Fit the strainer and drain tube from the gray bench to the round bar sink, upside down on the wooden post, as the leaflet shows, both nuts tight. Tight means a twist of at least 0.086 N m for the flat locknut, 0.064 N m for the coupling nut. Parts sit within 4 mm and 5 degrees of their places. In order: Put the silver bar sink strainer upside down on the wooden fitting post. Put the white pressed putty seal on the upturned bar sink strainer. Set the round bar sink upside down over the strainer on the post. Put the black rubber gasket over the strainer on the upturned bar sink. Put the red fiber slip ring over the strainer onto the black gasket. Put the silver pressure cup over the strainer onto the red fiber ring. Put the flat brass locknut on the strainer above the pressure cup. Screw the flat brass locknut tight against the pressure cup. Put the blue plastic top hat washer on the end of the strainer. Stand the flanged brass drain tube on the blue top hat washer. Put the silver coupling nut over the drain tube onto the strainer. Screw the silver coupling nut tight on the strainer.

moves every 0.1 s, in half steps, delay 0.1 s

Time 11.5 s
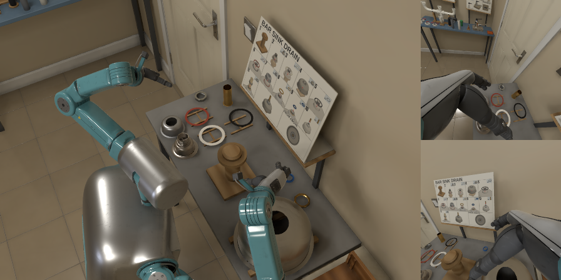C552 R525785436472567569591497541096t515488623i521606624m504606625e522812348 L447792544576564516548463421096t515512623i521394624m504394625e368796530

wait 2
R496496500503500505500
R490490503509500511500e499500494
R482484506514498520500e498500492
R475476505519496528500e497500490
R470468504525496539500e495502484
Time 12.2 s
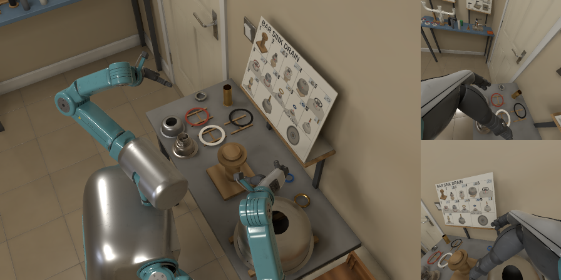C552 R524784436468562571591500541096t515488623i521606624m504606625e522812347 L447792544576564516548463421096t515512623i521394624m504394625e368796530

R465458500528496548500e493502476
R461448497532496558500e492500479
R458438492535494568500e491502477
R459430485536492576500e490506471
R464420475536488588500e489502474
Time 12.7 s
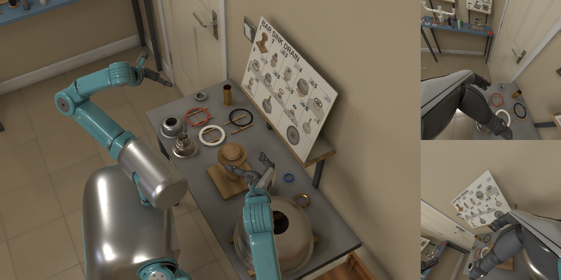C552 R514771437446524581584528547096t515488623i521606624m504606625e520812342 L447791544576564516548463421096t515512623i521394624m504394625e368796530

R469410467536484597500e487502470
R479404457534482605500e486504469
R491402445531476612500e485506467
R504402435531470619500e482504466
R517406430531464623500e482502469
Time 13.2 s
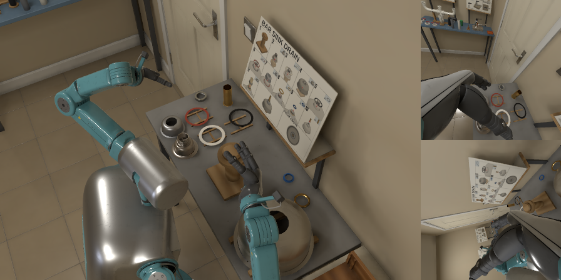C552 R506742426454442567524564573096t515488623i521606624m504606625e516813333 L447792544576564516548463421096t515512623i521394624m504394625e368796530

R530414424529458624500e481504467
R546426420528452627500e480508466
R556436418530446626500e477506465
R561450418533442622500
R565464422535440619500
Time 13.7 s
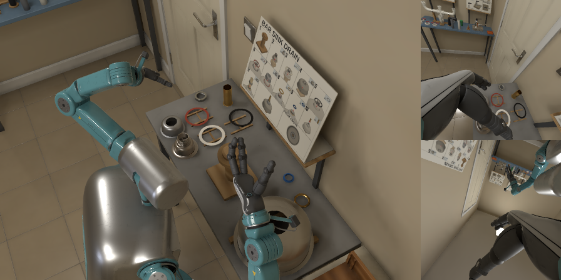C552 R518719405527413541436516575096t515488623i521606624m504606625e511813324 L447791544576564516548463421096t515512623i521394624m504394625e368796530

R568478425539438614500
R568490430542438607500
R565502436544440602500e479506475
R561512441547444595500e476502475
R554518445547448588500
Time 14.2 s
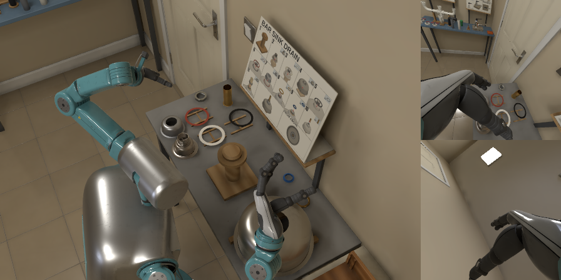C552 R538716385575456549440423522096t515488623i521606624m504606625e504814316 L447792544576564516548463421096t515512623i521394624m504394625e368796530

R549524453548454581500
R541528460545460573500e484506484
R535530465540466564500e480502482
R528528469537472555500e481500483
R524528474533478548500e487500489
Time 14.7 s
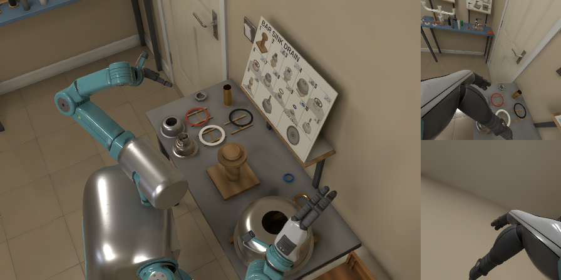C552 R550723374571486569509405471096t515488623i521606624m504606625e499815311 L447792544576564516548463421096t515512623i521394624m504394625e368796530

R519524482528482539500e487500489
R512518486522486529500
R507514489515492521500
R506508494507496512500
hold
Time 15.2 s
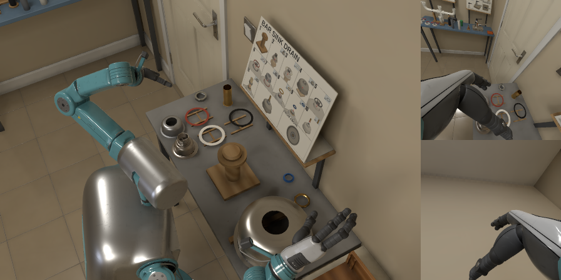C552 R554730369563491577545423454096t515488623i521606624m504606625e496815308 L447791544576564516548463421096t515512623i521394624m504394625e368796530

R500500500500500500500
hold
hold
hold
R497490499 L497492499e492490491
R495476499e515492514 L497480499e483472480
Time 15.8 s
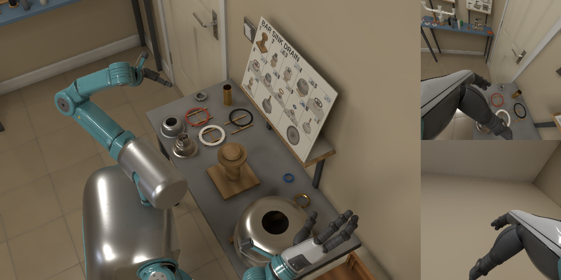C552 R554730369563492577546424454096t515488623i521606624m504606625e496815308 L447791544576564516548463421096t515512623i521394624m504394625e368796530

R492464498502500499500e520484523 L495466499e479454475
R497454499e520474526 L497454499e480442477
R497446499e518464527 L497448499501500497500e483438480
R500452500e510464522 L500452500e485442486
R500460500e504466514 L500458500e488444491
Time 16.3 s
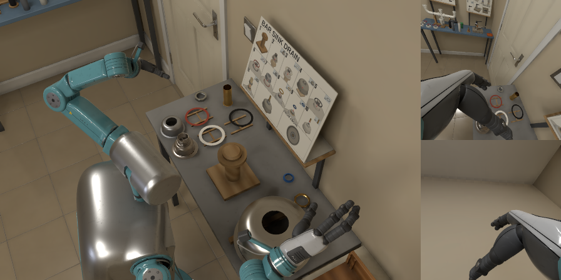C552 R553718369563491577546424454096t515488623i521606624m504606625e500809314 L446780544576563516548462421096t515512623i521394624m504394625e363783524

R500458500e504464514 L500458500e490444492
R500456500e505464516 L500456500e490444492
R501458502e502464515 L500458500e491444493
R503458501e502464515 L500458500e491442493
R503458501e502462515 L500456500500500500500e491442493
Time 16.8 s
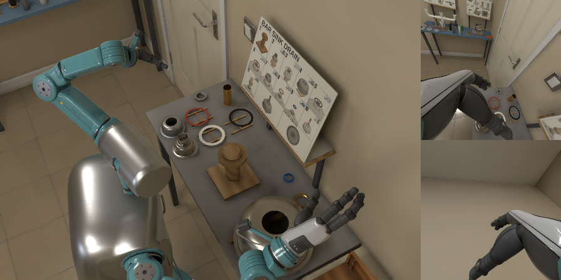C552 R553706369563491577546424454096t515488623i521606624m504606625e501799318 L446769544576563516548462421096t515512623i521394624m504394625e360768522

R503460501e502464515 L503458501e494442494
R503460501e503464517 L503460501e494444494
R505462501e504466519 L503462501e494444494
R504470500e502472515 L503468501e492446495
R505484501e505486516 L503480501499500503500e495462496
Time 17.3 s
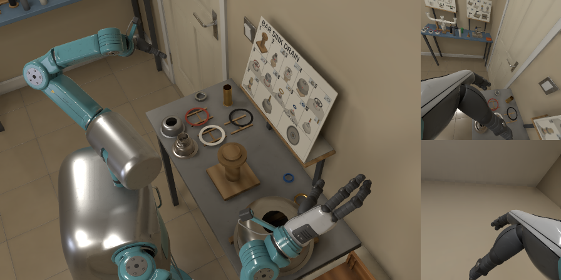C552 R554696369563491577546424454096t515488623i521606624m504606625e501789322 L447758544576563516548462421096t515512623i521394624m504394625e358752520

Re507498517 L503494501e500482496
L503500501500500500500
hold
R497496499500500500500
hold
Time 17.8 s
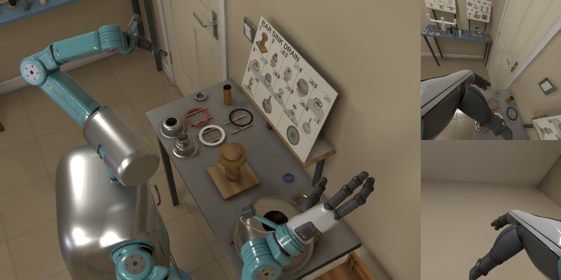C552 R555695369563491577546424453096t515488623i521606624m504606625e502788325 L447756544575564516548463421096t515512623i521394624m504394625e358747519

B500502501
B499509505
B497521511
B495534517
B493545522
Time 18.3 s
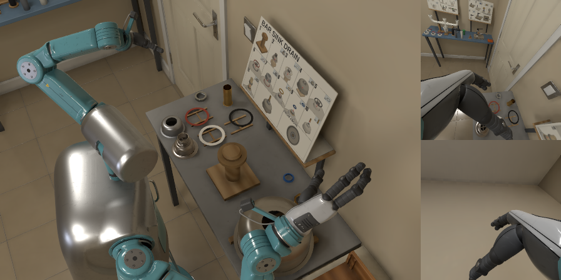C552 R554695377561491579547425454096t515488623i521606624m504606625e502788331 L442756550575564518550463422096t515512623i521394624m504394625e355747522

B491552526
B490557529
B490561530
B490561531
B490558530
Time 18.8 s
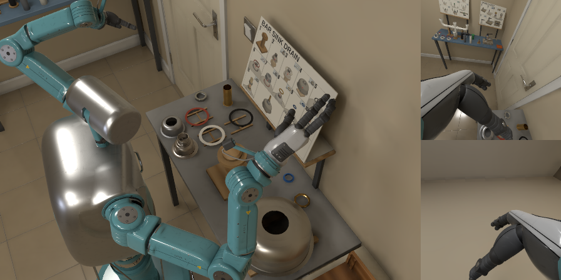C552 R545695422552491585552424460096t515488623i521606624m504606625e499788368 L415756582573564526558463428096t515512623i521394624m504394625e333747543

B491553527
B493546523
B495537519
B496526513
B498513507
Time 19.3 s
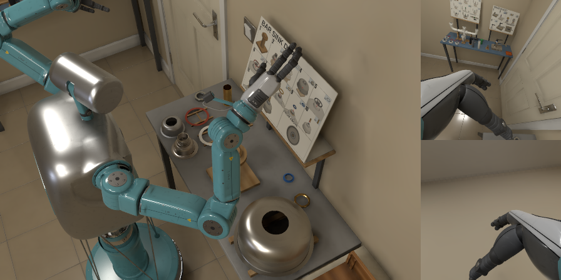C552 R533694460545491589555424465096t515488623i521606624m504606625e493788403 L390757607570564532564462433096t515512623i521394624m504394625e310748561

R502502492
hold
hold
hold
hold
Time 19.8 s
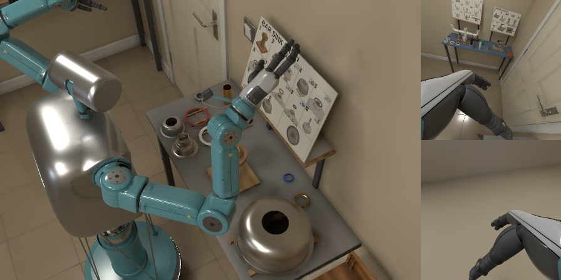C552 R533695461544491589556425465096t515488623i521606624m504606625e492788407 L388756607570564533565463434096t515512623i521394624m504394625e307748563

hold
hold
hold
hold
hold
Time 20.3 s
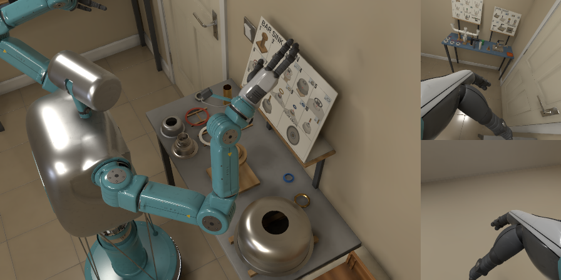C552 R532695461544491589556424465096t515488623i521606624m504606625e492788407 L388756608570564533565463434096t515512623i521394624m504394625e307747563

Li501500500
Li502500500m501500500
Lm502500500
hold
Li501500500
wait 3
R498514501498500504500 L511514498499510503500t500495501i500508501m500506500e503516528
R496530500495498508500 L523530496497522506500t500490501i500514501m500511500e505532555
R492546502493498509500 L531540498496530509500t500488501i500513500m500512500e507534559
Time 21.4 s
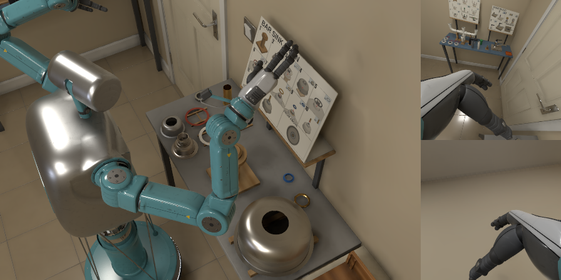C552 R532696461544492589556425466096t515488623i521606624m504606625e491788406 L389757607570564531563463432096t515511623i524397625m506395625e307749565

R489558502491496512500 L536546498495534512500t500487500i500510500m500512500
R488568500489496516500 L538548494495536512500t500494500i500505500m500505500
R487574498487496517500 L538548494494538510500t500495500i500503500m500505500
R487576501487494517500 L537548497494538510500t500497500m500501500
R486576504487494517500 L537548497494536510500t500493500i500503500m500503500
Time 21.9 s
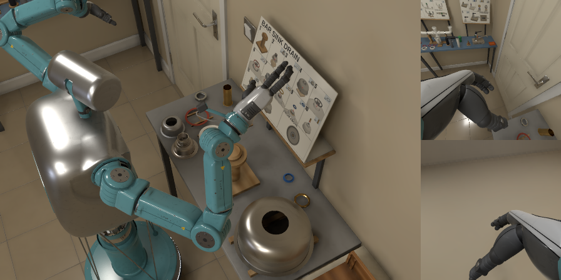C552 R529714461541506591567430475096t515488623i521606624m504606625e487796398 L399771605569572502540465415068t515495624i524413625m506411625e310757579

R488576503487496517500 L540550493496536509500t500499500i500501500m500501500
R488578503487496517500 L541550490496536509500t500495500i500503500m500504500
R487578501487494517500 L541552490496536509500t500501500i500499500m501501500
R487576501487494517500 L539554491497536506500
R488576503486494515500 L540556488496538505500
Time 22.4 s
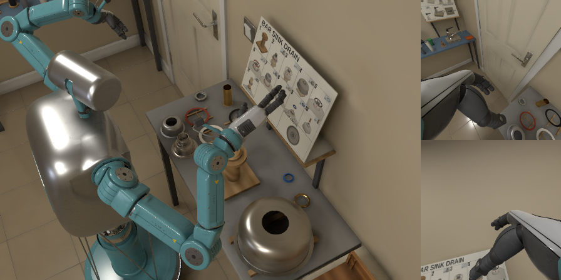C552 R525736462535523591578439485096t515488623i521606624m504606625e480804388 L409785602559578478513464408061t515491624i524415625m506414625e315763590

R488576503486496515500 L540556486495538503500
R488578503487496517500 L543560482495538503500t500501500
R488578503487496517500 L542562480496538500500
R488576503487494517500 L541562478496536498500
R488576503487494517500 L541564476495536496500
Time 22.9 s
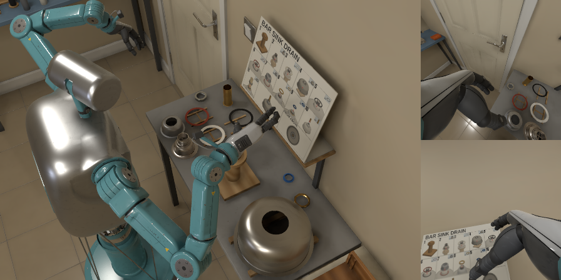C552 R521757463526538589587450495096t515488623i521606624m504606625e472811383 L420801597545577455481460411063t515492624i524414625m507413625e321770598

R489578502489496516500 L542566473494536494500
R489578502487496517500 L541568471494536494500
R488578503487496517500 L541570467497536490500
R488578503487494517500 L541572464497536488500
R488578503487494517500 L539574461499536487500
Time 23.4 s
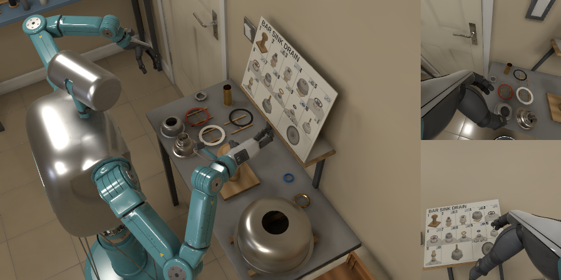C552 R518776463517549585593463503096t515488623i521606624m504606625e466820381 L430817589533573440453458423064t515492624i524414625m507413625e329776604

R488578503487496517500 L540576458501534486500
R488576503487496517500 L541578455503534482500
R489576502487496517500 L540578453505532481500
R488578503487496517500 L538578450507530480500
R488578503487494517500 L536578446507528477500
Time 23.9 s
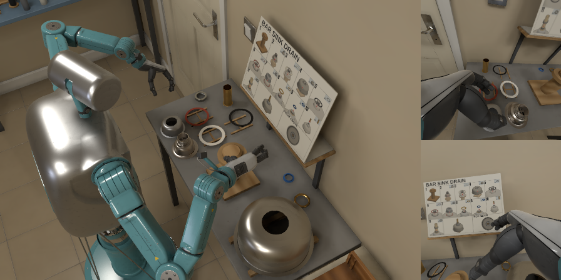C552 R514799463504562579597480511096t515488623i521606624m504606625e459827380 L441839576521570432423469444064t515492624i524414625m507413625e339787610

R489578504489494516500 L535578445508528474500
R490576503489496516500 L535576445508526474500
R489568502489496516500 L534574447507526477500
R491558501489496513500 L532568451507524477500
R494542501493498509500 L524552462506518483500
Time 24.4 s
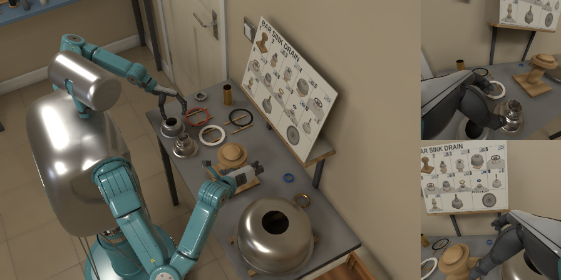C552 R511819464491569572599496517096t515488623i521606624m504606625e453831380 L450860561519570432407492465064t515492624i524414625m507413625e351805612

R497528502496500505500 L515536475505512488500
R498514501 L507518489
hold
L500500500
hold
hold
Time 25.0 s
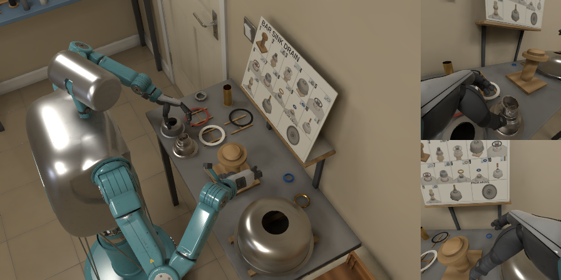C552 R510825464488571570599499517096t515488623i521606624m504606625e452832379 L453866556519571432404500472064t515492624i524414625m507413625e356814610

hold
L508510482
L513522462499500498500
L515528454
L513528460
L510526469
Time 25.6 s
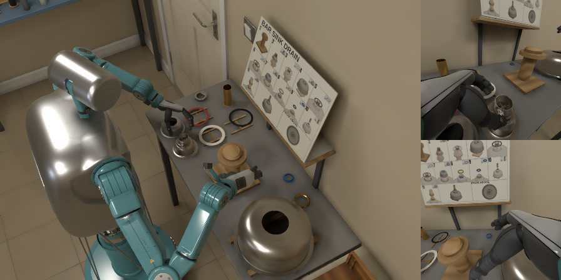C552 R510825464488571570599499517096t515488623i521606624m504606625e452832379 L455870550520570432404500472064t515492624i524414625m507413625e358821607

L507522477
L504514486
hold
hold
Lt500497500i500503500m500503500
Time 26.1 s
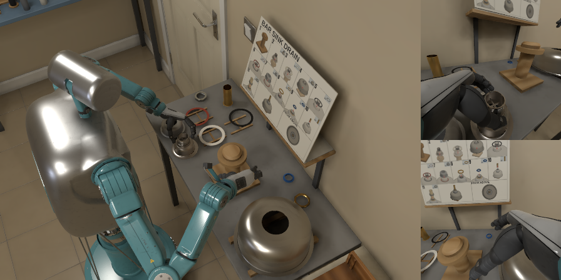C552 R510825464488571570599499517096t515488623i521606624m504606625e452832379 L457875545520570432404500472064t515492624i524414625m507413625e361827604

Lt500492500i500508500m500508500
Lt500488500i500512500m500512500
Lt500489500i500512500m500512500
Lt500500499i500501500m500501500
Lt500497499i500500499m499501499
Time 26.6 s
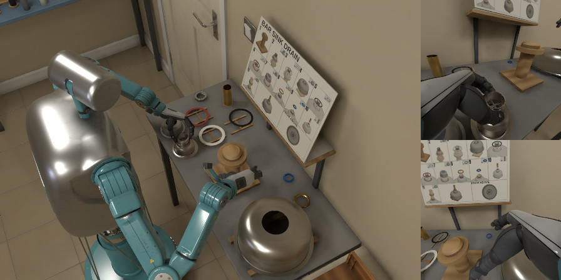C552 R510825464488571570599499517096t515488623i521606624m504606625e452832379 L457875545520570432404500472043t515483625i524425626m507424626e360827604

Lt500492499i500502500m499502499
Lt500490499i500504500m500504499
Lt501490499i499506500m500506499
Lt501490499i499506499m500507499
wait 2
L500478500
L502452496
L513428487502494499500
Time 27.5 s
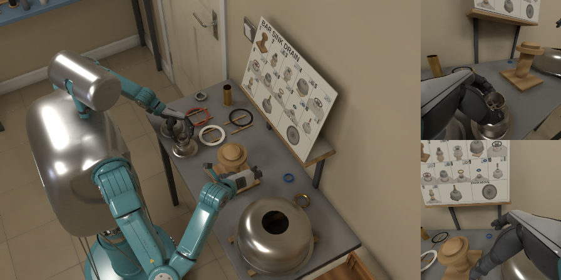C552 R510825464488571570599499517096t515488623i521606624m504606625e452832379 L457873545520570432404500472042t515482624i524426625m506425626e360827604

L528416477502490499500e527506498
L540414465501486497500e548520490
L547414458500482496500e567532479
L551416456501480497500
L553416455501480497500
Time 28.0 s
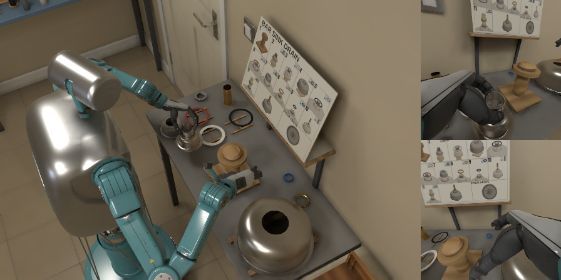C552 R510825464488571570599499517096t515488623i521606624m504606625e452832379 L465852538528571435407502462042t515482624i523426625m506425626e370830602

L553418452501482497500
L554422450499482498500
L556426449500480500500
L559432447500478500500e621484433
L567444440500478500500e616476425
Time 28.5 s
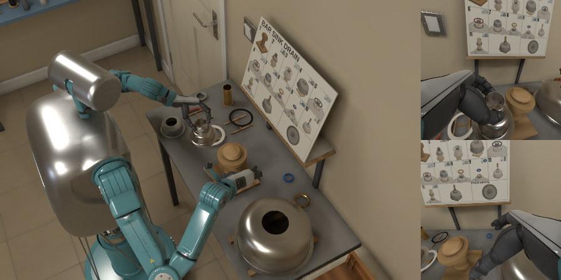C552 R510825464488571570599499517096t515488623i521606624m504606625e452832379 L480831525540570441416503446042t515482624i523426625m506425626e399835590

L573458434498478501500e604476413
L576478432498476501500e587478407
L573496434499478503500e568478411
L557514448499482503500e543488431
L541528464500488500500e521500453
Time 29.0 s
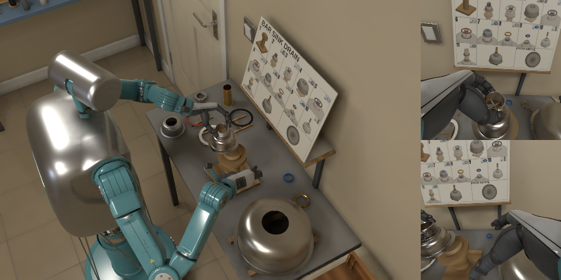C552 R510825464488571570599499517096t515488623i521606624m504606625e452832379 L499822509550571450429501430042t515482624i523426625m506425626e424829567

L522536482499494498500e501512478
L506536494e490516494
L498522501
L498510501500500500500
hold
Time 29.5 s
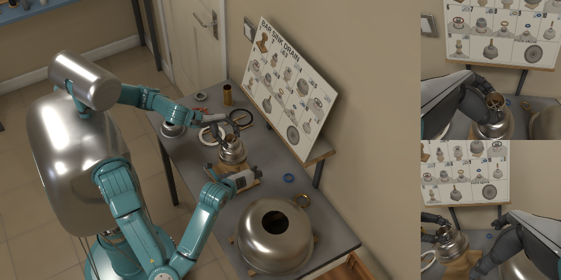C552 R510825464488571570599499517096t515488623i521606624m504606625e452832379 L505829504553570453433501426042t515482624i523426625m506425626e426830561

hold
hold
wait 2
L501500502501500502500
L502504503502500503500
L503508505505500504500
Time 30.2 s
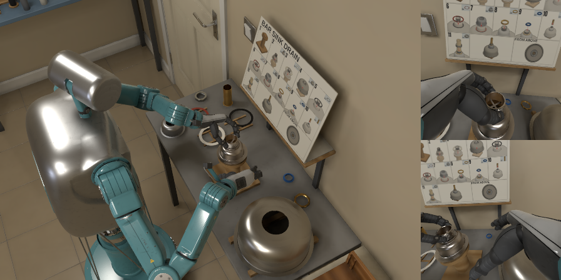C552 R510825464488571570599499517096t515488623i521606624m504606625e452832379 L505830504552571453433500426042t515482624i523426625m506425626e426830561

L502510503
L501512502
L500512500
L500510500
L500510500
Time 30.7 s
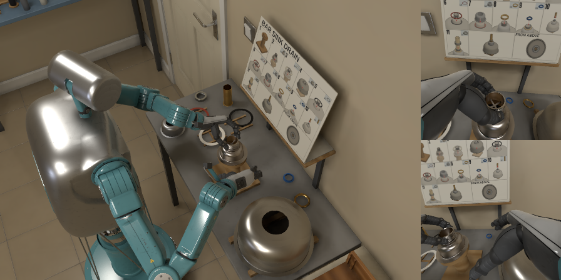C552 R510825464488571570599499517096t515488623i521606624m504606625e452832379 L506833504551573454433501426042t515482624i523426625m506425626e425831561

hold
hold
Lt500489498
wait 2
Lt500493499i500503500m500504499
Lt500498500i500501500m500501500
Lt500501500i500499500m500499500
Lt500501500i500499500m500498500
Lt500502500i500498500m500497500
Lt500503500i500497500m500497500
Lt500504500i500495500m500496500
Lt500502500
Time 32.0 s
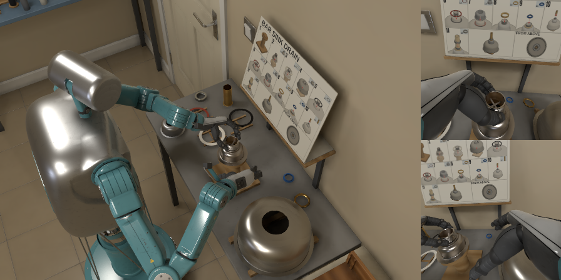C552 R510825464488571570599499517096t515488623i521606624m504606625e452832380 L506834505551573454433501426048t516485624i524423626m507422626e425831561

hold
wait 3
Rt501500500i500501500
Rt524515503i501509496m500505499
Rt552545494i502520490m500517497
Rt557573475i505535476m500530490
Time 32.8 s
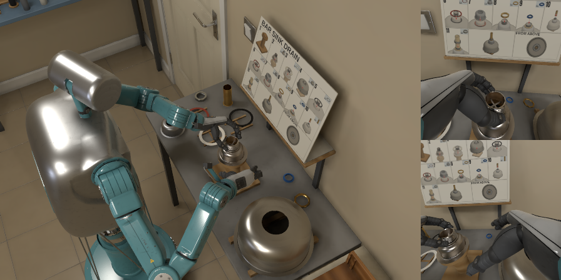C552 R510825464488571570599499517096t522491624i521607624m504608625e452832379 L506834505551573454433501426053t515487624i524419626m507419626e425831561

Rt527587457i505531475m500536481
Rt492572459i503516484m500527482
Rt480542475i501505494
Rt483518490i500501498m500506494
Rt489507498
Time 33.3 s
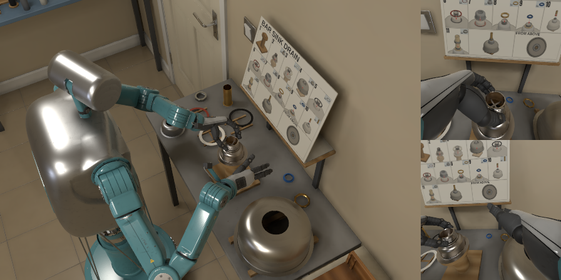C552 R510825464488571570599499517033t564599577i526643598m504651604e452832379 L506834505551573454433501426053t515487624i524419626m507419626e425831561

R497500506500498500500t494504498 L495496503t500495500i500504500m500505500
R493500523496494498500 L485478514t500490500i500510500m500510500
R485500546494490494500 L474468527497498502500t500488500i500512500m500513500
R479500570493486492500 L467476547491492508500t500493500i500506500m500512499e488498530
R473500588491484489500 L464494561485486514500t500496499i500502499m500502499e478508534
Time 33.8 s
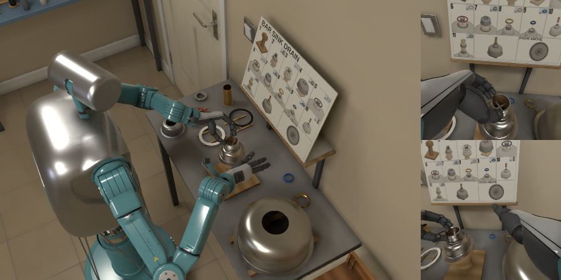C552 R508825469487572568598498521029t556604574i526643597m504653602e455831381 L503830507551573454433500426036t515479624i524428626m507428626e424831563

R469502597490482487500t501499500 L467516566480480517500t500491498i499505499m500503498e472510540
R468506600490482487500 L470532564476478519500t500502500i500501500m499500500e468504549
R466512599489482490500t499500500 L474538562474478520500t500499501i500504501m500503501e468496556
R461518595488484491500t499500500 L475540561474478520500t500499501i500503500e465504546
R458528590485486490500 L478542562474478520500e459516533
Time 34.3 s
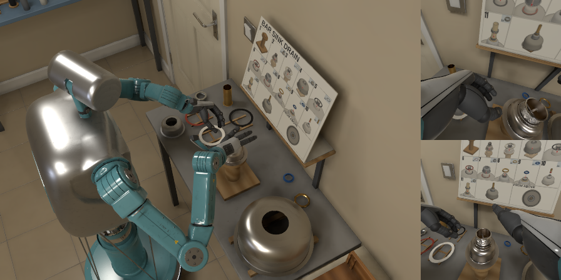C552 R500827494484580558592491537029t556604574i526643597m504653602e470833398 L494834524549570449448476418026t515474624i524432626m506434625e417832575

R456536586485488490500 L477542560474478520500t500496499i500503499m500503499e456522524
R453546581486490492500 L475542561474476520500t499500500i500499500m499500500e457520521
R451554575484494493500 L475542561476476519500t499500500i500500501m500499500
R452562568484496496500 L475542561476478519500m500499500
R452566561482498497500 L475542561474478520500i500501500
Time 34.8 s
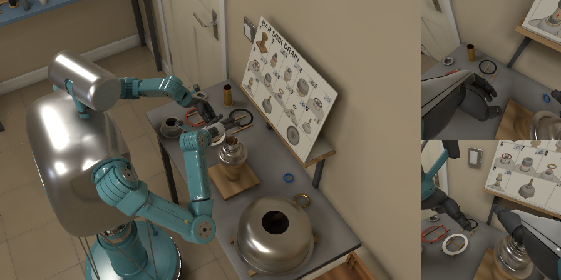C552 R487839518486589543587491548029t555604574i526643597m504653602e475839422 L487846541549565442475447419021t515471624i524435626m506436625e405837582

R453574553481498500500 L475542561474478520500
R453580546482500501500 L477542560476478519500
R455584538482502501500 L477542560476478519500
R456586535482502501500 L475542561476478519500
R455588531481504504500 L475542561474478520500
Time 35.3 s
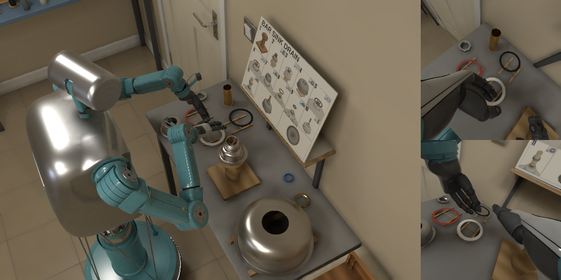C552 R474860530486595527587499549029t555604574i526643597m504653602e468845437 L481858557550560437502427432020t515471624i524436625m506436625e394841586

R459588529483504503500 L475542561474478520500e470500516
R464582526485502502500 L476542558476478519500
R474572522488502503500 L478544550480480517500
R491552517492502502500e490502518 L487542533487488510500
R506534510 L495534515496494505500
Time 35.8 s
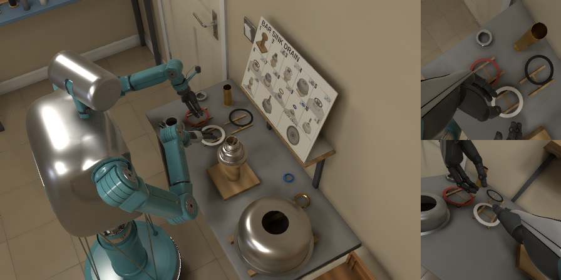C552 R465882537483598514588509546029t555604574i526643597m504653602e460850447 L475869572553554435526416452020t515471624i524436625m506436625e386842589

R508514505 L498518504
L500506500500500500500
hold
hold
hold
hold
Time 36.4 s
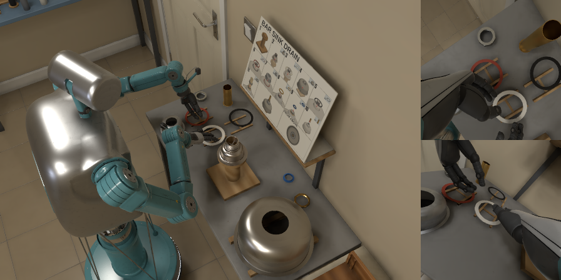C552 R466885537483598513588509546029t555604574i526643597m504653602e459850448 L474872573553554435528416453020t515471624i524436625m506436625e385843588

R501512502 L502506499
R504524502 L502514499
R504524502499502498500 L501520497
R501520502 L501522497
R500518500500500500500 L502518499
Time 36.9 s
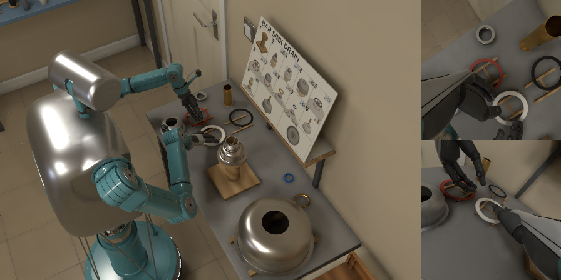C552 R467889538484598513589508545029t555604574i526643597m504653602e459850448 L475875573553554435527416453020t515471624i524436625m506436625e385843587

R500516500 L502512499
Rm501500500 L502506499
R500504500
Rm501499501
Rm501499502
hold
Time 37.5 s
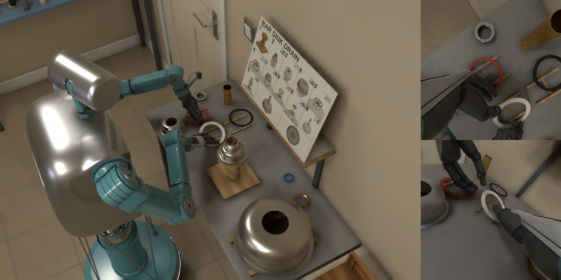C552 R467891538485598513589508545030t555604574i526643597m504654601e458851447 L475878572553554435528416453020t515471624i524436625m506436625e385844587

hold
Rm500498502
Rm500497503
Rm500498502
Rm500499501
L502502499
L508508490
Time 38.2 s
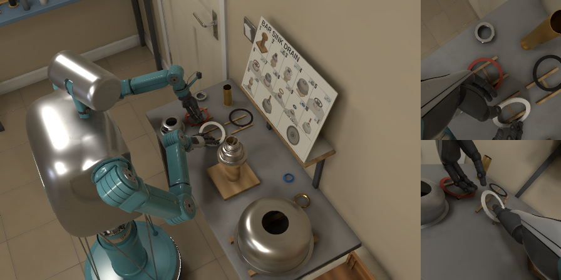C552 R467891538485598513589508545030t555604574i526643597m504654601e458851447 L475878572553554435528416453020t515471624i524436625m506436625e385844587

Rm501498502 L516516484
L518516480
L517512481501500497500
L509506488
hold
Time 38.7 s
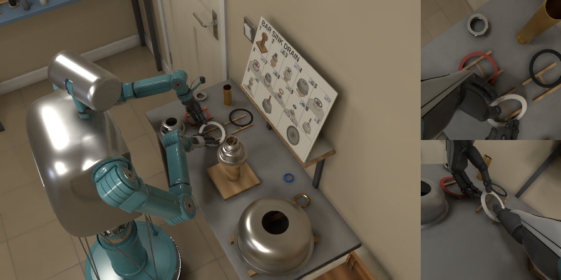C552 R467891538485598513589508545030t555604574i526643597m505654601e458851447 L479881568553554435527416453020t515471624i524436625m506436625e388845584

Rm500498503
L500502500t500498500i500503500m500502500
Rm500497503 Lt500495500i500505500m500504500
Rm500498502 Li500505500m500504500
Rm500498502 Lt500496500i500505500m500505500
Rm500497503 Lt500496500i500505500m500505500
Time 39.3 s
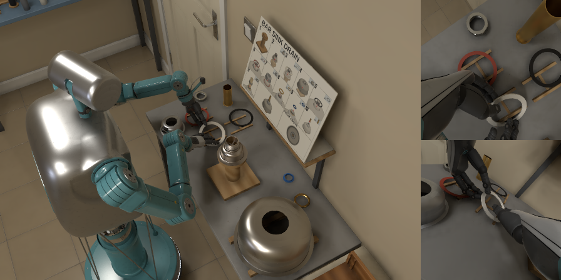C552 R467891538485598513589508545030t555604574i526643597m504654601e458851447 L479881568553554435527416453011t515467624i524441625m506440625e388845583

Lt500496500i500505500m500505500
Lt500496500i500506500m500505500
Lt500496500m500505500
Lt500496500i500502499m500504500
Rm500497504 Lt500497499i499503499m500500499
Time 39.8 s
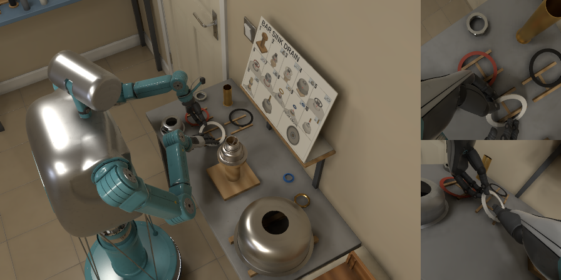C552 R467891538485598513589508545029t555604574i526643597m504653602e458851447 L479881568554554435527416453001t515463625i524447626m506446625e388845583

Lt501493497i499504498m500502498
Lt501490496i498506498m499504497
Rm500497503
R499500498 Li499506498
R498482492
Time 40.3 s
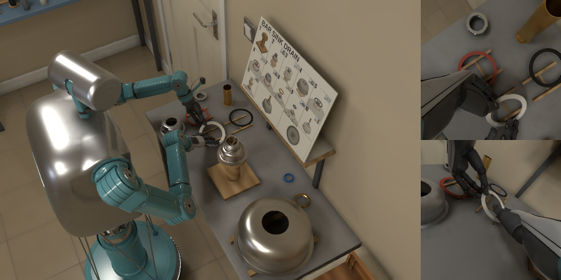C552 R467891538485598513589508545029t555604574i526643597m504653602e458851447 L479881568554554435527416453000t515461624i524447626m506447625e388845583

R499460482501500502500 L500496500498500501500
R510432478507498500500m500501500 L498478504490498499500
R524414474512496500500m500502498e534484471 L498456504485496497500
R533404474515496498500e541478467 L501432497479494496500
R538404473517496497500m500500499e538478466 L506414487479496496500
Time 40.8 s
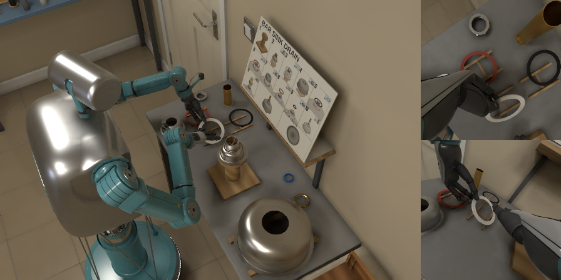C552 R470875533484597519588505547029t555604574i526643597m504652604e462850443 L479874568555548432527412460000t515461624i524448626m506447625e388845584

R539404472517496497500m500499500e534478466 L511404471484500496500
R539406468518498499500m500499500e531476466 L519400457488502495500
R540410462518500499500m500504495e531474461 L522400450494504497500
R543414459517500502500 L524402446496506498500e557470499
R546418452517500502500 L523404445495506496500e554458510
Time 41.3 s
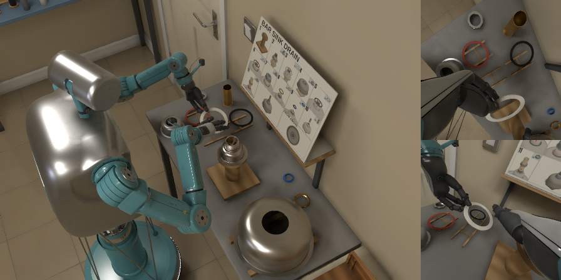C552 R480850525486593535587495549027t555604574i526643597m504649608e471843433 L483848558557538427523407470000t515461624i524448626m506447625e396841585

R548424444518502503500 L525404444495504496500e556452509
R549432434517504506500 L526406441494504497500e558446508
R550440427517506506500 L528412433494506497500e560448495
R547450419517508509500m500499500 L532428423495508496500
R546460413515512510500m500503496 L535442414495508496500
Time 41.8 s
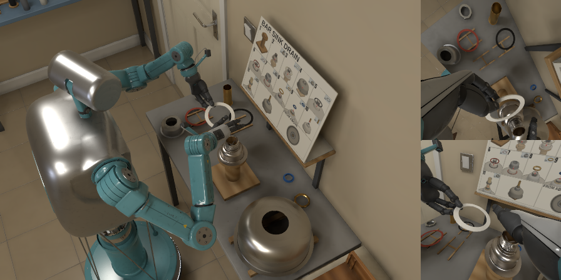C552 R493831508484585550589491544028t555604574i526643597m504650606e475836416 L490823542554533423519405474000t515461624i524448626m506447625e411828586

R545472406515514510500 L541464404494508497500e553464469
R543482403513516511500 L542488401495508496500e542460480
R536490400512518512500 L535512417496508498500e529478478
R533496399512520512500 L525528439496506498500
R531500403509518511500e437486428 L515544466
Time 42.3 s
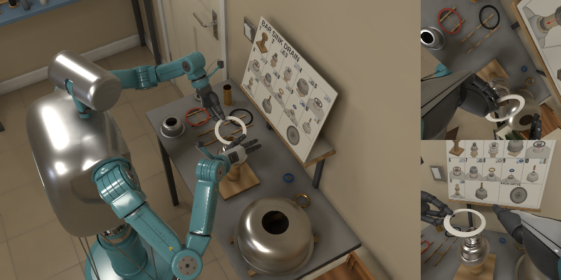C552 R504825483484576563595495530028t555604574i526643597m504650606e467830390 L499819518549528418515404476000t515461624i524449626m506447625e424819578

R529502411509518511500 L505552485
R520502432505514509500 L502550499
R515502454503510505500 L498542501
R507502477 L500526500
R503502494
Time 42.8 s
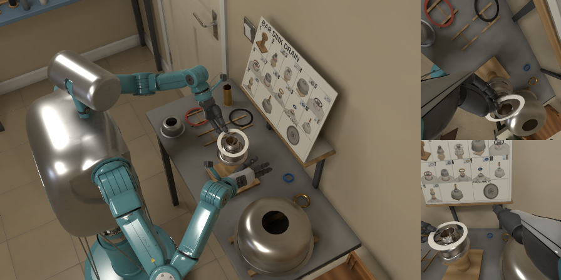C552 R510825465487571569598501518028t555604574i526643597m504650606e453829378 L500831515549527417514404477000t515461624i524449626m506447625e422825575

Lt501490497i498506498m500503499
hold
hold
hold
hold
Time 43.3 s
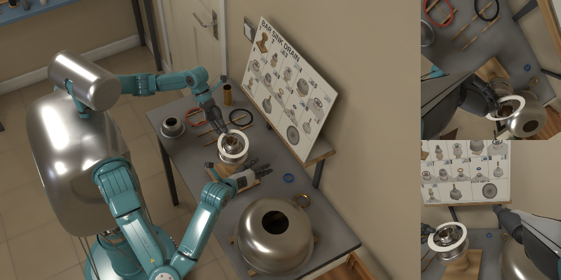C552 R510825465487571569598501518028t555604574i526643597m504650606e453829378 L500831514549528417514404476000t515462624i524449626m506447625e422826575

L498516504496500505500
L497532506493500509500
L498536508493498509500
L499530505496498505500
L498530501
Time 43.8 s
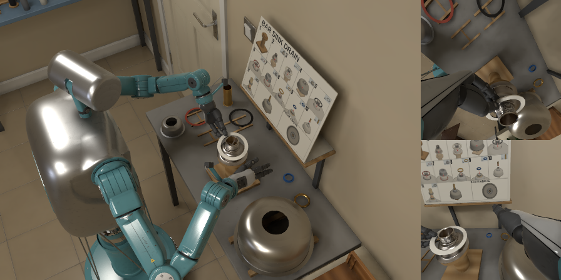C552 R510825465487571569598501518028t555604574i526643597m504650606e453829378 L500837516548527416519404481000t514462624i524449626m506447625e420828574

L498530501
L500528500
L500526500
L500516500
hold
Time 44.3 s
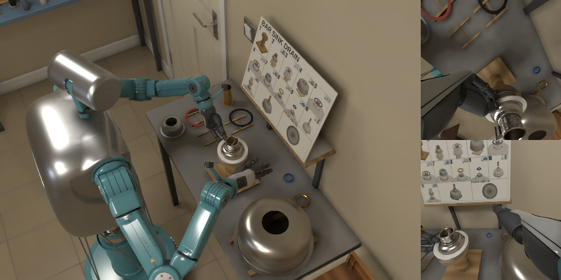C552 R510825465487571569598501518028t555604574i526643597m504650606e453829378 L500844516548526416519404481000t514462624i524449626m506447625e418831574

hold
Lt503489496
Lt502492498i499504499m500503499
L500498500t501497499i500501499m500501499
Lt500501500i500500499m500499500
L500496500t500501500i500499500
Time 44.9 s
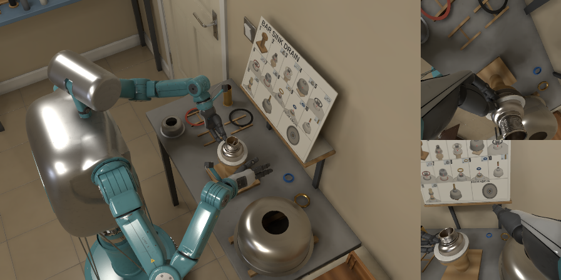C552 R510825465487571569598501518028t555604574i526643597m504650606e453829378 L500844516548527416520404481000t515462624i524449626m506446625e418832574

Lt500502500i500498500m500498500
Lt500502500i500498500m500497500
Lt500503500i500496500m500496500
L495500508t500502500
L490500515t500500499
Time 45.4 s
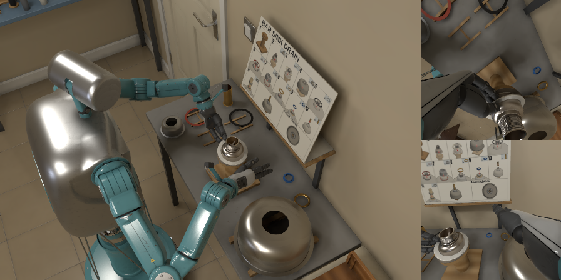C552 R510825465487571569598501518028t555604574i526643597m504650606e453829378 L500844516548526416520404481005t514465624i524446625m506444625e418832574

L487498522t500499500
L484494524
L471486533
L455478545i500497500
L445472556
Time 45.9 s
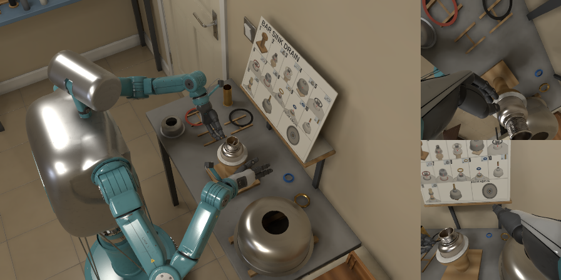C552 R510825465487571569598501518028t555604574i526643597m504650606e453829378 L495842522548527416520404481008t514465624i524443626m506441625e414832578

L443470557t501501500
L454476548m500499500
L468484533
L484492516
hold
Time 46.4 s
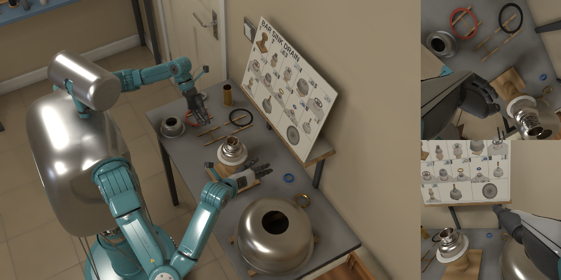C552 R510825465487571569598501518028t555604574i526643597m504650606e453829378 L483836535548526417519404481010t515466624i524440626m506441625e403832588

Rm500499500
Rm500503496
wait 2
Lt504498500i500495501
Lt527487496i502476502m501488504
Lt545470484i503445492m501452504
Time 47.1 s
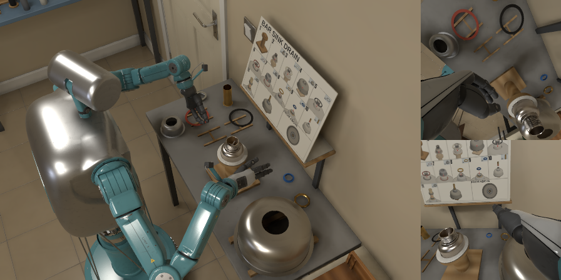C552 R510825465487571569598501518028t555604574i526643597m504650607e453829378 L482836535548526416520404481011t516466624i524439626m506440625e403832589

Lt543455469i503437481m499425489
Lt519449459i500448475m497432479
Lt496458465i499474482m497458477
Lt493477479i499489490
Lt491490492i500494493m500492492
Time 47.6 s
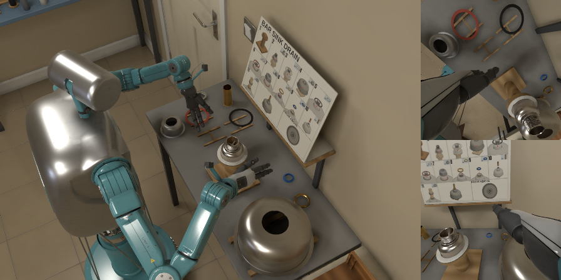C552 R510825465487571569598501518028t555604574i526643597m504650606e453829378 L482836535548526416520404481032t566407582i527364605m505356612e403832589

Lt494496499i500494494m500495494
R505506504499500503500 L496502500504504495500
R510516513499502505500 L487508501510510489500e485498514
R518528522498506508500 L479514501515516482500
R525540531497508511500 L476516503519518477500
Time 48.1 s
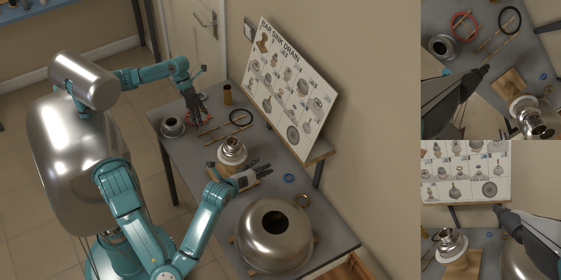C552 R511826465486571569598502517028t555604574i526643597m504650606e454829378 L481836535547527416517404478030t556396575i527356597m504347602e402832590

R532550539496508514500 L476518503521518476500
R537558543497510515500 L475518501521518476500
R538560545497510515500 L475518501519520477500
R536560546496510516500 L475518501519520477500
R536560546496510516500 L475516501519518477500
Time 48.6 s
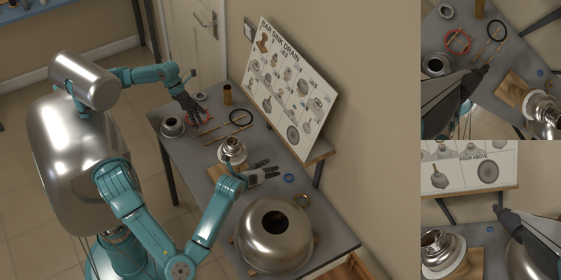C552 R520840476482571568598516509028t555604574i526643597m504650606e462833389 L474841535538534414489409459030t556396575i527356597m504347602e393833594

R538560545496510516500 L472516500521518476500
R538560545496510516500 L472516500521520476500
R538560545496510516500 L475516501519520477500
R538560545495510515500 L475518501519518477500
R536560546495512515500 L475518501519518477500
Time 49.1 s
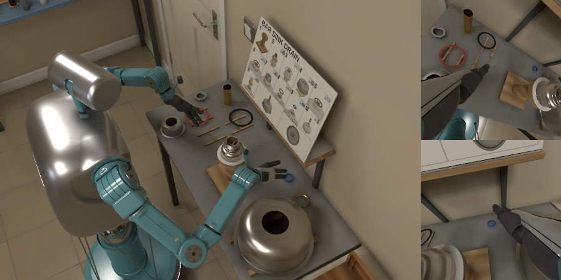C552 R530856488476570567595532500028t555604574i526643597m504650606e469838405 L467846536531543415462424448030t556396575i527356597m504347602e383834597

R534556542496512514500 L474516499519520477500
R531550537496510514500 L474516499521520476500
R526540529497506511500 L474516499521518476500
R517528520497504506500 L475516501519518477500
R509516511499504503500 L477516500518518480500
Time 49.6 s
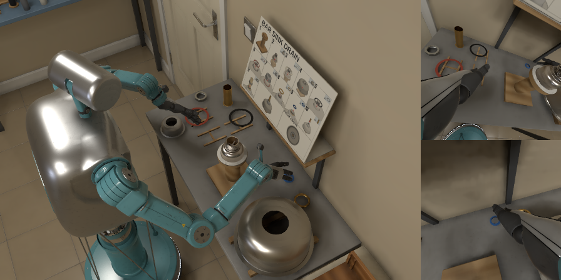C552 R537869498472569567589544492028t555604574i526643597m504650606e474839422 L460850536527551419440443444030t556396575i527356597m504347602e372834599

R505506504 L479514501515516482500
L486510499511510487500
L493504500
hold
hold
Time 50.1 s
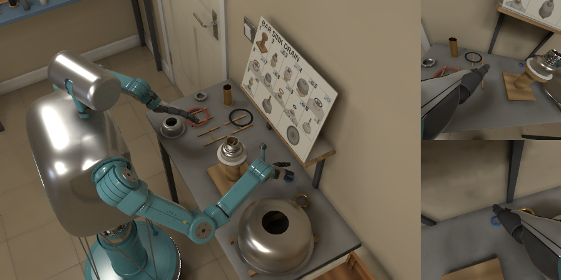C552 R539872500472569567588546490028t555604574i526643597m504650606e475839424 L455854536526558423425461446030t556396575i527356597m504347602e365832601

hold
hold
R497508518
R494516536497500499500
R493522539
R494524529
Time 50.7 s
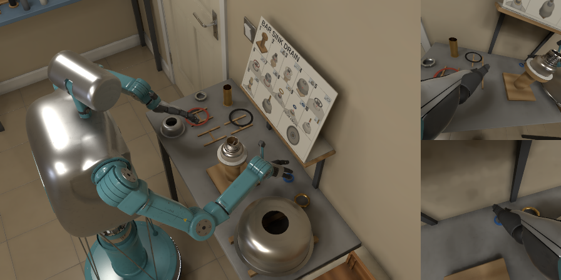C552 R539874504472569566588546490028t555604574i526643597m504650606e475839427 L455854536526558423425461446030t556396575i527356597m504347602e365832601

R493520509
R489514490498500504500
R481504467496500509500
R472496452494500513500
R464490442492500514500
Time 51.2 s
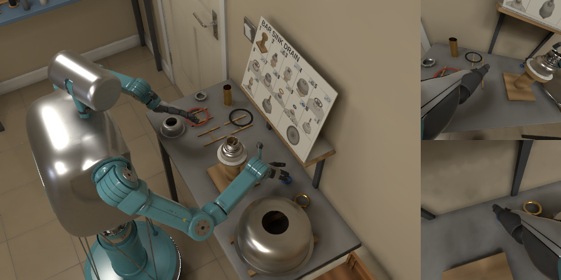C552 R535878503469570565586549488028t555604574i526643597m504650606e473841427 L455854536526558423425461446030t556396575i527356597m504347602e365832601

R464490442493500516500
R469492451494500513500
R479494464496500509500
R489496481497500506500
hold
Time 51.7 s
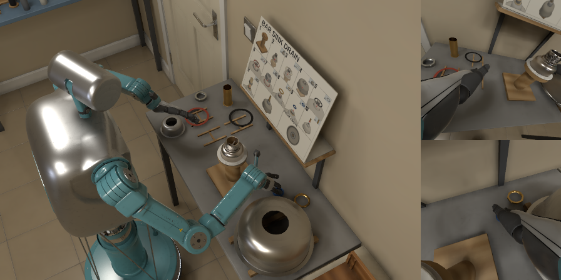C552 R527876490462570561581557485028t555604574i526643597m504650606e471841416 L455854536526558423425461446030t556396575i527356597m504347602e365832601

R500500500
hold
R500496500
R502478503
R504454502501498497500
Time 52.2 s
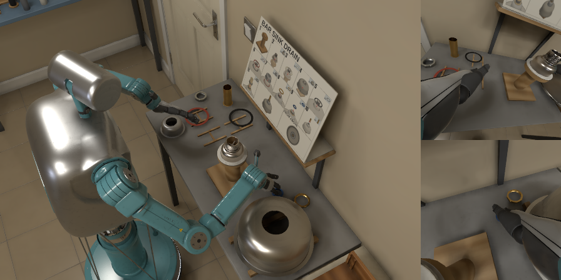C552 R527876490462570561580558485028t555604574i526643597m504650606e471841416 L455854536526558423425461446030t556396575i527356597m504347602e365832601

R494430490505494488500
R481418472508490479500
R471418459510486473500m500499500
R469420451512486470500m500503496
R465422449512484470500
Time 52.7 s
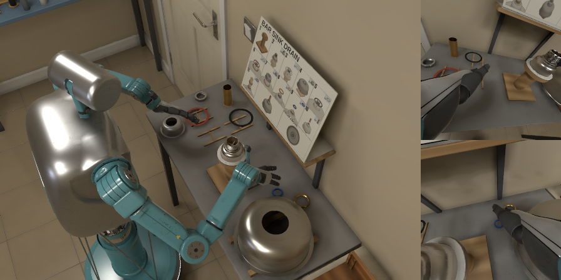C552 R523856484469572562590544494027t555604574i526643597m504648608e470838407 L455854536526558423425461446030t556396575i527356597m504347602e365832601

R465422449512484470500e465474416
R465422449512484470500e462470420
R465422449512484470500
R466426450512484470500
R469432455512486472500
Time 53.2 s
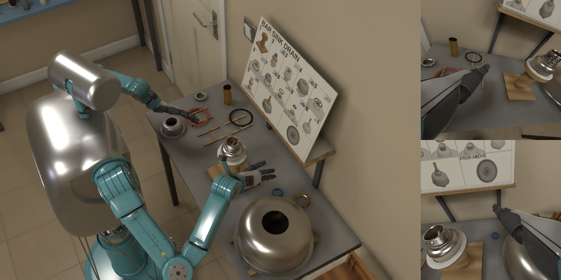C552 R514835470482572567598515511028t555604574i526643597m504650606e460832386 L455854536526558423425461446030t556396575i527356597m504347602e365832601

R477448465508490479500
R486466476506492487500
R493484488503496494500
hold
hold
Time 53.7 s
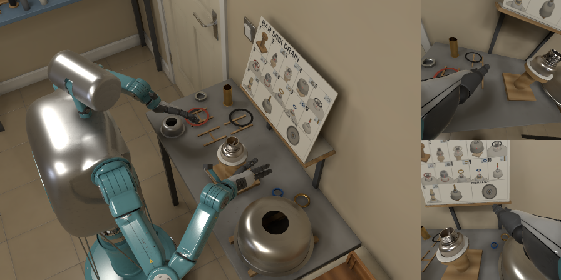C552 R510825464488571570598499518028t555604574i526643597m504650606e451830378 L455854536526558423425461446030t556396575i527356597m504347602e365832601

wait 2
B498497500
B491490500
B482481500
B474472500
B467464500
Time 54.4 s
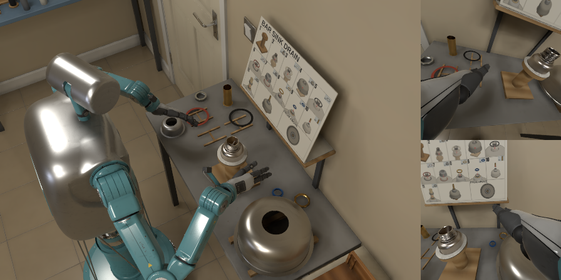C552 R508825459487571569598500518028t555604574i526643597m504650606e450830372 L454854531526558422425461446030t556396575i527356597m504347602e363832595

B462458499
B460456499
B460457500
B462459500
B467464500
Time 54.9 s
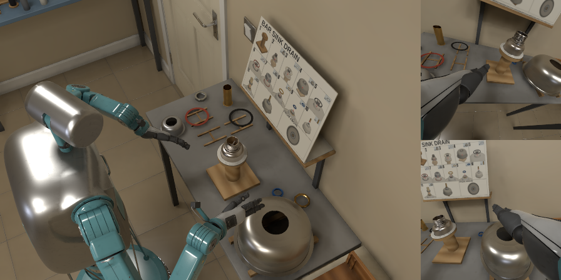C552 R500825428488571570598500518028t555604574i526643597m504650606e441830343 L445854501526558423425461446030t556396575i527356597m504347602e355832566

B474472500
R502500503 B482481500
B491490500
hold
hold
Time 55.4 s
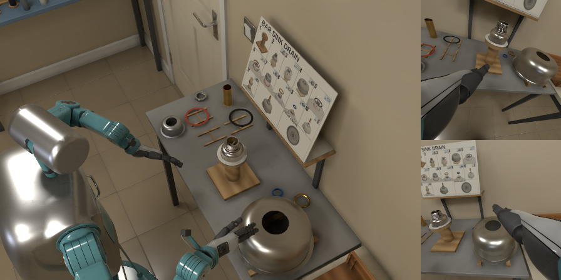C552 R494825410488570570598500518028t555604574i526643597m504650606e436830325 L439854482526558423425461446030t556396575i527356597m504347602e349832548

hold
hold
hold
hold
hold
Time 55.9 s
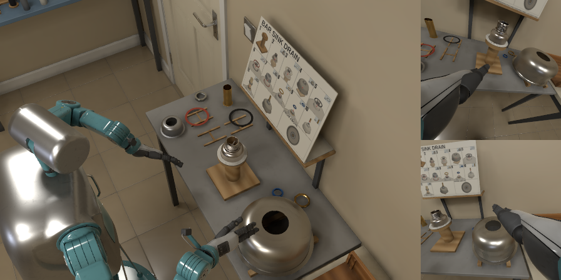C552 R494825411488571570598500518028t555604574i526643597m504650606e436830325 L440854483526558423425461446030t556396575i527356597m504347602e350832548

R508510493503502505500 L517500485497496499500
R517522485509504511500 L538500466495494496500
R526534478512506516500 L560498448492490495500
R530540473514506520500 L575498438490488494500
R533544469515508521500 L579498430489486493500
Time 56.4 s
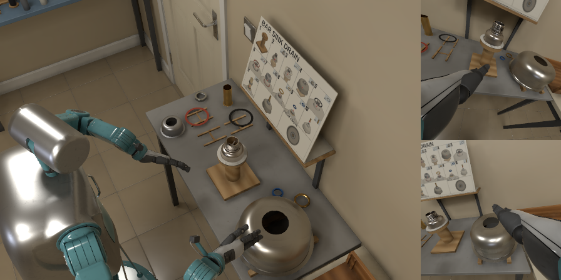C552 R497829408484566574599506515028t555604574i526643597m504650606e434832326 L447854477530555422427461444030t556396575i527356597m504347602e357839542

R535546468516508523500 L581498429488484491500e574544421
R533548469516508523500 L583500428488484491500e571534419
R534548471516508523500 L583500428489484493500
R533546469516508523500 L583498428489484493500
R533546469516508523500 L583498428488484491500
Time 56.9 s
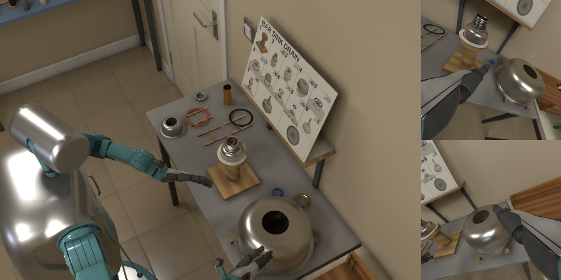C552 R507842400477548584596527511028t555604574i526643597m504650606e431837328 L472853456545543421432459439030t556396575i527356597m504347602e377850520

R532544472515508521500 L580500432489486490500e552504416
R529540474514508520500 L574500436490486492500e548496423
R521532481511506514500 L557500450492488495500e536494439
R513522487506504510500 L538500466494492497500e528492465
R508510493 L520500486e516494488
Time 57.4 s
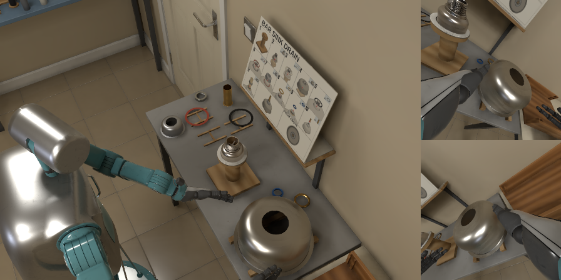C552 R514851393475532591590542510028t555604574i526643597m504650606e433839332 L491852440556533424437457435030t556396575i527356597m504347602e390851499

L506500499499498498500e503498498
hold
hold
hold
hold
hold
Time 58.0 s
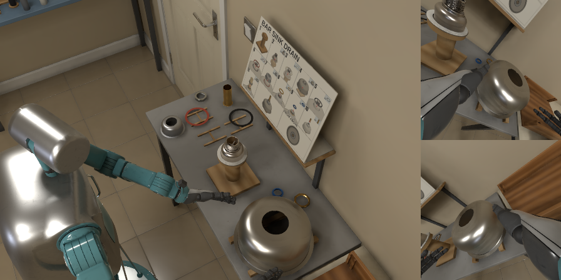C552 R515852393475532591590543510028t555604574i526643597m504650606e434839333 L492852439557532424437457435030t556396575i527356597m504347602e392850498

R517510509 L516510507
R533522517 L534522515e520484514
R546532526m500499500 L548530523e531474521
R549534529m500503496 L552534525e532472516
R551534531 L554536524e535468512
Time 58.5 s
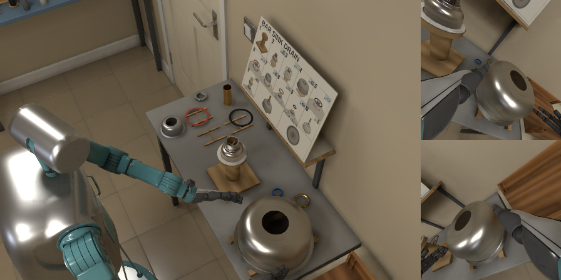C552 R522857397474532591590543510027t555604574i526643597m504648608e439840337 L500857442557532424437457435030t556396575i527356597m504347602e396847500

R548534530500502500500 L552534518e539462512
R530526531 L542524505e540464504
R509514532 L532512491e533470492
R495504526 L517504481e524478486
R492500521 L509500481e516486488
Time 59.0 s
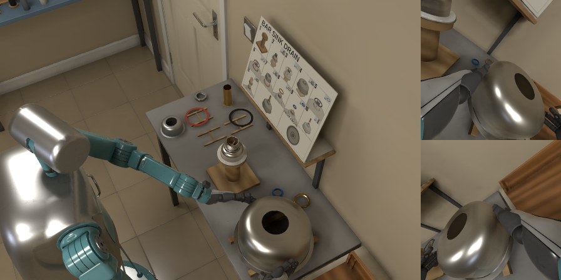C552 R530863405475532591590543509028t555604574i526643597m504650606e448840347 L511863443557531424437457435030t556396575i527356597m504347602e405838501

R489500520i500500501m501503496 L507500480e513488487
R485502523m502502497 L508500474e515488486
R485502525503496501500i501498503m502501498 L509498472e516486484
R483502526i502498503m503497503 L507498468i501504505m501502503e516486484
R481502530i502496505m503496503 L507498465i501505506m501505507e516484484
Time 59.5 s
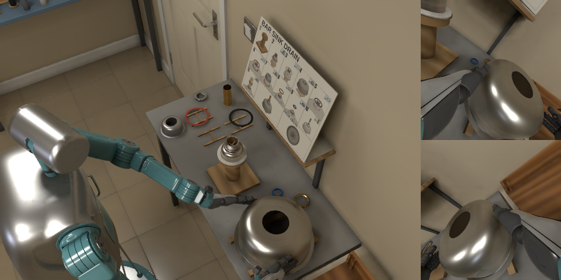C552 R528863408479533592590542506033t555604574i526648591m502656598e445842347 L513864440559533427440458432035t556396575i526351589m503342596e409835498

R479502531i502495507m504496504 L506498464i502506507m501507509e516484484
R482502529i502493509m504495504 L504496467495510499500i502509512m501510512e512488488
Ri503492511 Li501511515m502512515
Ri503490512m505492507 Li502513517m502513516
Ri503489514m505493507 L500496472i502514518m502513516
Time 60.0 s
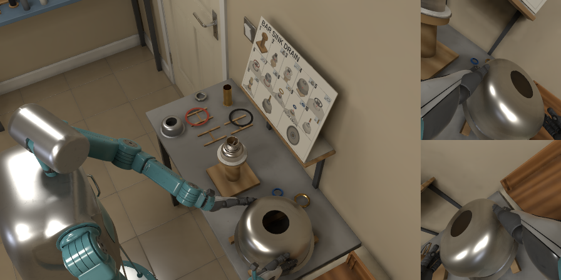C552 R527863410481534592591542503037t555604574i526652585m503660592e443843346 L514864439562535429443458430037t556396575i527349586m504340593e411833496

Ri504487516m505492509 Li502515518m502513516
R486500520i504485519m505491510 Li501515518m501514516
Ri503483520m504490512 Li501516518m501512514
Ri503482521m504490512 Li501517518m501513515
R485498523i503481521m504490513 L499492466i501517519m501514515
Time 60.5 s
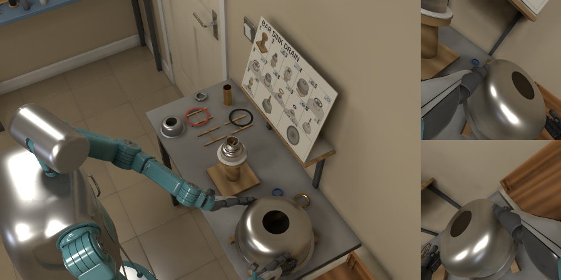C552 R527863410481534592591542503036t555604574i526651586m504658593e443843346 L514864440562535430443458429035t556396575i527351589m504342596e411833496

R481484527i504480521m504489513 L496476470i501518519m501515516e511484514
R477464532i504479522m504489514 L491458473i501519519m501515516e513476530
R471442538i504478522m504489514 L487432478i503520520m503516516e510476536
R466426541i504478522m504488514 L484414481m505516516
R464414545i504477522 L482400485i505520520
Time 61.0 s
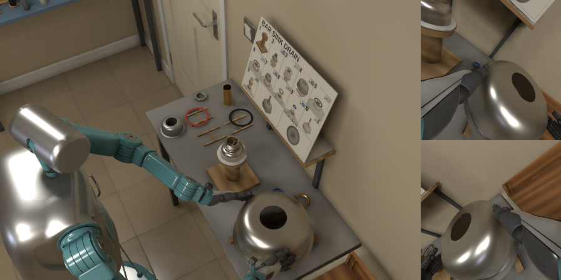C552 R526856411482534592590543501034t555604574i526649590m504657596e443842344 L513859442563535430445457429032t556396575i524353592m501345600e412831501

R462408550i504477522 L480394486i505522520m506516515
R460406554i504476523m505488513 L478392490i506522520e510458545
R456406556i504475523m505488514 L477392493m507515514e511454547
R457408560i504473524m504487514 L476394495i507522519e508456544
R456410563i504474523m504485516 L476398498m507515513e504458542
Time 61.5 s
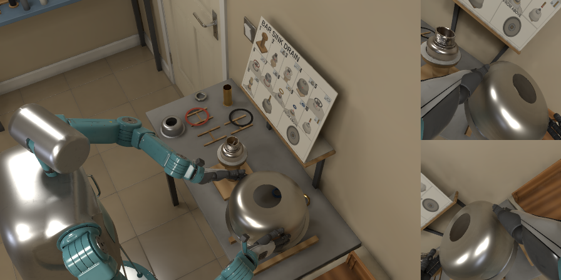C552 R521830418484535592591542500033t555604574i526647592m504656599e447837341 L507832450563535431446457428030t556396575i525355595m503347602e413823513

R454412569i504473523m504484516 L474400504i507523519e499458542
R451416575i504472523 L473404509m506515513e494460545
R449424586m504486514 L469414518i506524519e486466550
R445434595i504472522 L466426529e474472555
R440450607i504472522m504486513 L463442540i505523519m505514513e463480559
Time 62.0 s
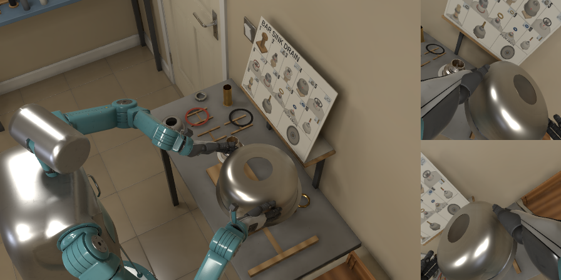C552 R514809430485535592590543499031t555604574i526645595m504654602e457830345 L499810463564535431446457428029t556396575i527356596m505348603e412812526

R439462613i504472522m504485513 L460456547i504523519e453488562
R437476618i505472522m504486513 L460470551e444496563
R438484620i505472521m504488511 L461478553m504514513e438500560
R437490621 L461486556i504524520e432504554
R437496621m504489510 L461492556m504514513e427502550
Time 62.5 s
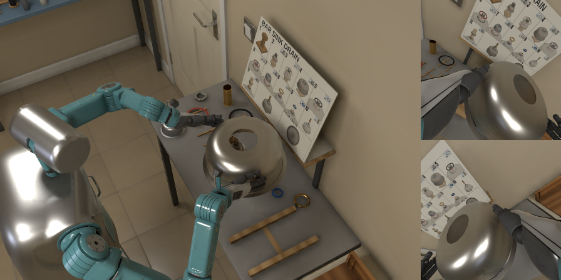C552 R504802453485535593590543499029t555604574i527643597m505652604e466827361 L489803486564535431446457428030t556396575i528356596m505347602e398808543

R437506618 L464500554i503525520e424504545
R440518612m504490509 L467514547m503513512e426508536
R448538593i504473520 L476536530
R458556574m503491508 L484554512
R466572553i504474520m503492508 L494568490
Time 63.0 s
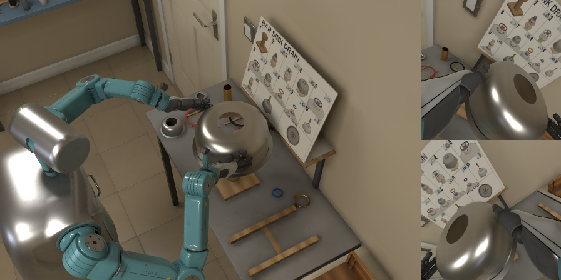C552 R496808474484535592590543500028t555604574i527643597m505651604e467830378 L480809507563535431445457428029t556396575i527356596m505348603e378809554

R472576540 L500572477m503512512
R475572533m503492507 L504570472m503512511
R479564531m503492507 L506562471m503511511
R481560530i504474520 L507558468
R482558529m502493507 L509554467m504510510e499522491
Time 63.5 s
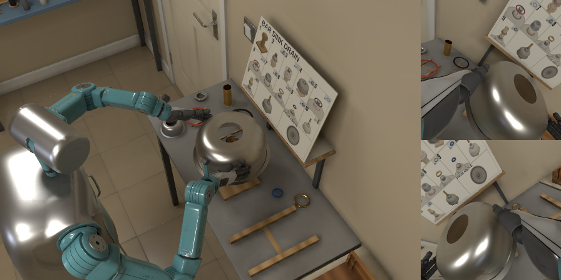C552 R496827477483534592590543500028t555604574i527643597m505651604e459840376 L479828511563535430445456429029t556396575i527357597m504348604e370817554

R481556527i504474519m502494506 L509552467e502518492
R481552527 L510550469
R482542525i504475519 L510538466
R482530525m502494506 L509526464m504510509
R479516524 L506510464
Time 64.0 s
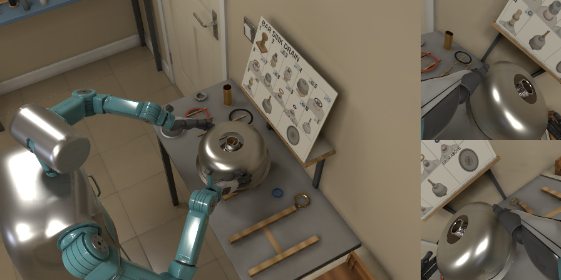C552 R497841478483534592590543501028t555604574i527642598m505651604e453845374 L481841512562535430445456429029t556396575i527357598m504348604e368823552

Ri504476518m502495505 Li504523518
Lm504509508
Ri504477518m502496505 Li504522517m504508507
Rm501496504 Lm504507506
Rm501497503 L505492462
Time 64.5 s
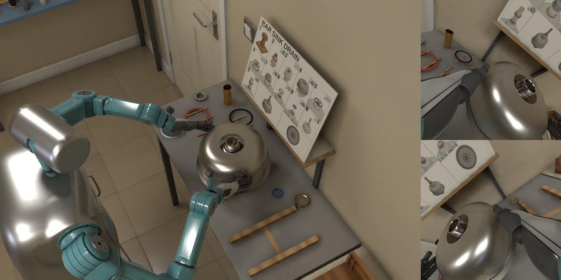C552 R497842478483534592590543501028t555604574i527642598m505651604e452846374 L481843512562535430445456429028t556396575i527358598m504349604e368824551

Ri504477518 Li504521517
Rm502497503 Lm504506506
Lm504505505
R478496522i504477518m501498503 L504494463i504521517
R478508522 L504504463
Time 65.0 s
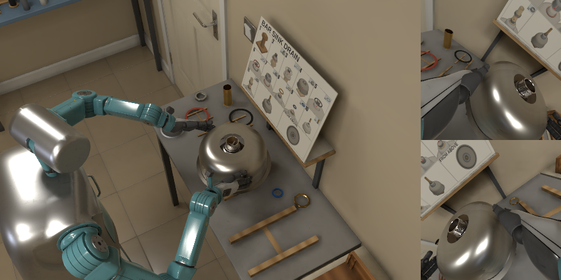C552 R497842478482534592590543501029t555604574i527643597m505652603e452846374 L481843512562535430444456429029t556396575i527357597m505348603e368824551

R480520521506482503500m501497503 L505516462495518496500i504521517
R479526524505482504500m501498503 L506522464496518498500
R479524524m501498502 L505522465496518498500
R478524522506484503500 L504520463i505520517m503505506
R477522520506484503500m501496503 L504518463495518496500m503505505
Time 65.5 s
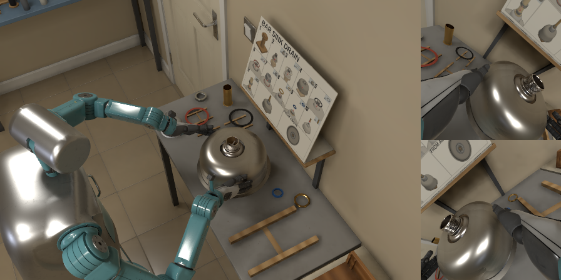C552 R497848478481534592590545502030t555604574i526644596m504653602e450847374 L481849512561536429445455430029t556396575i527357597m505348603e368826550

R478518522m501498502 L505514465m502505505
R479516524m501498502 L505512465m502505505
R479514524e507494500 L505510465i505521517
R478510522e509492499 L505508465
R480508521e505494501 L505506465
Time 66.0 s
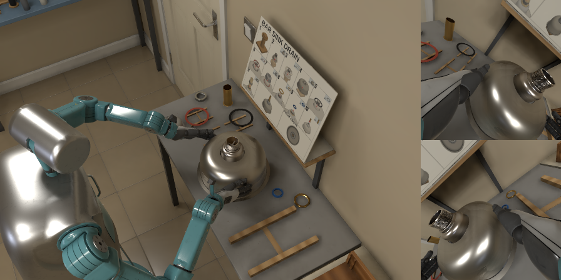C552 R497855478481534592589546501030t555604574i526644596m504653602e449848373 L481855512561536429445454430030t556396575i527356596m505347602e368828548

R478508522i505476519e503498505 L505504465
Lm502504505
L505498465
Li503521518m501504504
Ri503475519 Lm500503504
Ri502475519
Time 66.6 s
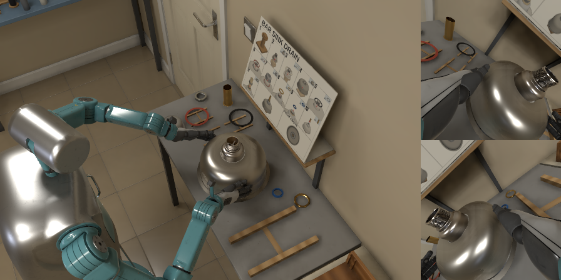C552 R497857478482534592589545501029t555604574i528644596m505653602e448849372 L481857512561536429445455430030t556396575i528356596m506347603e368829548

Li502522518m500503503
Ri502476519m499499502 Lm500504504
hold
R480498521 L505496465i502522518m500503503
R482498520m500497503 L504496467494518497500m500503502
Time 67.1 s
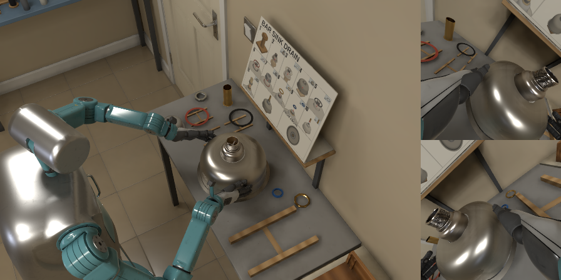C552 R497857478482534592590545501030t555604574i528643596m505653602e448849373 L481857512561536430445455429029t556396575i528357597m505348604e367829548

R484498516i501476520m500498501 L504496472m500503502
R486498515m500497502 L504496475i502521517m500502501
R489498513505484504500i501476519m500499500 L502498476m500502500
R490498511m500499501 L501498478m500501499
R490500511i501478517m500502499 L502498480i502519515m500501498
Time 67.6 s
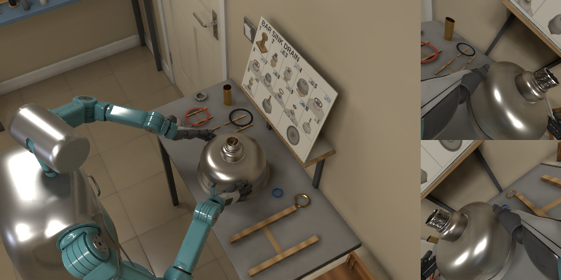C552 R498856478481534592589545502028t555604574i527642598m504651604e448848372 L481857513560536429444455430027t556396575i527358599m504349605e367828548

R490500511 L502498483m500499497
R492500510m500501499 L500496484i501518514m500498498
R492500507 L501496486i501517513m500497499
R494500506 L500498488i501514512
R496498505 L499498491i502513511
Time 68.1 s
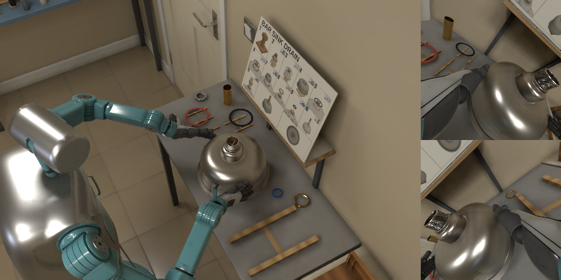C552 R499856476479533592589545504026t555604574i527638603m504653603e449847370 L480857514559535427443454432027t556396575i527361601m504347601e367827549

R497498502i501484511 L499498494i502512510
R499498498i501487510 L497498499i502511509
R503496494i501490508 L496496505i501509507
R508488482i501492506 L491490512i501507505e495476515
R512480465i501496502 L486484520i501505503
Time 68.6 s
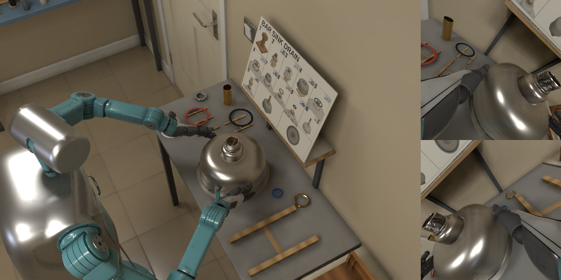C552 R501856474476532592589546507023t555604574i527631609m504653602e451846368 L480857517557534425441454434025t556396575i527366606m504346602e366825551

R518468443499498503500i500501499 L481478534504506500500i501499500
R519458426497502506500i499512490 L481474543510508501500i499491493
R514452417494506510500i499513489 L487476540515512503500i499490491
R508452414492508514500i499510491 L492482530518516503500i499492493
R503450415491508517500i500507492 L499488522521516504500i499494494
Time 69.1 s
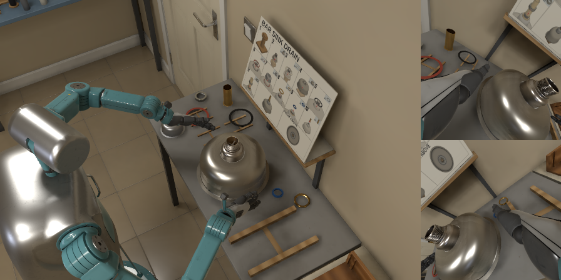C552 R504849461476532591587549506025t555604574i527633607m504653602e453840356 L476852524554537424438457435026t556396575i528364605m504346602e363817556

R500450414491508517500 L502490515523516503500
R500450414491508517500i500503497e505448434 L504492514524518505500
R499450415490510518500 L504492511524518505500i500500499
R499452419490510515500 L504494511524516505500i501500500
R499456427492508514500 L504494511523516503500i500501500
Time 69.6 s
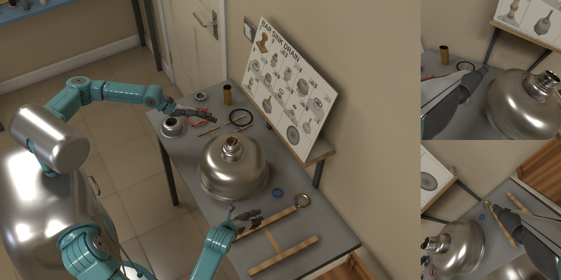C552 R505834436479537591578562493029t555604574i527644596m504653602e454828339 L475849530539555427428469438029t556396575i526359600m504346602e366812557

R500466444493504511500 L503494510520514502500
R501478462496504509500 L502496508515510503500i500500499
R502490480498502504500 L502498503508506502500i501495494
hold
R500500500
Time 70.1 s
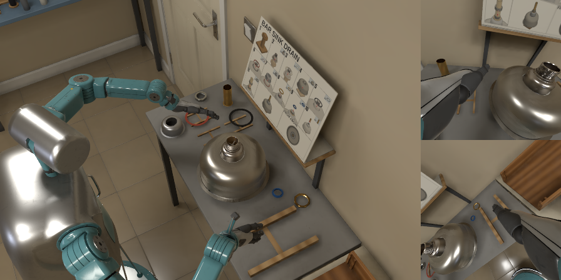C552 R505826423480540590572568486029t555604574i527644597m504653602e453820331 L476849532530567432422476442027t556396575i526362603m504346602e369810557

Li500497496
Li500501500
hold
Li500497496
hold
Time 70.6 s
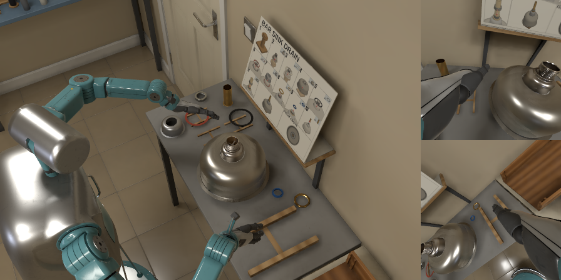C552 R505826422480540589572568486029t555604574i527644597m504653602e453820331 L476849532530567432422476442027t556396575i526362603m504346602e369810557

B501501500
B505506500
B513515500
B522525500
L501502506500500500500 B530533500
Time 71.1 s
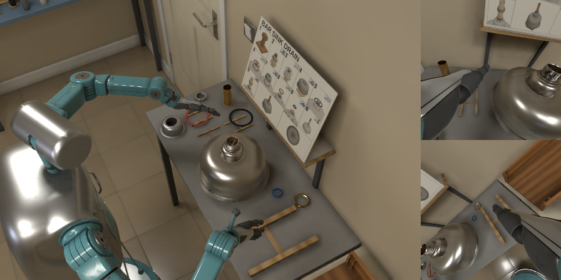C552 R506826427480540590572568486029t555604574i527644597m504653602e454820335 L477848537530568433422476442028t556396575i526360601m504346602e370810561

B536540499
L501500502 B539544499
B540545500
B538543500
B534538500
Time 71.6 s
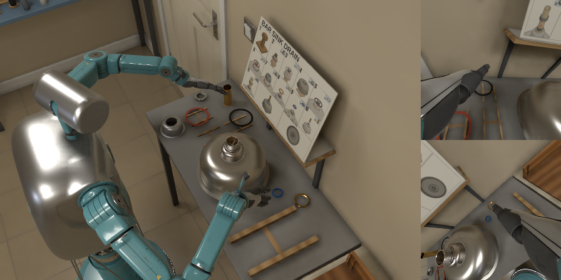C552 R515826458480540589572568485029t555604574i527644597m504653602e462820363 L486849568530568433422476442028t556396575i526360601m504346602e378810589

B529532499
B522524499
B513514500
hold
hold
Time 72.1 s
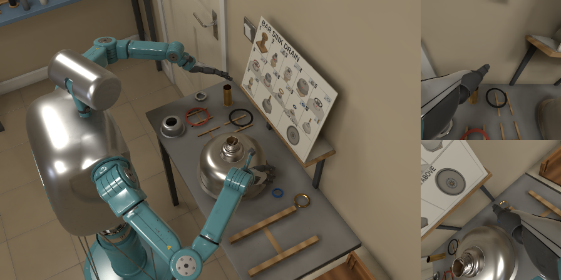C552 R520827476480540589572568485029t555604574i527644597m504653602e468820384 L491849586530567432422476442028t556396575i526360601m504346602e385810610

hold
hold
hold
hold
hold
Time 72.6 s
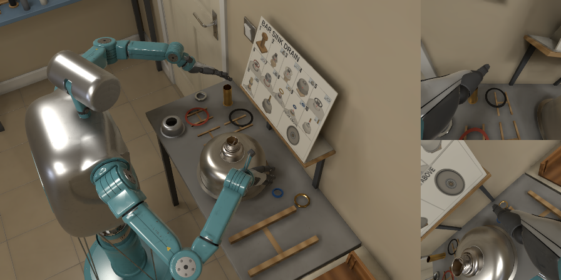C552 R520826475480540589572568485029t555604574i527644597m504653602e468820383 L491849585530568432422476442028t556396575i526360601m504346602e384810610

Rt501500501i500499501
Rt515488507i499493507m500497503
Rt523462524i498481517m501485512
Rt508433541i498473522m502468520
Rt470413543i498473518m502465517
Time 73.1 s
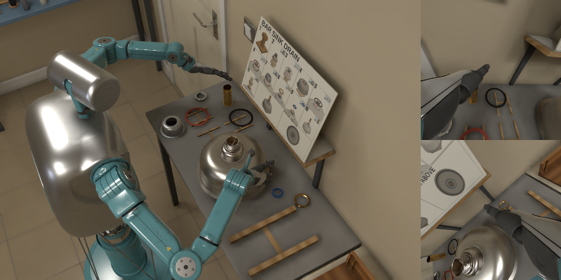C552 R520826475480540590572568485040t575581589i525631609m505643611e468820383 L491849585530568433422476442028t556396575i526360601m504346602e384810610

Rt441420526i499483510m501470510
Rt450451508i499489505
Rt473476497m500493501
Rt490491497
Lt501500500i500497497
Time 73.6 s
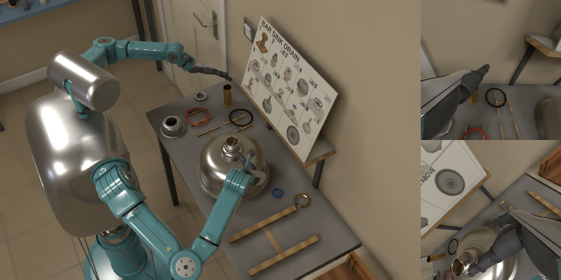C552 R520826475480540590572568485096t518490624i524606624m506606625e468820383 L491849585530568433422476442028t556396575i526360601m504346602e384810610

Lt514512506i498503503m499513511
Lt522538524i493516514m499554524
Rt499500500 Lt508567540i491525518m500595502
Lt470587543i492528517m502589461
Lt441580526m503550453
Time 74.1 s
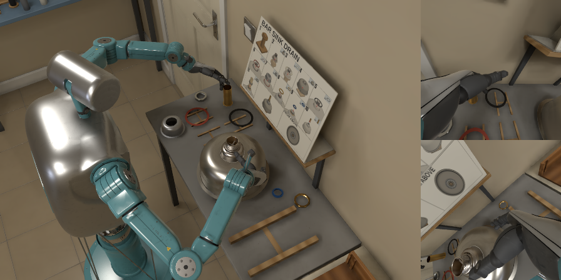C552 R520826475480540590572568485096t515488623i523606624m506606625e468820383 L491849585530568433422476442027t574446607i518380617m503428618e384810610

Lt453549508
Lt472524497
Lt489509497m500500495
Lm500500496
Rt500508502i500497501m500497500 L502502499502502499500t498493501i500509502
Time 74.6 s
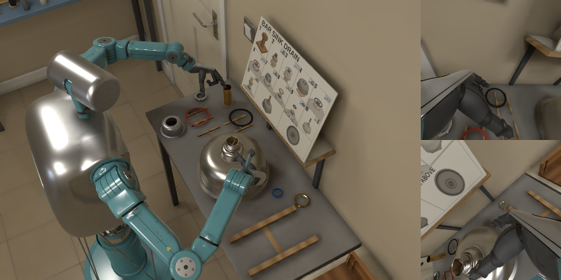C552 R520826475480540590572568485096t515488623i523606624m506606625e468820383 L491849585530568433422476442071t517511623i515394623m506456576e384810610

R499494498498504508500t500514502i500492501m500492500 L507512500509510499500t499486501i500515502
R499488498496506516500t500516501i500489501m500488500 L512524500516520500500t500485499i500517496
R499484498496508521500t500512500i500488500m500488500 L518532499522526498500t500487492i500513491
R498482497494508522500t500510500i500489500m500488500 L520536498524528497500t500487484i500511484
R498482497494508525500t500512500i500489500m500488500 L521536499526528496500t500490485i501510487
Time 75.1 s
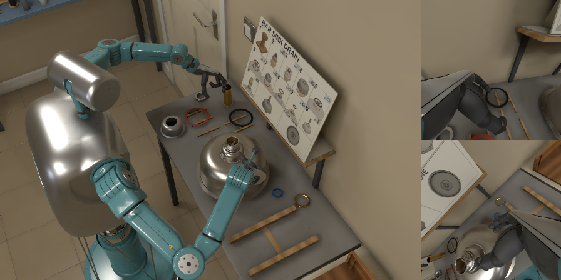C552 R519824475480540589564574481074t515505625i523593626m506594625e470818385 L493853585522574437415483450044t516494622i515415620m506456574e389811608

R498480497494508525500t500513500i500489500m500488500 L519536500527528498500t500490490i501510492
R498480497495508524500t500511500i500489500m500488500 L518536499527530498500t501489496i501510498
R498480497495508524500t500509500i500489500m500488500 L518536499527530498500t501490499i501510500
R498480497494508525500t500509500i500488500m500488500 L518538499526528496500t501491500i500505500
R499478498494506525500t500500499i500497500m500498500 L520538498526528496500t500498500i500500499
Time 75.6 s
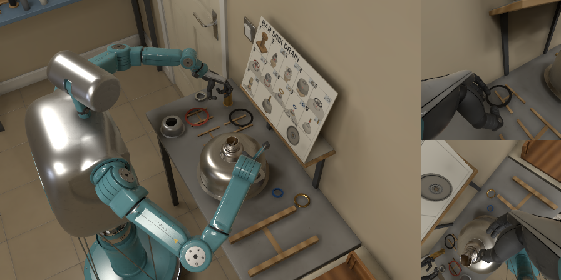C552 R519819473478540589542586472036t515522625i523574626m506573625e476815390 L498864585507588454403495475016t517475607i517432608m506456574e398813603

R501476497494502525500t500504499i500497499m500497499 L519538496527530498500t500503499i501502499m500500499
R502474496494500525500t500501500i500497500m500497500e525474523 L517536497527530498500i500502500m500500501
R505472497495498524500t500503500i500495500m500495500e525464518 L518538499527528498500t500498500m500500501
R505470497495496524500t500503500i500496500m500496500e522462517 L518538499526528496500
R505476497495496519500i500498500m500499500e518468515 L520536498526530496500t501496500i500501500
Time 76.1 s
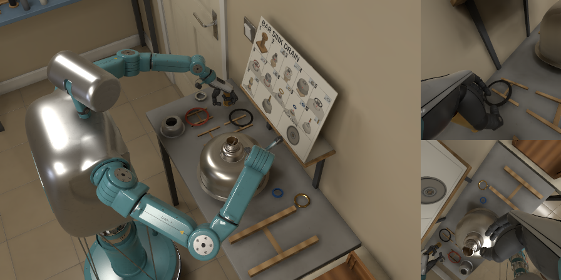C552 R519813473471539587523591467026t515526624i523567626m506567625e482809396 L502874585500596473400500498015t517476606i517434607m506457574e407816597

R503482498496498514500t501508499i500497499m500497499e511478510 L517536497525528499500t500500499i500502499m500500499
R502490499t500499500i501500500m501500500 L514532496522524498500t500497499i501505499m500500497
Rt500503499i500498499m500498499 L511524498518520499500t500501500i500501500m500499500
Rt499498501i500500501m500500501 L506516499511512498500t500498500i500502500m500500499
Rt500503500i500499500m500499500 Lt500500501i499498501m500500502
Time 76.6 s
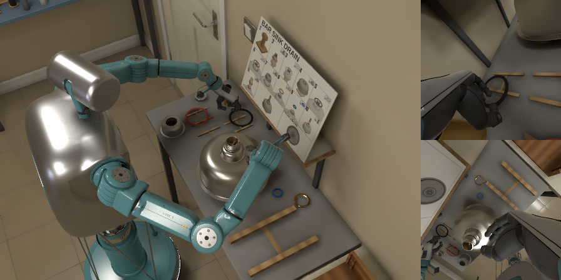C552 R519808472465538586514593465018t515530624i524564625m506564625e485804398 L506883586498600495403499523010t517472606i518437607m506456573e415818589

Rt500507498i500497499m500497499
Rt500499500i500501500m500501500 Li500498500
Ri500502501m500501501
Ri500502501
hold
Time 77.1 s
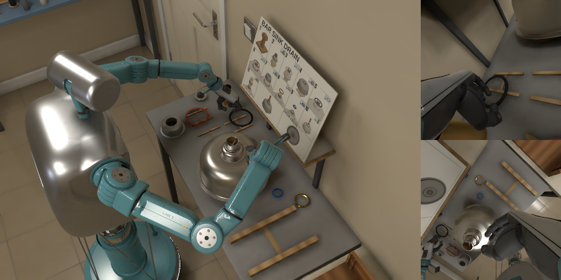C552 R519808472465538586514593465017t515531624i524564625m506564625e485804398 L506884586498600495403499524011t517471607i518435608m506457574e416818589

hold
L503514498
L506528499
L508530498
L504526500
L502522499
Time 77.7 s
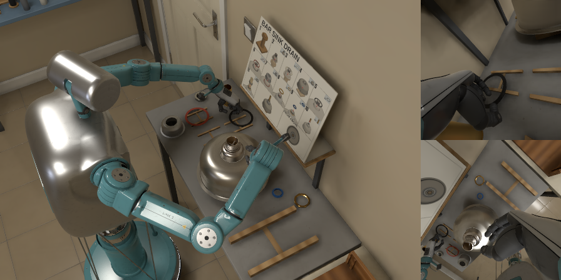C552 R519808472465538586514593465019t515530624i524565626m507564626e485804398 L508888585498600495403499524011t517471607i518435607m506456575e418819585

L500518500
L500510500
hold
hold
Lt500495500i500505500
hold
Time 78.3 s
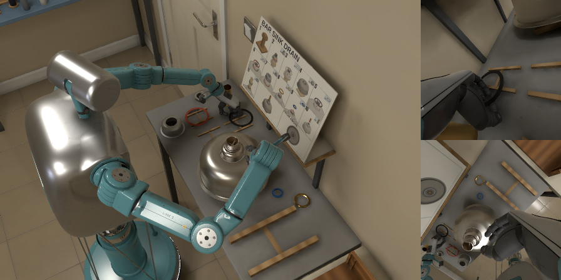C552 R519808472465538586514593465019t515530624i524565626m507564626e485804398 L508892585498600495403499524011t517471607i518435607m506456575e419821582

Li500505500
Li501505500
Lt501499500i501505500
Lt501498500i501505500
Lt500497500i500505500
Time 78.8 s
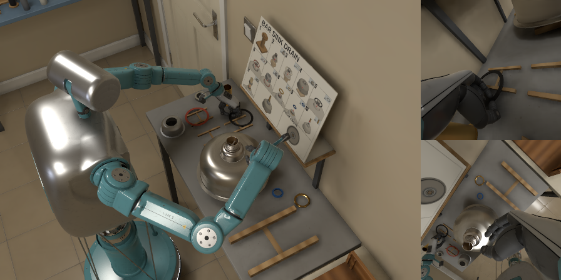C552 R519808472465538586514593465019t515530624i524565626m507564626e485804398 L508892585498600495403499524002t517466607i519442608m506457574e419821582

Lt500497500i500505500
Lt500500499i500501499
Lt501498497i501502497m500500498
Lm500500497
Lt500496498i500504498m500500497
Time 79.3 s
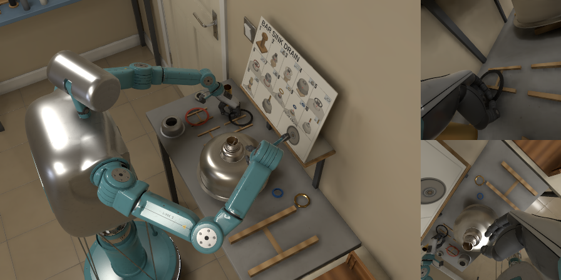C552 R519808472465538586514593465019t515530624i524565626m507564626e485804398 L508892585498600495403499524000t518465606i519445608m506457574e419821582

Li500504499m500500497
R498502501502502499500 L500500500499500498500m500500497
R495508508503504494500e490502483 L500500500498500492500m500500497
R490512518505504492500e491498480 L498498501497500488500m500500497
R487512529503502494500e497498490 L498498501496498486500
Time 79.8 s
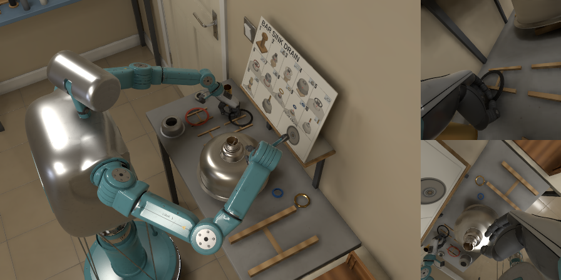C552 R519809473467537587516593466019t515530624i524564626m507564626e484804397 L508891585501600495403502524000t518465606i519446608m506456569e418821583

R486512536502500499500 L498498501496498486500m500499498
R488510535498498504500 L500496500496500486500
R491508528497496506500 L498492501497500488500
R493506520497498506500 L497486499498500492500
R495506512499498505500 L497470495500500496500t500496499i501505498m500500498e484486524
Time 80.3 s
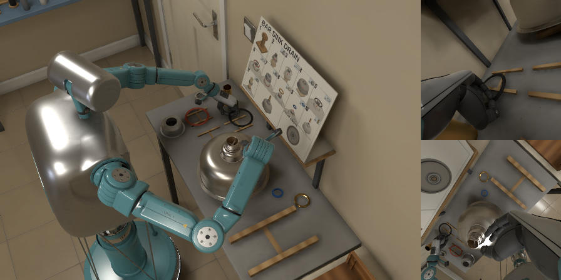C552 R516812481467537587516593466020t515530624i524564626m507564626e486805399 L508890585513599492404515523000t518464606i519446608m506455566e412825588

R499502505 L496446486501502495500e478474534
R498500501500500500500 L491430468503508489500e467474543
R500500500 L485424444505514481500
L481422425505516476500i501505496m500500498
L479422417505518476500
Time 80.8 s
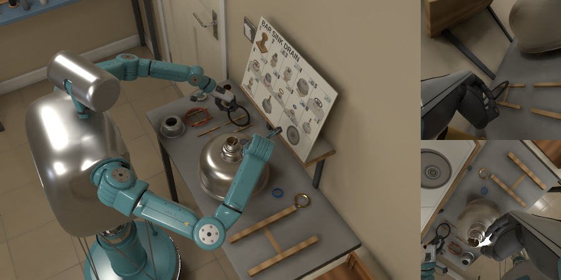C552 R515813482465537586514593465020t515530624i524564626m507564626e486805401 L506876579522597493407523528000t518462605i519446609m506455564e404820597

L480424414504516479500
L483424415504514484500
L485422419503510489500
L485420419499508494500
L486422418496508498500
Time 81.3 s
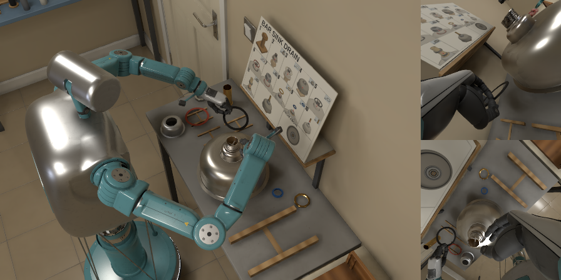C552 R515813482465537586514593466020t515530624i524564626m507564626e486805401 L502855557538592494417537541000t518462605i519446609m506455562e399819601

L488424417497508502500
L491428415494508506500
L495432412490512511500t500499501i501506495
L497436409486518515500
L501438407484520521500
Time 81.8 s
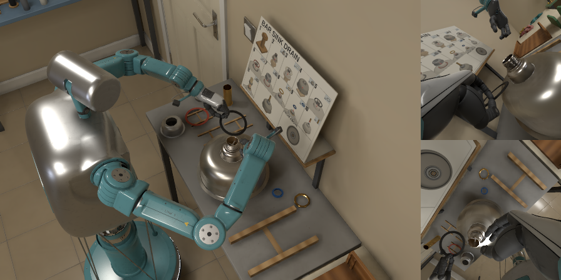C552 R515813482465537586514593465020t515530624i524564626m507564626e486805401 L499835534534593486419537546000t518462605i519446609m506455562e408815597

L502446413484520521500
L502456420487518517500t500496498i501504498
L500472442489514513500t500496498
L500494468493508509500i500502500e518490483
L502508487
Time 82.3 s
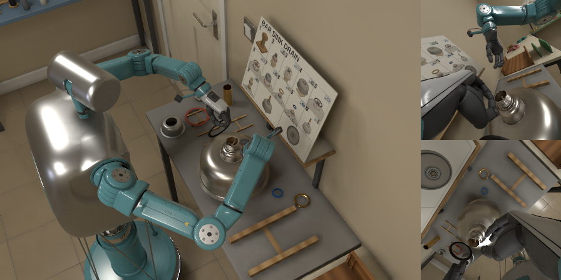C552 R515813482465537586514593465020t515530624i524564626m507564626e486805401 L498822512515594471422530555000t518462606i520450606m506455562e423808587

L501506497498502501500i500503499
R500500500 L500502500t501496499
hold
R500500500 L500500500
hold
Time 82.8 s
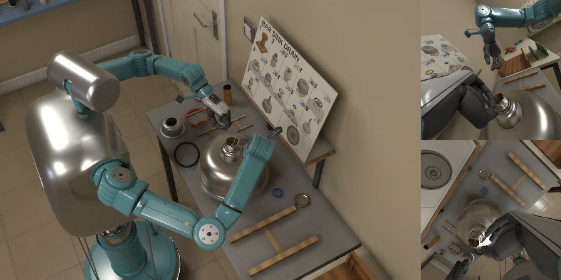C552 R515813482465537586514593465020t515530624i524564626m507564626e486805401 L498823510513594469422529556000t518461606i519450607m506455562e423807586

Lt500496498
hold
hold
L486518511503502501500
L470538524505502501500t501499499i500499500m500500502
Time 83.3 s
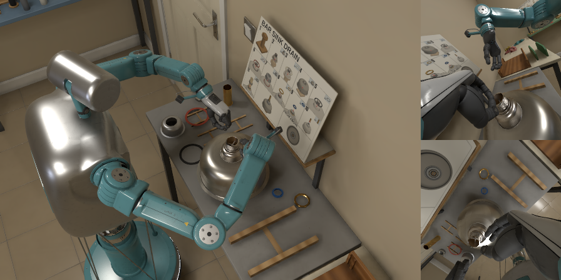C552 R515813482465537586514593466020t515530624i524564626m507564626e486805401 L498823510513594469422529556000t517461606i519450607m506455562e423807586

L454558536508502502500t500505500i499491500m500501505
L445570544511504503500t500510501i498486500m500501509
L440580547513506502500t500510502m500501506
L439582550513506502500t500506501i499493501
L439582550511504503500t500502499m500500502
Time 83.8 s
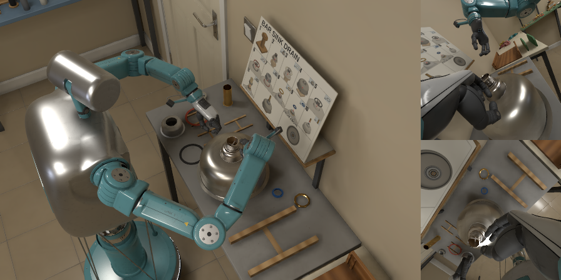C552 R515813482465537586514593466020t515530624i524564626m507564626e486805401 L486839520511597476424524560007t518469607i518437607m506457570e411814595

L441582549512504505500m500500504
L440582547512504505500
L440584547512504505500
L441584546512506505500e440508521
L444586547512506505500e446504518
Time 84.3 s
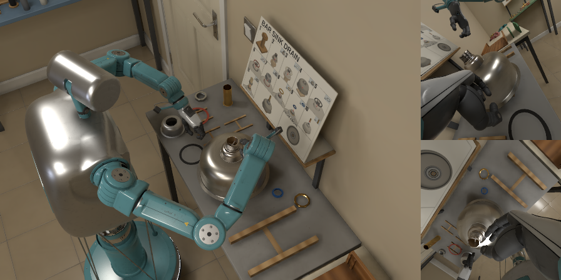C552 R515813482465537586514593466020t515530624i524564626m507564626e486805401 L470861533508599486426515565010t518471606i517435608m507457574e393820602

L447584545511504503500
L452580540511504503500
L467564526
L482548513504502502500
L494526506
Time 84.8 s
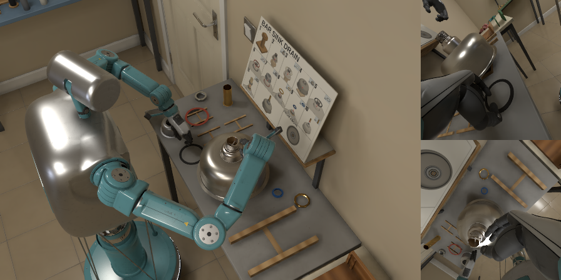C552 R515813482465537586514593466020t515530624i524564626m507564626e486805401 L457881544505600495428507569010t518471606i517435608m507457574e381822605

hold
hold
L500500500
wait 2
L503512498500498500500
L507522496
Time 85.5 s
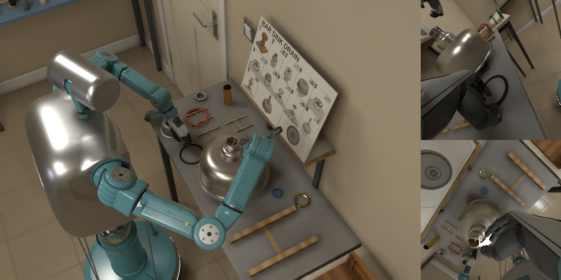C552 R515813482465537586514593466020t515530624i524564626m507564626e486805401 L456886545504600496428506570010t518471606i517435608m507457574e380823605

L507526496
L505522497
L502520499
L500516500
L500510500
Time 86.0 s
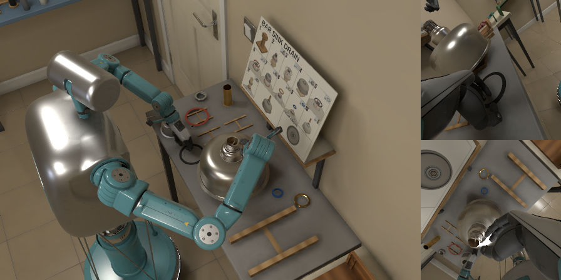C552 R515813482465537586514593465020t515530624i524564626m507564626e486805401 L457892544504600496428506569010t518471606i517435608m507457574e382826603

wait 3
L500500500
L500502500
hold
L500504500
Lt500495501i501505500
Lt500496501
Li500505500
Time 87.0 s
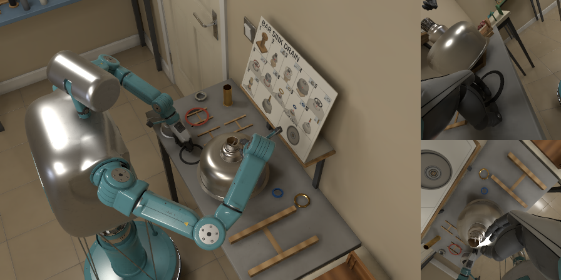C552 R515813482465537586514593466020t515530624i524564626m507564626e486805401 L457893544504600496428506569009t517470606i518436608m507457574e382827602

Lt500498501i500505500
Lt500498500i500505500
Lt500498500i501505500
Lt500497500i501505500
Li500505500
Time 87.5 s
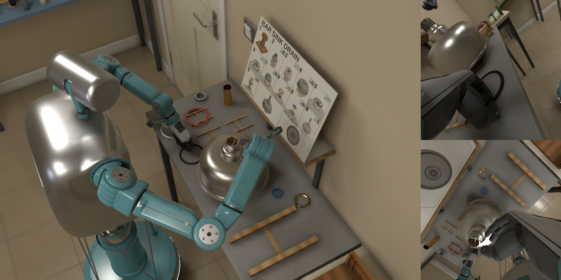C552 R515813482465537586514593466020t515530624i524564626m507564626e486805401 L457893544504600496428506569001t517466606i518443608m507457574e382827602

Lt500501500i500501500
L500502500499500498500t501499498i501502498m500500498
L498502501494500494500t501497498i501503497m500500497
L497502502490500492500m500500497
L497500502489500490500t500496499i500505498m500500497
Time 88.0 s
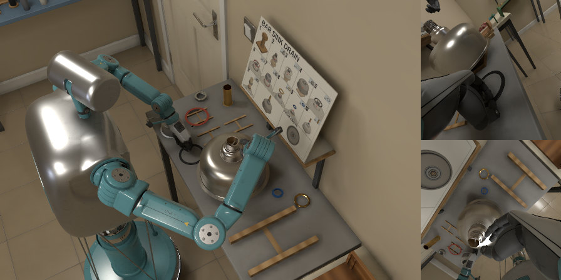C552 R515813482465537586514593466020t515530624i524564626m507564626e486805401 L457893544506600494428508569000t518465606i519446608m507457573e381827603

L498500501492500491500m500500497
L498500501492500491500m500500497
L499498503493500492500m500500497
L499496503493500492500
L500488500494500494500m500500497
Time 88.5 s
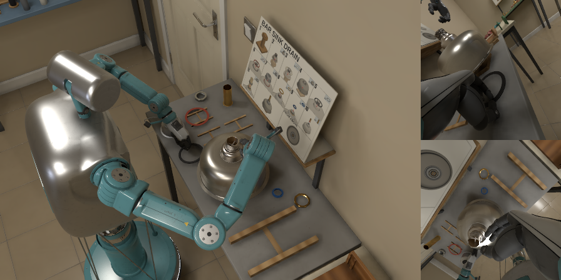C552 R515813482465537586514593466020t515530624i524564626m507564626e486805401 L457892544515598486429521568000t517465606i519446608m507457567e377826604

L500476500
L502466499m500500497
L500464500
L500472500
L500486500m500499499
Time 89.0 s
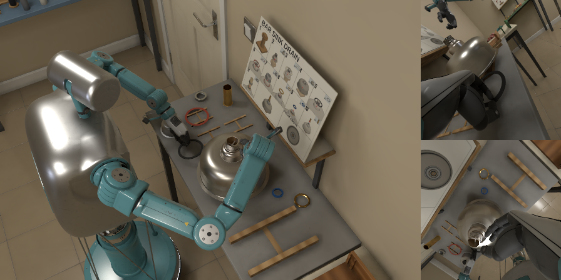C552 R515813482465537586514593466020t515530624i524564626m507564626e486805401 L457885544517597484430523567000t517465606i519446608m507457564e375824605

hold
hold
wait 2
L497476502
L493452504
L494432501501498497500
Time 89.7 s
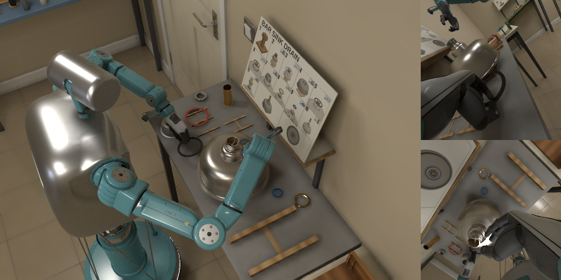C552 R515813482465537586514593466020t515530624i524564626m507564626e486805401 L457881545517597484430523567000t517465606i519446608m507456563e375822606

L497420495500498493500
L505414485502496487500
L512416477503494485500
L519420470502494483500
L525424464500494484500
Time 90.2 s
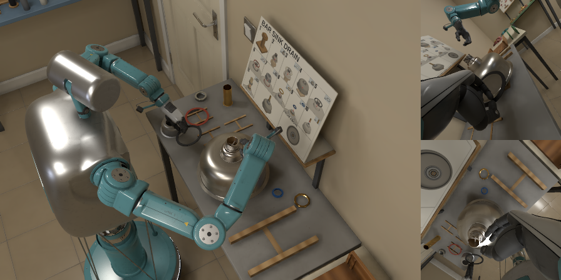C552 R515813482465537586514593466020t515530624i524564626m507564626e486805401 L458859541527595487430529565000t517465606i519446608m507456563e372817609

L533430462497494488500
L539432461496494493500
L546438459495494496500
L552442458495494499500
L556446458491496501500e582494473
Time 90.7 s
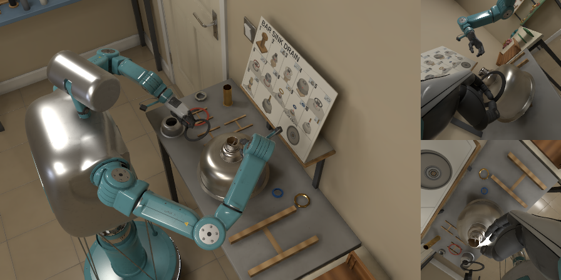C552 R515813482465537586514593465020t515530624i524564626m507564626e486805401 L467843532535593486429536561000t517465606i519446608m507456563e385820605

L559450458490498506500
L562452459487500510500
L565452457484500512500
L567456460483502515500
L568460462484506516500
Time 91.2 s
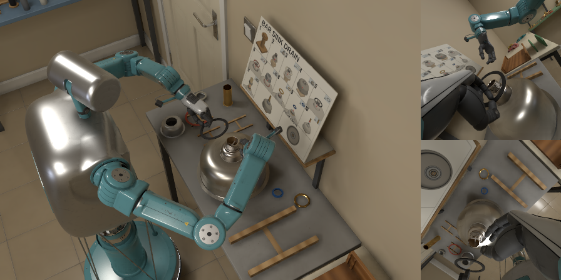C552 R515813482465537586514593465020t515530624i524564626m507564626e486805401 L485828519527593475425537555000t517465606i519446608m507456563e407817597

L565464464484506516500
L555472468486504515500
L534492480490504511500
L518508492
L506510499498500501500
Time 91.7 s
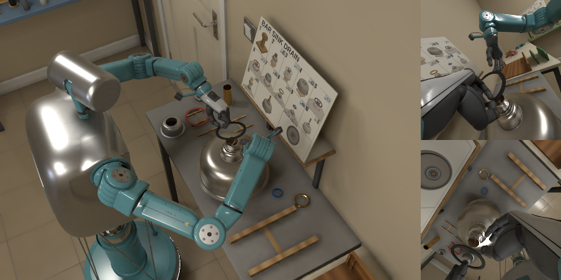C552 R515813482465537586514593465020t515530624i524564626m507564626e486805401 L498822511514592464423533555000t517465606i519446608m507456563e422811586

hold
hold
hold
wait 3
R495504512 L502510499
R489508525 L502518499498500501500
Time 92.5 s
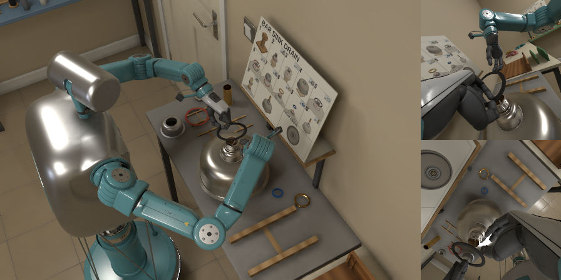C552 R515813482465537586514593466020t515530624i524564626m507564626e486805401 L498823511513592463423533554000t517465606i519446608m507456563e422812586

R486512531 L500514500
R487512529
R488510528
R489510525
R493506516
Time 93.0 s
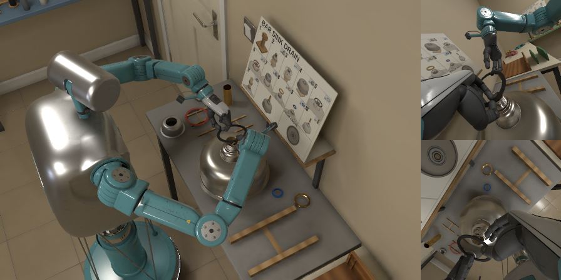C552 R512815490465537586514593466020t515530624i524564626m507564626e487807405 L498825511513592463423533554000t517465606i519446608m507456563e421813585

hold
hold
Rt500502501i500496500m500497500
Rt500505501i500494500m500494500
Rt500505500i500494500
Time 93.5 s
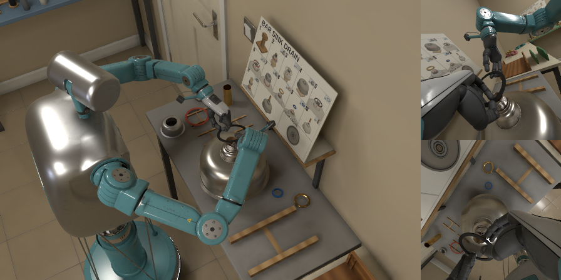C552 R511816492465537586514593466017t515530625i524562626m507562626e488807406 L498825511513592463423533554000t517465606i519446608m507456563e421813585

Rt500507500i500494500m500494500
Rt500506500i500494500m500494500
Rt500506500i500493500m500494500
Rt500506499m500495499
Rt500505498i499497498m500498498
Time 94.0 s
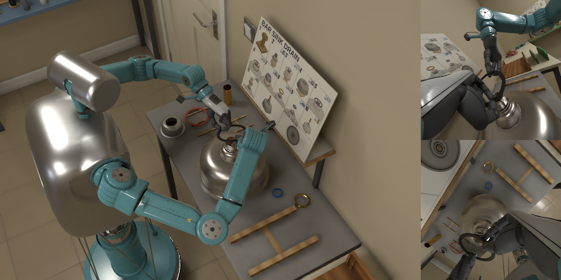C552 R511816492465537586514593466001t515538625i524554627m507554626e488807406 L498825511513592463423533554000t517465607i519446608m507456563e421813585

Rt501509496i499496497m499496497
R500500500t501510497i499497498
Ri499496498
Lt501496498i501503498m500499500
Lt500499499i500501499m500499500
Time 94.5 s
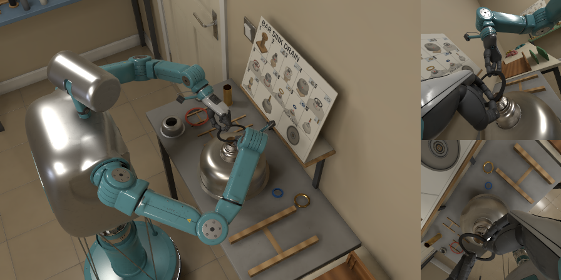C552 R511816492465537586514593466000t515540625i524553625m506554625e488807406 L498825511513592463423533554000t517465606i519446608m507456563e421813585

Lt500501500i500499500m500501500
Lt500502500i500499500m500501500
Lt500503500i500498500
Lt500503500i500497500
Lt500505500i499493500m500500502
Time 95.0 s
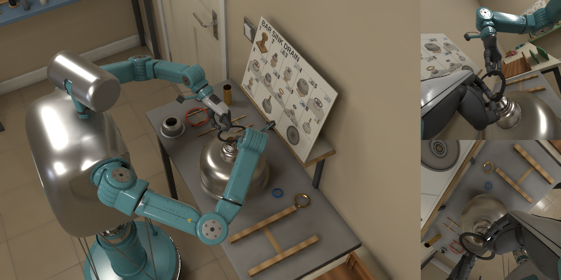C552 R511816492465537586514593466000t515540625i524553625m506554625e488807406 L498825511513592463423533554002t517468606i519444608m507456563e421813585

Lt500505501i499491500m500501506
Lt500502500m500501508
hold
Lm499499505
Li500500499
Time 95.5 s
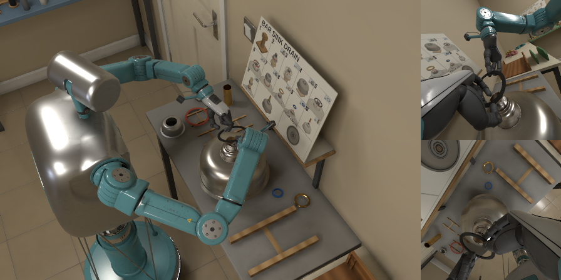C552 R511816492465537586514593465000t515540625i524553625m506554625e488807406 L498825511513592463423533554011t517472606i518435608m507457570e421813585

hold
Lm500500501
hold
L500498500m500500501
L496482509
R500502500 L490468518498498501500
R499510503 L472472535495488503500
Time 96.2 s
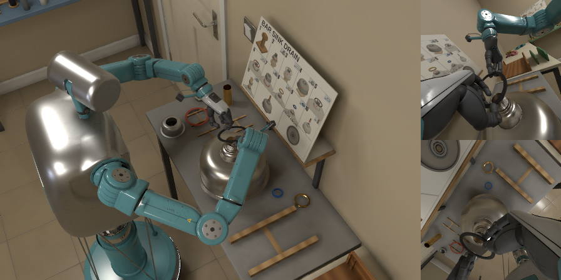C552 R511816491465537586514593466000t515540625i524553625m506554625e488807406 L498824511513592463423533554011t517472606i518435607m506456574e421812586

R499522503 L456486547490478506500
R498526504 L444496554486474508500
R498528504 L438502557485472506500
R498528504 L439506554486470508500
R498528504 L443506550486472508500
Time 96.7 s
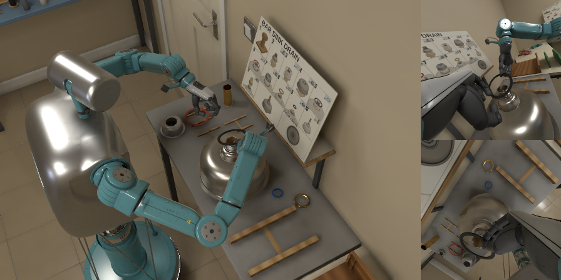C552 R511822492465537586514593466000t515540625i524553625m506554625e487810405 L485820525517588456412534532011t517472606i518435607m506456574e408815597

R499526503 L456504540490480506500
R499522503 L471502526493488504500e458494523
R499512503 L487500513497494502500e479494512
hold
R500502500
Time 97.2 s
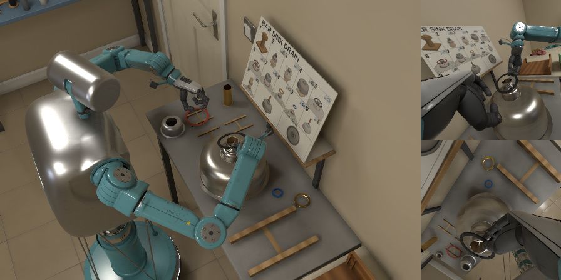C552 R511827493465537586514593466000t515540625i524553625m506554625e486812405 L477821532521586453407532517011t517472606i518435607m506456574e394816604

hold
hold
R501516497506500503500
R500534496512500505500
R500538496510500506500
R501532497506500503500 L500500500
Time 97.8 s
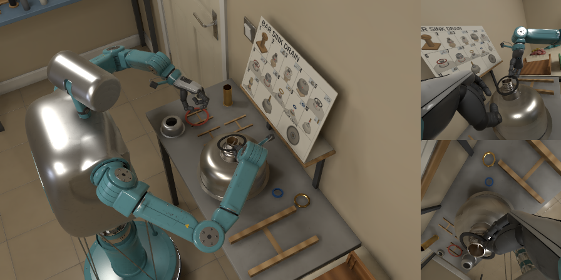C552 R510832493464532588512595470000t515540625i524553625m506554625e484815403 L477821532520586453407532517011t517472606i518435607m506456574e394816604

R501530497
R502530496
R502528496
R501526497t500509497m500496499
R499516498
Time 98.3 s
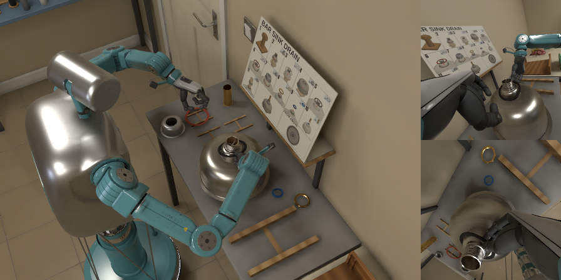C552 R511839492464530588511595472000t515540625i524553625m506554625e481818401 L477821532520586453407532517011t517472606i518435607m506456574e394816604

hold
Rt501510496i500498500
hold
Rt501508498i500499500m500498499
Rt500503500i499500500m500499500
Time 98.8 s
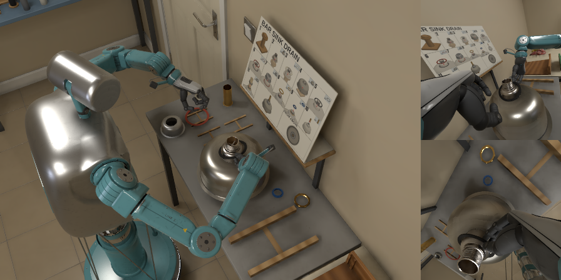C552 R511841491464530588511595472000t514538625i524551625m506553626e481819400 L476821532520586453407532517011t517472606i518435607m506456574e394816604

R500500504t500500501i500501500m500501500
R499498505t500499500i500502500
R498498504t500499499i500503500m500503500
Rt500498499i500504500m500503500
R498500501t501496499i501507500m500506500
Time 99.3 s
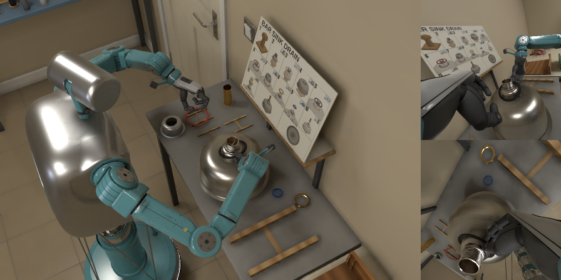C552 R511840492464530588511595472002t514536625i523552624m506554625e481819401 L477821532520586453407532517011t517472606i518435607m506456574e394816604

R501502495t501497500i501508501m500507501
R505504485t501499500i501509502
R509500481i500504501
R511492475t500501500i500499500m500499500
R515476466
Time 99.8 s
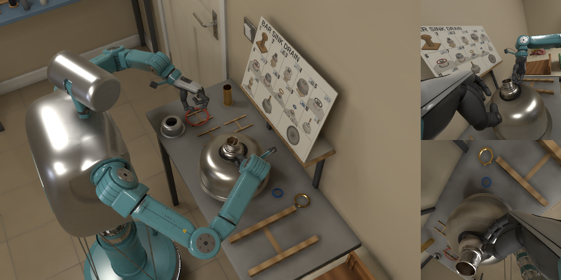C552 R512840489464530588511595472013t515533625i524562626m506561626e480818399 L477821532520586453407532517011t517472606i518435607m506456574e394816604

R519460454
R523448445
R524444442
R518454452
R513470467
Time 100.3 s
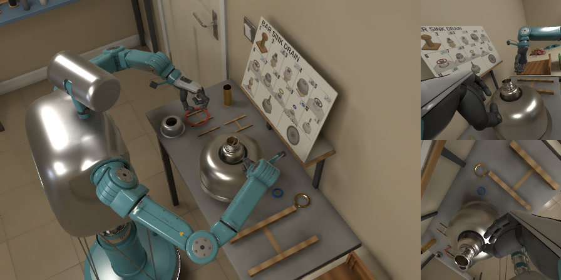C552 R518829475464530588511595472010t515534625i524560625m506560626e480812393 L477821532520586453407532517011t517472606i518435607m506456574e394816604

R507484484
hold
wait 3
Rt504502500i500505501m500501500
Rt527512497i503526502m501515504
Rt545529484i504557492m501548504
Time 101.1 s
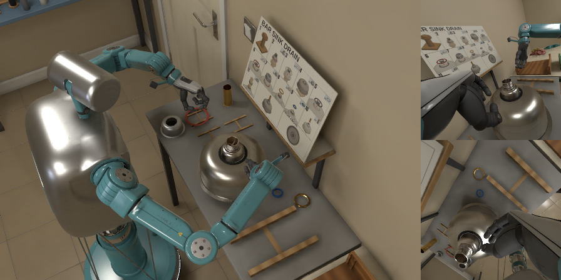C552 R519826472464530588511595472010t515534625i524560625m506560626e480810392 L477821532520586453407532517011t517472606i518435607m506456574e394816604

Rt544545468i503570475m499569493
Rt520552458i500553472m497570475
Rt496542465i498526481
Rt491523480i499509491m498517487
Rt491509493i500503496m500508492
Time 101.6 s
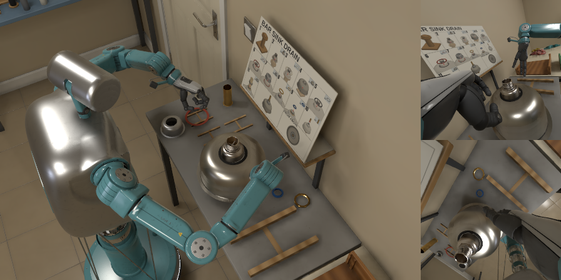C552 R519826472464530588511595472034t567593582i527640601m505645611e480810392 L477821532520586453407532517011t517472606i518435607m506456574e394816604

Rt494504498i500500499m500505494
Ri500499500 Lt500500501i499499502m500500501
Ri500503496 Lt501506508i499491511m500499509
Lt502518517i500477517m499486535
Rt501500500 Lt501532516i504467513m498463547
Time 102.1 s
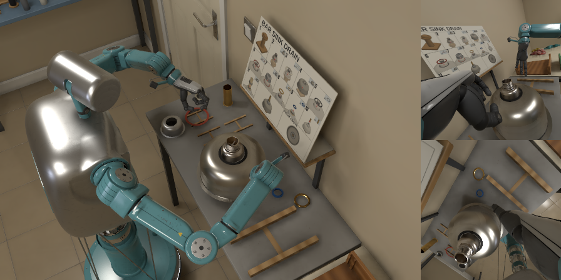C552 R519826472464530588511595472027t556604575i526639603m504653602e480810392 L477821532520586453407532517014t517473609i517432612m506457577e394816604

Lt500531508i506474505m501443537
Rt499500500 Lt497521500m501452515
Rt497501500 Lt497510498i504494499m502473502
Lm501490499
Rt499501500
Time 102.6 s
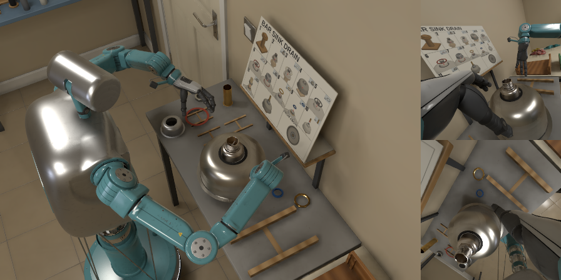C552 R519826472464530588511595472028t556604575i526640601m504653602e480810392 L477821532520586453407532517096t517510624i523396625m506397626e394816604

Rt501500500
R498498508501496497500 L498506508496494505500t499490501i500505501m500505500
R494496522500490493500t499500500 L495514519492486510500t499485501i500511501m500511500
R491492540499484487500t500500499 L492520530488478514500t500486501i500512501m500512500
R487486556499478482500t501500500 L491524536484474516500t500488500i500511500m500512500
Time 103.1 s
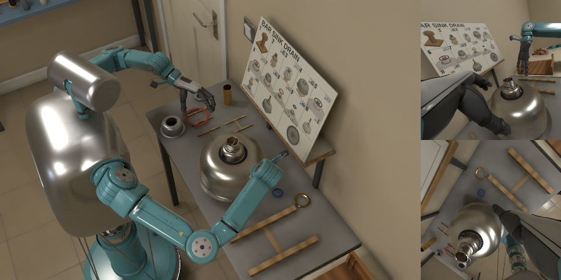C552 R518825474462531587514595473028t555604575i526640601m504653602e481810394 L476822534520585451405529512088t515503624i524401626m506400625e392817605

R484484563498476480500t501500500 L490528538484472516500t500488500i500511500m500512500
R485484565497476479500 L490528538485470518500t500488500i500510500m500512500
R485486565498474478500 L490528538483470519500t500488500i500511500m500512500
R485486565499474479500t501500500 L490526538483472519500t500490500i500511500m500512500
R482486564499474479500 L491528540485472518500t500491500i500512500m500512500
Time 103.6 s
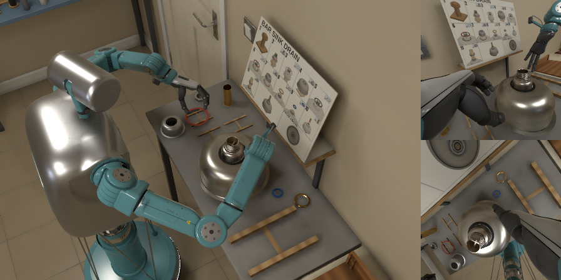C552 R514822490450540577537590477028t556604574i526641601m504653602e487810406 L473829543520580444402513484050t515484625i524419626m506419626e383819606

R479488563498476478500t499500500 L490528538484472516500t500491500i500513500m500512500
R478494564498476478500t497501500 L490528538482470517500t500500499i500502499m500501499
R475498564497476479500t496501500 L490526538483470519500t500494499i499504499m500503499
R475502564497476479500t499500500 L490526538485472518500t500497500i500503500m500504500
R472508563498476478500 L490528538485472518500m500504500
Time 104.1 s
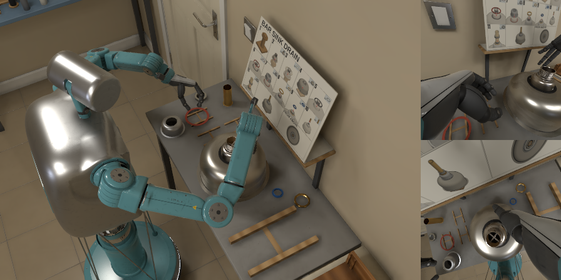C552 R508820507443553563558580486027t554605574i526641601m504653602e491808421 L471836554523575437410492458029t515475624i524431625m506431625e376820607

R468514563498476478500i500499500e503494545 L488528539483472519500i500501500m500501500
R463518563498476478500i500503496 L489526537483472519500t500494499i499503499m500503499
R460524563498476478500 L487528538483472519500t500499500i500501500m500501500
R458530562498478478500 L488528539483472519500t500495499i500503500m500502500
R454536560497478476500 L490528538483472519500t500502501i500499501m500499501
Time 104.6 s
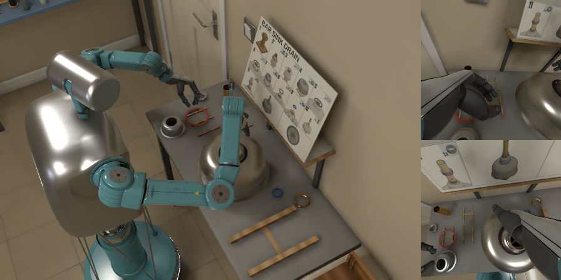C552 R499825523442566548575566500028t555604574i526640601m504653602e492807434 L468843564527569433427470439018t515469624i523436625m506436625e370819608

R449542560499478475500 L490526538485472518500i500499500
R447548559497478476500 L489526537485472518500
R446552558497478476500i500499500 L489528537482472517500t500501500
R444556554497480476500i501503496 L487528538483472519500
R443560552497480476500 L488526539483472519500
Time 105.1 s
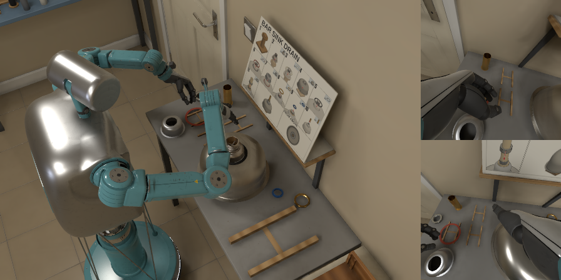C552 R486837538450579535586548516028t555604574i526640601m504653602e489811448 L466850574534563430451449429020t515471625i524436625m506436625e367819608

R441562549496482477500e480514549 L490526538483472519500
R441564546497484479500 L489526537483474519500
R442564543497484479500 L489526537483474519500e498494504
R442566539495486480500i500499500 L487526538483472519500
R441568537495486480500i500503496 L489526537483472519500
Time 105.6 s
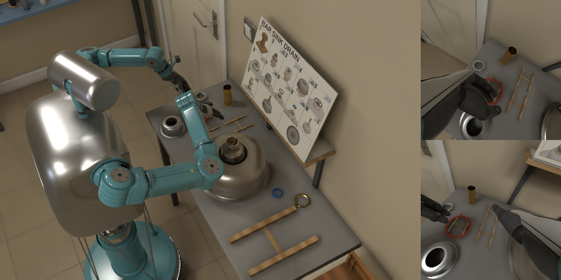C552 R472852550461588526590532528028t555604574i527641600m504653602e483816461 L463856583540559430477433430020t515471625i524436625m506436625e365819609

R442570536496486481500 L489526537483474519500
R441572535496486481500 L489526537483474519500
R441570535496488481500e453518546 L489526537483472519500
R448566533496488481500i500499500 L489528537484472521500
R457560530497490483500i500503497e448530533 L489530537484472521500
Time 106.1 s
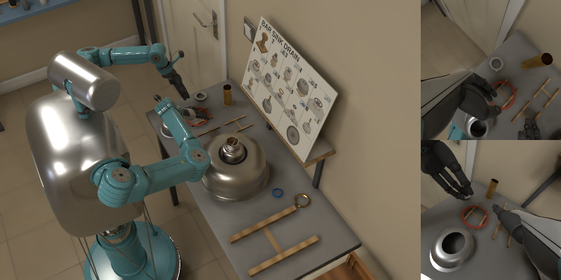C552 R456873560476596516590516540028t555604574i526641600m504653602e472822474 L460864594548556432510420441020t515471625i524436625m506436625e366819608

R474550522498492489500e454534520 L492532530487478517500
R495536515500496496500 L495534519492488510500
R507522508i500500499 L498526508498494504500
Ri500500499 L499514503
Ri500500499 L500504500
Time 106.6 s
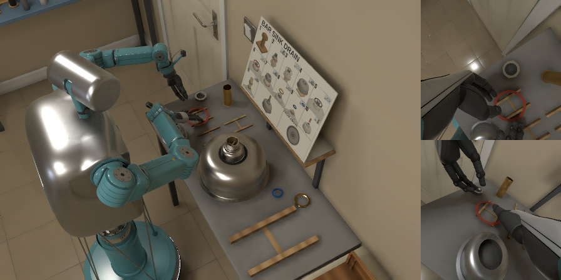C552 R451885566483598513589509545029t555604574i526642599m504653602e462827479 L458872601552555435529417453020t515471625i524436625m506436625e368821607

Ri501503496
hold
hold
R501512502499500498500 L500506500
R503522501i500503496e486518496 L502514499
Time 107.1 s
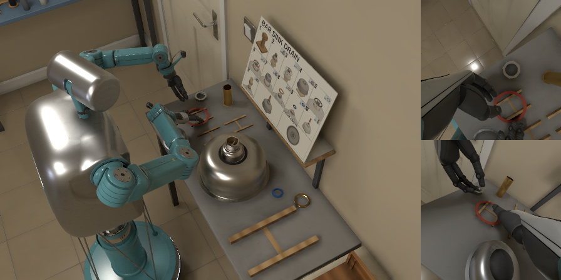C552 R451885566483598513589509545028t555604574i527640601m504653602e462827479 L458873601553556436529417452020t515471625i524436625m506436625e368821607

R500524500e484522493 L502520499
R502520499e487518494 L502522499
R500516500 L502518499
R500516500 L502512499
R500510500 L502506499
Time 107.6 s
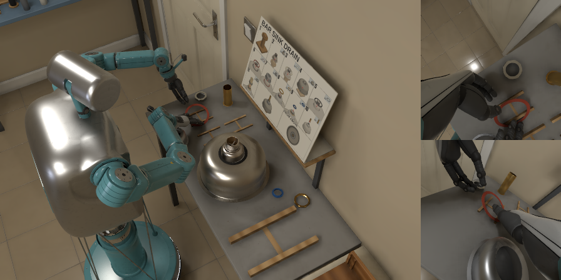C552 R451891566484598513589509545028t555604574i526640601m504653602e459831478 L459877600553555435529417452020t515471625i524436625m506436625e369823606

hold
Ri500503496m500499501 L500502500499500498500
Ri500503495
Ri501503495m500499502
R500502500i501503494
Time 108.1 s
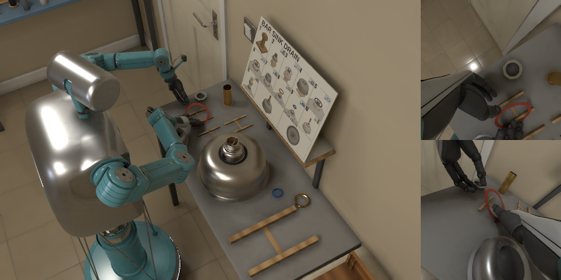C552 R451892566485598513589508545029t555604574i526641600m504654601e459832478 L459878600553555435528417453020t515471625i524436625m506436625e369824606

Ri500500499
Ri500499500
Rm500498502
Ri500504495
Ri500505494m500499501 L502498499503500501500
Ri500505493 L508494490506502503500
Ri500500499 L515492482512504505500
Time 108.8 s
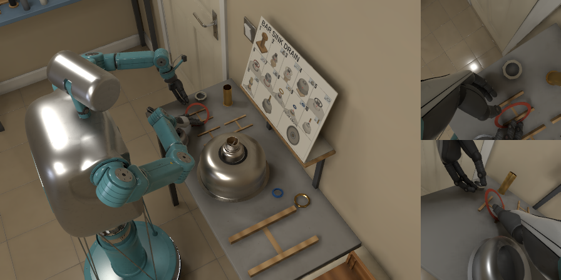C552 R451892566485598513589508545029t555604574i526642599m504654601e459832478 L459878600553556436529417451020t515471625i524436625m506436625e369824606

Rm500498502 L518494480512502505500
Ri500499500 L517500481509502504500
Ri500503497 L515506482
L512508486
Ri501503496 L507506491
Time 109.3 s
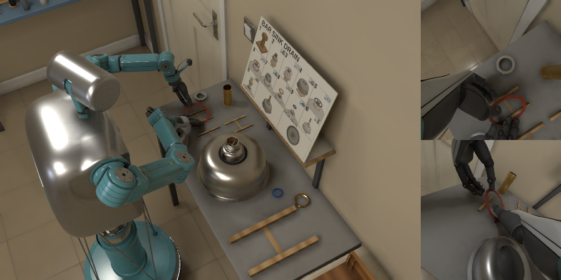C552 R451892566485598513589508545028t555604574i526641600m504654602e459832478 L463878595549562439530422445020t515471625i524436625m506436625e374825605

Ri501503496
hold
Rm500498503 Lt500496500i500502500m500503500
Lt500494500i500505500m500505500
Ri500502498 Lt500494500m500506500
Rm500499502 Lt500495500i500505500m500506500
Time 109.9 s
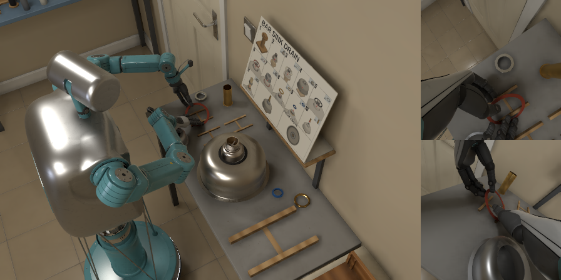C552 R451892566485598513589508545029t555604574i527643598m504654601e459832478 L464878594549562439530422445015t515468625i524438625m506438626e375825605

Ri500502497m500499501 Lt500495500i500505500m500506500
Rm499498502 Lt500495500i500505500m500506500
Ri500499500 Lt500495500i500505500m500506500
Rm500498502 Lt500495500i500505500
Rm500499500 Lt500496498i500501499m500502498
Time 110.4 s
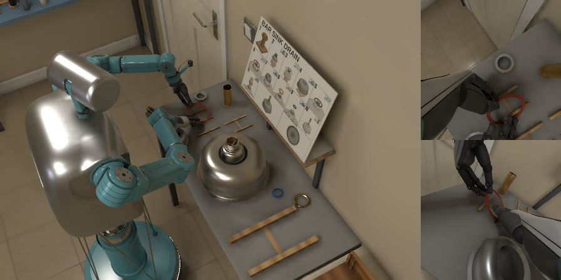C552 R451891566485598514589507545029t555604574i527644596m504653603e458832478 L464878594549562439530422445000t515461625i524445626m506447626e375825605

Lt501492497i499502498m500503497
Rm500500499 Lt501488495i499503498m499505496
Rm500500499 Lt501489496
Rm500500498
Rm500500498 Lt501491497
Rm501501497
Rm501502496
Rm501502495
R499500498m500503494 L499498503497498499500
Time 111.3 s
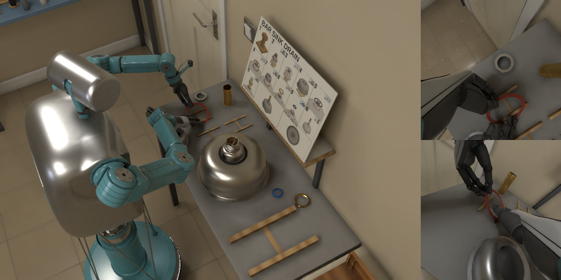C552 R451892566485598514589507545029t555604574i527643597m504653603e459832478 L464878594549562439530422445000t515459624i524446625m506447625e375825605

R500480488501500502500m500503493 L498486504491496496500
R503456477503500498500m500501498 L498470504481496495500
R519438461510498494500m500498503 L500452500474494492500
R537430445517496493500m500495508 L504440491471494489500
R548426435520496491500m500498504e572484418 L512432470476494491500
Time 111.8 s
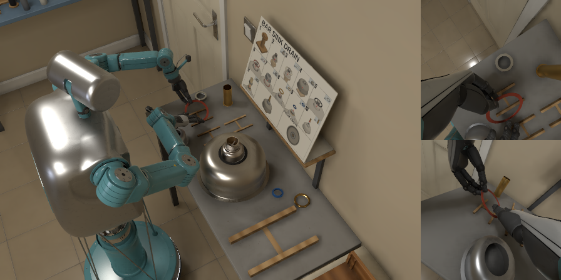C552 R452884561487598517589504546030t555604574i527643597m505656597e465831473 L464872595554552434529415456000t515458624i524446625m506447625e372824606

R554426434523496489500m500499502e569478413 L521426448484496493500
R555428433523496489500e560478409 L529428434491498493500
R557428432522496490500e553478404 L532432428
R556428430521496492500e545474399 L533434425498502497500
R556430430520496495500e535468394 L531436426
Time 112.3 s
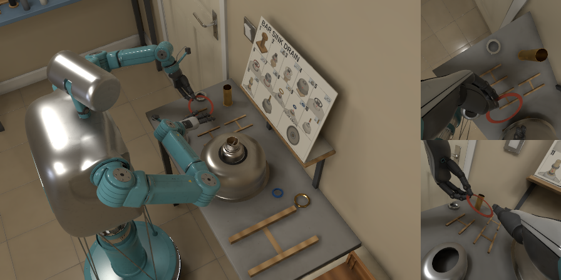C552 R467864544495593537587485548029t555604574i527643596m505653602e482827449 L470853581559540430524408468000t515458624i524446625m506447625e375823606

R558434429519496496500e527464389 L533436425501502497500
R560434428518496499500e519458387 L533434425
R559438426517496502500e510454383 L534436427499502498500
R559440426516496504500 L534436427
R558444422514498508500 L534438424497504499500
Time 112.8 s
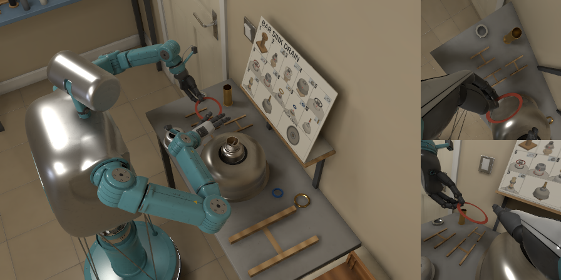C552 R482846525496585552584475547029t555604574i527643596m505653602e488816419 L478835561559539429522408468000t515458624i524446625m506447625e391821603

R558446417513500511500 L535440421
R555452412512504512500 L538446419498506501500
R550460408510508513500 L540452418498508501500
R547468403507512517500e446440404 L543460415498508501500e573468455
R542474398507516519500 L544468414498508501500
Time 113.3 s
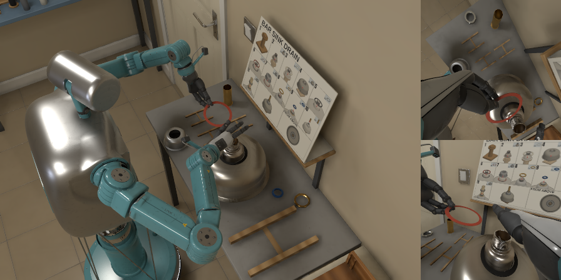C552 R495833506490578561587476544029t555604574i527643596m505653602e480803389 L487821542556538426521408468000t515458624i524446625m506447625e412815594

R539480396505518520500 L546476413498510501500
R536486395503520521500 L544486414497512502500
R535488398503522521500 L537504429498510501500
R530490406503520521500 L526522450497506499500
R523492429500516516500 L513538474
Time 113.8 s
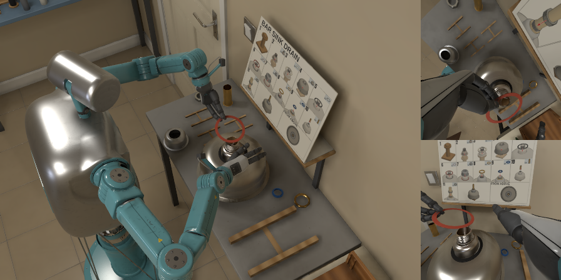C552 R506827478487573567596491528029t555604574i527643596m505653602e462790369 L498815519548538421519407468000t515458624i524446625m506447625e428809579

R514496452500510512500 L504546491500500500500
R507498477 L502544499
R502500492501502502500 L500538500
L500520500
hold
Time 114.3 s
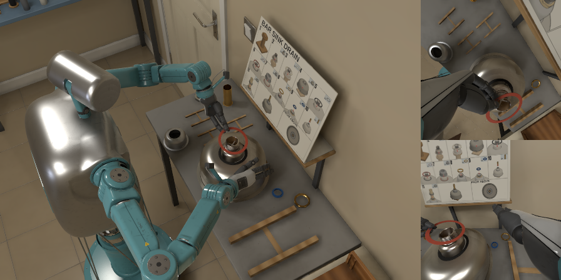C552 R510825464486571569598501518029t555604574i527643596m505653602e454786364 L501825514547537420519407468000t515458624i524446625m506447625e427814576

hold
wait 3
Lt500490496i499505498m500505498
hold
L500502500
hold
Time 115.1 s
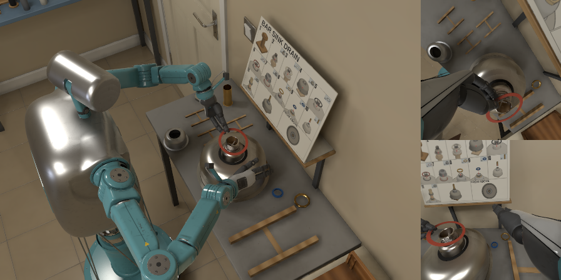C552 R510825464487571570598501518029t555604574i527643596m505653602e454786364 L501827514547537420519407468000t515458624i524446625m506447625e427815576

hold
hold
L500514500504502500500
L500530500507502500500
L498534501506502499500
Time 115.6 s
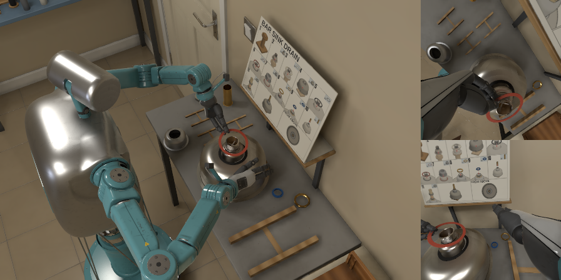C552 R510825464487571570598501518029t555604574i527643596m505653602e454786364 L501829514546539420518408466000t515459624i524447625m506447625e427815576

L498530501
L498528501502500499500
L499528503
L499528503
L499526503
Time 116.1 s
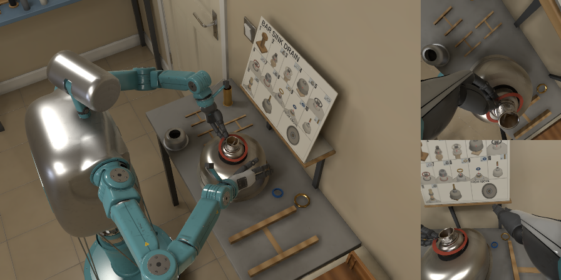C552 R510825464487571570598501518029t555604574i527643596m505653602e454786364 L501837514546540421518409463000t515459624i524447625m506447625e425819576

L498514501
L500504500
hold
hold
Lt500493498i499503499m500504499
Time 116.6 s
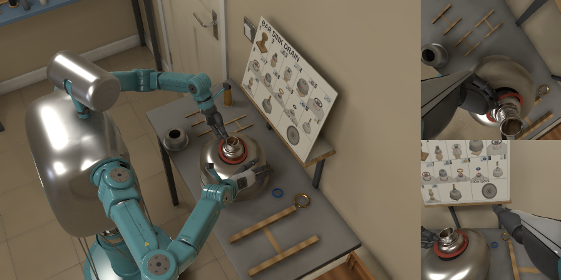C552 R510825464487571570598501518029t555604574i527643596m505653602e454786364 L500840514546540421518409463000t515459624i524447625m506447625e424821576

Lt500497500i500501500m500501500
L500498500t500501500i500499500m500499500
Li500498500
L500498500t500501499m500498499
Lt500502500i500497500m500497500
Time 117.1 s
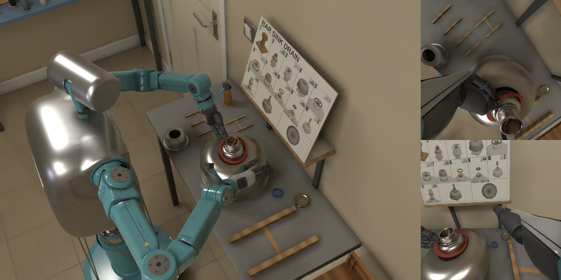C552 R510825464487571570598501518029t555604574i527643596m505653602e454786364 L500839514546540421518409463000t515460624i524445625m507446625e424820576

L497500506t500504500i500496500m500496500
L493502511i500497500
L490504515t500503500m500498500e491498517
L490502518
L486496524
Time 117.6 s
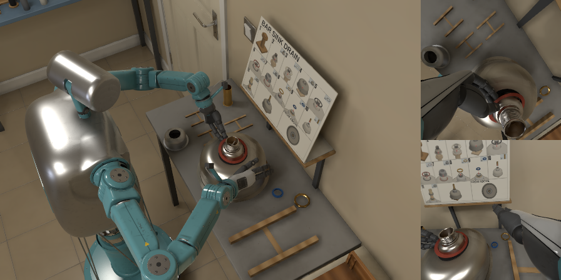C552 R510825464487571570598501518029t555604574i527643596m505653602e454786364 L499840517546541421518409463008t515465624i524441625m507441625e423821578

L482492529
L483492531i500499501
L486492527
L492494514
hold
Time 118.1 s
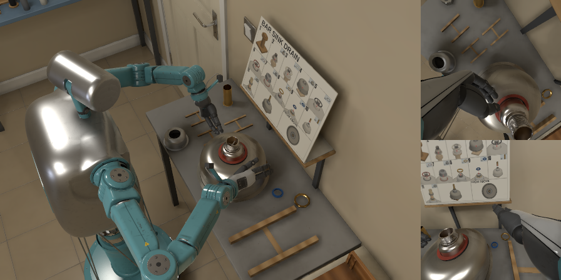C552 R510825464487571570598501518029t555604574i527643596m505653602e454786364 L495838524546540421518409464009t515465624i524440626m507441625e418820584

L500500500
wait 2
L487506513502510496500t500506500i500495500m500494500
L474512527507520491500t500511500i500490500m500489500
L467518538508526486500t500516500i500485500m500485500
L463520543509532483500t500517500i500483500m500483500
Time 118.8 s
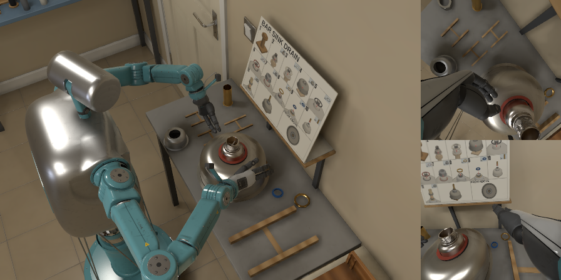C552 R510825464487570570598501518029t555604574i527643596m505653602e454786364 L492839527542541419512409460020t515470624i524436626m507436625e415821587

L459522545510534482500t500518500i500483500m500483500
L459522545512532481500t500518500i500483500m500483500
L460524542511530480500t500518500i500483500m500483500
L461524539511530480500t501517500i500485500m500482500
L462524538510530478500t501514498i500490499m500485499
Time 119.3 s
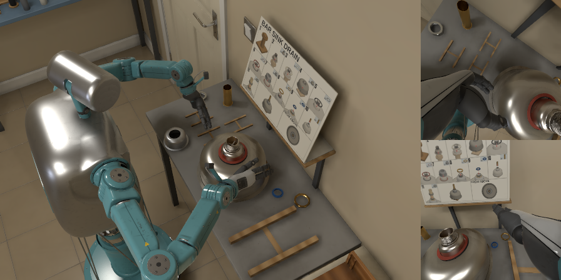C552 R510825464487570570598501518029t555604574i527643596m505653602e454786364 L481845538525544413484414452075t515498625i524408626m507408626e401823597

L461524537510528478500i500492498
L461526537510528478500t500504499m500497500
L463526536511528475500
L464526533512526472500
L463526531512524472500
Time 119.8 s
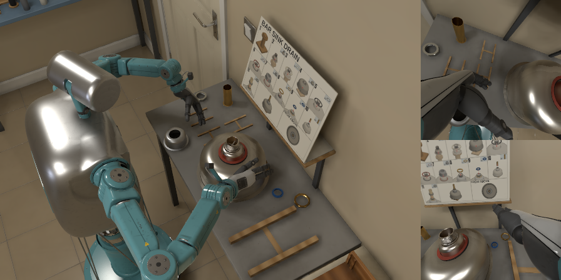C552 R510825464487570570598501518029t555604574i527643596m505653602e454786364 L471851547512548413457424452096t515512623i524395624m507394625e385824603

L464526530512522472500e436488517
L463526529512522472500
L462526527513520471500
L464526526515518470500
L464526526514518469500
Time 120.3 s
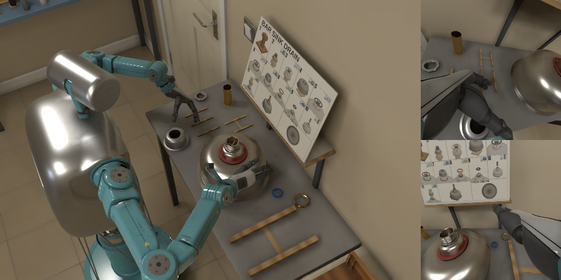C552 R510825464487570570598501518029t555604574i527643596m505653602e454786364 L460859556507556417427447457096t515512623i524394624m507394625e368822607

L465526523514518469500
L464524521515516470500
L464524521515514470500
L464526521514514469500
L466524520514516469500
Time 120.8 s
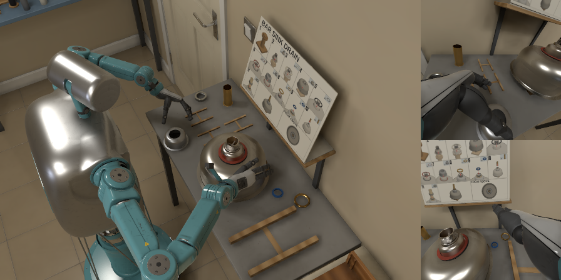C552 R510825464487570570598501518029t555604574i527643596m505653602e454786364 L451866562513564424410476464096t515512623i524394624m507394625e353816608

L471522517514514473500
L476518514511510480500
L486510508505504488500
hold
hold
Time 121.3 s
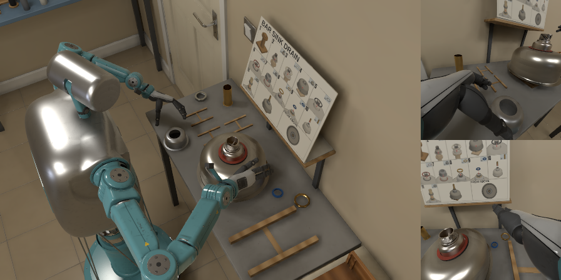C552 R510825464487571570598501518029t555604574i527643596m505653602e454786364 L444871567520568430404500472096t515512623i524394624m507394625e346812608

hold
hold
L505514485
L508528470
L511538463502500499500
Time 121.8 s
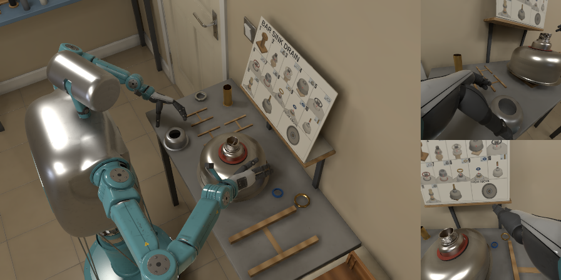C552 R510825464487571570598501518029t555604574i527643596m505653602e454786364 L445872566520568429404500472096t515512623i524394624m507394625e346813608

L511540463
L508536470
L506532478501500502500
L505528485
L505524488
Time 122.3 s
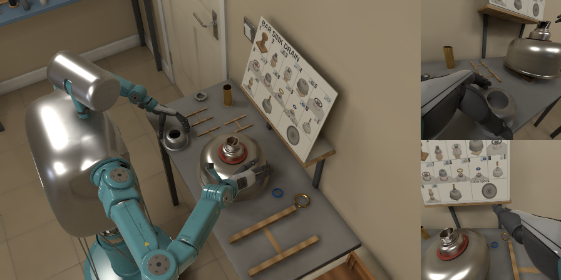C552 R510825464487571570598501518029t555604574i527643596m505653602e454786364 L447882557520569430404500472096t515512623i524394624m507394625e350823604

L500514493
hold
L500500500
Lt500497501i500506501m500502500
Lt500492501i500508501m500508500
Lt500489501i500507501m500511500
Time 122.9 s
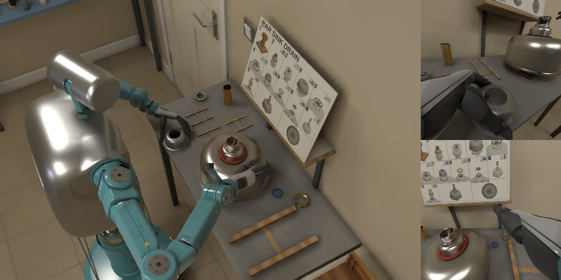C552 R510825464487571570598501518029t555604574i527643596m505653602e454786364 L447885556520569430404500472096t515512623i524396625m507394625e350826602

Lt500498501i500501501m500499500
Lt500497501i500503501m500498500
Lt500493502i499506501m499501500
Lt500487502m499504500
Lt499487503
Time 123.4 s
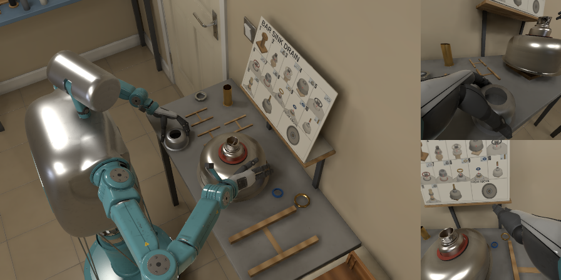C552 R510825464487571570598501518029t555604574i527643596m505653602e454786364 L447885556520569430404500472095t516509624i524400625m506399625e350826602

hold
Li500508502
Lt498490502m501504501
L500498500
L500478500
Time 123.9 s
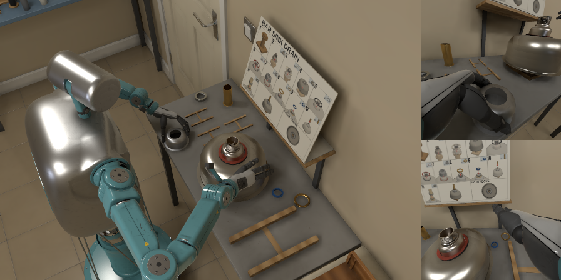C552 R510825464487571570598501518029t555604574i527643596m505653602e454786364 L448885556520569430404500472090t516505625i524400625m507399626e350826602

L502454496
L513432487499498498500
R500500500 L527418475500494500500
L539412463500488500500
L546414456500486500500
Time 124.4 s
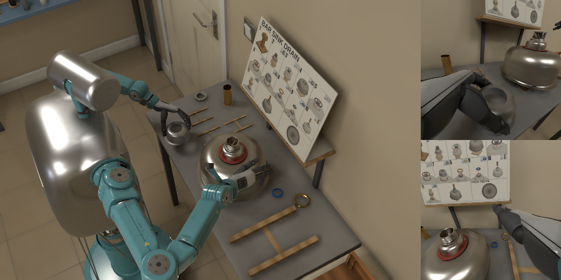C552 R510825464487571570598501518029t555604574i527643596m505653602e454786364 L451869552522569431405499470089t514505625i524400626m507400626e349826603

L550416454499484498500
L550418454499484498500t502493502m499503500
L550418454500486500500e586542473
L551418453500486500500e604534471
L550418452500484500500e613526464
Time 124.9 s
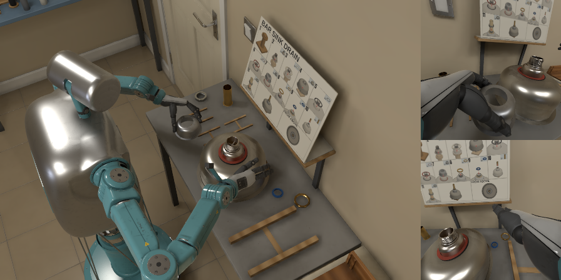C552 R510825464487571570598501518029t555604574i527643596m505653602e454786364 L465847540531569434410500456092t515507625i524400626m506400626e364839595

L549418450500484500500e621516457
L551420449500484500500e626502454
L556426449500484500500e627488448
L560434444500482500500e624478439
L564444439500480500500e615468435
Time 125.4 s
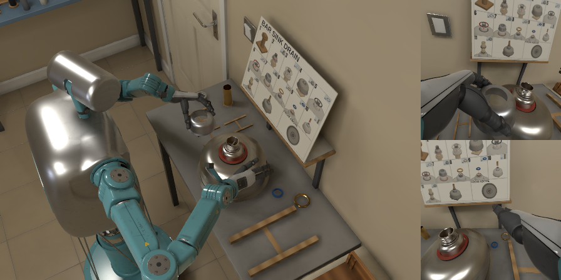C552 R510825464487571570598501518029t555604574i527643596m505653602e454786364 L480826527541568440418499443092t515507625i524400626m506400626e396841584

L570456433500480500500e606448447
L574470433500480500500e594434459
L575488435501482497500e575448449
L568506439501482497500e553470436
L551524453500486500500
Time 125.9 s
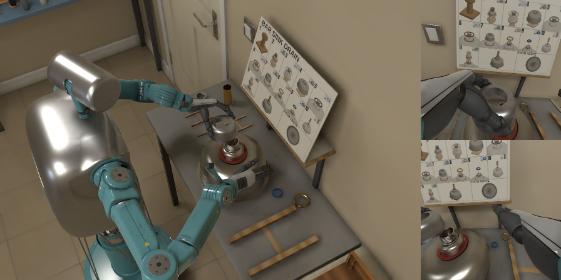C552 R510825464487571570598501518029t555604574i527643596m505653602e454786364 L499818510551569448429500429092t515507625i524400626m506400626e423829569

L532536472500492500500t500491502m501502500
L516548488
L505552497
L500548500
L500538500
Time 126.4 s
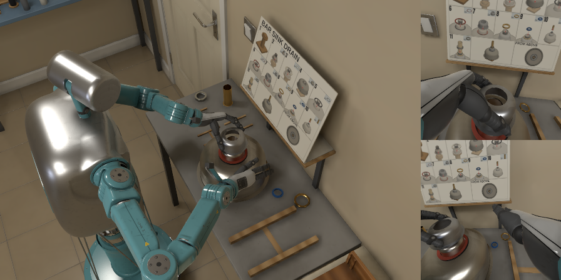C552 R510825464487571570598501518029t555604574i527643596m505653602e454786364 L505829504554569451433500426092t515507625i524400625m507400626e425830561

L500522500
L500508500
hold
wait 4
L500502500
L498506501499498503500
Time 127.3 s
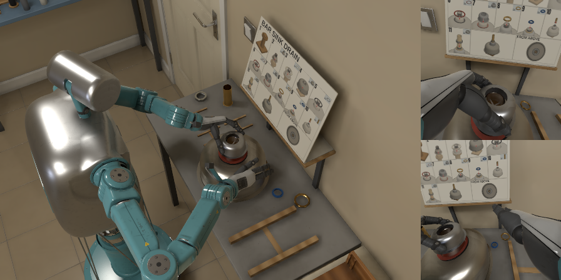C552 R510825464487571570598501518029t555604574i527643596m505653602e454786364 L505833504554569451433500426092t515506625i524400625m507400626e423833561

L498510501e500498504
L498512501
L498512501
L498512501
L500510500
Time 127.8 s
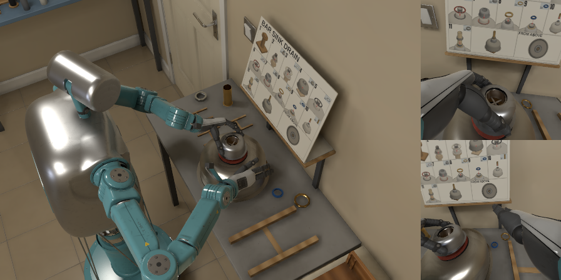C552 R510825464487571570598501518029t555604574i527643596m505653602e454786364 L505835504554569452434499425091t515506625i524400625m507400626e422834561

L500512500
L500512500
L500510500
L500510500
L500512500
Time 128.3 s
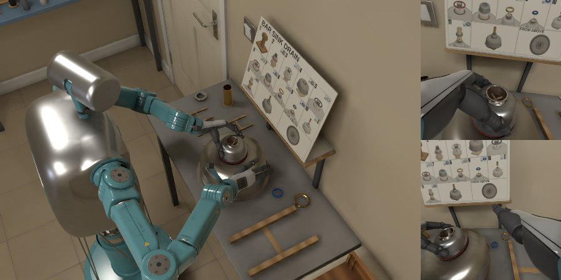C552 R510825464487571570598501518029t555604574i527643596m505653602e454786364 L505838504554569452434499425091t515506625i524400625m507400626e421835561

L500512500
L500510500
L500508500t502492501i499508501m499503500
hold
L500504500
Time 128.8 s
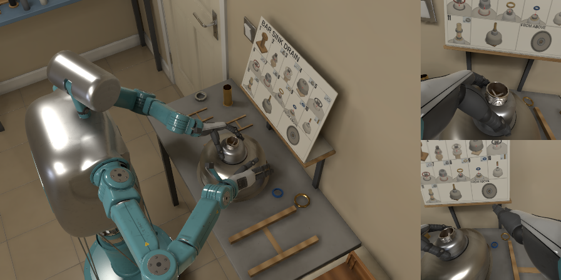C552 R510825464487571570598501518029t555604574i527643596m505653602e454786364 L505841504554569452434499425091t515506625i524400625m507400626e420836561

hold
hold
L500500500t500493502
hold
hold
hold
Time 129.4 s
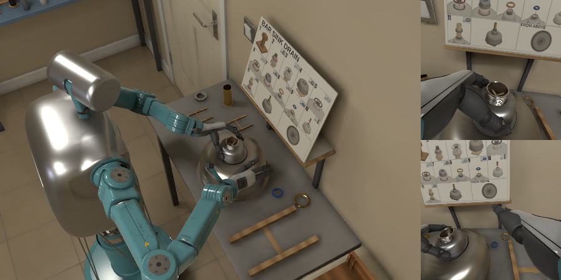C552 R510825464487571570598501518029t555604574i527643596m505653602e454786364 L505841504554569452434499425090t516506625i524401625m506401626e420836561

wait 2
Lt500495501i499503501m500501500
Lt500499500i500501500m500501500
Lt500501500i500499500m500499500
Lt500502500i500499500m500498500
Lt500502499i500498500m500497500
Lt500502499m500497500
Li500497499m500496500
Li500497500
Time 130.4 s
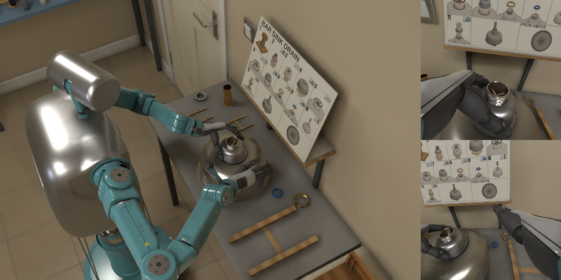C552 R510825464487571570598501518029t555604574i527643596m505653602e454786364 L505841504554569452434499425096t516510624i524398625m506397626e420836561

Lt500501500i500496499m500498500
Lm500499500
hold
Lt499501500
hold
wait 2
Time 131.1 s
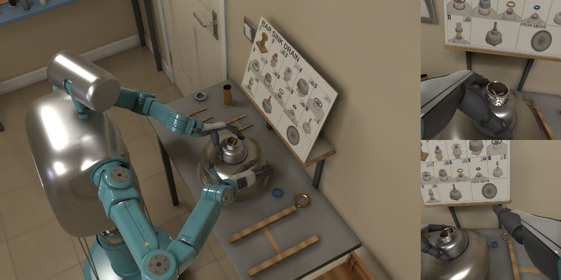C552 R510825464487571570598501518029t555604574i527643596m505653602e454786364 L505841504554569452434499425096t515513623i524394624m506394626e420836561

hold
Rt502499501i499499502
Rt518484510i496492509m499482515
Rt522456528i492479519m499435523
Rt503427543i491472521m501401493
Rt461412540i493473516m502417456
Rt441426522i497482509m496461454
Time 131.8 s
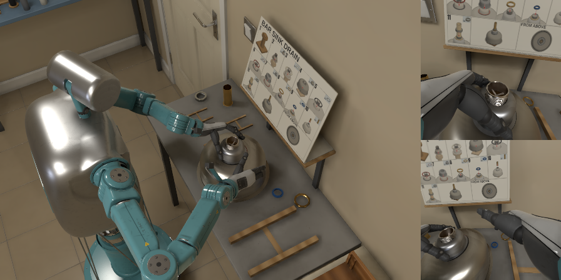C552 R510825464487571570598501518026t576576593i521629611m505606625e454786364 L505841504554569452434499425096t515513623i524394624m506394626e420836561

Rt453457505m500493479
Rt477480497i498496502m501499492
Rt492492498m501499496
Ri499499500
R508506502497502499500t498506501i500496501 L497496502
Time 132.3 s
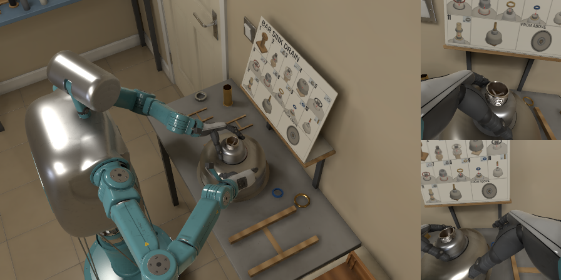C552 R510825464487571570598501518071t517489623i515605624m506544575e454786364 L505841504554569452434499425096t515513623i524394624m506394626e420836561

R522522506491504501500t499513501i500492501 L491488508
R540540509484506500500t500514501i500489500 L484476516
R561556513476508498500t500501500i500502500m500500499 L476468523
R572568516471512498500t500496499i500507498 L471464526
R577574517468514498500t500502500i500502499 L468462528
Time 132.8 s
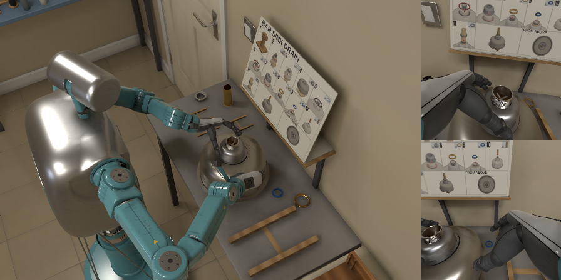C552 R517831465489576564599502514051t515501625i515592627m506544575e463790369 L503838507554569452434499425096t515513623i524394624m506394626e419836564

R577576517467514499500t500503499i500493499 L465464532500502500500e491490533
R578576519467512499500t500503500i500494499m500500501 L463468536500504500500e486490539
R578576519467512496500i500501499 L462476541503504501500e479494543
R580576518467514496500t500509500i500500501m500500499 L455482545503506501500e468498549
R580578518467514496500t500501500i500501500m501500500 L451488547501508502500e460500554
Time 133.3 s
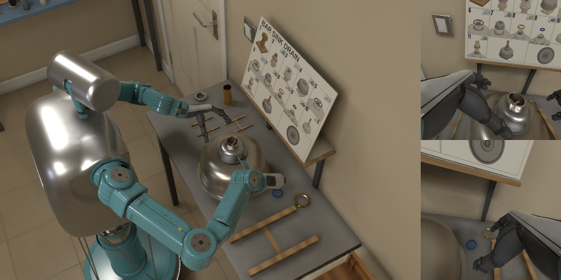C552 R540854470496593538600504502051t515501625i515591626m506544574e480801388 L492828516553569451432500426096t515513623i524394624m506394626e416834573

R580576518466512497500t500503501i500494500m500500499 L451490550501510502500e454498555
R578574519468512498500t500506501i500490500m500500497 L454492548503508501500e452496552
R576572518470512497500t501511500i501488500 L460492542503508501500
R564562514473510497500m500500497 L468494533
R546546510479508496500t500494499i500507499m500500503 L478496522500504500500
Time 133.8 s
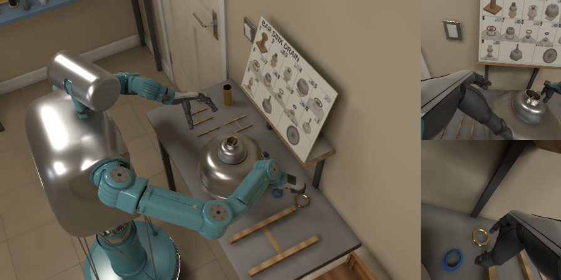C552 R561874473500599510599502490037t515510625i515582627m506544571e490810416 L480825529549570449427501432096t515513623i524394624m506394626e404833587

R529526506488506495500t499490499i499511499 L488496514
R513512502
R504504500 L498500501
hold
hold
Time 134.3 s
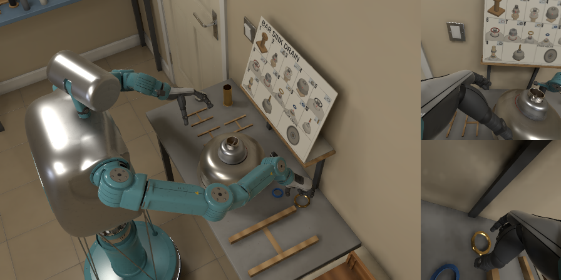C552 R567881474501600500599499485048t515504624i515590625m506544574e491812430 L476825532548570448426501433096t515512623i524394624m506394626e400833590

hold
R510518497498498501500
R519534496
R518538499
R512530500
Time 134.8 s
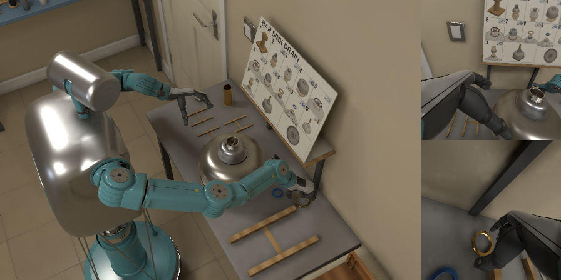C552 R570886474501600499599499486048t515504624i515590625m506544574e490814434 L476825532548570448426501433096t515512623i524394624m506394626e400833590

R506518499
R502506499
hold
Rt500504500i500498500
Rt500510500i500492500
Rt500513500i500488500
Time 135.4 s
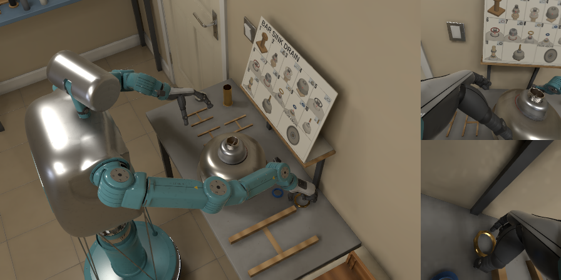C552 R571889474501600500599499486048t515503624i515590625m506544574e489816438 L476825532548570448426501433096t515512623i524394624m506394626e400833590

Rt500503500i500499500
Rt501506500i501496500m500500499
Rt501510500i501492500m500500497
Rt501512499i501490499
R498500501t501512499i501490499m500500497
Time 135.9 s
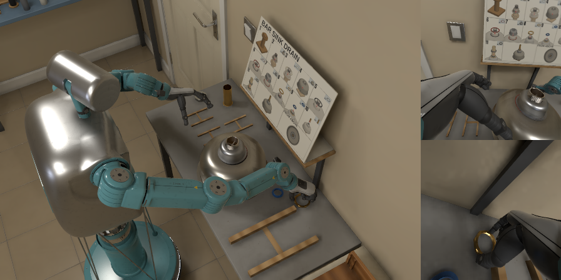C552 R571888474501600500599499486036t515511624i515581626m506544572e489816438 L476825532548570448426501433096t515512623i524394624m506394626e400833590

R488484507t501512499i501490499m500500497
R476462514500496500500m500500497e513478455
R456438512499486503500m500500497
R438426502498476508500
R429422493499468510500m500500497
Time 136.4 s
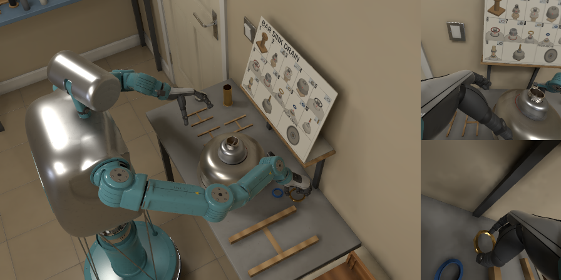C552 R564879476500600499600500493035t515512624i516581625m506544568e491812429 L476825532548570448426501433096t515512623i524394624m506394626e400833590

R427424490500464512500
R429426490500462512500m500500497
R434426495499462510500e492456440
R437428500499462510500
R443428506501460509500m500501498
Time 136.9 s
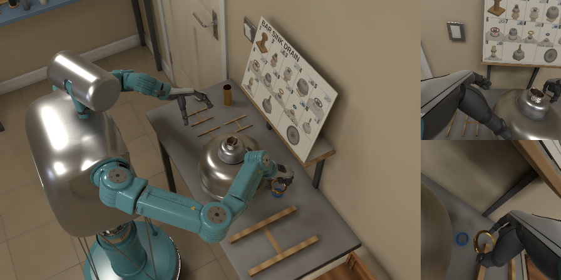C552 R545860474493600496596508525035t515512624i516581625m506544564e489802407 L476825532548570448426501433096t515512623i524394624m506394626e400833590

R449426512502460508500
R454426516501460506500
R458428520503460505500
R461430525505460504500
R463436529504462502500
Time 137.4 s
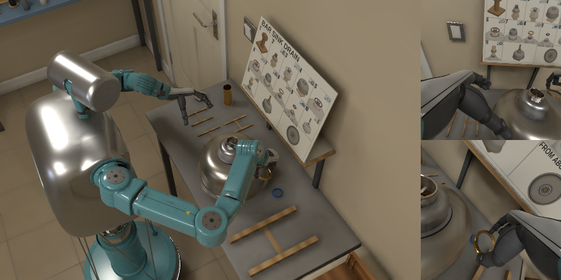C552 R533843477490599495583511555036t515512624i516581625m506545562e488794399 L476825532548570448426501433096t515512623i524394624m506394626e400833590

R464442530504462502500
R464450533505462501500
R462456534504462500500
R461466537503462498500e507486517
R462472538505462497500e507488517
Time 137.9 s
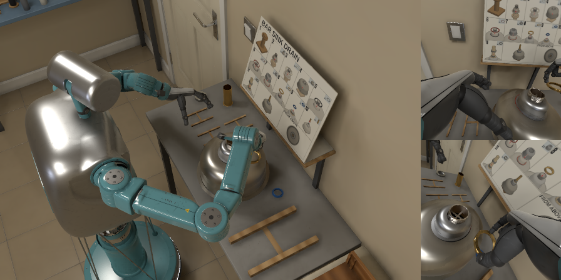C552 R522827486491599495555509583036t515512624i516581625m506545562e489790401 L476825532548570448426501433096t515512623i524394624m506394626e400833590

R461478539507462496500
R460484542507462496500
R462488541504462495500
R462492541504462495500
R462498541506464494500
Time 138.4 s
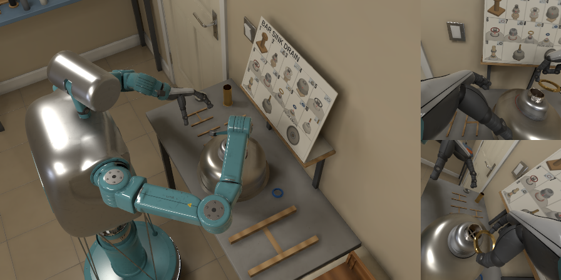C552 R512823497497600497523503597036t515512624i516581625m506545562e491789406 L476825532548570448426501433096t515512623i524394624m506394626e400833590

R467506538506468494500
R479520524503478498500
R492528510
R498522501500498500500
hold
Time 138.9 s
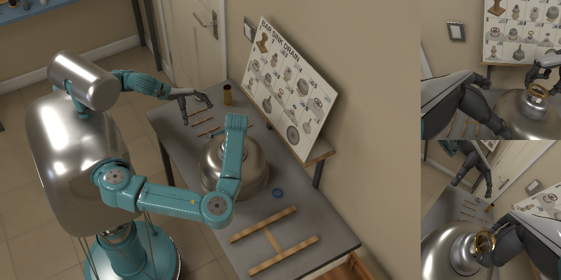C552 R506827504500600500503500600036t515512624i516581625m506545562e492792411 L476825532548570448426501433096t515512623i524394624m506394626e400833590

hold
hold
R500500500
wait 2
R500502500
R502506499497500499500
R503510501
R501510502
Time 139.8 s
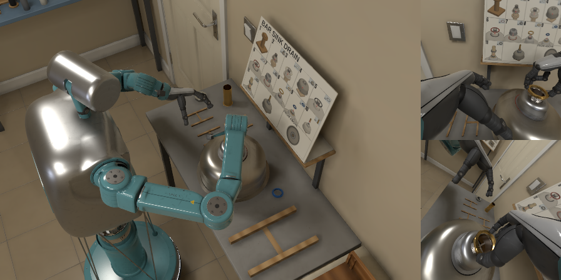C552 R506828504500600500503500600036t515512624i516581625m506545562e492793411 L476825532548570448426501433096t515512623i524394624m506394626e400833590

R500508500
hold
hold
R500500500
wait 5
Rt500507500i500494500
Rt500501500i500499500
Rt500499500i500501500
Rt500499500i500501500
Rt500498500i500502500
Rt500498500i500503500
Rt500497500i500503500
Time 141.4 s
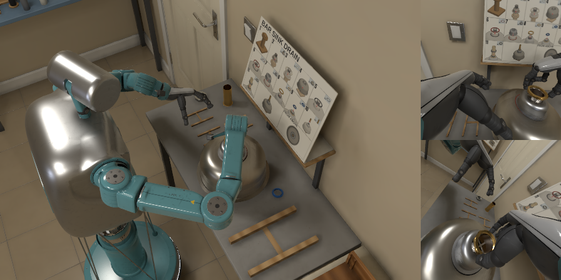C552 R507829504501600499503501600040t515509624i515584625m506545562e492793411 L476825532548570448426501433096t515512623i524394624m506394626e400833590

Rm500499504
R501498502496500500500t500496500i500504500m500499506
R499496503487500501500m500500506
R498492504478500502500t500496500i500504500m500500506
R499490503473500502500t500496500i500503500m500500506
R509492495477500500500t500496500i500504500
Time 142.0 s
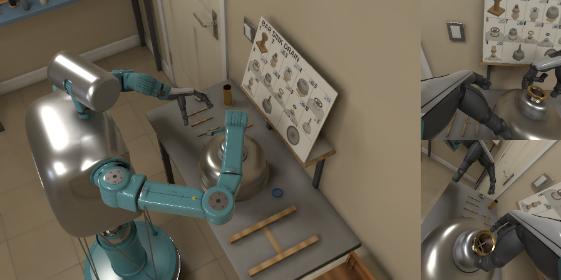C552 R506828504500600490503510599047t515505624i515590625m506544569e493791416 L476825532548570448426501433096t515512623i524394624m506394626e400833590

R532496479487500501500t500496500i500504500
R547498461
R541500448i500501500
R523500440
R496500438
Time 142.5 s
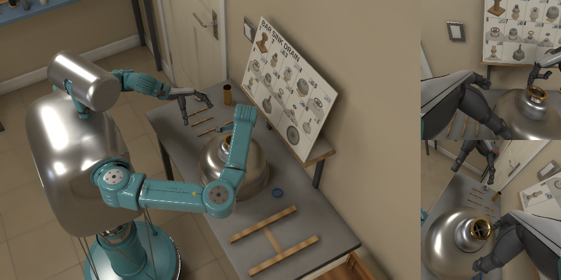C552 R514827496499598480503520598055t515500624i515596625m506544574e494789417 L476825532548570448426501433096t515512623i524394624m506394626e400833590

R471500443i500498500
R451500459i501498500
R438500481e487494466
R436500505i502502500e495492487
R443500529i501503500
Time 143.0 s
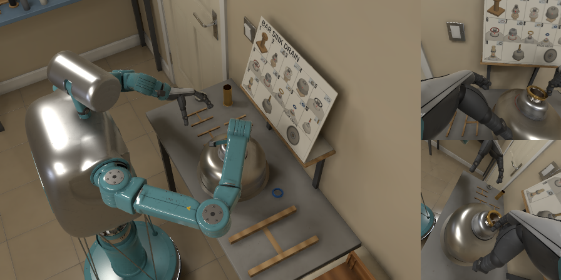C552 R506827484500598480503520598053t515499624i515591625m506544574e489789403 L476825532548570448426501433096t515512623i524394624m506394626e400833590

R459502549i501504500
R480500561i500505500
R504500562
R526500556
R548500542i499501499
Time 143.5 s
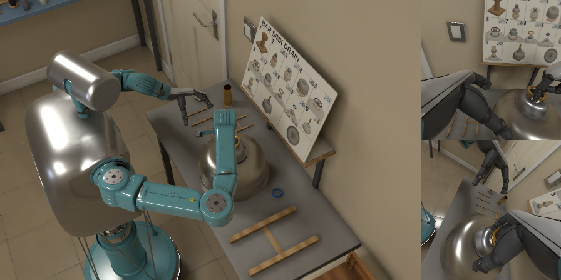C552 R498827496499598479503521598055t515499624i516595626m506544574e493789413 L476825532548570448426501433096t515512623i524394624m506394626e400833590

R559502521i499500499
R562500496i500499500
R555500472i500499500
R542500452e494496466
R521502441i500498500
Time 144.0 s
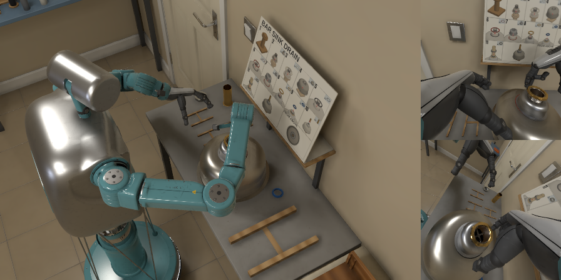C552 R511827500499598479503521598055t515499624i515595625m506544574e494789419 L476825532548570448426501433096t515512623i524394624m506394626e400833590

R496500438
R473500442i500497501
R452500458i501498501
R438502481
R434502506
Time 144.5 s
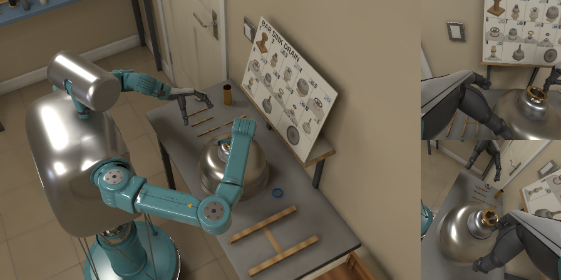C552 R511827485499598480503520598054t515499624i514593625m506544574e490790404 L476825532548570448426501433096t515512623i524394624m506394626e400833590

R443500529i501503500
R459500549i501504499
R480500561i500505499e518492550
R504500562
R528500555
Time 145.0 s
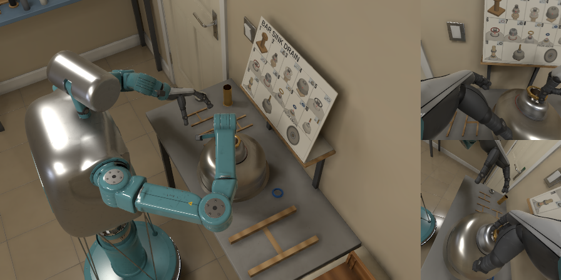C552 R497828493499598479503521598054t515499624i516593626m506544574e492789409 L476825532548570448426501433096t515512623i524394624m506394626e400833590

R548500542
R558502519i499500500
R561502494i500499500
R555500472i500499500
R543500454i500499500
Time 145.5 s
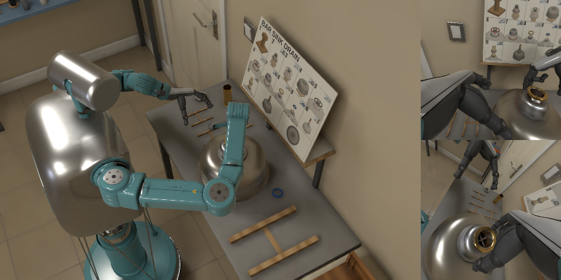C552 R509828501499598479503521598055t515499624i515595625m506544574e494789419 L476825532548570448426501433096t515512623i524394624m506394626e400833590

R523500440
R495500436i500497501
R471500443
R451500459
R440500482i502500500e487496466
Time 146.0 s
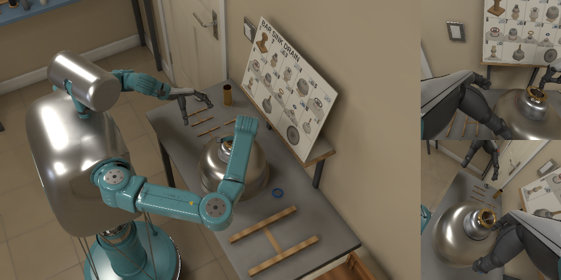C552 R512828487499598480503520598054t515499624i514593626m506544574e491790407 L476825532548570448426501433096t515512623i524394624m506394626e400833590

R437500507e496492489
R443500529i501503499
R458502548
R480500561i500505499
R504500562i500504499
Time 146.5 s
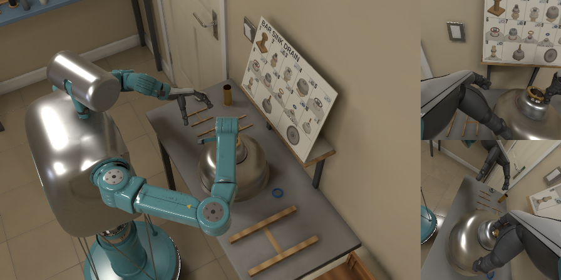C552 R498828489499598479503521598053t515499624i516592626m506544574e491789406 L476825532548570448426501433096t515512623i524394624m506394626e400833590

R526500556
R548502542i499503500
R559502521i499501500
R562500496i499499501
R555500472i500498501
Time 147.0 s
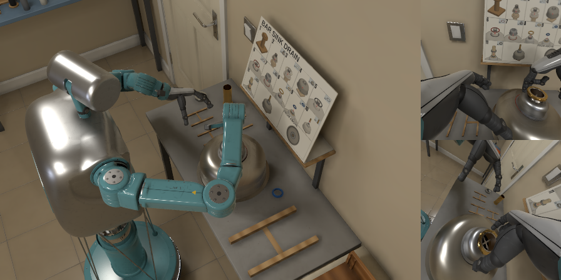C552 R506828502499598479503521598056t515499624i515597625m506544574e494790420 L476825532548570448426501433096t515512623i524394624m506394626e400833590

R542500452i500498500
R521500441e489496451
R495502436i500497500
R471500443
R451500459i501498501
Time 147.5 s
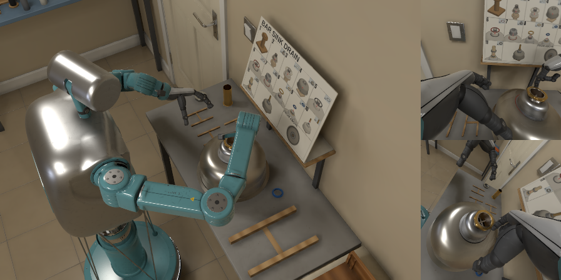C552 R515828491499598480503520598055t515499624i514595625m506544574e492790410 L476825532548570448426501433096t515512623i524394624m506394626e400833590

R440500482i502500500
R437500507i502502500
R443500529i502503500
R457500549i501505500
R480500561i500505499
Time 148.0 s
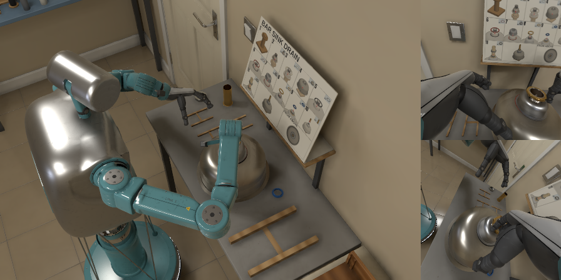C552 R500828486499598479503521598053t515499624i516591626m506544574e490790404 L476825532548570448426501433096t515512623i524394624m506394626e400833590

R504500562i499504499e518494559
R526500556e515492556
R548500542
R559500521i499499500
R562502496
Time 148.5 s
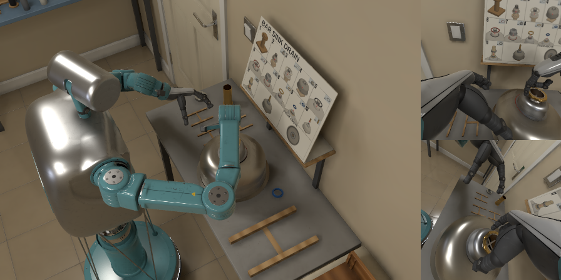C552 R503828501499598479503521598056t515499624i516596625m506544574e494789418 L476825532548570448426501433096t515512623i524394624m506394626e400833590

R555502472i500498500
R542500452
R521500441
R496500438
R471502443i500498501
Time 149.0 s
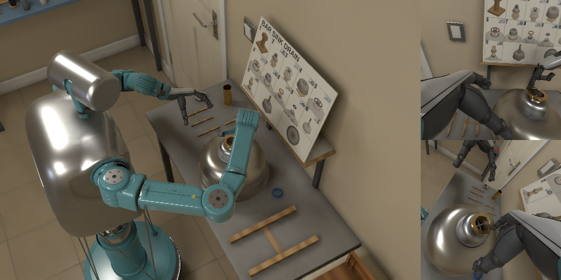C552 R515828495499598480503520598055t515499624i515595625m506544574e493790414 L476825532548570448426501433096t515512623i524394624m506394626e400833590

R451500459
R438500481e487494461
R434500506i502502500
R447500520i502503500
R472500516i501504499
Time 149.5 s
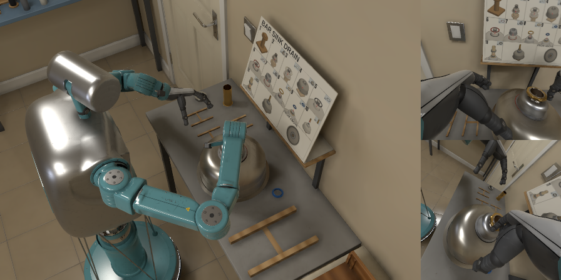C552 R503829484500598480503520598053t515499624i515591626m506544574e489790402 L476825532548570448426501433096t515512623i524394624m506394626e400833590

Ri500504499
Ri500504499
hold
R500500500i499503499
hold
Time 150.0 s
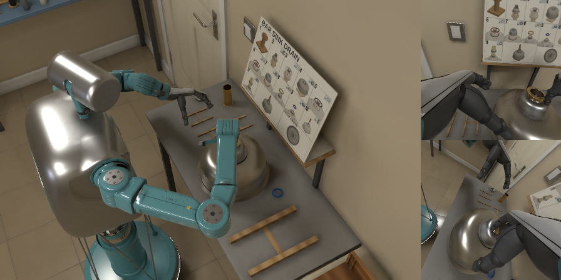C552 R499829486499598479503521598054t515499624i517594626m506544574e490790404 L476825532548570448426501433096t515512623i524394624m506394626e400833590

hold
R492498526i498502500
R487498552
R499498566
R520500562
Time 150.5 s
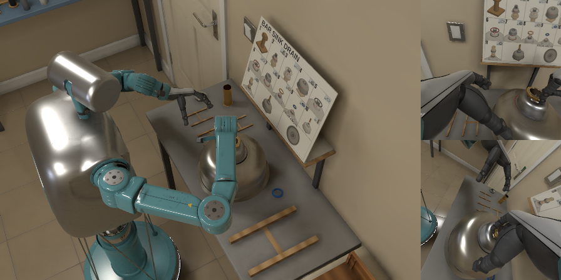C552 R497829491499598479502521598055t515499624i515595625m506544574e491790408 L476825532548570448426501433096t515512623i524394624m506394626e400833590

R541500546
R556500528
R562500503i500499500
R558500480i501498500
R545500457
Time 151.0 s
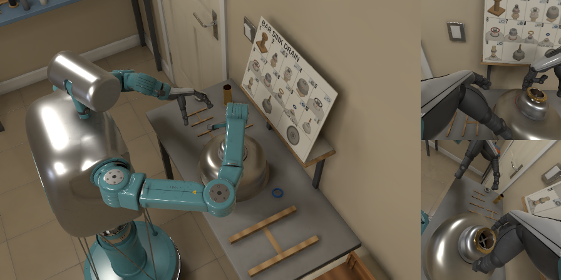C552 R508828501499598479503521598055t515499624i514596625m506544574e494790420 L476825532548570448426501433096t515512623i524394624m506394626e400833590

R529500443e490496455
R505502437
R479502440499500498500
R456502454i501498501
R442500472
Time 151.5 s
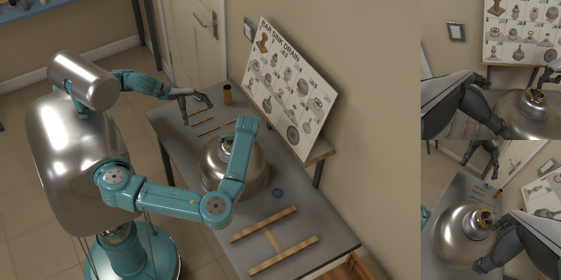C552 R513829487500598480503520598055t515499624i514594625m506544574e491790408 L476825532548570448426501433096t515512623i524394624m506394626e400833590

R434500499
R439500522i501502500
R454500544i500503499
R472500558i500504499
R498500564i500505499e519494561
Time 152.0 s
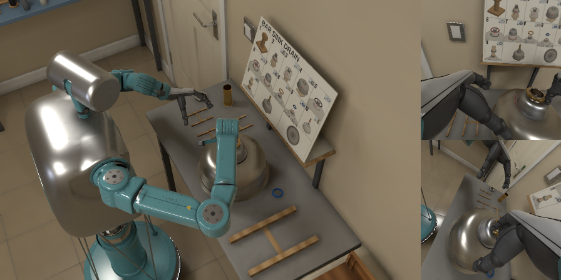C552 R499829487500598479503521598053t515499624i516591626m506544574e490790405 L476825532548570448426501433096t515512623i524394624m506394626e400833590

R521500560e517494560
R544500546i499503499e511496547
R556502528i499501500
R561500501i499499500
R558500480
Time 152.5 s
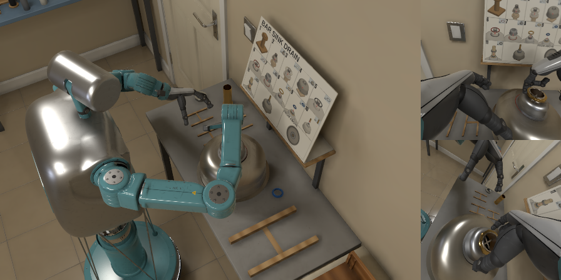C552 R505829502499598479503521598056t515499624i515597625m506544574e494790419 L476825532548570448426501433096t515512623i524394624m506394626e400833590

R547500458i500498500
R529500443
R503502438
R479502440i500498501
R456500454i501498501
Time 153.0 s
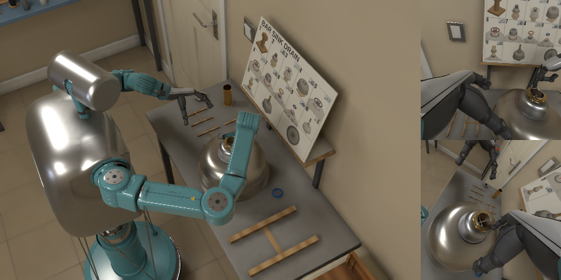C552 R515829491500598479503521598055t515499624i515596625m506544574e492790411 L476825532548570448426501433096t515512623i524394624m506394626e400833590

R442500472
R434500499
R439500522e502494503
R454500544i501503499e512492532
R473500557i500504499
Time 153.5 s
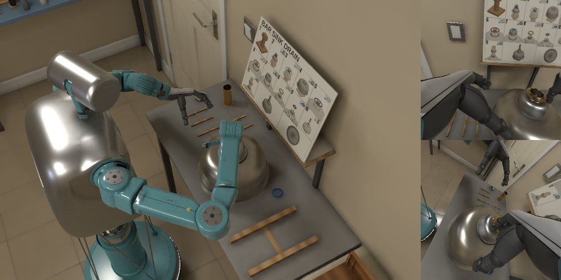C552 R500829486500598479503521598053t515499624i516591626m506544574e489790403 L476825532548570448426501433096t515512623i524394624m506394626e400833590

R498500564i500504499
R521502560i499503500
R542502547
R556500528i499501500
R562500503i500499500
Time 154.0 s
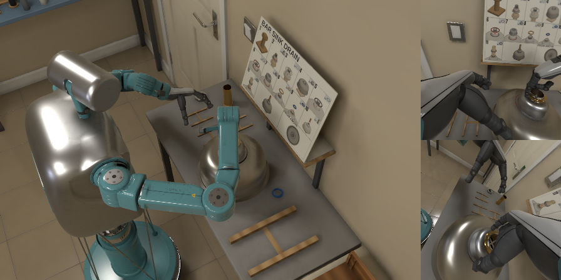C552 R502829501499598479503521598055t515499624i516596625m506544574e494790418 L476825532548570448426501433096t515512623i524394624m506394626e400833590

R560500479
R546500456i500498500
R528500444
R503502438
R479500440e482496438
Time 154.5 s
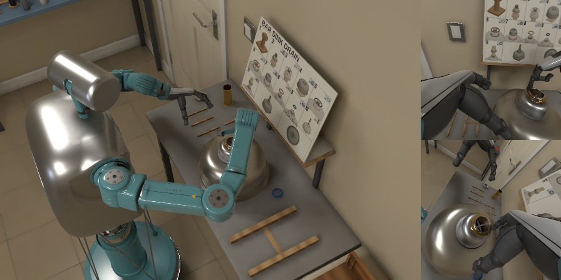C552 R514829496499598479503521598055t515499624i515596625m506544574e493791415 L476825532548570448426501433096t515512623i524394624m506394626e400833590

R456500454e482494446
R442500472e485496458
R434500499
R439500522
R455500545i501503500
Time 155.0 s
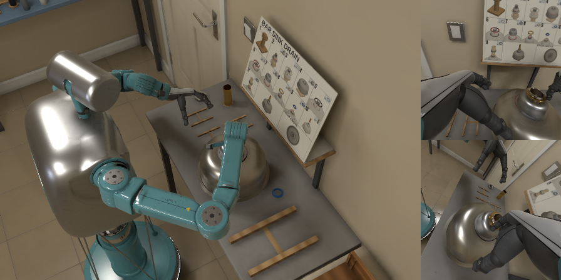C552 R504830484500598479503521598053t515499624i515592626m506544574e489790402 L476825532548570448426501433096t515512623i524394624m506394626e400833590

R472500558i501505500
R498500564i500505499
R521502560i499502499
R544502546
R556500528
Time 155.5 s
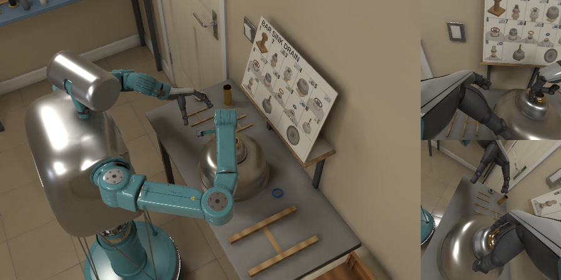C552 R499830498500598479503521598055t515499624i516595625m506544574e493791415 L476825532548570448426501433096t515512623i524394624m506394626e400833590

R562500503i500499500
R560500479
R545500457e495496473
R528500444e490492452
R503500438i500498501e486496441
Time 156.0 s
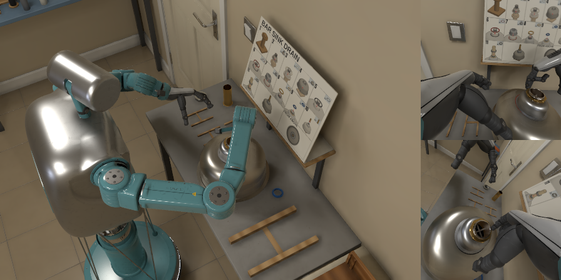C552 R514830497499598479503521598056t515499624i515596625m506544574e494791417 L476825532548570448426501433096t515512623i524394624m506394626e400833590

R481500439i500497501e483502440
R456502454
R442502472
R434500499
R439500522i501502500
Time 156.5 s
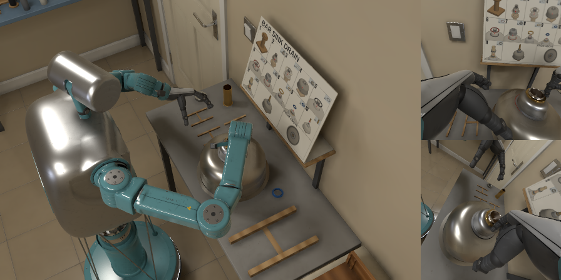C552 R507830484500598479503521598053t515499624i514591626m506544574e489791403 L476825532548570448426501433096t515512623i524394624m506394626e400833590

R454500544i501503500
R473500557i501505499
R498500564i500504499
R520500562
R542500547i499502500
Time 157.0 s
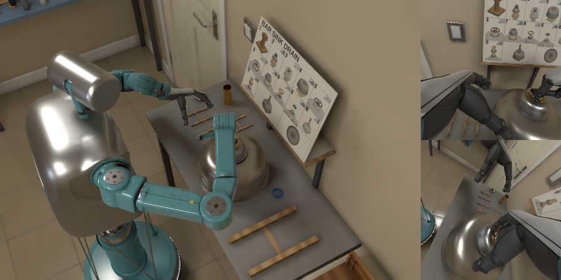C552 R497830493500598479503521598054t515499624i516594626m506544574e492791412 L476825532548570448426501433096t515512623i524394624m506394626e400833590

R557500527i499501500
R563500500i500499500e502494511
R558502480i500498500
R546500459
R529502443
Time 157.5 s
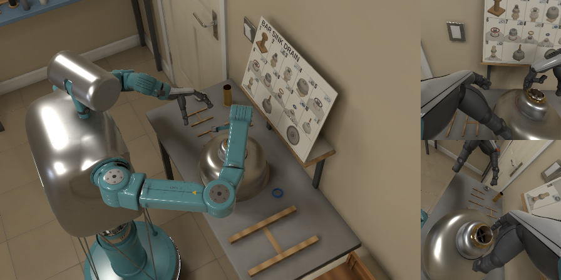C552 R511830500499598479503521598055t515499624i516595625m506544574e494790419 L476825532548570448426501433096t515512623i524394624m506394626e400833590

R505500437
R478500439
R456500454
R441502474i501499500
R436500501
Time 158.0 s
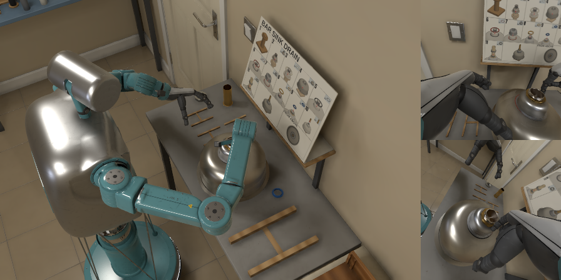C552 R511830485500598479504521598053t515499624i514592626m506544574e490791405 L476825532548570448426501433096t515512623i524394624m506394626e400833590

R441500518i501503500
R464500517
Ri500505500
hold
hold
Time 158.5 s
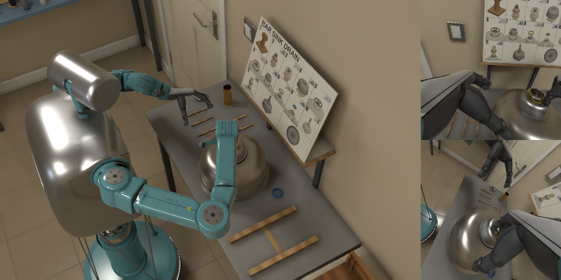C552 R499830486500598479503521598054t515499624i516593626m506544574e490792404 L476825532548570448426501433096t515512623i524394624m506394626e400833590

hold
Ri499502499
R495500515e504494511
R487500540e512494532
R491500559i499504499e518496550
R508500565
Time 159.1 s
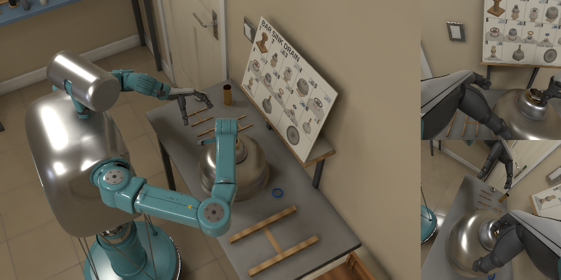C552 R498830490500598479503521598054t515499624i516593626m506544574e491791407 L476824532548570448426501433096t515512623i524394624m506394626e400833590

R531500553501502502500i499502499
R550500538
R559500514i500499500
R559500491i500498501
R552500467
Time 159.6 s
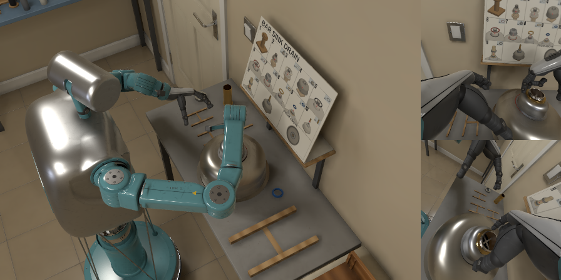C552 R507830502498598479503521598056t515499624i515596624m506544574e494791419 L476825532548570448426501433096t515512623i524394624m506394626e400833590

R540500449
R516500440
R491500438i501498500
R467500448
R448500463e482494450
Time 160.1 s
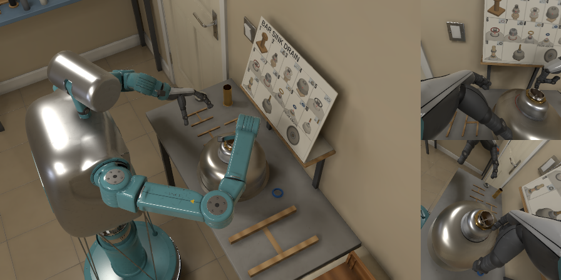C552 R514830489499598480504520598055t515499624i514595625m506544574e492792410 L476825532548570448426501433096t515512623i524394624m506394626e400833590

R438500485500498500500
R434500511
R446502534i501503500
R463500552i501504500
R487500561i500505500
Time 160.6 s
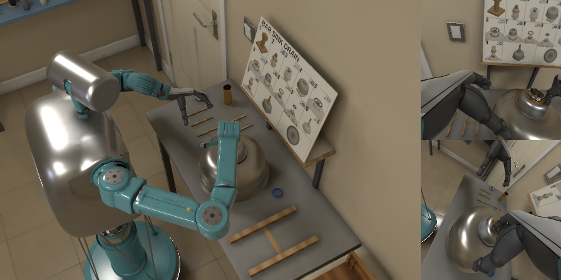C552 R499830487500598480503520598053t515499624i516591626m506544574e490791404 L476825532548570448426501433096t515512623i524394624m506394626e400833590

R509500562
R531500553i499502499
R550500538
R560500516i499499500
R562500491
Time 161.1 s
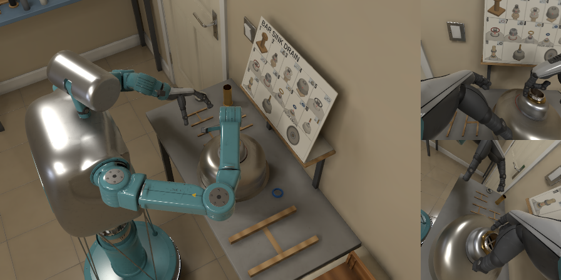C552 R503830501499598479503521598055t515499624i516596625m506544574e494792418 L476825532548570448426501433096t515512623i524394624m506394626e400833590

R552500467e498494480
R538500450i500499500
R516500440
R491500438
R468502445
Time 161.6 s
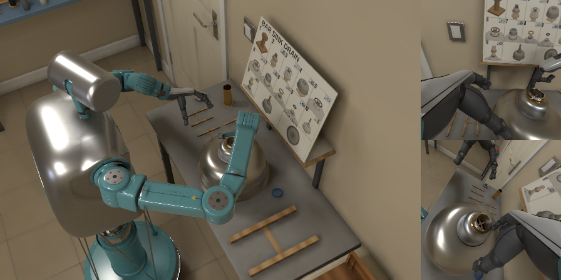C552 R515830492499598480503520598055t515499624i515596625m506544574e493791413 L476825532548570448426501433096t515512623i524394624m506394626e400833590

R447500461
R435502485i503499501
R436500510
R446500534i502503500
R463500555
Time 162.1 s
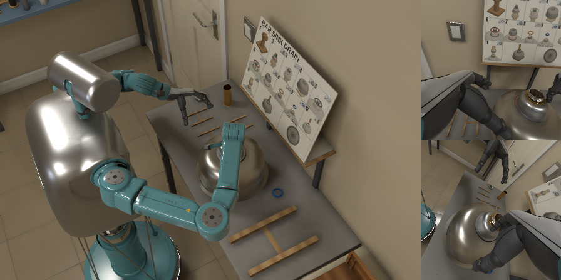C552 R502830485500598480504520598053t515499624i515591626m506544574e489792402 L476825532548570448426501433096t515512623i524394624m506394626e400833590

R485500565i500507499e519494556
R509502567i500508498
R533502557507502500500t500501500i498504499
R552508541518500499500t500506500i499495500m500500499
R548510523527500498500t500510501i499489501m500500497
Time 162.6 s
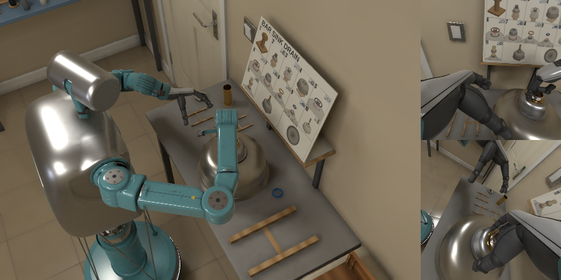C552 R500831500499598481503519598055t515500624i516595625m506544574e493792415 L476825532548570448426501433096t515512623i524394624m506394626e400833590

R523512512531500498500t500511501i500489501
R506508503525500499500t500508500i500491500m500500497
Rt500507499i500492499m500500497
R500502500t499493499i499505499m500500504
R500502500502502499500t500492499i499506499
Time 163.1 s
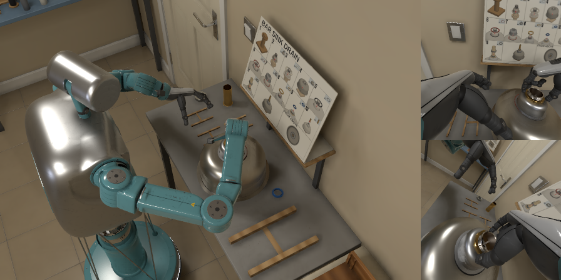C552 R506833504500600501503499600039t516511625i516585626m506544569e491797411 L476825532548570448426501433096t515512623i524394624m506394626e400833590

Rt500492499i499507499m500500504
R500500500500500500500t500498500i500502500
Ri500499500
hold
Rt500501500
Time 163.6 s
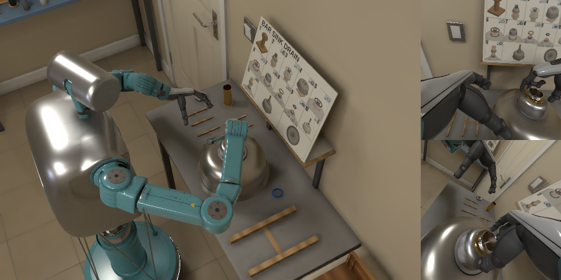C552 R506833504500600502503498600049t515503624i515590625m506544574e491797410 L476825532548570448426501433096t515512623i524394624m506394626e400833590

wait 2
R501500502500486500500
R501500502500470500500
R499502503500464500500
R499502503500462500500
R498500501500464500500
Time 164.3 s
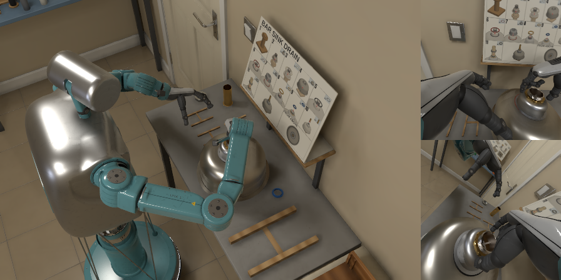C552 R506833504500600502489498599047t515504624i515589625m506544574e492798413 L476825532548570448426501433096t515512623i524394624m506394626e400833590

R500500500500470500500
R500502500500482500500
hold
hold
Rt500503500i500495500
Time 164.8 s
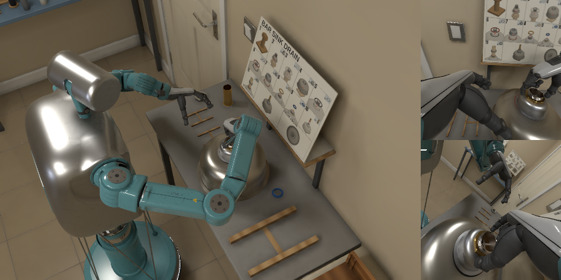C552 R506833504499600502465498594047t515504624i515589625m506544574e493799417 L476825532548570448426501433096t515512623i524394624m506394626e400833590

Rt500509500i500490500
Rt500512500i500488500
Rt500504500i500495500
Rt501507500i501493500m500500497
Rt501512499i502488499
Rt501513499i501488499m500500497
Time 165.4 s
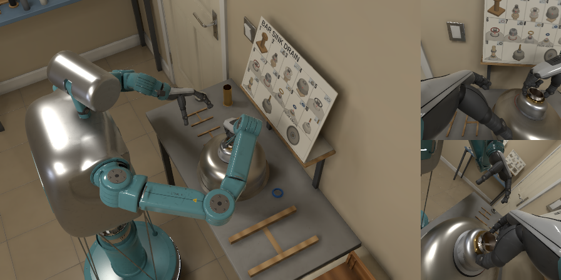C552 R506833504499600502465498594037t515510624i515581625m506544573e493799417 L476825532548570448426501433096t515512623i524394624m506394626e400833590

Rt501515499i501487499m500500497
Ri501486499m500500497
Rm500500497
Rm500500497
R500500500500504500500
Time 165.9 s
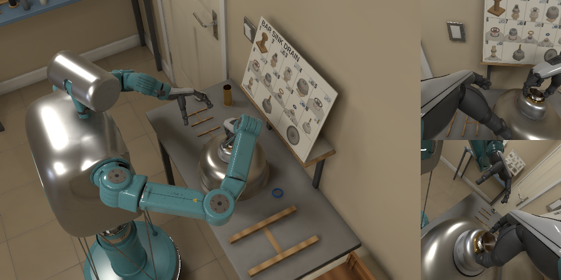C552 R506833504499600502465498594036t515511625i515580625m506544568e493799417 L476825532548570448426501433096t515512623i524394624m506394626e400833590

R500500500500516500500m500500497
R500500500500528500500e497490479
R500502500500536500500
R500500500500538500500i500487498m500501498
R500500500500540500500
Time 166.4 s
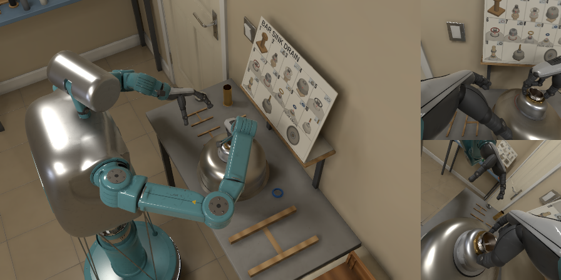C552 R506833504500600502482498598036t513511624i516580626m506544564e492798414 L476825532548570448426501433096t515512623i524394624m506394626e400833590

R500500500499540498500t505514498
R499500498499538498500
R499500498500538500500
R501504497500538500500t507513499
R499508498500534500500t502509500i500492500m500500501
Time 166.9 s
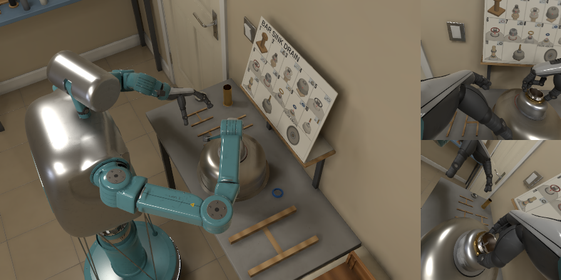C552 R506832504501600502517498599030t513515624i516576625m506545563e491796410 L476825532548570448426501433096t515512623i524394624m506394626e400833590

R501510497500528500500
R501510497499522503500t502509500i501490499
R501510497498516501500t503507499i501491498
R501510497498512501500t503504500i500494499m500500499
Rt502502500i499496499m500499500
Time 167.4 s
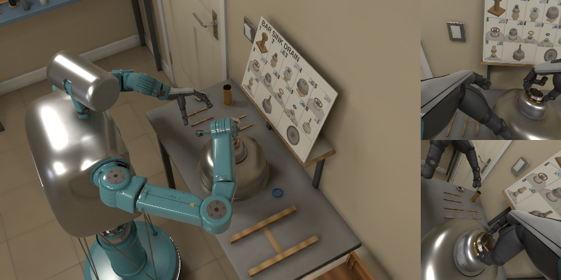C552 R506832504502600502539498592028t513518624i516576626m506545564e491796409 L476825532548570448426501433096t515512623i524394624m506394626e400833590

Rt502501500i499497499m500499501
R501510497m500499503
hold
R500500500500500500500t503504500i500493499
Rm500501499
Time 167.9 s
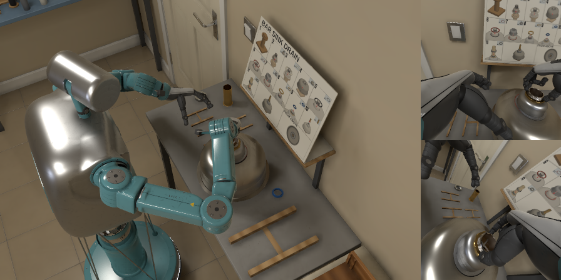C552 R506832504501600502542498591028t513518624i516577625m506544566e491796410 L476825532548570448426501433096t515512623i524394624m506394626e400833590

Rm500501498
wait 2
Rt502502500i500497500m500500501
Rt502495501i500504501m500499505
Rt502489501i499510501m500500506
Rt501488500i499512500m500500506
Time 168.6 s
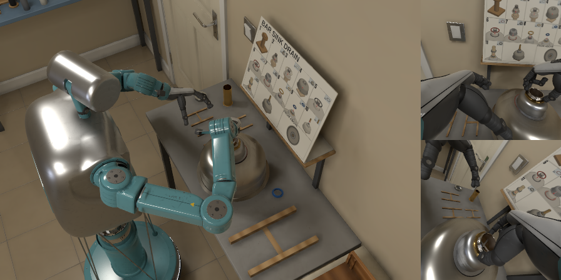C552 R506832504501600502542498591030t514516624i516578626m506544567e491796410 L476825532548570448426501433096t515512623i524394624m506394626e400833590

Rt501490500m500500505
Rt500496500m500499504
Rt500499500
Rt500501500
Ri500499500
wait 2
R502508499500490500500
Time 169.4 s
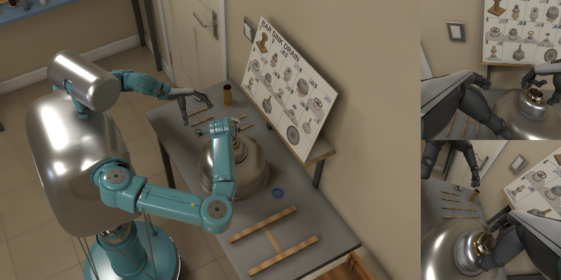C552 R506832504501600502542498591046t515505624i515588625m506543574e491796410 L476825532548570448426501433096t515512623i524394624m506394626e400833590

R502514499498482501500
R502512499498476501500
R503508501501474502500
R503504501501476502500
R502504499500482500500
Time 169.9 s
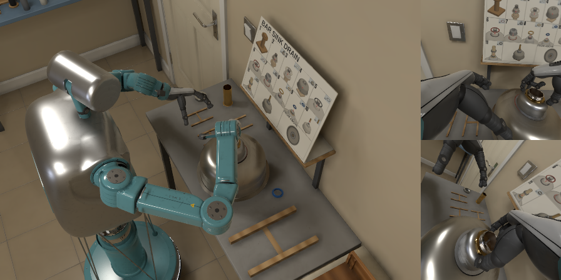C552 R506834504500600501526499596046t515505624i515588625m506543574e491797409 L476825532548570448426501433096t515512623i524394624m506394626e400833590

R500502500500490500500
Rt500501500
hold
Rt500499500
Rt500505500i501495500m500500499
Rt500507500i501493500m500500497
Rt500508500
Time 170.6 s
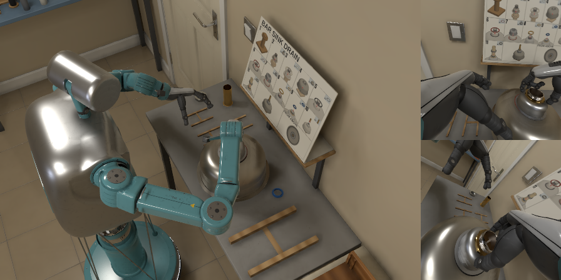C552 R506834504500600501518499598045t515505624i515587625m506543574e491797410 L476825532548570448426501433096t515512623i524394624m506394626e400833590

Rt500508500i500493500m500500497
Ri500493500m500500497
Rt501508500i500493500
R500504500500502500500
R500506500498516501500t501508500i501494500
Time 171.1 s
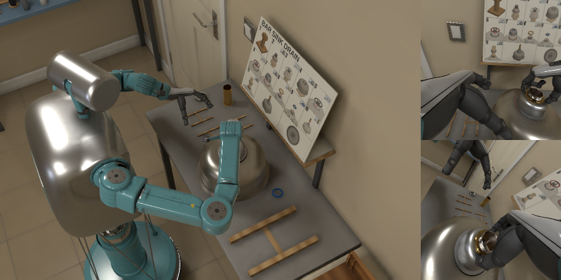C552 R506834504500600502518498598040t515508624i515583625m506543569e491797410 L476825532548570448426501433096t515512623i524394624m506394626e400833590

R500506500498530501500t501509500i501493500m500500499
R499506498500536500500t501510500i500492500m500501498
R501508497500538500500t503510499i500490499
R501508497500540500500t505511499i500489499m500501498
R499508498500540500500
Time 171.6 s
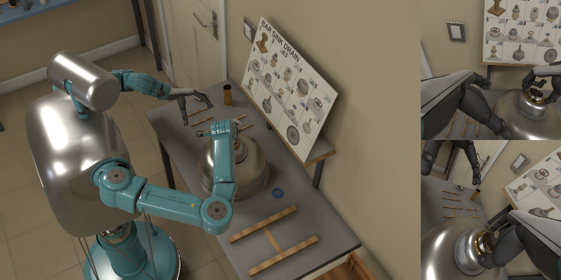C552 R506834504500600501544499590036t510512624i517581626m506544567e491797410 L476825532548570448426501433096t515512623i524394624m506394626e400833590

R498508497498536501500t508513500i499487499m500500498e503496510
R499508498498532501500
R499508498500528500500t507514499m500500497
R499508498500522500500
R499508498498516501500
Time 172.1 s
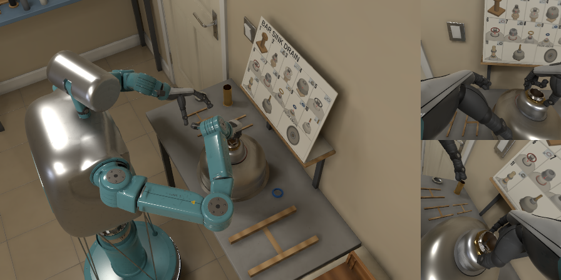C552 R506834504501600501567498574036t513511624i516581626m506545564e492796412 L476825532548570448426501433096t515512623i524394624m506394626e400833590

R500508500498512501500
R500508500500508500500
hold
hold
R500500500500500500500
hold
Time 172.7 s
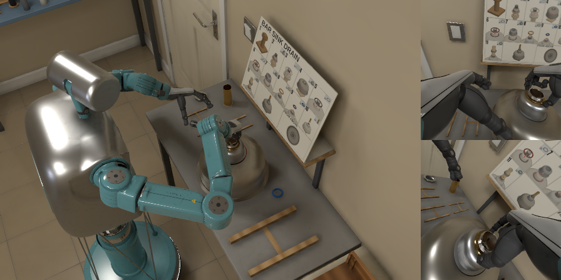C552 R506834504501600501572499570036t513511624i516581626m506545563e492796413 L476825532548570448426501433096t515512623i524394624m506394626e400833590

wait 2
Rt504511500i500489499
Rt502505500i500495500
Rt500499500i500501500
Rt500499500i500501500
Rt500498500i500502500
Rt501498500i500502500
Rt501495500i500504500m500500501
Rt501495500i499504500m500499505
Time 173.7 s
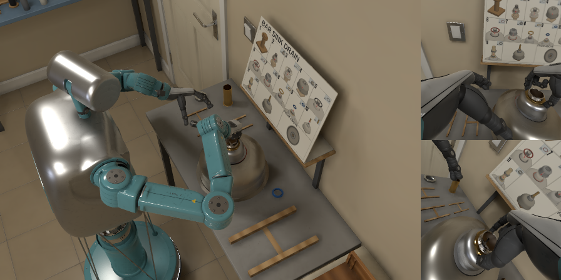C552 R506834504501600501572499570040t513509624i516584626m506545563e492796413 L476825532548570448426501433096t515512623i524394624m506394626e400833590

Rt501495500m500500506
Rt501499500m500500506
Rm500500506
Rm500499505
Rt500501500
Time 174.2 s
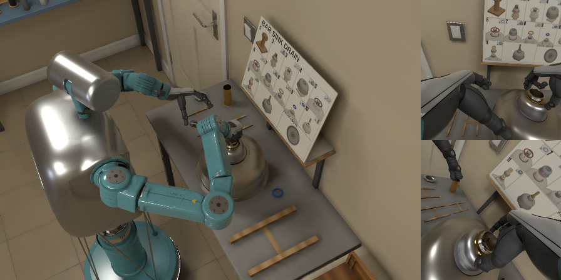C552 R506834504501600501572499570046t515504624i515588626m506544572e492796413 L476825532548570448426501433096t515512623i524394624m506394626e400833590

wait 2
Ri500501499
Rt500497501i500505500
Rt500491501i500511500
Rt500486499i500514499
Rt500487498i500511498
hold
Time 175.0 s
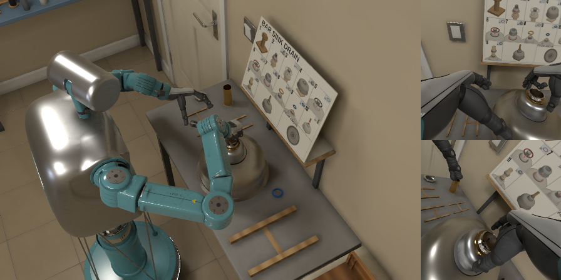C552 R506834504501600501572498570060t515496625i515600625m506543574e492796413 L476825532548570448426501433096t515512623i524394624m506394626e400833590

hold
hold
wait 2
R502484499498502501500t500503501i500491501
R505472497t500509501i500486501
R521480485500496500500t500511501i500485496
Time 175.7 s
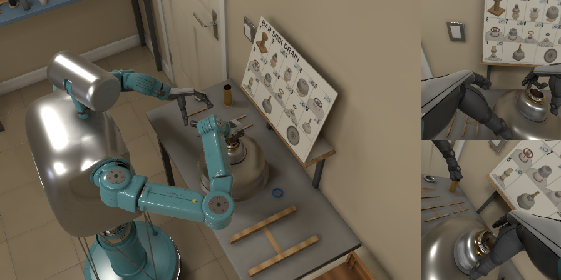C552 R506833504501600501572499569069t515488623i515602624m506543574e492796414 L476825532548570448426501433096t515512623i524394624m506394626e400833590

R541500471500490500500t500512500i500487488
R559524458499484498500t500509497i501487484
R569544452501482497500t500510491i501491488
R575558449502480499500t501512483i501497494
R574564452500480500500t501510485i500499498
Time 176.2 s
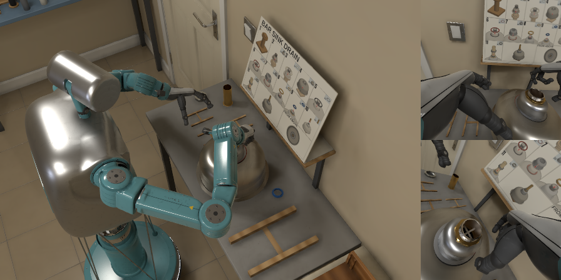C552 R518835496501600500565499576038t515507621i516577609m506543574e490797405 L476825532548570448426501433096t515512623i524394624m506394626e400833590

R570570457500480500500t499501499i500498499
R565578461499480498500t499501503i500495499m500500498
R560584467499478498500t500500499i500500501m500500501
R552590474500478500500t500504496i500499500m500501500e501526518
R545596478500476500500t501506496i501497499m500500497
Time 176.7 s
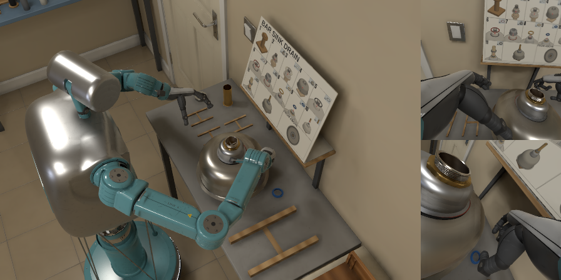C552 R536854485501600500549499587028t515515611i516574607m506543573e487803402 L476825532548570448426501433096t515512623i524394624m506394626e400833590

R540598481497476499500t501507497i501494498
R531598486497478499500t500499498i499503500m500500502
R527590491500480500500t500497499i499505501
R519570493500484500500
R513546495499488498500
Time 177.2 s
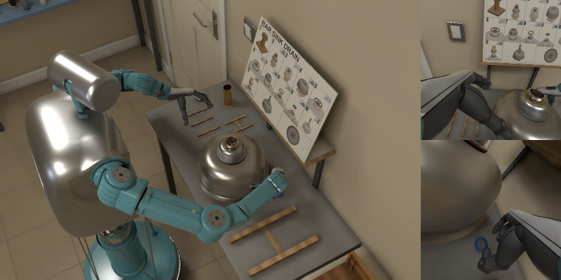C552 R546880480499600500530500595025t516519606i516575607m506543574e488814413 L476825532548570448426501433096t515512623i524394624m506394626e400833590

R505522497
R502508499
hold
hold
hold
R506514510500498500500
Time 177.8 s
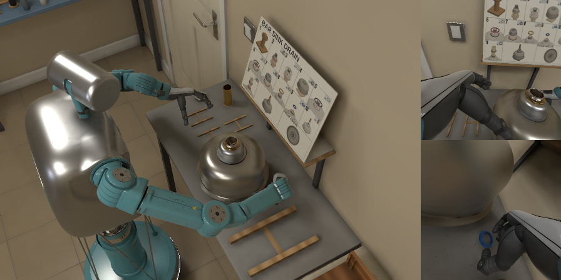C552 R547886480500600500525500597027t516518606i516576607m506544574e487817418 L476825532548570448426501433096t515512623i524394624m506394626e400833590

R509528523
R507534524
R504530514
R501518506
hold
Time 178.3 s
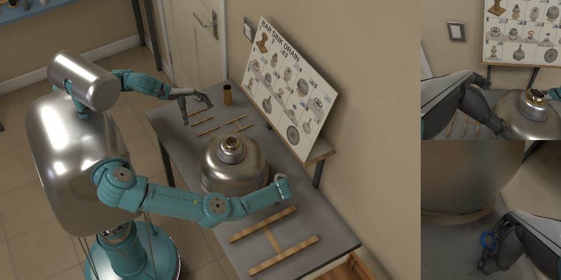C552 R549892484500600500524500597027t516518606i516576607m506544574e487820428 L476825532548570448426501433096t515512623i524394624m506394626e400833590

R500502500
Rt500503500i500498501
Rt501505500i501495501
hold
Rt500499500i500499500
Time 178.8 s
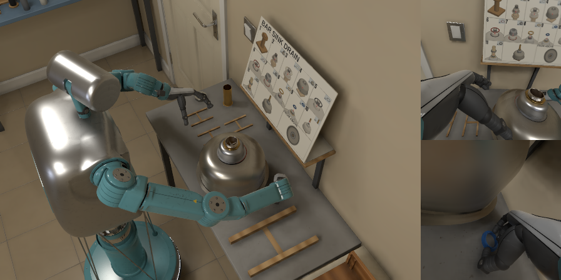C552 R549893484500600500524500597024t516520607i517574608m506544574e487821428 L476825532548570448426501433096t515512623i524394624m506394626e400833590

R499502498498498501500t500501500i500498499m500500498
Rm500500497
R500502500t500503499i500497499m500500497
Rm500500497
Rt500503499m500500497
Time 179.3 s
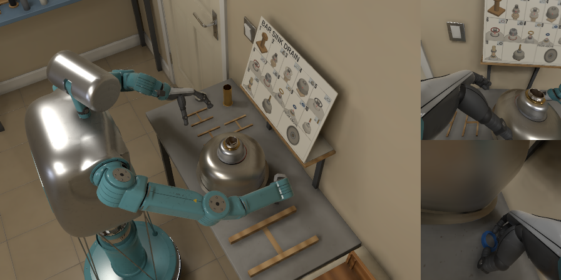C552 R549893484500600499524501597024t516520606i517573607m506544571e487820429 L476825532548570448426501433096t515512623i524394624m506394626e400833590

R500498500m500500497
R500478500m500500497
R500454500502500496500
R498438497508500486500e502476425
R491434493513498474500
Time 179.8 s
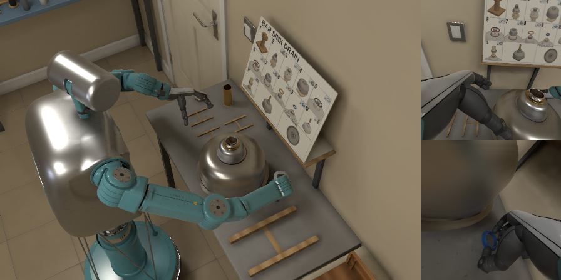C552 R549886484502600501524499597023t516521606i516573607m506544567e488819425 L476825532548570448426501433096t515512623i524394624m506394626e400833590

R489440493517498469500
R487448494518498468500
R487454494520496467500
R487458494517496467500
R487456494517498467500
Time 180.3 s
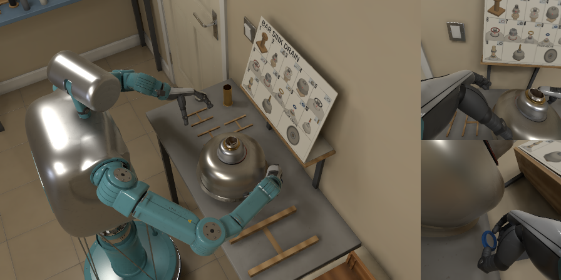C552 R547872482531594516518478596023t516521606i516573607m506544567e484815402 L476825532548570448426501433096t515512623i524394624m506394626e400833590

R485452497517500467500
R477442500517500467500
R465430507517502469500e461518458
R455418515514506476500e456538468
R452410517507510484500e464538482
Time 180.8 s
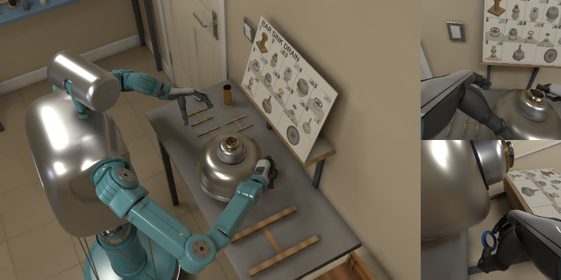C552 R541855483556578528510460591023t516521606i516573607m506544567e476814389 L476825532548570448426501433096t515512623i524394624m506394626e400833590

R449408523501512497500e486522496
R443414529496512509500
R441428535492508521500
R443442538487502529500
R450460537484498535500
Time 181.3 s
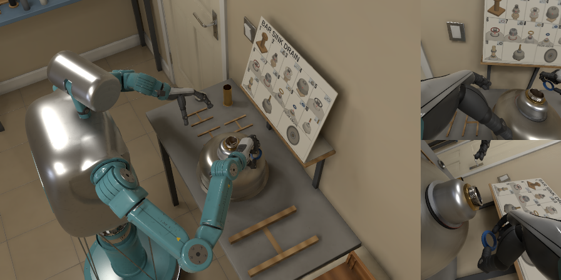C552 R528835489556580523519461590023t516521606i516573607m506544567e474819390 L476825532548570448426501433096t515512623i524394624m506394626e400833590

R457472533484498535500
R460480531484496535500
R463484529484494535500
R465484527485494534500
R466488529486496536500
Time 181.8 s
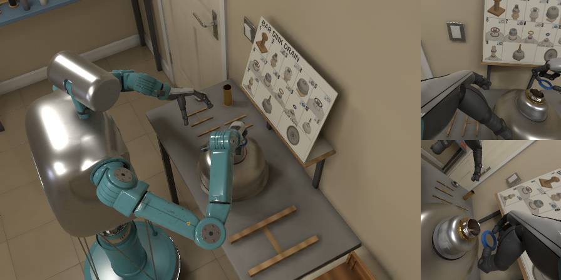C552 R514827498525596509525484595023t516521606i516573607m506544567e485814405 L476825532548570448426501433096t515512623i524394624m506394626e400833590

R466496529485496534500
R470504527488496530500
R481518516492498518500
R493528504496500509500
R498522501499500503500
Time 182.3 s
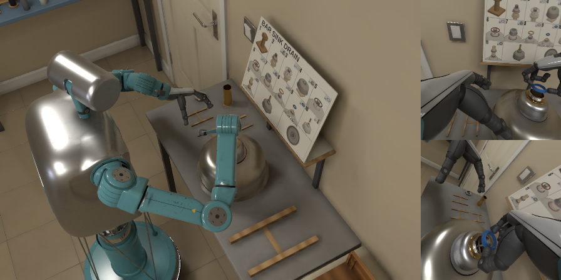C552 R506829504500600499524500597023t516521606i516573607m506544567e490812417 L476825532548570448426501433096t515512623i524394624m506394626e400833590

hold
R500500500
hold
hold
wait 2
R500502500502500499500
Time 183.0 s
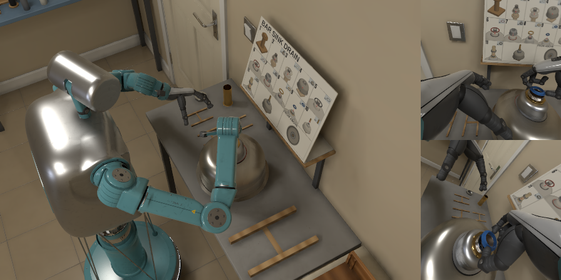C552 R506831504500600500524500597023t516521606i516573607m506544567e489813417 L476825532548570448426501433096t515512623i524394624m506394626e400833590

R501508497506500494500
R501510495508500493500
R501510497504500495500
R502510499
R500508500
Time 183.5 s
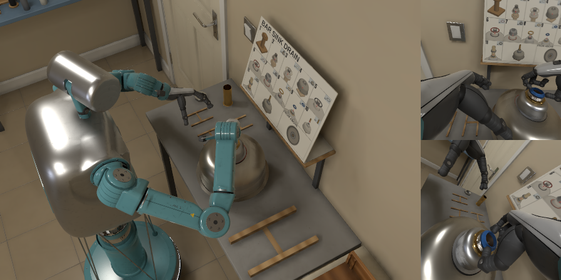C552 R506833504503600503524496597023t516521606i516573607m506544567e488815414 L476825532548570448426501433096t515512623i524394624m506394626e400833590

R500504500
R500500500
Rt500502500i501496499m500500499
hold
hold
hold
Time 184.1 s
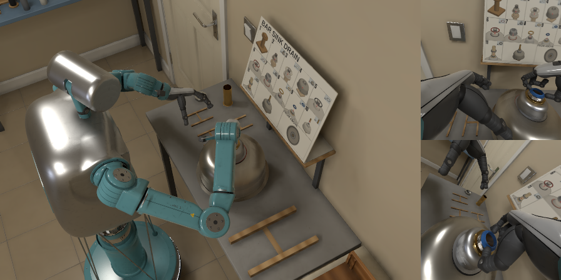C552 R506833504504600503524496597023t516521606i517573608m506544566e488815414 L476825532548570448426501433096t515512623i524394624m506394626e400833590

hold
Rt500501500i500498499
Rt500500499i500499500
Rt500499500i500501500
Rt500498500i500502500
Rt500497500i500503500
Rt499497501i499504500
Rt499497501m500500503
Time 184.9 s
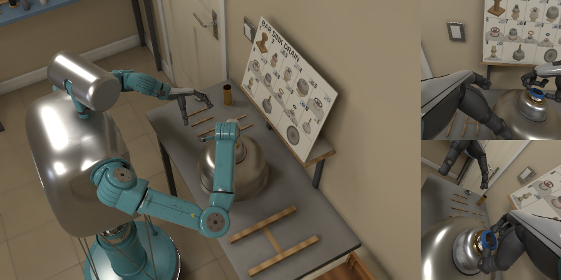C552 R506833504503600503524496597025t517519606i517575608m506544566e488815414 L476825532548570448426501433096t515512623i524394624m506394626e400833590

Rm500500505
Rt500499500m500500506
Rm500500505
hold
hold
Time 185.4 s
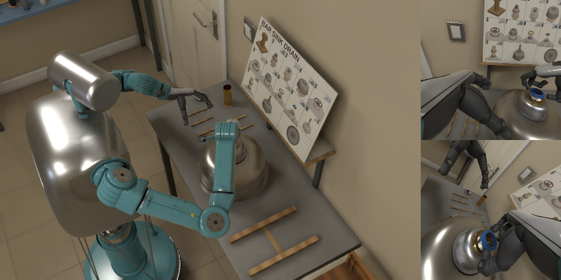C552 R506833504503600503524496597030t516516607i516578608m506544572e488815414 L476825532548570448426501433096t515512623i524394624m506394626e400833590

R500478500 L501508518t500493502i500510502m500505500
R501456495504504502500 L506516538t500487502i500516502m500511500
R503456485510514506500 L508524560497498499500t500487501i500515501m500511500
R504468472518524510500 L511528575t500490500i500510500m500511500
R505480465522528513500 L512534583497498499500i500510500m500511500
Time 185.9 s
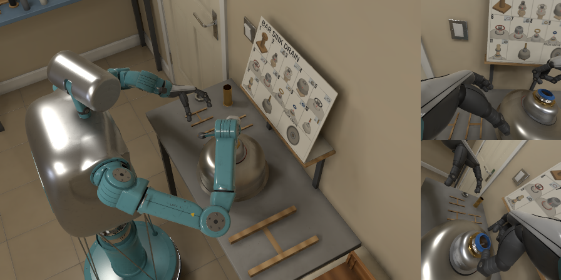C552 R506827503502600505527494596030t516516607i516578608m506544574e488813413 L477827538548570448426500433085t515504625i524407626m506402626e393833594

R505490465520530514500 L512534588497498499500i500504500m500512500
R505496465520530514500 L512536588496498498500t500498498i500503499m500505499e438482529
R505496462520528514500 L512536588496498498500t500492500i500502500m500504500
R504498460520528514500 L512534588t500498500m500502500
R504498460519528517500 L512536588499496498500t500495500i500505500m500505500
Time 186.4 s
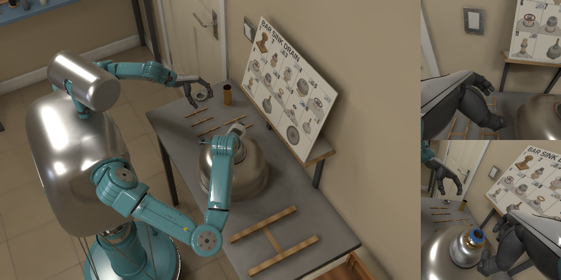C552 R507823494495597524552482583030t516516607i516578608m506544574e482815399 L480836560550568446427499432063t515495625i524417625m506417625e377829602

R504500460519528517500 L512536588498496497500t500498500i500501500m500501500
R504500460517528518500 L512538588496496498500t500497500
R503502459517528518500 L514540587t500498500
R504504456518528519500 L515542584499496498500
R504506456517526520500 L517546580498496497500
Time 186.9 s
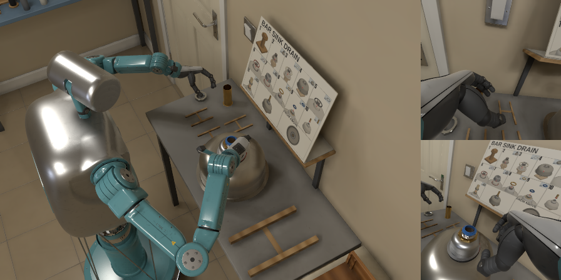C552 R508822484489590542575479563030t516516607i516578608m506544574e472813384 L484845584552566446429498430055t515489625i524419626m506419625e370826605

R502506457515526521500 L521550578498498497500
R503506459515528521500 L524554576498498497500
R505506458514528520500e462420451 L524554572500498496500
R504506463512524516500e468382458 L518546559501498497500
R502506471509520516500e481340479 L516536546501498497500
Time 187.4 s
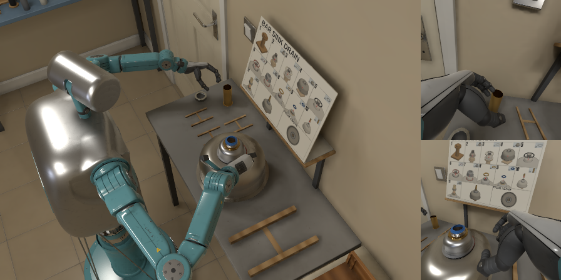C552 R509823472487579560592488536030t516516607i516578608m506544574e461801369 L490860607555563445430499429054t515488625i524419626m506419625e375826604

R498506473509518516500 L513534539499498498500
R500506472509518516500 L513530534499498498500
R503502473510516513500 L511522526
R502502480505510509500 L505512516
R500500493502504503500 L501504506
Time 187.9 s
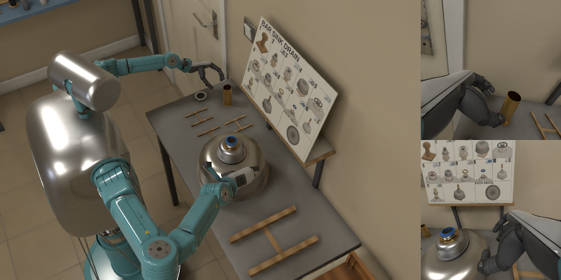C552 R510825465487571569598499520030t516516607i516578608m506544574e456773367 L494868617557561445430500428054t515488625i524419626m506419625e382829601

hold
hold
hold
hold
L512506488
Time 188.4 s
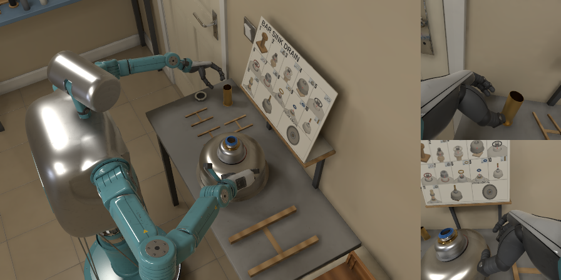C552 R510824464488571570598500518030t516516607i516578608m506544574e455772367 L494869617557562445431500428054t515488625i524419626m506419625e383829601

L525512476
L535516468e528502488
L536516467
L529516471
L524516477
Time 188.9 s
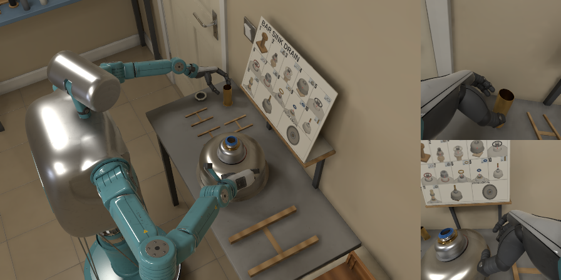C552 R510824464488571570598500518030t516516607i516578608m506544574e455772366 L501872610557562445431500428054t515488625i524419626m506419625e388830599

L519514482
L514514485
L508508490
hold
hold
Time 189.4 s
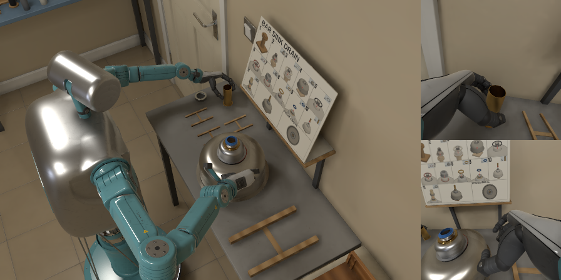C552 R510824464488571570598500518030t516516607i516578608m506544574e455772366 L505875607557562445431500428054t515488625i524419626m506419625e393832595

Lt500497500i500503500m500503500
Lt500492500i500508500m500508500
Lt500488500i500512500m500512500
Lt500489500i500508500m500511500
Lt500496500i500506500m500505500
Lt500499499i500502499m500501499
Lt501494498i499503499m500503498
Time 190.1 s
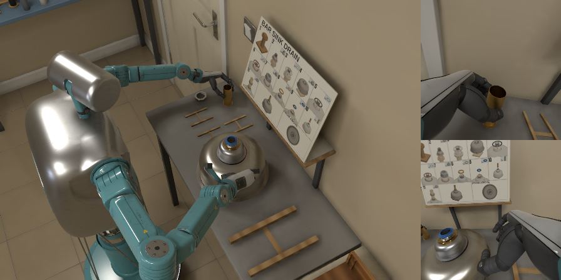C552 R510824464488571570598500518030t516516607i516578608m506544574e455772366 L505875607557562445431500428034t515479625i524430626m506430626e393831595

Lt501493498
Lt500492499i499503500
Lt500493499
Li500504499m500504499
hold
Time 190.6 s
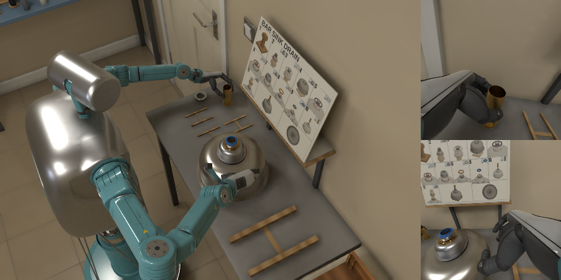C552 R510824464488571570598500518030t516516607i516578608m506544574e455772366 L505875607557562445431500428033t515478624i524430626m506430625e393831595

hold
L500478500
L500454496
L499432475501500497500
L497426451502500496500
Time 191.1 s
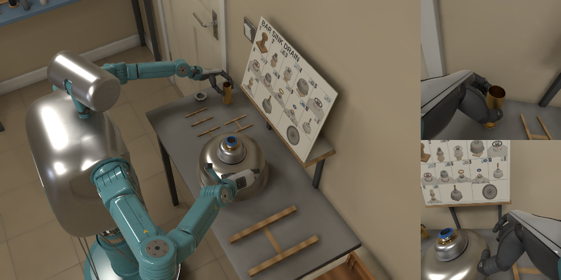C552 R510825464487571570598500518030t516516607i516578608m506544574e455772366 L505871606557562446431500428033t515478624i524431625m506430625e391830597

L495428429502500496500
L495430417501498495500
L495434412501498495500
L495436412501498495500
L497436411501498495500
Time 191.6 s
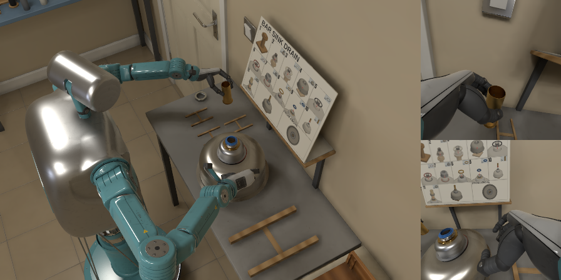C552 R510825464487571570598500518030t516516607i516578608m506544574e455772366 L504850586560561448432505427033t515478624i524431625m506430625e385832598

L497436411
L497436411501500497500
L499434412e539504479
L499434412e548500479
L499434412500500500500e555496472
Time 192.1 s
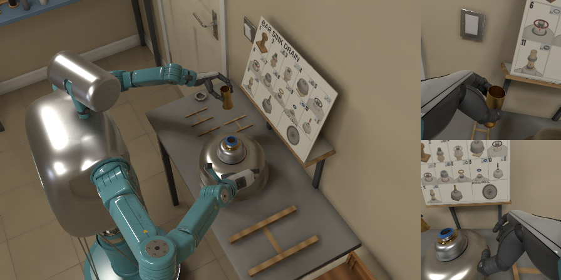C552 R510825464488571570598500518030t516516607i516578608m506544574e455772366 L503835565563559449433507426033t515478624i524431625m506430625e392836592

L501438411e561494466
L502440408e567490460
L502446406498500501500e570488454
L503450403498500504500e571482447
L504454400498500504500e572468453
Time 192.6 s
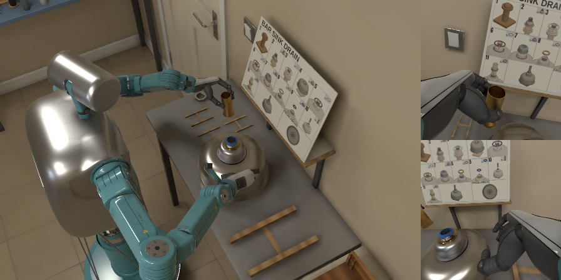C552 R510825464488571570598500518030t516516607i516578608m506544574e455772367 L503817538563559449434506425033t515478624i524431625m506430625e408834583

L503460398499500505500e571456456
L506466399497502506500e567460444
L507470401497502506500e558468433
L505482414e544478437
L503496431498500504500e529478459
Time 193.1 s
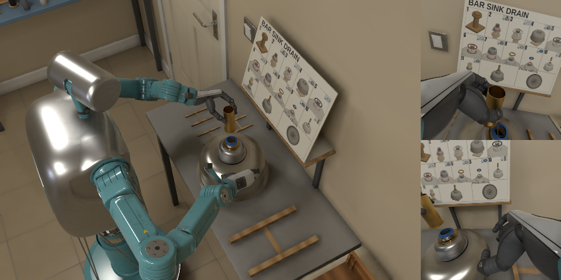C552 R510825464488571570598500518030t516516607i516578608m506544574e455772366 L504808511559561448433502426033t515478624i524431625m506430625e426825568

R500500500 L501514462e513484490
L500526488e500498507
L500520500e493506509
hold
hold
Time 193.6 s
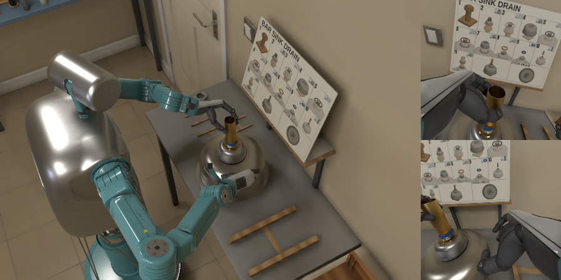C552 R510824464488571570598500518030t516516607i516578608m506544574e455772367 L505811504559561447433500426033t515478624i524431625m506430625e429823563

Lt502494499
hold
hold
hold
L500502500501500502500
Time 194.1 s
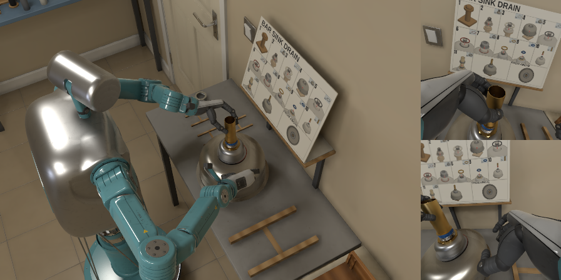C552 R510825464488571570598500518030t516516607i516578608m506544574e455772366 L505811504559561447433500426033t516479624i524431625m506430625e429823564

L503506501502500503500
L504510500503500505500
L504510500
L502510499
L500512500
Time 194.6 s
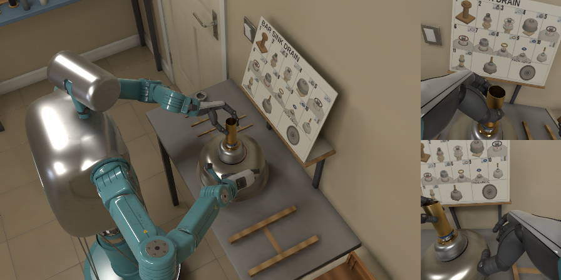C552 R510825464488571570598500518030t516516607i516578608m506544574e455772366 L505813504557564448433499426033t516479624i524431625m506430625e430823563

Lt499493499i500502500
L500498500
hold
hold
L500498500
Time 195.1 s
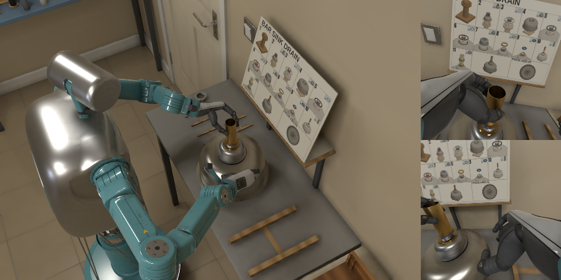C552 R510825464488571570598500518030t516516607i516578608m506544574e455772366 L505814504557564448433499426033t515479624i524431626m506430625e429823563

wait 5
L501500502
L501500502499500503500
L499504503498500504500
L500506500
L500508500
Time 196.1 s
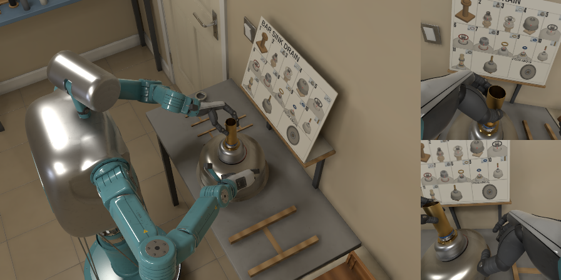C552 R510825464488571570598500518030t516516607i516578608m506544574e455772366 L505814504556564448433498426033t515478624i524431626m506430625e429823563

L500504500
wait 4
Lt500497500i500502500m500502500
Lt499500500i500501500m500501500
Lt500501500i500499500m500499500
Lt500501500i500498500m500498500
Lt500502500i500497500m500497500
Lt500503500i500497500m500497500
Lt500504500i500496500m500496500
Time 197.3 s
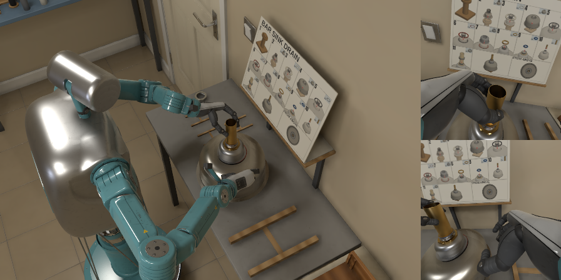C552 R510825464488571570598500518030t516516607i516578608m506544574e455772366 L505815504556564447433497426038t515481625i525428626m507427625e429824563

Lt500502500i500495500
Li499497500
hold
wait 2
L482494517t500504500i500495500m500495500
L464492537t500510500i500490500m500489500
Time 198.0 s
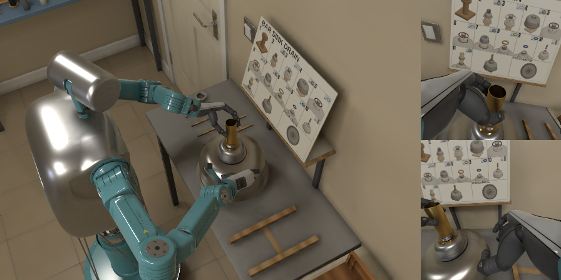C552 R510825464488571570598500518030t516516607i516578608m506544574e455772366 L505815504556564447433497426045t515483624i524424626m507424626e429824563

L452498561499502503500t500512500i500488500m500488500e467508559
L452510577t500508500e453504579
L459528589499504505500e436512584
L466542596496504509500e424520580
L472550598497506511500e415518573
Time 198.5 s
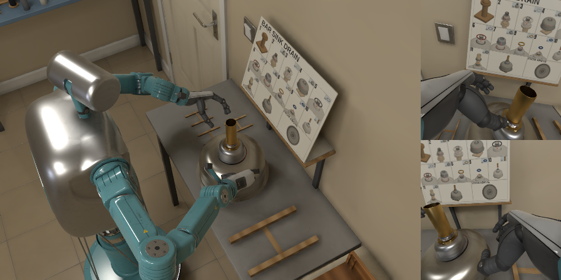C552 R510824464488571570598500518030t516516607i516578608m506544574e455772366 L494817521554565446432496427069t515495625i524411626m507411626e418826579

L476554598499506510500e411512566
L479556598498506508500e408508561
L479558598497504506500e409502554
L478558597499504505500
L478556597499504503500
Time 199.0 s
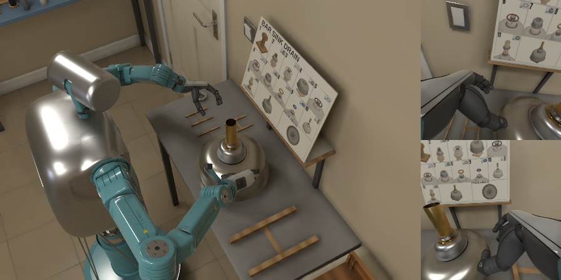C552 R510825464487571570598500518030t516516607i516578608m506544574e455772366 L488831547546568442429488430070t515496625i524411626m507410626e395829596

L478558597501504502500
L478558597502504499500
L478558597503504498500
L475560596502502496500
L474560594503502494500
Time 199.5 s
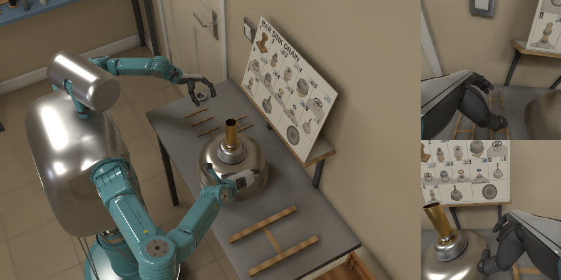C552 R510825464488571570598500518030t516516607i516578608m506544574e455772366 L481847573543568441426488434070t515496625i524411626m507410626e373826604

L476560593505500492500
L476560593507500491500e464480510
L475562591506500490500e473482509
L473564592506498487500e480488505
L474564590508496486500e487500498
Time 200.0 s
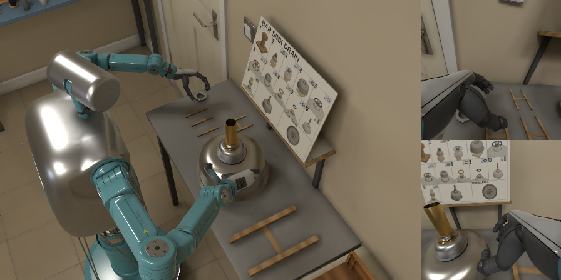C552 R510825464488571570598500518030t516516607i516578608m506544574e455772366 L475863598547567443425496434070t515496625i524411626m507410626e362821607

L476558589508496486500e494526485
L477556583507496489500e498556469
L480546565506496490500e503558466
L486532543505498492500
L493516523504500495500
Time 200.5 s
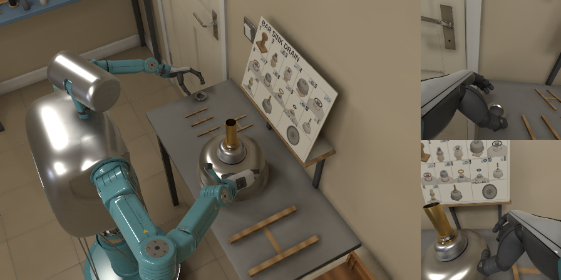C552 R510825464488571570598500518030t516516607i516578608m506544574e455772366 L469877619556565448427508432070t515496625i524411626m507410626e360830602

hold
hold
hold
hold
L512510488500498500500
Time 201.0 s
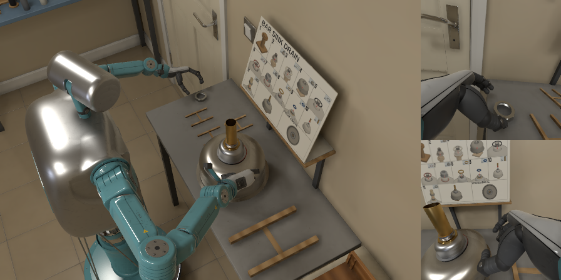C552 R510825464488571570598500518030t516516607i516578608m506544574e455772366 L468880623558564449428511432070t515496625i524411626m507410626e361833600

L522522478
L526528473500498500500
L524528477
L518526483
L513522487
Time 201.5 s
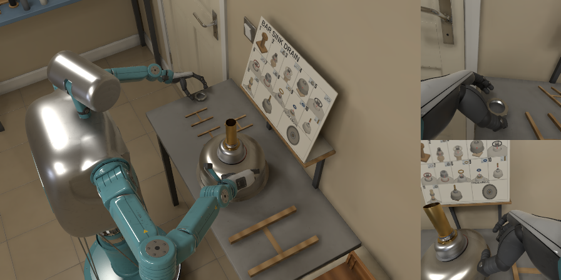C552 R510825464488571570598500518030t516516607i516578608m506544574e455772366 L472884619558564450429511431070t515496625i524411626m507410626e365836598

L508512493
L502504496
hold
Lt500498500i500501500m500503500
Lt499492500i500506500m500508500
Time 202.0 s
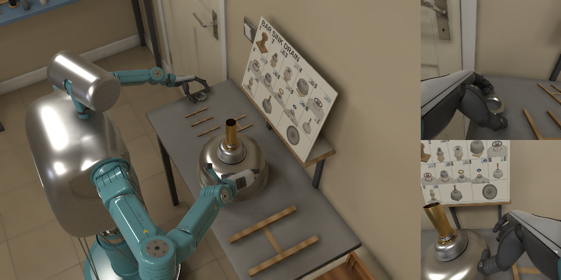C552 R510825464488571570598500518030t516516607i516578608m506544574e455772366 L475888616558564450429511431070t516495625i524411626m507410626e367838596

Lt499489500i500510500m500512500
Lt499490500i500510500m500505500
Lt499497500i500504500m500505500
Lt499502500m500501500
Lt499498499i500501499m500504499
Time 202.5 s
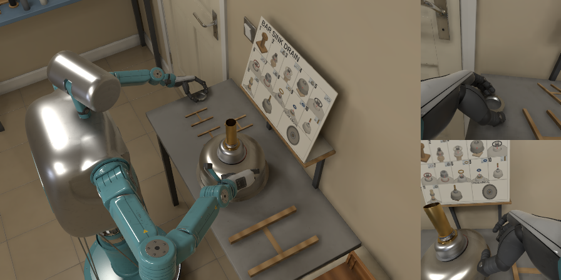C552 R510825464488571570598500518030t516516607i516578608m506544574e455772366 L475888616558564450429511431051t516486625i524421626m507420626e367838596

Lt500493499i500502499m500504499
hold
Lt500492499i500503500m500506499
Li500503500
Li500503500m500507499
hold
L500496500
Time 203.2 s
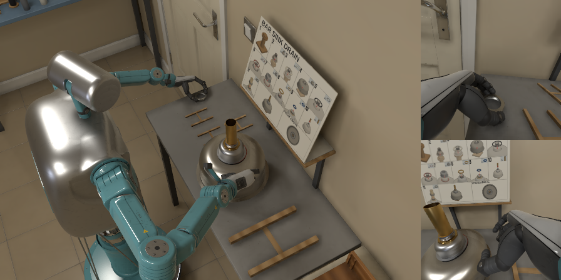C552 R510825464488571570598500518030t516516607i516578608m506544574e455772366 L475888616558564450429511431046t516485624i524426625m507421626e367838596

L501476502
L503450498502500499500t499494500
L507430480502504496500i500499500
L513420460501508495500t499494500m500506499e484442540
L522414443502512492500t500495499
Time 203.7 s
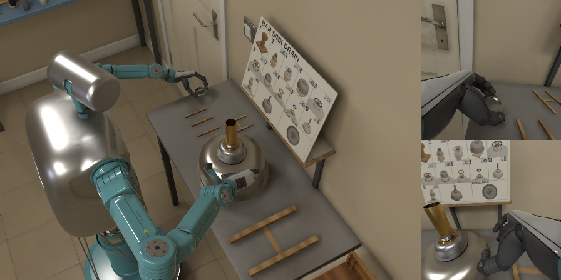C552 R510824464488571570598500518030t516516607i516578608m506544574e455772366 L476877613558564450428513432047t516485624i524426625m507422626e364832601

L526416434503516489500
L526420426503516489500
L526420426503514489500t500494500
L525420425501512490500t500493500
L524420423502510492500
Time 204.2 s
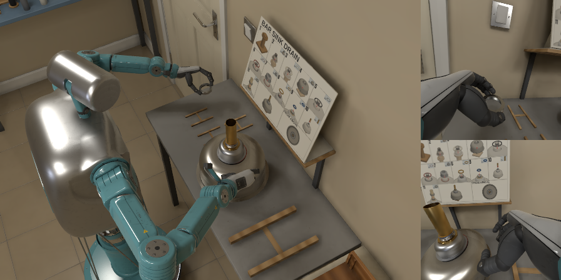C552 R510825464488571570598500518030t516516607i516578608m506544574e455772366 L483854595558560445421522442047t516486624i524425625m507422626e364822607

L525420425503508494500
L524422426501504495500
L523422424501502495500
L520422423501498495500
L520422423501494497500t500495499
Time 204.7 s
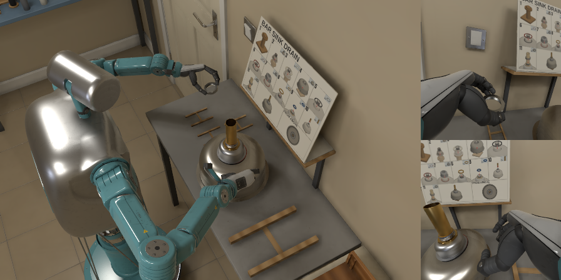C552 R510825464488571570598500518030t516516607i516578608m506544574e455772366 L489833575558558443420528446047t516485624i524425625m507421626e370829603

L520424423500492500500
L520426419500492500500
L520430416498492501500t500494500
L522434411499492503500t500493500e598496461
L522438408499492505500e604484455
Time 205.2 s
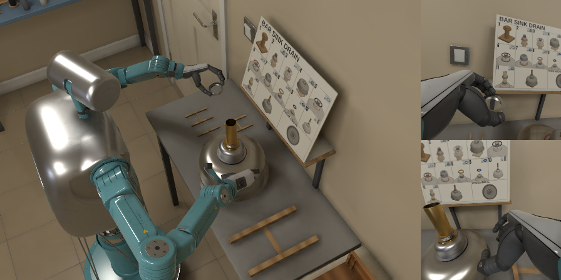C552 R510825464488571570598500518030t516516607i516578608m506544574e455772366 L494815556562558447424528441047t516486624i524425625m507422626e389835594

L523446405497494506500e605478445
L524452402497494506500e601474436
L526460399498494508500e597466432
L527466396497496511500t500495499e589442446
L527470396495496512500e580424458
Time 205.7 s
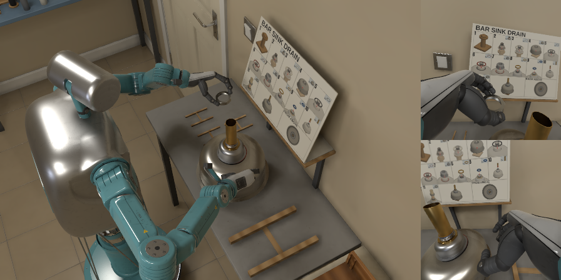C552 R510825464488571570598500518030t516516607i516578608m506544574e455772366 L501801527562561450427521435047t516485625i524425625m507421626e417829579

L525474400494496510500e570432445
L523486412494498510500t501494500m499506499e553458436
L518498429496498509500t501493500e535468449
L509516460e516478484
L501526486e500498504
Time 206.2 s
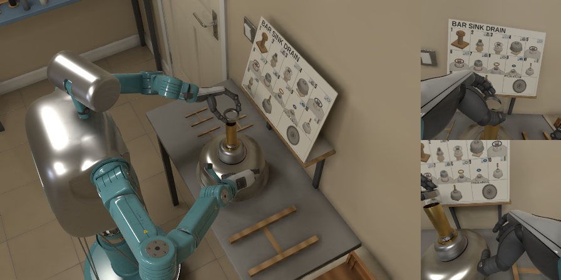C552 R510825464488571570598500518030t516516607i516578608m506544574e455772366 L506797506557564449427512432047t516485624i524425625m506422626e433814565

L500522500t499494499e495508508
Lt499495499
hold
hold
hold
Lt499494500
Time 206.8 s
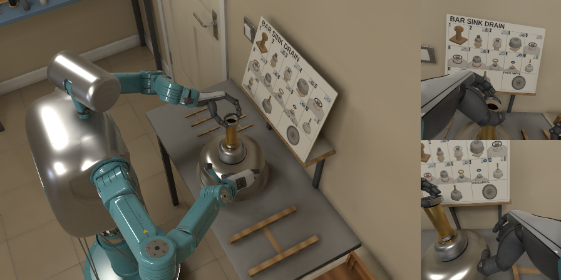C552 R510825464488571570598500518030t516516607i516578608m506544574e455772366 L507801504557564449427511432047t516486624i524425625m506422626e433814565

hold
hold
L500502500502500503500
L499504498509500507500
L500506496512500509500
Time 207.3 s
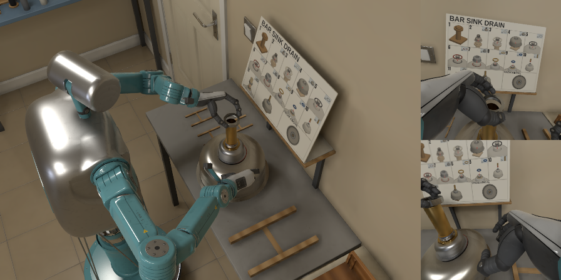C552 R510825464488571570598500518030t516516607i516578608m506544574e455772366 L506801504556566450427511432047t516486625i524425625m506422626e433813565

L500510496513500511500
L501510497511500510500t499495499
L499510498507500508500e504484500
L500510500506500506500e503482505
L498508504t500494500m501505499e500486512
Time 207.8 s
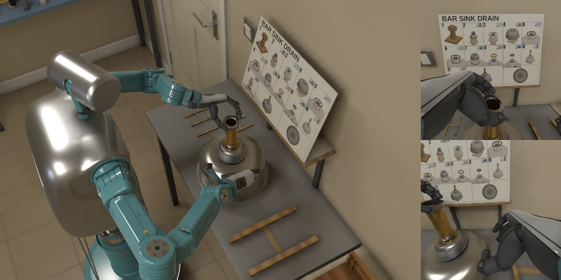C552 R510824464488571570598500518030t516516607i516578608m506544574e455772366 L506804503551575457426512434047t515486624i524425625m506422626e435809564

L495506503499500498500t500493500e496494514
L497508502493500492500e490510515
L498512501488500488500e488524514
L498514501487500487500t500494499
L499514503487500487500t500495499
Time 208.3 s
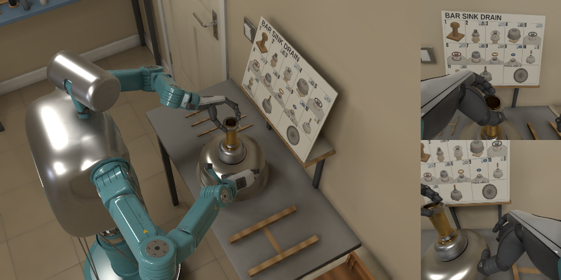C552 R510825464488571570598500518030t516516607i516578608m506544574e455772366 L506806503554571454427512433047t515485625i524425625m507422626e434810567

L500510500492500491500
hold
L500500500499500498500t500494500
Lt500493500m499506498
hold
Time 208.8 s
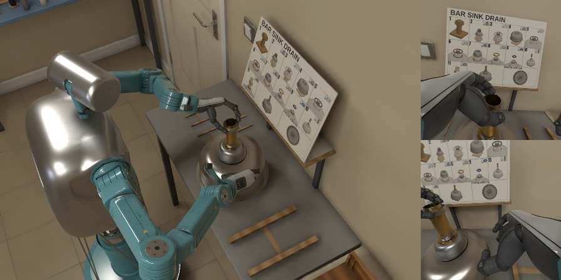C552 R510825464488571570598500518030t516516607i516578608m506544574e455772367 L506808504558564450428513432047t515486624i524425625m507422626e431815569

hold
L500520500
L500540500499500503500
L500552500
L500554500
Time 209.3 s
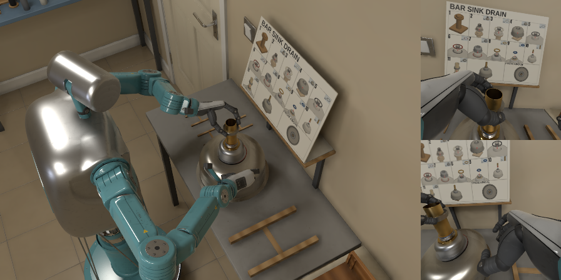C552 R510825464488571570598500518030t516516607i516578608m506544574e455772366 L506813504558565450428512432047t516485625i524425625m506422625e430817569

L500556500501500502500e483522507
L500552500
L500538500499500503500
L500524500
L500514500
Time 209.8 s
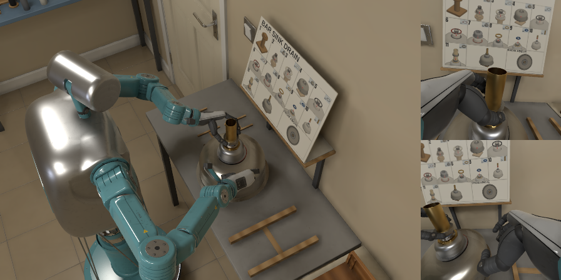C552 R510825464488571570598500518030t516516607i516578608m506544574e455772366 L506825504557565450427511432047t516485625i524425625m506422625e426824570

L500512500
L500508500
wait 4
Lt500497500m500503500
Lt499500500m500501500
Lt500501500i500499500m500499500
Lt500502500i500498500m500498500
Lt500502500i500497500m500498500
Lt500503500i500496500m500497500
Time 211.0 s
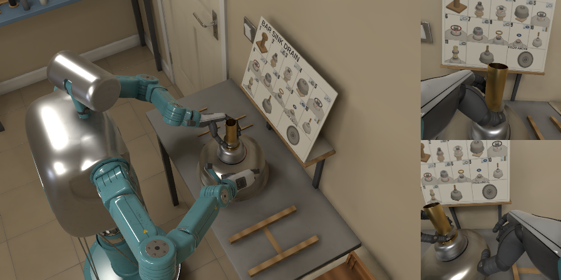C552 R510825464488571570598500518030t516516607i516578608m506544574e455772366 L506828504556566450427511432050t516487625i524424625m506419625e425825570

Lt500503500i500494500
hold
hold
hold
L497500499t500503500i500496501m500497500
L491502496497496499500
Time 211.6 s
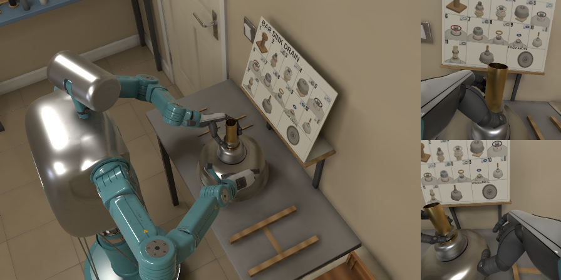C552 R510825464488571570598500518030t516516607i516578608m506544574e455772366 L506828504556566450427511432058t516490625i524418625m506417625e425825570

L497504479495494499500
L515502451
L536500463e524488462
L549500513e512480500
L527500549
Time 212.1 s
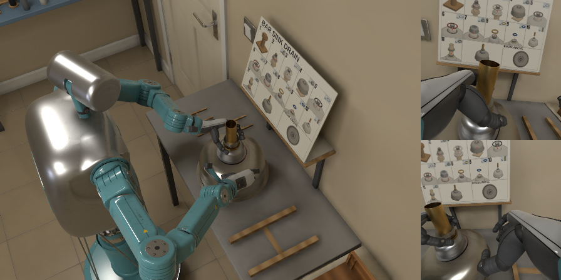C552 R510825464488571570598500518030t516516607i516578608m506544574e455772366 L508828497558564450429510430064t516493625i524414626m506413625e428825563

L475500547
L447500545t499500500
L458500562t498497500e462508562
L462502541e473504544
L448502482t498495500e493512500
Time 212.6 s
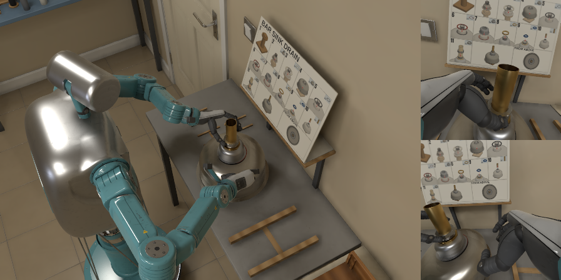C552 R510825464488570570598500518030t516516607i516578608m506544574e455772366 L505828510558564450429510430067t516496625i524414626m506414625e422826574

L465502444t500498500e512510465
L520500451
L554500461t501501500
L551502445
L544500460i500500499m501502500e527486459
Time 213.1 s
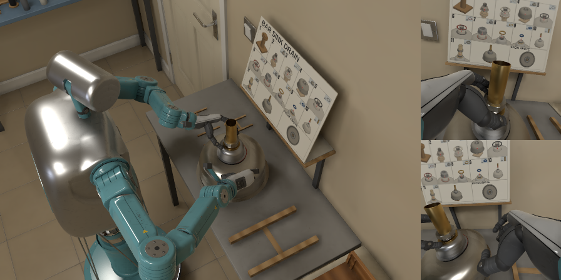C552 R510825464488571570598500518030t516516607i516578608m506544574e455772366 L504828502558564450429510430064t515492625i524413626m506412625e425827568

L548498511m501502500e512482500
L527500549e493490532
L476500549
L447498545
L457500560t498497500
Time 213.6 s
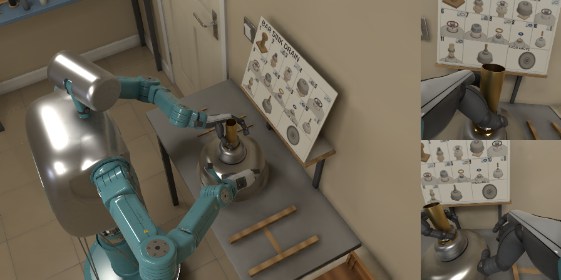C552 R510825464487571570598500518030t516516607i516578608m506544574e455772366 L511829503558564450429509430066t516494625i524414625m507414626e426825568

L462502541e472506542
L448502482t498496500e494510501
L465500444t500498500e513508467
L520500451t501500500e527496459
L554502461
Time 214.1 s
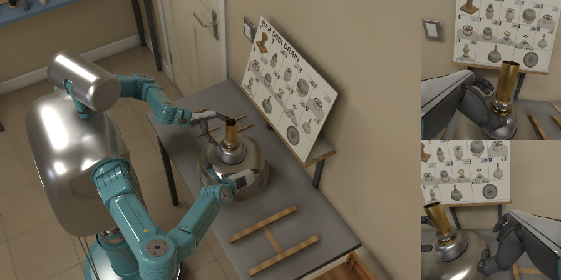C552 R510825464487571570598500518030t516516607i516578608m506544574e455772367 L498829507558564450429510430064t515492625i524413625m507414626e421828573

L551502445
L544498460m500502500
L548498511e511482498
L527500549
L476500549
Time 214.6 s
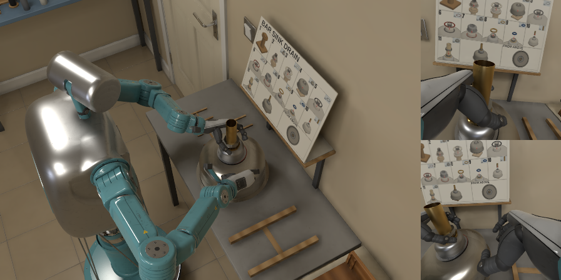C552 R510825464488571570598500518030t516516607i516578608m506544574e455772366 L510829497558564450429510430064t516492625i524413625m507414626e428825564

L446500543t499500500
L458500562e461508560
L462502541t498497500e472504542
L448502482t498496500e493512500
L465502444t500498500e513512467
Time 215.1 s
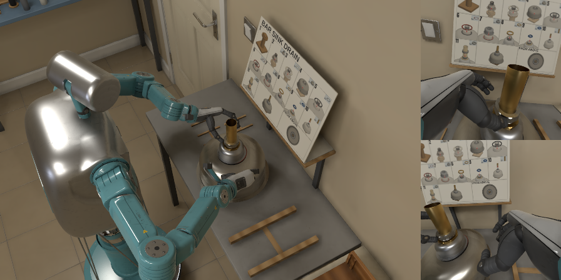C552 R510825464488571570598500518030t516516607i516578608m506544574e455772366 L503829512558564450429510430065t515494624i524413625m507414626e420827576

L520500451e527496459
L553500460t501500500
L549500446
L544500460
L548500511e511484498
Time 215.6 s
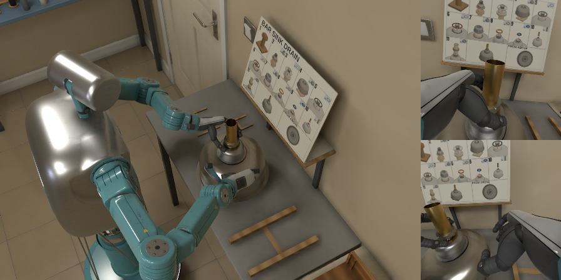C552 R510825464488571570598500518030t516516607i516578608m506544574e455772367 L506829499558564450429510430065t515492624i524413625m507412626e426826565

L526500548
L476500549
L447500545
L458500562t498498500e461506560
L462502541t498497500
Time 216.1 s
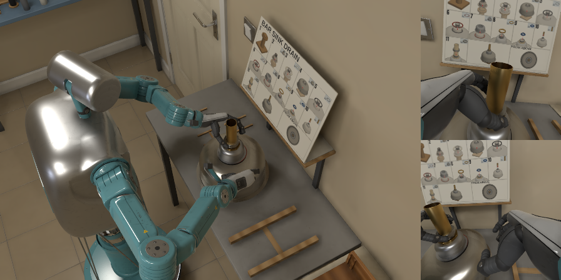C552 R510825464488571570598500518030t516516607i516578608m506544574e455772366 L506829506558564450429510430067t517495624i524413625m507414626e424827571

L447502480t498496500
L465502444t500498500
L520500451e528494460
L554500461t501500500e536482458
L551500445e536486444
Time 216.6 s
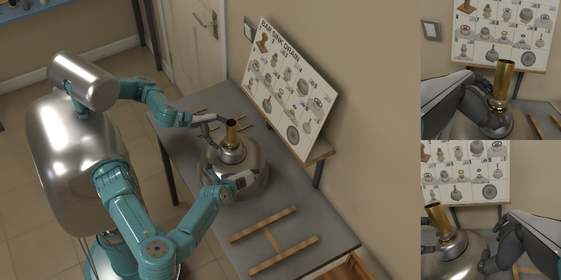C552 R509824464488571570598500518030t516516607i516578608m506544574e455772366 L500829504559564450429510430065t515492624i524413625m506413625e422828571

L543500459e526488457
L548500511e510486497
L527500549e492494530
L476500549e477508544
L446498543e467514550
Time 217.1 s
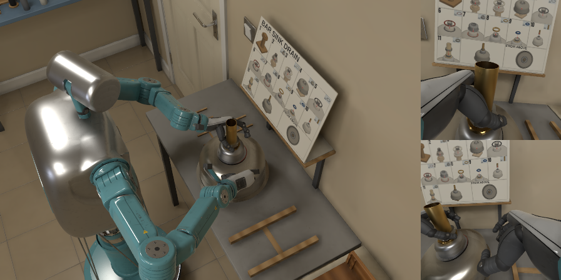C552 R510825464488571570598500518030t516516607i516578608m506544574e455772366 L512829502558564450429510430064t516493624i524413625m507414626e427825566

L456500563t498497500e461508560
L462502541t498497500e469508542
L448502482t498496500e489514497
L465500444t499499500e512510465
L520500451t501500500e527496459
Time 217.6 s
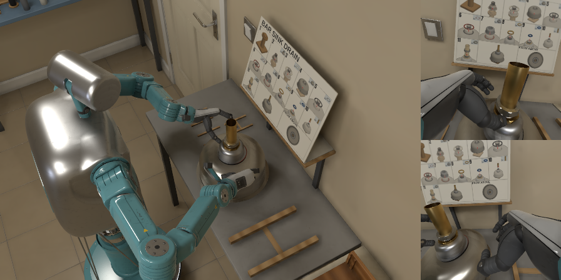C552 R510824464487571570598500518030t516516607i516578608m506544574e455772367 L499829510558564450429510430064t515492624i524413625m507414626e420828575

L556502460t501500500e534488455
L549502446e536488444
L541500460
L548498511
L527498549
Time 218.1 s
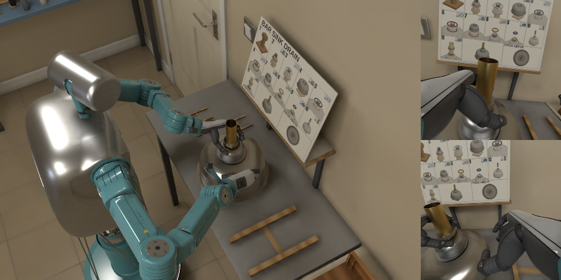C552 R510825464487571570598500518030t516516607i516578608m506544574e455772367 L508829497558564450429510430064t515492624i524413625m507413626e428826563

L476500549
L450500522e476510535
L467500503
L490502492t499498500
hold
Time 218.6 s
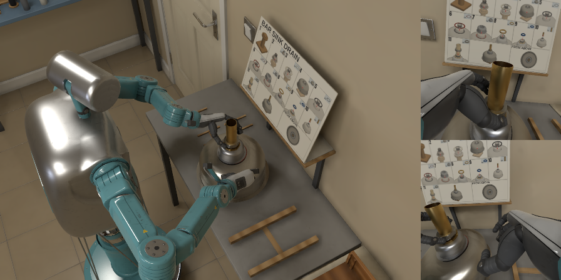C552 R509824464488571570598500518030t516516607i516578608m506544574e455772366 L505829505558564450429510430064t516493624i524413625m507414626e424827570

hold
hold
hold
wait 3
L495498496
L495498487501500502500
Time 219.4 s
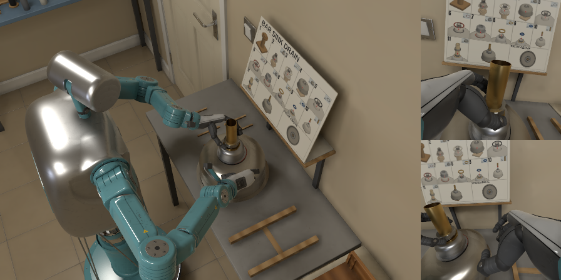C552 R510825464488571570598500518030t516516607i516578608m506544574e455772366 L505829504558564450429510430064t515492624i524413625m507414626e424827569

L507500461
L525500448
L542500485e517486478
L545500536e503484517
L503500552e484498540
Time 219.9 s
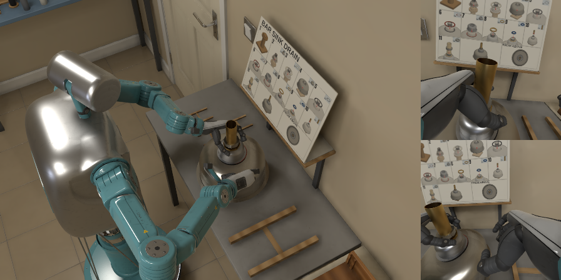C552 R510825464488571570598500518030t516516607i516578608m506544574e455772366 L510829497558565450429509430064t515492624i524413625m507414626e428826562

L456500544e470512548
L450500553t499499500e464512556
L461500560t498498500e462508557
L455502515t498496500e478512522
L449502456t499497500e501514478
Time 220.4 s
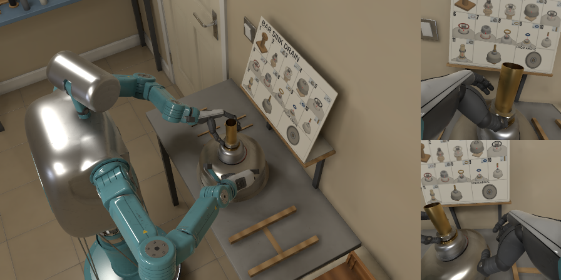C552 R510825464488571570598500518030t516516607i516578608m506544574e455772366 L504829511558564450429510430066t515495624i524413625m507414626e421827575

L490500443t500499500e521504460
L543500459e531490458
L557500455e535486449
L544500444e532488444
L544500484e518488475
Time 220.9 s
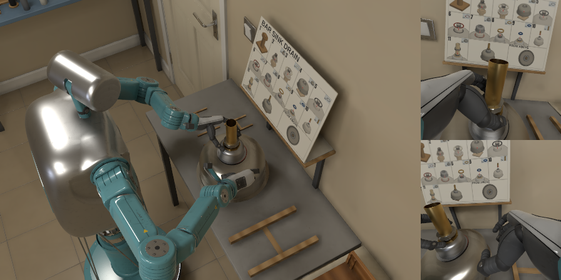C552 R510825464487571570598500518030t516516607i516578608m506544574e455772366 L505829501558565450429509430065t514492624i524413625m506412626e426827566

L544500535e502488515
L504500554e484500540
L456500544e470512548
L449500551e463514555
L461500560e463508555
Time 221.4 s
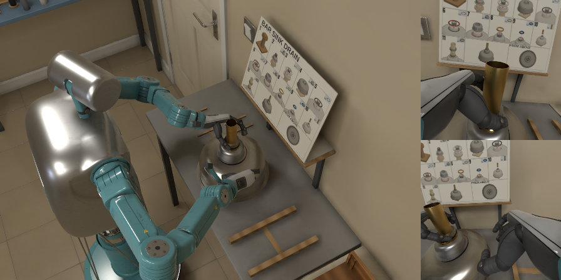C552 R510825464487571570598500518030t516516607i516578608m506544574e455772366 L510830504557565450429509430067t516495624i524413625m507414626e425826569

L455502515e478510522
L449500456e502514480
L492500442500500500500e522504459
L543502459e530492457
L557500455e535486449
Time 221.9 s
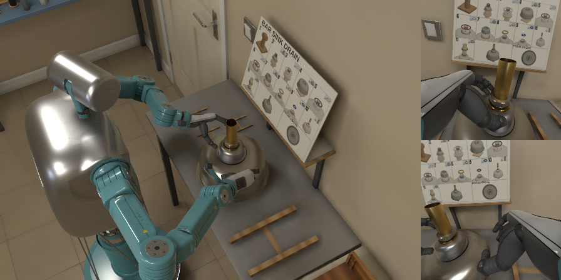C552 R510825464488571570598500518030t516516607i516578608m506544574e455772367 L498829505558564450429510430064t515493624i524413625m507414626e422828571

L545500446e533488446
L544500484e518488475
L544500535e502488515
L504500551e483498538
L456500544e469512546
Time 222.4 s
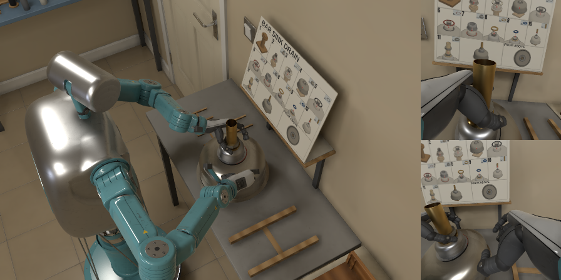C552 R510824464488571570598500518030t516516607i516578608m506544574e455772366 L512830500558565450429509430064t515493624i524413625m507414626e428825564

L448500554e461512556
L461500560e464508556
L457502514e480510521
L450502455e503516477
L490498443e521504460
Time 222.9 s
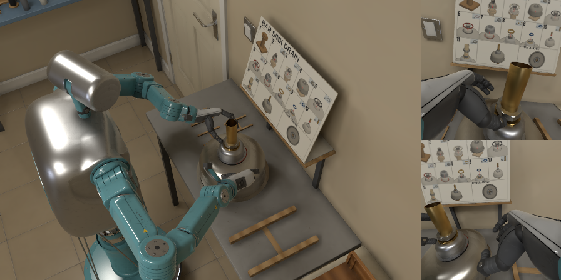C552 R510825464487571570598500518030t516516607i516578608m506544574e455772367 L501830511558564450429509430064t515493624i524413625m507414626e420828575

L541500460e531490458
L557502455e535486449
L546502445e532488444
L544498484e518488475
L542498536e502488515
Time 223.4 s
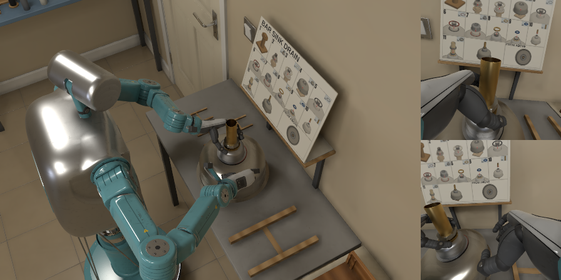C552 R510825464488571570598500518030t516516607i516578608m506544574e455772366 L507830497558565450429509430065t515493624i524413625m507413626e427826563

L503500552e486500539
L458500543e472512547
L450500553e463512555
L461500560e461506556
L455502515e478510522
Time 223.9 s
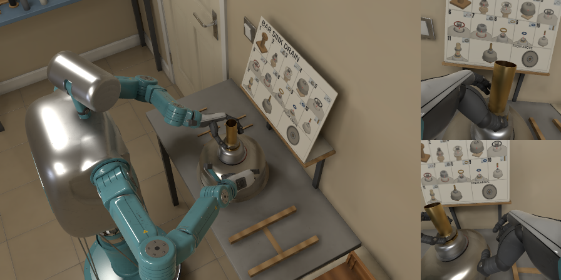C552 R510824464488570570598500518030t516516607i516578608m506544574e455772366 L505830507558564450429509430067t516496624i524413625m507414626e423827572

L449502456e501516478
L492500442e521506460
L543500459e531490458
L555502456e535486449
L545500446e532488444
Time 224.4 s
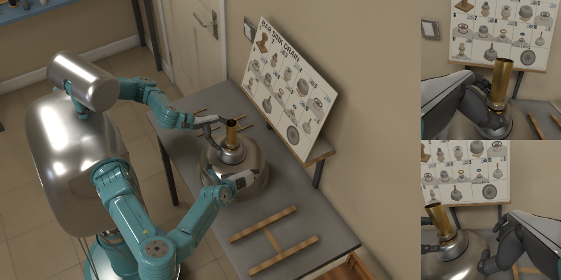C552 R510824464488571570598500518030t516516607i516578608m506544574e455772366 L500830504558564450429510430065t515493624i524413625m506413625e423828569

L544498481e518488475
L544500535e502488515
L503500552e484500540
L458498539e473512541
L457500514e481512523
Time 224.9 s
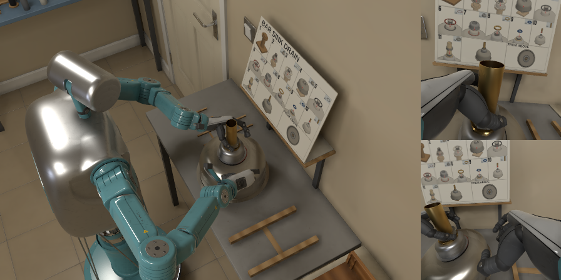C552 R510825464487571570598500518030t516516607i516578608m506544574e455772366 L511830503558565450429509430066t516494624i524413625m507414626e426826566

L479502496e495504503
hold
hold
hold
hold
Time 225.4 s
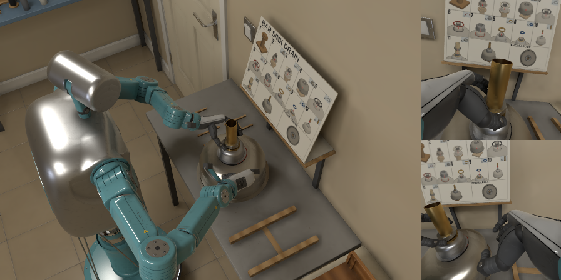C552 R510825464488571570598500518030t516516607i516578608m506544574e455772366 L505830504558565450429509430064t515493624i524413625m507414626e424827569

hold
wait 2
L499500498500486500500
L500500496500472500500
L498500492502464499500
L498500492502462499500e526490450
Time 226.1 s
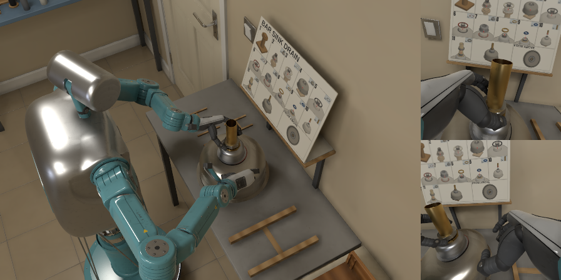C552 R510825464488571570598500518030t516516607i516578608m506544574e455772366 L506830504562564456436509424064t515493624i524413625m507414626e425828565

L499500494502466499500e529474459
L500498496502472499500e526470469
L499500498502484499500
L499500498500494500500
L500500500
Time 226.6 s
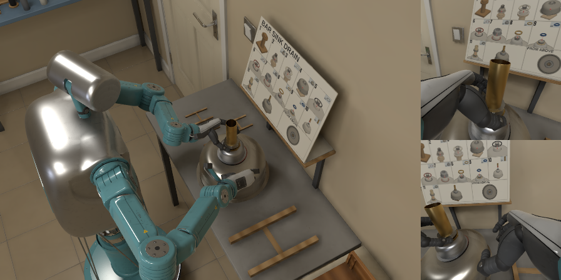C552 R510824464488571570598500518030t516516607i516578608m506544574e455772366 L506830503573564475459511410064t515493624i524413625m507414626e431824555

Lt500497500i500504500m500503500
Lt500491500i500510500m500509500
Lt500488500i500513500m500512499
Lt501494500i500503500m500502499
Lt501490499i500502500m500504499
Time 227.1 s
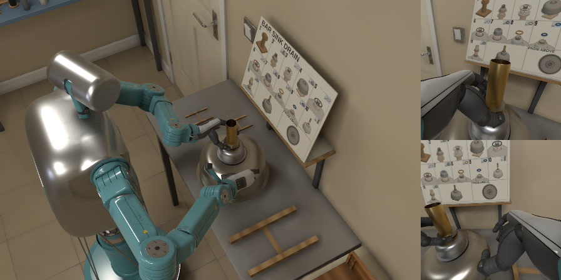C552 R510825464488571570598500518030t516516607i516578608m506544574e455772366 L506830503573564475459511409049t515486624i524422625m507420626e431824555

Lt501482497i499505499m499508498
Lt501482497m499509498
Lt501480496i499508499m500514497
Lt501480496i500508499
Lm500514497
hold
L501500502500502500500t501479496i499506499
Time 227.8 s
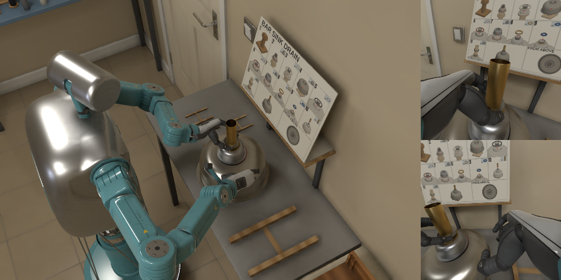C552 R510825464488571570598500518030t516516607i516578608m506544574e455772366 L506830503573564475459511409044t515483624i524428625m507420625e431824555

L502500503500514500500e500486532
L501500506500528500500e498476559
L502500508500536500500
L502500508500538500500
L501500506500536500500e478490557
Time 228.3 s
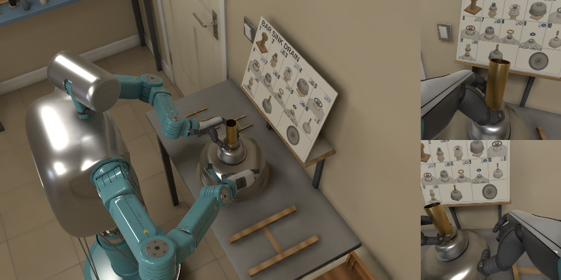C552 R510825464488571570598500518030t516516607i516578608m506544574e455772367 L506830503566564461442511420044t516483624i524428625m506421625e430821564

L501500506500532500500
L501500506500526500500
L501500506500520500500
L501500506498516501500
L500498504498512501500
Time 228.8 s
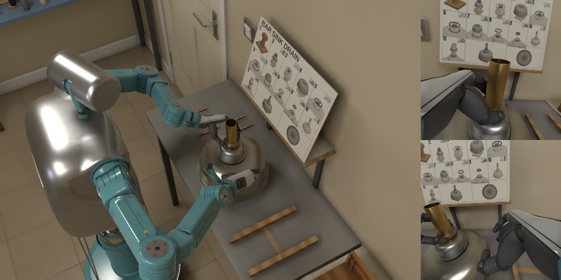C552 R510825464488571570598500518030t516516607i516578608m506544574e455772366 L505830504555564447424511436044t517483624i524428625m506421625e426819575

hold
L500498500500504500500
Lt498478495m500512498
hold
hold
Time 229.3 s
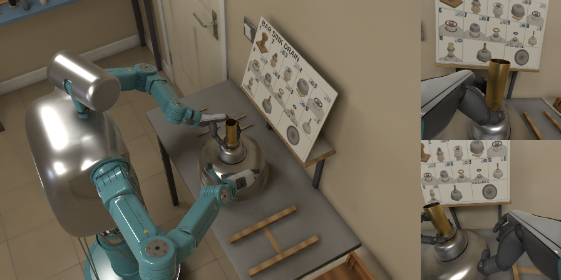C552 R510825464488571570598500518030t516516607i516578608m506544574e455772366 L505830504553564444422511439044t516483624i524428625m506421625e425818577

L502500499500510500500
L503500501500520500500
L501500502500520500500
L500500500500516500500t499480496i499504499e495486519
L500500500500510500500
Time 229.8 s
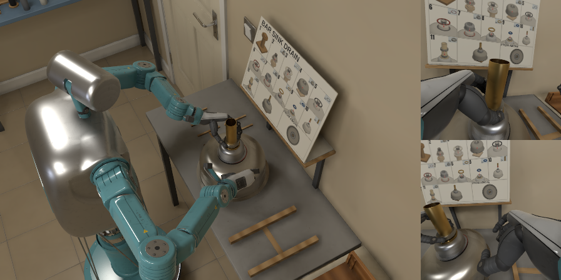C552 R510825464488571570598500518030t516516607i516578608m506544574e455772366 L506830504546564439416511447043t515483624i524429625m506420625e423817580

hold
hold
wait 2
L502500499498512501500t498481496
L502500499498520501500
L502500499500522500500
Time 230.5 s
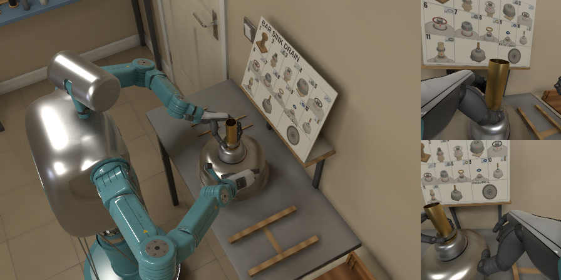C552 R510825464488571570598500518030t516516607i516578608m506544574e455772366 L506830504543564436413511452043t515483624i523429625m506420625e423816582

L502500499500518500500
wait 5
Lt499490499i500502500m501507499
Lt500501500i499500500m500501500
Li500499500m500499500
Lt500501500i500498500m500499500
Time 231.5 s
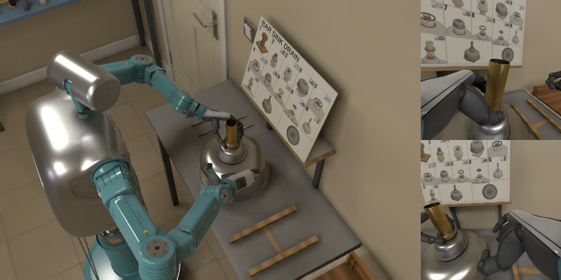C552 R510825464488571570598500518030t516516607i516578608m506544574e455772366 L506830503535564432408511462046t515485624i523428625m506419626e422814584

Lt500501500i500497500m500498500
Lt500502500i500497500m500498500
L500500500t500508500i500488501m500492500
Lt500507500i501486500m500493500
Li501490500m500497500
Lt500501500i500498500m500502500
Li500501500m500503500
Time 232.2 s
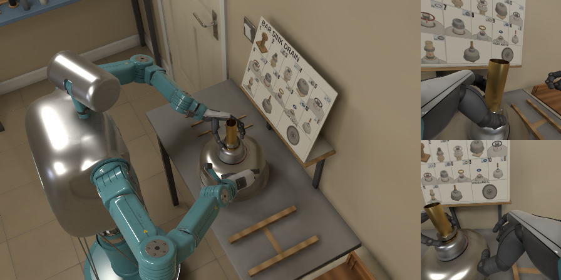C552 R510825464488571570598500518030t516516607i516578608m506544574e455772366 L506830503535564432408511463064t515491624i524414625m506411626e422813584

hold
hold
L487496522t500506500i500494500m500495500
L474492546500496500500t500507500i500493500m500494500
L460486570e450486557
L450484585500496500500e436478568
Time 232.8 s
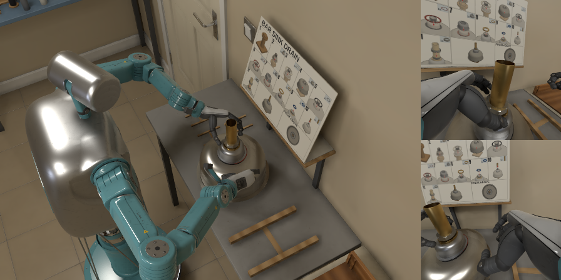C552 R510825464487571570598500518030t516516607i516578608m506544574e455772366 L504829506536564432408511462069t515495625i524411625m506411626e419813588

L446482590500496500500e425476570
L449482586e423476562
L461486567500498500500e436478545
L474490546
L487496522
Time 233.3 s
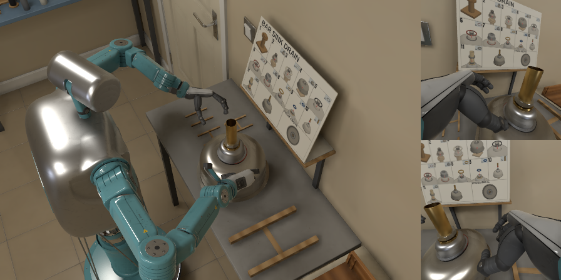C552 R510825464487571570598500518030t516516607i516578608m506544574e455772367 L491825528539564433410511459076t515499625i524408625m506408626e400808605

hold
hold
L500500500
hold
hold
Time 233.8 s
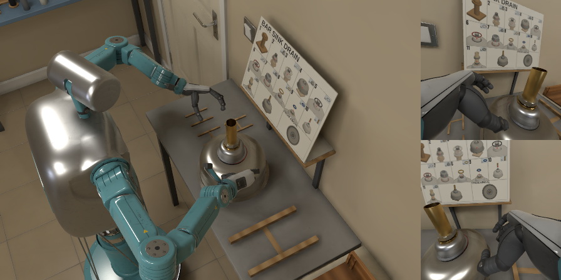C552 R510825464488571570598500518030t516516607i516578608m506544574e455772366 L489824532539564433410511458076t515499625i524408625m506408626e397807606

hold
hold
hold
hold
hold
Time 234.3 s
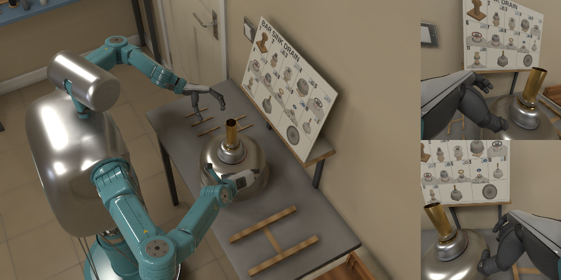C552 R510825464488571570598500518030t516516607i516578608m506544574e455772366 L489824532539564433410511458076t515499625i524408625m506408626e397807606

done
